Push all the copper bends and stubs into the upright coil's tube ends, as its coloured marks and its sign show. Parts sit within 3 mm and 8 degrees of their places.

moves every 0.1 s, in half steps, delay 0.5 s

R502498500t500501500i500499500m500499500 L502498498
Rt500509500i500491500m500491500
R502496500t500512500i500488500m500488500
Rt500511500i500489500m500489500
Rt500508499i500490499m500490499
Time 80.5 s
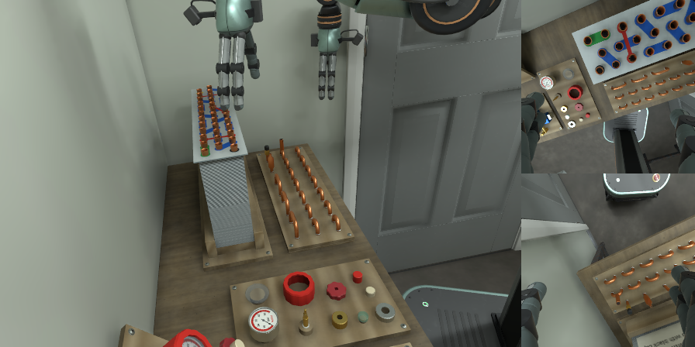C532 R538585496500600500476500403126t500425646i512574647m488574647e615535478 L487550407500600500524500597126t500575645i512426647m488426647e560517387

Rt500507500i500489500m500489500
Rt500506500i500489500m500489500
Rt500506500i500488500m500488500
Rt500507500i500489500m500489500
R504498499t500508500i500489500m500489500
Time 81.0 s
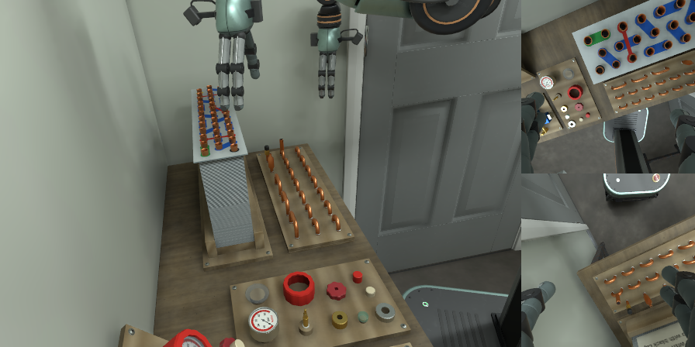C532 R537584496500600500476500403107t500437646i512561647m488561647e615535478 L487550407500600500524500597126t500575645i512426647m488426647e560517387

Rt500508500i500488500m500488500
R504496499t500508500i500488500m500488500
Rt500509500i500488500m500488500
Rt500509500i500488500m500488500
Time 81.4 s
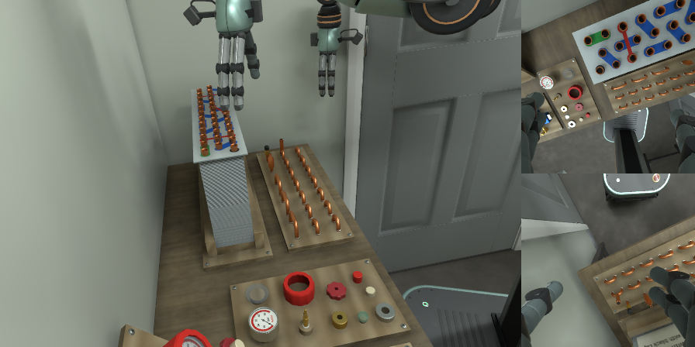C532 R537584496500600500476500403086t500445646i512548647m488548647e615535478 L487550407500600500524500597126t500575645i512426647m488426647e560517387

Rt500510500i500488500m500488500
Rt500512500i500487500m500487500
Rt500512500i500488500m500488500 B500500505
Rt500513500i500494500m500494500 B501501514
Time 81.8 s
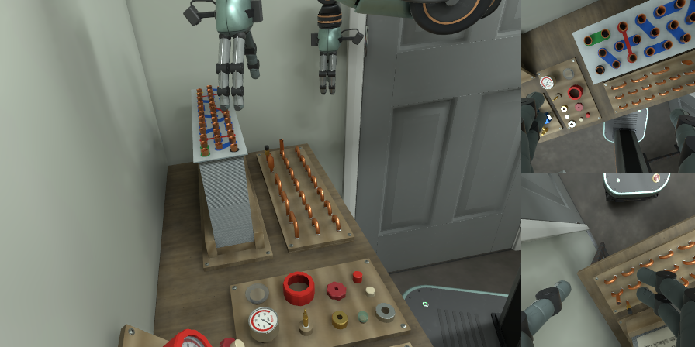C532 R538584496500600500476500403063t500454646i512534647m488534647e615535478 L487550407500600500524500597126t500575645i512426647m488426647e560517387

Rt500513500i500496500m500496500 B502501527
Rt500513500 B503502538
Rt500505498i500494498m500494498 B504502548
Rt500503500i500499500m500499500 B504503557
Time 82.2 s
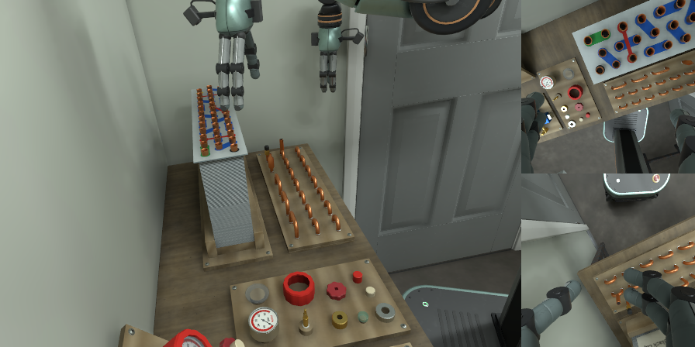C532 R538584495500600500477500403033t500468646i512519647m488519647e615535478 L487550406500600500523500597126t500575645i512426647m488426647e560517386

Rt500502500 L502498498 B505503566
B505503572
Ri500501500m500501500 B506503576
B505503576
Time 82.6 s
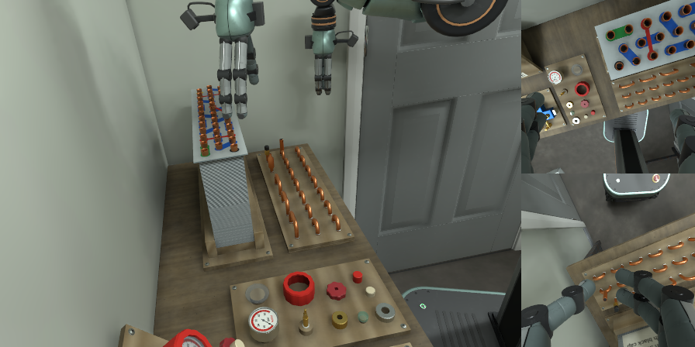C532 R530584486500600500485500401016t500482646i512515647m488515647e607535474 L488550393500600500515500599126t500575645i512426647m488426647e563517377

B505504576
B505504576
B506503570
B505502565
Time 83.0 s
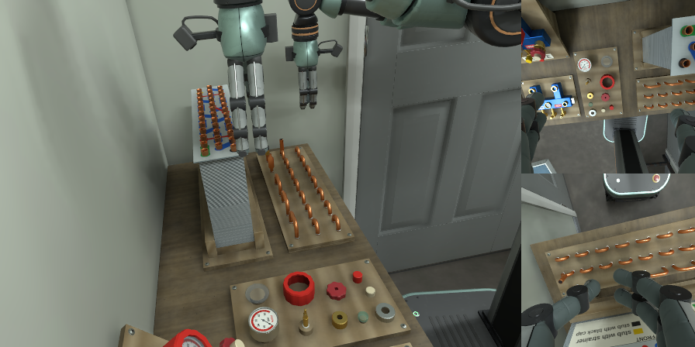C532 R517584460500600500506500400013t500484646i512514647m488514647e594535464 L494550361500600500494500600126t500575645i512426647m488426647e572517360

B504502557
B503502548
B503502538
B502501527
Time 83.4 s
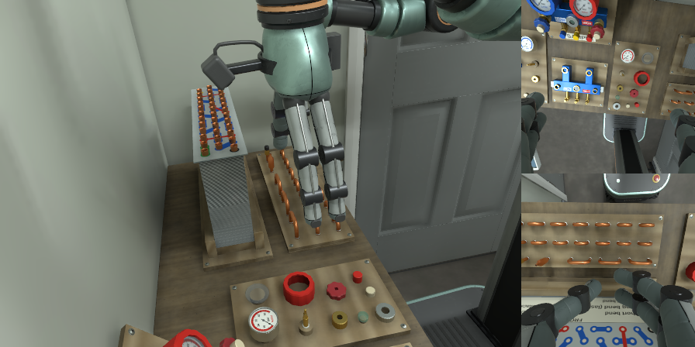C532 R508584430500600500528500404013t500484646i512514647m488514647e583535451 L509550328500600500472500596126t500575645i512426647m488426647e584517345

B501501515
hold
hold
hold
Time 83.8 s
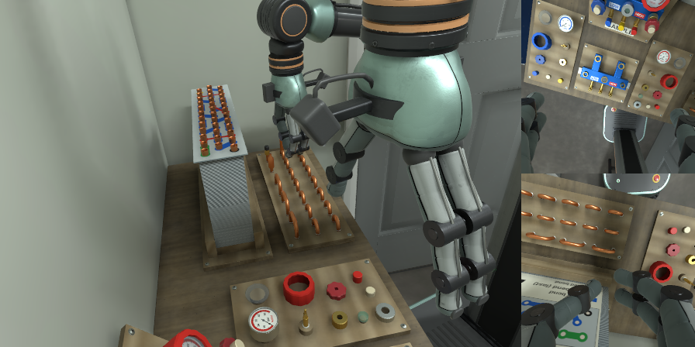C532 R506584407500600500544500410013t500484646i512514647m488514647e577535442 L524551306500600500456500590126t500575645i512426647m488426647e594517337

hold
hold
hold
R507510504500498500500
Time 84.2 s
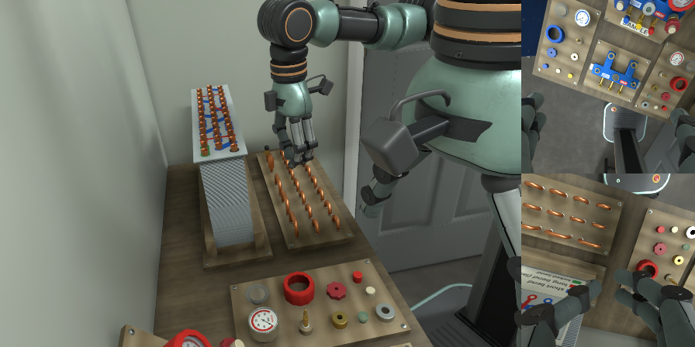C532 R507584401500600500547500412013t500484646i512514647m488514647e576535440 L528550302500600500453500588126t500575645i512426647m488426647e596517335

R515526509500494500500
R525550517500476500500
R530568522500456500500
R536586525500434500500
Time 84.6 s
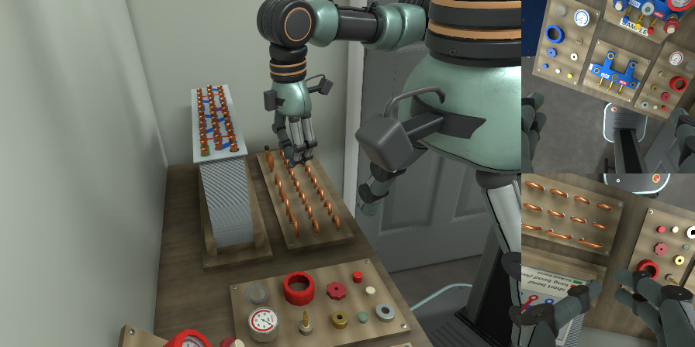C532 R507584402500600500547500412013t500484646i512514647m488514647e576535440 L528550302500600500453500588126t500575645i512426647m488426647e596517335

R538598526500420502500
R531592520500434502500
R520574512500458500500
R511556506500478500500
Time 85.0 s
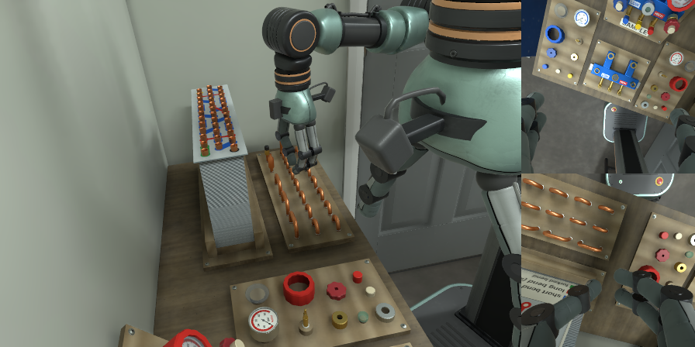C532 R510592404501600500558500419013t500484646i512514647m488514647e581536443 L528550302500600500453500588126t500575645i512426647m488426647e596517335

R504536503
R502524502
R502514502
hold
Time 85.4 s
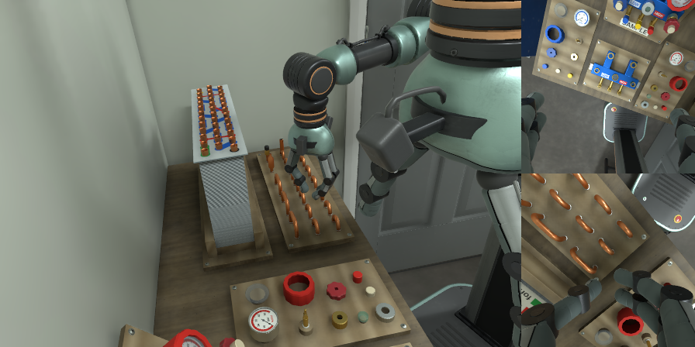C532 R517614409500600501591500458013t500484646i512514647m488514647e584538447 L528550302500600500453500588126t500575645i512426647m488426647e596517335

hold
R502498500
R502498500500498500500
hold
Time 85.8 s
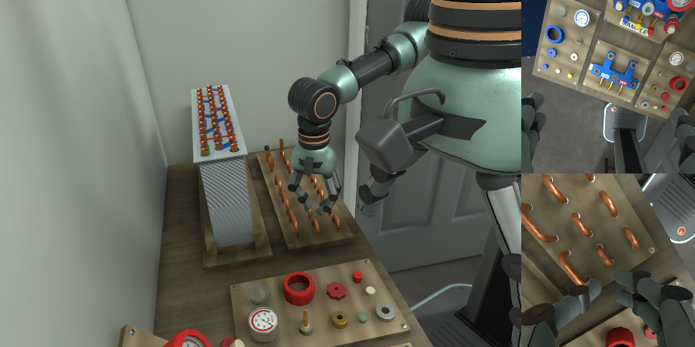C532 R517621409500600500592500461013t500484646i512514647m488514647e583537447 L528550302500600500453500588126t500575645i512426647m488426647e596517335

R502498500
R502500500
R502512500
R502524500
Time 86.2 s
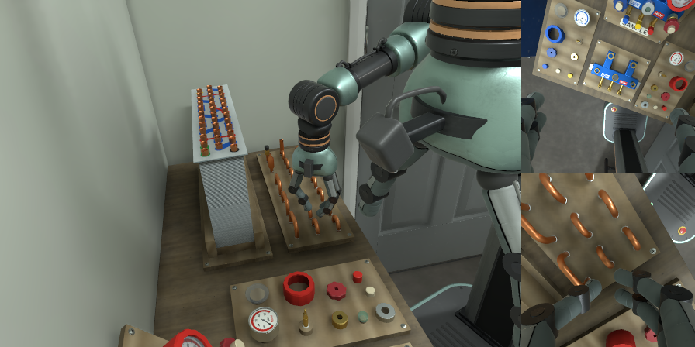C532 R517621409500600500592500462013t500484646i512514647m488514647e583537447 L528550302500600500453500588126t500575645i512426647m488426647e596517335

R502534500
R502540500498500502500
R502538500
R502532502
R502522500
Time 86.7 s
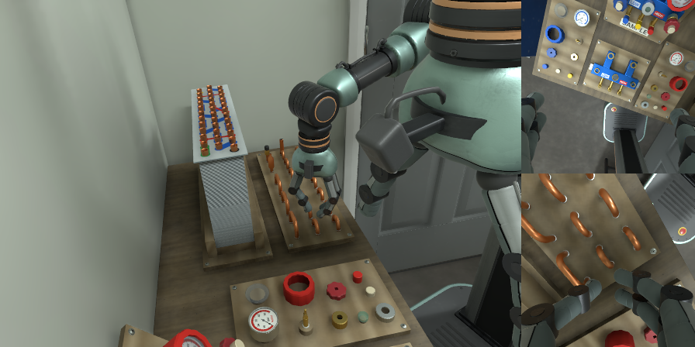C532 R518624409500600500592500462013t500484646i512514647m488514647e582537447 L528550302500600500453500588126t500575645i512426647m488426647e596517335

R502512500
R502504500
hold
hold
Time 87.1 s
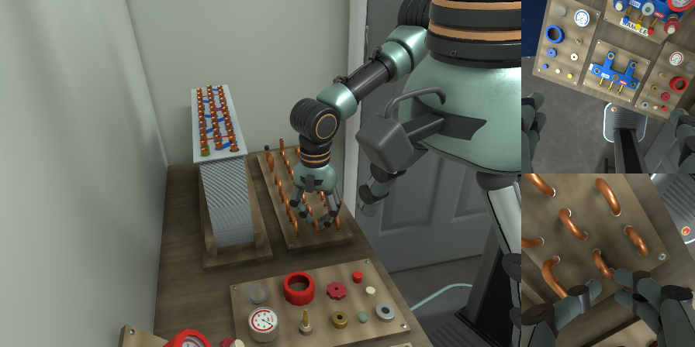C532 R517632409500600500592500462013t500484646i512514647m488514647e579537446 L528550302500600500453500588126t500575645i512426647m488426647e596517335

Rt500505500i500496500m500496500
Ri500495500m500495500
Rt500505500i500495500m500495500
Rt500505500i500495500m500495500
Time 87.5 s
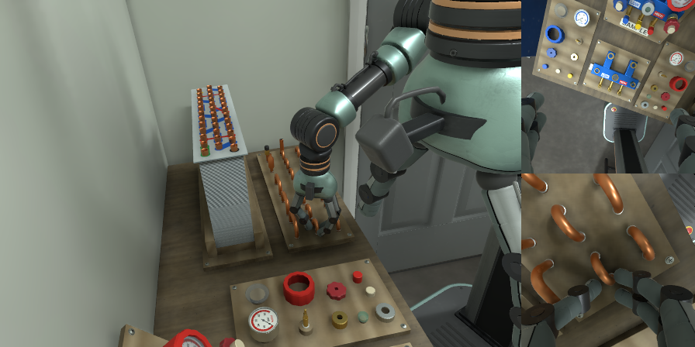C532 R518634409500600499592500462013t500484646i512514647m488514647e578536445 L528550302500600500453500588126t500575645i512426647m488426647e596517335

Rt500501500i500499500m500495500
Rm500495500
Rt500504498i500496498m500498499
Rt500507497i500494497m500498498
R502496500
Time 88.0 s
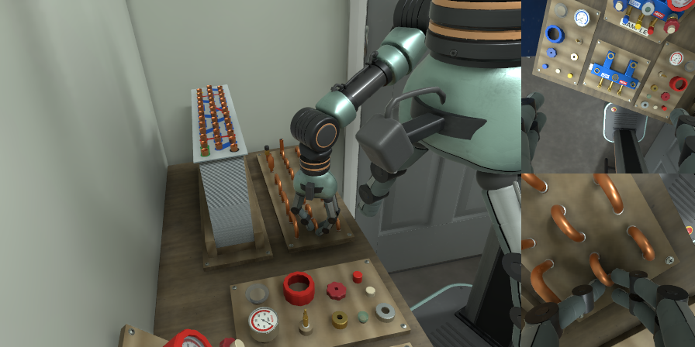C532 R518634409500600499592500462004t500489646i512511647m488510647e578536445 L528550302500600500453500588126t500575645i512426647m488426647e596517335

R502482500i500493498m500499499
R502462500
R500432502
R494404501
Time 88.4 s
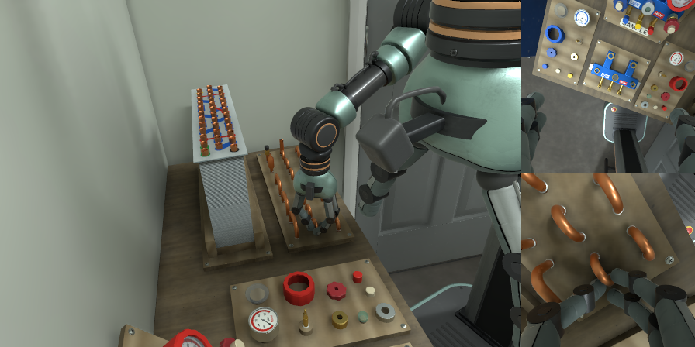C532 R518634409500600499592500462000t500490646i512510647m488505646e578536445 L528550302500600500453500588126t500575645i512426647m488426647e596517335

R485386503
R475374505500502500500
R466372506
R456368506500502500500
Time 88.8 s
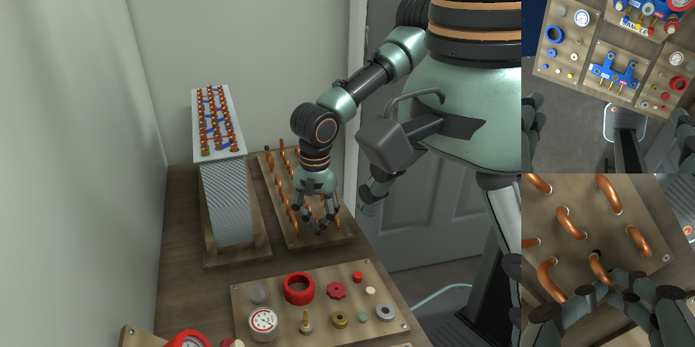C532 R517628409500600499592500461000t500491645i512511647m488504645e582537447 L528550302500600500453500588126t500575645i512426647m488426647e596517335

R448372506500502500500
R441382509
R429384510500502502500
R418392512
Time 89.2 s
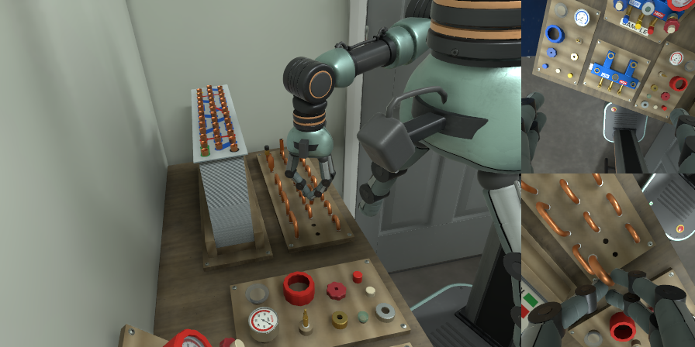C532 R513604410499600499592501461000t500491645i512511648m488504645e583538448 L528550302500600500453500588126t500575645i512426647m488426647e596517335

R409412515
R401432515
R404468513500502498500
R420502513503502496500i500492497
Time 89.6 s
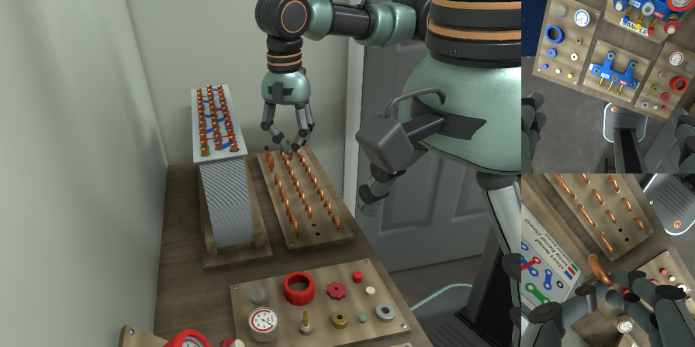C532 R499573411498600499591501460000t500491645i512511648m488504645e568535449 L528550302500600500453500588126t500575645i512426647m488426647e596517335

R447522510
R475528505
R491526502
R500516500
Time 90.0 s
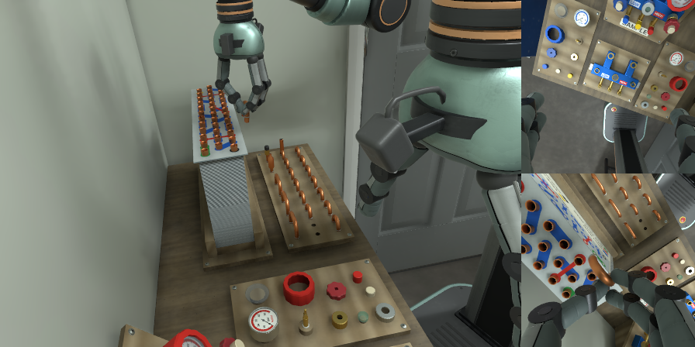C532 R480560413498600499591501459000t500491645i512511648m488504645e547525449 L528550302500600500453500588126t500575645i512426647m488426647e596517335

R504508499
R504502501500500500500
hold
hold
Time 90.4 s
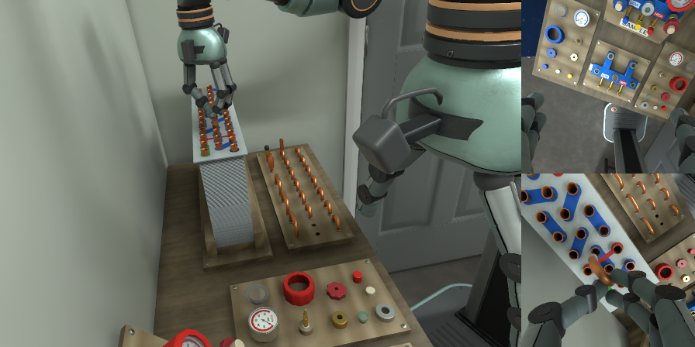C532 R470565415500600500591500459000t500491645i512511647m488504645e542520448 L528550302500600500453500588126t500575645i512426647m488426647e596517335

hold
R506500501500502500500
R508506502500506500500
R506508501
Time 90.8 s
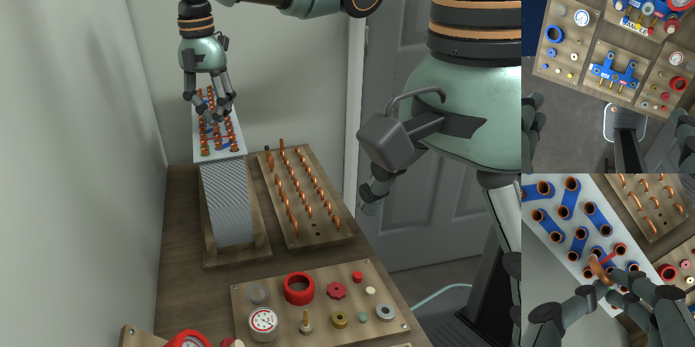C532 R470567415500600500591500459000t500491645i512511647m488504645e542521448 L528550302500600500453500588126t500575645i512426647m488426647e596517335

R504508501t500504499i500491496
R502506500500502500500
R502504500
R502502500
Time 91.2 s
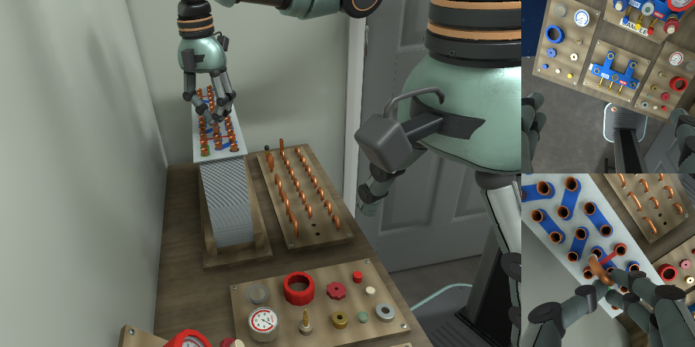C532 R470567415500600500591500458000t500491645i512511647m488504645e542521448 L528550302500600500453500588126t500575645i512426647m488426647e596517335

R502500500
R500502500
R500502500
R500504500
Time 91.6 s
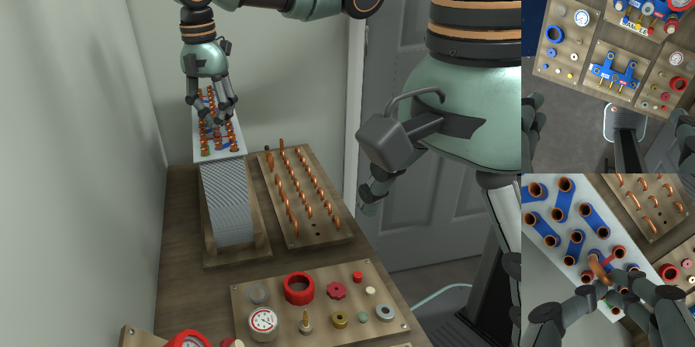C532 R470569415500600500590500455000t500491646i512510647m488504645e543521448 L528550302500600500453500588126t500575645i512426647m488426647e596517335

R500506502
R502504502
hold
R502498500
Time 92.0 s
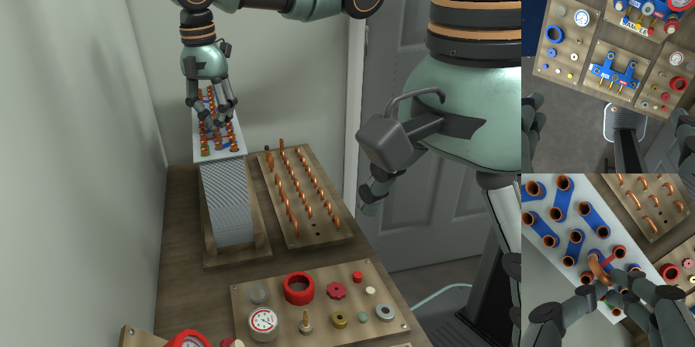C532 R470570415500600500589500455000t500491646i512510647m488504645e542521447 L528550302500600500453500588126t500575645i512426647m488426647e596517335

R502498500
hold
Rt500503499i500496498
Rt500501500i500499500
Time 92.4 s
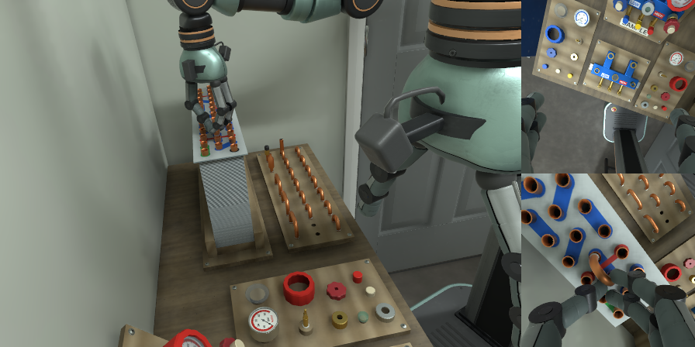C532 R470571415500600500589500455000t500491646i512510647m488504645e542521448 L528550302500600500453500588126t500575645i512426647m488426647e596517335

R502496500t500499500i500501500m500502500
R504494501t500497500i500502500m500503500
R504494501t500496499i500503499m500505500
R502494500t500494500i500505500m500506501
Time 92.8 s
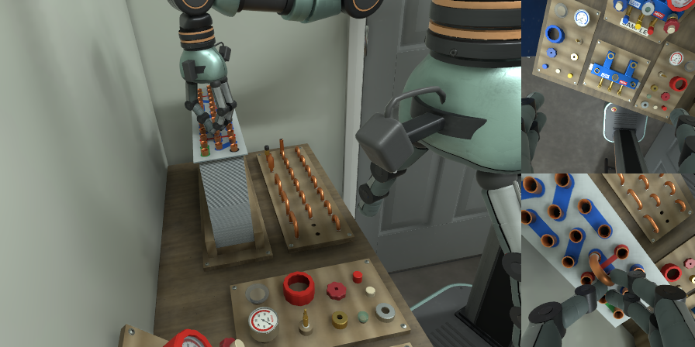C532 R469571415500600500589500455000t500491646i512510647m488504645e542521447 L528550302500600500453500588126t500575645i512426647m488426647e596517335

R502488500t500496500i500503500m500506501
R504476501t500498500i500501500m500505501
R512464502
R527454505m500502501
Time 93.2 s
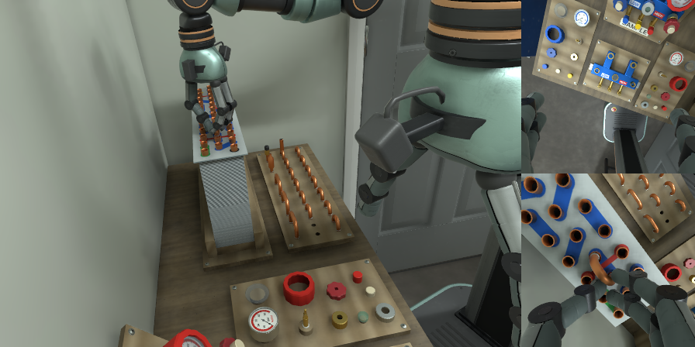C532 R470571415500600500590500455003t500489646i512512647m488506645e542521447 L528550302500600500453500588126t500575645i512426647m488426647e596517335

R551460510
R575478513500498500500
R593510516m500501500
R596544517500498500500
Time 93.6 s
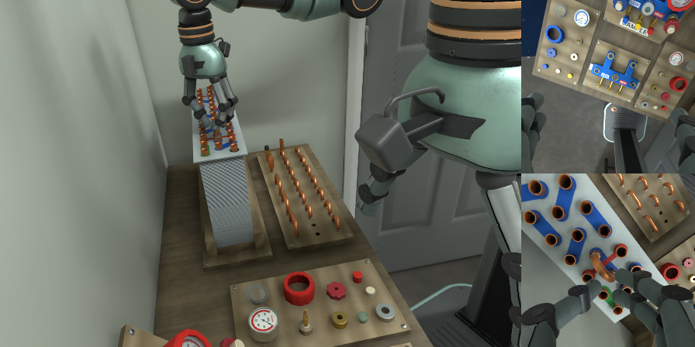C532 R470568415500600500589500455012t500484646i512515647m488512646e542521448 L528550302500600500453500588126t500575645i512426647m488426647e596517335

R593572516
R583590514500496500500
R571600512
R559608510500496498500
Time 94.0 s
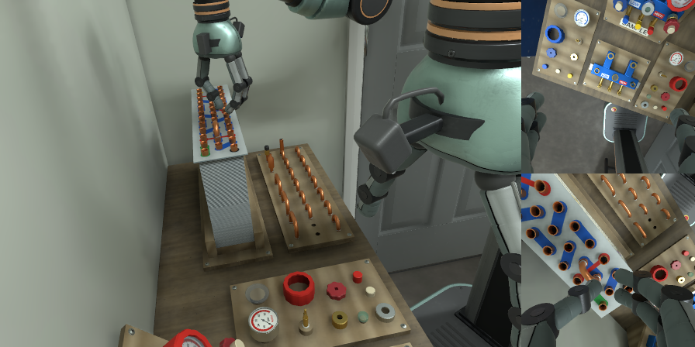C532 R482562417500600500590500456013t500485646i512515647m488514647e553528453 L528550302500600500453500588126t500575645i512426647m488426647e596517335

R551612508
R546616507500496500500
R538618505
R529616506500498502500
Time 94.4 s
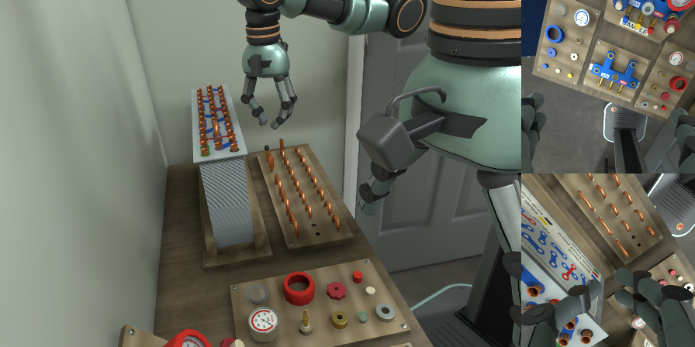C532 R501579421499600500591501458013t500485646i512515647m488514647e572536459 L528550302500600500453500588126t500575645i512426647m488426647e596517335

R522608504
R514594503
R506572501
R502548500
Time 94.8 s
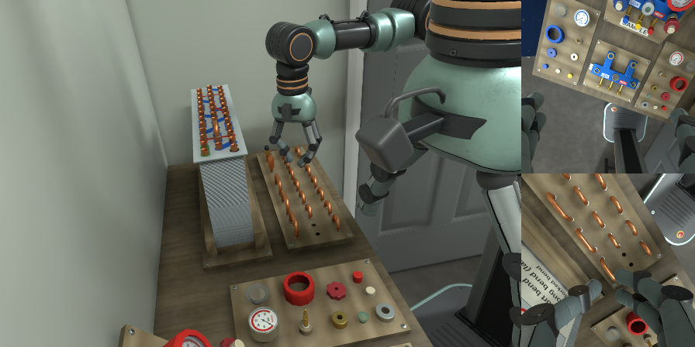C532 R511604423501600500592500460013t500485646i512515647m488514647e582538459 L528550302500600500453500588126t500575645i512426647m488426647e596517335

R502532500
R502520500
R502510500
hold
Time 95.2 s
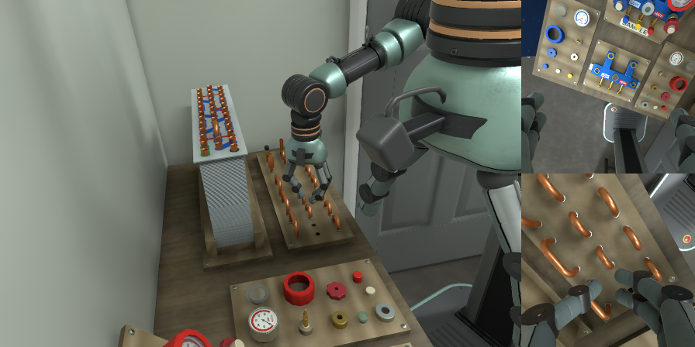C532 R515628423500600500592500461013t500485646i512515647m488514647e580538457 L528550302500600500453500588126t500575645i512426647m488426647e596517335

hold
hold
hold
Rt500506500i500494500m500495500
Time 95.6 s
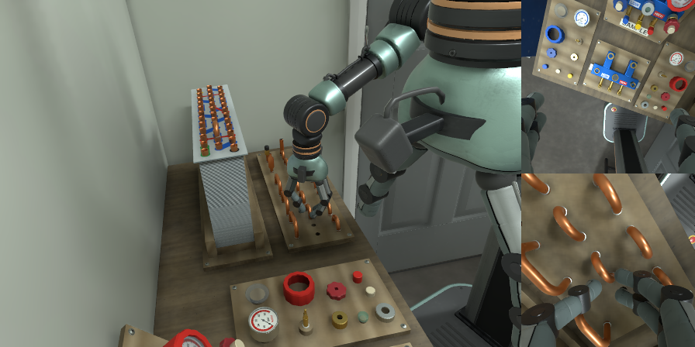C532 R515634423500600500592500461013t500485646i512515647m488514647e578538455 L528550302500600500453500588126t500575645i512426647m488426647e596517335

R502500502
Ri500494500m500495500
Rt500506500i500494500m500495500
R502498500t500500499i500499499m500495500
Rt500500499m500495500
Rt500504498i500494498m500499499
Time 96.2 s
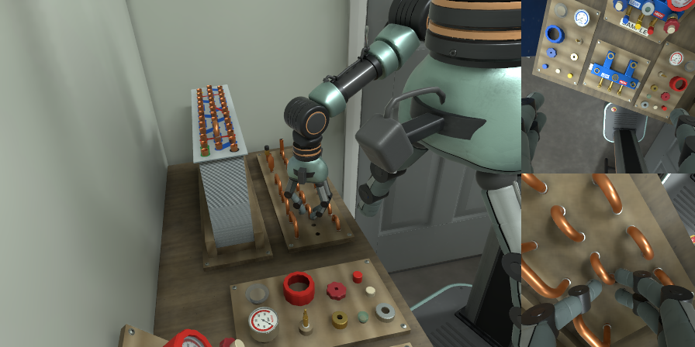C532 R515634423500600500592500461009t500487646i512513647m488513647e578538455 L528550302500600500453500588126t500575645i512426647m488426647e596517335

Rt500508497i500492497m500498498
R502490500i500493498
R502476500
R502454500i500493497
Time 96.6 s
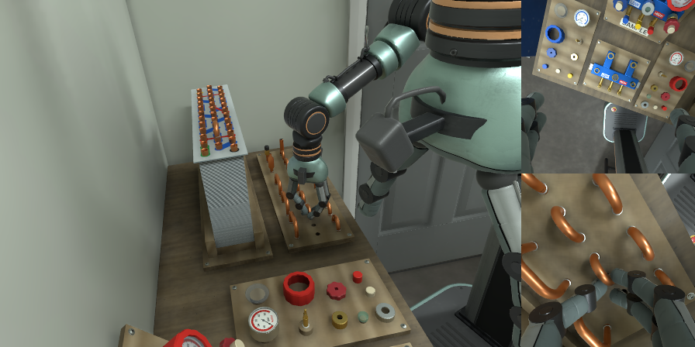C532 R515634423500600500592500461002t500489646i512511647m488506647e578538455 L528550302500600500453500588126t500575645i512426647m488426647e596517335

R500426502t500505498i500492497
R495402503
R489384502
R483374503500500500500
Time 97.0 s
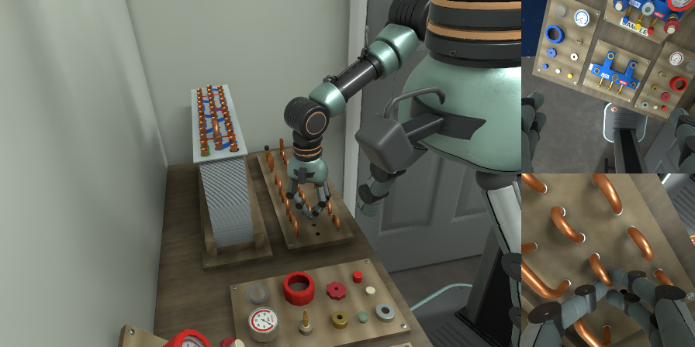C532 R515633423500600500592500461000t500491645i512510647m488505645e579538456 L528550302500600500453500588126t500575645i512426647m488426647e596517335

R475372503498500502500
R467372504498502502500
R458374506498502502500
R447378508497502504500
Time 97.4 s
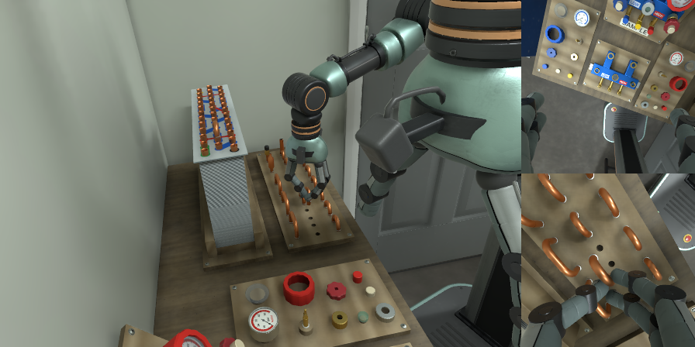C532 R514615424499600500592501461000t500492645i512511648m488504645e584538460 L528550302500600500453500588126t500575645i512426647m488426647e596517335

R437386510
R425400509500500502500
R412422511500500500500
R406446512500502498500
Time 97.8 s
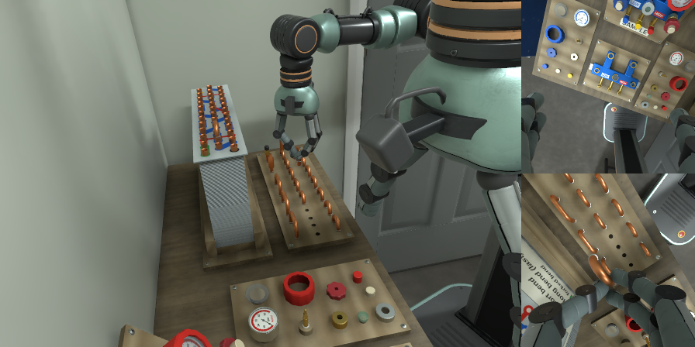C532 R508588424498600499592501460000t500492645i512511648m488504645e577537464 L528550302500600500453500588126t500575645i512426647m488426647e596517335

R416484510503502495500
R438512506503500495500
R465526503502500498500
R485528503502500500500
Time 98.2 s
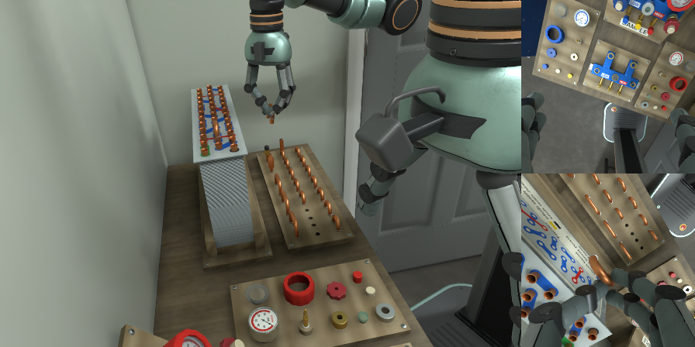C532 R490563426496600497591503460000t500492645i512511648m488504645e558531465 L528550302500600500453500588126t500575645i512426647m488426647e596517335

R498520502
R502512500
hold
hold
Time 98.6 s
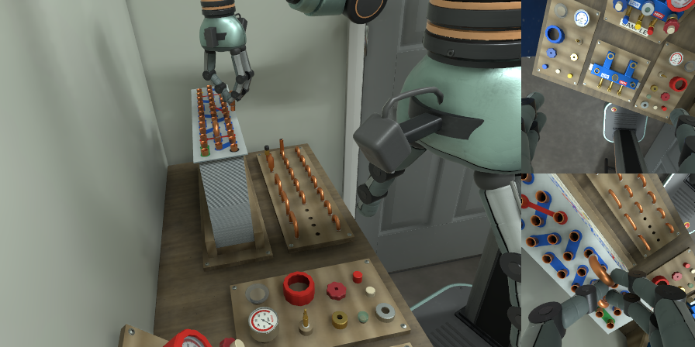C532 R475564428500600499591499459000t500492645i512511648m488504645e546525461 L528551302500600500453500588126t500575645i512426647m488426647e596517335

hold
hold
hold
hold
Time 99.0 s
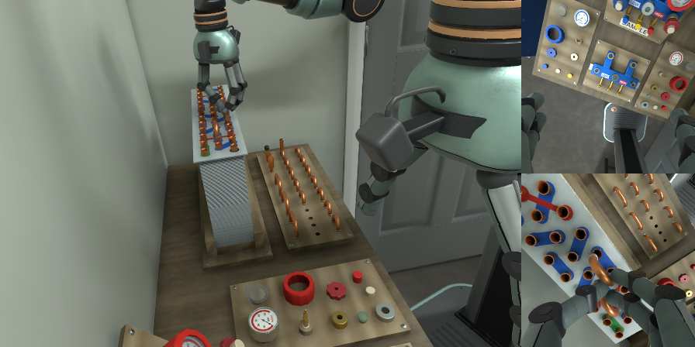C532 R475568428500600500591500459000t500492645i512511648m488504645e546525461 L528550302500600500453500588126t500575645i512426647m488426647e596517335

R504496499
hold
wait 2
R504498501
R506502501500502500500
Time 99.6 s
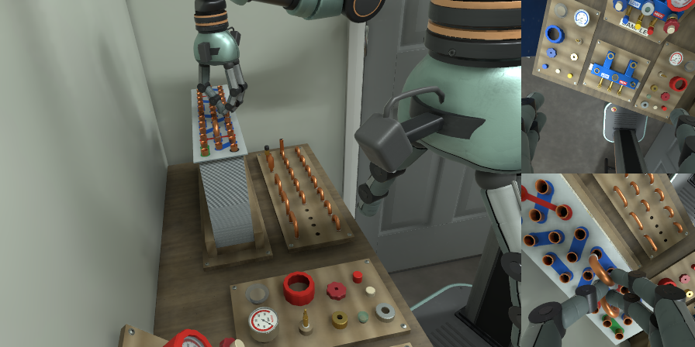C532 R475568428500600500591500459000t500492645i512511648m488504645e546525460 L528550302500600500453500588126t500575645i512426647m488426647e596517335

R508504502500504500500
R506504501
R502504500t500504499i500491496
R502504500
R502502500
R500502500
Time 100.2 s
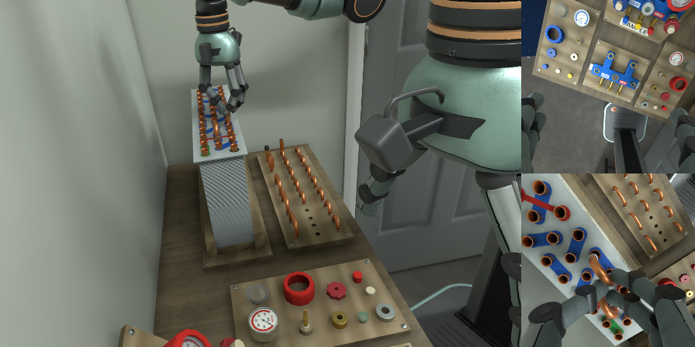C532 R475568428500600500590500457000t500492645i512511648m488504645e547525461 L528550302500600500453500588126t500575645i512426647m488426647e596517335

R500502500
R500502500
R500504500
R502498500
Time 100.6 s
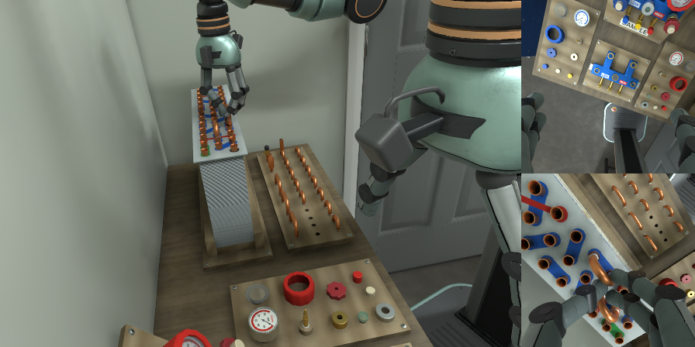C532 R475570428500600500590500457000t500491646i512510647m488504645e547525461 L528550302500600500453500588126t500575645i512426647m488426647e596517335

hold
hold
hold
hold
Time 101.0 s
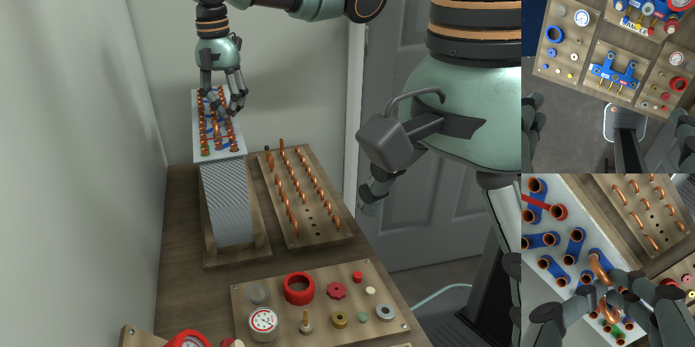C532 R475571428500600500590500457000t500491646i512510647m488504645e547525460 L528550302500600500453500588126t500575645i512426647m488426647e596517335

hold
hold
R502498500
R500500500500502500500
R500502500
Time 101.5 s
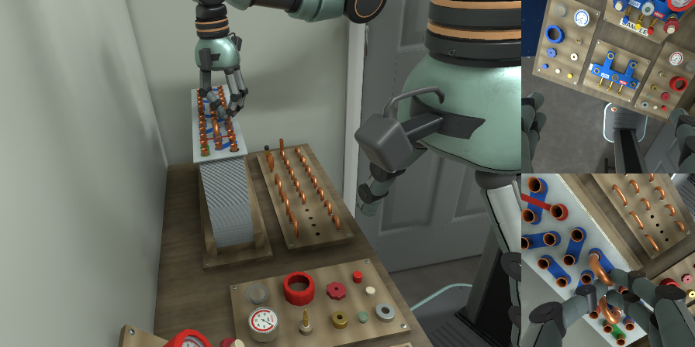C532 R475570428500600500590500457000t500491646i512510647m488504645e547525460 L528550302500600500453500588126t500575645i512426647m488426647e596517335

R500504498
R502504498
hold
hold
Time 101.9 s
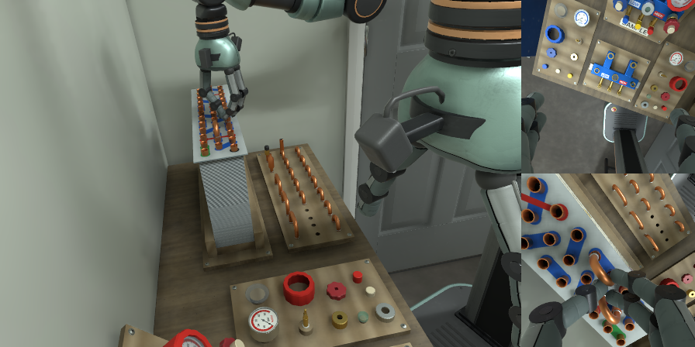C532 R474570428500600500590500457000t500491646i512510647m488504645e547525460 L528550302500600500453500588126t500575645i512426647m488426647e596517335

Ri500493497
Rt500502499i500496499
R502496500t500499500i500501500
R502494500t500498500i500502500m500502500
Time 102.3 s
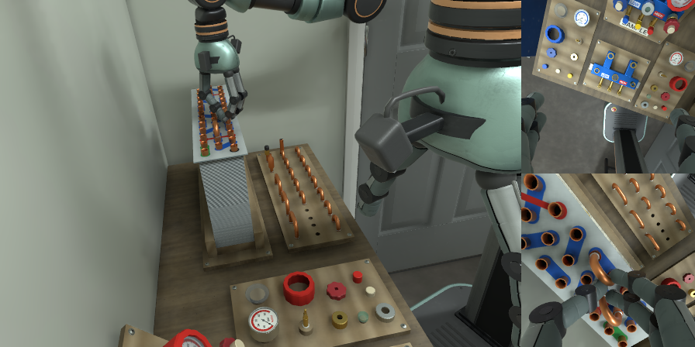C532 R474572428500600500590500456000t500491646i512510647m488504645e547525460 L528550302500600500453500588126t500575645i512426647m488426647e596517335

Rt500497500i500503500m500504500
R502494500t500496500i500504500m500505501
R504490501t500495500i500504500m500506501
R504478501i500501499m500506501
R508466502t500498499
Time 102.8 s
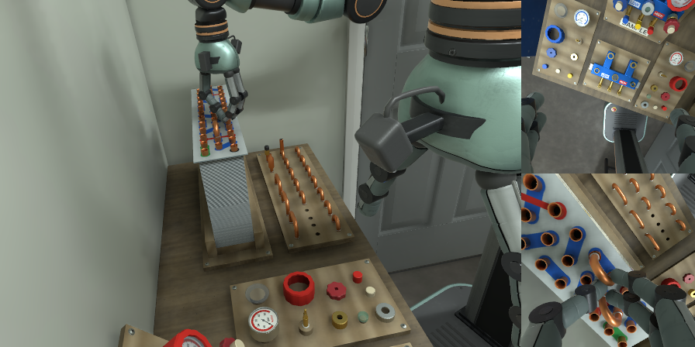C532 R474571428500600500590500457001t500490646i512511647m488504645e547525460 L528550302500600500453500588126t500575645i512426647m488426647e596517335

R525458507m500503501
R548458514
R573480521
R595512525500498500500m500501500
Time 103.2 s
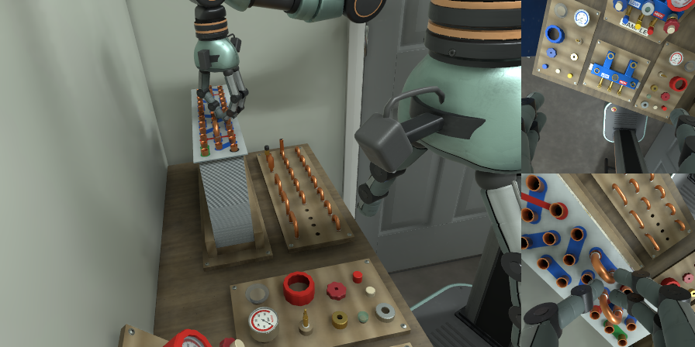C532 R474570428500600500590500457010t500485646i512515647m488510646e546525460 L528550302500600500453500588126t500575645i512426647m488426647e596517335

R597552527
R591584524500498500500
R578608518500496500500
R563620513500496498500
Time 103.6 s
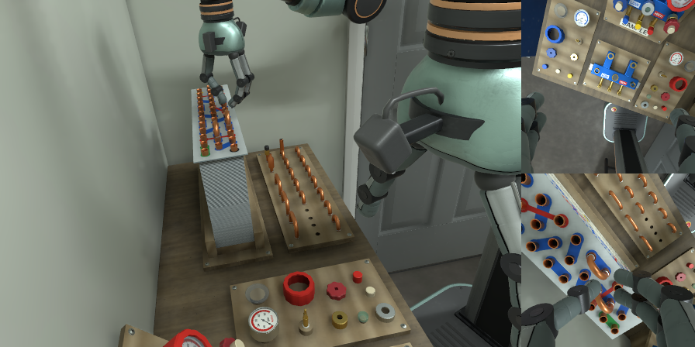C532 R484562430500600500590500457013t500484645i512514646m488514647e551528466 L528551302500600500453500588126t500575645i512426647m488426647e596517335

R547624509500496498500
R539630508
R529630506500498500500
R522628504500498500500
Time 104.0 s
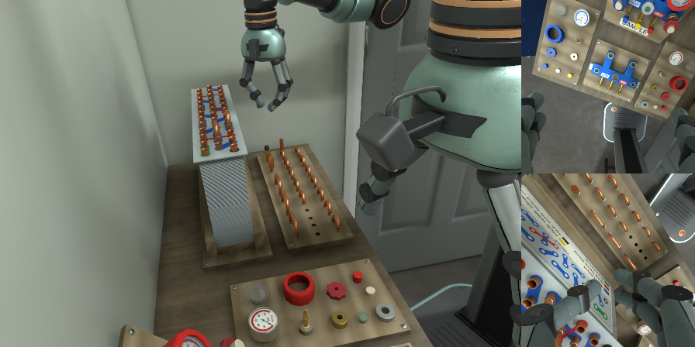C532 R501576435499600500591501458013t500484645i512514646m488514646e571534476 L528550302500600500453500588126t500575645i512426647m488426647e596517335

R514616503
R508598500500498502500
R504570501
R504548501
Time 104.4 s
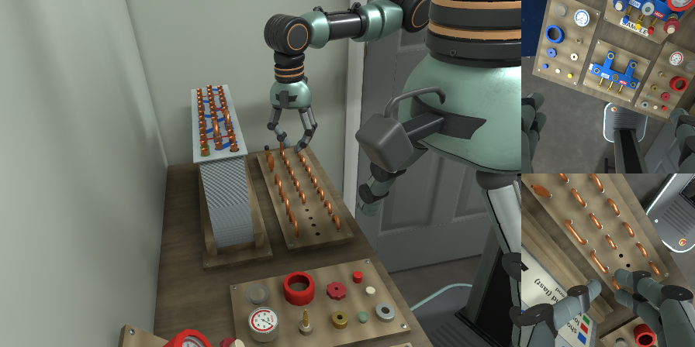C532 R510603437500600500592500460013t500484645i512514646m488514646e581537473 L528550302500600500453500588126t500575645i512426647m488426647e596517335

R502528500
R502516500
R502506500
hold
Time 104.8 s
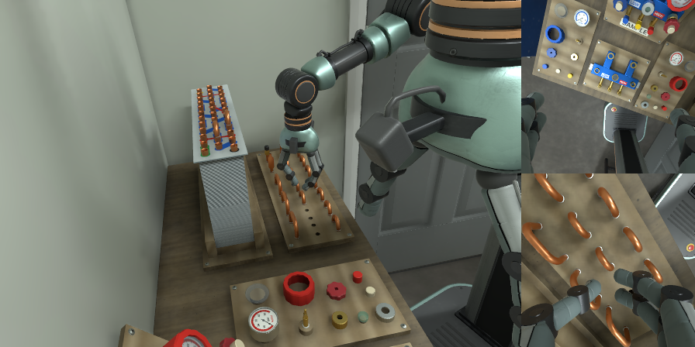C532 R513629438501600500592499462013t500484645i512514646m488514646e579537467 L528550302500600500453500588126t500575645i512426647m488426647e596517335

hold
hold
hold
R500498500
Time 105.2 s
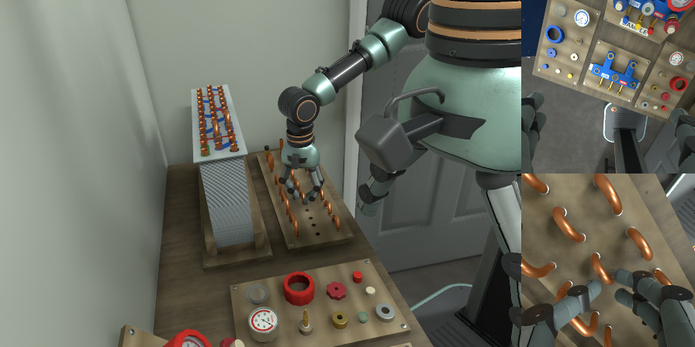C532 R513634438500600500592500462013t500484645i512514646m488514646e577537465 L528550302500600500453500588126t500575645i512426647m488426647e596517335

hold
R500498500
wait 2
Rt500504500i500496500m500495500
hold
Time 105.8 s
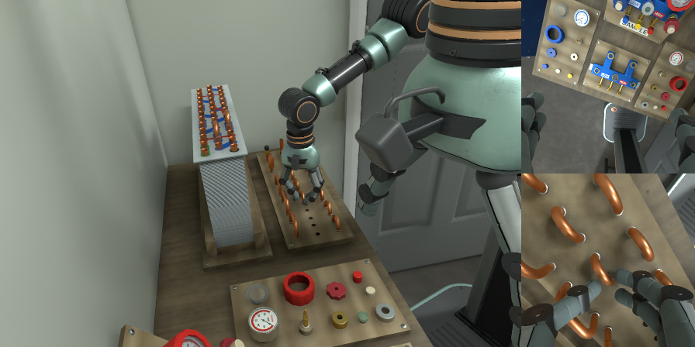C532 R513634438500600500592500462013t500484645i512514646m488514646e577537465 L528550302500600500453500588126t500575645i512426647m488426647e596517335

R502500500t500504500i500495500
Rt500504500i500495500m500495500
Rt500504500i500495500m500495500
Rt500499500i500501500m500495500
Rt500502499i500498499m500499499
Rt500505497i500495497m500498498
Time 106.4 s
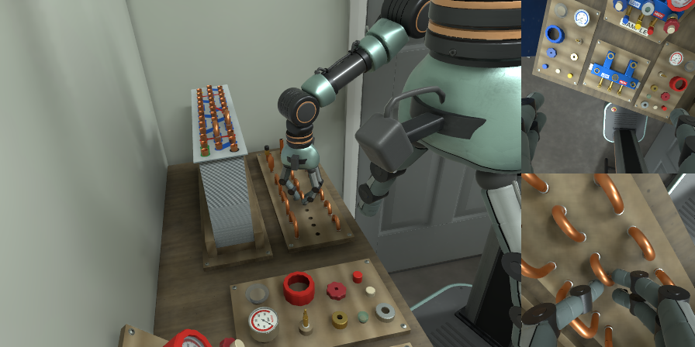C532 R512634438500600500592500462006t500488645i512511647m488510647e577537465 L528550302500600500453500588126t500575645i512426647m488426647e596517335

R502490500
R502472500t500505498i500494498
R500446500500502500500
R498420502500504500500
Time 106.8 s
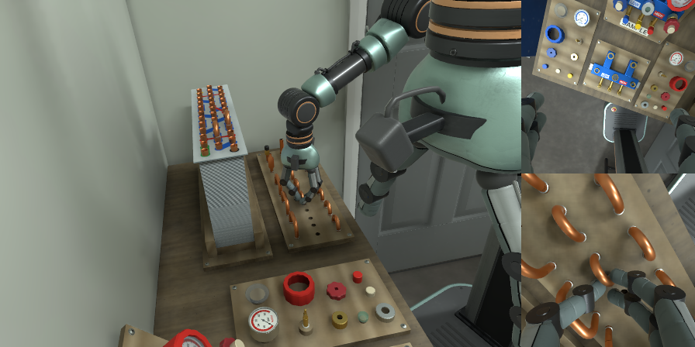C532 R512634438500600500592500462002t500489645i512510647m488505646e577537465 L528550302500600500453500588126t500575645i512426647m488426647e596517335

R491396502500510500500
R482376500500520500500
R471368500500534500500
R463370501500546500500
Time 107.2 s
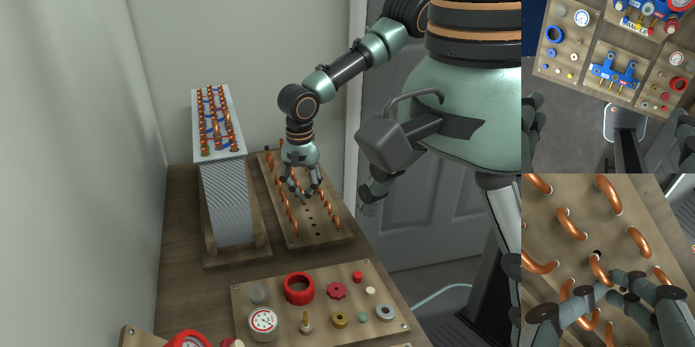C532 R512628438500600500592500461000t500490644i512510647m488504645e579537467 L528550302500600500453500588126t500575645i512426647m488426647e596517335

R453374499498552500500
R446376495498554500500
R438382494500556500500
R429384490500558502500
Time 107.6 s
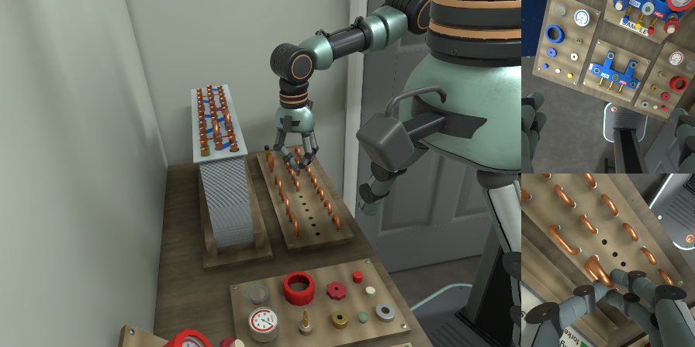C532 R508603438499600500585500447000t500491644i512510647m488504645e579536474 L528550302500600500453500588126t500575645i512426647m488426647e596517335

R421396486498554502500
R410404480498554502500t500501500m500501501
R405430473500546500500i500495498
R404460469500534498500
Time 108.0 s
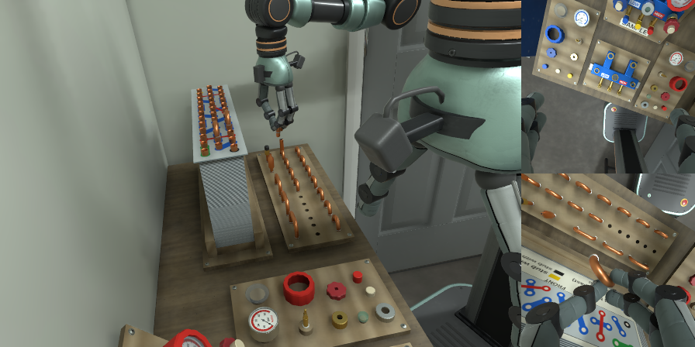C532 R494574437499600499553500415000t500491644i512510647m488504645e565532477 L528550302500600500453500588126t500575645i512426647m488426647e596517335

R419496467500522498500
R438530471500512500500
R463546480502506500500t500503499
R484546491i500495498
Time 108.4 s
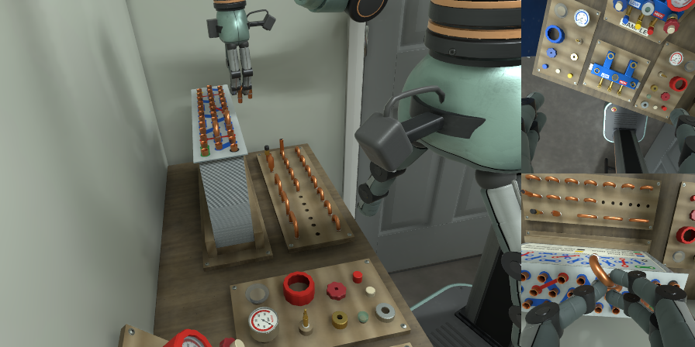C532 R477557433498600499522499402001t500490645i512510647m488505645e546524467 L528550302500600500453500588126t500575645i512426647m488426647e596517335

R498536498t500504499i500494498m500499500
R504526501500500500500t500503499
R502514500t500502499i500495498m500501500
Rm500501500
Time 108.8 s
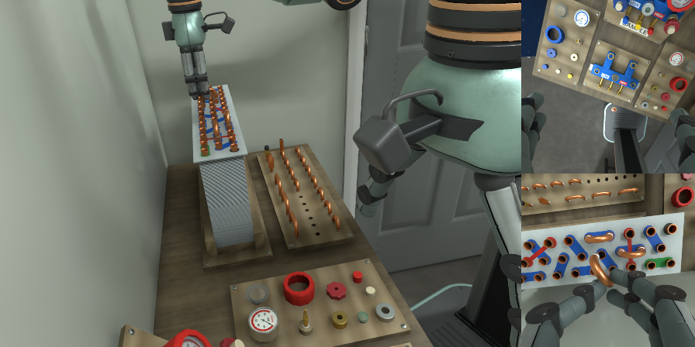C532 R462561427500600500510500400001t500490645i512510647m488505646e536516455 L528551302500600500453500588126t500575645i512426647m488426647e596517335

hold
hold
hold
hold
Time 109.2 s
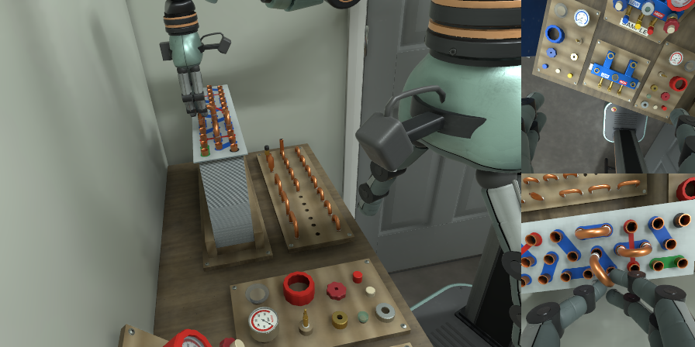C532 R461568426501600500510500400001t500490645i512510647m488505646e536516454 L528550302500600500453500588126t500575645i512426647m488426647e596517335

R504498501
R506498501
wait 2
R502496500
hold
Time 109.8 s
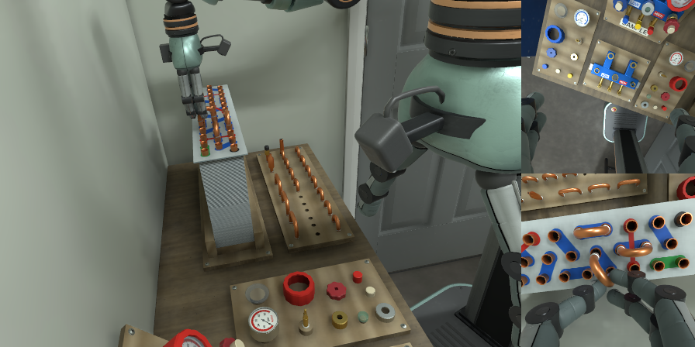C532 R461568426500600500510500400001t500489645i512510647m488506646e536516454 L528550302500600500453500588126t500575645i512426647m488426647e596517335

hold
R502500500
R502504500
R502506500500502502500
R504504501
R504502501500500500500
R504502501
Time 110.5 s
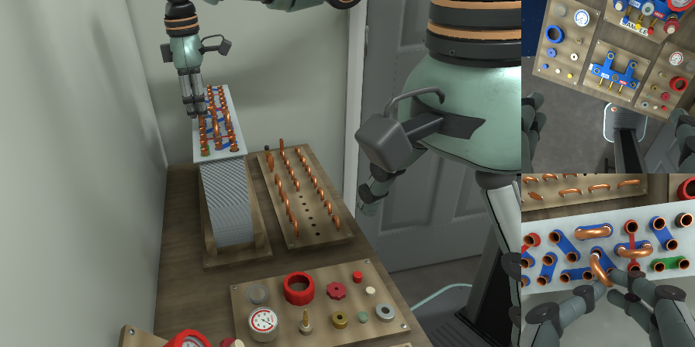C532 R461568426500600500510500400001t500489645i512510647m488506646e536517454 L528550302500600500453500588126t500575645i512426647m488426647e596517335

R502502500
R502502500
R502502498
R504504499
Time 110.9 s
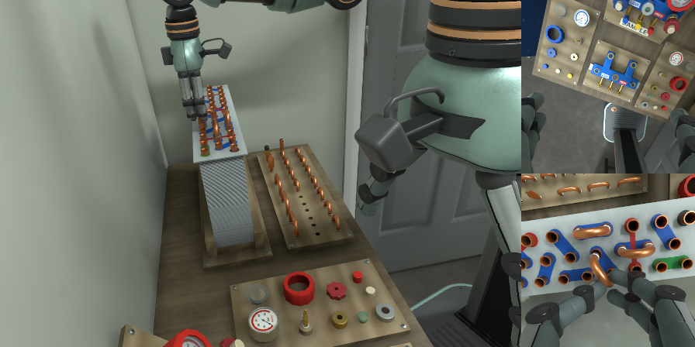C532 R461569427500600500509500400001t500489645i512510647m488506646e537517454 L528550302500600500453500588126t500575645i512426647m488426647e596517335

R504504501
R504504501
hold
hold
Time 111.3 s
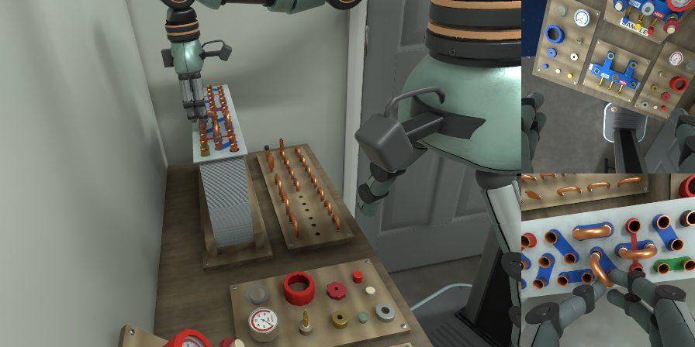C532 R461570427500600500509500400001t500489645i512509647m488506646e537517454 L528550302500600500453500588126t500575645i512426647m488426647e596517335

hold
Rt500501500i500498499
R502496500t500501500i500499500
R502494500t500498500i500502500m500502500
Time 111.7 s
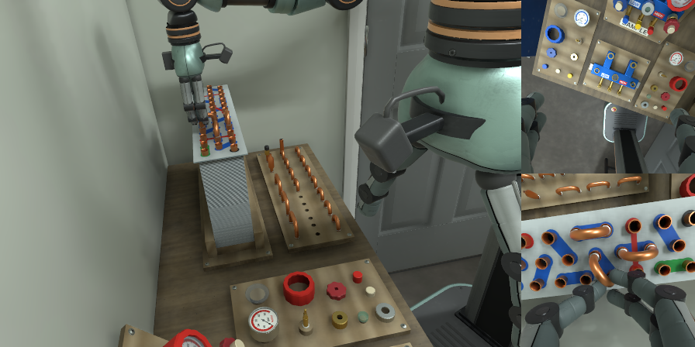C532 R461572426500600500509500400001t500489645i512509647m488506646e537517454 L528550302500600500453500588126t500575645i512426647m488426647e596517335

Rt500497500i500503500m500503500
R504494501t500496500i500504500m500505500
R504490501i500503500
R504480501m500505501
R505466503m500504501
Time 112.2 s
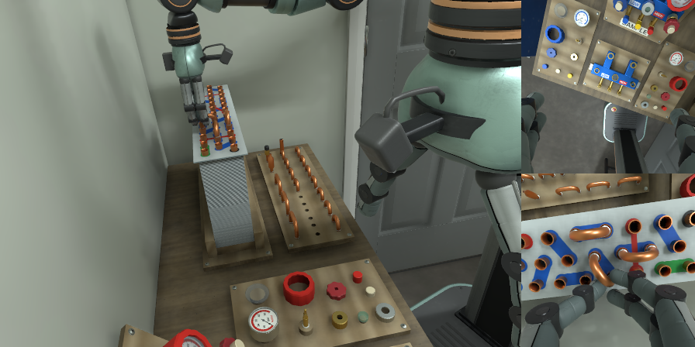C532 R461572426500600500509500400002t500489646i512510647m488506646e537517454 L528550302500600500453500588126t500575645i512426647m488426647e596517335

R522454511500498500500
R545450519500496500500m500502500
R571468533500490500500
R589492544500480500500
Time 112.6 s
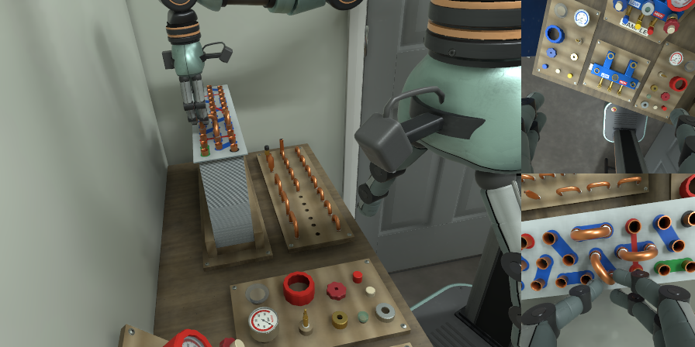C532 R462570427500600500509500400010t500485646i512514647m488510646e537517454 L528550302500600500453500588126t500575645i512426647m488426647e596517335

R600528551500466498500
R597558548500454498500
R587580544500446498500
R578594540500442500500
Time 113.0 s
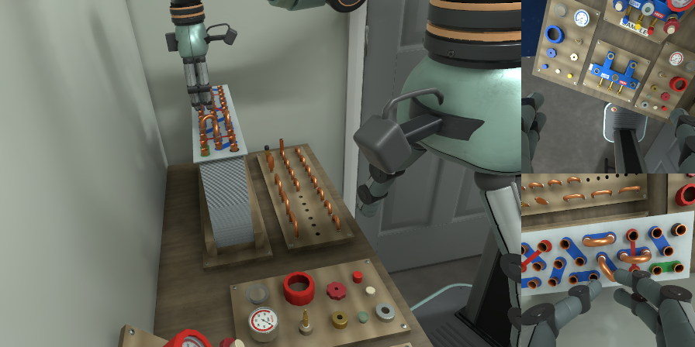C532 R467561429499600500511500401012t500485646i512514647m488513646e542521462 L528551302500600500453500588126t500575645i512426647m488426647e596517335

R565602533500442500500
R559612530500440498500
R552614525500442500500
R548618524500444500500
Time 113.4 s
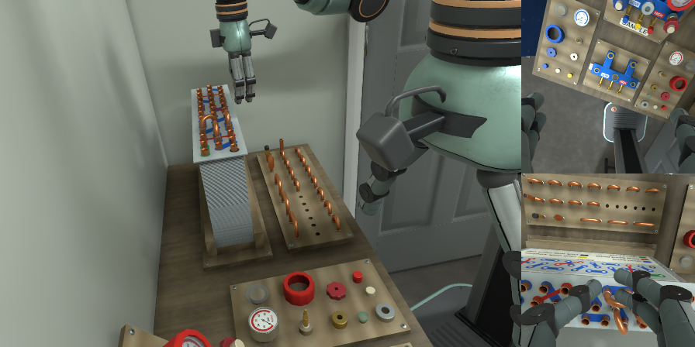C532 R488570440500600500539500408012t500485646i512514647m488514646e559529479 L528550302500600500453500588126t500575645i512426647m488426647e596517335

R539620520500454500500
R529616516500468502500
R524608513500480502500
R515586507500490500500
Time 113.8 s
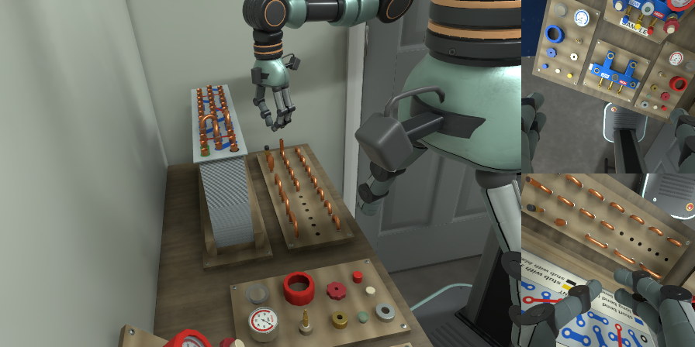C532 R502593447500600500575500433012t500485646i512514647m488514646e573532485 L528550302500600500453500588126t500575645i512426647m488426647e596517335

R507562504
R502542500
R500526500
R502516498
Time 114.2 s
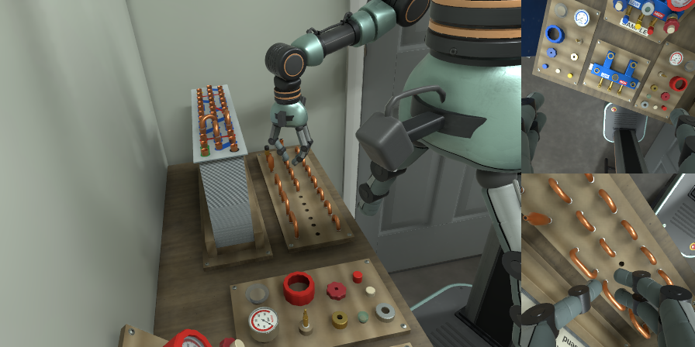C532 R510622452500600500592500460012t500485646i512514647m488514646e578535480 L528550302500600500453500588126t500575645i512426647m488426647e596517335

hold
hold
hold
hold
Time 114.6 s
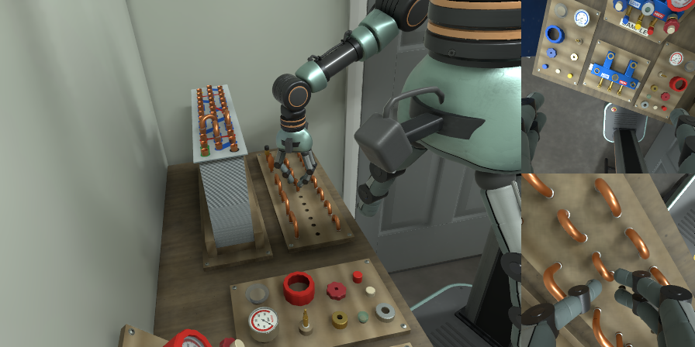C532 R510632452501600500592499461012t500485646i512514647m488514646e576535475 L528550302500600500453500588126t500575645i512426647m488426647e596517335

R502498500
hold
R500500500
hold
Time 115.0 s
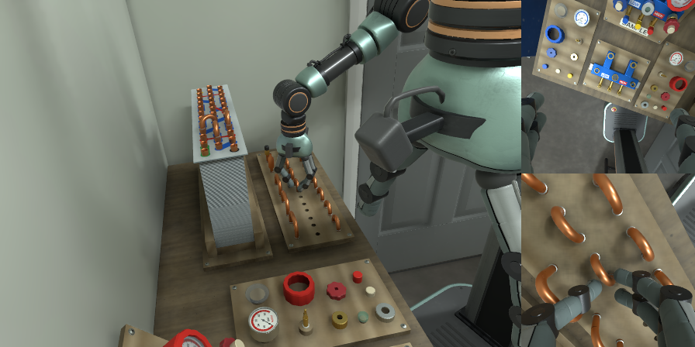C532 R510634452500600500592500461012t500485646i512514647m488514646e575535475 L528550302500600500453500588126t500575645i512426647m488426647e596517335

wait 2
Rt500505500i500494500m500496500
R504496501
Rt500505500i500494500m500496500
Rt500505500i500494499m500495500
Rt500500499i500499499
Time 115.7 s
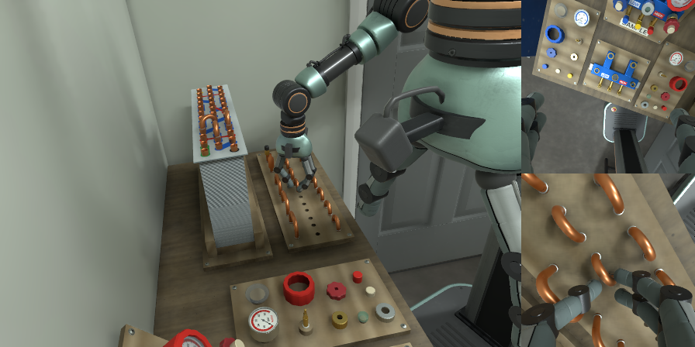C532 R510634452500600500592500461012t500485646i512514647m488514646e575535474 L528550302500600500453500588126t500575645i512426647m488426647e596517335

Rt500500499m500495500
Rt500503499i500496499m500500499
Rt500507498i500494498m500498499
Rt500508498i500493498
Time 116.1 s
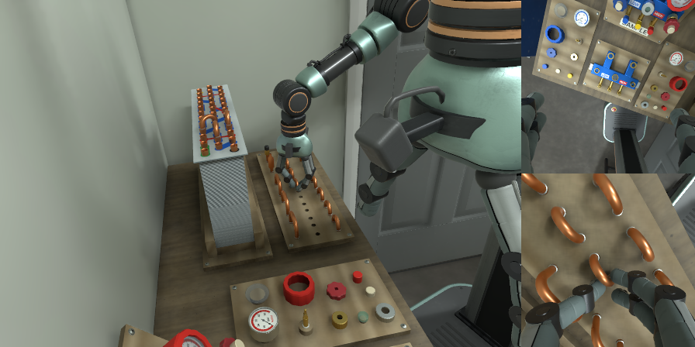C532 R510634452500600500592500461004t500489646i512510648m488510646e575535475 L528550302500600500453500588126t500575645i512426647m488426647e596517335

Ri500493497m500498499
R502490498i500492497
R502476498t500505498
R500454500
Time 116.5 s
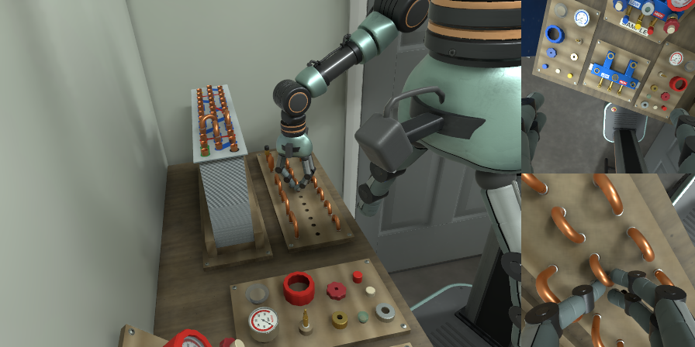C532 R510634452500600500592500461001t500490646i512510648m488506646e575535475 L528550302500600500453500588126t500575645i512426647m488426647e596517335

R496430501
R485408503
R477388504
R469382504500500500500
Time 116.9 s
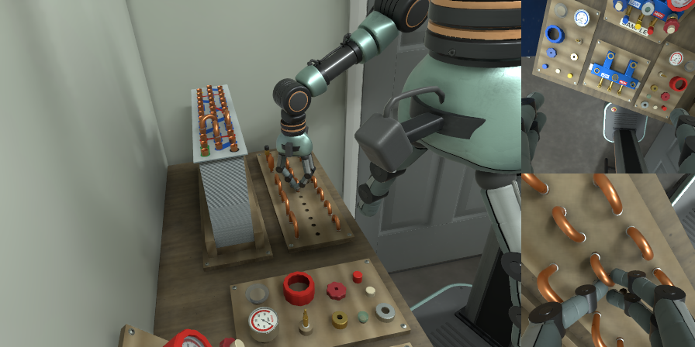C532 R510631452500600500592500461000t500491646i512510648m488505645e576535476 L528550302500600500453500588126t500575645i512426647m488426647e596517335

R462382505
R454382505500502500500
R448384504
R442388505
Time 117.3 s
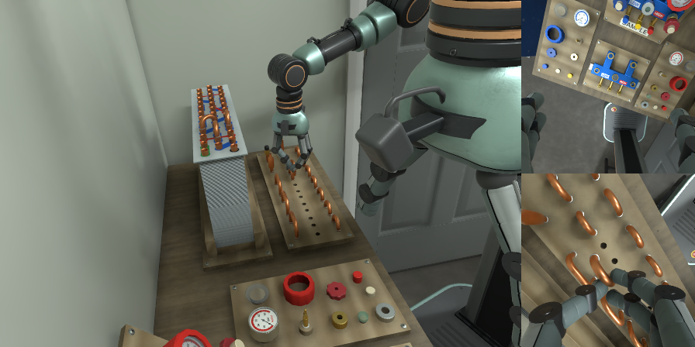C532 R507613452500600500592500461000t500491646i512510648m488505645e577533484 L528550302500600500453500588126t500575645i512426647m488426647e596517335

R435394507500502500500
R427400508
R417406508
R409424508
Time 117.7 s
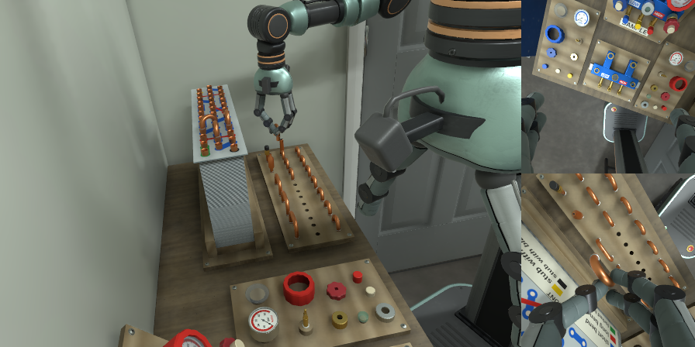C532 R497587453500600500592500460000t500491646i512510648m488505645e567528491 L528550302500600500453500588126t500575645i512426647m488426647e596517335

R402448509500502500500
R407476508
R423506507
R446526504
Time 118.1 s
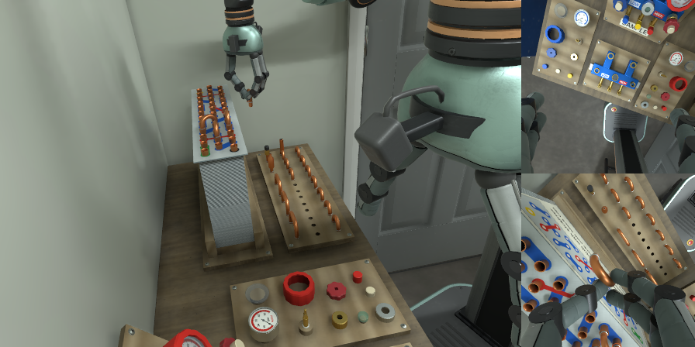C532 R480566455500600500592500460000t500491646i512510648m488505645e551520490 L528550302500600500453500588126t500575645i512426647m488426647e596517335

R471532502
R492528500
R502520500
R504512501
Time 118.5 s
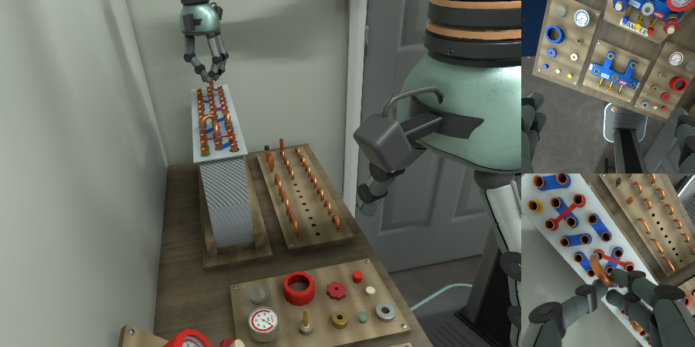C532 R460561457501600499591499459000t500491646i512510648m488505645e536513479 L528550302500600500453500588126t500575645i512426647m488426647e596517335

hold
hold
hold
hold
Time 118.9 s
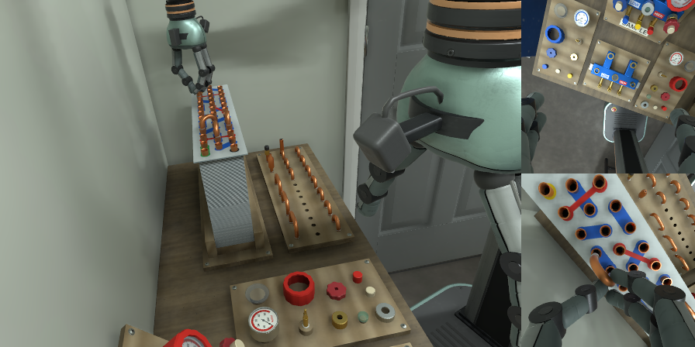C532 R456567457500600500591500459000t500491646i512510648m488505645e534512474 L528550302500600500453500588126t500575645i512426647m488426647e596517335

R504496499
R507496497
hold
R504496499
hold
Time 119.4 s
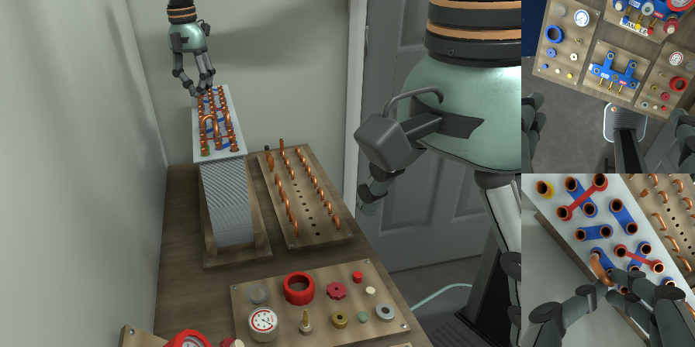C532 R456568457500600500591500459000t500491646i512510648m488505645e534513474 L528550302500600500453500588126t500575645i512426647m488426647e596517335

hold
R502498500
R502500500
R502504500
R502504500
R502504498
R504502499t500504498i500491496
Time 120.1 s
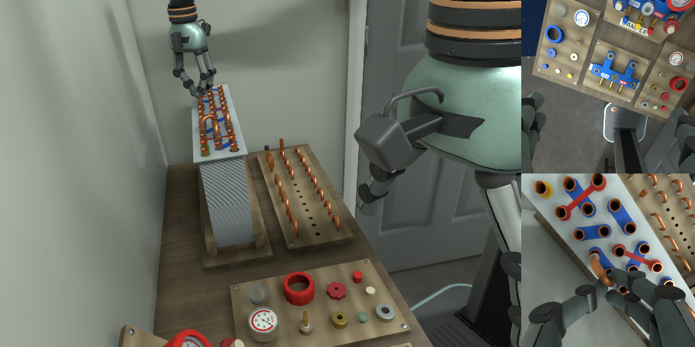C532 R456568457500600500591500459000t500491646i512510648m488505645e534513474 L528550302500600500453500588126t500575645i512426647m488426647e596517335

R504502499
hold
R502500498
R502502498
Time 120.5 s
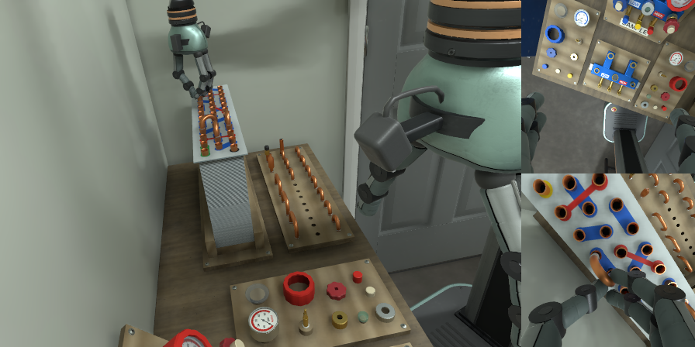C532 R456569457500600500591500459000t500491646i512510648m488505645e534513474 L528550302500600500453500588126t500575645i512426647m488426647e596517335

R502504498
R502504500
R502504500
hold
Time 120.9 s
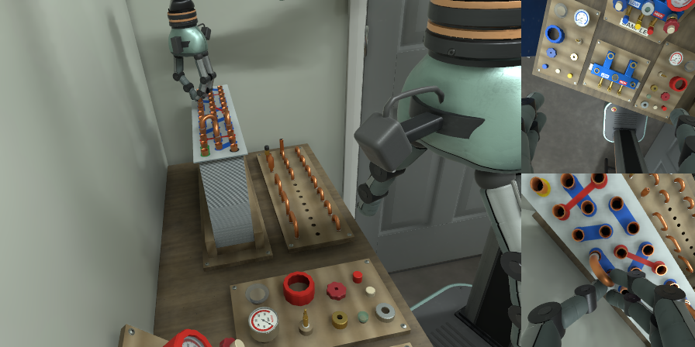C532 R456570457500600500591500459000t500491646i512510647m488505645e534513474 L528550302500600500453500588126t500575645i512426647m488426647e596517335

hold
hold
R504496501t500502499i500496499
R504494501t500501500i500499500
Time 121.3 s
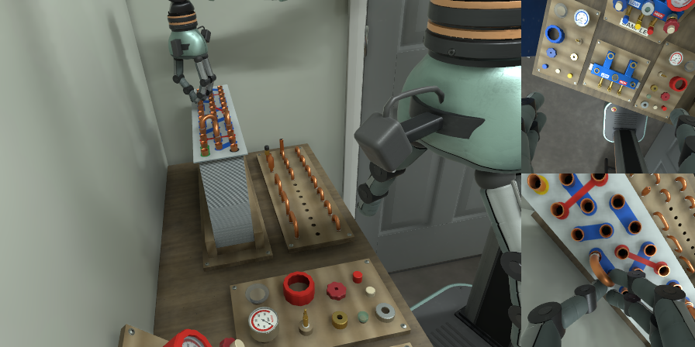C532 R455571457500600500591500459000t500491646i512510647m488505645e534513473 L528550302500600500453500588126t500575645i512426647m488426647e596517335

Rt500499500i500502500m500502500
R504494499t500497500i500503500m500503500
R504494499t500496499i500504499m500505500
R502490498t500496499i500504499m500505500
R502480498t500497500i500502500m500505501
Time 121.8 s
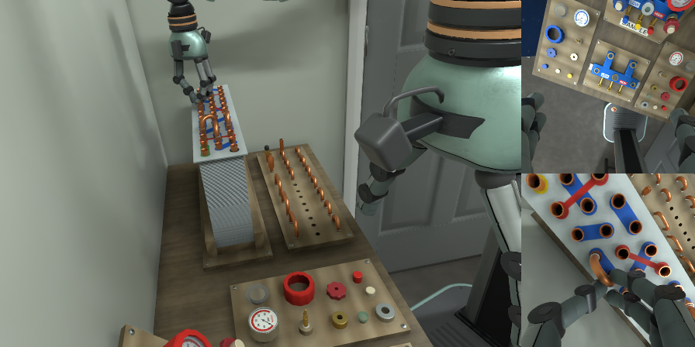C532 R455571457500600500591500459000t500490646i512510648m488505645e534513473 L528550302500600500453500588126t500575645i512426647m488426647e596517335

R506466501i500501500m500504501
R525456505m500503501
R547454507m500503501
R573470513i500499500
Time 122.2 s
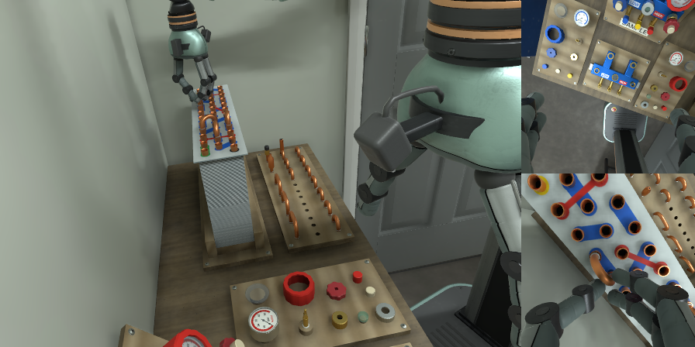C532 R455570457500600500591500459008t500486645i512514647m488509645e534513473 L528550302500600500453500588126t500575645i512426647m488426647e596517335

R595494515
R605530517
R605560517
R595584515500498498500
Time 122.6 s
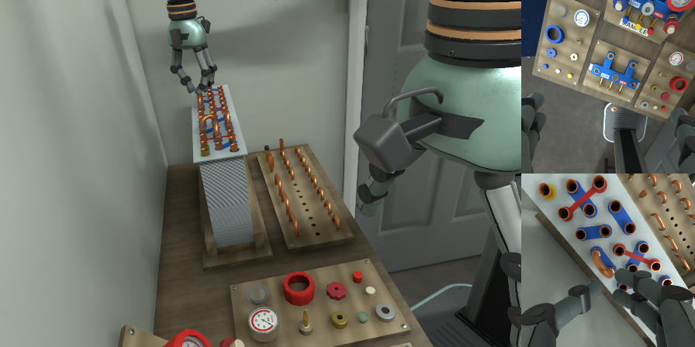C532 R458564457499600500591500459012t500485646i512515647m488512646e537514479 L528551302500600500453500588126t500575645i512426647m488426647e596517335

R583596513
R571604510498498500500
R564608509498498500500
R555612509
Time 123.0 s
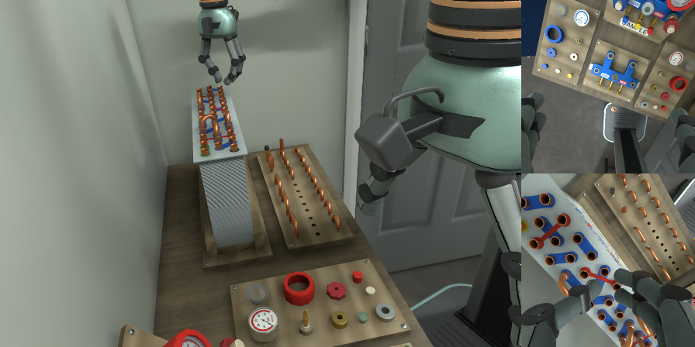C532 R481568462499600500591501459012t500485646i512514647m488514646e553518496 L528550302500600500453500588126t500575645i512426647m488426647e596517335

R551618508500498500500
R543616509
R537614507
R526600503
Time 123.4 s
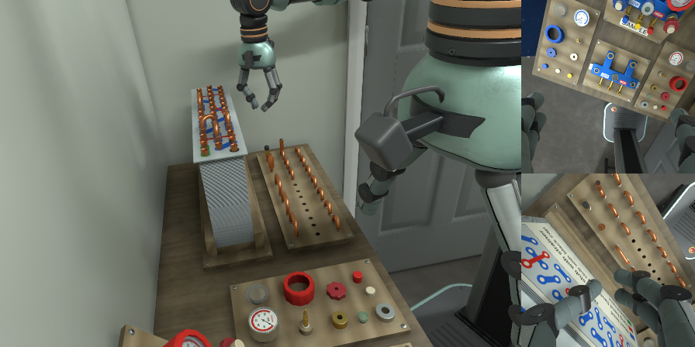C532 R495587464500600500592500460012t500485646i512514647m488514646e567523500 L528550302500600500453500588126t500575645i512426647m488426647e596517335

R518582502
R510562500
R504540499
R502526500
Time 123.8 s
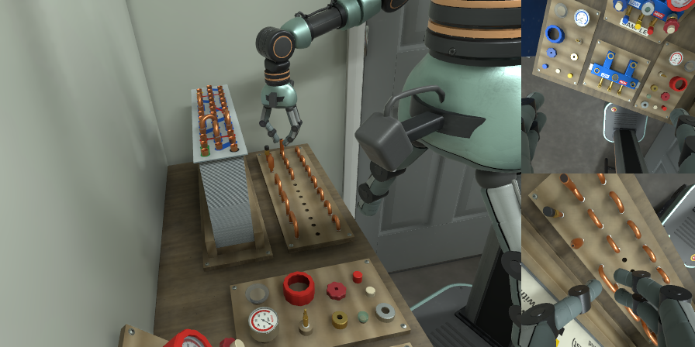C532 R506617466500600500592500461012t500485646i512514647m488514646e575529492 L528550302500600500453500588126t500575645i512426647m488426647e596517335

R502514500
R502506500
hold
hold
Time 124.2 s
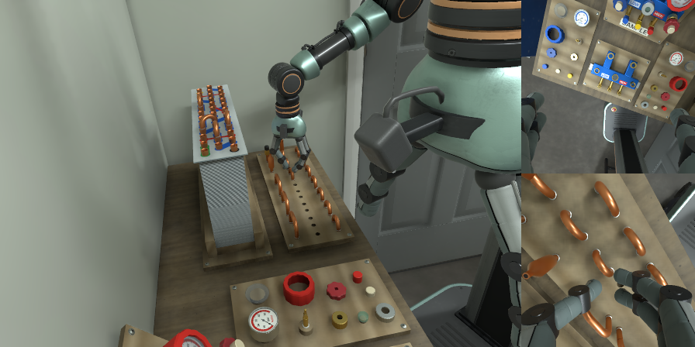C532 R508631466500600500592500461012t500485646i512514647m488514646e574532485 L528550302500600500453500588126t500575645i512426647m488426647e596517335

hold
hold
hold
R500498502
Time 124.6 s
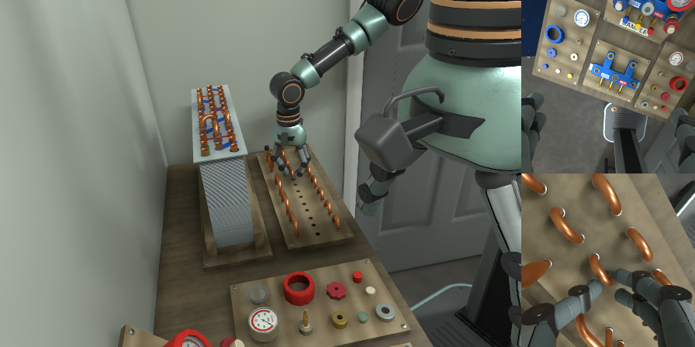C532 R508634466500600500592500461012t500485646i512514647m488514646e573533483 L528550302500600500453500588126t500575645i512426647m488426647e596517335

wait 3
Rt500505500i500494500m500496501
R502498498
Rt500505500i500494500m500495500
Rt500505500m500494500
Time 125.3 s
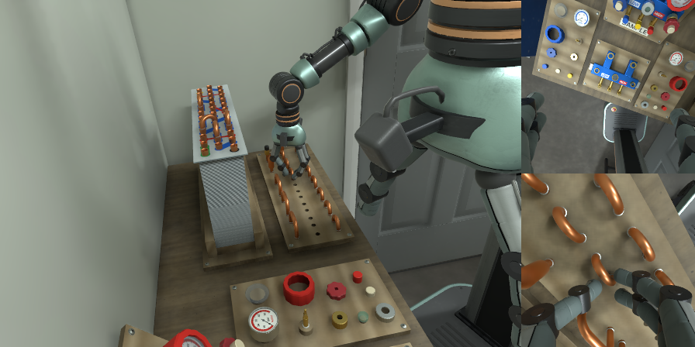C532 R508634467500600500592500461012t500485646i512514647m488514646e573533483 L528550302500600500453500588126t500575645i512426647m488426647e596517335

Rt500500499i500499499m500494499
Rt500503499i500496498m500498499
Rt500505497i500493497m500498498
Rt500506497
R504490501t500506498m500499499
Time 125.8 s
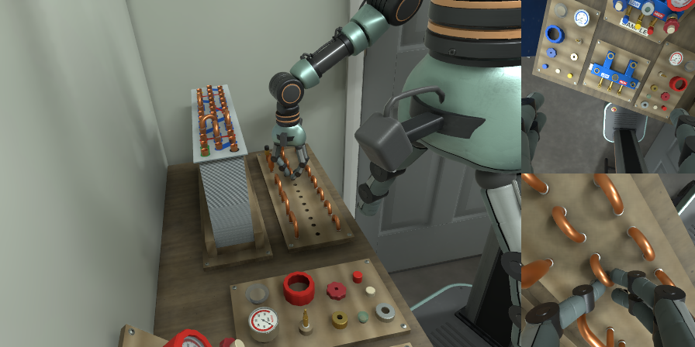C532 R508634466500600500592500461003t500489646i512510648m488509647e573533483 L528550302500600500453500588126t500575645i512426647m488426647e596517335

R504474499i500493498
R502448500
R500422500t500504498i500492497
R496396499
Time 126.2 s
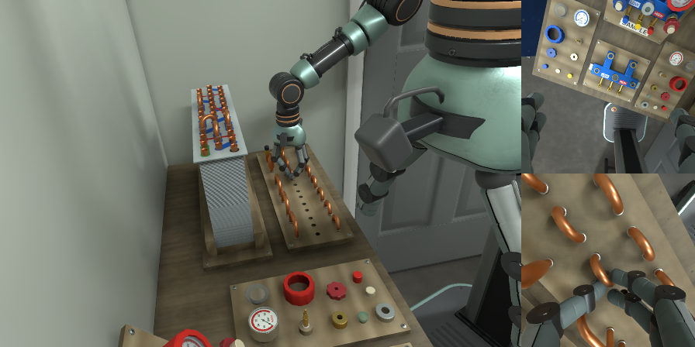C532 R508634466500600500592500461000t500490645i512510647m488505645e573533483 L528550302500600500453500588126t500575645i512426647m488426647e596517335

R492380500
R485370501
R480372500
R470372498500502500500
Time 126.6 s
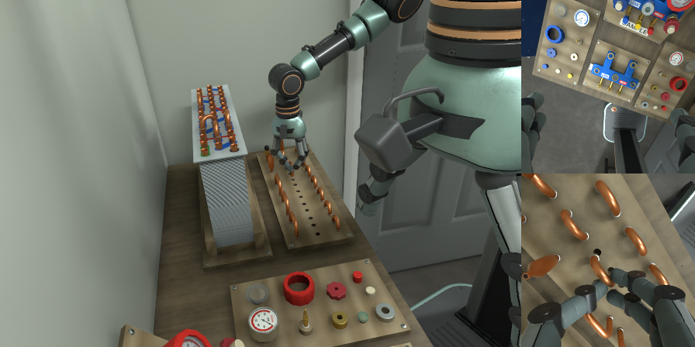C532 R507621466500600500592500461000t500491645i512510648m488505645e576531490 L528550302500600500453500588126t500575645i512426647m488426647e596517335

R459372500
R449376500500502498500
R439386500500502498500
R424400501
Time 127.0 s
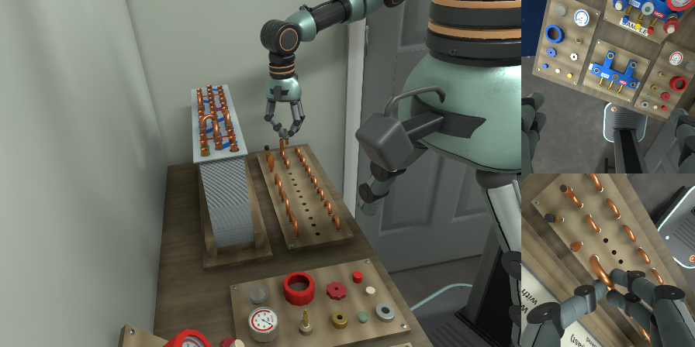C532 R504597467499600500592500461000t500491645i512510648m488505645e574523504 L528550302500600500453500588126t500575645i512426647m488426647e596517335

R410420502500502500500
R408454502
R416492502
R439518500
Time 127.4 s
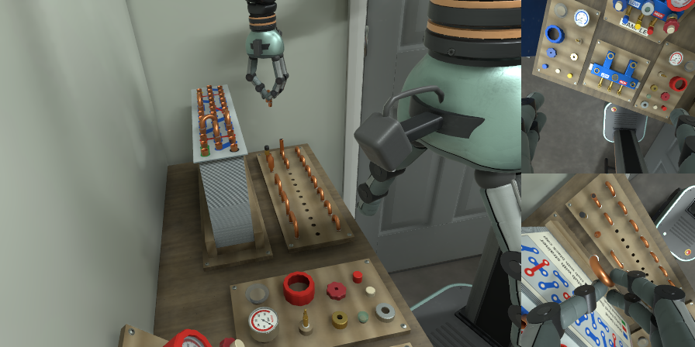C532 R493571466500600500592500460000t500491645i512510647m488505645e560512510 L528550302500600500453500588126t500575645i512426647m488426647e596517335

R467530500
R487530502
R500522500
R504512501
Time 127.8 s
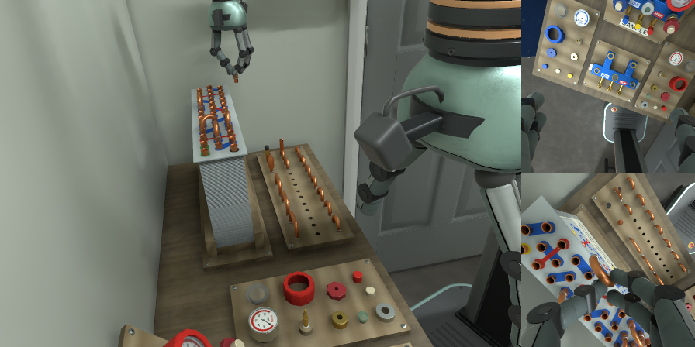C532 R473561467501600500591499459000t500491645i512510647m488505645e546513497 L528550302500600500453500588126t500575645i512426647m488426647e596517335

hold
hold
hold
hold
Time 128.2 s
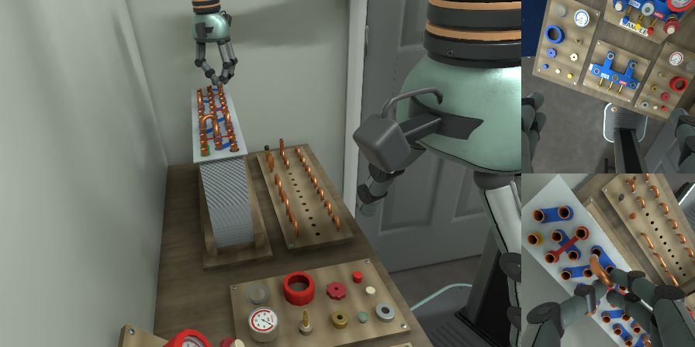C532 R468567467500600500591500459000t500491645i512510647m488505645e544514491 L528550302500600500453500588126t500575645i512426647m488426647e596517335

hold
R506496499
hold
hold
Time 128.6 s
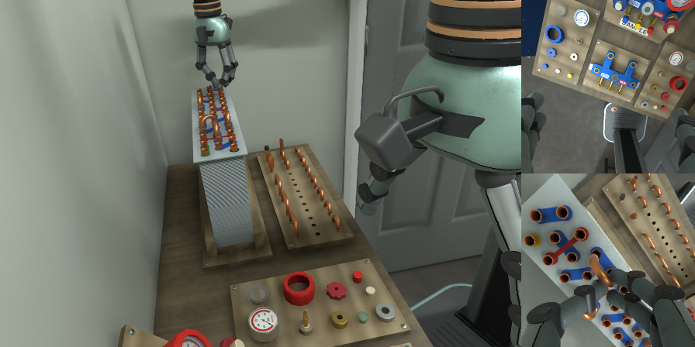C532 R468567467500600500591500459000t500491645i512510647m488505645e544515491 L528550302500600500453500588126t500575645i512426647m488426647e596517335

hold
R502498498
R504502499
R506506501500502500500
R506506501
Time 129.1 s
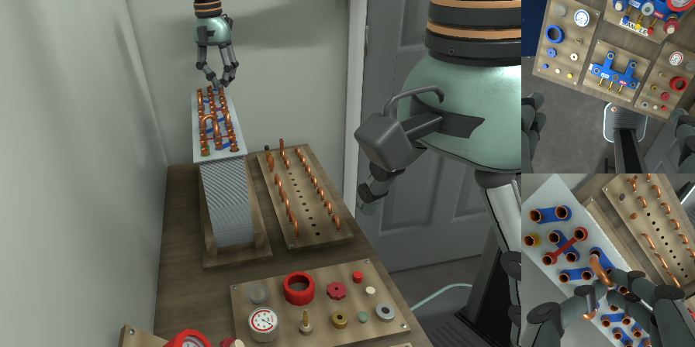C532 R468567467500600500591500459000t500491645i512510647m488505645e544515491 L528550302500600500453500588126t500575645i512426647m488426647e596517335

R502504500
R502504498
R502502498
R502500498
R500500500t500503499i500491496
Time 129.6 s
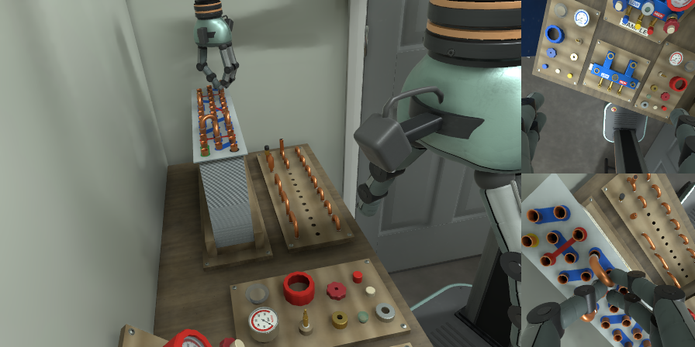C532 R468569467500600500591500458000t500491645i512510647m488505645e545515491 L528550302500600500453500588126t500575645i512426647m488426647e596517335

R500502500
R502504498
R502504498
R502504498
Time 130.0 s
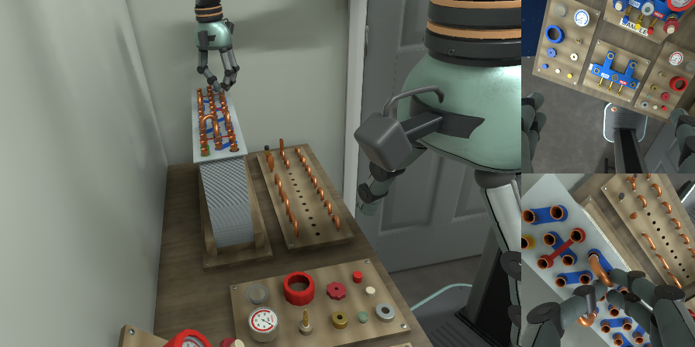C532 R468570467500600500591500458000t500491645i512510647m488505645e545516490 L528550302500600500453500588126t500575645i512426647m488426647e596517335

hold
hold
hold
Rt500502499i500496498
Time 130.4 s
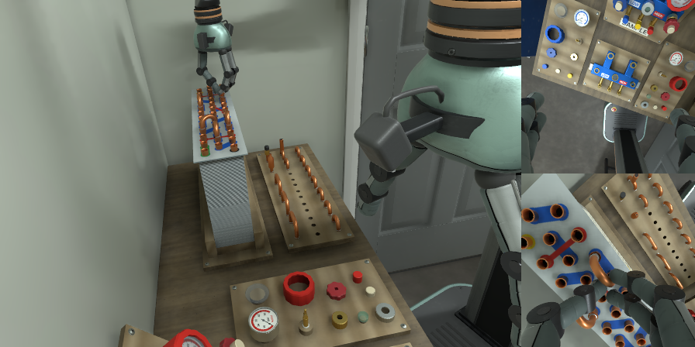C532 R468571467500600500591500458000t500490645i512509647m488505645e545516490 L528550302500600500453500588126t500575645i512426647m488426647e596517335

Rt500501500i500500501
R504494501t500499500i500502500m500502500
Rt500497500i500503500m500503500
R502494498t500496500i500503499m500505500
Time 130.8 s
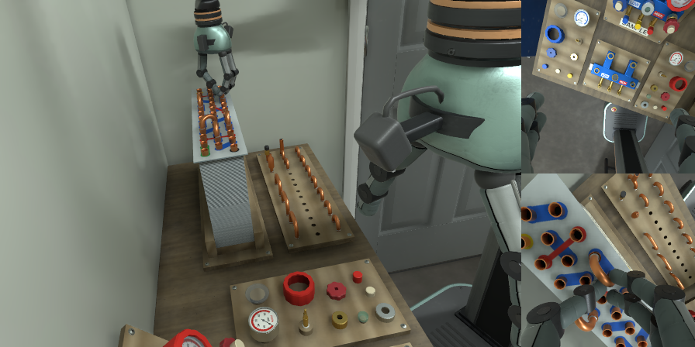C532 R468572467500600500591500458000t500490645i512509647m488505645e545516489 L528550302500600500453500588126t500575645i512426647m488426647e596517335

R502490498t500496499i500503499
R504478499t500498500i500503500m500504501
R508464500t500499500i500502500m500504501
R525454505i500501500m500504501
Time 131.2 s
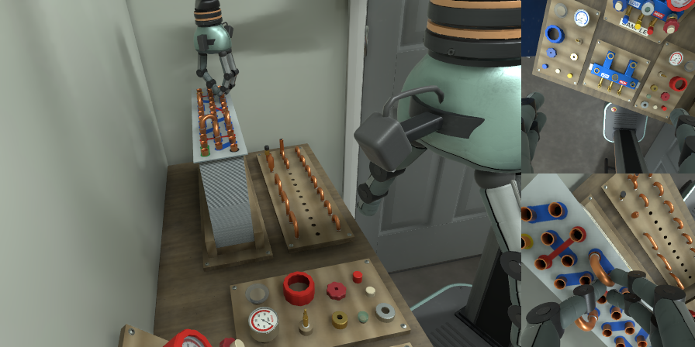C532 R468571467500600500591500458002t500489646i512511648m488506645e545516490 L528550302500600500453500588126t500575645i512426647m488426647e596517335

R549456510m500503501
R572480516
R587512522
R591552524
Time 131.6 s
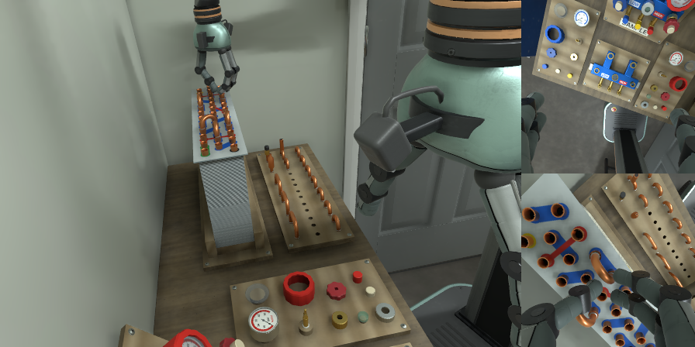C532 R468569467500600500591500458010t500485645i512514647m488510645e544515491 L528550302500600500453500588126t500575645i512426647m488426647e596517335

R585586525498498500500
R571608522
R557614522500498500500
R547622520500496500500
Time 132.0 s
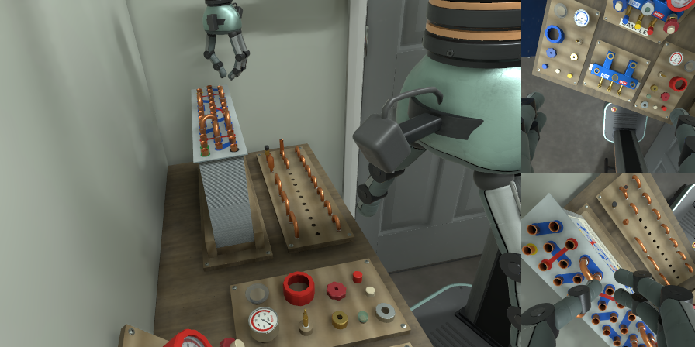C532 R479563470500600501591501458012t500485645i512515647m488514646e553510507 L528550302500600500453500588126t500575645i512426647m488426647e596517335

R539626518
R533626517
R528624514
R518610510
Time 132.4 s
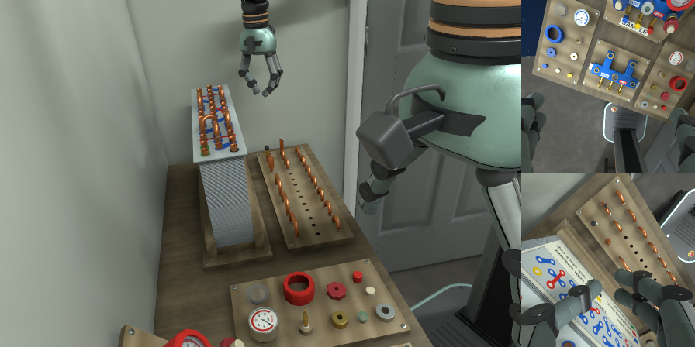C532 R496583475500600500591500459012t500485645i512515647m488514646e566512513 L528550302500600500453500588126t500575645i512426647m488426647e596517335

R511594506
R506568501502498500500
R504546499
R502528500
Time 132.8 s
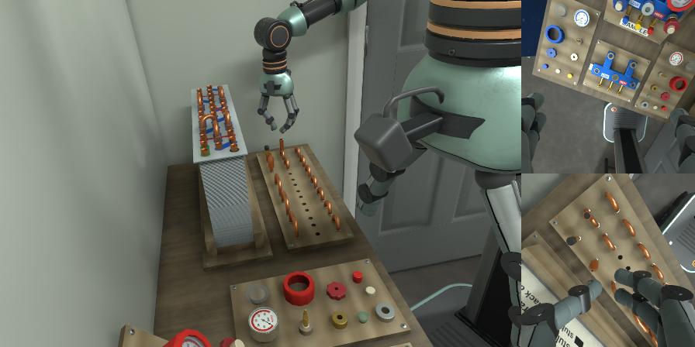C532 R503611479500600500592500461012t500485645i512515647m488514646e574524502 L528550302500600500453500588126t500575645i512426647m488426647e596517335

R502516500500500502500
R504506501
R502500500
hold
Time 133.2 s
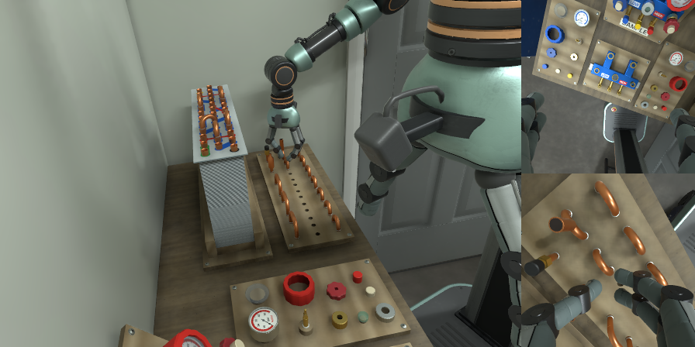C532 R505631480501600500592500462012t500485645i512515647m488514646e571529491 L528550302500600500453500588126t500575645i512426647m488426647e596517335

hold
hold
hold
hold
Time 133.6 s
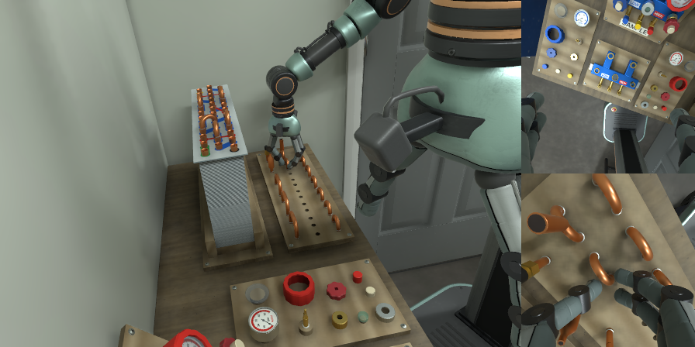C532 R506634480500600500592500462012t500485645i512515647m488514646e570529490 L528550302500600500453500588126t500575645i512426647m488426647e596517335

R500498500
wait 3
Rt500505500i500495500m500495500
R504496501
Rt500505500i500495500
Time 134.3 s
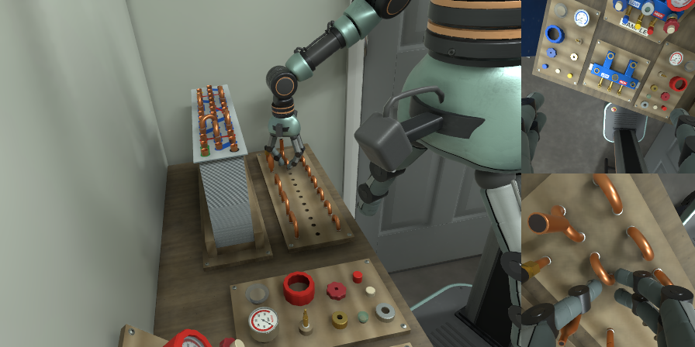C532 R505634481500600500592500462012t500485645i512515647m488514646e570529489 L528550302500600500453500588126t500575645i512426647m488426647e596517335

Rt500505500i500494500m500495500
Rt500501500i500499500m500495500
Rm500495500
Rt500504498i500495498m500499499
Rt500507497i500493497m500499498
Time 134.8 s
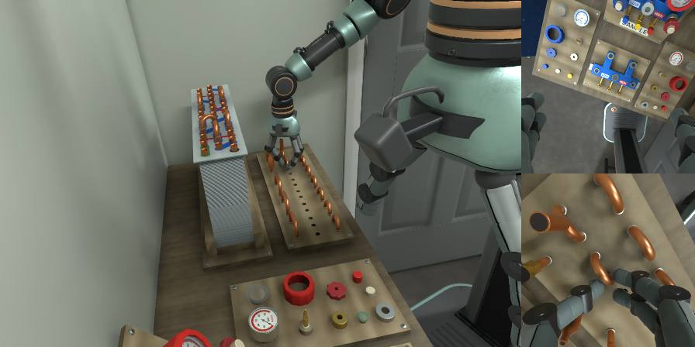C532 R505634481500600500592500462004t500489646i512511647m488510646e570529490 L528550302500600500453500588126t500575645i512426647m488426647e596517335

R502490500
R502476498i500493497m500499499
R502452498500502500500
R500428498500504500500
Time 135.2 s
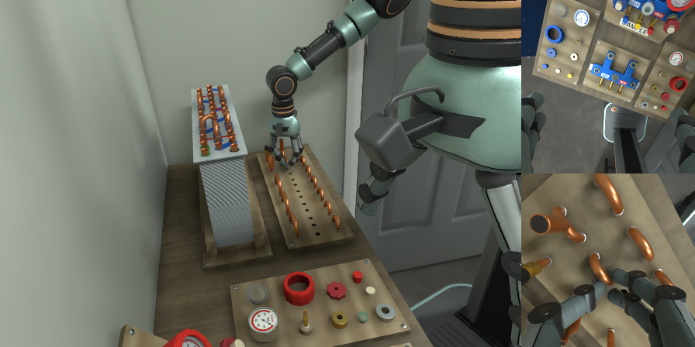C532 R505634481500600500592500462001t500490646i512511648m488505646e570529490 L528550302500600500453500588126t500575645i512426647m488426647e596517335

R497404495500516500500
R492386490500532500500
R484380487500552500500
R477376483498572500500
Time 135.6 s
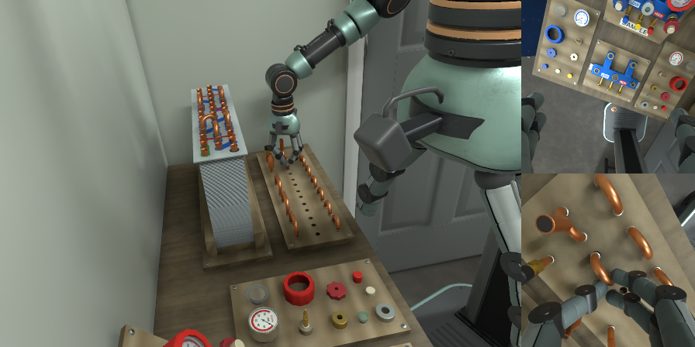C532 R505629480500600500592500461000t500491645i512511647m488504645e572528493 L528550302500600500453500588126t500575645i512426647m488426647e596517335

R473380482498586498500
R467388481498592498500
R459390480500598500500
R455392481500598500500
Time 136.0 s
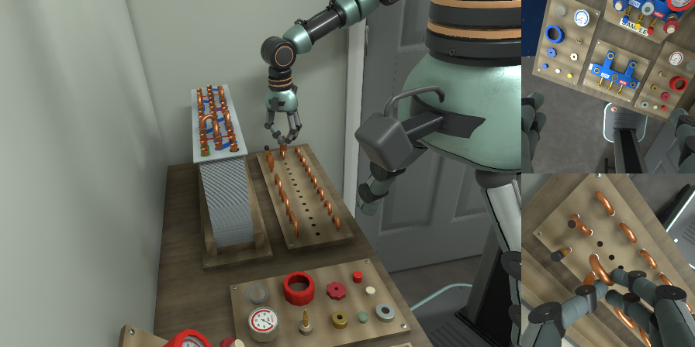C532 R503609479499600500584501446000t500491645i512511647m488504645e573520506 L528550302500600500453500588126t500575645i512426647m488426647e596517335

R444396483500598500500
R436404485500596500500
R425416487500592500500
R410428492500588500500
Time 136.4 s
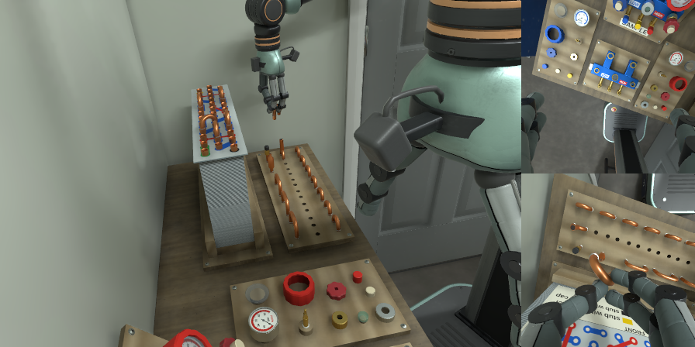C532 R496584475500600500535500406000t500491645i512511647m488504645e564510514 L528550302500600500453500588126t500575645i512426647m488426647e596517335

R402454499500574500500
R405484504500556502500
R423516507502536502500
R441540511502522502500
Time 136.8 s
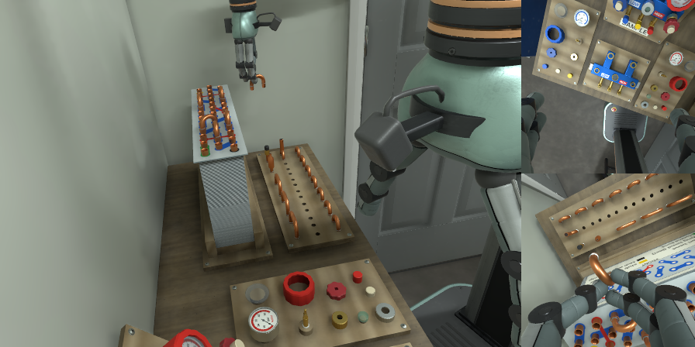C532 R483562472500600500463500407000t500491645i512511647m488504645e551508508 L528550302500600500453500588126t500575645i512426647m488426647e596517335

R464550509502510502500
R484544507
R497534504
R502522500
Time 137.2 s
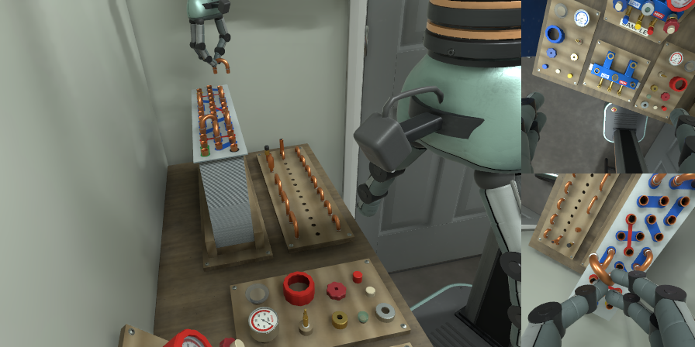C532 R462555472501600499423500436000t500491645i512511647m488504645e537508490 L528550302500600500453500588126t500575645i512426647m488426647e596517335

R504512499
hold
hold
hold
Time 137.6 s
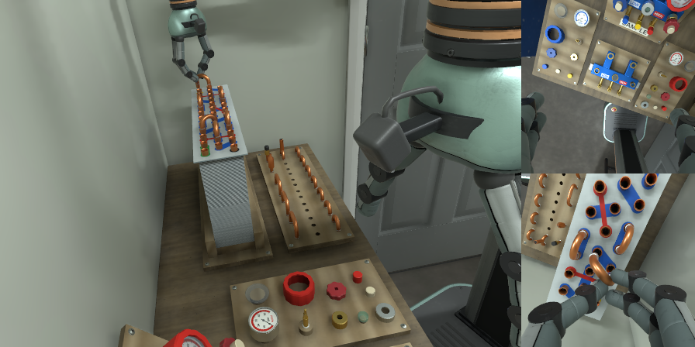C532 R454565473501600500419500442000t500491645i512511647m488504645e534508483 L528550302500600500453500588126t500575645i512426647m488426647e596517335

hold
hold
R506496499
hold
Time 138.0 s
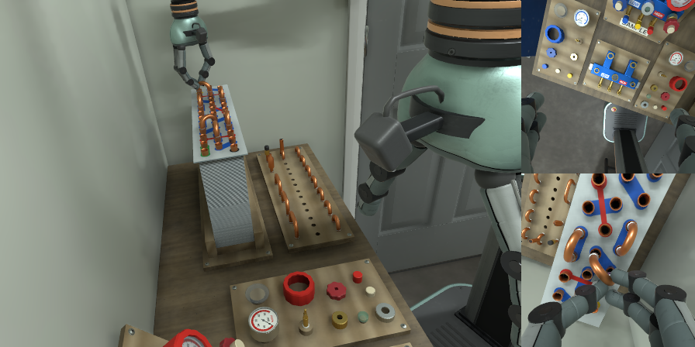C532 R454568473500600500419500442000t500491645i512511647m488504645e534509483 L528550302500600500453500588126t500575645i512426647m488426647e596517335

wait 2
R504498499
R502502498
R502506498
R502504498
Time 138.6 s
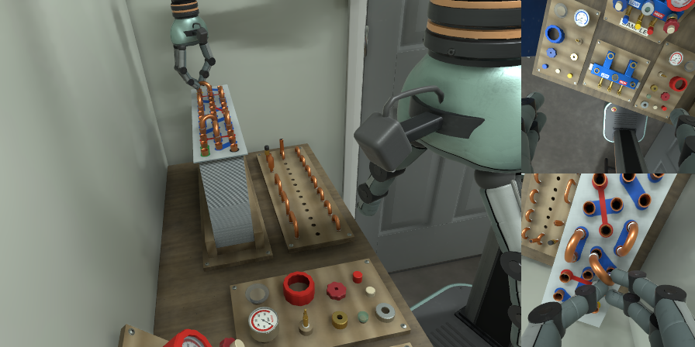C532 R455568473500600500419500442000t500491645i512511647m488504645e534509483 L528550302500600500453500588126t500575645i512426647m488426647e596517335

R502502498t500504499i500492497
R504502501
R504502501
R504502501
R504500501
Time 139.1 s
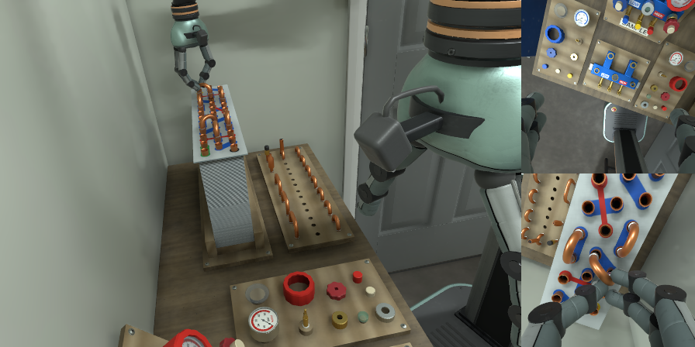C532 R454569473500600500419500442000t500491645i512511647m488504645e534509483 L528550302500600500453500588126t500575645i512426647m488426647e596517335

R506502501
R506504501
R504504501
R504502499
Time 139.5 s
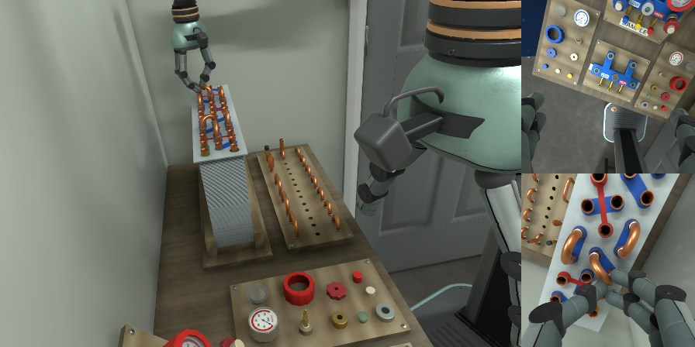C532 R454570473500600500419500442000t500491646i512510647m488504645e534509482 L528550302500600500453500588126t500575645i512426647m488426647e596517335

hold
hold
hold
Rt500502499i500496499
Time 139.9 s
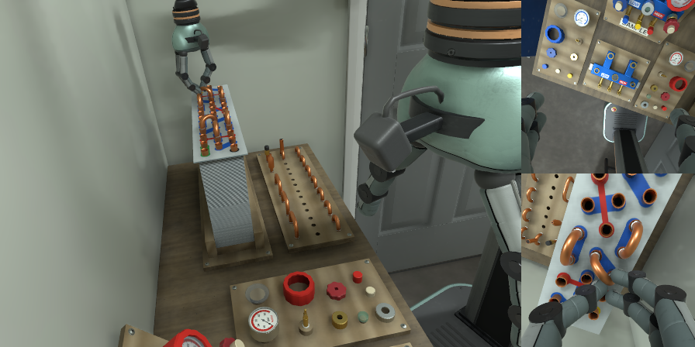C532 R455572474500600500419500442000t500491646i512510647m488504645e534510482 L528550302500600500453500588126t500575645i512426647m488426647e596517335

R504496501t500499500i500499500
R504494501t500498500i500501500m500502500
R504494499t500497500i500503500m500503500
R504494499t500496499i500504499m500505500
R504490499t500495500i500505500m500506501
R504478501i500502500m500506502
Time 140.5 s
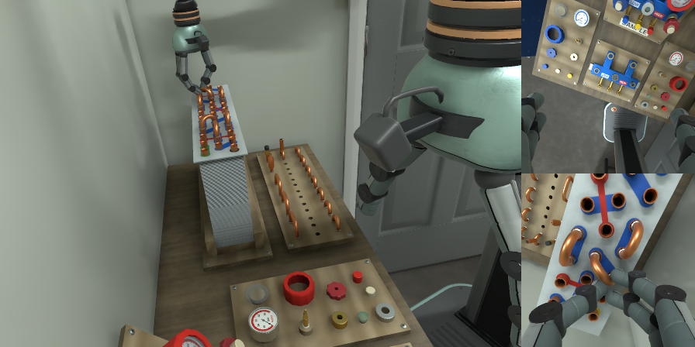C532 R455572473500600500419500442000t500491646i512511647m488504645e534510482 L528550302500600500453500588126t500575645i512426647m488426647e596517335

R504464499t500498500m500505502
R503440496i500499499m500504501
R507418493500502500500
R515414487500504500500
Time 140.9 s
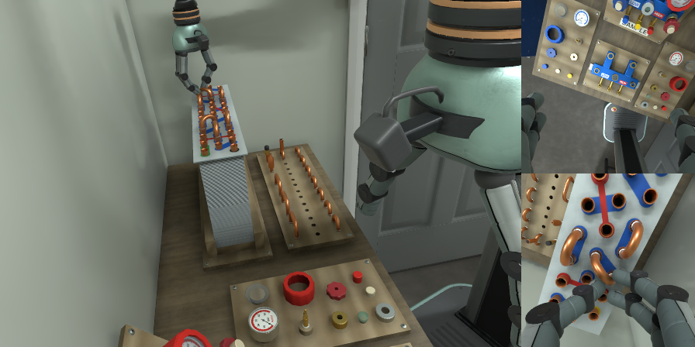C532 R455571474500600500419500442006t500487646i512514647m488507645e534510483 L528550302500600500453500588126t500575645i512426647m488426647e596517335

R524426480500508500500
R537458479500510500500
R547496481500512500500
R561536492498518498500
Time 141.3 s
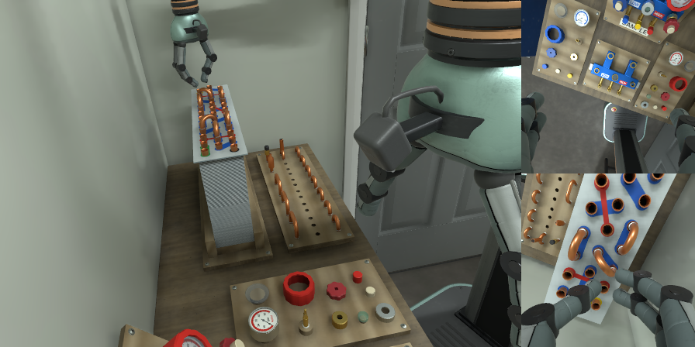C532 R455559473500600500419500442012t500485646i512515647m488513646e534508486 L528550302500600500453500588126t500575645i512426647m488426647e596517335

R573564502498526500500
R578582516500534500500
R578588526500538500500
R577592534498542500500
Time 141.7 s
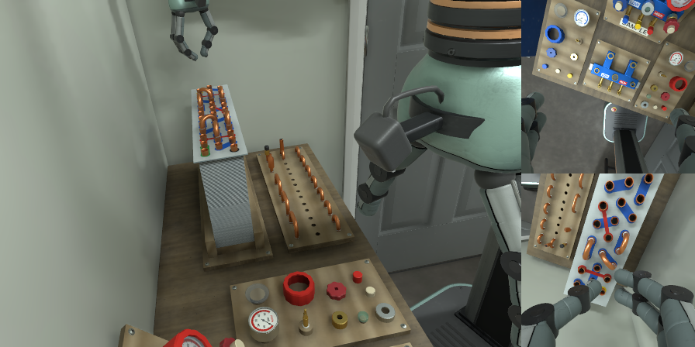C532 R460550469499600500415500447012t500485645i512514646m488514646e537508491 L528550302500600500453500588126t500575645i512426647m488426647e596517335

R577592542498544500500
R574592547500544500500
R572590549500542500500
R569588553500542500500
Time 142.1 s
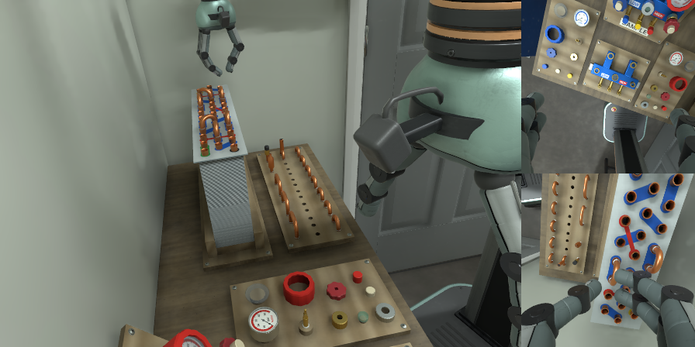C532 R477567472500600500405500470012t500485645i512514646m488514646e551512503 L528550302500600500453500588126t500575645i512426647m488426647e596517335

R566588556500542500500
R566588558500538500500
R564588560500532500500
R560590559500524500500
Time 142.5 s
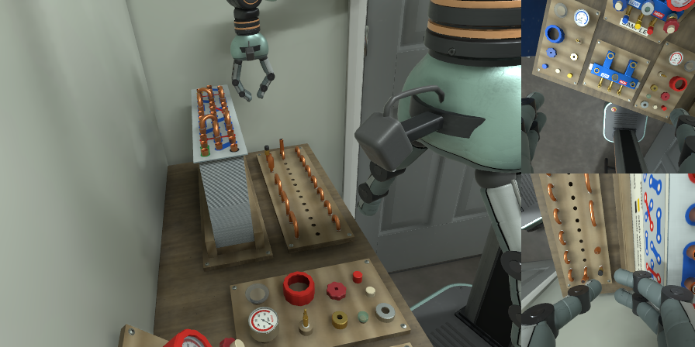C532 R493588482500600500400500502012t500485645i512514646m488514646e564510513 L528550302500600500453500588126t500575645i512426647m488426647e596517335

R554592556500518500500
R540584543500510502500
R525574527502504502500
R514556511
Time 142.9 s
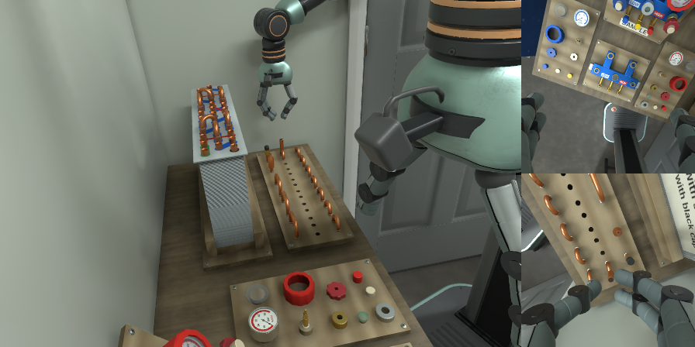C532 R505605493500600500404500528012t500485645i512514646m488514646e574512516 L528550302500600500453500588126t500575645i512426647m488426647e596517335

R506538501
R502524498
R502514498500500500500
R502506500
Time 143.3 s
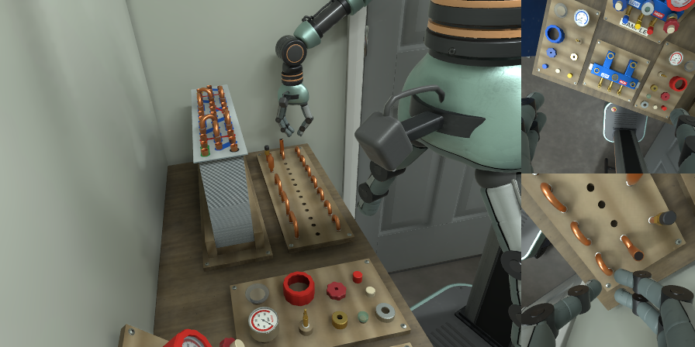C532 R515627505500600500408500539012t500485645i512514646m488514646e578519510 L528550302500600500453500588126t500575645i512426647m488426647e596517335

R502500500
hold
hold
hold
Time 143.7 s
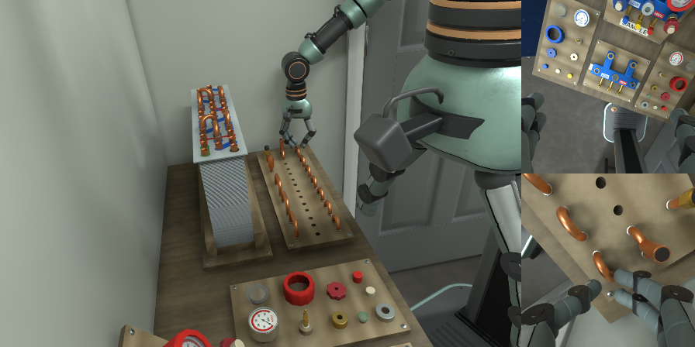C532 R516633505500600500408500539012t500485645i512514646m488514646e576522505 L528550302500600500453500588126t500575645i512426647m488426647e596517335

hold
hold
R500498500
hold
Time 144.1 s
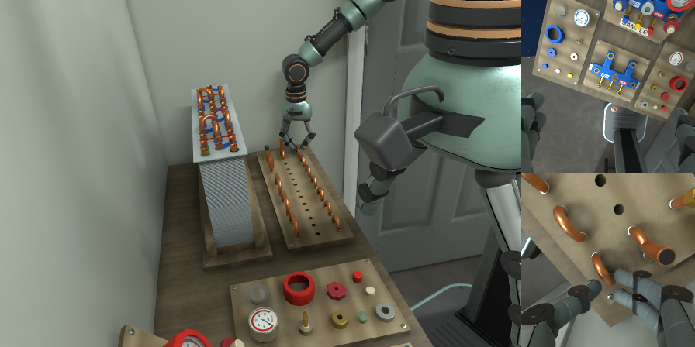C532 R516634505500600500408500539012t500485645i512514646m488514646e576523504 L528550302500600500453500588126t500575645i512426647m488426647e596517335

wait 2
Rt500505500i500496500m500495500
hold
Rt500505500i500496500
Rt500505500i500495500m500495500
Rt500505500i500500501m500495500
Rt500500499m500495500
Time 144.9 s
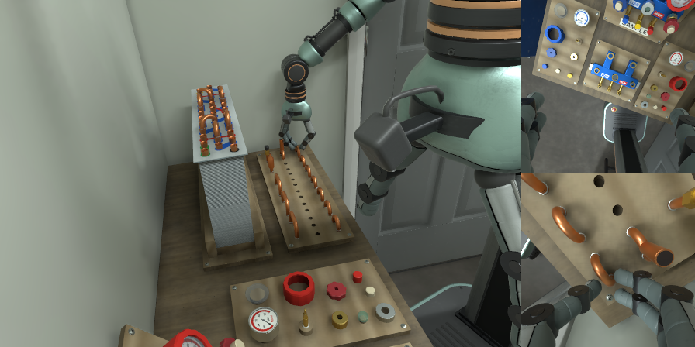C532 R516634505500600500408500539011t500485645i512514646m488513646e576523504 L528550302500600500453500588126t500575645i512426647m488426647e596517335

Rt500503498i500497498m500499499
Rt500505497i500493497m500499498
R500488500
R500472498m500499499
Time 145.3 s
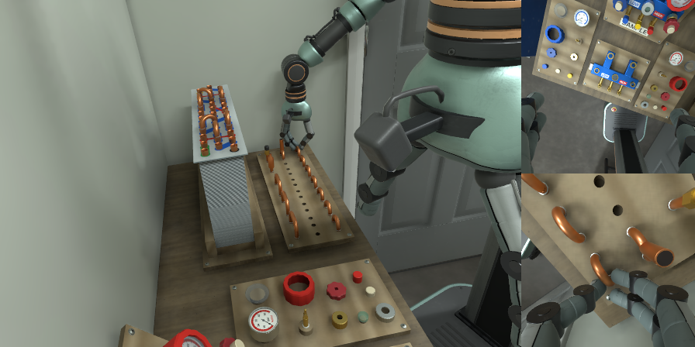C532 R516634505500600500408500539002t500490646i512511647m488507647e576523504 L528550302500600500453500588126t500575645i512426647m488426647e596517335

R498448489
R495426473500502500500t500504499
R488408449500508500500
R480398429500516500500
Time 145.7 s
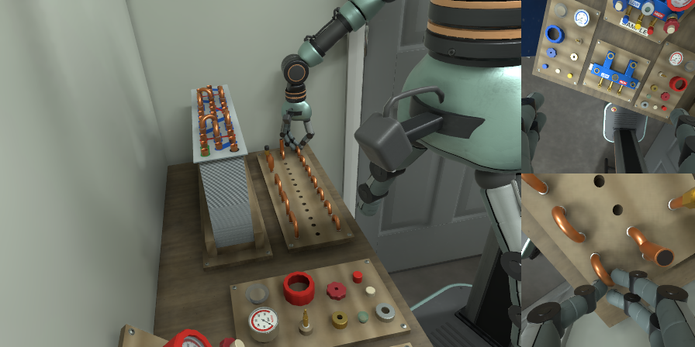C532 R515633505500600500408500539000t500491645i512511647m488505645e576522505 L528550302500600500453500588126t500575645i512426647m488426647e596517335

R474398415500524500500
R471400409498532500500
R470406406498540500500
R468410404500544500500
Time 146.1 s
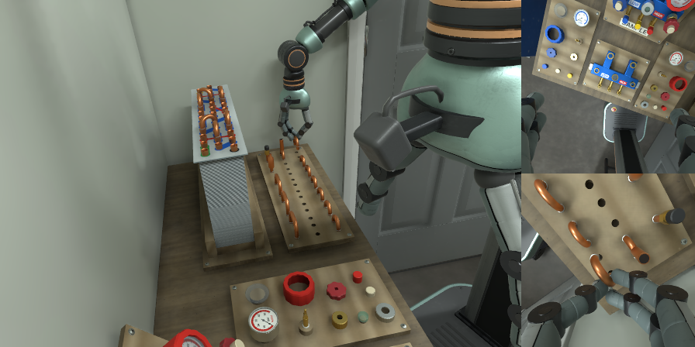C532 R514619499500600500409500541000t500492645i512511647m488504645e578515514 L528550302500600500453500588126t500575645i512426647m488426647e596517335

R465412399500548500500
R465414399498548500500
R465418399498548500500
R462422395498548502500
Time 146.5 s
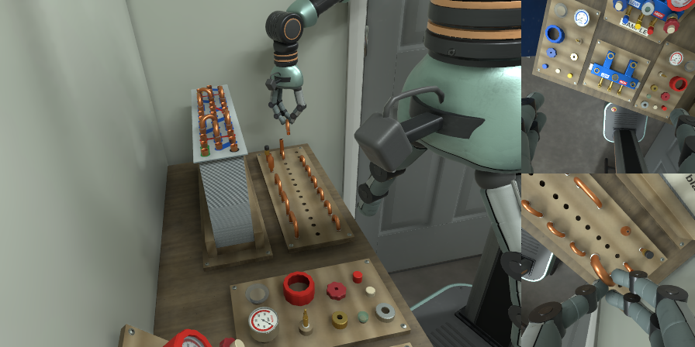C532 R506595477500600500423500564000t500492645i512511647m488504645e574512516 L528550302500600500453500588126t500575645i512426647m488426647e596517335

R460428394498546502500
R457430389498546502500
R455440387500540502500
R452450382500532502500
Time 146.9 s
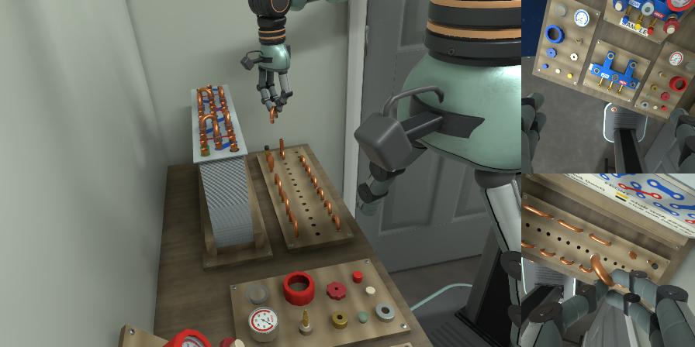C532 R499579458500600499447500585000t500492645i512511647m488504645e566522501 L528550302500600500453500588126t500575645i512426647m488426647e596517335

R452468391500522500500
R456490404502514498500
R468512435503506496500
R481526464
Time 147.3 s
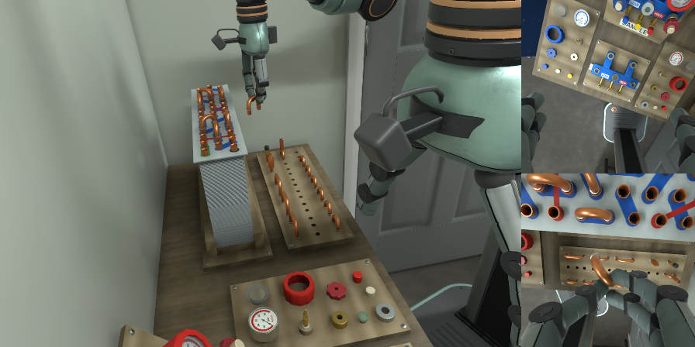C532 R489565434498600498478501598000t500492645i512511647m488504645e557529473 L528550302500600500453500588126t500575645i512426647m488426647e596517335

R493530486500500500500
R500524498
R502512502
hold
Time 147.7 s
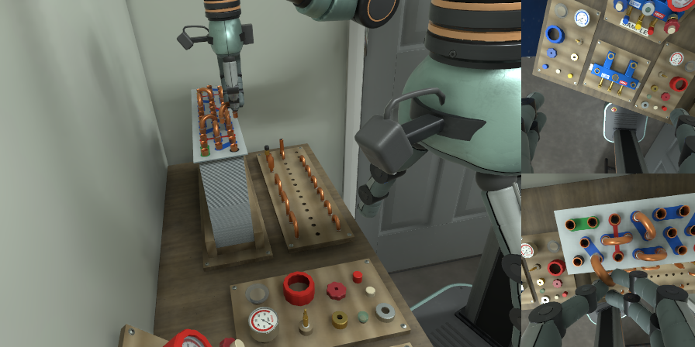C532 R479563412500600500490500599000t500492645i512511647m488504645e548525448 L528551302500600500453500588126t500575645i512426647m488426647e596517335

hold
hold
hold
R504500501
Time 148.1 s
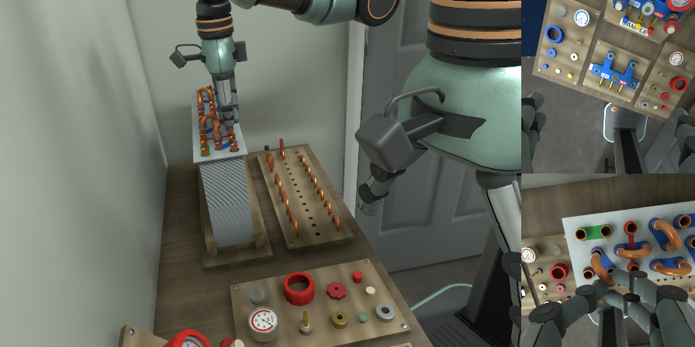C532 R478567411500600500490500599000t500492645i512511647m488504645e548525446 L528550302500600500453500588126t500575645i512426647m488426647e596517335

R504504499
R504506499
R502504500
R502502500
R502502500
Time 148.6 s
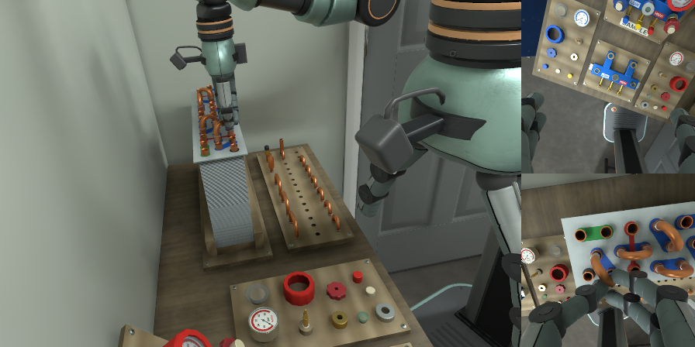C532 R478568411500600500490500599000t500492645i512511647m488504645e549525446 L528550302500600500453500588126t500575645i512426647m488426647e596517335

R504502501
R504504501
R504504501
R504504501i500493497
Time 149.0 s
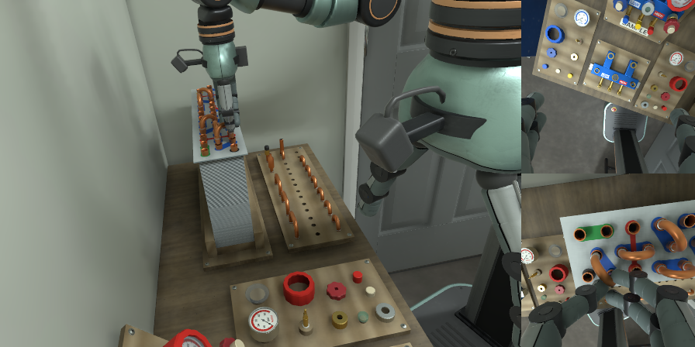C532 R478569411500600500490500599000t500492645i512511647m488504645e549525446 L528550302500600500453500588126t500575645i512426647m488426647e596517335

R502504498
R502504498
hold
hold
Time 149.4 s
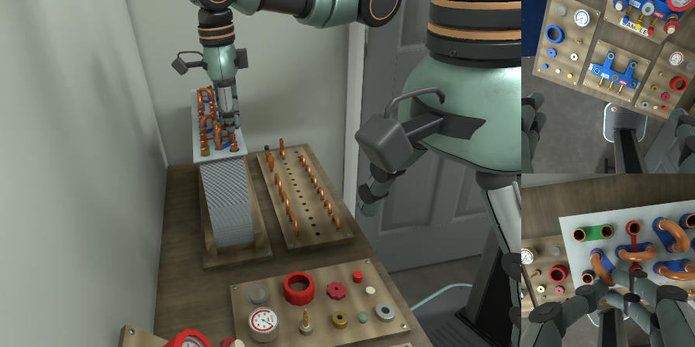C532 R478570411500600500490500599000t500492645i512511647m488504645e549525446 L528550302500600500453500588126t500575645i512426647m488426647e596517335

hold
Rt500502499i500496499
R502496500t500501500i500500501
R502494500t500498500i500502500m500502500
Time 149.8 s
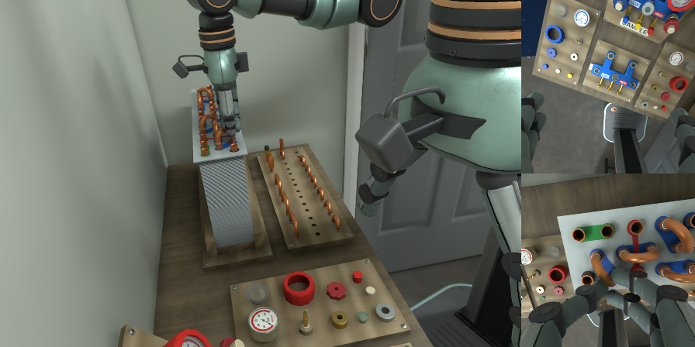C532 R479571411500600500490500599000t500492645i512511647m488504645e549526446 L528550302500600500453500588126t500575645i512426647m488426647e596517335

Rt500497500i500503499m500503500
R504494503t500496500i500504499m500505500
R504492503t500496500
R504480501t500496500i500501500m500505501
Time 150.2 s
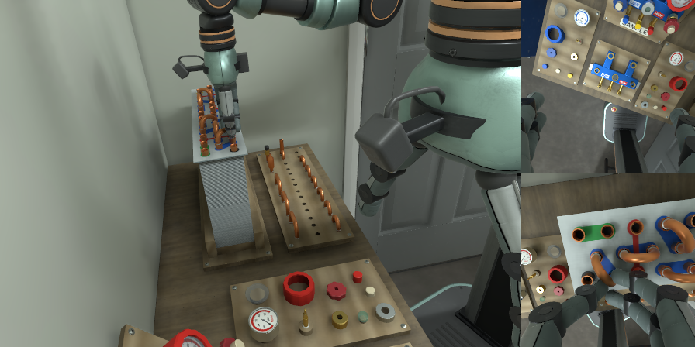C532 R479571411500600500490500599000t500491645i512512647m488504645e549526446 L528550302500600500453500588126t500575645i512426647m488426647e596517335

R505466505500500502500i500499500m500505501
R513454525497498504500m500504502
R527452550497496505500m500503501
R541468582496490507500m500502501
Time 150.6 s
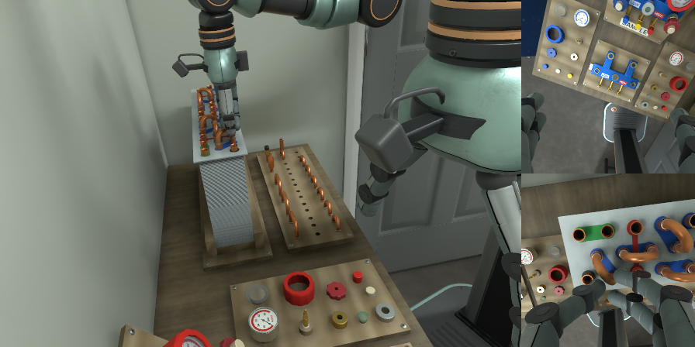C532 R479570411500600500490500599008t500487646i512516647m488509645e549526446 L528550302500600500453500588126t500575645i512426647m488426647e596517335

R552492606497482505500
R558518618500472502500
R555540613502464498500
R554558607503456495500
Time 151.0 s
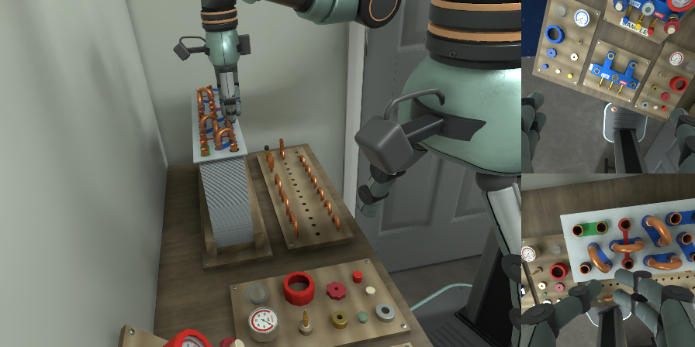C532 R482561418496600498488502599012t500485646i512515647m488513646e551527452 L528551302500600500453500588126t500575645i512426647m488426647e596517335

R550568598503452495500
R551576594505450497500
R549582589505452497500
R546586585502452498500
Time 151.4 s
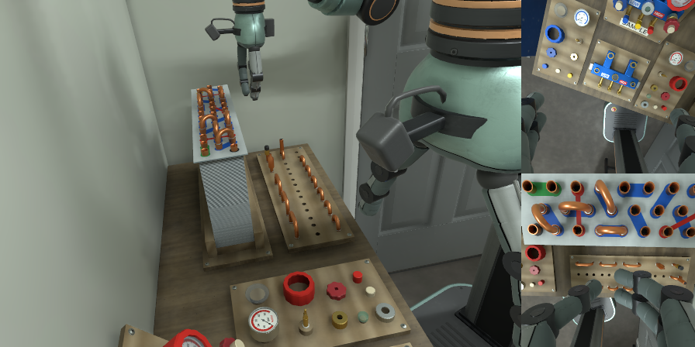C532 R494567443496600497465501594012t500485646i512514647m488514646e560528483 L528550302500600500453500588126t500575645i512426647m488426647e596517335

R546594585500450498500
R543596580500454500500
R540602575502458500500
R537606569502464500500
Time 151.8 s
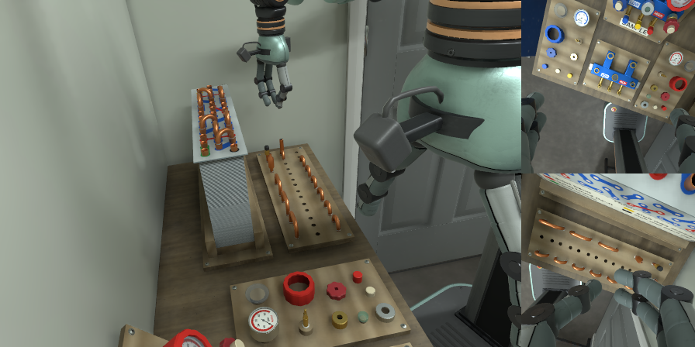C532 R504585463499600500433500574012t500485646i512514647m488514646e569519506 L528550302500600500453500588126t500575645i512426647m488426647e596517335

R535604558500474500500
R529598547500484500500
R520586533
R511566516
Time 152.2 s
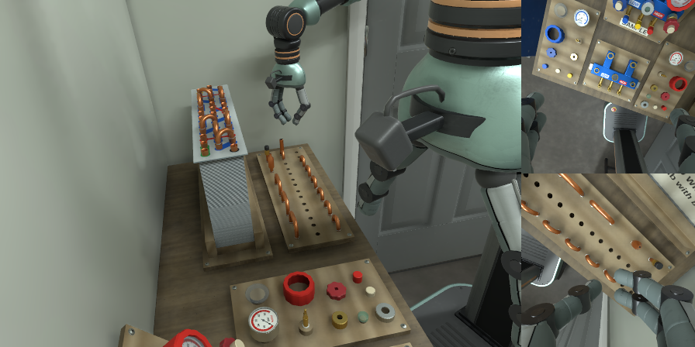C532 R513607481500600500412500548012t500485646i512514647m488514646e578516513 L528550302500600500453500588126t500575645i512426647m488426647e596517335

R505546505502498502500
R504528501
R502516498
R502508498500500500500
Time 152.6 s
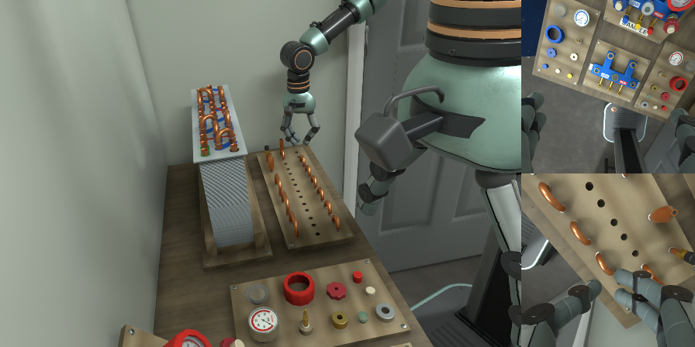C532 R518626490501600500408501539012t500485646i512514647m488514646e581522506 L528550302500600500453500588126t500575645i512426647m488426647e596517335

hold
hold
hold
R502496500t500505500i500495500m500495500
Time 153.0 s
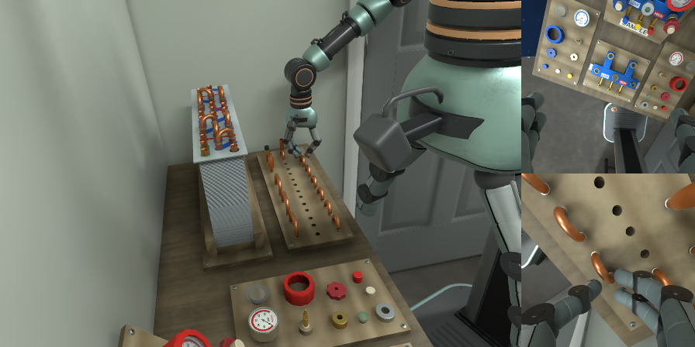C532 R518634490500600500408500539012t500485646i512514647m488514646e580526501 L528550302500600500453500588126t500575645i512426647m488426647e596517335

hold
R502496500t500505500i500495500m500495500
Rt500505500i500495500m500495500
Rt500501500i500499500m500495500
Rt500502499i500498499m500499500
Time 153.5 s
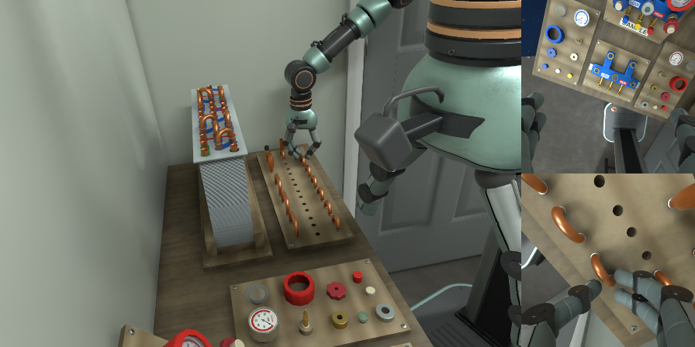C532 R518634490500600500408500538011t500486646i512514647m488513647e580526500 L528550302500600500453500588126t500575645i512426647m488426647e596517335

Rt500505498i500495498m500499499
Rt500506497m500498498
R502490498t500506498i500494498
R502474498i500493498
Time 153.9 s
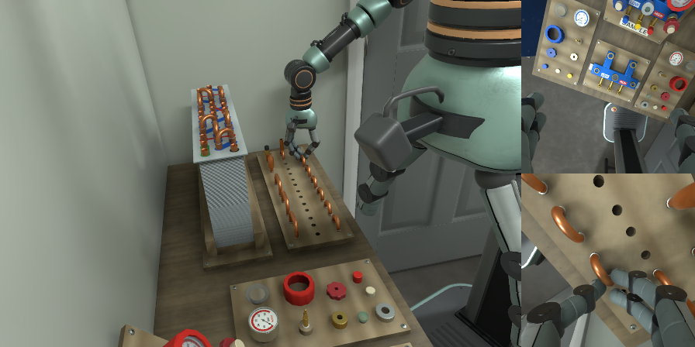C532 R518634491500600500408500539002t500490646i512511648m488507647e580526500 L528550302500600500453500588126t500575645i512426647m488426647e596517335

R497452495
R486426487i500493497
R472404478
R462392468
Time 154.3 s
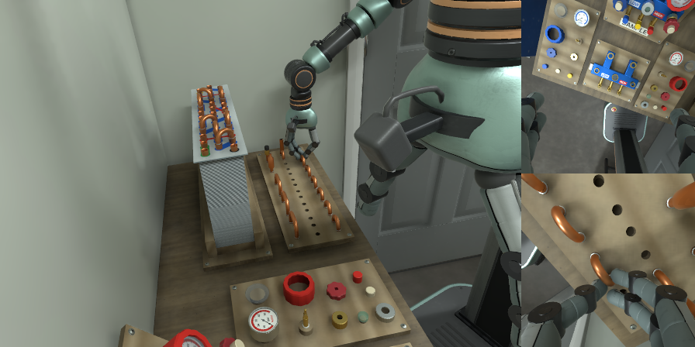C532 R518633490500600500408500539000t500491645i512511647m488505645e580526501 L528550302500600500453500588126t500575645i512426647m488426647e596517335

R452386464500502500500
R446386463
R442386464
R440390466
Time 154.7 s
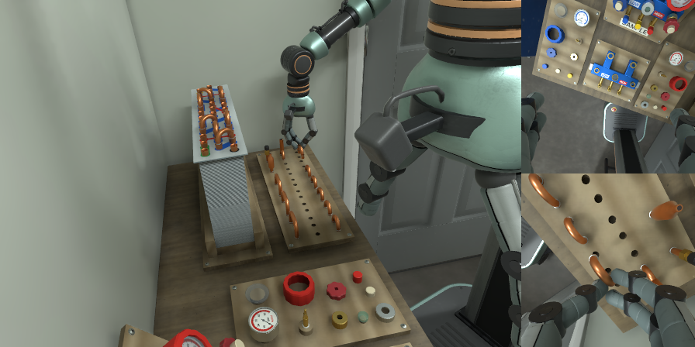C532 R515619488500600500408500539000t500491645i512511647m488504645e580520509 L528550302500600500453500588126t500575645i512426647m488426647e596517335

R437390469500502500500
R432390472
R429394478
R424398483
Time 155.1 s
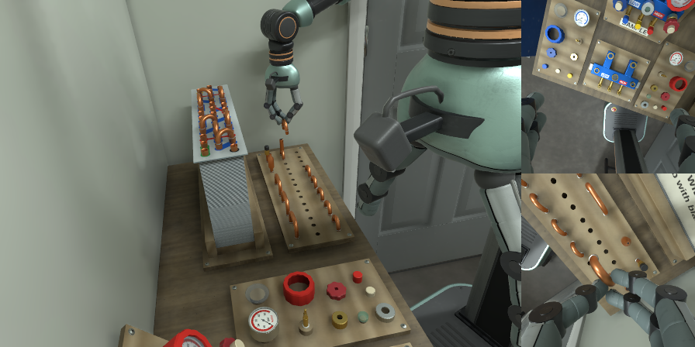C532 R503595480500600500408500539000t500491645i512511647m488504645e571512515 L528550302500600500453500588126t500575645i512426647m488426647e596517335

R420408494500502500500
R413418507
R420444523
R432478535500500500500
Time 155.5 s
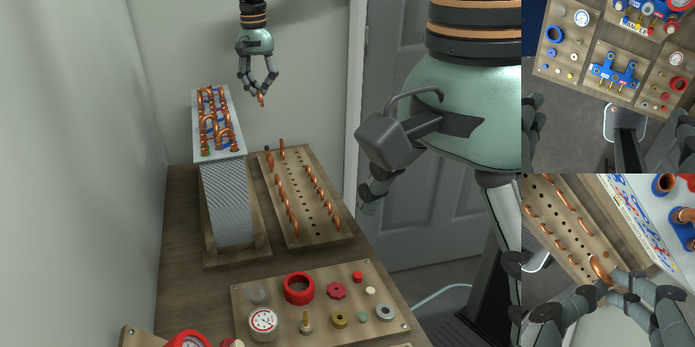C532 R487571474500600500408500540000t500491645i512511647m488504645e558508512 L528550302500600500453500588126t500575645i512426647m488426647e596517335

R448512545
R465542544
R481552535
R492546519
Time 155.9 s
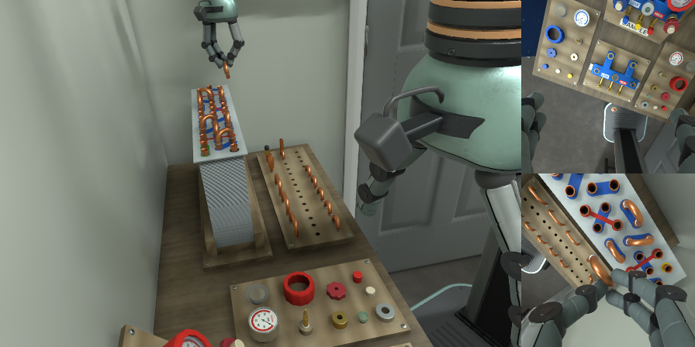C532 R467554476500600500409500541000t500491645i512511647m488504645e544507501 L528550302500600500453500588126t500575645i512426647m488426647e596517335

R500532508
R504520501
R504512499
hold
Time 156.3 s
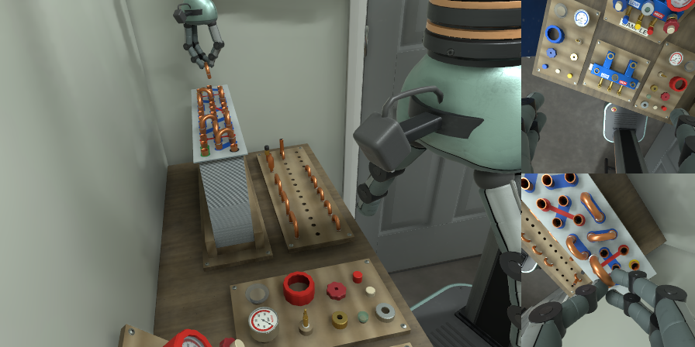C532 R459563485501600499409501541000t500491645i512511647m488504645e539506495 L528550302500600500453500588126t500575645i512426647m488426647e596517335

hold
hold
hold
hold
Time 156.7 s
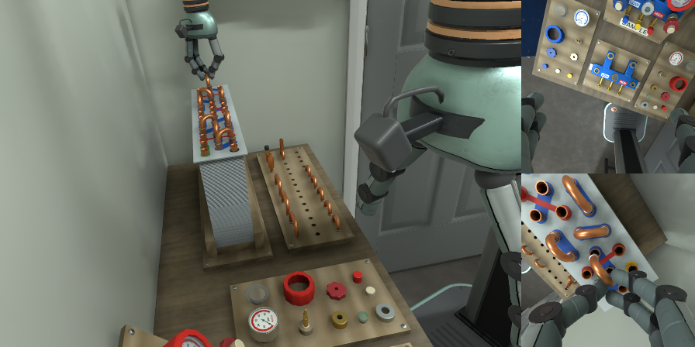C532 R459568485500600500409500541000t500491645i512511647m488504645e539508494 L528550302500600500453500588126t500575645i512426647m488426647e596517335

R506496499
hold
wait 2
R502498498
R501500496500502500500
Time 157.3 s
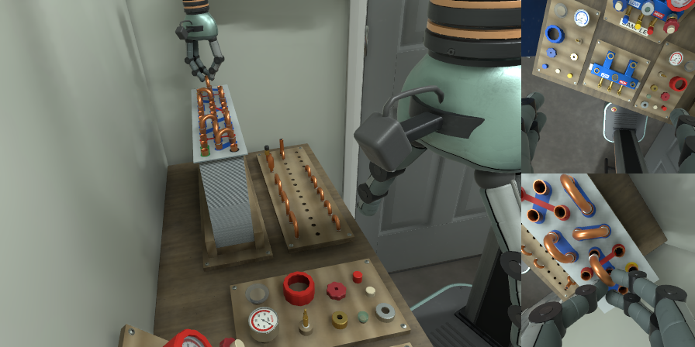C532 R459568485500600500409500541000t500491645i512511647m488504645e539508494 L528550302500600500453500588126t500575645i512426647m488426647e596517335

R501502496
R502504498
R504504501
R506502501
R506502499
R506502499
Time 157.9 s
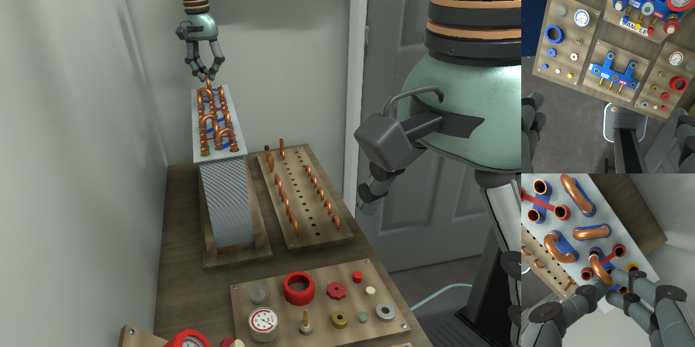C532 R459568485500600500409500542000t500491645i512511647m488504645e539508493 L528550302500600500453500588126t500575645i512426647m488426647e596517335

R506502499t500504498i500492497
R506502499
R506502499
R504504499
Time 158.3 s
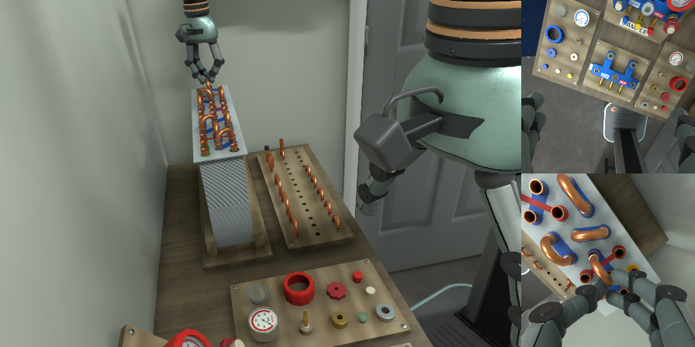C532 R459569485500600500409500542000t500491645i512511647m488504645e539508493 L528550302500600500453500588126t500575645i512426647m488426647e596517335

R504502499
R504500499
hold
hold
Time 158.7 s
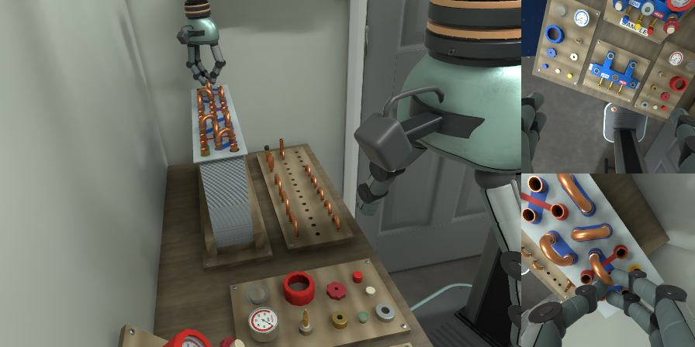C532 R460571485500600500409500542000t500491645i512511647m488504645e539509493 L528550302500600500453500588126t500575645i512426647m488426647e596517335

hold
R504496501t500502499i500496498
R504494501t500501500i500499500
Rt500499500i500502500m500502500
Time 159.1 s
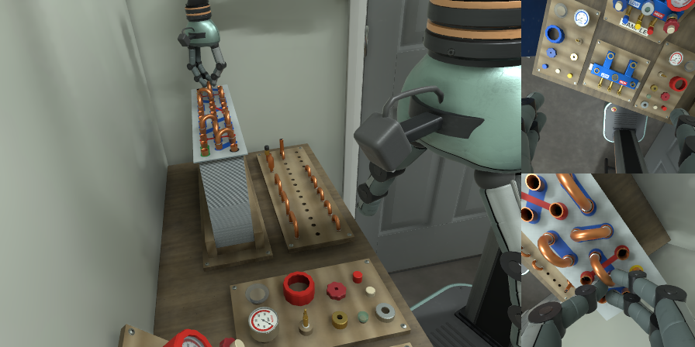C532 R460572485500600500409500542000t500491645i512511647m488504645e539509493 L528550302500600500453500588126t500575645i512426647m488426647e596517335

R504492499t500497500i500503500m500503500
Rt500496499i500504499m500505500
R502490498t500496500i500504500
R502480498t500496500i500502500m500505501
R507464497m500505501
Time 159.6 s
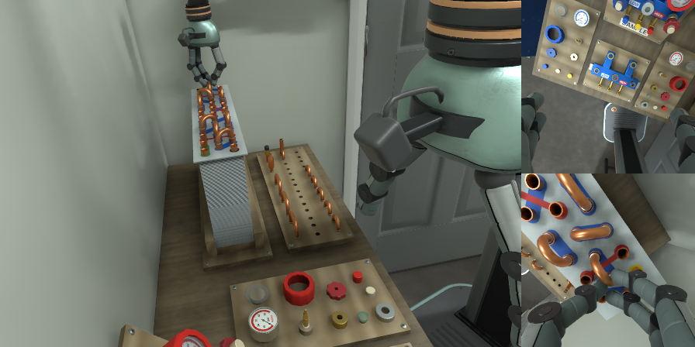C532 R460571485500600500409500542000t500490646i512511647m488504645e539509493 L528550302500600500453500588126t500575645i512426647m488426647e596517335

R522456490i500499500
R541454480m500503501
R572474467
R595500462
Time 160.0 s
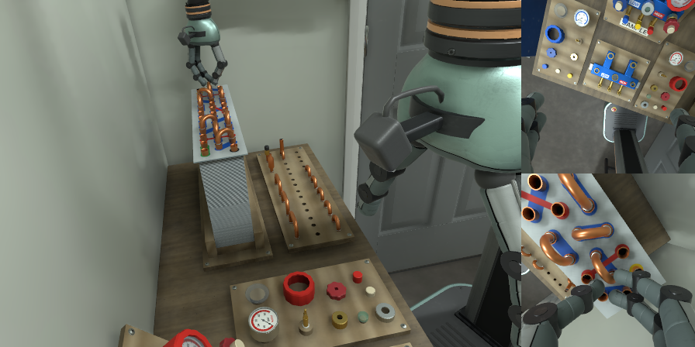C532 R460570485500600500409500542008t500487645i512515647m488509645e539508494 L528550302500600500453500588126t500575645i512426647m488426647e596517335

R607534462
R609560467
R600580477498498500500
R593592484
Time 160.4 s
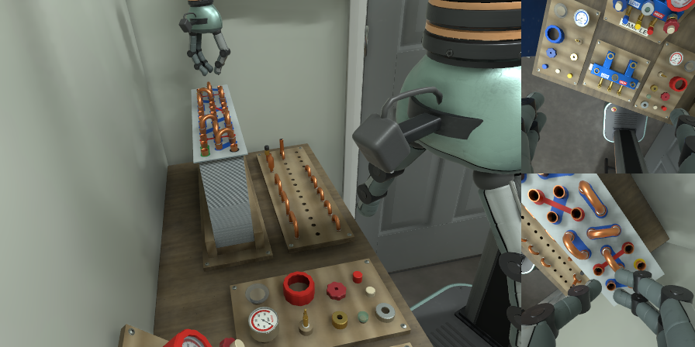C532 R468562481500600500409500542012t500485645i512515647m488513646e545507503 L528550302500600500453500588126t500575645i512426647m488426647e596517335

R585602493500498500500
R578604497500498500500
R573610500
R567612503500498500500
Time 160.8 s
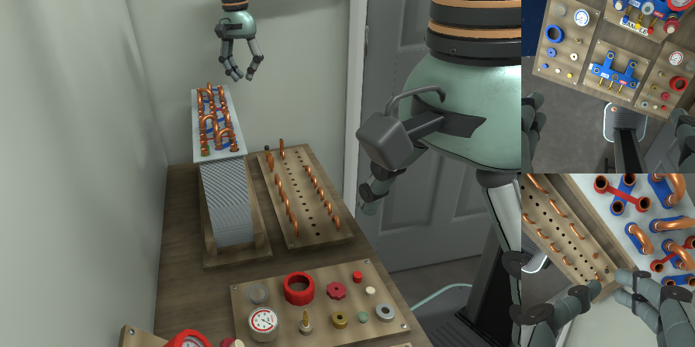C532 R488571475500600500409500541012t500484645i512515647m488513646e560508513 L528550302500600500453500588126t500575645i512426647m488426647e596517335

R560612508
R555614509
R545604509
R531586508
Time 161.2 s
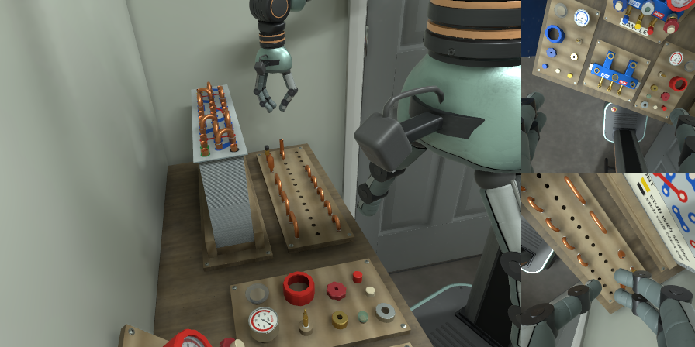C532 R507597473500600500408500540012t500484645i512515647m488513646e574517511 L528550302500600500453500588126t500575645i512426647m488426647e596517335

R517562505
R508542502
R502526500
R500516500
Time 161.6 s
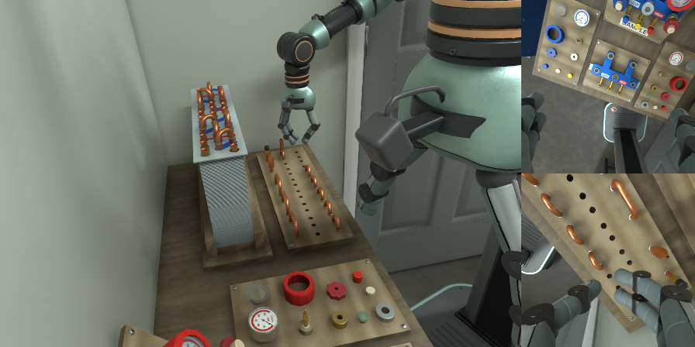C532 R518619475500600500408500539012t500484645i512515647m488513646e584526501 L528550302500600500453500588126t500575645i512426647m488426647e596517335

R502506500
hold
R502498498
hold
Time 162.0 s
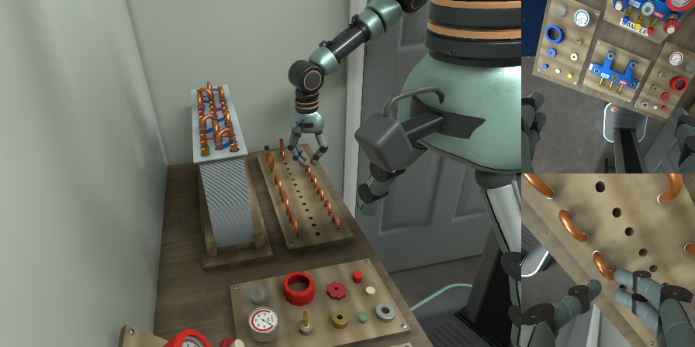C532 R521633476500600500408500539012t500484645i512515647m488513646e584530495 L528550302500600500453500588126t500575645i512426647m488426647e596517335

hold
hold
R500498500
hold
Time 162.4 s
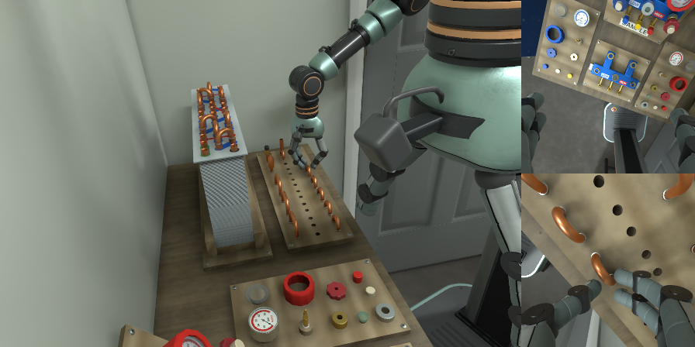C532 R521634476500600500408500539012t500484645i512515647m488513646e584530494 L528550302500600500453500588126t500575645i512426647m488426647e596517335

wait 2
R502498500t500505500i500494500m500496501
hold
R500498502t500505500i500494500m500495500
Rt500505500i500494500m500494500
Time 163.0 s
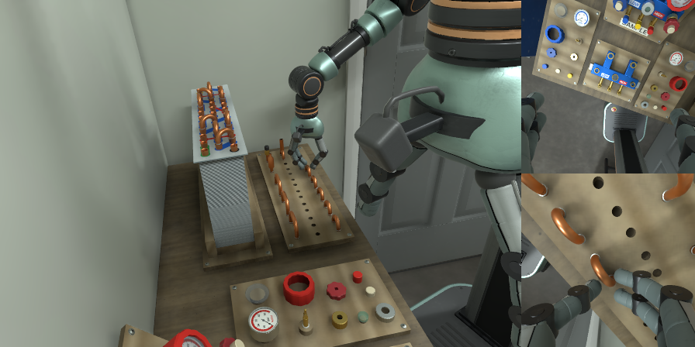C532 R520634476500600500408500539012t500484645i512515647m488513646e584530494 L528550302500600500453500588126t500575645i512426647m488426647e596517335

R502498500t500500499i500499500m500494500
Rt500503498i500496498m500498499
Rt500506497i500494497m500498498
hold
R502488498m500498499
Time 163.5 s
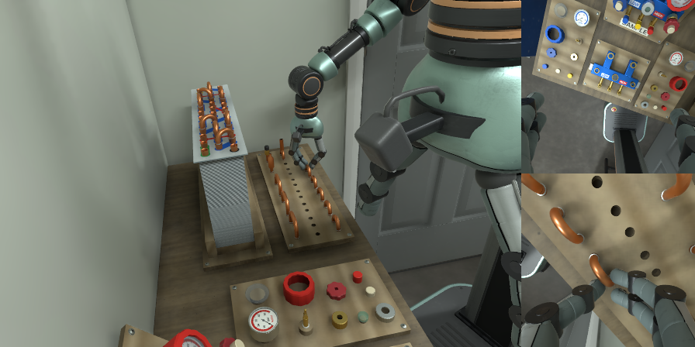C532 R520634476500600500408500539003t500489646i512510648m488509647e583530494 L528550302500600500453500588126t500575645i512426647m488426647e596517335

R502474498i500494497
R498450498
R489424492i500493497
R476402485
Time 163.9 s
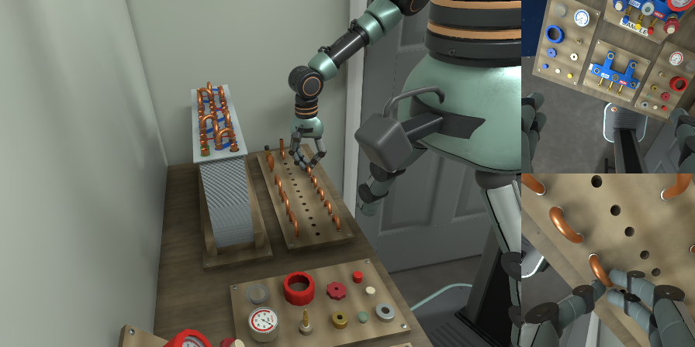C532 R520634476500600500408500539000t500490645i512510647m488505645e583530494 L528550302500600500453500588126t500575645i512426647m488426647e596517335

R464388476
R455384471
R446382465
R440384462
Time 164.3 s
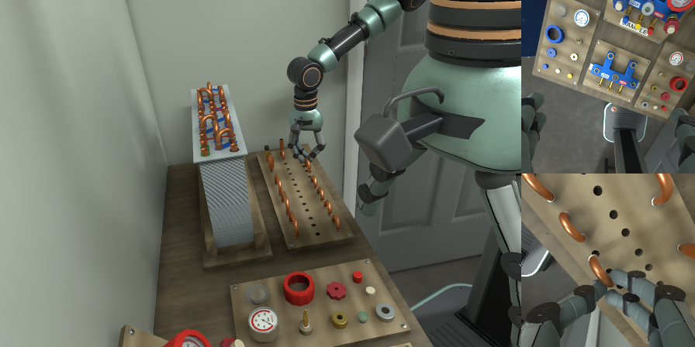C532 R519624475500600500408500539000t500491645i512510647m488504645e585527500 L528550302500600500453500588126t500575645i512426647m488426647e596517335

R438390461
R433392458498502500500
R429398455
R424404452500502500500
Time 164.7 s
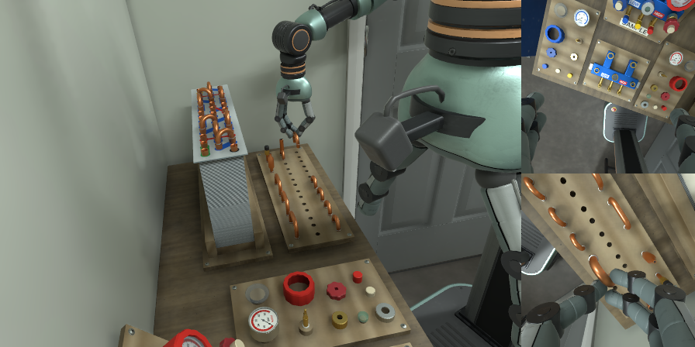C532 R509599469500600500408500539000t500491645i512510647m488504645e577521507 L528550302500600500453500588126t500575645i512426647m488426647e596517335

R418414451
R411428446
R402442442
R407472445
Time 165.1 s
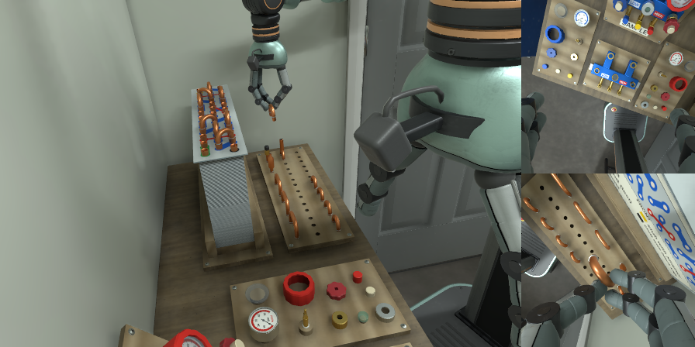C532 R494576460500600499408500540000t500491645i512510647m488504645e562519502 L528550302500600500453500588126t500575645i512426647m488426647e596517335

R420502453
R442522466
R469532482
R489530494
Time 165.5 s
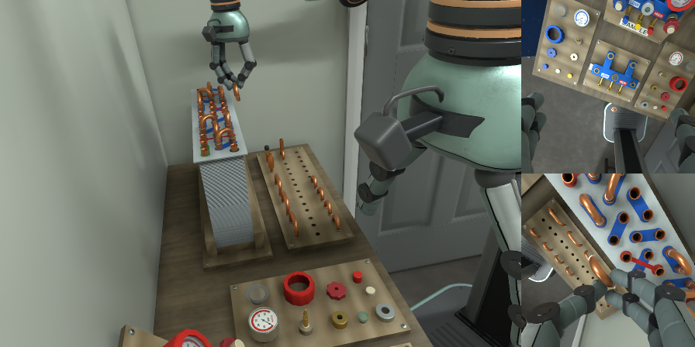C532 R471560447501600499409501541000t500491645i512510647m488504645e545520481 L528550302500600500453500588126t500575645i512426647m488426647e596517335

R498522500
R502512500
hold
hold
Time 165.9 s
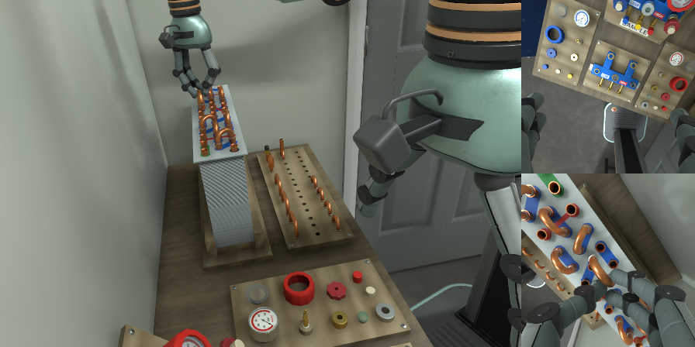C532 R460564441501600500409501541000t500491645i512510647m488504645e536516465 L528551302500600500453500588126t500575645i512426647m488426647e596517335

hold
hold
R504498501
hold
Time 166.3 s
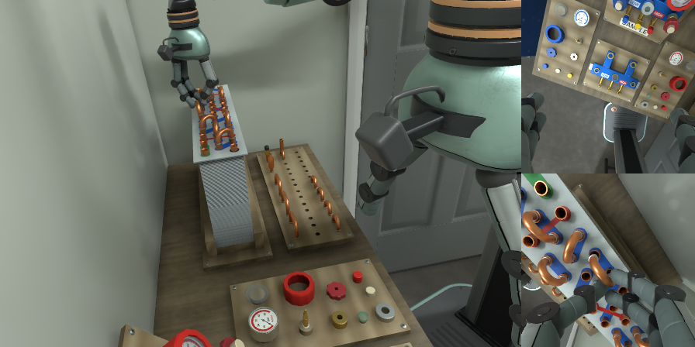C532 R460568441500600500409500540000t500491645i512510647m488504645e536516464 L528550302500600500453500588126t500575645i512426647m488426647e596517335

R506498501
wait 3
R502498500500502500500
R502502498500506500500
R502504498t500503499i500492497
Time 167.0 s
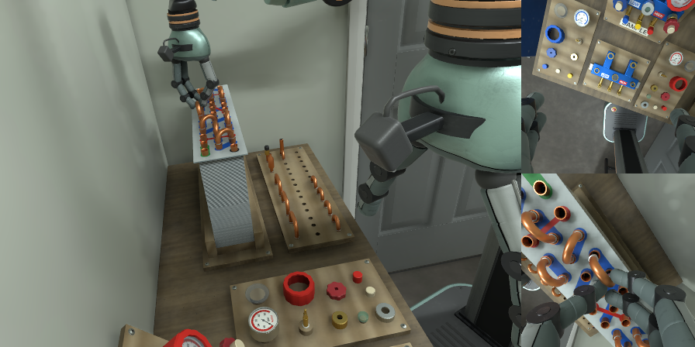C532 R460568441500600500409500541000t500491645i512510647m488504645e536516465 L528550302500600500453500588126t500575645i512426647m488426647e596517335

R504504499500502500500
R504504501
hold
R504502501
hold
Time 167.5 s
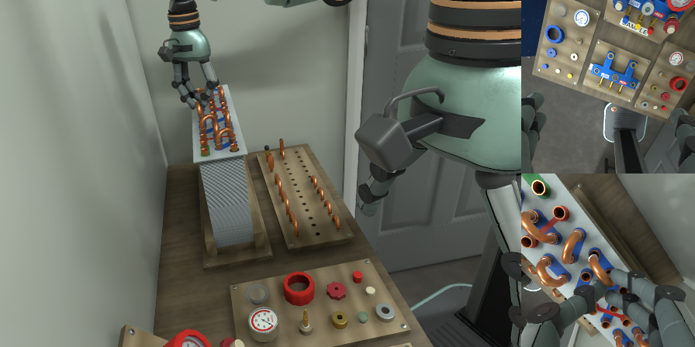C532 R460569441500600500410500543000t500491645i512510647m488504645e536516464 L528550302500600500453500588126t500575645i512426647m488426647e596517335

R504502499
R506502499
R506504501
R504504501
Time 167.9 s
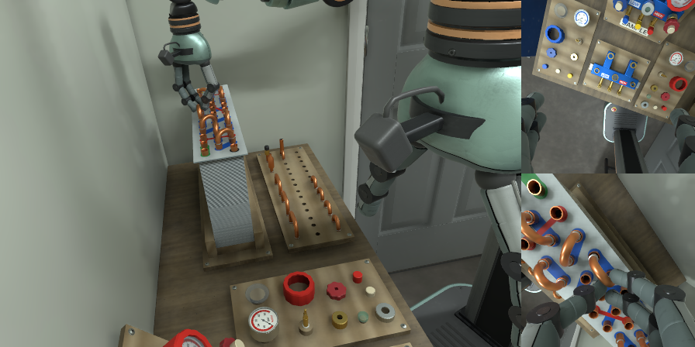C532 R460570441500600500410500543000t500490645i512509647m488504645e536517464 L528550302500600500453500588126t500575645i512426647m488426647e596517335

R504502501
hold
hold
hold
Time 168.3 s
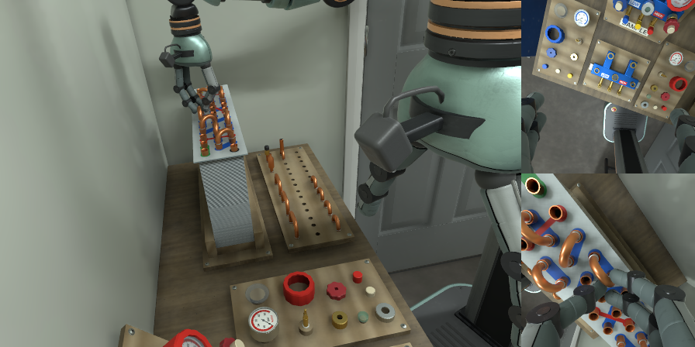C532 R460571441500600500410500543000t500490645i512509647m488504645e537517464 L528550302500600500453500588126t500575645i512426647m488426647e596517335

Rt500502499i500496499
Rt500501500i500499500
R504494501t500498500i500502500m500502500
Rt500497500i500503500m500503500
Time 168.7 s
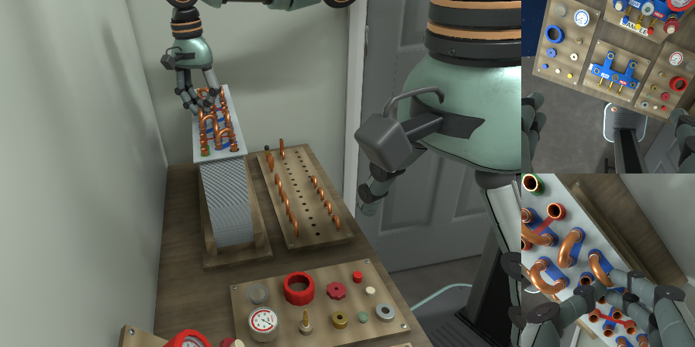C532 R460572441500600500410500543000t500490645i512509647m488504645e537517464 L528550302500600500453500588126t500575645i512426647m488426647e596517335

R502494498t500496499i500504499m500505500
R502490498t500496500
R504478499t500498500m500506501
R508466502m500505501
R527454509m500505501
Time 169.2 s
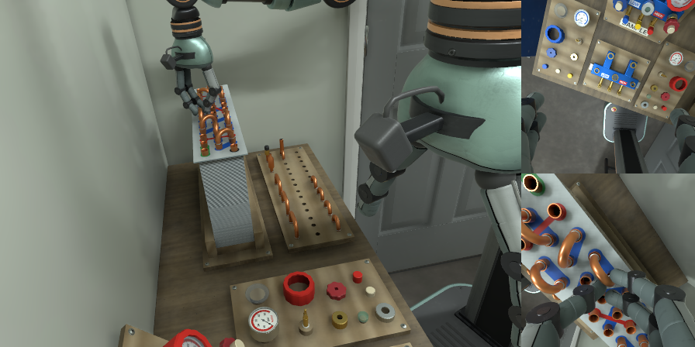C532 R460571441500600500410500543003t500488645i512511647m488505645e537517465 L528550302500600500453500588126t500575645i512426647m488426647e596517335

R552450516
R582470529
R605496535
R613528537500498500500
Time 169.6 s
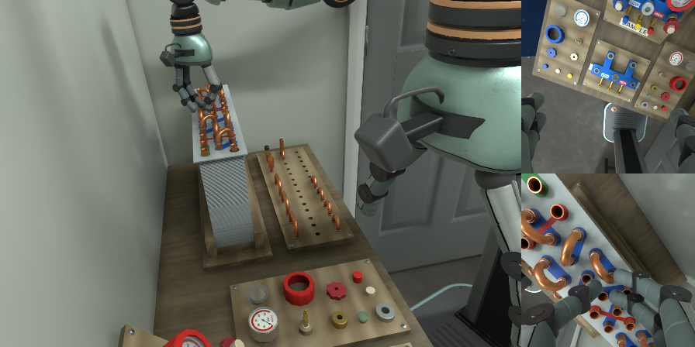C532 R461569441500600500410500543010t500485645i512514647m488510645e537517465 L528550302500600500453500588126t500575645i512426647m488426647e596517335

R609556536
R602578533500498498500
R592590529
R585602525500496498500
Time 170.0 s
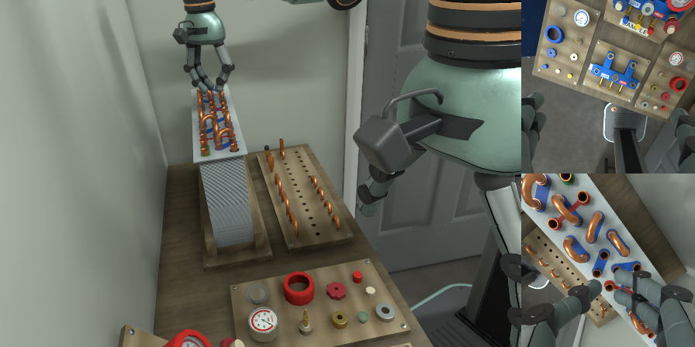C532 R477562446500600500410500543012t500485645i512514647m488513646e547522480 L528550302500600500453500588126t500575645i512426647m488426647e596517335

R579606524
R571610522498498500500
R566612519498498500500
R560616518500498500500
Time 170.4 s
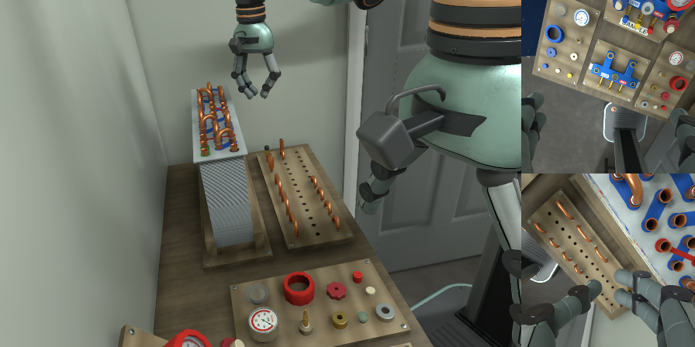C532 R496575453500600500409499542012t500485645i512514647m488514646e566524496 L528550302500600500453500588126t500575645i512426647m488426647e596517335

R552618516
R540608512
R527590507500498502500
R516566503
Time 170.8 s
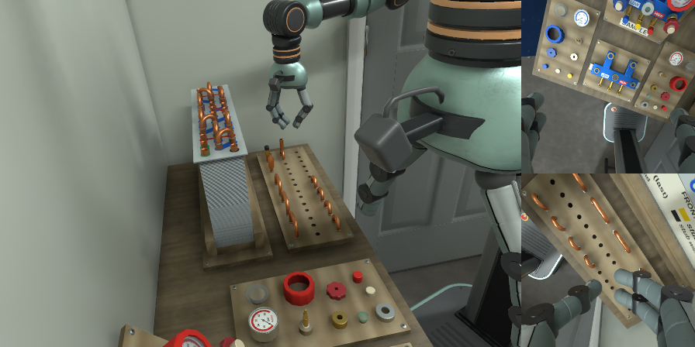C532 R512599458500600500408500540012t500485645i512514647m488514646e581528498 L528550302500600500453500588126t500575645i512426647m488426647e596517335

R506544501
R502530500
R502518500
hold
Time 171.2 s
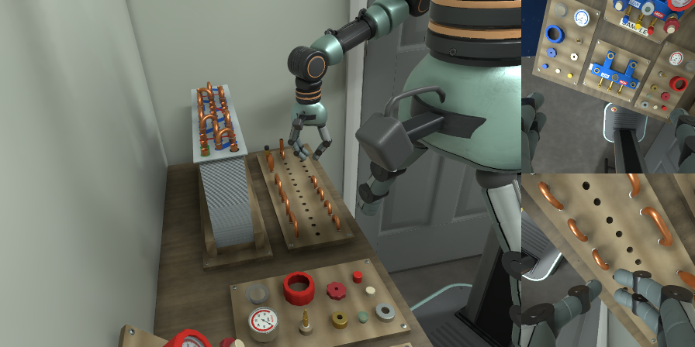C532 R522626462500600500408500539012t500485645i512514647m488514646e588532490 L528550302500600500453500588126t500575645i512426647m488426647e596517335

R502500498
hold
R502498500
hold
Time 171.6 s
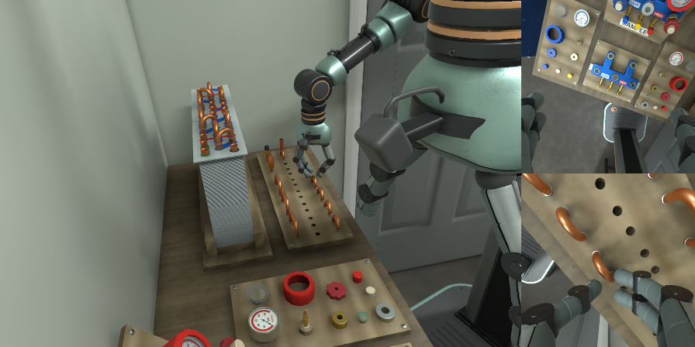C532 R523634462500600500408500539012t500485645i512514647m488514646e587534486 L528550302500600500453500588126t500575645i512426647m488426647e596517335

hold
hold
R500498500
hold
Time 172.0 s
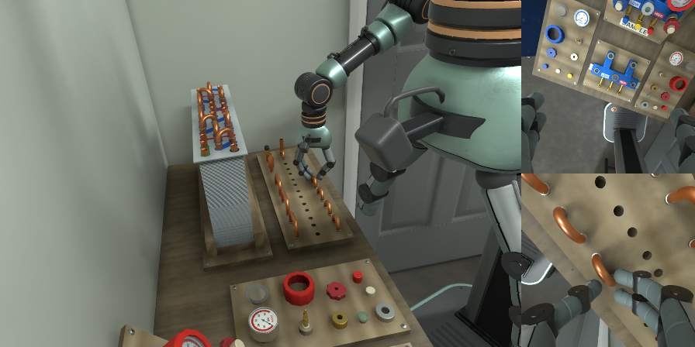C532 R523634462500600500408500539012t500485645i512514647m488514646e587534486 L528550302500600500453500588126t500575645i512426647m488426647e596517335

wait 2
Rt500504500i500495500m500496500
hold
Rt500504500i500495500
Rt500504500i500495500m500496500
Rt500499500i500499500m500496500
Rt500499500
R502498500i500500499m500496500
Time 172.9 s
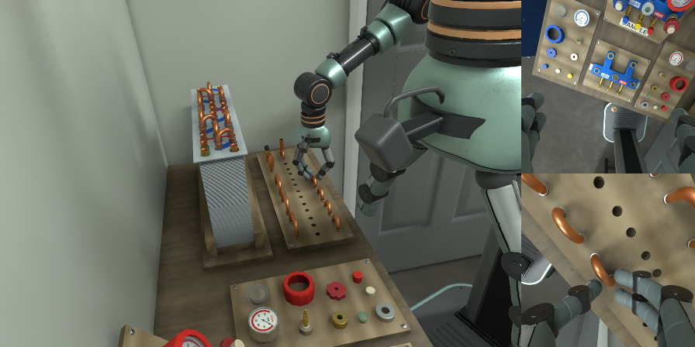C532 R523634462500600500408500539009t500487645i512513647m488512646e587534486 L528550302500600500453500588126t500575645i512426647m488426647e596517335

Rt500504499i500496499m500499500
Rt500507498i500494498m500498499
hold
R502490500i500494498
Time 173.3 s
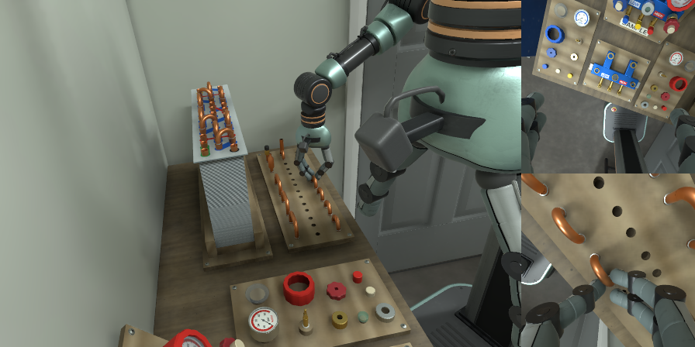C532 R523634462500600500408500539004t500488646i512510647m488508646e587534486 L528550302500600500453500588126t500575645i512426647m488426647e596517335

R502476500i500493497
R500454500
R495430497500504500500
R487408493500510500500
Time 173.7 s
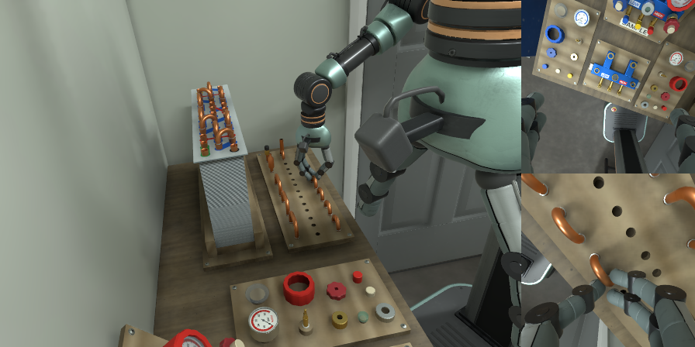C532 R523634462500600500408500539000t500490645i512510647m488505646e587534486 L528550302500600500453500588126t500575645i512426647m488426647e596517335

R477390491500518500500
R470384488500530498500
R462380484500542498500
R458384484500550500500
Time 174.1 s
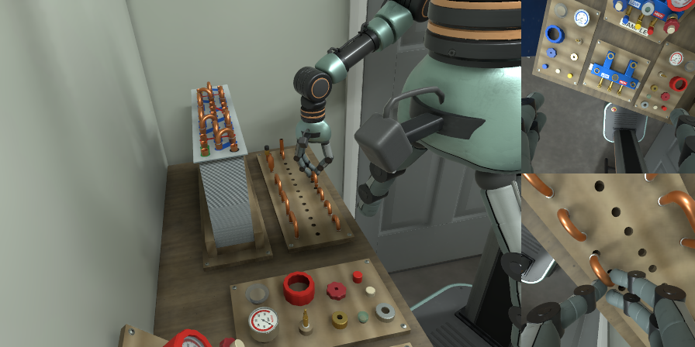C532 R522627462500600500408500539000t500490645i512510647m488505645e588532491 L528550302500600500453500588126t500575645i512426647m488426647e596517335

R453384480500556500500
R445388477500558500500
R440394476500558500500
R434402475500556500500
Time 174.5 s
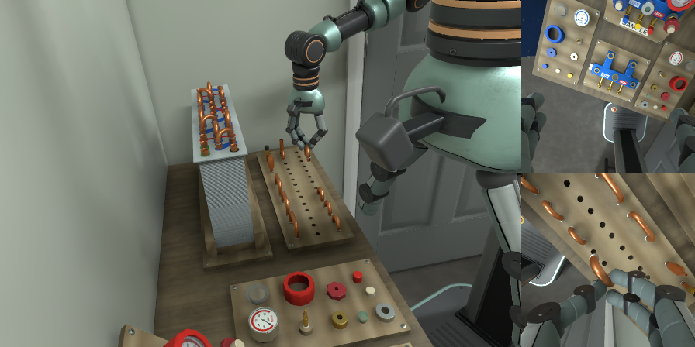C532 R517603460500600500416500555000t500490645i512510647m488505645e583527500 L528550302500600500453500588126t500575645i512426647m488426647e596517335

R424410471500554500500
R415426467500548500500
R409448464500536500500
R415476465500524500500
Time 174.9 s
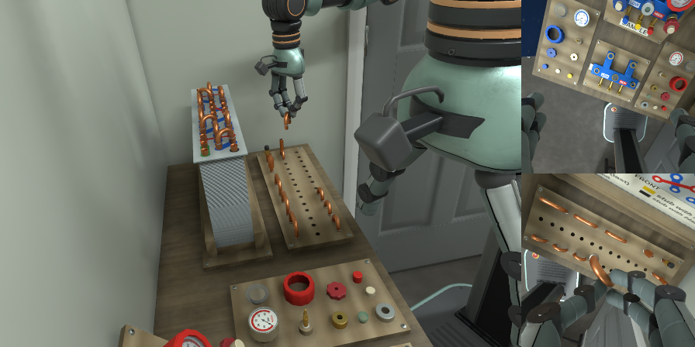C532 R505579455500600500446500584000t500490645i512510647m488505645e568523501 L528550302500600500453500588126t500575645i512426647m488426647e596517335

R430508472500514500500
R451526480
R476530489502502502500
R493526496
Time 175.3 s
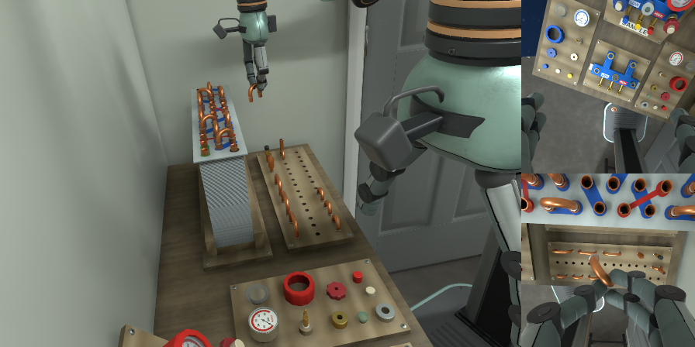C532 R485560448500600500483500599000t500490645i512510647m488505645e551523486 L528550302500600500453500588126t500575645i512426647m488426647e596517335

R500518500
R502510500
R504504501
hold
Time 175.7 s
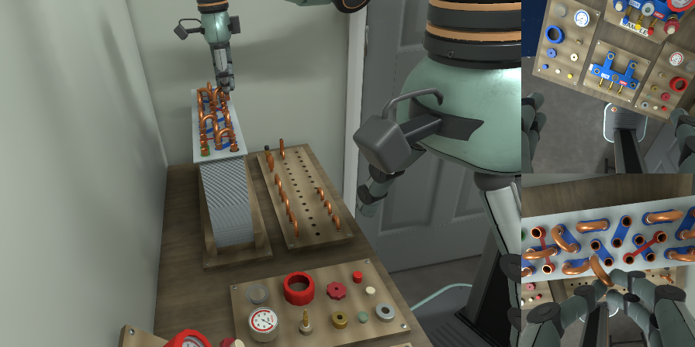C532 R473565443501600500490500600000t500490645i512510647m488505645e545522473 L528551302500600500453500588126t500575645i512426647m488426647e596517335

hold
hold
hold
hold
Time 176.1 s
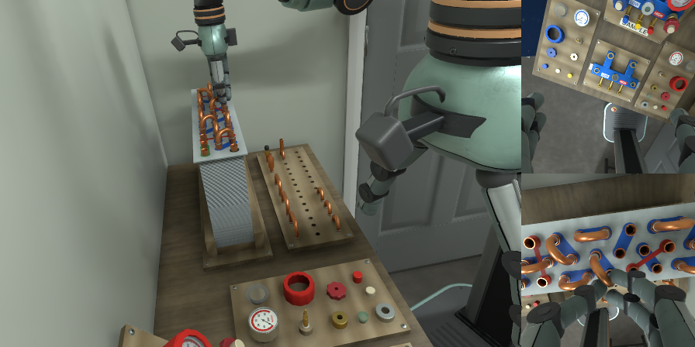C532 R472567443501600500490500600000t500490645i512510647m488505645e545522472 L528550302500600500453500588126t500575645i512426647m488426647e596517335

R504498499
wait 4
R504500499500502502500
R506502499500504502500
R504504499
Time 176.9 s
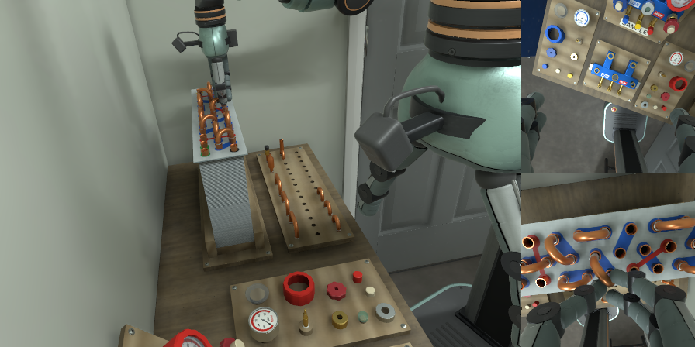C532 R473568443500600500490500600000t500490645i512510647m488505645e545523473 L528550302500600500453500588126t500575645i512426647m488426647e596517335

R502504498
R502502500
R504502501
R504502501
R504502499
R504502499
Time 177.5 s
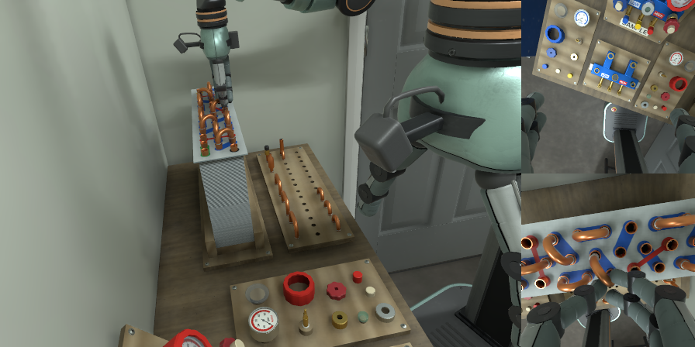C532 R473569442500600500492500600000t500490645i512510647m488505645e546523473 L528550302500600500453500588126t500575645i512426647m488426647e596517335

R504504499
R502504498
R502504498
hold
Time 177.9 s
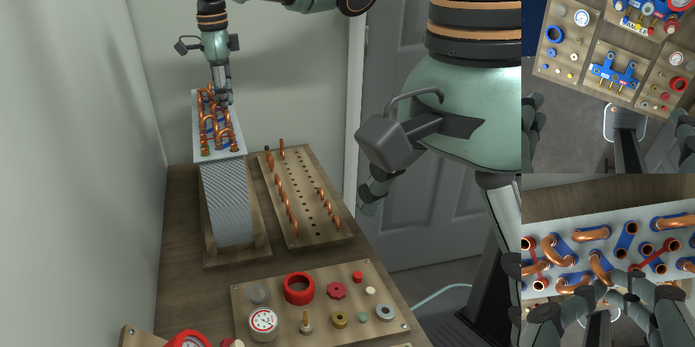C532 R473570442500600500492500600000t500490645i512510647m488505645e546523473 L528550302500600500453500588126t500575645i512426647m488426647e596517335

hold
hold
R504496501t500502500i500496499
R502494500t500501500i500499500
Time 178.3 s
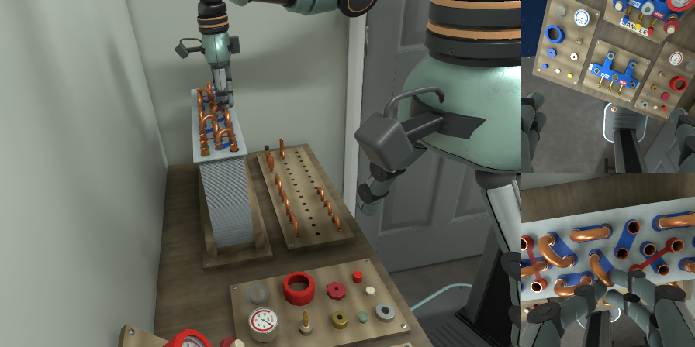C532 R473571442500600500492500600000t500490645i512510647m488505645e547524472 L528550302500600500453500588126t500575645i512426647m488426647e596517335

Rt500499500i500502500m500502500
R502494498t500497499i500503499m500503500
R504494499t500496499i500504499m500505500
R504492501t500496500
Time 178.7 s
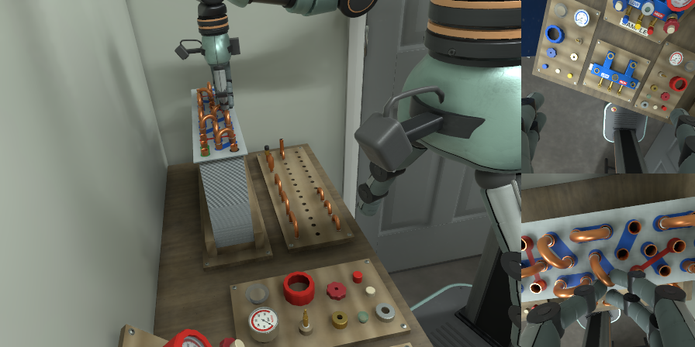C532 R473571442500600500492500600000t500490645i512510647m488505645e547524472 L528550302500600500453500588126t500575645i512426647m488426647e596517335

R504480501m500505500
R506468501m500505501
R524458501
R546454503500496500500m500503501
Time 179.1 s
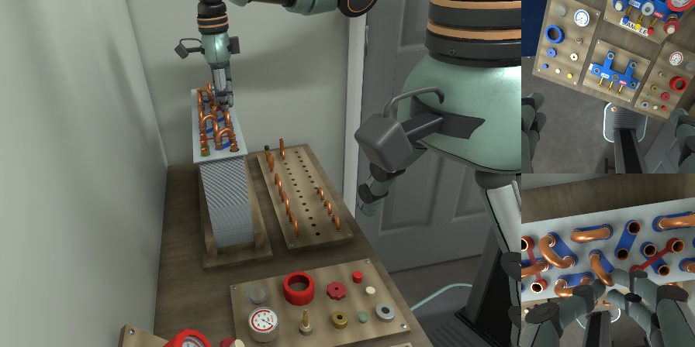C532 R473571442500600500492500600005t500487645i512512646m488507645e547524472 L528550302500600500453500588126t500575645i512426647m488426647e596517335

R572470506500490500500
R594496511500482498500
R604530511500468498500
R604560511498454500500
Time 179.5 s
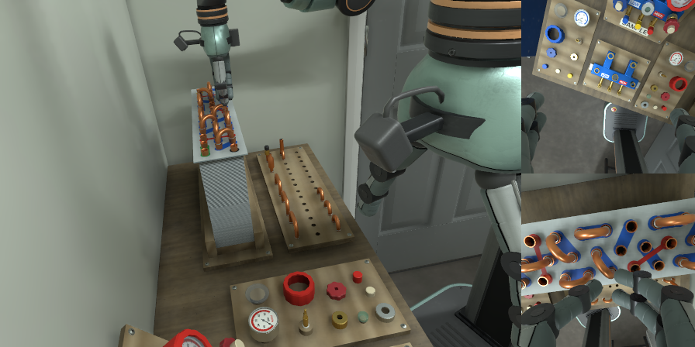C532 R476564442499600500492500600011t500485646i512515646m488513646e547523474 L528550302500600500453500588126t500575645i512426647m488426647e596517335

R592582508498444500500
R582596506500440498500
R573604504500438498500
R562608506500440500500
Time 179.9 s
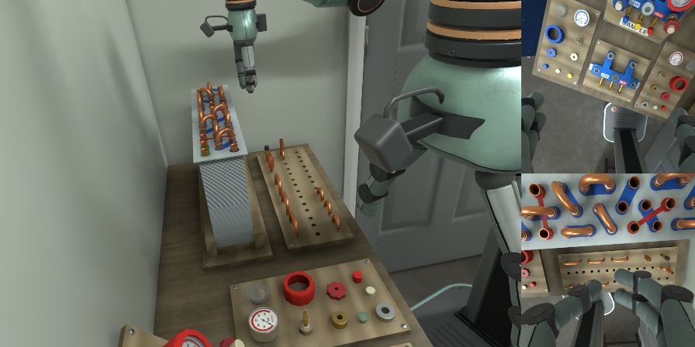C532 R496566444499600500473500596012t500485646i512515646m488514646e558526486 L528550302500600500453500588126t500575645i512426647m488426647e596517335

R554612507500442500500
R550616506500444500500
R542616504500454502500
R536618503500464502500
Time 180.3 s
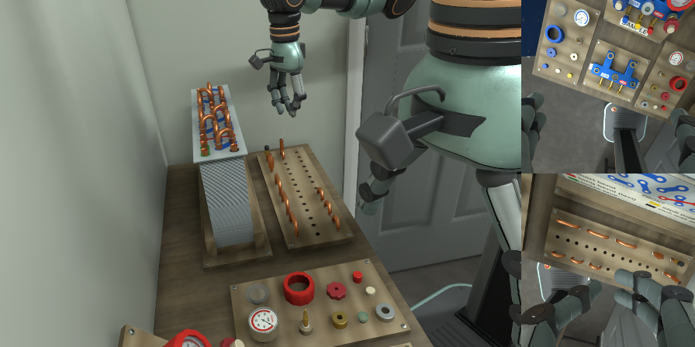C532 R511585446500600500438500578012t500485646i512515646m488514646e578531490 L528550302500600500453500588126t500575645i512426647m488426647e596517335

R524600501500480502500
R516582501500490500500
R508558500
R504542501
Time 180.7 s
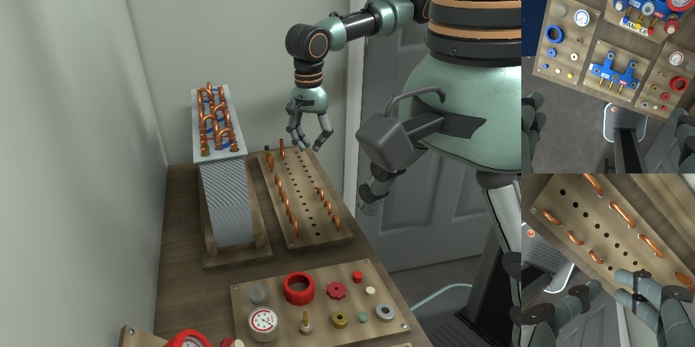C532 R523614447500600500411500545012t500485646i512515646m488514646e590534484 L528550302500600500453500588126t500575645i512426647m488426647e596517335

R502526500
R502516500
hold
R502500500
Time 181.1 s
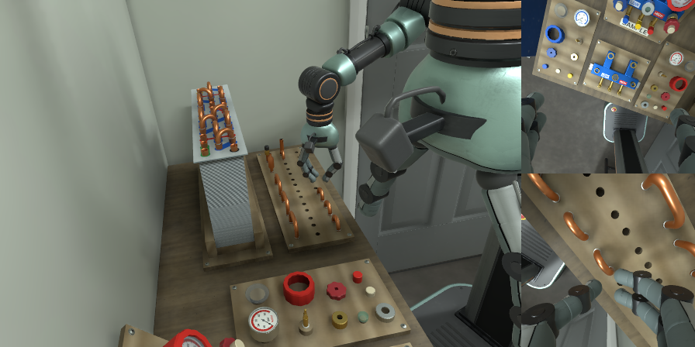C532 R525629447501600500408501538012t500485646i512515646m488514646e590536478 L528550302500600500453500588126t500575645i512426647m488426647e596517335

hold
hold
hold
hold
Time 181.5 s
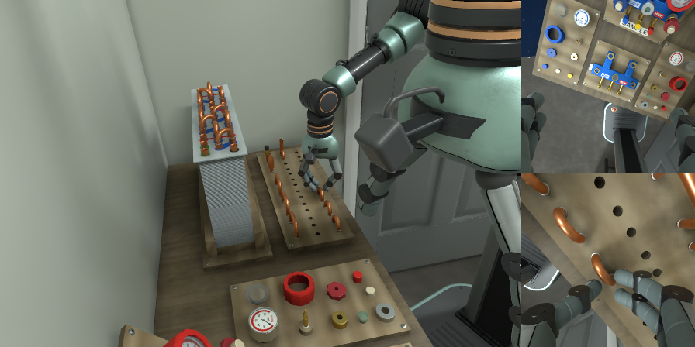C532 R525634447500600500408500539012t500485646i512515646m488514646e589537476 L528550302500600500453500588126t500575645i512426647m488426647e596517335

R500498500
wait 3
Rt500505500i500495500m500496500
hold
Rt500505500m500496500
Rt500505500i500495500m500495500
Rt500501500i500500499
Ri500500499m500495500
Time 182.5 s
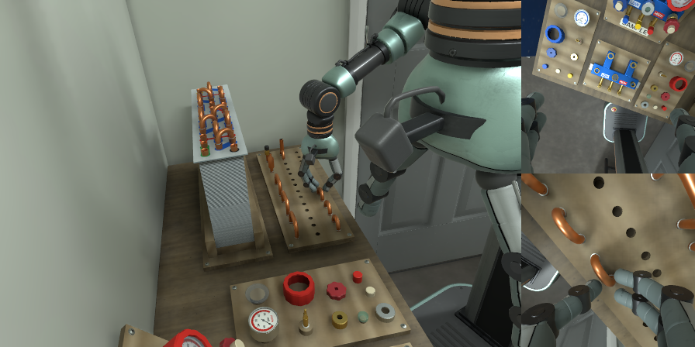C532 R525634447500600500408500539009t500487646i512513647m488512646e589537476 L528550302500600500453500588126t500575645i512426647m488426647e596517335

Rt500503499i500497499m500500499
Rt500507498i500494499m500498499
R502490500t500507497
R502474500i500494498
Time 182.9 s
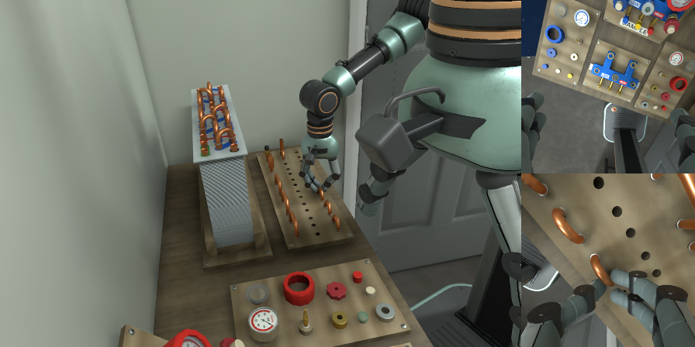C532 R525634447500600500408500539002t500490646i512511647m488508646e589537476 L528550302500600500453500588126t500575645i512426647m488426647e596517335

R495450503i500492497m500498499
R489422506500498500500t500504498
R474398507500490500500
R461386511500480500500
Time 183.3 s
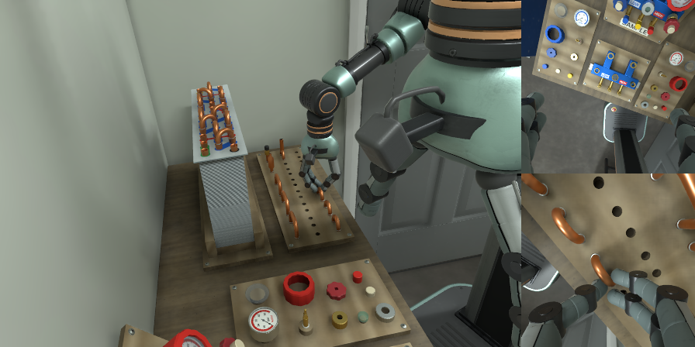C532 R525632447500600500408500539000t500492645i512512647m488505646e589537476 L528550302500600500453500588126t500575645i512426647m488426647e596517335

R451382513500470500500
R445382511500462500500
R436382512500454500500
R431384511500448498500
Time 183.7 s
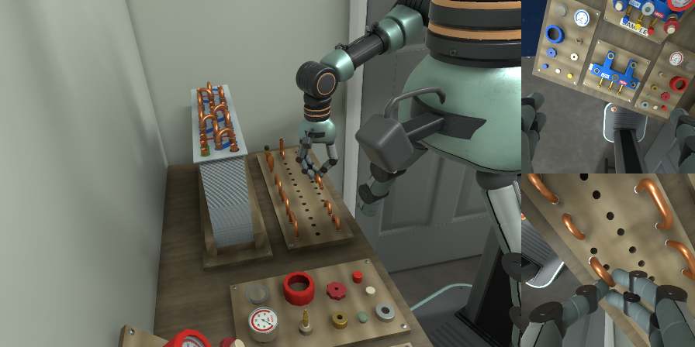C532 R522618448500600500407500536000t500492645i512511647m488504645e590535483 L528550302500600500453500588126t500575645i512426647m488426647e596517335

R427388510500446498500
R419394506500448500500
R411402505500450500500
R404410503500450500500
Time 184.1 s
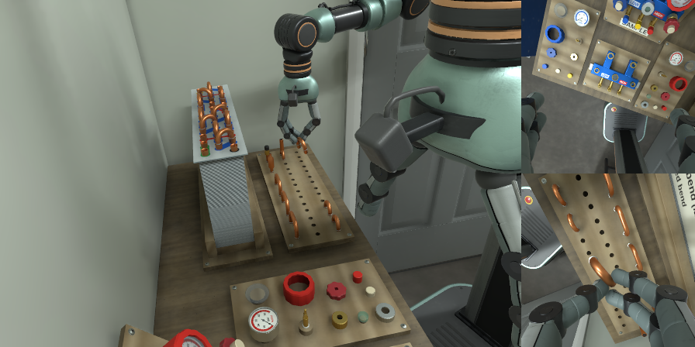C532 R508589451499600500400499504000t500492645i512511647m488504645e578530493 L528550302500600500453500588126t500575645i512426647m488426647e596517335

R396426500500454500500
R391450493502464500500
R394476487502474502500
R411508484500484502500
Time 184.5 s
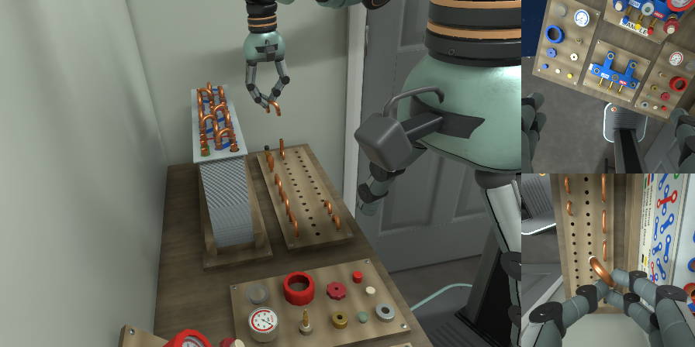C532 R489567453500600500406500465000t500492645i512511647m488504645e559523494 L528550302500600500453500588126t500575645i512426647m488426647e596517335

R439530488500492502500
R469536492502496502500
R488532498
R500522500t500504499i500491496
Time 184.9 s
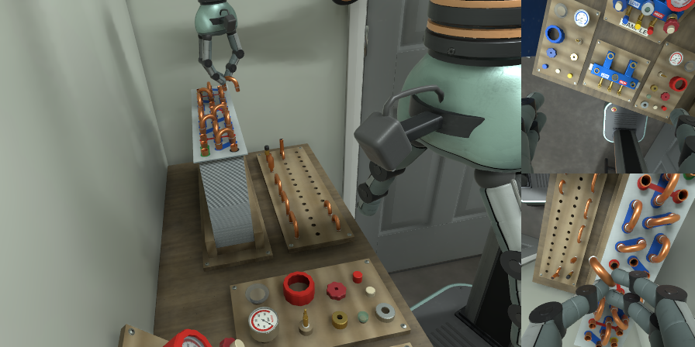C532 R465559451501600499417500444000t500492645i512511647m488504645e541517479 L528550302500600500453500588126t500575645i512426647m488426647e596517335

R504512501
R504506499
hold
hold
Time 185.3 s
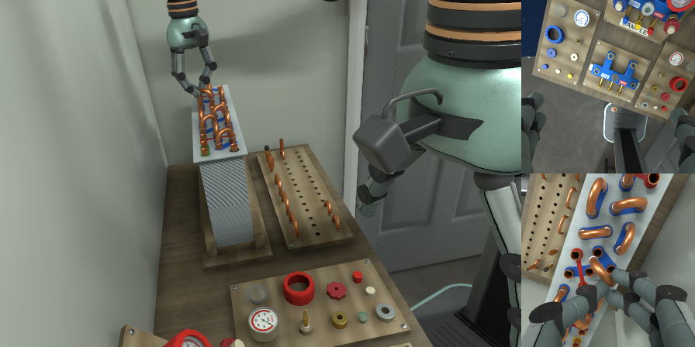C532 R458566449501600500419500441000t500492645i512511647m488504645e535514471 L528550302500600500453500588126t500575645i512426647m488426647e596517335

hold
hold
hold
R506496499
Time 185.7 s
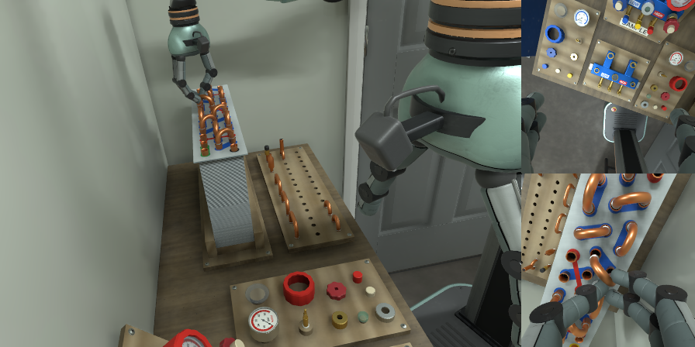C532 R458568449500600500419500441000t500492646i512511647m488504645e535515470 L528550302500600500453500588126t500575645i512426647m488426647e596517335

hold
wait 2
R504498499500502500500
R504502499
R504504499500502500500
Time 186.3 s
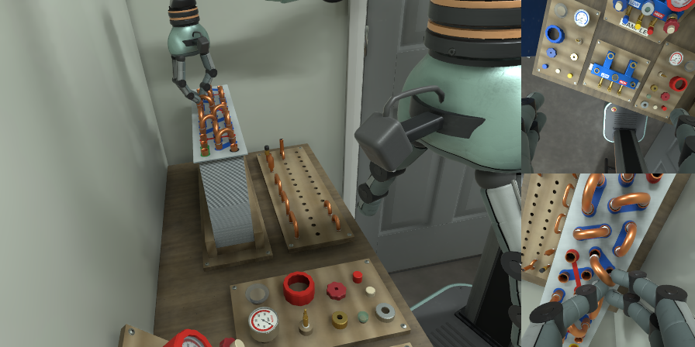C532 R459567449500600500419500441000t500492646i512511647m488504645e536515470 L528550302500600500453500588126t500575645i512426647m488426647e596517335

R504506499
R504504499
R504502501
R502502500
R504502501
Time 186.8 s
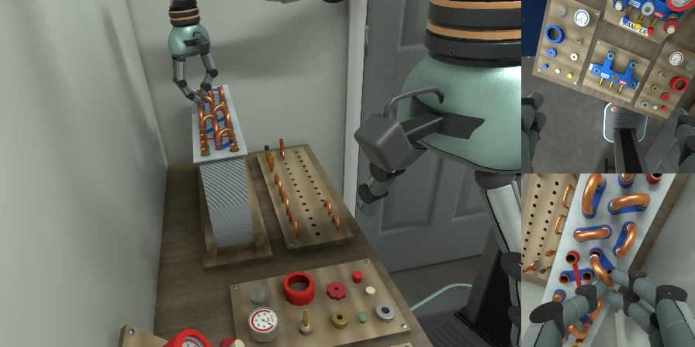C532 R459568449500600500418500442000t500492646i512511647m488504645e536515470 L528550302500600500453500588126t500575645i512426647m488426647e596517335

R504500501
R504502503
R504504503
R504504503
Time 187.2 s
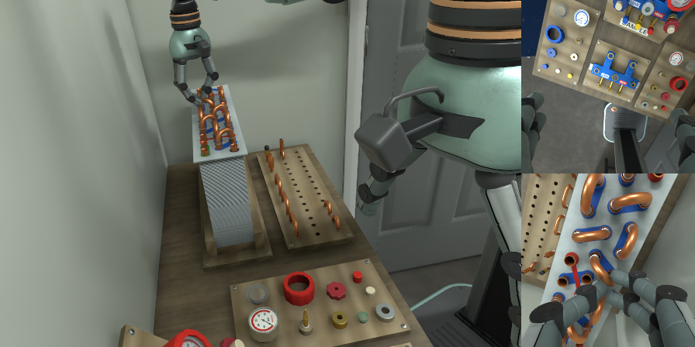C532 R459570449500600500418500442000t500492646i512511647m488504645e536515470 L528550302500600500453500588126t500575645i512426647m488426647e596517335

R504502501
hold
hold
hold
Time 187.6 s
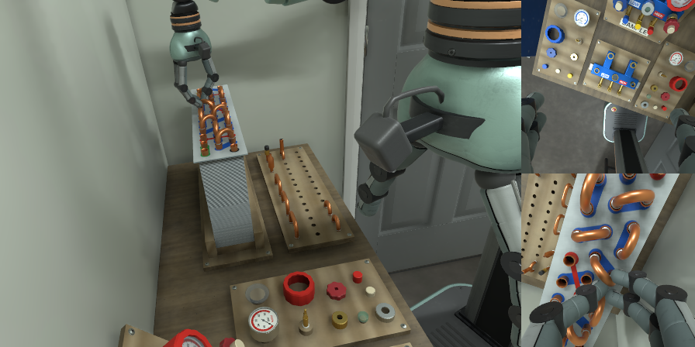C532 R459571450500600500418500442000t500491646i512511647m488504645e536515470 L528550302500600500453500588126t500575645i512426647m488426647e596517335

Rt500503499i500496499
Rt500501500i500499500
R504494501t500498500i500502500m500502500
Rt500497500i500503500m500503500
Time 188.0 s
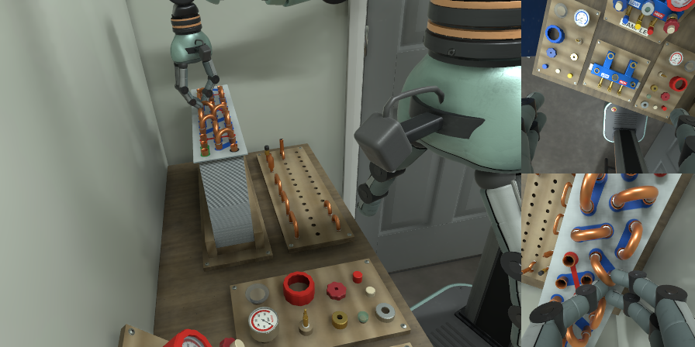C532 R459571450500600500418500442000t500491646i512510647m488504645e536516470 L528550302500600500453500588126t500575645i512426647m488426647e596517335

R502494500t500496499i500504499m500505500
R502492498t500494500i500505500m500506501
R504480499t500496500i500502500m500506502
R508466500i500499500m500505502
R524454494m500504501
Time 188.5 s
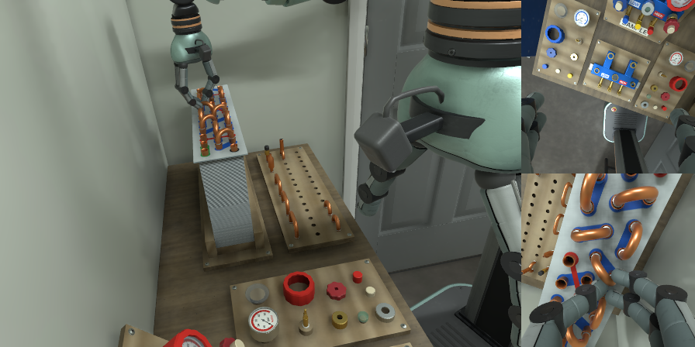C532 R459571450500600500418500442001t500490646i512512647m488505645e536516470 L528550302500600500453500588126t500575645i512426647m488426647e596517335

R545450491500502500500
R575462484500508500500
R598484479500516500500
R611512475500526500500
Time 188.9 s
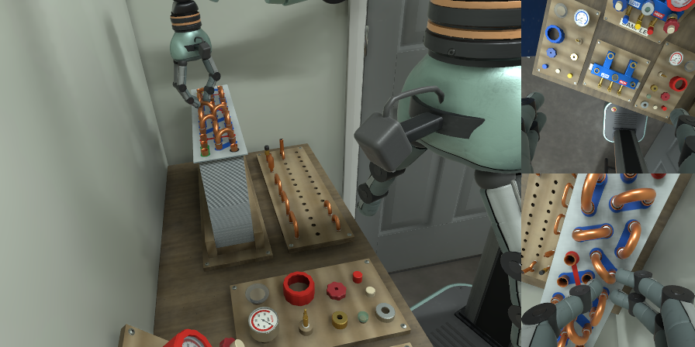C532 R459568450500600500418500442012t500485646i512516647m488511646e536515471 L528550302500600500453500588126t500575645i512426647m488426647e596517335

R611538473500534500500
R609562473500542498500
R599574473498548498500
R589584475498550500500
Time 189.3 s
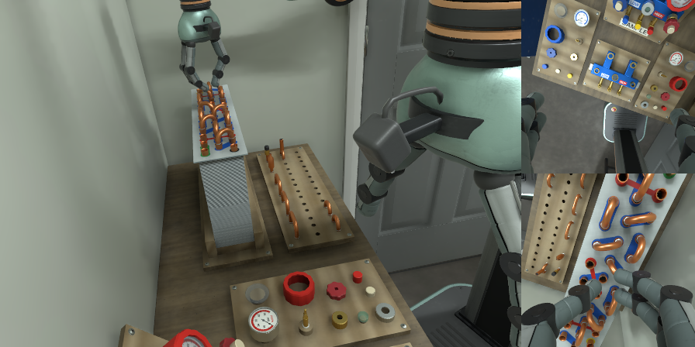C532 R473560447499600500415500448012t500485646i512514647m488514646e545521479 L528550302500600500453500588126t500575645i512426647m488426647e596517335

R584592478500550500500
R577594483500548500500
R575600482500548500500
R569604483500546500500
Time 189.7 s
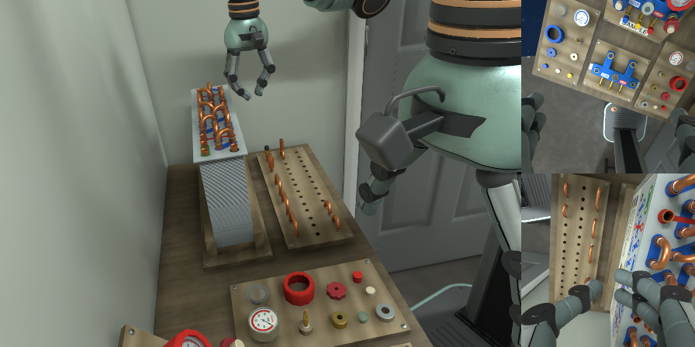C532 R496572441500600500403500475012t500485646i512514647m488514646e563530482 L528550302500600500453500588126t500575645i512426647m488426647e596517335

R562608484500542500500
R554608486500532500500
R549608489500522500500
R534592493500512502500
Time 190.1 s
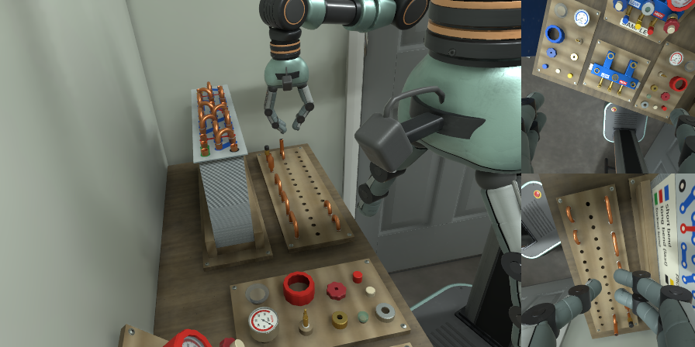C532 R511591437500600500400500508012t500485646i512514647m488514646e582536477 L528550302500600500453500588126t500575645i512426647m488426647e596517335

R524578494
R513558496498502502500
R504538501
R502524502500500500500
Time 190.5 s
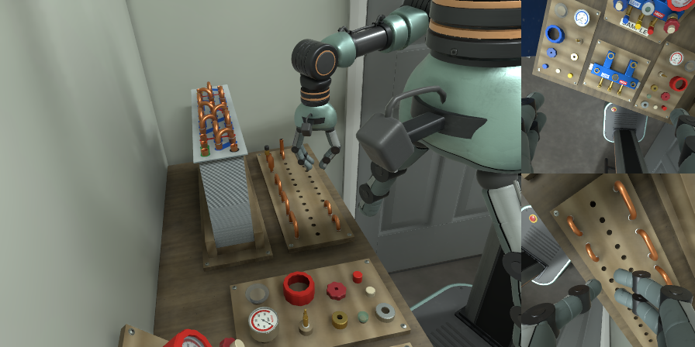C532 R524615434501600501406500535012t500484646i512514647m488514646e593538469 L528550302500600500453500588126t500575645i512426647m488426647e596517335

R502516500
hold
hold
hold
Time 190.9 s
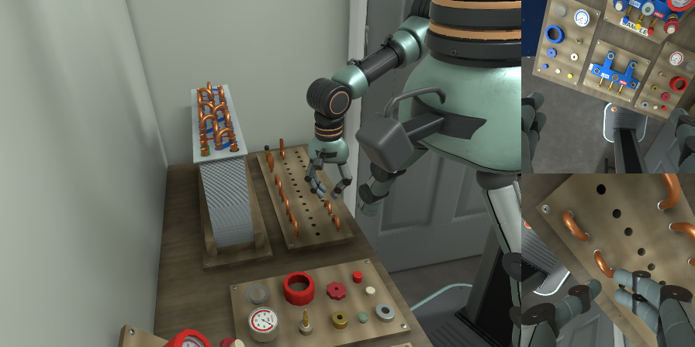C532 R528631433500600500408500539012t500484646i512514647m488514646e592538466 L528550302500600500453500588126t500575645i512426647m488426647e596517335

hold
hold
hold
R500500502
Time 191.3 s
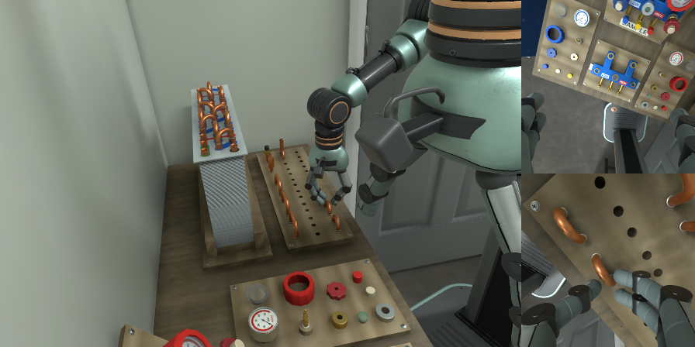C532 R528634433500600500408500539012t500484646i512514647m488514646e591539465 L528550302500600500453500588126t500575645i512426647m488426647e596517335

R498500502
hold
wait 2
Rt500506499i500495500m500495500
R504498503
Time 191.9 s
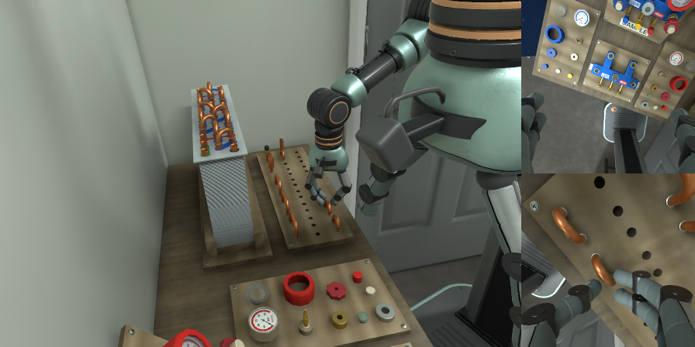C532 R528634433500600500408500539012t500484646i512514647m488514646e591539465 L528550302500600500453500588126t500575645i512426647m488426647e596517335

Rt500506500i500495500m500495500
Rt500505500i500495500m500495500
Rt500499500i500499500m500495500
Rt500502499i500498499m500499500
Rt500505498i500495498m500499499
Rt500508497i500494497m500498498
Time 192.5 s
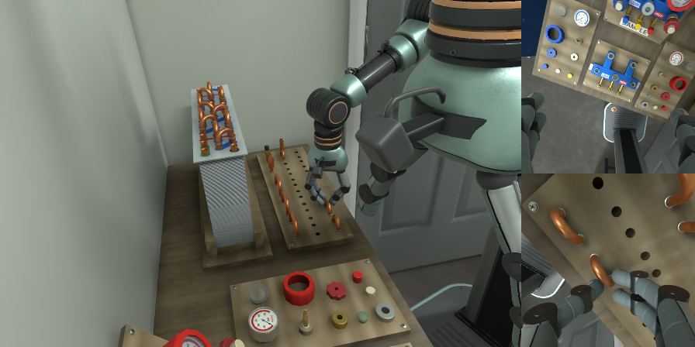C532 R528634433500600500408500539005t500489645i512511647m488510647e591538465 L528550302500600500453500588126t500575645i512426647m488426647e596517335

R502490500
R502476500
R498452502t500505498i500493498
R491426504500502500500
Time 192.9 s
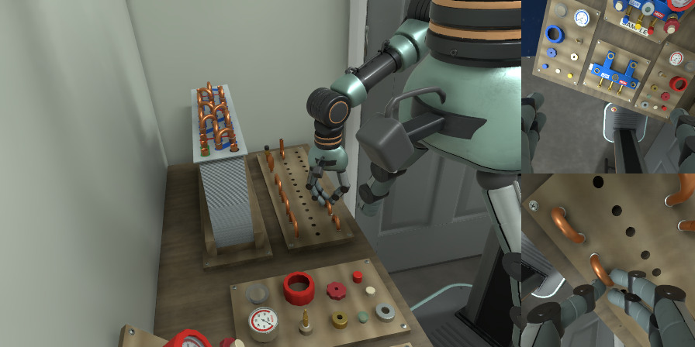C532 R528634433500600500408500539002t500490646i512510647m488507646e591538465 L528550302500600500453500588126t500575645i512426647m488426647e596517335

R480404510500510500500
R469386514500520500500
R460382518500530500500
R451380521500542500500
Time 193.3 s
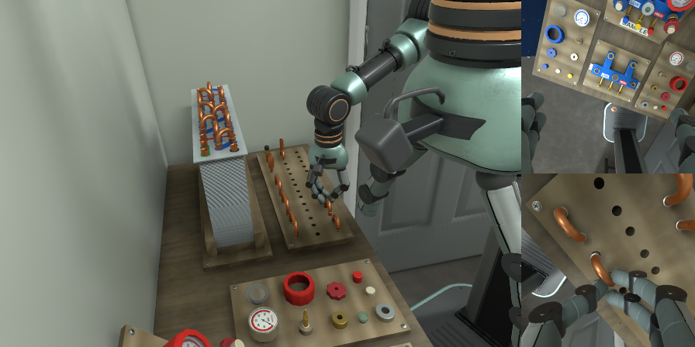C532 R528630433500600500408500539000t500492645i512511647m488505645e593538467 L528550302500600500453500588126t500575645i512426647m488426647e596517335

R446386524500550498500
R440386527500554500500i500492496
R437392530500556500500
R433398531500556500500
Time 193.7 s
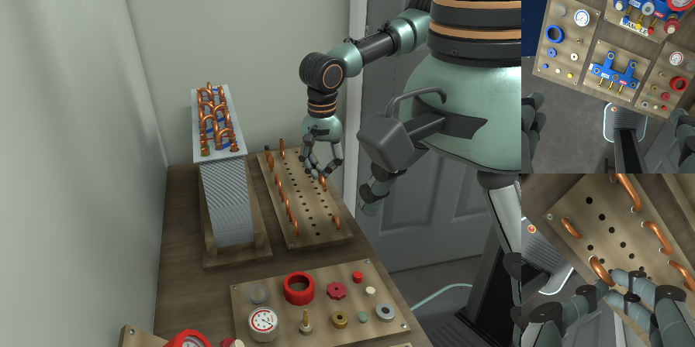C532 R522609436500600500413500549000t500492645i512511648m488505645e591537475 L528550302500600500453500588126t500575645i512426647m488426647e596517335

R424402534500554500500
R415408538500554500500
R410428541500548500500
R404448544500538500500
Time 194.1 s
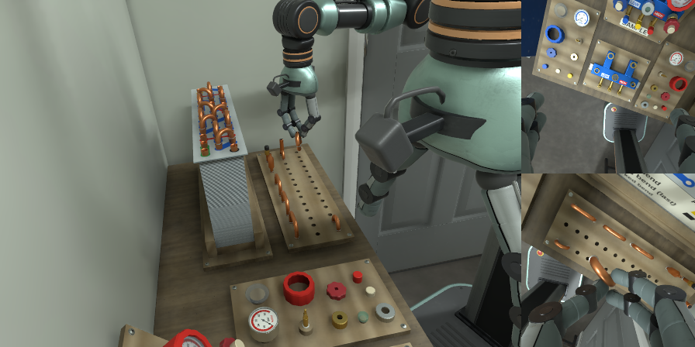C532 R510584441499600500437500577000t500492645i512511647m488505645e575532485 L528550302500600500453500588126t500575645i512426647m488426647e596517335

R408476541500526500500
R422506535500516500500
R448526524
R473532513502502502500
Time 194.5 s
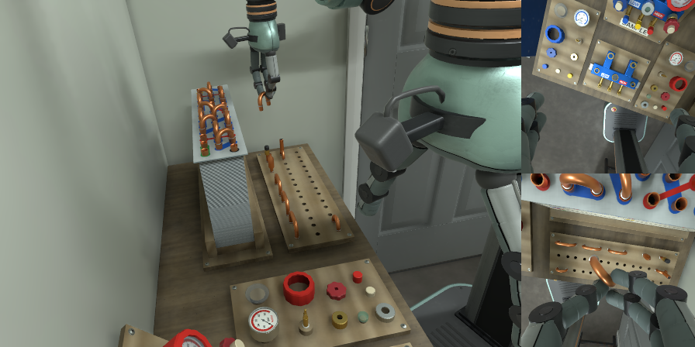C532 R492564449500600500472500596000t500492645i512511647m488505645e555522491 L528550302500600500453500588126t500575645i512426647m488426647e596517335

R491530504
R500520500
R504510501
R504504501
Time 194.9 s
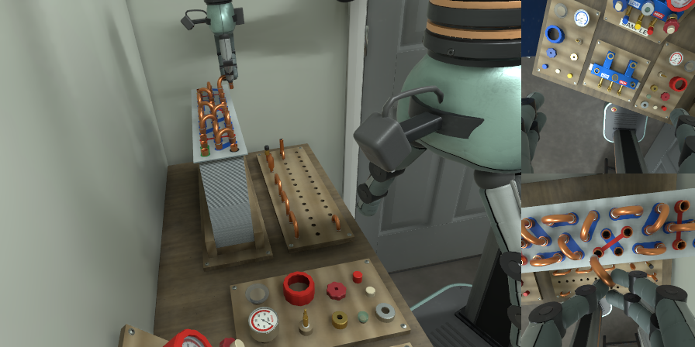C532 R473561457501600500490500599000t500492645i512511647m488505645e545517487 L528550302500600500453500588126t500575645i512426647m488426647e596517335

hold
hold
hold
hold
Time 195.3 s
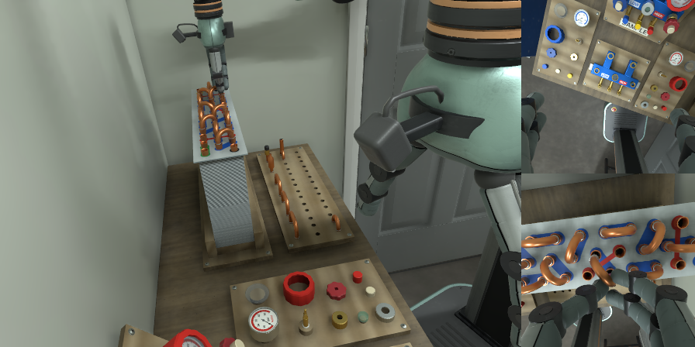C532 R470567458500600500490500600000t500492645i512511647m488505645e545518485 L528550302500600500453500588126t500575645i512426647m488426647e596517335

R504496499
R507496497
hold
hold
hold
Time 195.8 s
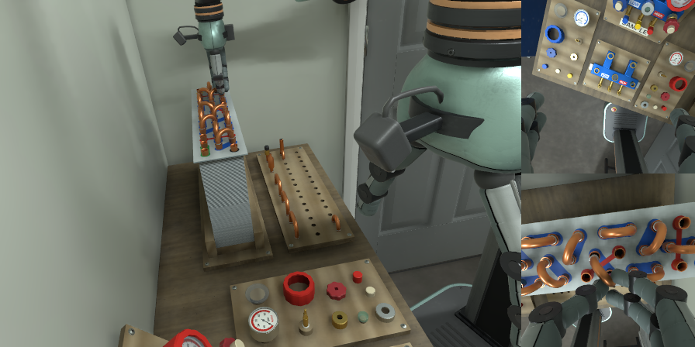C532 R470568458500600500490500599000t500492645i512511647m488505645e545518485 L528550302500600500453500588126t500575645i512426647m488426647e596517335

R502498500498502500500
R500500500498504500500
R500502500500504500500t500503499
R502504500
R504504499
R504502499
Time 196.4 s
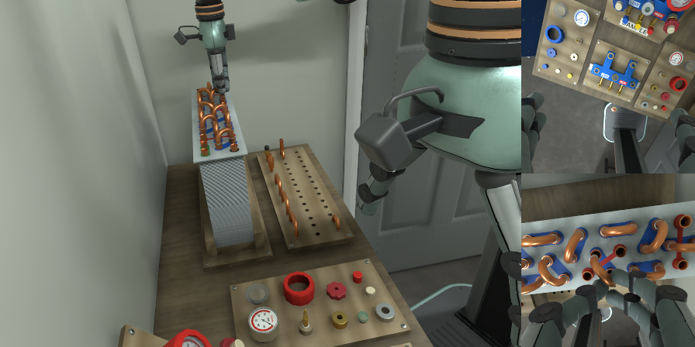C532 R470568458500600500490500600000t500492645i512511647m488505645e545518485 L528550302500600500453500588126t500575645i512426647m488426647e596517335

R504500499
R504500499
R505502497
R505504497
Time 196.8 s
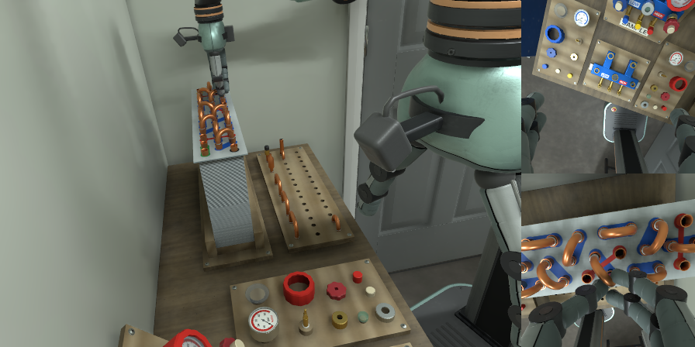C532 R470569458501600500492500600000t500491646i512511647m488505645e545518485 L528550302500600500453500588126t500575645i512426647m488426647e596517335

R507504497
R507504497
R504502499
hold
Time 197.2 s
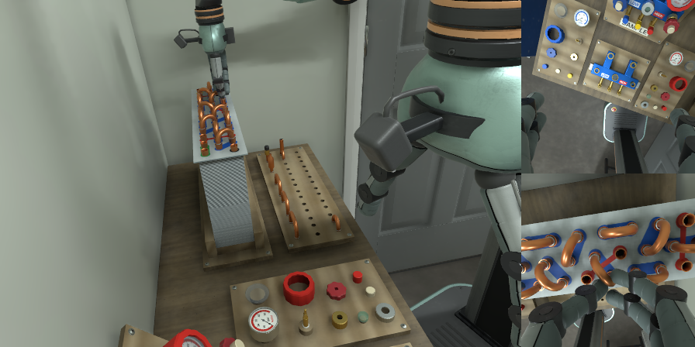C532 R470570458500600500492500600000t500491646i512511647m488505645e545519485 L528550302500600500453500588126t500575645i512426647m488426647e596517335

hold
hold
Rt500502499i500496499
Rt500501500i500499500
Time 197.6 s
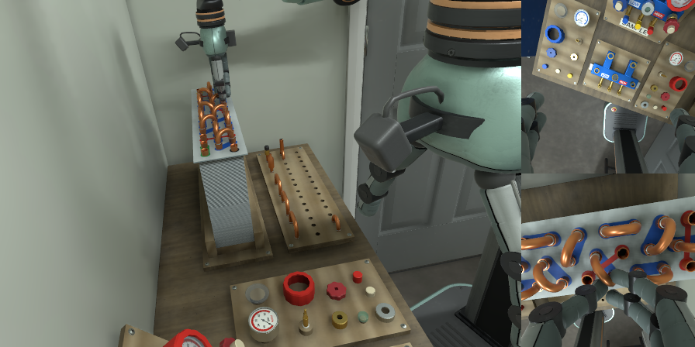C532 R470571458500600500492500600000t500491646i512510647m488505645e546519484 L528550302500600500453500588126t500575645i512426647m488426647e596517335

R502494498t500498500i500502500m500502500
Rt500497500i500503500m500503500
R504494499t500496499i500504499m500505500
R504492501t500496500i500504500
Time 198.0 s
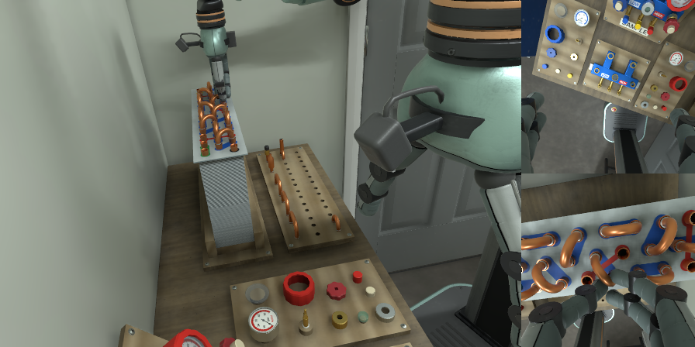C532 R470571458500600500492500600000t500491646i512510647m488505645e546519484 L528550302500600500453500588126t500575645i512426647m488426647e596517335

R504480501t500496500i500501500m500505501
R507466497m500504501
R521456488t500499500m500504502
R539450477500498502500m500503501
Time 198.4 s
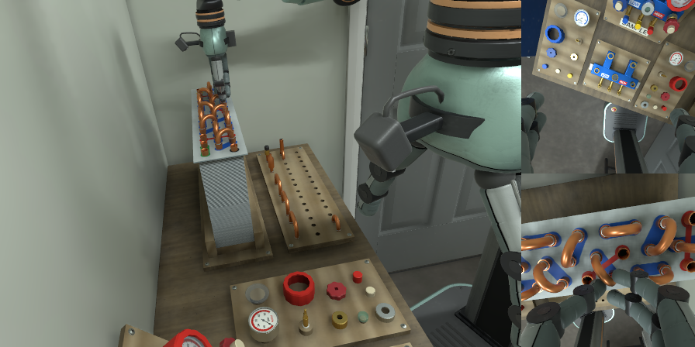C532 R470571458500600500492500600005t500488646i512513647m488507645e546519484 L528550302500600500453500588126t500575645i512426647m488426647e596517335

R565462460500492500500
R584482447500484500500
R596512440500472500500m500501500
R596538438500462500500
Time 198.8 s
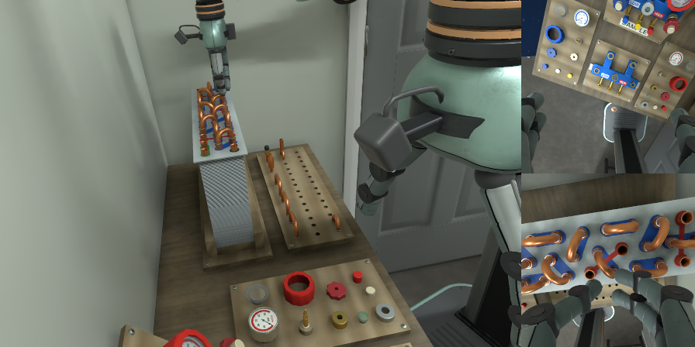C532 R472565457500600500492500600012t500485646i512515647m488512646e545518486 L528550302500600500453500588126t500575645i512426647m488426647e596517335

R592560439500454498500
R585574443500450498500
R580584449500448500500
R574590454500448500500
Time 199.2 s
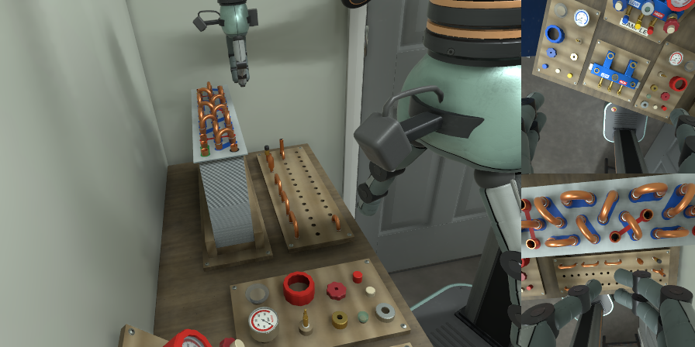C532 R488561446499600500480500598012t500485646i512514647m488514646e554524487 L528550302500600500453500588126t500575645i512426647m488426647e596517335

R567594458500448500500
R561600461500446500500
R556602464500450500500
R551604467500456500500
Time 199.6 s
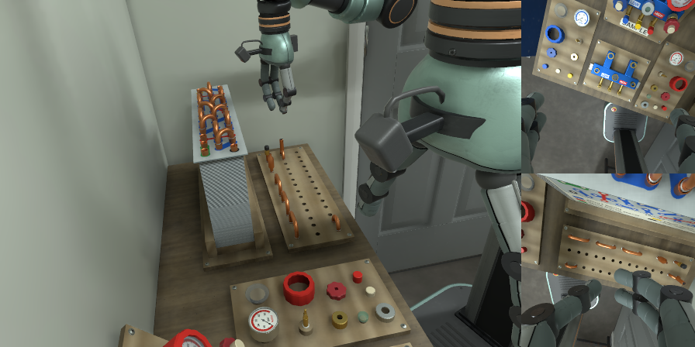C532 R509580433500600500442500581013t500485646i512514647m488514646e574535475 L528550302500600500453500588126t500575645i512426647m488426647e596517335

R549608469498464500500
R544608474498474502500
R532594482500486502500
R521578488
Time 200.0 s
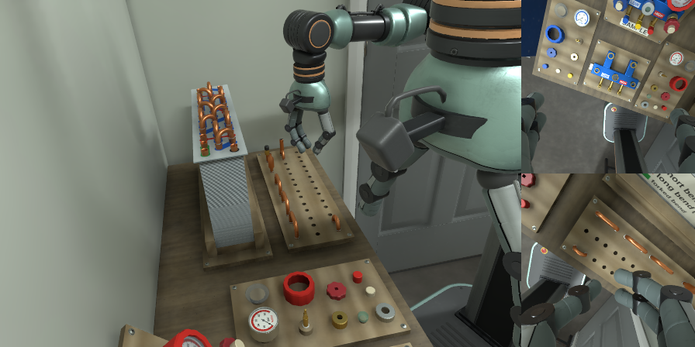C532 R522602424500600500416500554013t500485646i512514647m488514646e590539463 L528550302500600500453500588126t500575645i512426647m488426647e596517335

R509556494
R502538498
R500524500
R502516502
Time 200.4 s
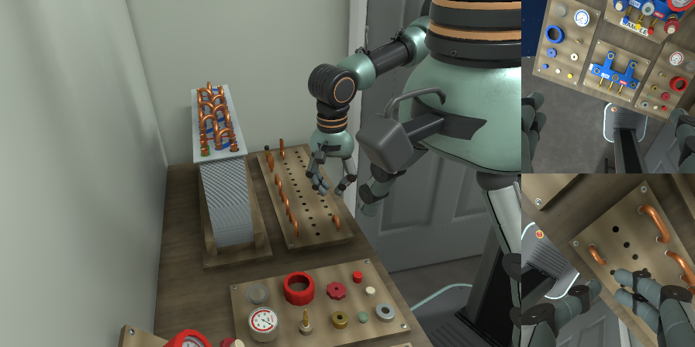C532 R530625419500600500408500539013t500485646i512514647m488514646e596539456 L528550302500600500453500588126t500575645i512426647m488426647e596517335

hold
hold
hold
hold
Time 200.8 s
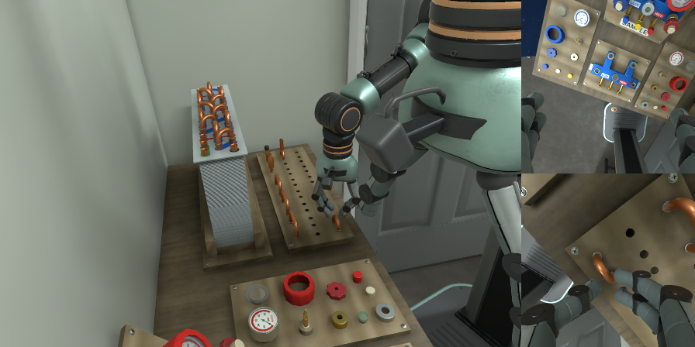C532 R530633418500600500408500539013t500485646i512514647m488514646e593539454 L528550302500600500453500588126t500575645i512426647m488426647e596517335

hold
hold
R500500502
hold
R500500502
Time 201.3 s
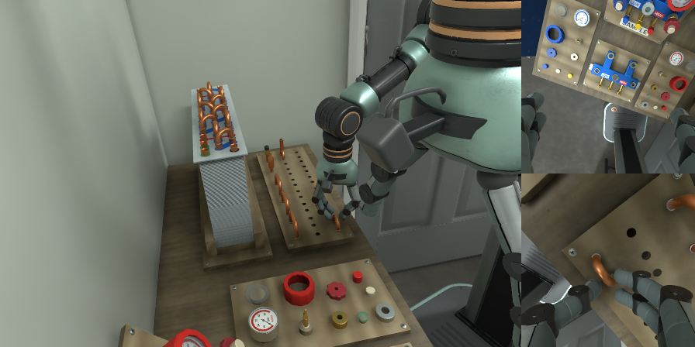C532 R530633419500600500408500539013t500485646i512514647m488514646e592539454 L528550302500600500453500588126t500575645i512426647m488426647e596517335

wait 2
Rt500505500i500495500m500496500
hold
Rt500505500i500494500m500495500
Rt500506500i500494500m500495500
Rt500501499i500499499m500495500
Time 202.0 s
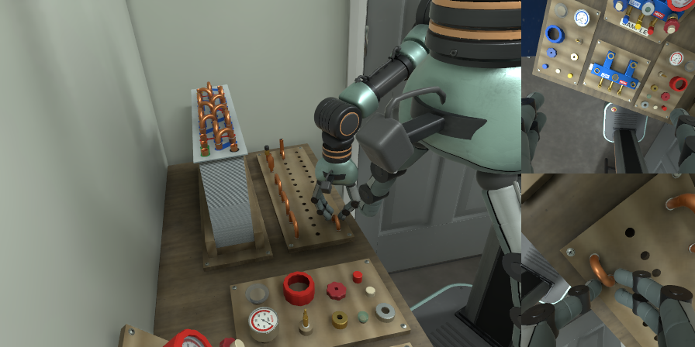C532 R530634419500600500408500539013t500485646i512514647m488514646e592539454 L528550302500600500453500588126t500575645i512426647m488426647e596517335

Rt500500499m500495500
Rt500504498i500495498m500500499
Rt500507498i500493498m500498499
R502494500t500508497i500492498
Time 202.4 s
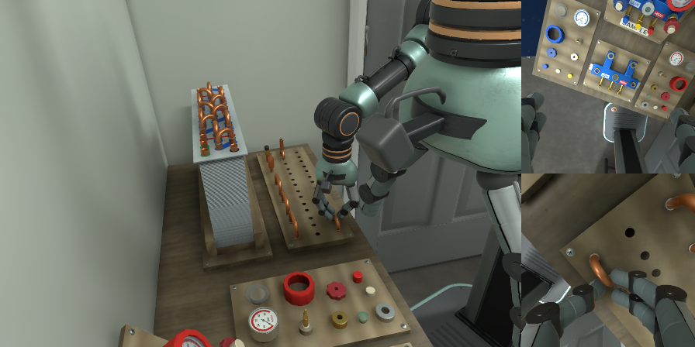C532 R530634419500600500408500539003t500490646i512510648m488509647e592539454 L528550302500600500453500588126t500575645i512426647m488426647e596517335

R502482500t500507498m500498499
R502466502500498500500t500506498
R491440513
R479418524500498500500t500505498
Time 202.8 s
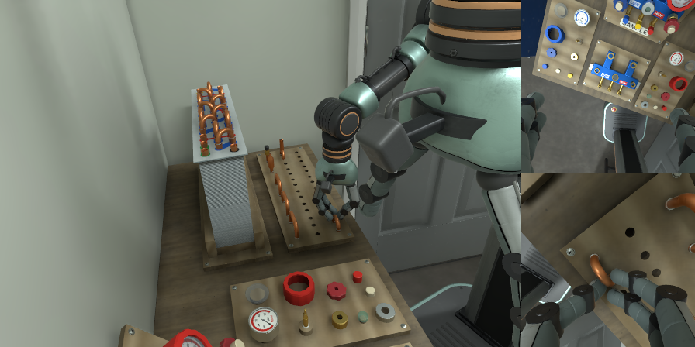C532 R530634419500600500408500539001t500490645i512510647m488506646e592539454 L528550302500600500453500588126t500575645i512426647m488426647e596517335

R464404540500492500500
R455398550500486500500
R445396560500478500500
R440400564500470498500
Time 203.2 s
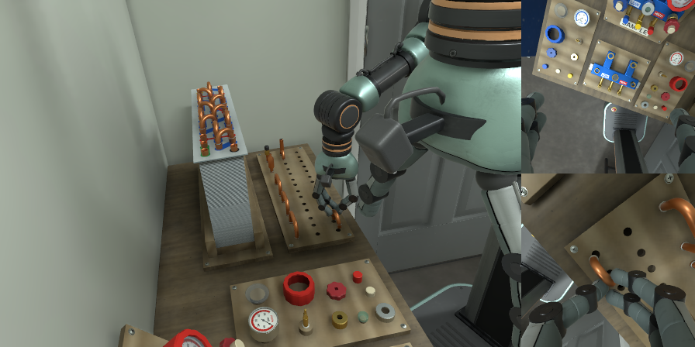C532 R529626420500600500408500539000t500492645i512511648m488504645e594539456 L528550302500600500453500588126t500575645i512426647m488426647e596517335

R438404567500464498500
R435406569500462500500
R435412569500460500500
R435416571500460500500
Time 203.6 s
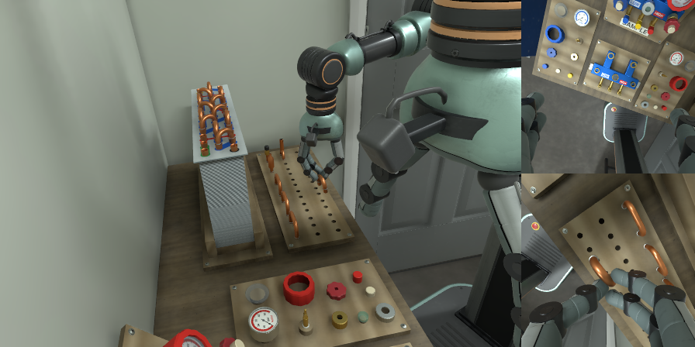C532 R520605430499600500404499529000t500492645i512511648m488504645e590538468 L528550302500600500453500588126t500575645i512426647m488426647e596517335

R430416576500458500500
R430424576500460500500
R427426579500460500500
R425432581500460500500
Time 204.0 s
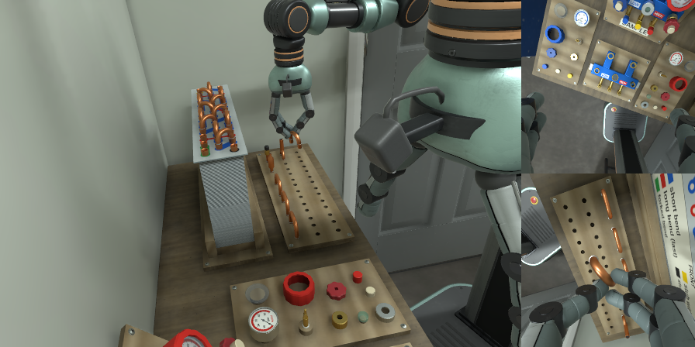C532 R505585444500600500400500501000t500492645i512511648m488504645e574532486 L528550302500600500453500588126t500575645i512426647m488426647e596517335

R422440582500462500500
R420450584502466500500t500504498i500491496
R415466589502472500500
R420486584500480500500
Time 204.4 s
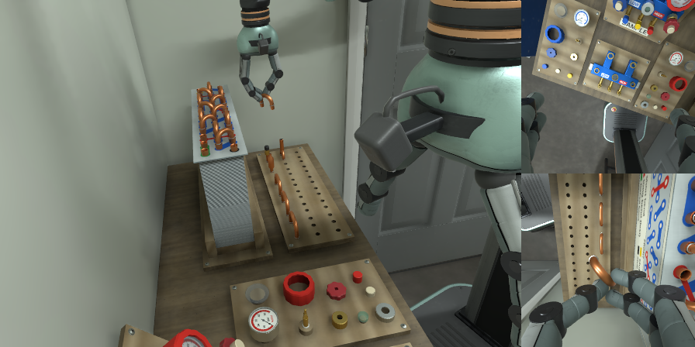C532 R487567464500600499406500466000t500492645i512511648m488504645e557516503 L528550302500600500453500588126t500575645i512426647m488426647e596517335

R431510572500486502500
R448532557502492502500
R471540535
R489536514
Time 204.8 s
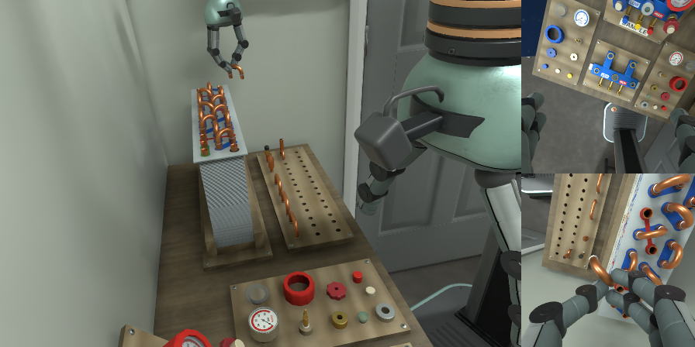C532 R471558480501600500415500447000t500491645i512510648m488504645e546505505 L528550302500600500453500588126t500575645i512426647m488426647e596517335

R500526502
R502516498
R504508499
hold
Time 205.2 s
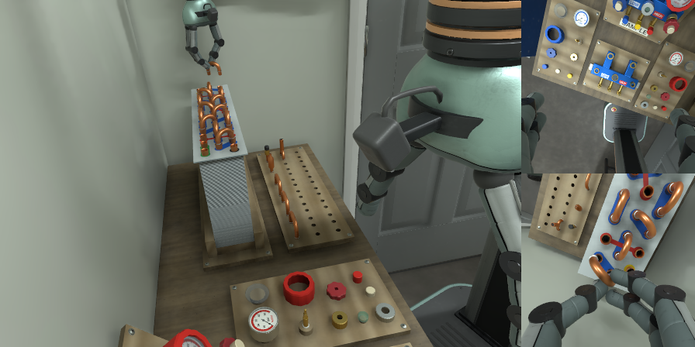C532 R458563493501600499419500442000t500491645i512510647m488504645e538504498 L528550302500600500453500588126t500575645i512426647m488426647e596517335

hold
hold
hold
hold
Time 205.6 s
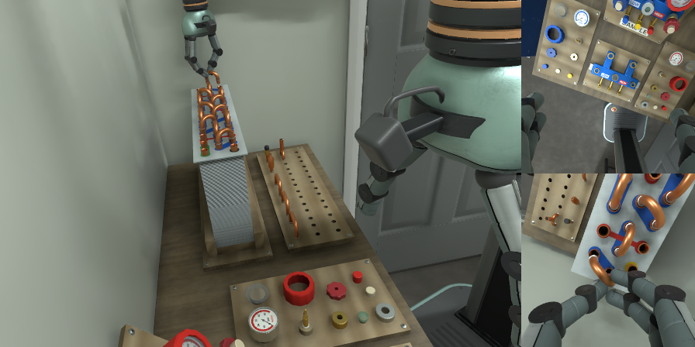C532 R457568493500600500419500442000t500491645i512510647m488504645e537505496 L528550302500600500453500588126t500575645i512426647m488426647e596517335

R507496497
hold
R504494499
hold
R502496498
hold
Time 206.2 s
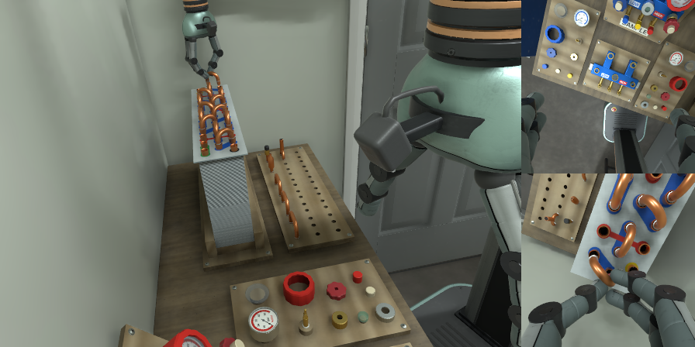C532 R458568493500600500419500442000t500491645i512510647m488504645e538505496 L528550302500600500453500588126t500575645i512426647m488426647e596517335

R505500497500502500500
R505502497500506500500
R504504499
R502504498
R504502501
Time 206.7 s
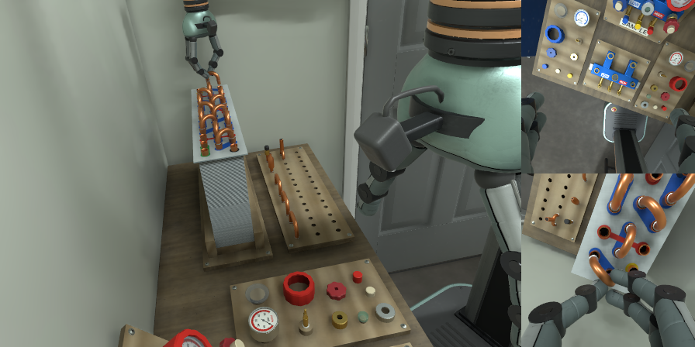C532 R458568493500600500419500442000t500491645i512510647m488504645e538505496 L528550302500600500453500588126t500575645i512426647m488426647e596517335

R504500501
R504500501
R504502501
R505502503
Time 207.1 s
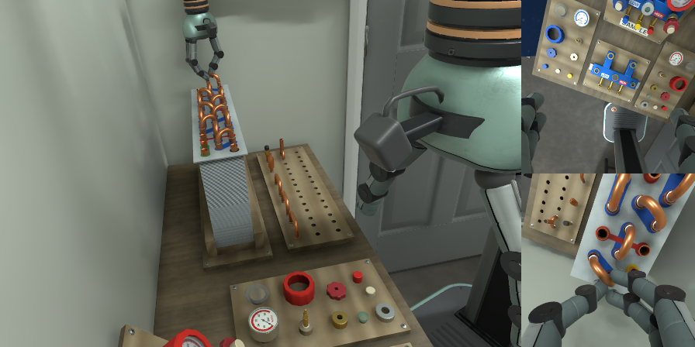C532 R458569493500600500417500444000t500491645i512510647m488504645e538505495 L528550302500600500453500588126t500575645i512426647m488426647e596517335

R505502503
R504502503
R504504501
hold
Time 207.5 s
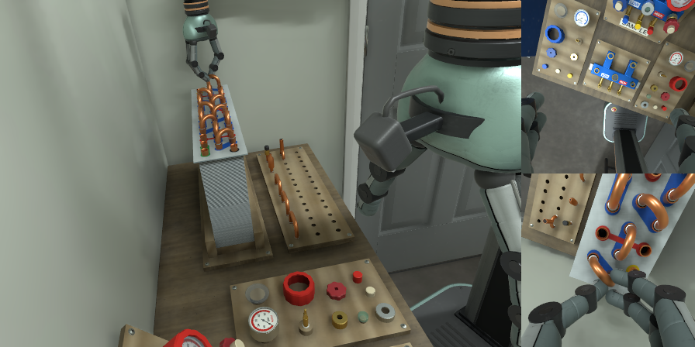C532 R458570493500600500417500444000t500491645i512510647m488504645e538505495 L528550302500600500453500588126t500575645i512426647m488426647e596517335

hold
hold
Rt500502499i500495498
R504494501t500501500i500499500
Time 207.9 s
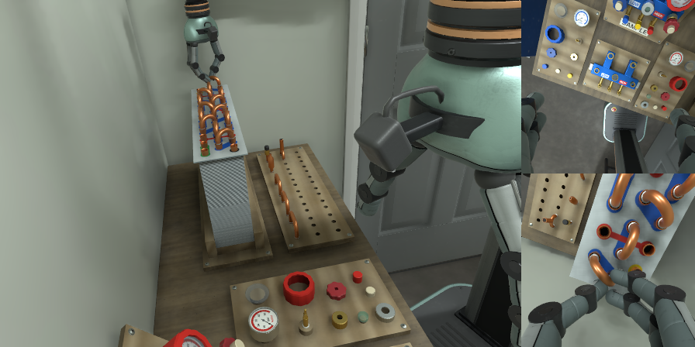C532 R458571494500600500417500444000t500491645i512510647m488504645e538506495 L528550302500600500453500588126t500575645i512426647m488426647e596517335

Rt500499500i500502500m500502500
R504494499t500497500i500503500m500503500
R504494499t500496499i500504499m500505500
R504490499t500492500i500507500m500509501
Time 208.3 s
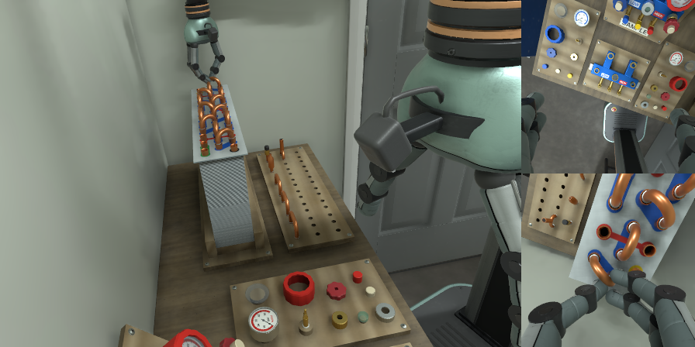C532 R458572494500600500417500444000t500491646i512510647m488504645e538506495 L528550302500600500453500588126t500575645i512426647m488426647e596517335

R504478499t500493500i500506499m500510501
R505464497m500508501
R517456487i500501500m500505501
R536454473m500503501
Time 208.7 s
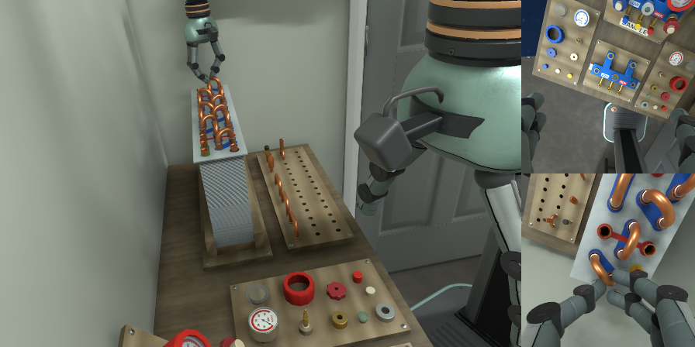C532 R458571494500600500417500444005t500488646i512513647m488507645e538506495 L528550302500600500453500588126t500575645i512426647m488426647e596517335

R564476456
R587502444500498500500
R600538449500496500500
R597568462498494500500
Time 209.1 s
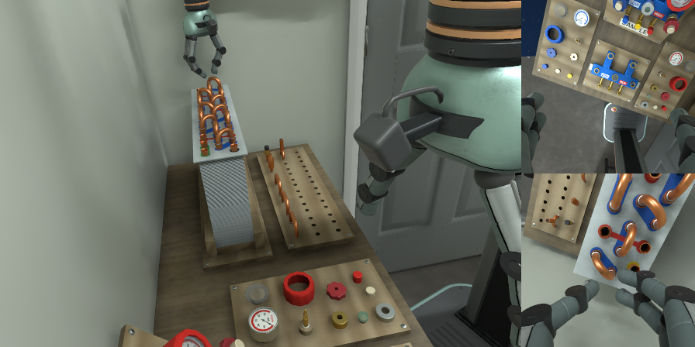C532 R459565493500600500417500444019t500481646i512518647m488516646e539504499 L528550302500600500453500588126t500575645i512426647m488426647e596517335

R584592488498494500500
R567606511498494500500
R547612530498494500500
R533620541500494500500
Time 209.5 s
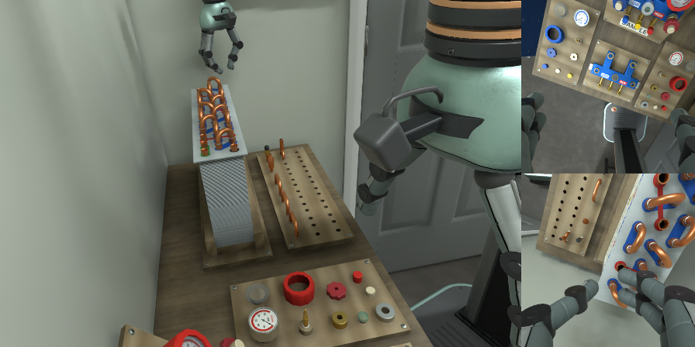C532 R476566483500600501418500442019t500481646i512518647m488518647e551505510 L528550302500600500453500588126t500575645i512426647m488426647e596517335

R520620545500494500500
R512618541
R504606529
R503590517502498502500
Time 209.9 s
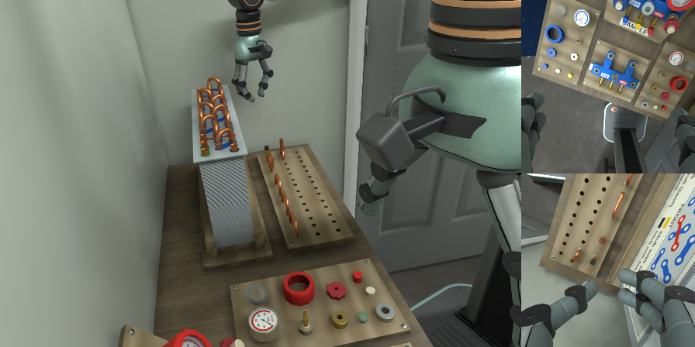C532 R490588484500600500421500439019t500481646i512518647m488518647e563511512 L528550302500600500453500588126t500575645i512426647m488426647e596517335

R503564507
R502542502
R502526500
R504516499500500500500
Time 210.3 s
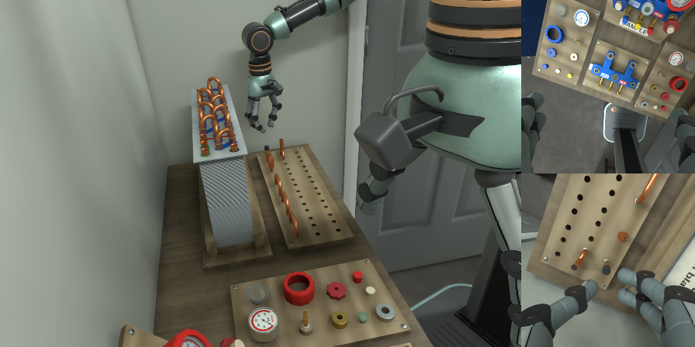C532 R493615493501600499423500437019t500481646i512518647m488518647e564520501 L528550302500600500453500588126t500575645i512426647m488426647e596517335

R502506498
hold
hold
hold
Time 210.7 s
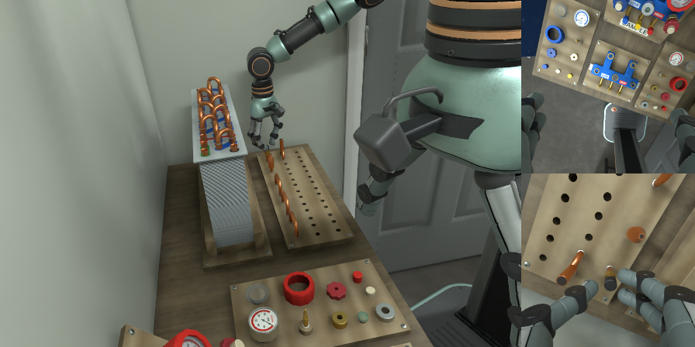C532 R493626494500600500423500436019t500481646i512518647m488518647e560524493 L528550302500600500453500588126t500575645i512426647m488426647e596517335

hold
R502496500
R500496502
hold
hold
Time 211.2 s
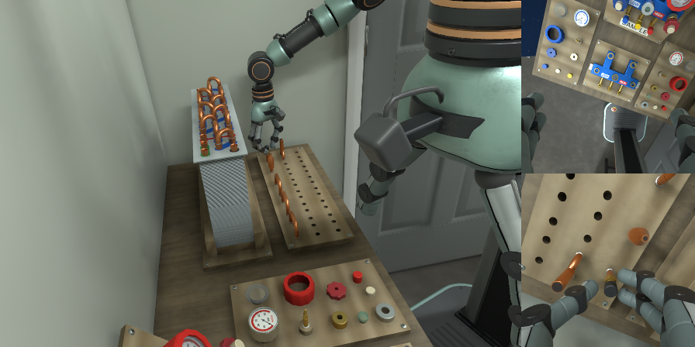C532 R493627493500600500423500436019t500481646i512518647m488518647e559524492 L528550302500600500453500588126t500575645i512426647m488426647e596517335

hold
Rt500505500i500494500m500495500
hold
R504496499t500505500i500494500m500495500
Rt500505500i500493499m500495500
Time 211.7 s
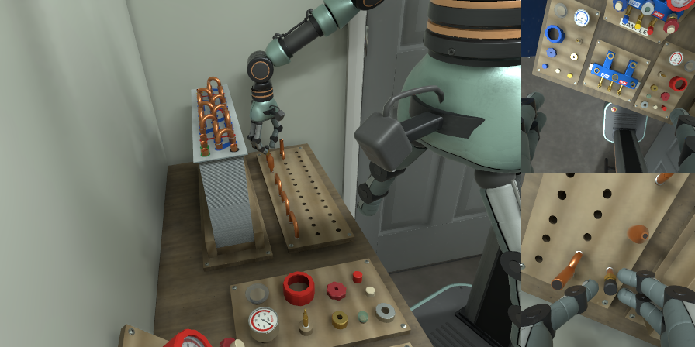C532 R492627494500600500423500436019t500481646i512518647m488518647e559524492 L528550302500600500453500588126t500575645i512426647m488426647e596517335

Rt500505500i500494500m500495500
Rt500505500i500494500m500495500
Rt500502499i500499499m500498499
Rt500505498i500497498m500496498
Rt500506497i500497498m500495498
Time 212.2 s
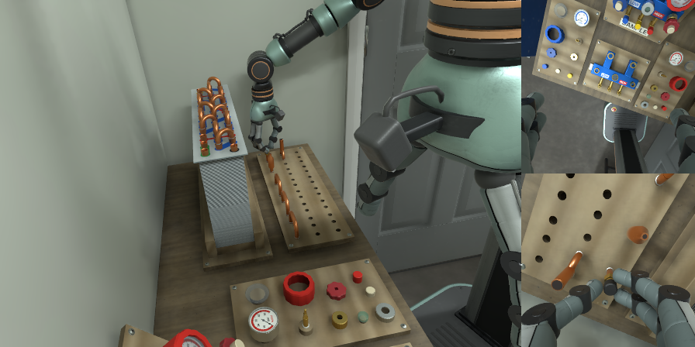C532 R493627494500600500423500436008t500487646i512512647m488512647e559524492 L528550302500600500453500588126t500575645i512426647m488426647e596517335

Rt500507497i500495498m500494498
R502490498
R502474498t500506498
R502450498i500497499
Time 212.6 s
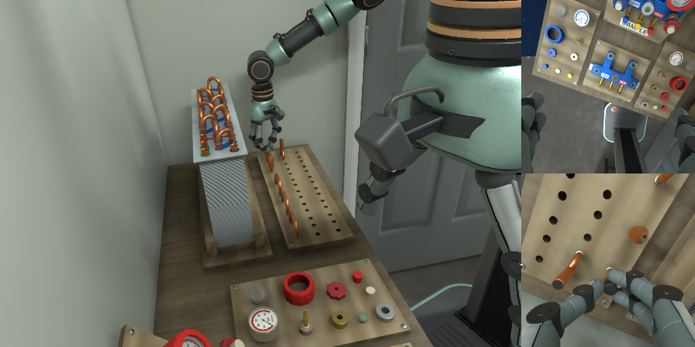C532 R493627494500600500423500436004t500489646i512509647m488511647e559524492 L528550302500600500453500588126t500575645i512426647m488426647e596517335

R501426494
R500406482500498500500
R496388467500494500500
R494382450500490500500
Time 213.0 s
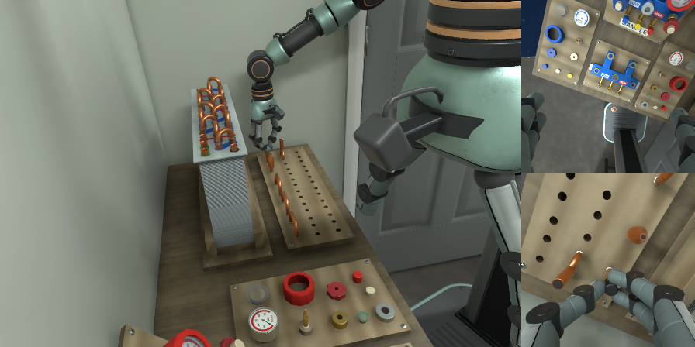C532 R493625493500600500423500436003t500489645i512508646m488511647e560523494 L528550302500600500453500588126t500575645i512426647m488426647e596517335

R492386439498486500500
R489392431498484502500
R487396422497480504500
R486404416497480505500
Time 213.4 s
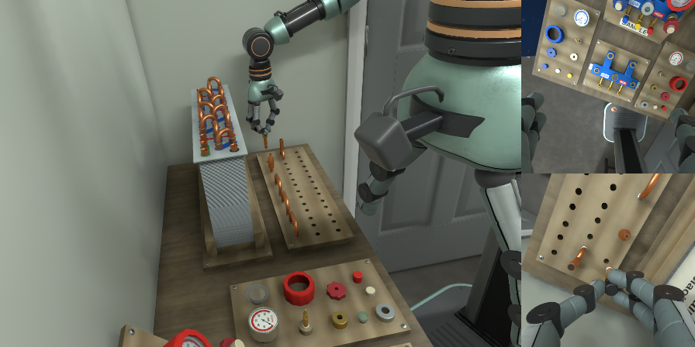C532 R492602489500600500425500434003t500490646i512508647m488511647e565517506 L528550302500600500453500588126t500575645i512426647m488426647e596517335

R487408412496480507500
R488414406494478511500
R487420402491478515500
R488428398493480517500
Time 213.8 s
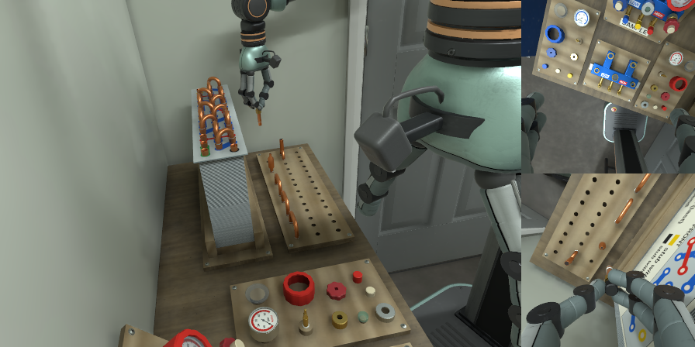C532 R489579473497600499435497424003t500490646i512508647m488511647e562512510 L528550302500600500453500588126t500575645i512426647m488426647e596517335

R487432391492478521500
R488440385494480519500
R489450384497482516500
R489468382503486507500
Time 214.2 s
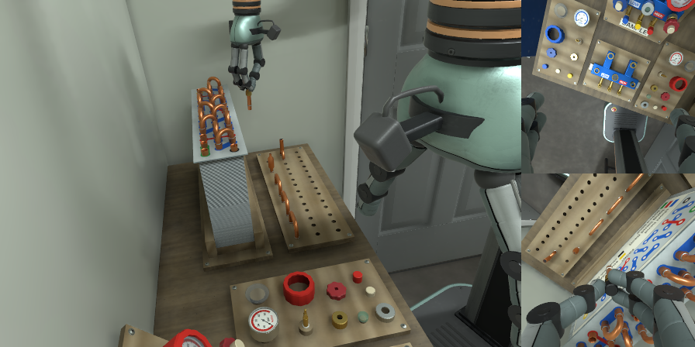C532 R486564455491599494446490416003t500490646i512508647m488511647e557516502 L528550302500600500453500588126t500575645i512426647m488426647e596517335

R489486382509490494500
R492508396514494482500
R495532422515496474500
R498542449513498474500
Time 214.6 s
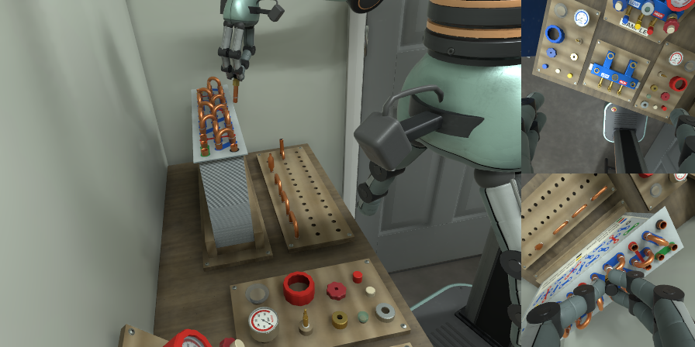C532 R482550427478597487463480409003t500490646i512508647m488511647e555527479 L528550302500600500453500588126t500575645i512426647m488426647e596517335

R500540478510498482500
R503530496504500491500
R504520503
R502510502
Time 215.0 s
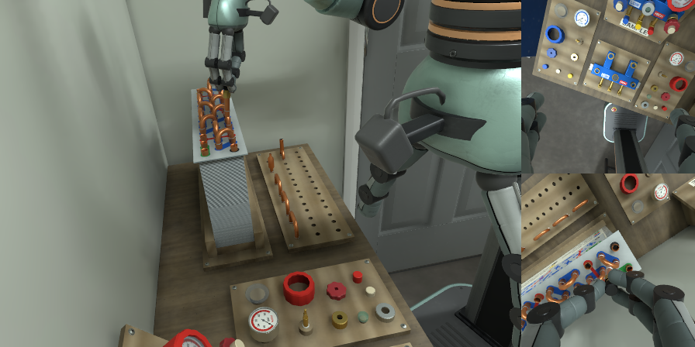C532 R480554406494600497466495406003t500490646i512508647m488511647e550526445 L528551301500600500453500588126t500575645i512426647m488426647e596517335

R502504500
hold
R502498500
hold
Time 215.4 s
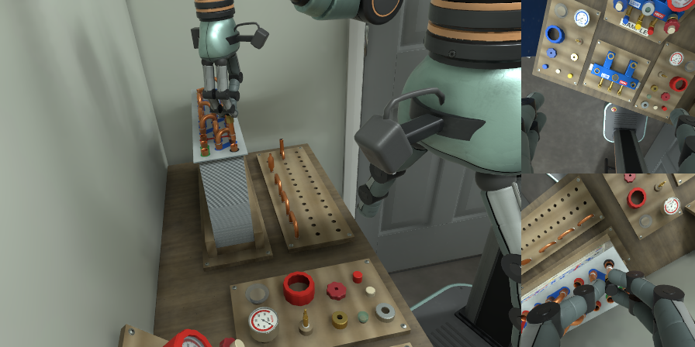C532 R480560405500600500466500406003t500490646i512508647m488511647e548524440 L528550302500600500453500588126t500575645i512426647m488426647e596517335

hold
hold
R504498503
hold
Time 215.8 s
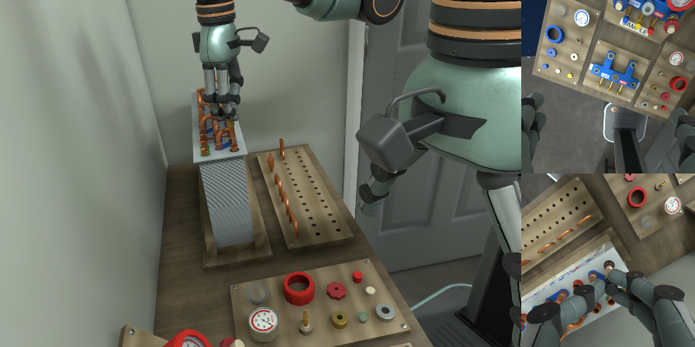C532 R480561405500600500466500406003t500490646i512508647m488511647e548524440 L528550302500600500453500588126t500575645i512426647m488426647e596517335

hold
hold
R502500500
R500502500502500500500
R500506500
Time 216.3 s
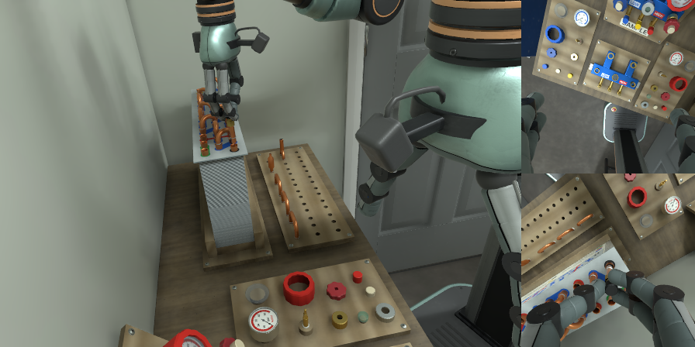C532 R480561405500600500466500406003t500490646i512508647m488511647e549524441 L528550302500600500453500588126t500575645i512426647m488426647e596517335

R500506500
R502506502
R504504503
R505506503
R504506501
R504506501
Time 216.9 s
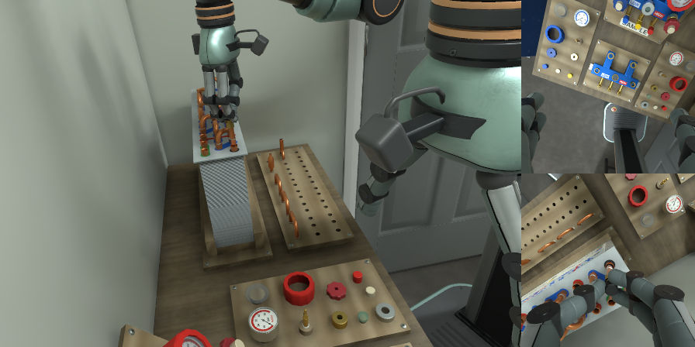C532 R480562405500600500465500406003t500490646i512508647m488511647e548524440 L528550302500600500453500588126t500575645i512426647m488426647e596517335

R504504501
R504502503m500493497
hold
hold
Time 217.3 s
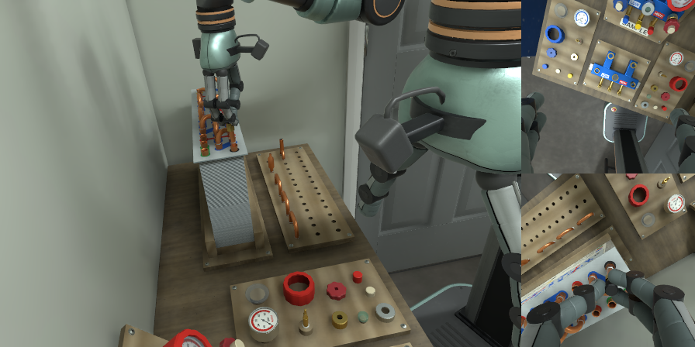C532 R480564405500600500466500406003t500489646i512508647m488511647e549524441 L528550302500600500453500588126t500575645i512426647m488426647e596517335

hold
hold
Rt500504498i500499499m500496498
R502498500t500501500i500499500m500499500
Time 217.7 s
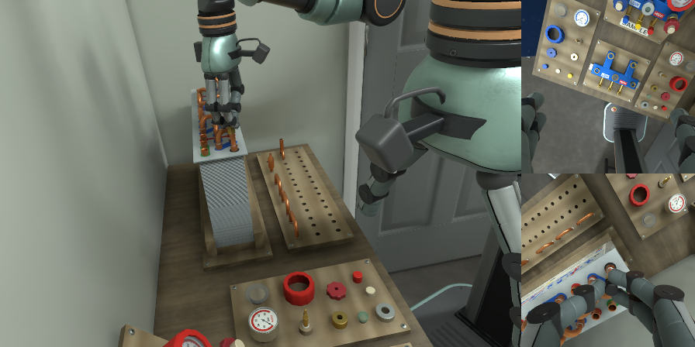C532 R480565405500600500466500406003t500489646i512508647m488510647e549524441 L528550302500600500453500588126t500575645i512426647m488426647e596517335

R502496500t500499500i500501500m500501500
Rt500498500i500502500m500502500
R504494501t500497500i500504500m500503500
R504492501t500496500i500505500m500504500
R502480500t500493500i500509500m500507500
R504466503497500504500i500507500m500505500
R506454520494500511500i500504500m500503500
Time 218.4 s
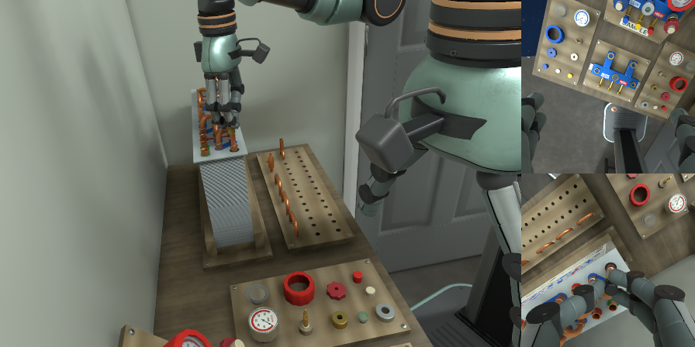C532 R480565405500600501465500406005t500488646i512509647m488512647e549524441 L528550302500600500453500588126t500575645i512426647m488426647e596517335

R514450542491500516500t500499500
R520468573490500520500
R527488601490498518500
R528512614494496509500
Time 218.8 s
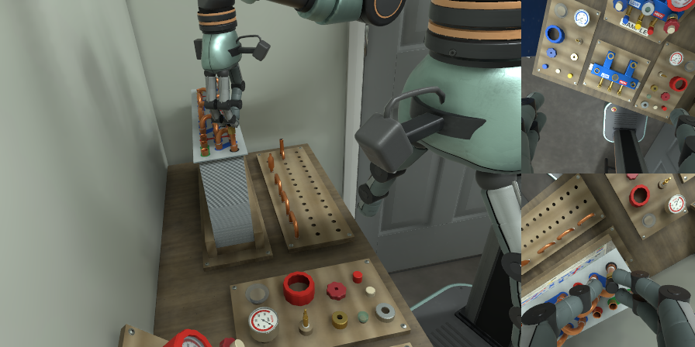C532 R480561405499600500466499406018t500482646i512517647m488518647e549524441 L528550302500600500453500588126t500575645i512426647m488426647e596517335

R528532616498496498500
R526548613504496491500
R526556607507494487500
R525562601507494487500
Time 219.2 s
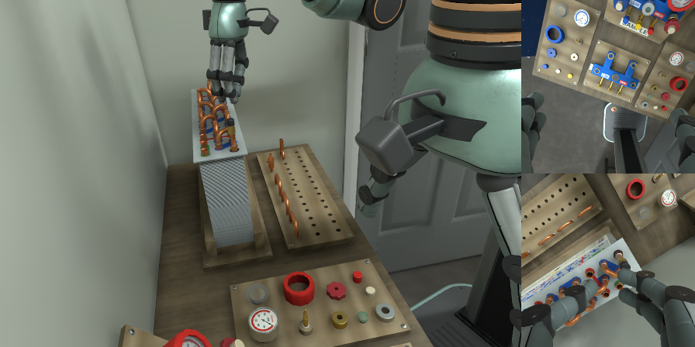C532 R483554420485599493467488406020t500481646i512518647m488518647e555530461 L528551302500600500453500588126t500575645i512426647m488426647e596517335

R526568603509494487500
R527572601508494489500
R526574597505494493500
R526578595503494495500
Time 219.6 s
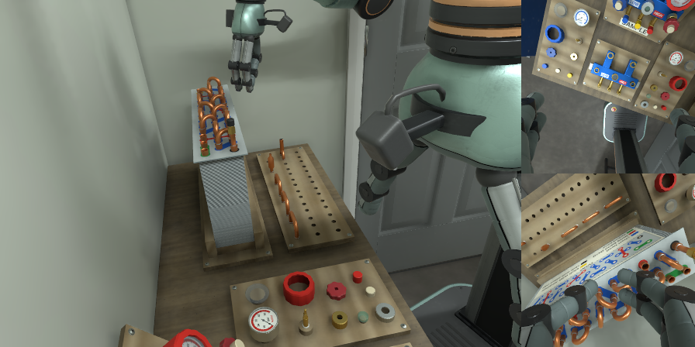C532 R488562442489599493469490405020t500481646i512518647m488518647e559524492 L528550302500600500453500588126t500575645i512426647m488426647e596517335

R525580591503494496500
R523586588
R524588584502496500500
R523592580502496500500
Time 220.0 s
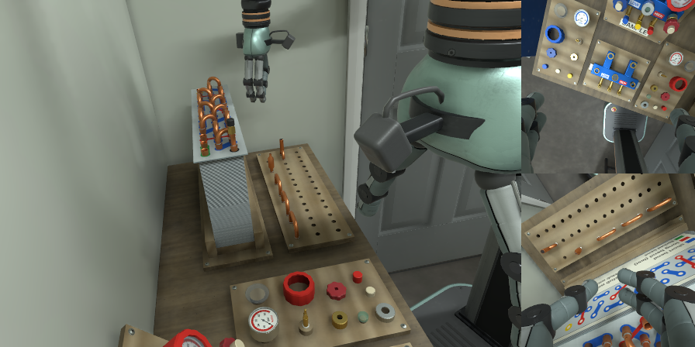C532 R494580467498600499474498404020t500481646i512518647m488518647e564515508 L528550302500600500453500588126t500575645i512426647m488426647e596517335

R520594571
R516588554500498500500
R511576535
R507556516
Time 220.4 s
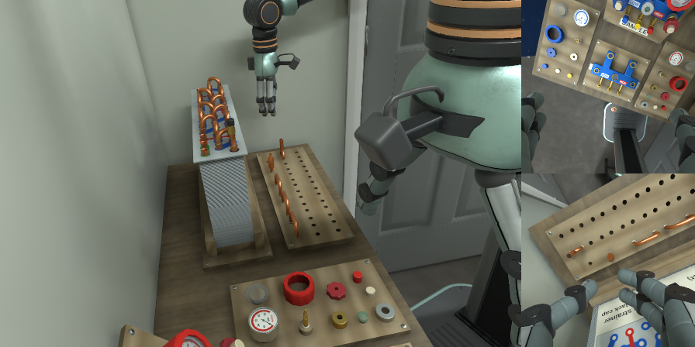C532 R498597484500600500477500403020t500481646i512518647m488518647e569513513 L528550302500600500453500588126t500575645i512426647m488426647e596517335

R505538505
R502526500
R502516498
hold
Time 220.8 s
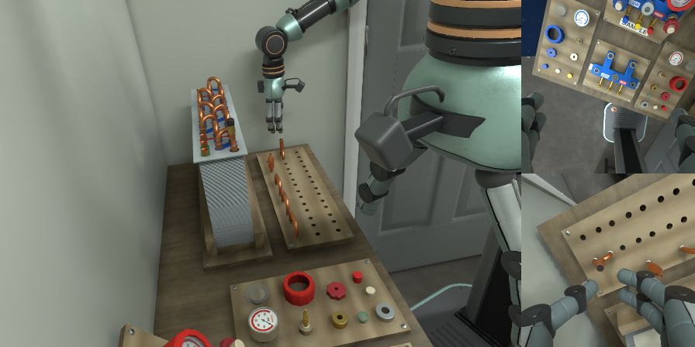C532 R501617498501600499479500402020t500481646i512518647m488518647e569519506 L528550302500600500453500588126t500575645i512426647m488426647e596517335

hold
hold
hold
hold
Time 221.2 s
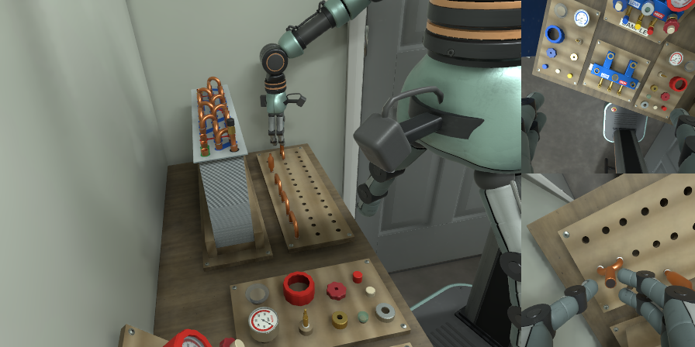C532 R502626500501600500479500402020t500481646i512518647m488518647e568522501 L528550302500600500453500588126t500575645i512426647m488426647e596517335

R502498498
hold
R501496496
R500496498
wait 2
Rt500505500i500496500m500495500
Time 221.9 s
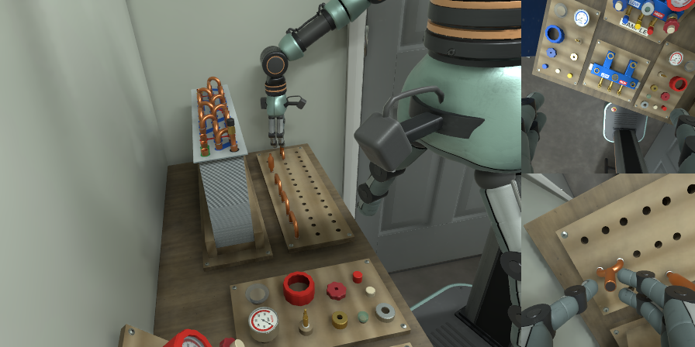C532 R502626500500600500479500402020t500481646i512518647m488518647e568522501 L528550302500600500453500588126t500575645i512426647m488426647e596517335

R504498499t500506500i500495500m500494500
Rt500506500i500495500m500494500
Rt500506500i500495500m500494500
Rt500506500i500495500m500494500
Rt500506500i500495500m500494500
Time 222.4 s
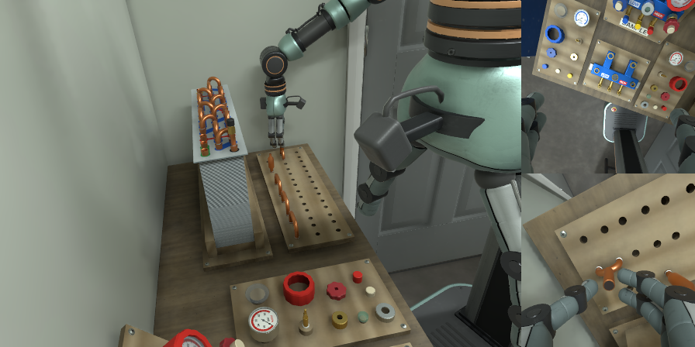C532 R502626500500600500479500402019t500481646i512517647m488518647e567522501 L528550302500600500453500588126t500575645i512426647m488426647e596517335

Rt500501499i500500499m500494499
Rt500504498i500496499m500498499
Rt500507496i500494497m500497498
Rt500507497
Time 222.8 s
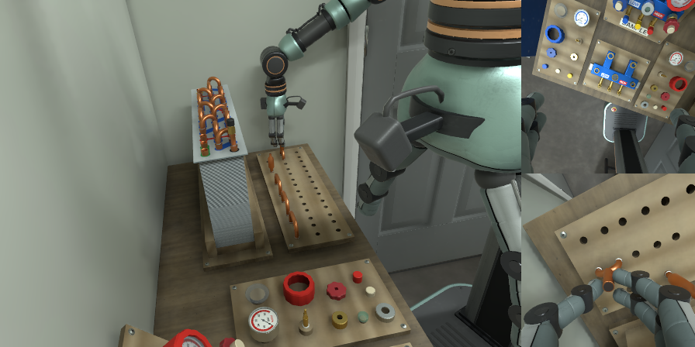C532 R502626499500600500479500402006t500488646i512512647m488511647e568522501 L528550302500600500453500588126t500575645i512426647m488426647e596517335

R502494498i500493498
R504482499
R502464498
R498438487i500492497
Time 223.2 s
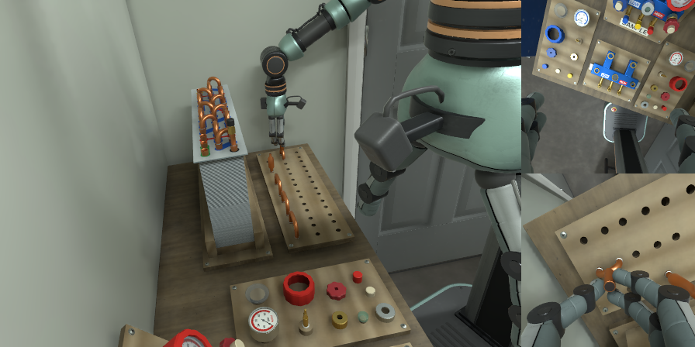C532 R502626499501600500479500402002t500490646i512513647m488506646e568522501 L528550302500600500453500588126t500575645i512426647m488426647e596517335

R493414474
R488400457
R481388441
R477390432500502500500
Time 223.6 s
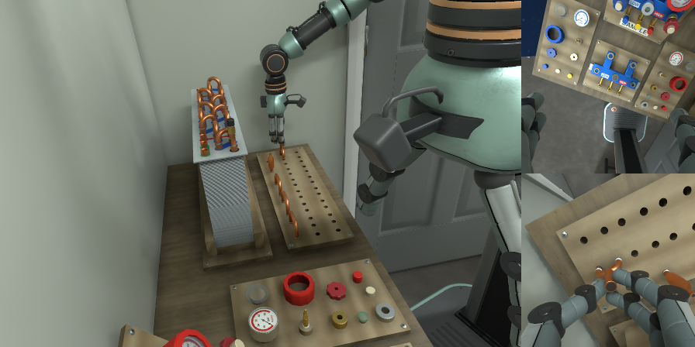C532 R502623499500600500479500402001t500491645i512513648m488505645e569521504 L528550302500600500453500588126t500575645i512426647m488426647e596517335

R476394426
R473396419498502502500
R472400417497504504500
R470404415497504505500
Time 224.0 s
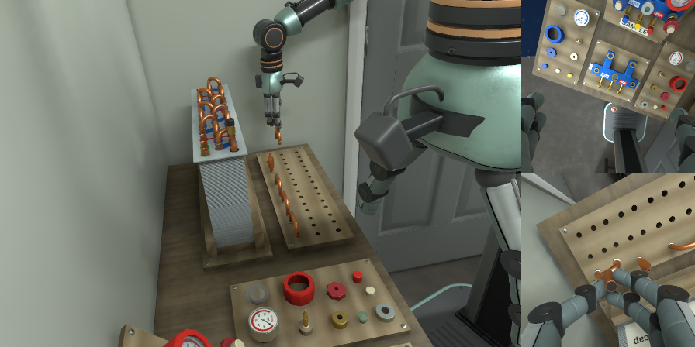C532 R498599489500600500479500402001t500491645i512513647m488504645e569513513 L528550302500600500453500588126t500575645i512426647m488426647e596517335

R469408412495502507500
R466412405494502509500
R466422405494502509500
R463426399492502511500
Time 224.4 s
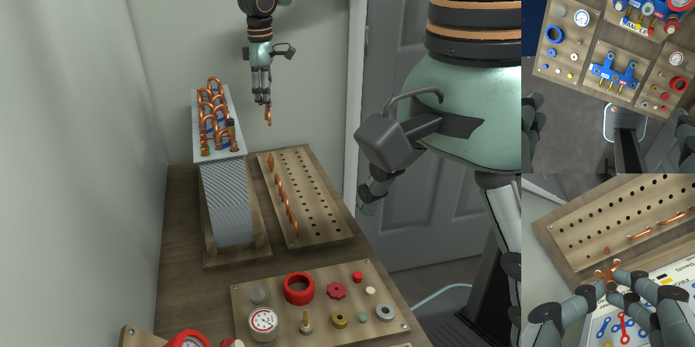C532 R493580474499600500477499403001t500491645i512513647m488504645e563511512 L528550302500600500453500588126t500575645i512426647m488426647e596517335

R462434395493504513500
R458446392496504509500
R457458389499502506500
R450476382502502498500
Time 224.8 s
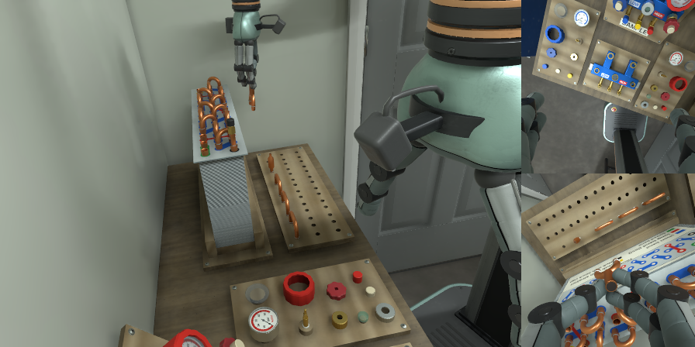C532 R485561453492600496475494403001t500491645i512513647m488504645e555518499 L528550302500600500453500588126t500575645i512426647m488426647e596517335

R449496386506502491500
R460520406509500485500t500504499
R467540428509500484500
R482544460507500487500
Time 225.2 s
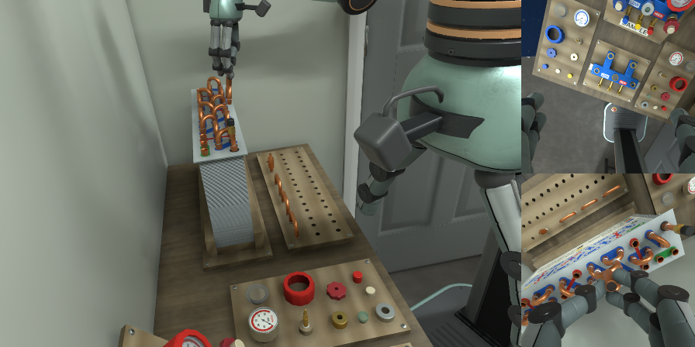C532 R473549427486599493473489404001t500491645i512513647m488504645e547524470 L528550302500600500453500588126t500575645i512426647m488426647e596517335

R495536485503500495500
R500528500500500498500
R502518502
hold
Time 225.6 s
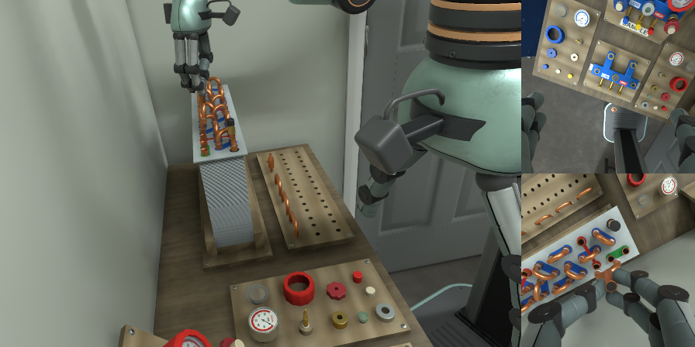C532 R465554407498600499472499404001t500491646i512513647m488504645e538516442 L528551302500600500453500588126t500575645i512426647m488426647e596517335

hold
R502498500
hold
hold
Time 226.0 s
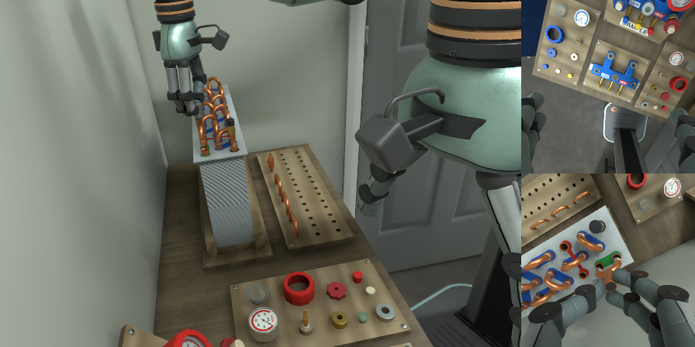C532 R464560406500600500472500404001t500490646i512512647m488504645e536513439 L528550302500600500453500588126t500575645i512426647m488426647e596517335

hold
R505498503
R505498503
R504498503i500491496
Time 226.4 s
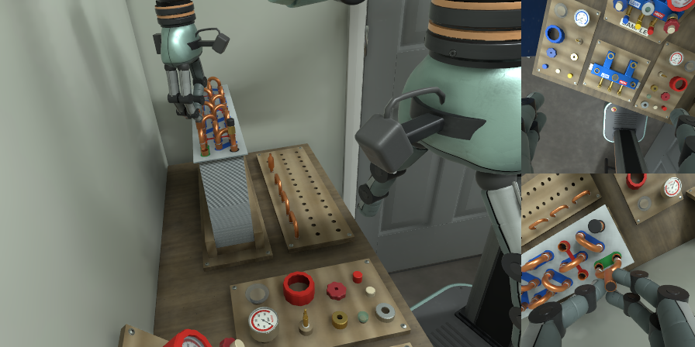C532 R464560406500600500472500404001t500490646i512512647m488504645e536514440 L528550302500600500453500588126t500575645i512426647m488426647e596517335

hold
hold
Ri500493497
R502500500500502500500t500503498i500495498m500501500
R502502498500504500500
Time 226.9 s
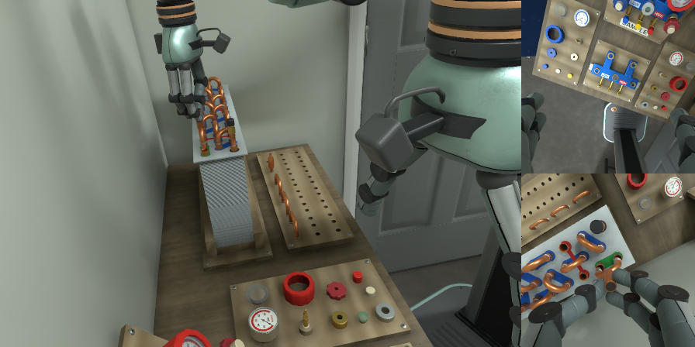C532 R464560407500600500472500404001t500490646i512512647m488504645e537514440 L528550302500600500453500588126t500575645i512426647m488426647e596517335

R504504499500504500500t500503499i500494498
R504506501
R504506501
R502504502
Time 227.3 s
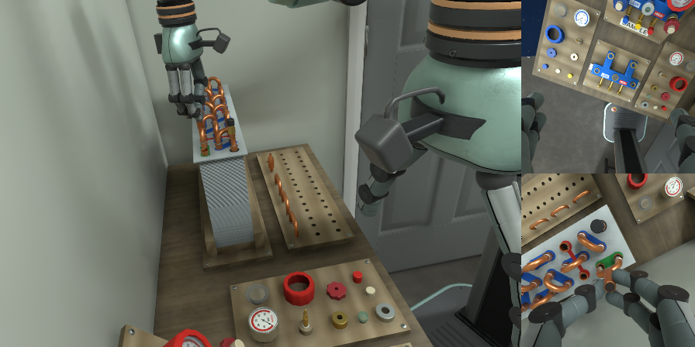C532 R464560407500600500472500404001t500490646i512512647m488504645e537514440 L528550302500600500453500588126t500575645i512426647m488426647e596517335

R502504502
R502504502
R504504501
R504504501
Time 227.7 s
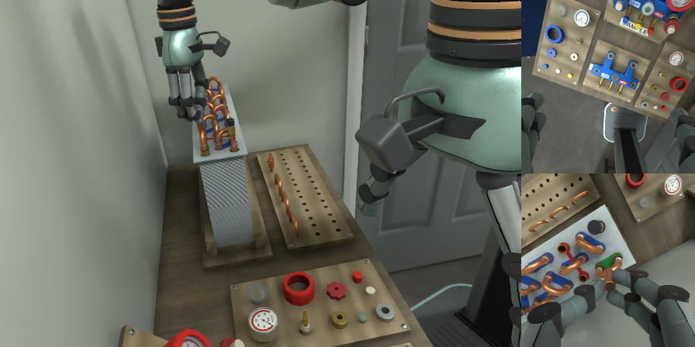C532 R464562407500600500470500405002t500490646i512512647m488505645e537514440 L528550302500600500453500588126t500575645i512426647m488426647e596517335

R504504501
hold
R504498501
hold
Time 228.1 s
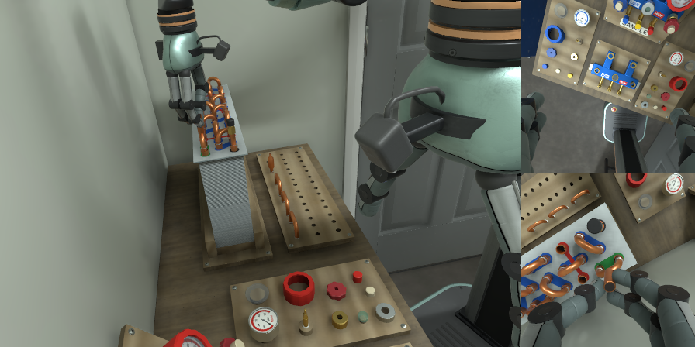C532 R464563407500600500470500405002t500490646i512512647m488505645e537514440 L528550302500600500453500588126t500575645i512426647m488426647e596517335

R502498500
hold
hold
hold
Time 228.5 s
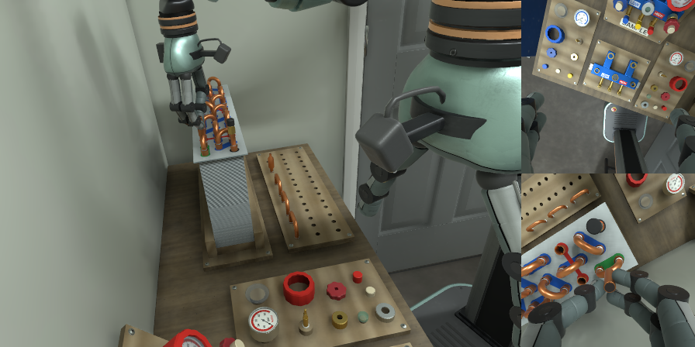C532 R464564407500600500470500405002t500490646i512512647m488505645e537514440 L528550302500600500453500588126t500575645i512426647m488426647e596517335

R504496503i500495498
Rt500501499i500498499
R502496500t500499500i500501500
R502494500t500498500i500502500m500502500
Rt500497500i500503500m500504500
R504490501t500496500i500504500m500505500
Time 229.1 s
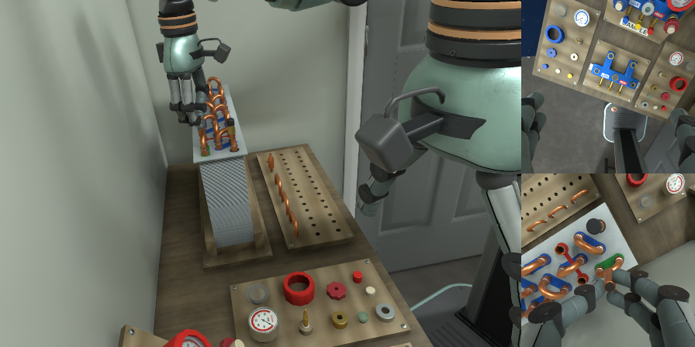C532 R464564407500600500470500405002t500490646i512512647m488505645e537514440 L528550302500600500453500588126t500575645i512426647m488426647e596517335

R504478501t500492500i500506500m500509501
R505466503500500502500t500494499i500503499m500509501
R517454516499500506500
R536452534496502509500m500504501
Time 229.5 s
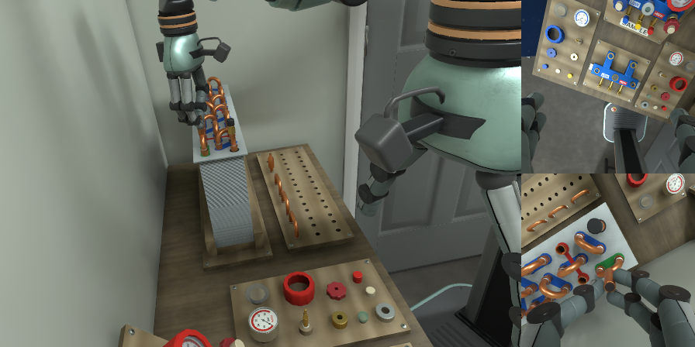C532 R464563407500600500470500405005t500488646i512514647m488506645e537514440 L528550302500600500453500588126t500575645i512426647m488426647e596517335

R555468560494506511500
R567490585494508509500
R568518599495512505500m500501500
R563542604496518499500
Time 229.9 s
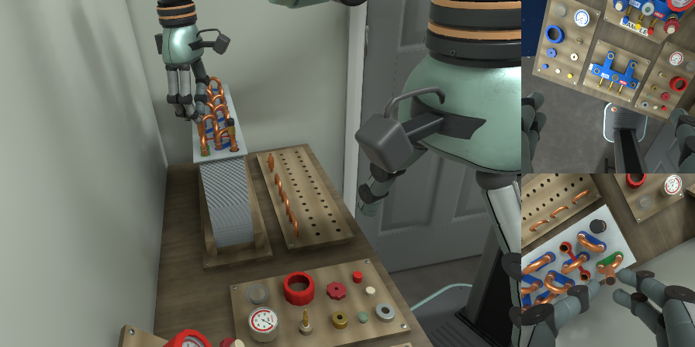C532 R465558407499600500470499405018t500481646i512518647m488515646e538516442 L528550302500600500453500588126t500575645i512426647m488426647e596517335

R553562602499524494500
R546574599502526490500
R537582591502526490500
R533588588504526493500
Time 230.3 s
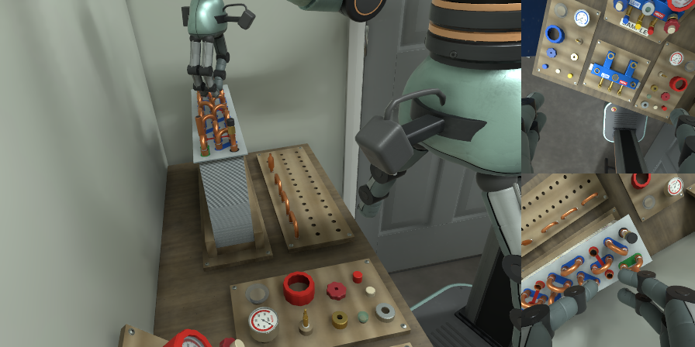C532 R476553422491599496466493406020t500481645i512518646m488517647e549526463 L528550302500600500453500588126t500575645i512426647m488426647e596517335

R530594585504528493500
R526598583503528495500
R522600576503526496500
R518606575502524498500
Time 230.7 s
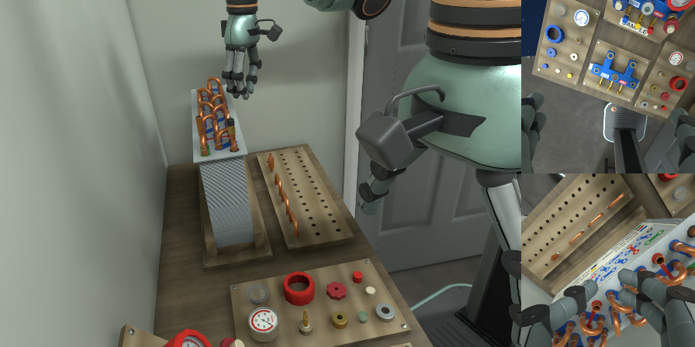C532 R487568444495600497450495414020t500481645i512518646m488518647e559526487 L528550302500600500453500588126t500575645i512426647m488426647e596517335

R515610568500520500500
R513608558500514500500
R509600545
R506588530502502502500
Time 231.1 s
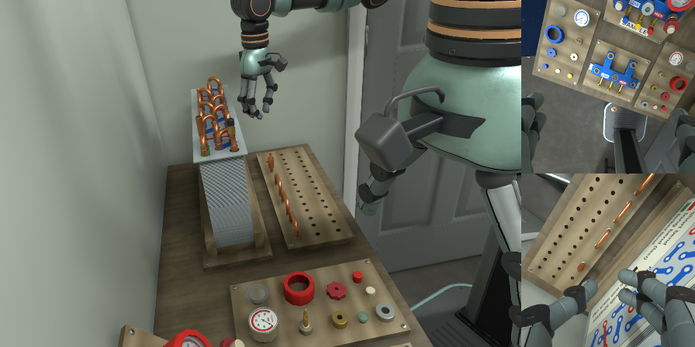C532 R493589462499600500433500426020t500481645i512518646m488518647e565524497 L528550302500600500453500588126t500575645i512426647m488426647e596517335

R503566515502502502500
R504544503
R502528498
R502516500
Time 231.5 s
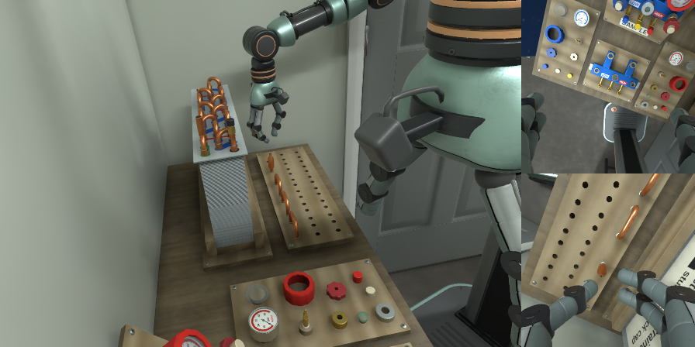C532 R495616477501600500423501436020t500481645i512518646m488518647e566526494 L528550302500600500453500588126t500575645i512426647m488426647e596517335

R502506500
hold
R502498498
hold
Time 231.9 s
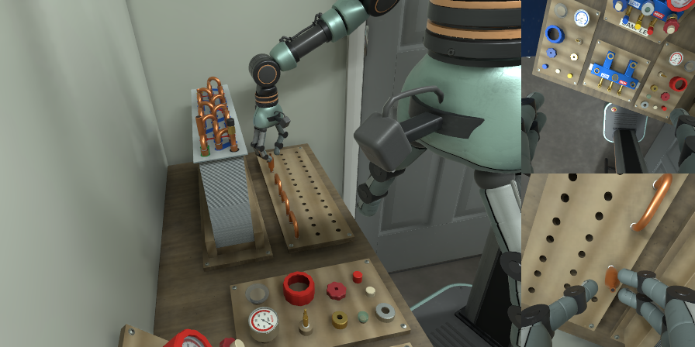C532 R496628479500600500423501436020t500481645i512518646m488518647e563528488 L528550302500600500453500588126t500575645i512426647m488426647e596517335

Rt500503500i500498500m500497500
Rt500505500i500496500m500495500
hold
Rt500505500i500496500m500495500
Rt500504500i500496500m500495500
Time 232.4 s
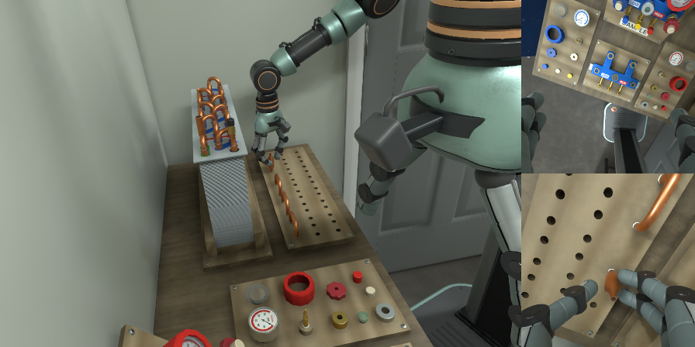C532 R495629479500600500423500436020t500481645i512518646m488518647e563528486 L528550302500600500453500588126t500575645i512426647m488426647e596517335

Rt500505500m500495500
Rt500501499i500501500m500499499
Rt500504498i500498499m500497498
R502496498t500505498i500496499m500496498
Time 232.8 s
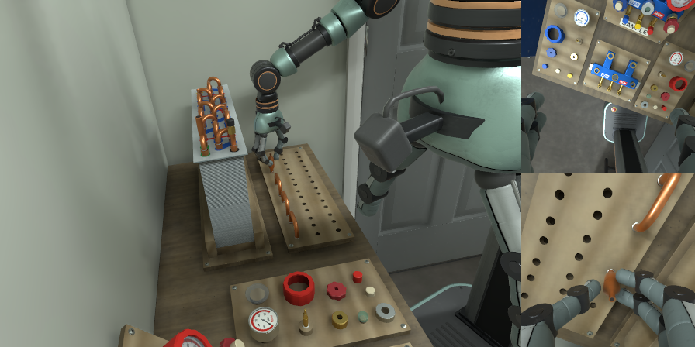C532 R495629479500600501423500436012t500485645i512515646m488514647e563528486 L528550302500600500453500588126t500575645i512426647m488426647e596517335

R502484498t500504499i500497499m500497499
R502466498t500503499
R500440500
R500416500500502500500
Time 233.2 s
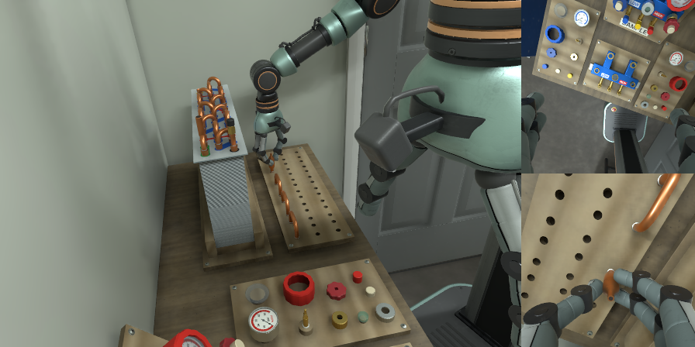C532 R495629479500600501423500436009t500487645i512514646m488512647e563528486 L528550302500600500453500588126t500575645i512426647m488426647e596517335

R496392499500506500500i500497499m500497499
R493378496498512500500t500504498m500496499
R485372495498518500500t500505498i500496499
R478370496500524500500
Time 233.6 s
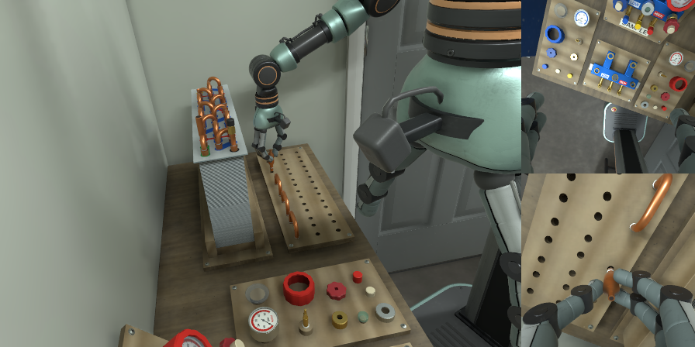C532 R495622479500600501423500436008t500487645i512514646m488512647e565527491 L528550302500600500453500588126t500575645i512426647m488426647e596517335

R470372496500526500500
R464378497498526500500
R451378500498528500500
R442386505500528498500
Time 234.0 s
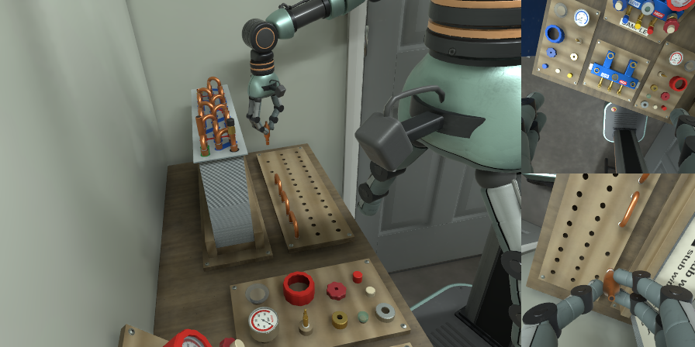C532 R493598479500600500418500443008t500488645i512514646m488512647e566518505 L528550302500600500453500588126t500575645i512426647m488426647e596517335

R428396512500528500500
R415412518500526500500
R407440526500520500500
R411474529500514500500
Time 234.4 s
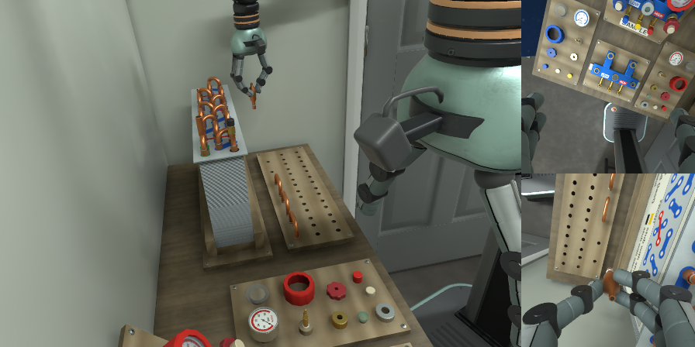C532 R483568478500600500407500463008t500488645i512513646m488511647e556506513 L528550302500600500453500588126t500575645i512426647m488426647e596517335

R425510530502508500500
R444536526502504502500
R468542518
R488538510502500502500
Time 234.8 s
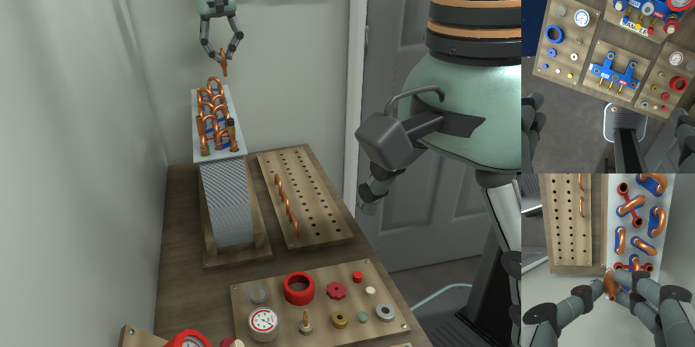C532 R464552483500600499402500480008t500488645i512513646m488511647e543503504 L528550302500600500453500588126t500575645i512426647m488426647e596517335

R499528504
R502520500
hold
R504502499
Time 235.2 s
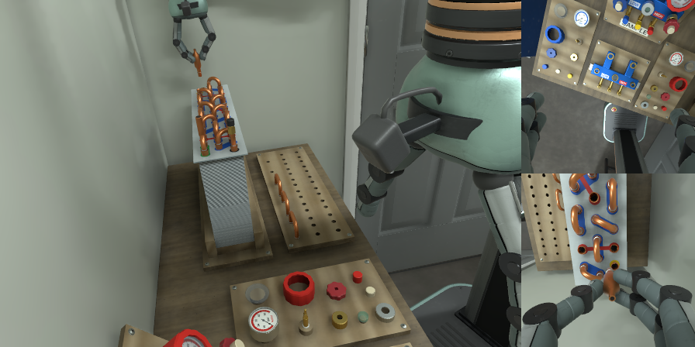C532 R453558488501600499401501483008t500488645i512513646m488511647e533502491 L528550302500600500453500588126t500575645i512426647m488426647e596517335

hold
hold
hold
hold
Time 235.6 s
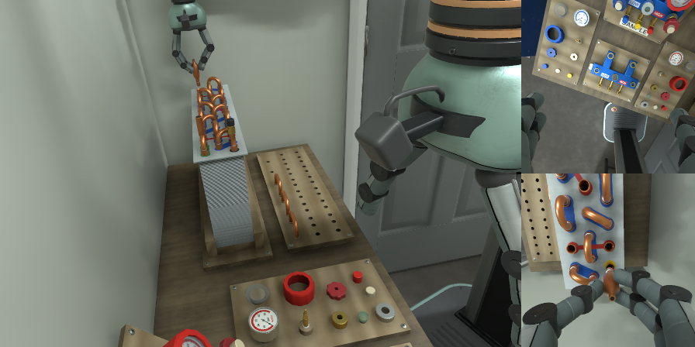C532 R452563488500600500401500483008t500488645i512513646m488511647e532503489 L528550302500600500453500588126t500575645i512426647m488426647e596517335

R504496499
R505496497
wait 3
R504498499i500495498
R502502498
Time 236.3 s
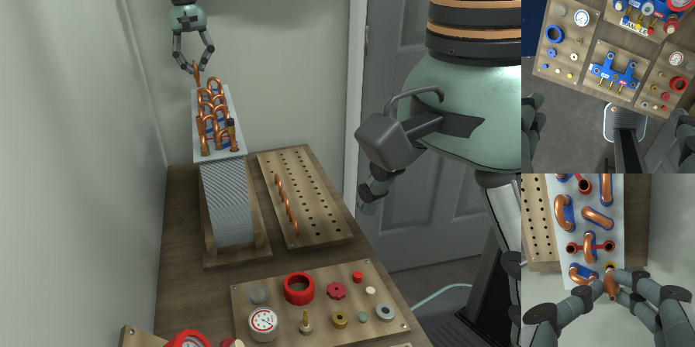C532 R452563488500600500401500483008t500488645i512513646m488511647e532503489 L528550302500600500453500588126t500575645i512426647m488426647e596517335

R502504498
R502506498
R504504499
R504502499
R504502499
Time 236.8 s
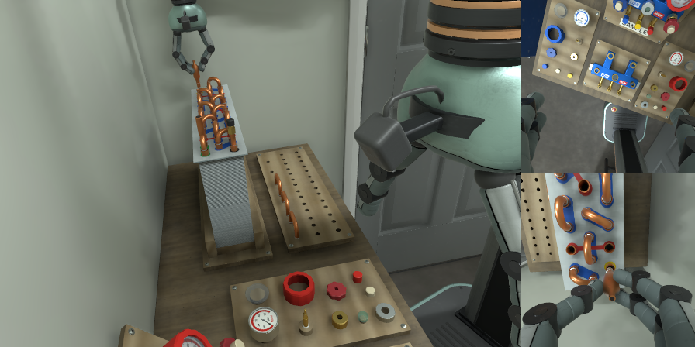C532 R452564488500600500401500483008t500488645i512513646m488511647e532503489 L528550302500600500453500588126t500575645i512426647m488426647e596517335

R504504499
R506504499
R504504501
R504502501
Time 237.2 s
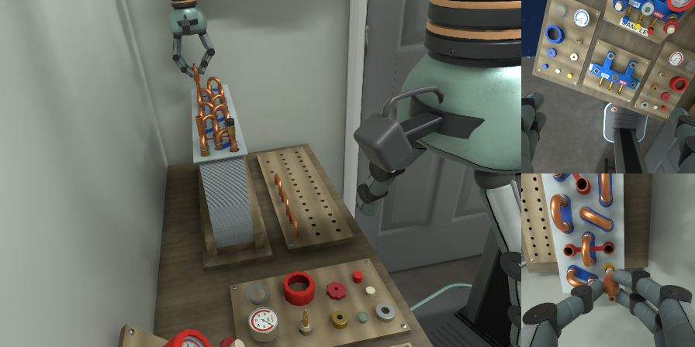C532 R452565488500600500401500483008t500488645i512513646m488511647e532503489 L528550302500600500453500588126t500575645i512426647m488426647e596517335

R504500499
hold
hold
R504494499t500503499i500496499
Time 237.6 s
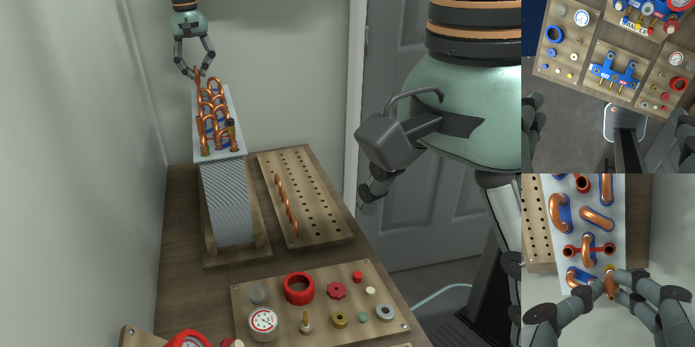C532 R452566488500600500401500483008t500488645i512513646m488511647e532504488 L528550302500600500453500588126t500575645i512426647m488426647e596517335

Rt500501500i500499500m500499500
R504494499t500499500i500501500m500501500
R504494499t500498500i500502500m500502500
R504494501t500497500i500503500m500504500
R504490501t500496500i500504500m500505500
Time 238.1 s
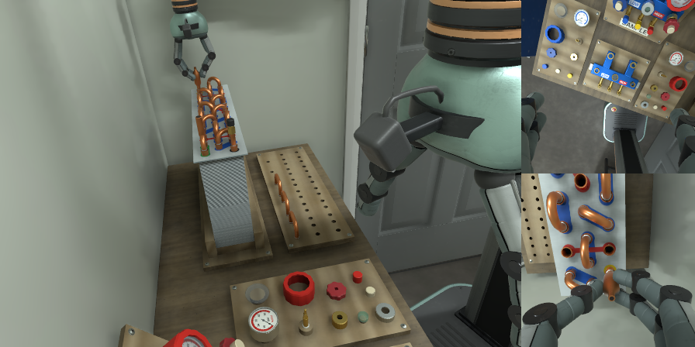C532 R452567488500600500401500483008t500488645i512513646m488511647e532504488 L528550302500600500453500588126t500575645i512426647m488426647e596517335

R504478499
R505464497t500497500i500501500m500503500
R511444494
R521426486
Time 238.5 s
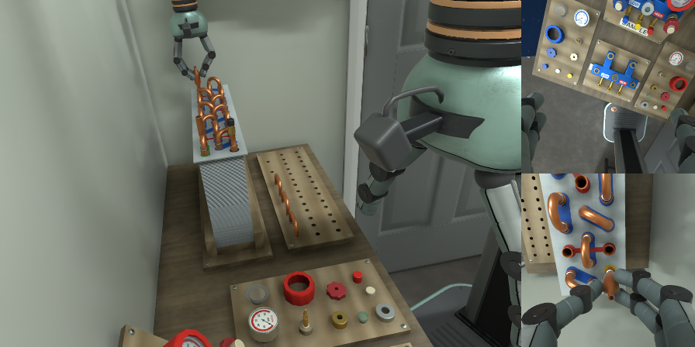C532 R452566488500600500401500483011t500486645i512515647m488513647e532504488 L528550302500600500453500588126t500575645i512426647m488426647e596517335

R536428471
R554446456i500501500
R570474434
R582502418
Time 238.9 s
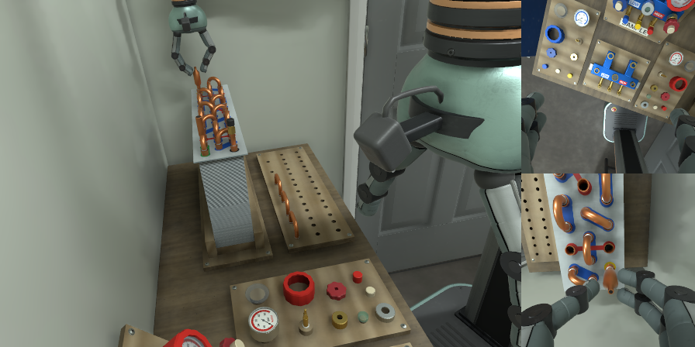C532 R452561488500600500401500483019t500482646i512518647m488517647e533503491 L528550302500600500453500588126t500575645i512426647m488426647e596517335

R585528411
R579544412
R573556411
R566564413
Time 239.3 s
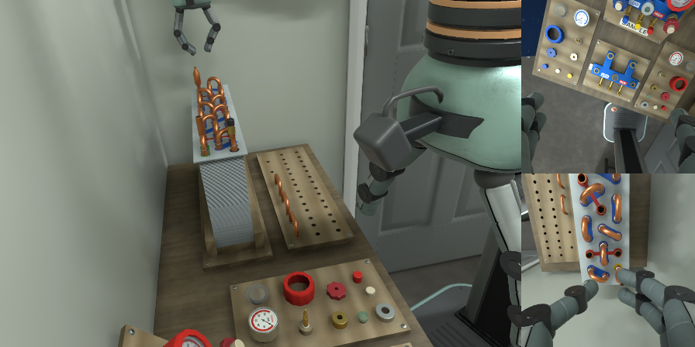C532 R461548480499600500401499483019t500481646i512518647m488518647e539504499 L528550302500600500453500588126t500575645i512426647m488426647e596517335

R562572416
R557578418
R553580419
R551586420
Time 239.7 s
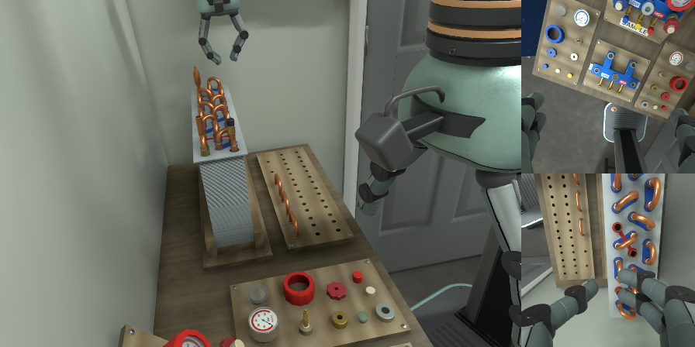C532 R478555461500600500401500483020t500481646i512518647m488518647e549515496 L528550302500600500453500588126t500575645i512426647m488426647e596517335

R545590425
R543594427
R538598430
R533602435
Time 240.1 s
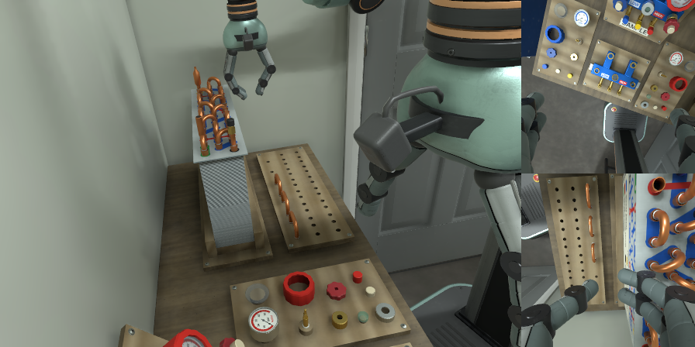C532 R492574441500600500401500483020t500481646i512518647m488518647e561529480 L528550302500600500453500588126t500575645i512426647m488426647e596517335

R527606444
R522604453
R516594469
R509578484
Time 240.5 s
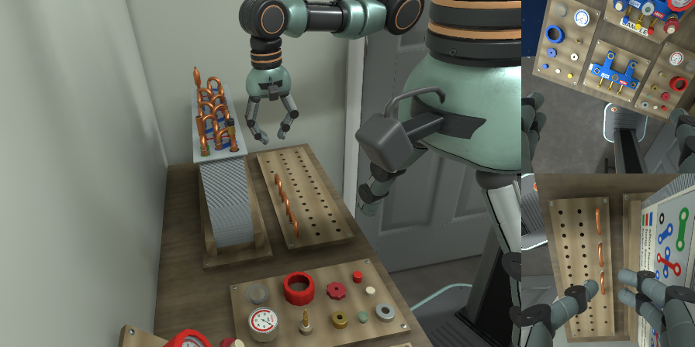C532 R501595425500600500401500483020t500481646i512518647m488518647e572536462 L528550302500600500453500588126t500575645i512426647m488426647e596517335

R504558493
R502538498
R504524503
R502514502
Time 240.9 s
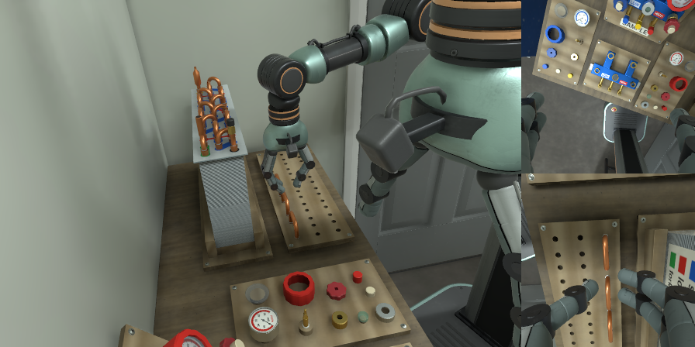C532 R505616415501600500401501483020t500481646i512518647m488518647e573536450 L528550302500600500453500588126t500575645i512426647m488426647e596517335

R502506502
hold
R502498500
hold
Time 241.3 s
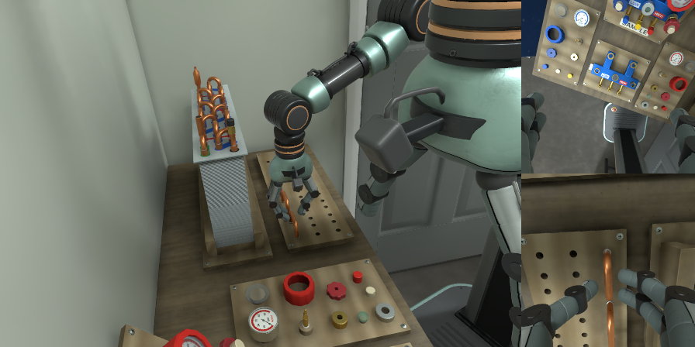C532 R506628414500600500401500483020t500481646i512518647m488518647e570535447 L528550302500600500453500588126t500575645i512426647m488426647e596517335

hold
hold
R500498500
hold
R500498502
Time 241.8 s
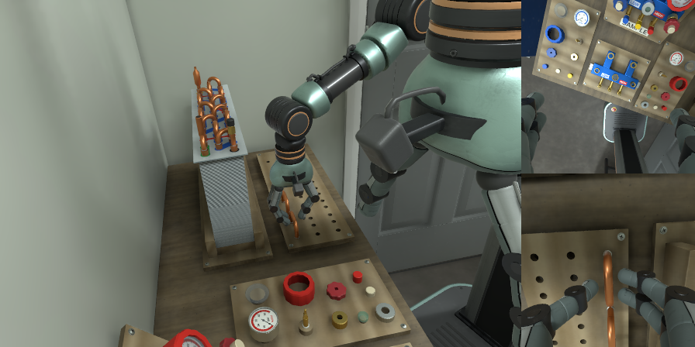C532 R506629414500600500401500483020t500481646i512518647m488518647e569535447 L528550302500600500453500588126t500575645i512426647m488426647e596517335

hold
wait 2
Rt500505500i500495500m500494500
hold
Rt500505500i500495500m500494500
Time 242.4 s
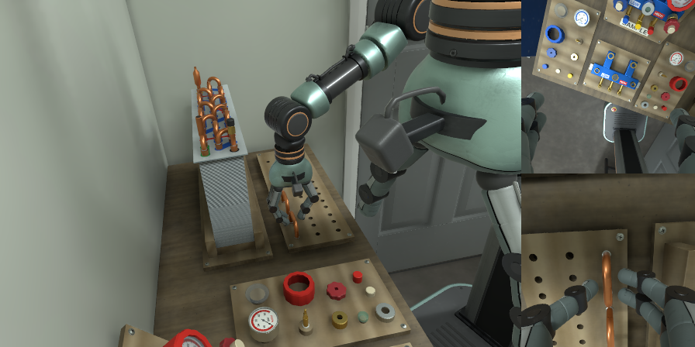C532 R506629414500600500401500483020t500481646i512518647m488518647e569535447 L528550302500600500453500588126t500575645i512426647m488426647e596517335

Rt500505500i500495500m500494500
Rt500505500i500495500m500494500
Rt500501500i500495500m500497500
Ri500497500m500499499
Rt500505498i500498499m500495498
Rt500508497i500497498m500494498
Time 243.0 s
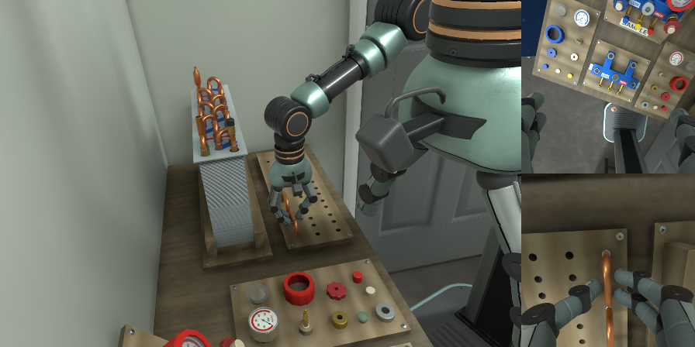C532 R506629414500600500401500483010t500486646i512514647m488512647e569535447 L528550302500600500453500588126t500575645i512426647m488426647e596517335

hold
R502490500i500496498m500494498
R502474500
R502446500500498500500
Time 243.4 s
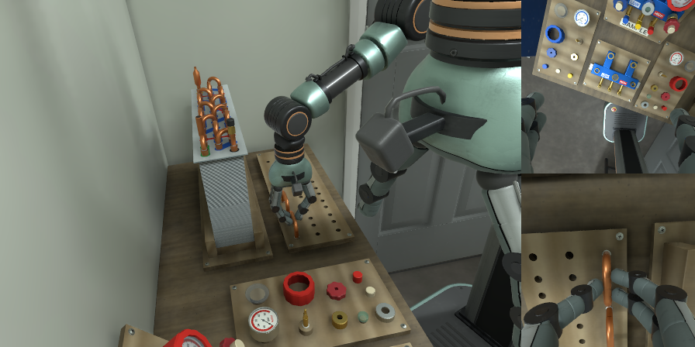C532 R506629414500600500401500483007t500486646i512511647m488510647e569535447 L528550302500600500453500588126t500575645i512426647m488426647e596517335

R502416500500494502500
R502390500499480504500
R502372502499460504500
R498362502498440508500
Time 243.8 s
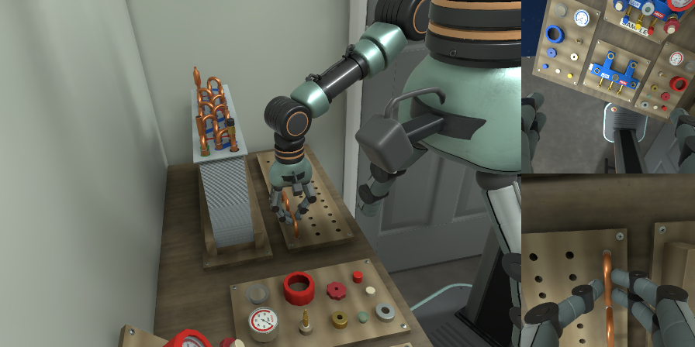C532 R505628414500600500401500483005t500488646i512511647m488510647e570535448 L528550302500600500453500588126t500575645i512426647m488426647e596517335

R494360501498422512500
R489362502499412516500
R481366502502408519500
R464368505504406521500
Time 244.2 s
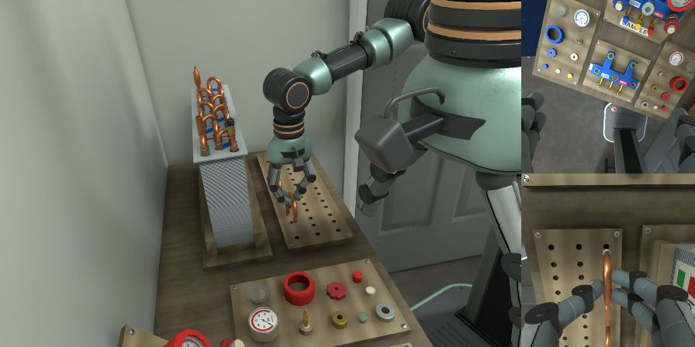C532 R505609414498600499404498472005t500488646i512511647m488510647e577537452 L528550302500600500453500588126t500575645i512426647m488426647e596517335

R444380507506408520500
R418406512510418512500
R395436516514430501500
R393470515516448491500
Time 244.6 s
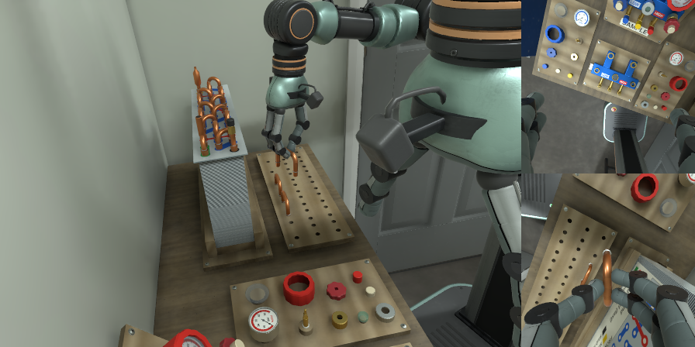C532 R503575414488599494443488419005t500488646i512511647m488510647e578537455 L528550302500600500453500588126t500575645i512426647m488426647e596517335

R405502514516468483500
R439526508514486480500
R471534504509494484500
R493532503506498491500
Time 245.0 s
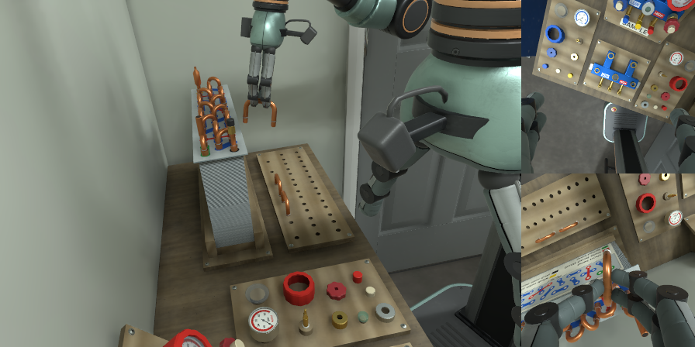C532 R489556416483598490496489401005t500488646i512511647m488510647e558531457 L528550302500600500453500588126t500575645i512426647m488426647e596517335

R502524502
R504514501
R502506500
hold
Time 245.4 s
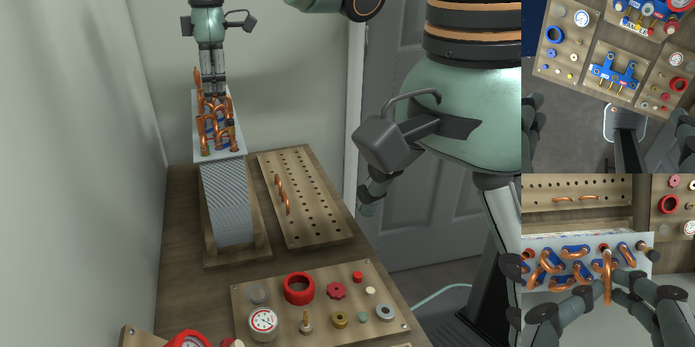C532 R470558418498600499517499401005t500488646i512511647m488510647e542521451 L528551302500600500453500588126t500575645i512426647m488426647e596517335

hold
hold
R504500499
R504504499500496500500
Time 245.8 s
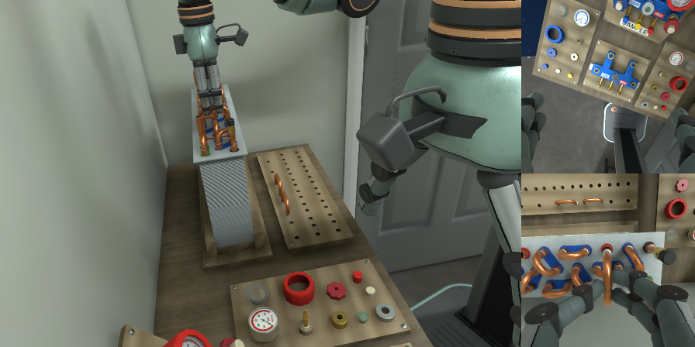C532 R470563419500600500517500402005t500488646i512511647m488510647e542521450 L528550302500600500453500588126t500575645i512426647m488426647e596517335

R502506500500494500500
R502506500
R502504500
R504504501
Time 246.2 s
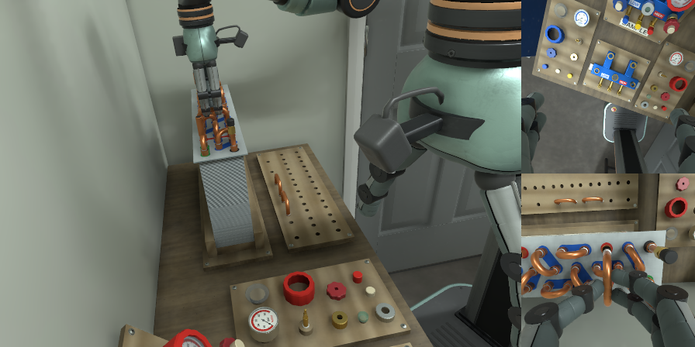C532 R470563418500600500517500402005t500488646i512511647m488510647e542521450 L528550302500600500453500588126t500575645i512426647m488426647e596517335

R502498500
hold
hold
hold
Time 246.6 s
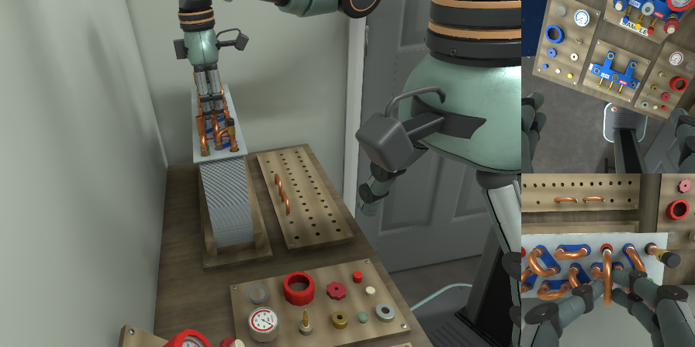C532 R470565418500600500520500402005t500488646i512511647m488510647e542521450 L528550302500600500453500588126t500575645i512426647m488426647e596517335

hold
R504496501
hold
R502494500
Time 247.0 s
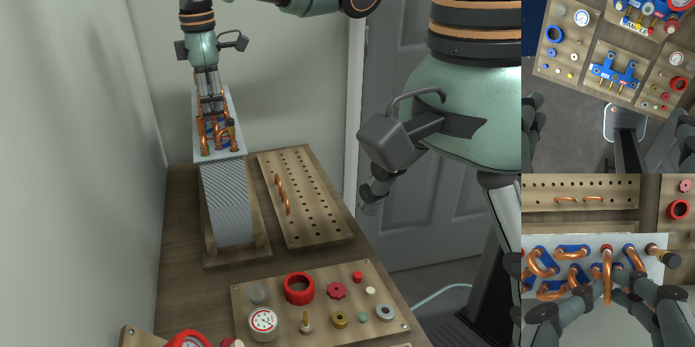C532 R470565418500600500520500402005t500488646i512511647m488510647e542521450 L528550302500600500453500588126t500575645i512426647m488426647e596517335

R502488500
R502488500
hold
hold
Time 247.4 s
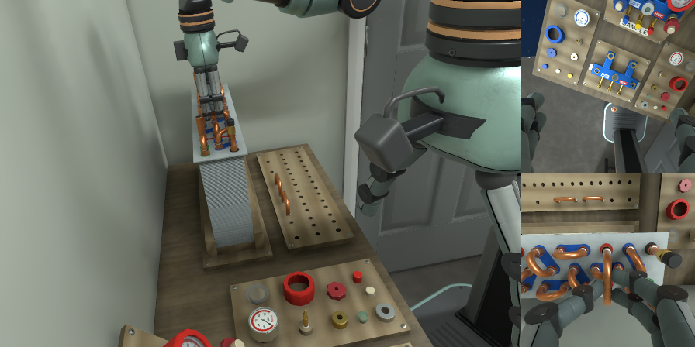C532 R470565418500600500520500402005t500488646i512511647m488510647e542521450 L528550302500600500453500588126t500575645i512426647m488426647e596517335

R504498501
R504500501498498500500
R504502501
R504504501
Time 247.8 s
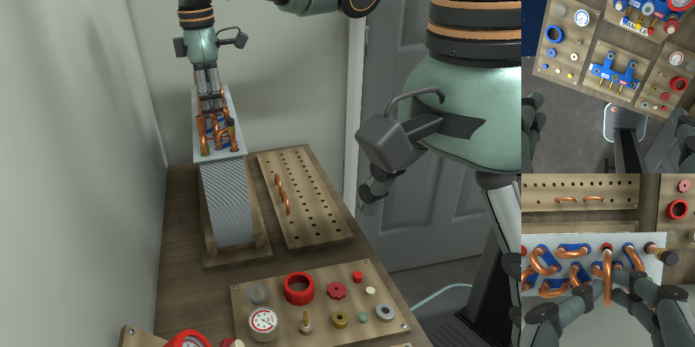C532 R470564418500600500520500402005t500488646i512511647m488510647e542521450 L528550302500600500453500588126t500575645i512426647m488426647e596517335

R504506501
R504506501
R504504501
R504504501
R504504501
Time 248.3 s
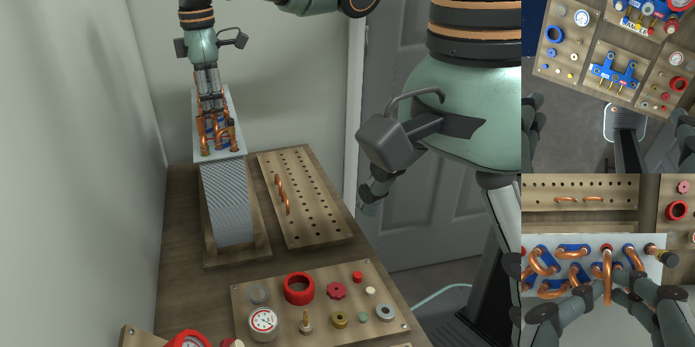C532 R470565418500600500521499402005t500488646i512511647m488510647e542521451 L528550302500600500453500588126t500575645i512426647m488426647e596517335

R504504501
R504504501
R504502501
hold
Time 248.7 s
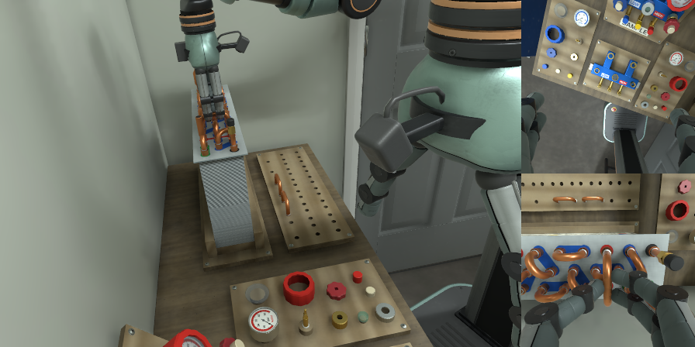C532 R470566418500600499521499402005t500488646i512511647m488510647e542521451 L528550302500600500453500588126t500575645i512426647m488426647e596517335

R502498500
hold
hold
hold
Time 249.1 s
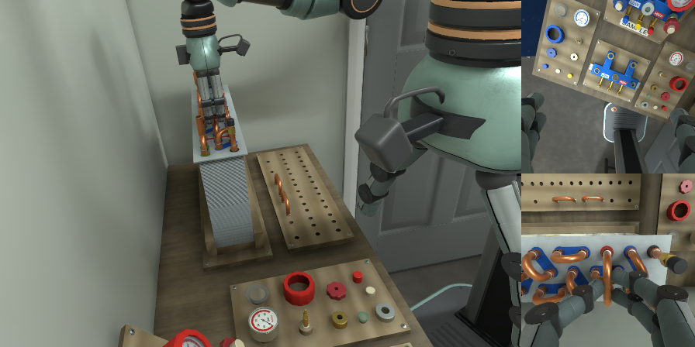C532 R470567419500600499521499402005t500488646i512511647m488510647e543522451 L528550302500600500453500588126t500575645i512426647m488426647e596517335

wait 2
R504496501t500504498i500498499m500496498
Rt500501500i500499500m500499500
R502496500t500499500i500501500m500501500
R502494500t500497500i500503500m500503500
Rt500496500i500504500m500504500
R504490501t500494500i500506500m500508500
R504478501m500507500
R507466504500500502500m500504499
R522456513499502504500t500499499
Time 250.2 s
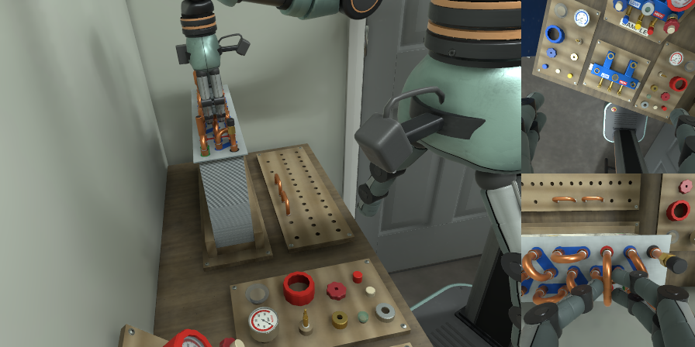C532 R470567419500600499521499402008t500486646i512512647m488511648e543522451 L528550302500600500453500588126t500575645i512426647m488426647e596517335

R544458523497508505500
R566480536495520507500
R581514545495534507500
R585554543496560501500
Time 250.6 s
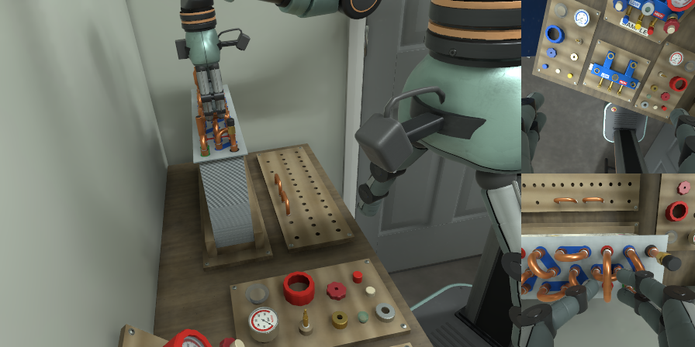C532 R471563419500600499521499402020t500481646i512518647m488518647e542522451 L528550302500600500453500588126t500575645i512426647m488426647e596517335

R578586538495584495500
R562608529498596491500
R545616519500600492500
R536622511499602494500
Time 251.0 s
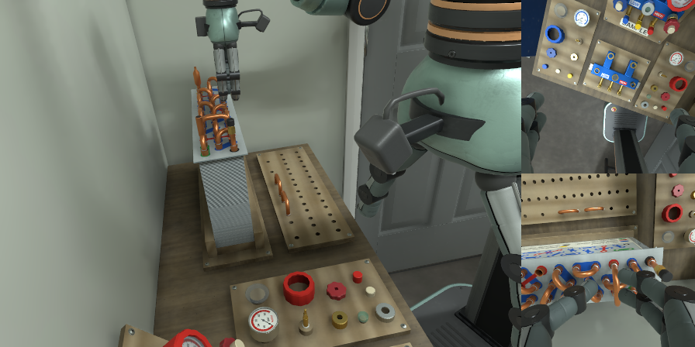C532 R485561427493600497501497400020t500480645i512518647m488518647e552528464 L528550302500600500453500588126t500575645i512426647m488426647e596517335

R529626510501602494500
R525630509501590496500
R517628505500572498500
R511614504500548500500
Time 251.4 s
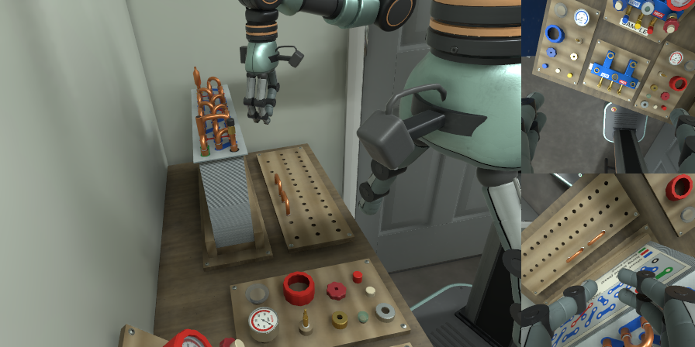C532 R498585433497600498434497425021t500480645i512518647m488518647e568534472 L528550302500600500453500588126t500575645i512426647m488426647e596517335

R506598501500526500500
R502570500
R502546498
R502528500
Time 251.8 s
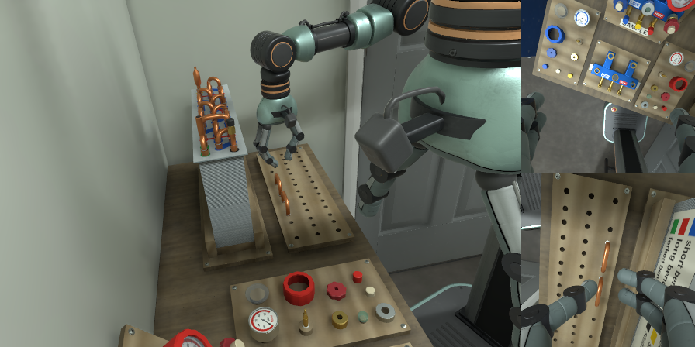C532 R502613434501600500403501476021t500480645i512518647m488518647e573536468 L528550302500600500453500588126t500575645i512426647m488426647e596517335

R504516503500500502500
R502506500
hold
hold
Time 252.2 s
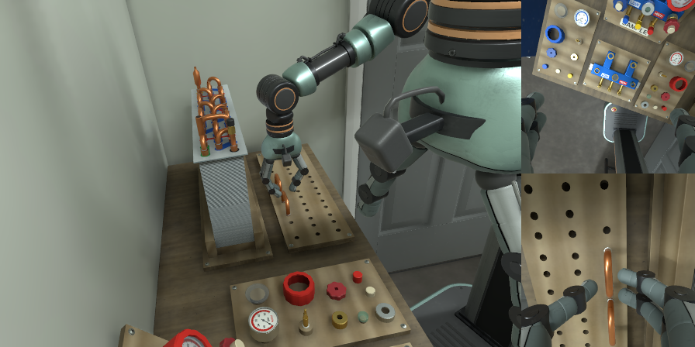C532 R502627434501600500401501483021t500480645i512518647m488518647e569536462 L528551302500600500453500588126t500575645i512426647m488426647e596517335

hold
Rt500504500i500495500m500495500
hold
Rt500504500i500494500m500495500
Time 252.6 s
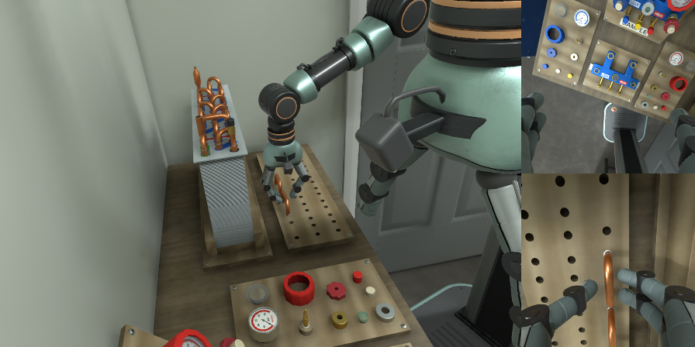C532 R502630434500600500401500483021t500480645i512518647m488518647e569535462 L528550302500600500453500588126t500575645i512426647m488426647e596517335

Rt500504500i500494500m500495500
Rt500504500i500494500m500495500
Rt500504500i500494500m500495500
Rt500499500i500499500m500495500
Rt500502499i500497499m500498499
Rt500506498i500495498m500497498
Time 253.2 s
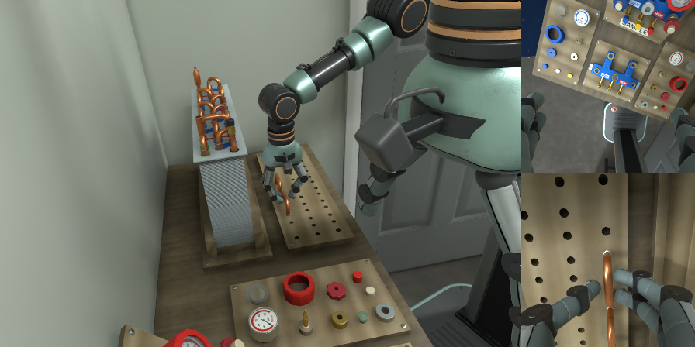C532 R502630434500600500401500483011t500485645i512512647m488513647e569535462 L528550302500600500453500588126t500575645i512426647m488426647e596517335

Rt500507497
R502490500m500497499
R502476500t500506498i500495498
R502452502m500496499
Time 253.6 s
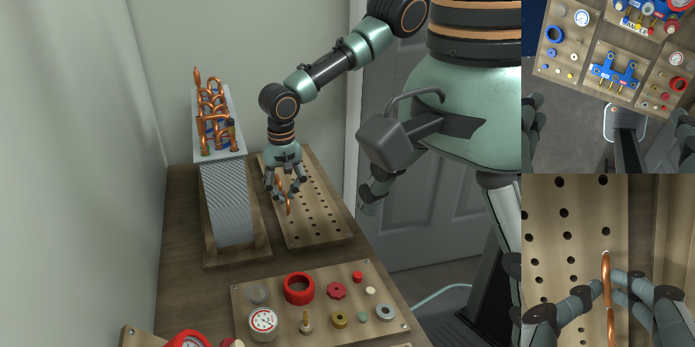C532 R502629434500600500401500483007t500485646i512510647m488509647e569535462 L528550302500600500453500588126t500575645i512426647m488426647e596517335

R501428506
R500406510500496500500
R501390515500490500500
R496376522500484500500
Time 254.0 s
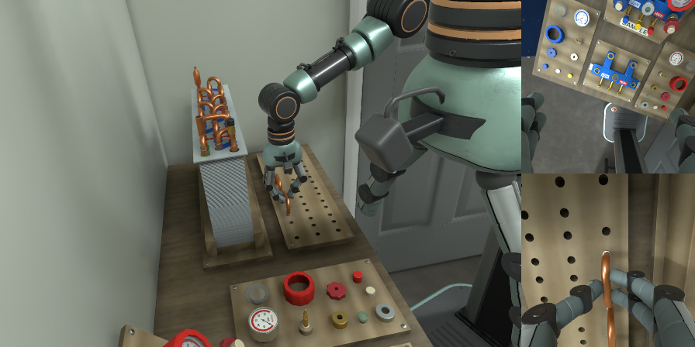C532 R502627434500600500401500483006t500487645i512509647m488510647e570536462 L528550302500600500453500588126t500575645i512426647m488426647e596517335

R493378527500478498500
R486376530500474498500
R480380531500472498500
R471382533500472500500
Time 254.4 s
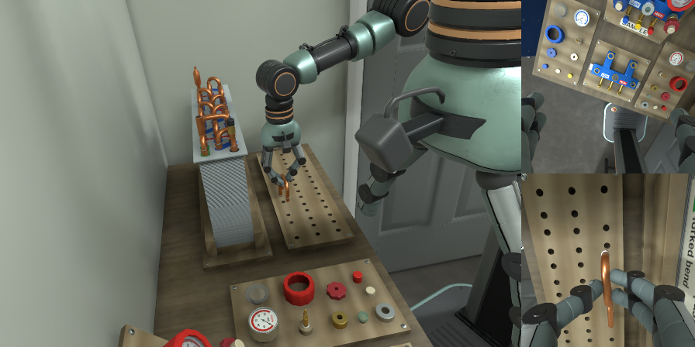C532 R502608436499600500402499480006t500487645i512509647m488510647e573536470 L528550302500600500453500588126t500575645i512426647m488426647e596517335

R462386535500472500500
R450392537500472498500
R435402540500474498500
R425430536500478500500
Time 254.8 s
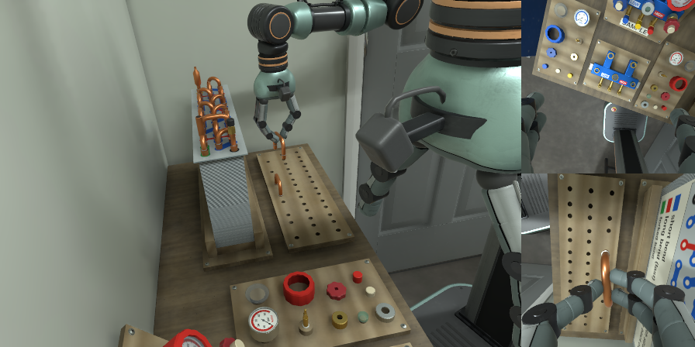C532 R499585442500600500406500465006t500487645i512509647m488510647e568531483 L528550302500600500453500588126t500575645i512426647m488426647e596517335

R416458530500484500500
R424492522500490500500
R434520513
R456536507502496502500
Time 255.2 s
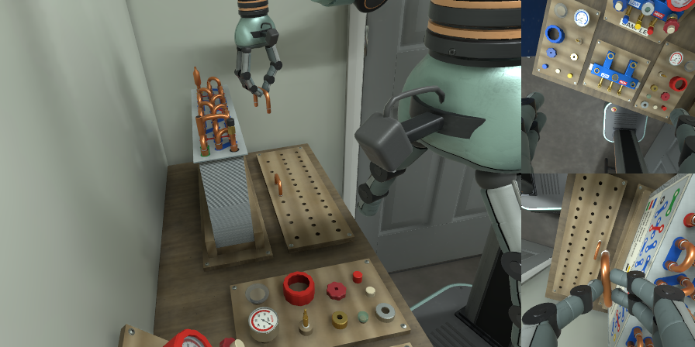C532 R489561450500600500416500446006t500487645i512509647m488510647e553520492 L528550302500600500453500588126t500575645i512426647m488426647e596517335

R479536504502498502500
R496528501
R502520500
R504510499
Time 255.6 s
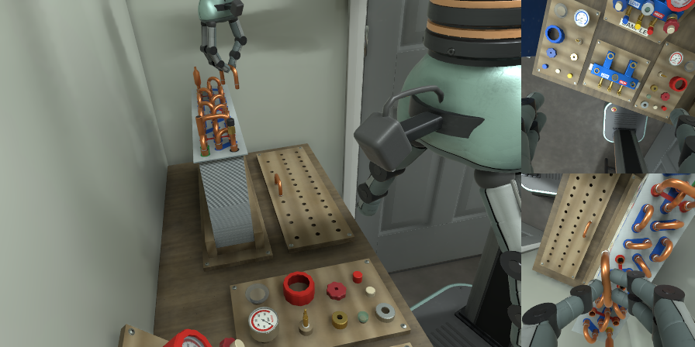C532 R472555456501600499423500437006t500487645i512509647m488510647e542515486 L528550302500600500453500588126t500575645i512426647m488426647e596517335

hold
hold
R502498498
hold
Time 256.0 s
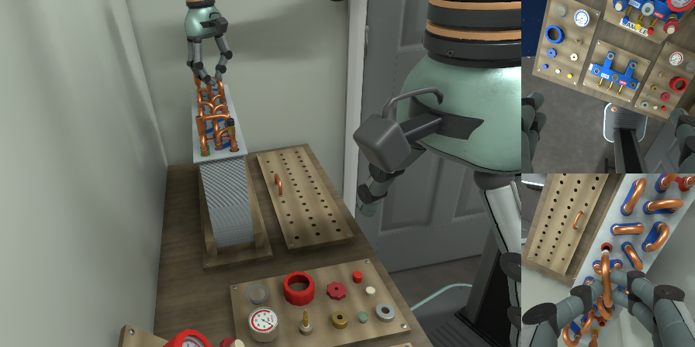C532 R467562457501600500423500436006t500487645i512509647m488510647e541516483 L528550302500600500453500588126t500575645i512426647m488426647e596517335

R504500499
R505502497
R505504497
R502506498
R502506500
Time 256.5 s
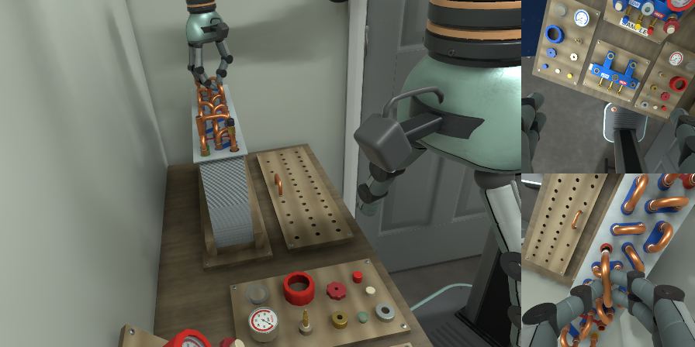C532 R467563456500600500423500436006t500487645i512509647m488510647e542517482 L528550302500600500453500588126t500575645i512426647m488426647e596517335

R502504500
R504504499
R504504499
R504504499
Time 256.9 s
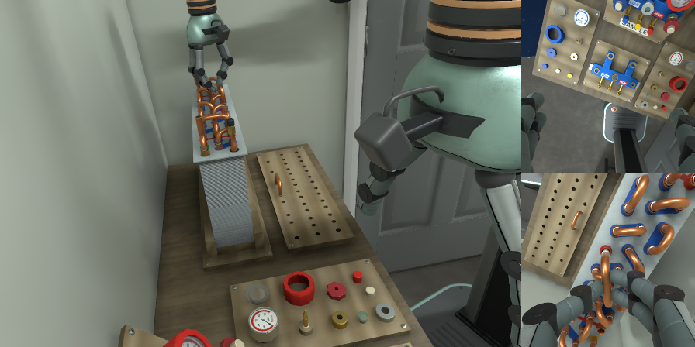C532 R467565456500600500423500436006t500487645i512509647m488510647e542517482 L528550302500600500453500588126t500575645i512426647m488426647e596517335

R504504499
R504502499
hold
hold
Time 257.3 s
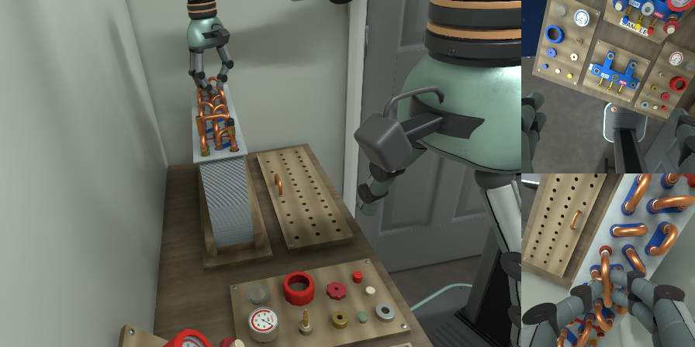C532 R467567456500600500423500436005t500487645i512509647m488510647e542518481 L528550302500600500453500588126t500575645i512426647m488426647e596517335

hold
hold
R504500499
hold
R504496499
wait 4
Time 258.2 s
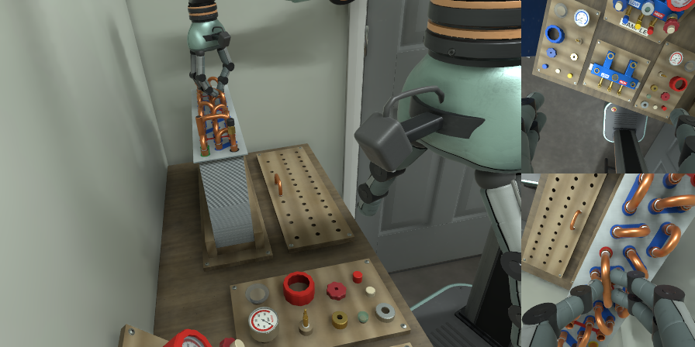C532 R467567456500600500423500436005t500487645i512509647m488510647e543518481 L528550302500600500453500588126t500575645i512426647m488426647e596517335

hold
Rt500504498i500496498
Rt500502499i500498499m500499499
R504494499t500499500i500501500m500501500
Rt500498500i500502500m500502500
R502494500t500497500i500503500m500503500
R502492500t500496500i500504500m500505500
R504478501t500496500i500508500m500507500
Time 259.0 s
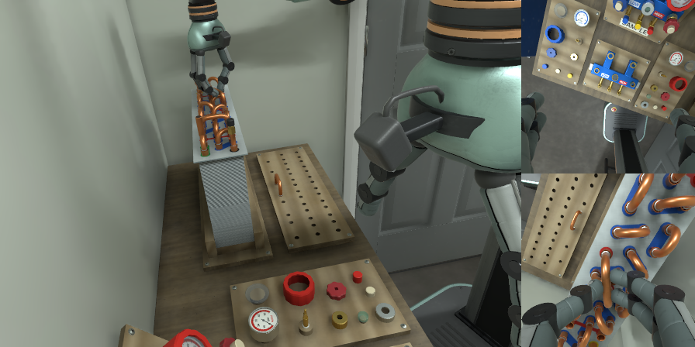C532 R467567456500600500423500436006t500487645i512509647m488510647e543518481 L528550302500600500453500588126t500575645i512426647m488426647e596517335

R508464500i500506500
R525456499
R545460497500502500500m500501500
R570482498500506500500
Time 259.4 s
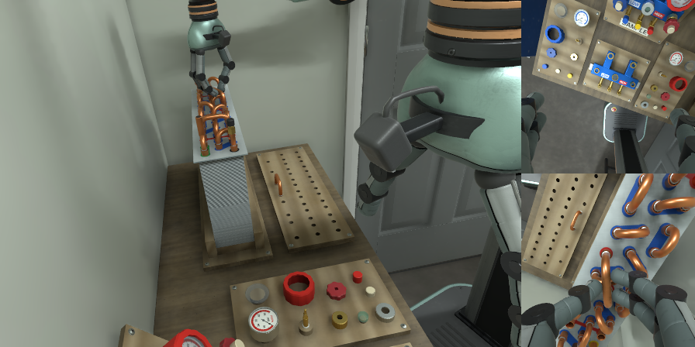C532 R467566456500600500423500436012t500483645i512512647m488513647e542518482 L528550302500600500453500588126t500575645i512426647m488426647e596517335

R586510499500512500500i500500499
R588552499500520500500
R578586497498526500500
R564612496498532498500
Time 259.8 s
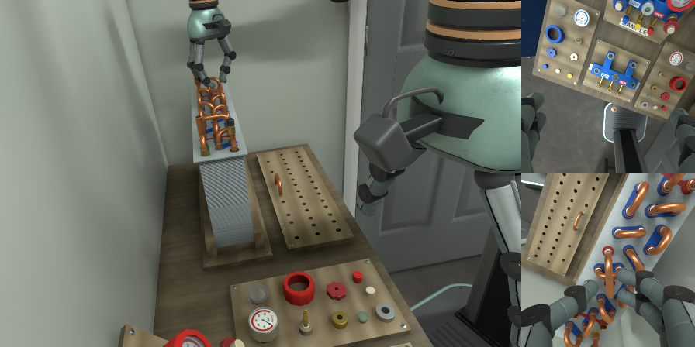C532 R470560456500600500423500436020t500481645i512518647m488518647e544517486 L528550302500600500453500588126t500575645i512426647m488426647e596517335

R545620497500534498500
R533624498500534500500
R527628499500532502500
R518630500500528502500
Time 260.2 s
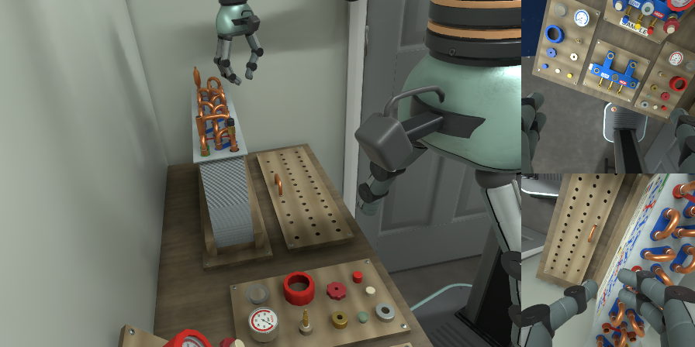C532 R489569455500600500415500448020t500481645i512518646m488518647e558521496 L528550302500600500453500588126t500575645i512426647m488426647e596517335

R515626499500524500500
R511612498500516500500
R504592499
R502566500
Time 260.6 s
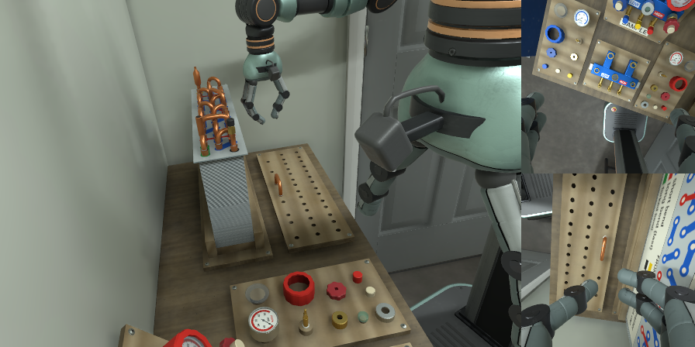C532 R496593455500600500405500468020t500481645i512518646m488518647e569529490 L528550302500600500453500588126t500575645i512426647m488426647e596517335

R502542500
R502524500
R502516500
R502506500
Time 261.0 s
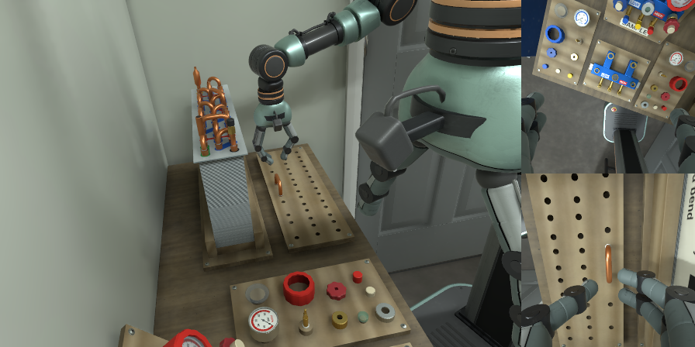C532 R499619455501600500401501483020t500481645i512518646m488518647e568533478 L528550302500600500453500588126t500575645i512426647m488426647e596517335

hold
hold
R502498500
Rt500504500i500497500m500495500
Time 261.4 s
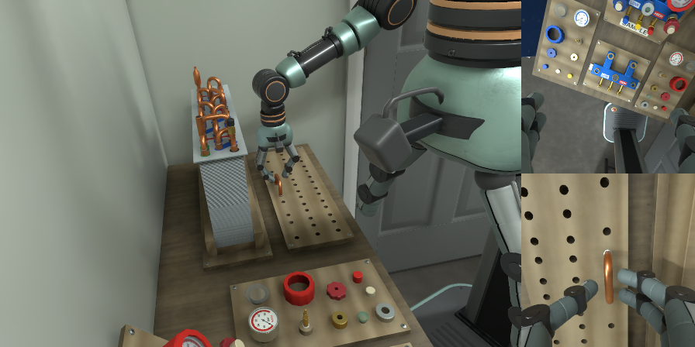C532 R499629455501600500402501482020t500481645i512518646m488518647e566533475 L528550302500600500453500588126t500575645i512426647m488426647e596517335

Rt500505500i500496500m500494500
R500496500500502500500i500496500
Rt500505500i500496500m500494499
Rt500505500i500496500m500494499
Rt500505500i500496500m500494500
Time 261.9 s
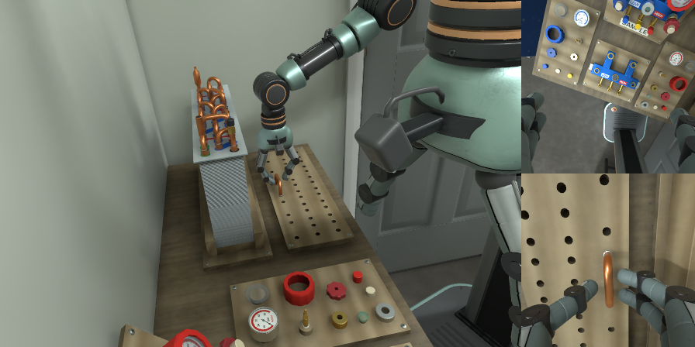C532 R499630455500600500402500482019t500481645i512518646m488517647e566533474 L528550302500600500453500588126t500575645i512426647m488426647e596517335

Rt500499500i500496500m500499500
Ri500495500m500500499
Rt500504498i500499499m500496498
Rt500509497i500498499m500495498
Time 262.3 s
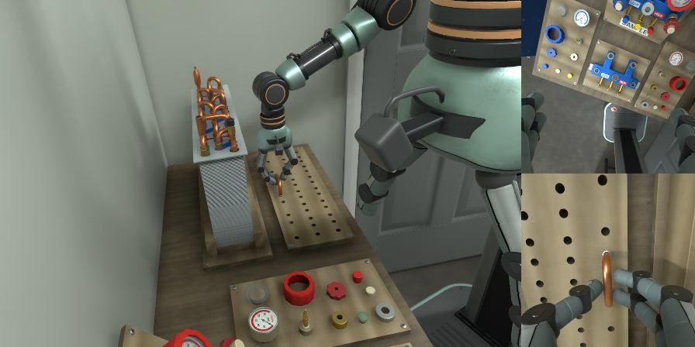C532 R499629455501600500401500483008t500487646i512513646m488511647e566533474 L528550302500600500453500588126t500575645i512426647m488426647e596517335

R502496500i500499499
R502482500i500497499m500495499
R502464500t500506498m500494498
R504438501500496500500
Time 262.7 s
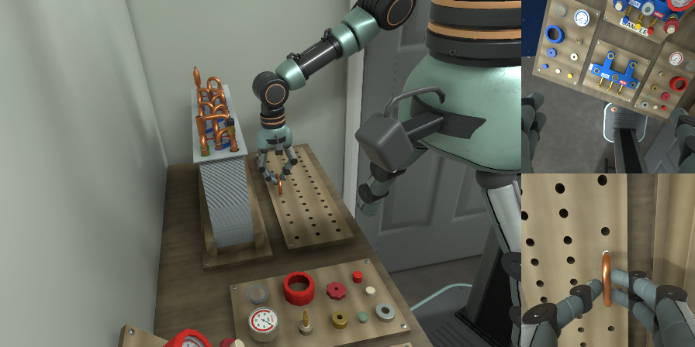C532 R499629455501600500401500483007t500487646i512510647m488510646e566533474 L528550302500600500453500588126t500575645i512426647m488426647e596517335

R502412500500492500500i500496498
R498388502500480500500
R495374503500464500500
R492368509500446500500
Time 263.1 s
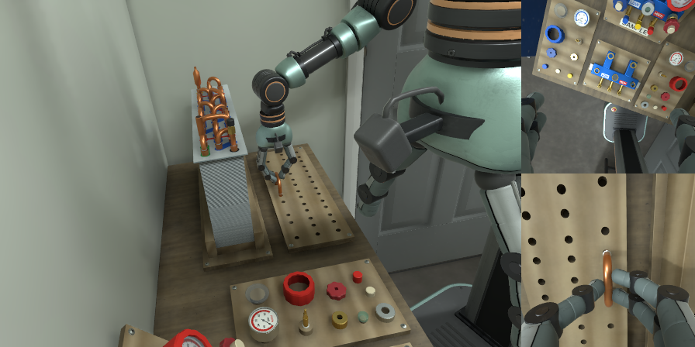C532 R498626455500600500401500483005t500488646i512511647m488511647e567533477 L528550302500600500453500588126t500575645i512426647m488426647e596517335

R487370512500432500500
R481374515500424498500
R471376521500420498500
R462376529500418500500
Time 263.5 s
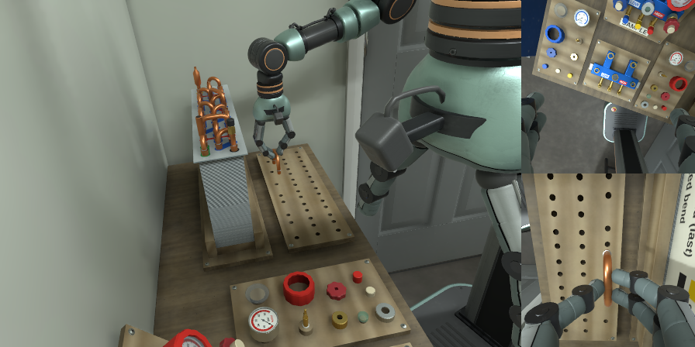C532 R498603456500600500405500468005t500488646i512511646m488510647e570530487 L528550302500600500453500588126t500575645i512426647m488426647e596517335

R452386535500420500500
R438402545500422498500
R422418554500424500500
R411450558500436500500
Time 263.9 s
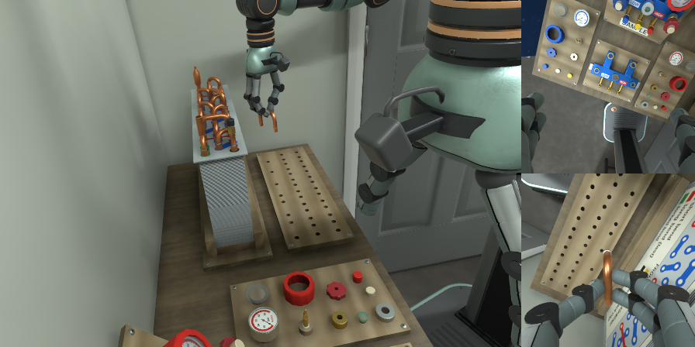C532 R493576459500600500436500423005t500488646i512511646m488510647e562521500 L528550302500600500453500588126t500575645i512426647m488426647e596517335

R411482558502452500500
R423514550502468500500
R442538537502482502500
R467544522
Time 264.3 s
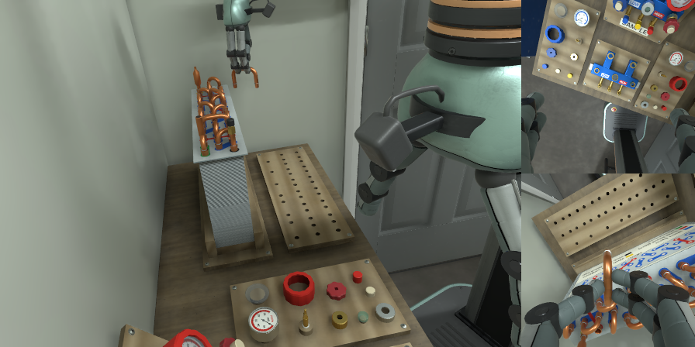C532 R479555469500600500490500401005t500488646i512511646m488510647e549508506 L528550302500600500453500588126t500575645i512426647m488426647e596517335

R488538510502498502500
R499526504
R504516499
R504508499
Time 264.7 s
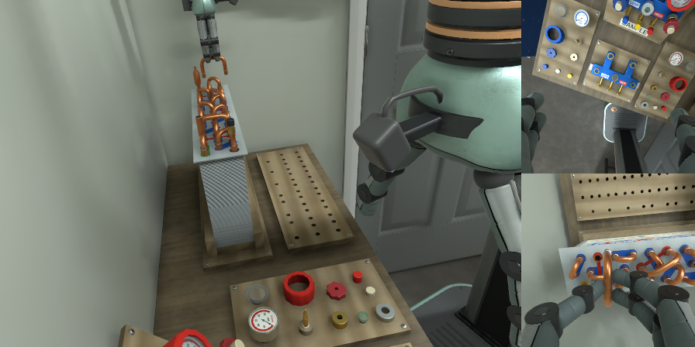C532 R462556480501600500516499401005t500488646i512511646m488510647e539506497 L528550302500600500453500588126t500575645i512426647m488426647e596517335

hold
hold
R504498499
R504498499
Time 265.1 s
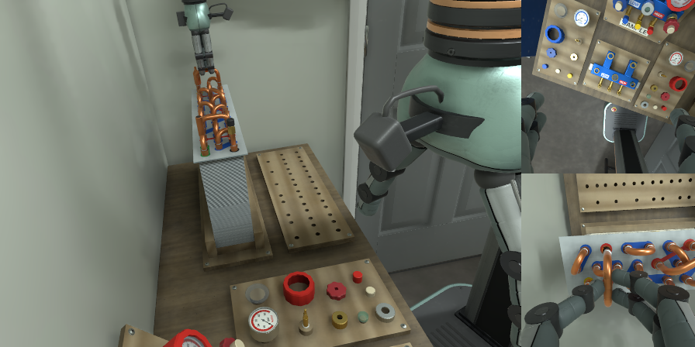C532 R460563481500600500517500401005t500488646i512511646m488510647e539508494 L528550302500600500453500588126t500575645i512426647m488426647e596517335

R504500501500496500500
R502504500500492500500
R502504498m500493497
R504504499
R504504501
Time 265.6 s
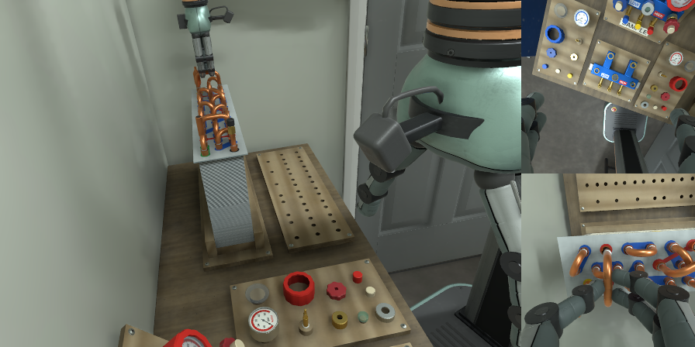C532 R459563481500600500517500401005t500488646i512511646m488510647e539508494 L528550302500600500453500588126t500575645i512426647m488426647e596517335

R504504501
R504504499
R504506499
R504506499
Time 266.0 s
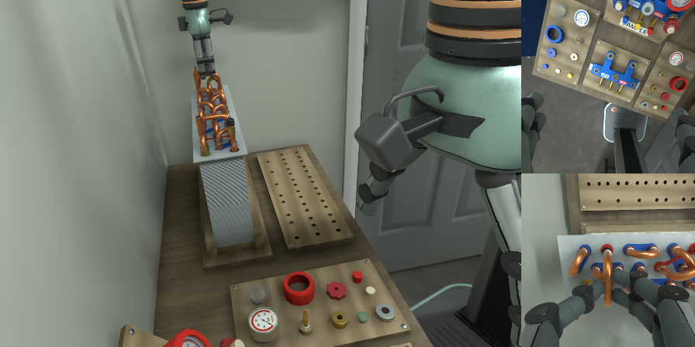C532 R459565481500600500520500402005t500488646i512511646m488510647e539508493 L528550302500600500453500588126t500575645i512426647m488426647e596517335

R504504499
hold
R504496499
hold
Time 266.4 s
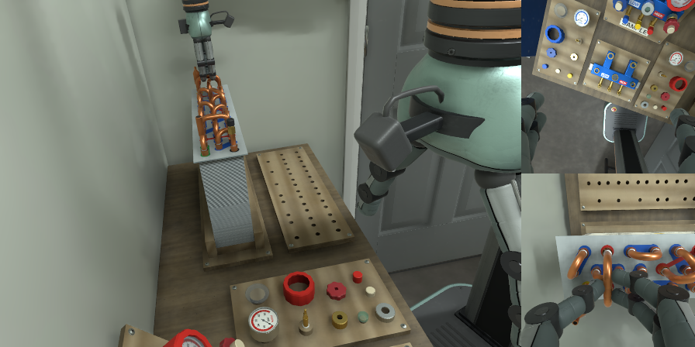C532 R460567481500600500520500402005t500488646i512511646m488510647e539509493 L528550302500600500453500588126t500575645i512426647m488426647e596517335

hold
hold
hold
hold
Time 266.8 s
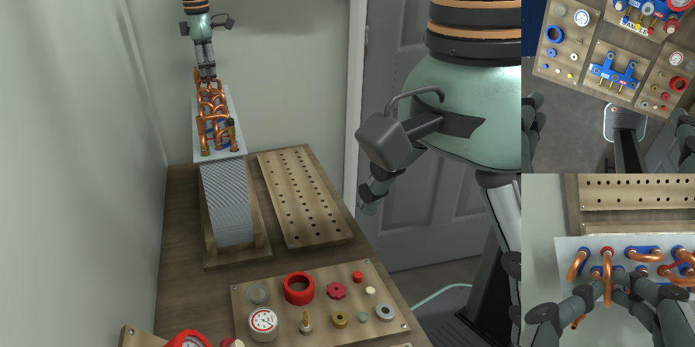C532 R460567481500600500520500402005t500488646i512511646m488510647e539509493 L528550302500600500453500588126t500575645i512426647m488426647e596517335

Rt500504498i500498499m500495498
R502494500t500501500i500499500m500499500
Rt500499500i500501500m500501500
R504494499t500498500i500502500m500502500
R504494499t500497500i500504500m500504500
R504490499t500495500i500505500m500505500
R504478499t500488500i500513500m500513500
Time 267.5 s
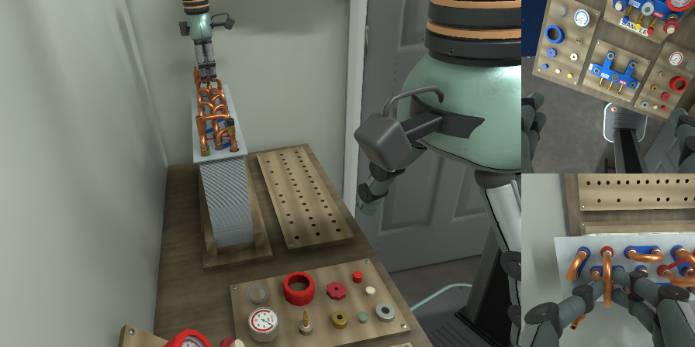C532 R460567481500600500520500402006t500488646i512511646m488510647e539509493 L528550302500600500453500588126t500575645i512426647m488426647e596517335

R507462497t500486499i500513500m500514499
R519438487
R538422475m500507500
R562416455t500498500
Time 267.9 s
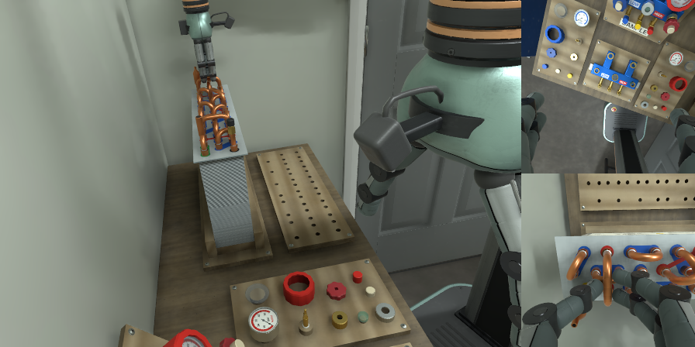C532 R460566481500600500520500402013t500484646i512515646m488514647e539509493 L528550302500600500453500588126t500575645i512426647m488426647e596517335

R581426441
R584440439
R572458447
R550474463
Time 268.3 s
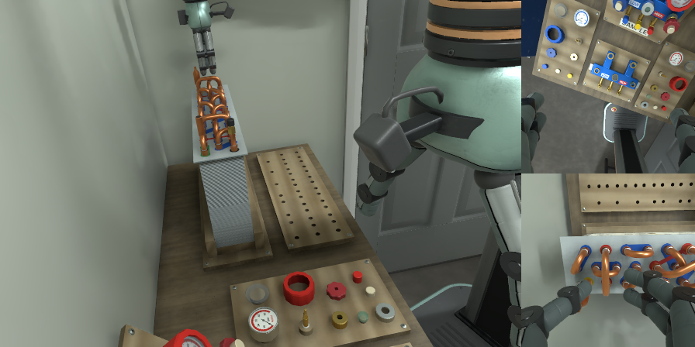C532 R462557479500600500520500402037t500472645i512526646m488526646e541506498 L528550302500600500453500588126t500575645i512426647m488426647e596517335

R531486478
R516494489
hold
hold
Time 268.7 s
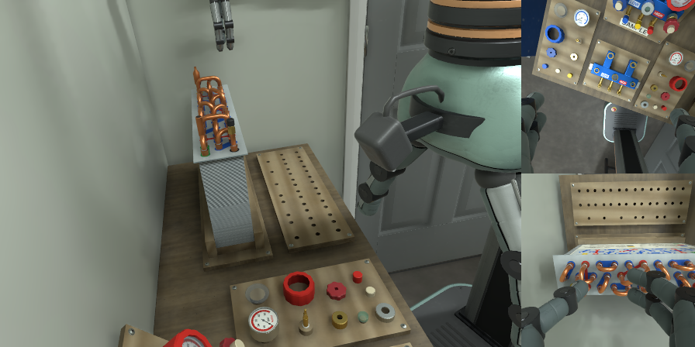C532 R477543468499600501520501402040t500470645i512528646m488528647e545504506 L528550302500600500453500588126t500575645i512426647m488426647e596517335

R504496501
hold
hold
hold
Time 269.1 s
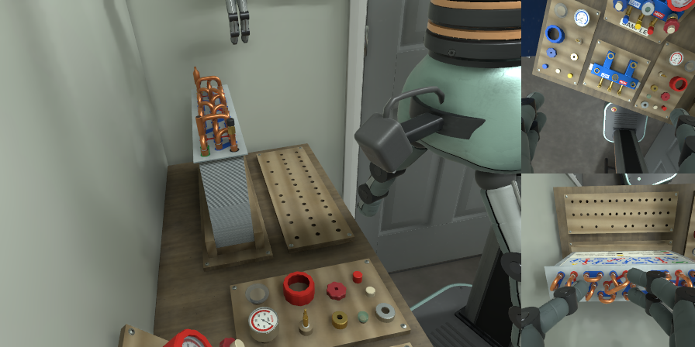C532 R483540464500600500520500402040t500470645i512528646m488528647e546504507 L528550302500600500453500588126t500575645i512426647m488426647e596517335

hold
hold
hold
hold
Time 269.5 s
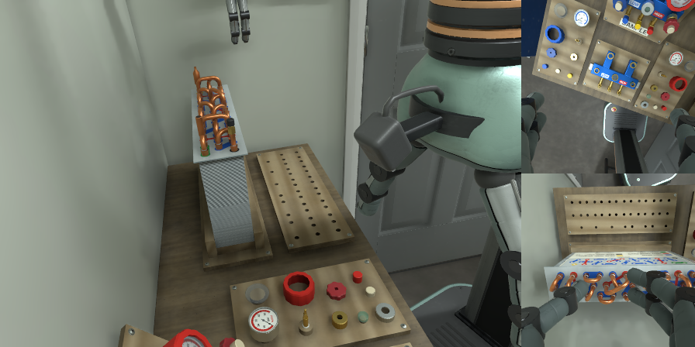C532 R483540464500600500520500402040t500470645i512528646m488528647e546503507 L528550302500600500453500588126t500575645i512426647m488426647e596517335

hold
hold
hold
hold
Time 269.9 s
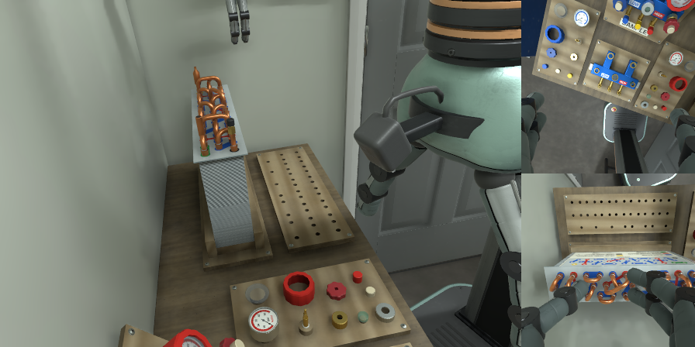C532 R483540464500600500520500402040t500470645i512528646m488528647e546503507 L528550302500600500453500588126t500575645i512426647m488426647e596517335

hold
hold
hold
hold
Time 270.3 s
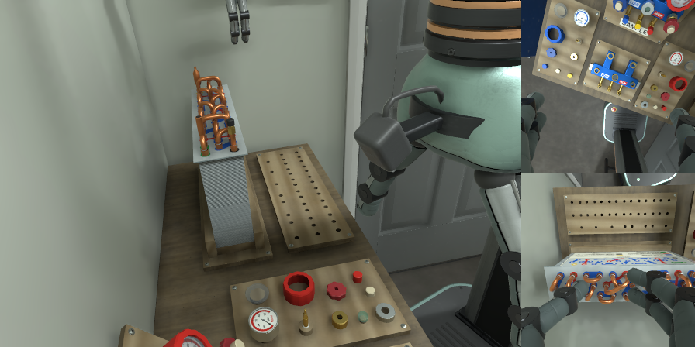C532 R483540464500600500520500402040t500470645i512528646m488528647e546503507 L528550302500600500453500588126t500575645i512426647m488426647e596517335

done
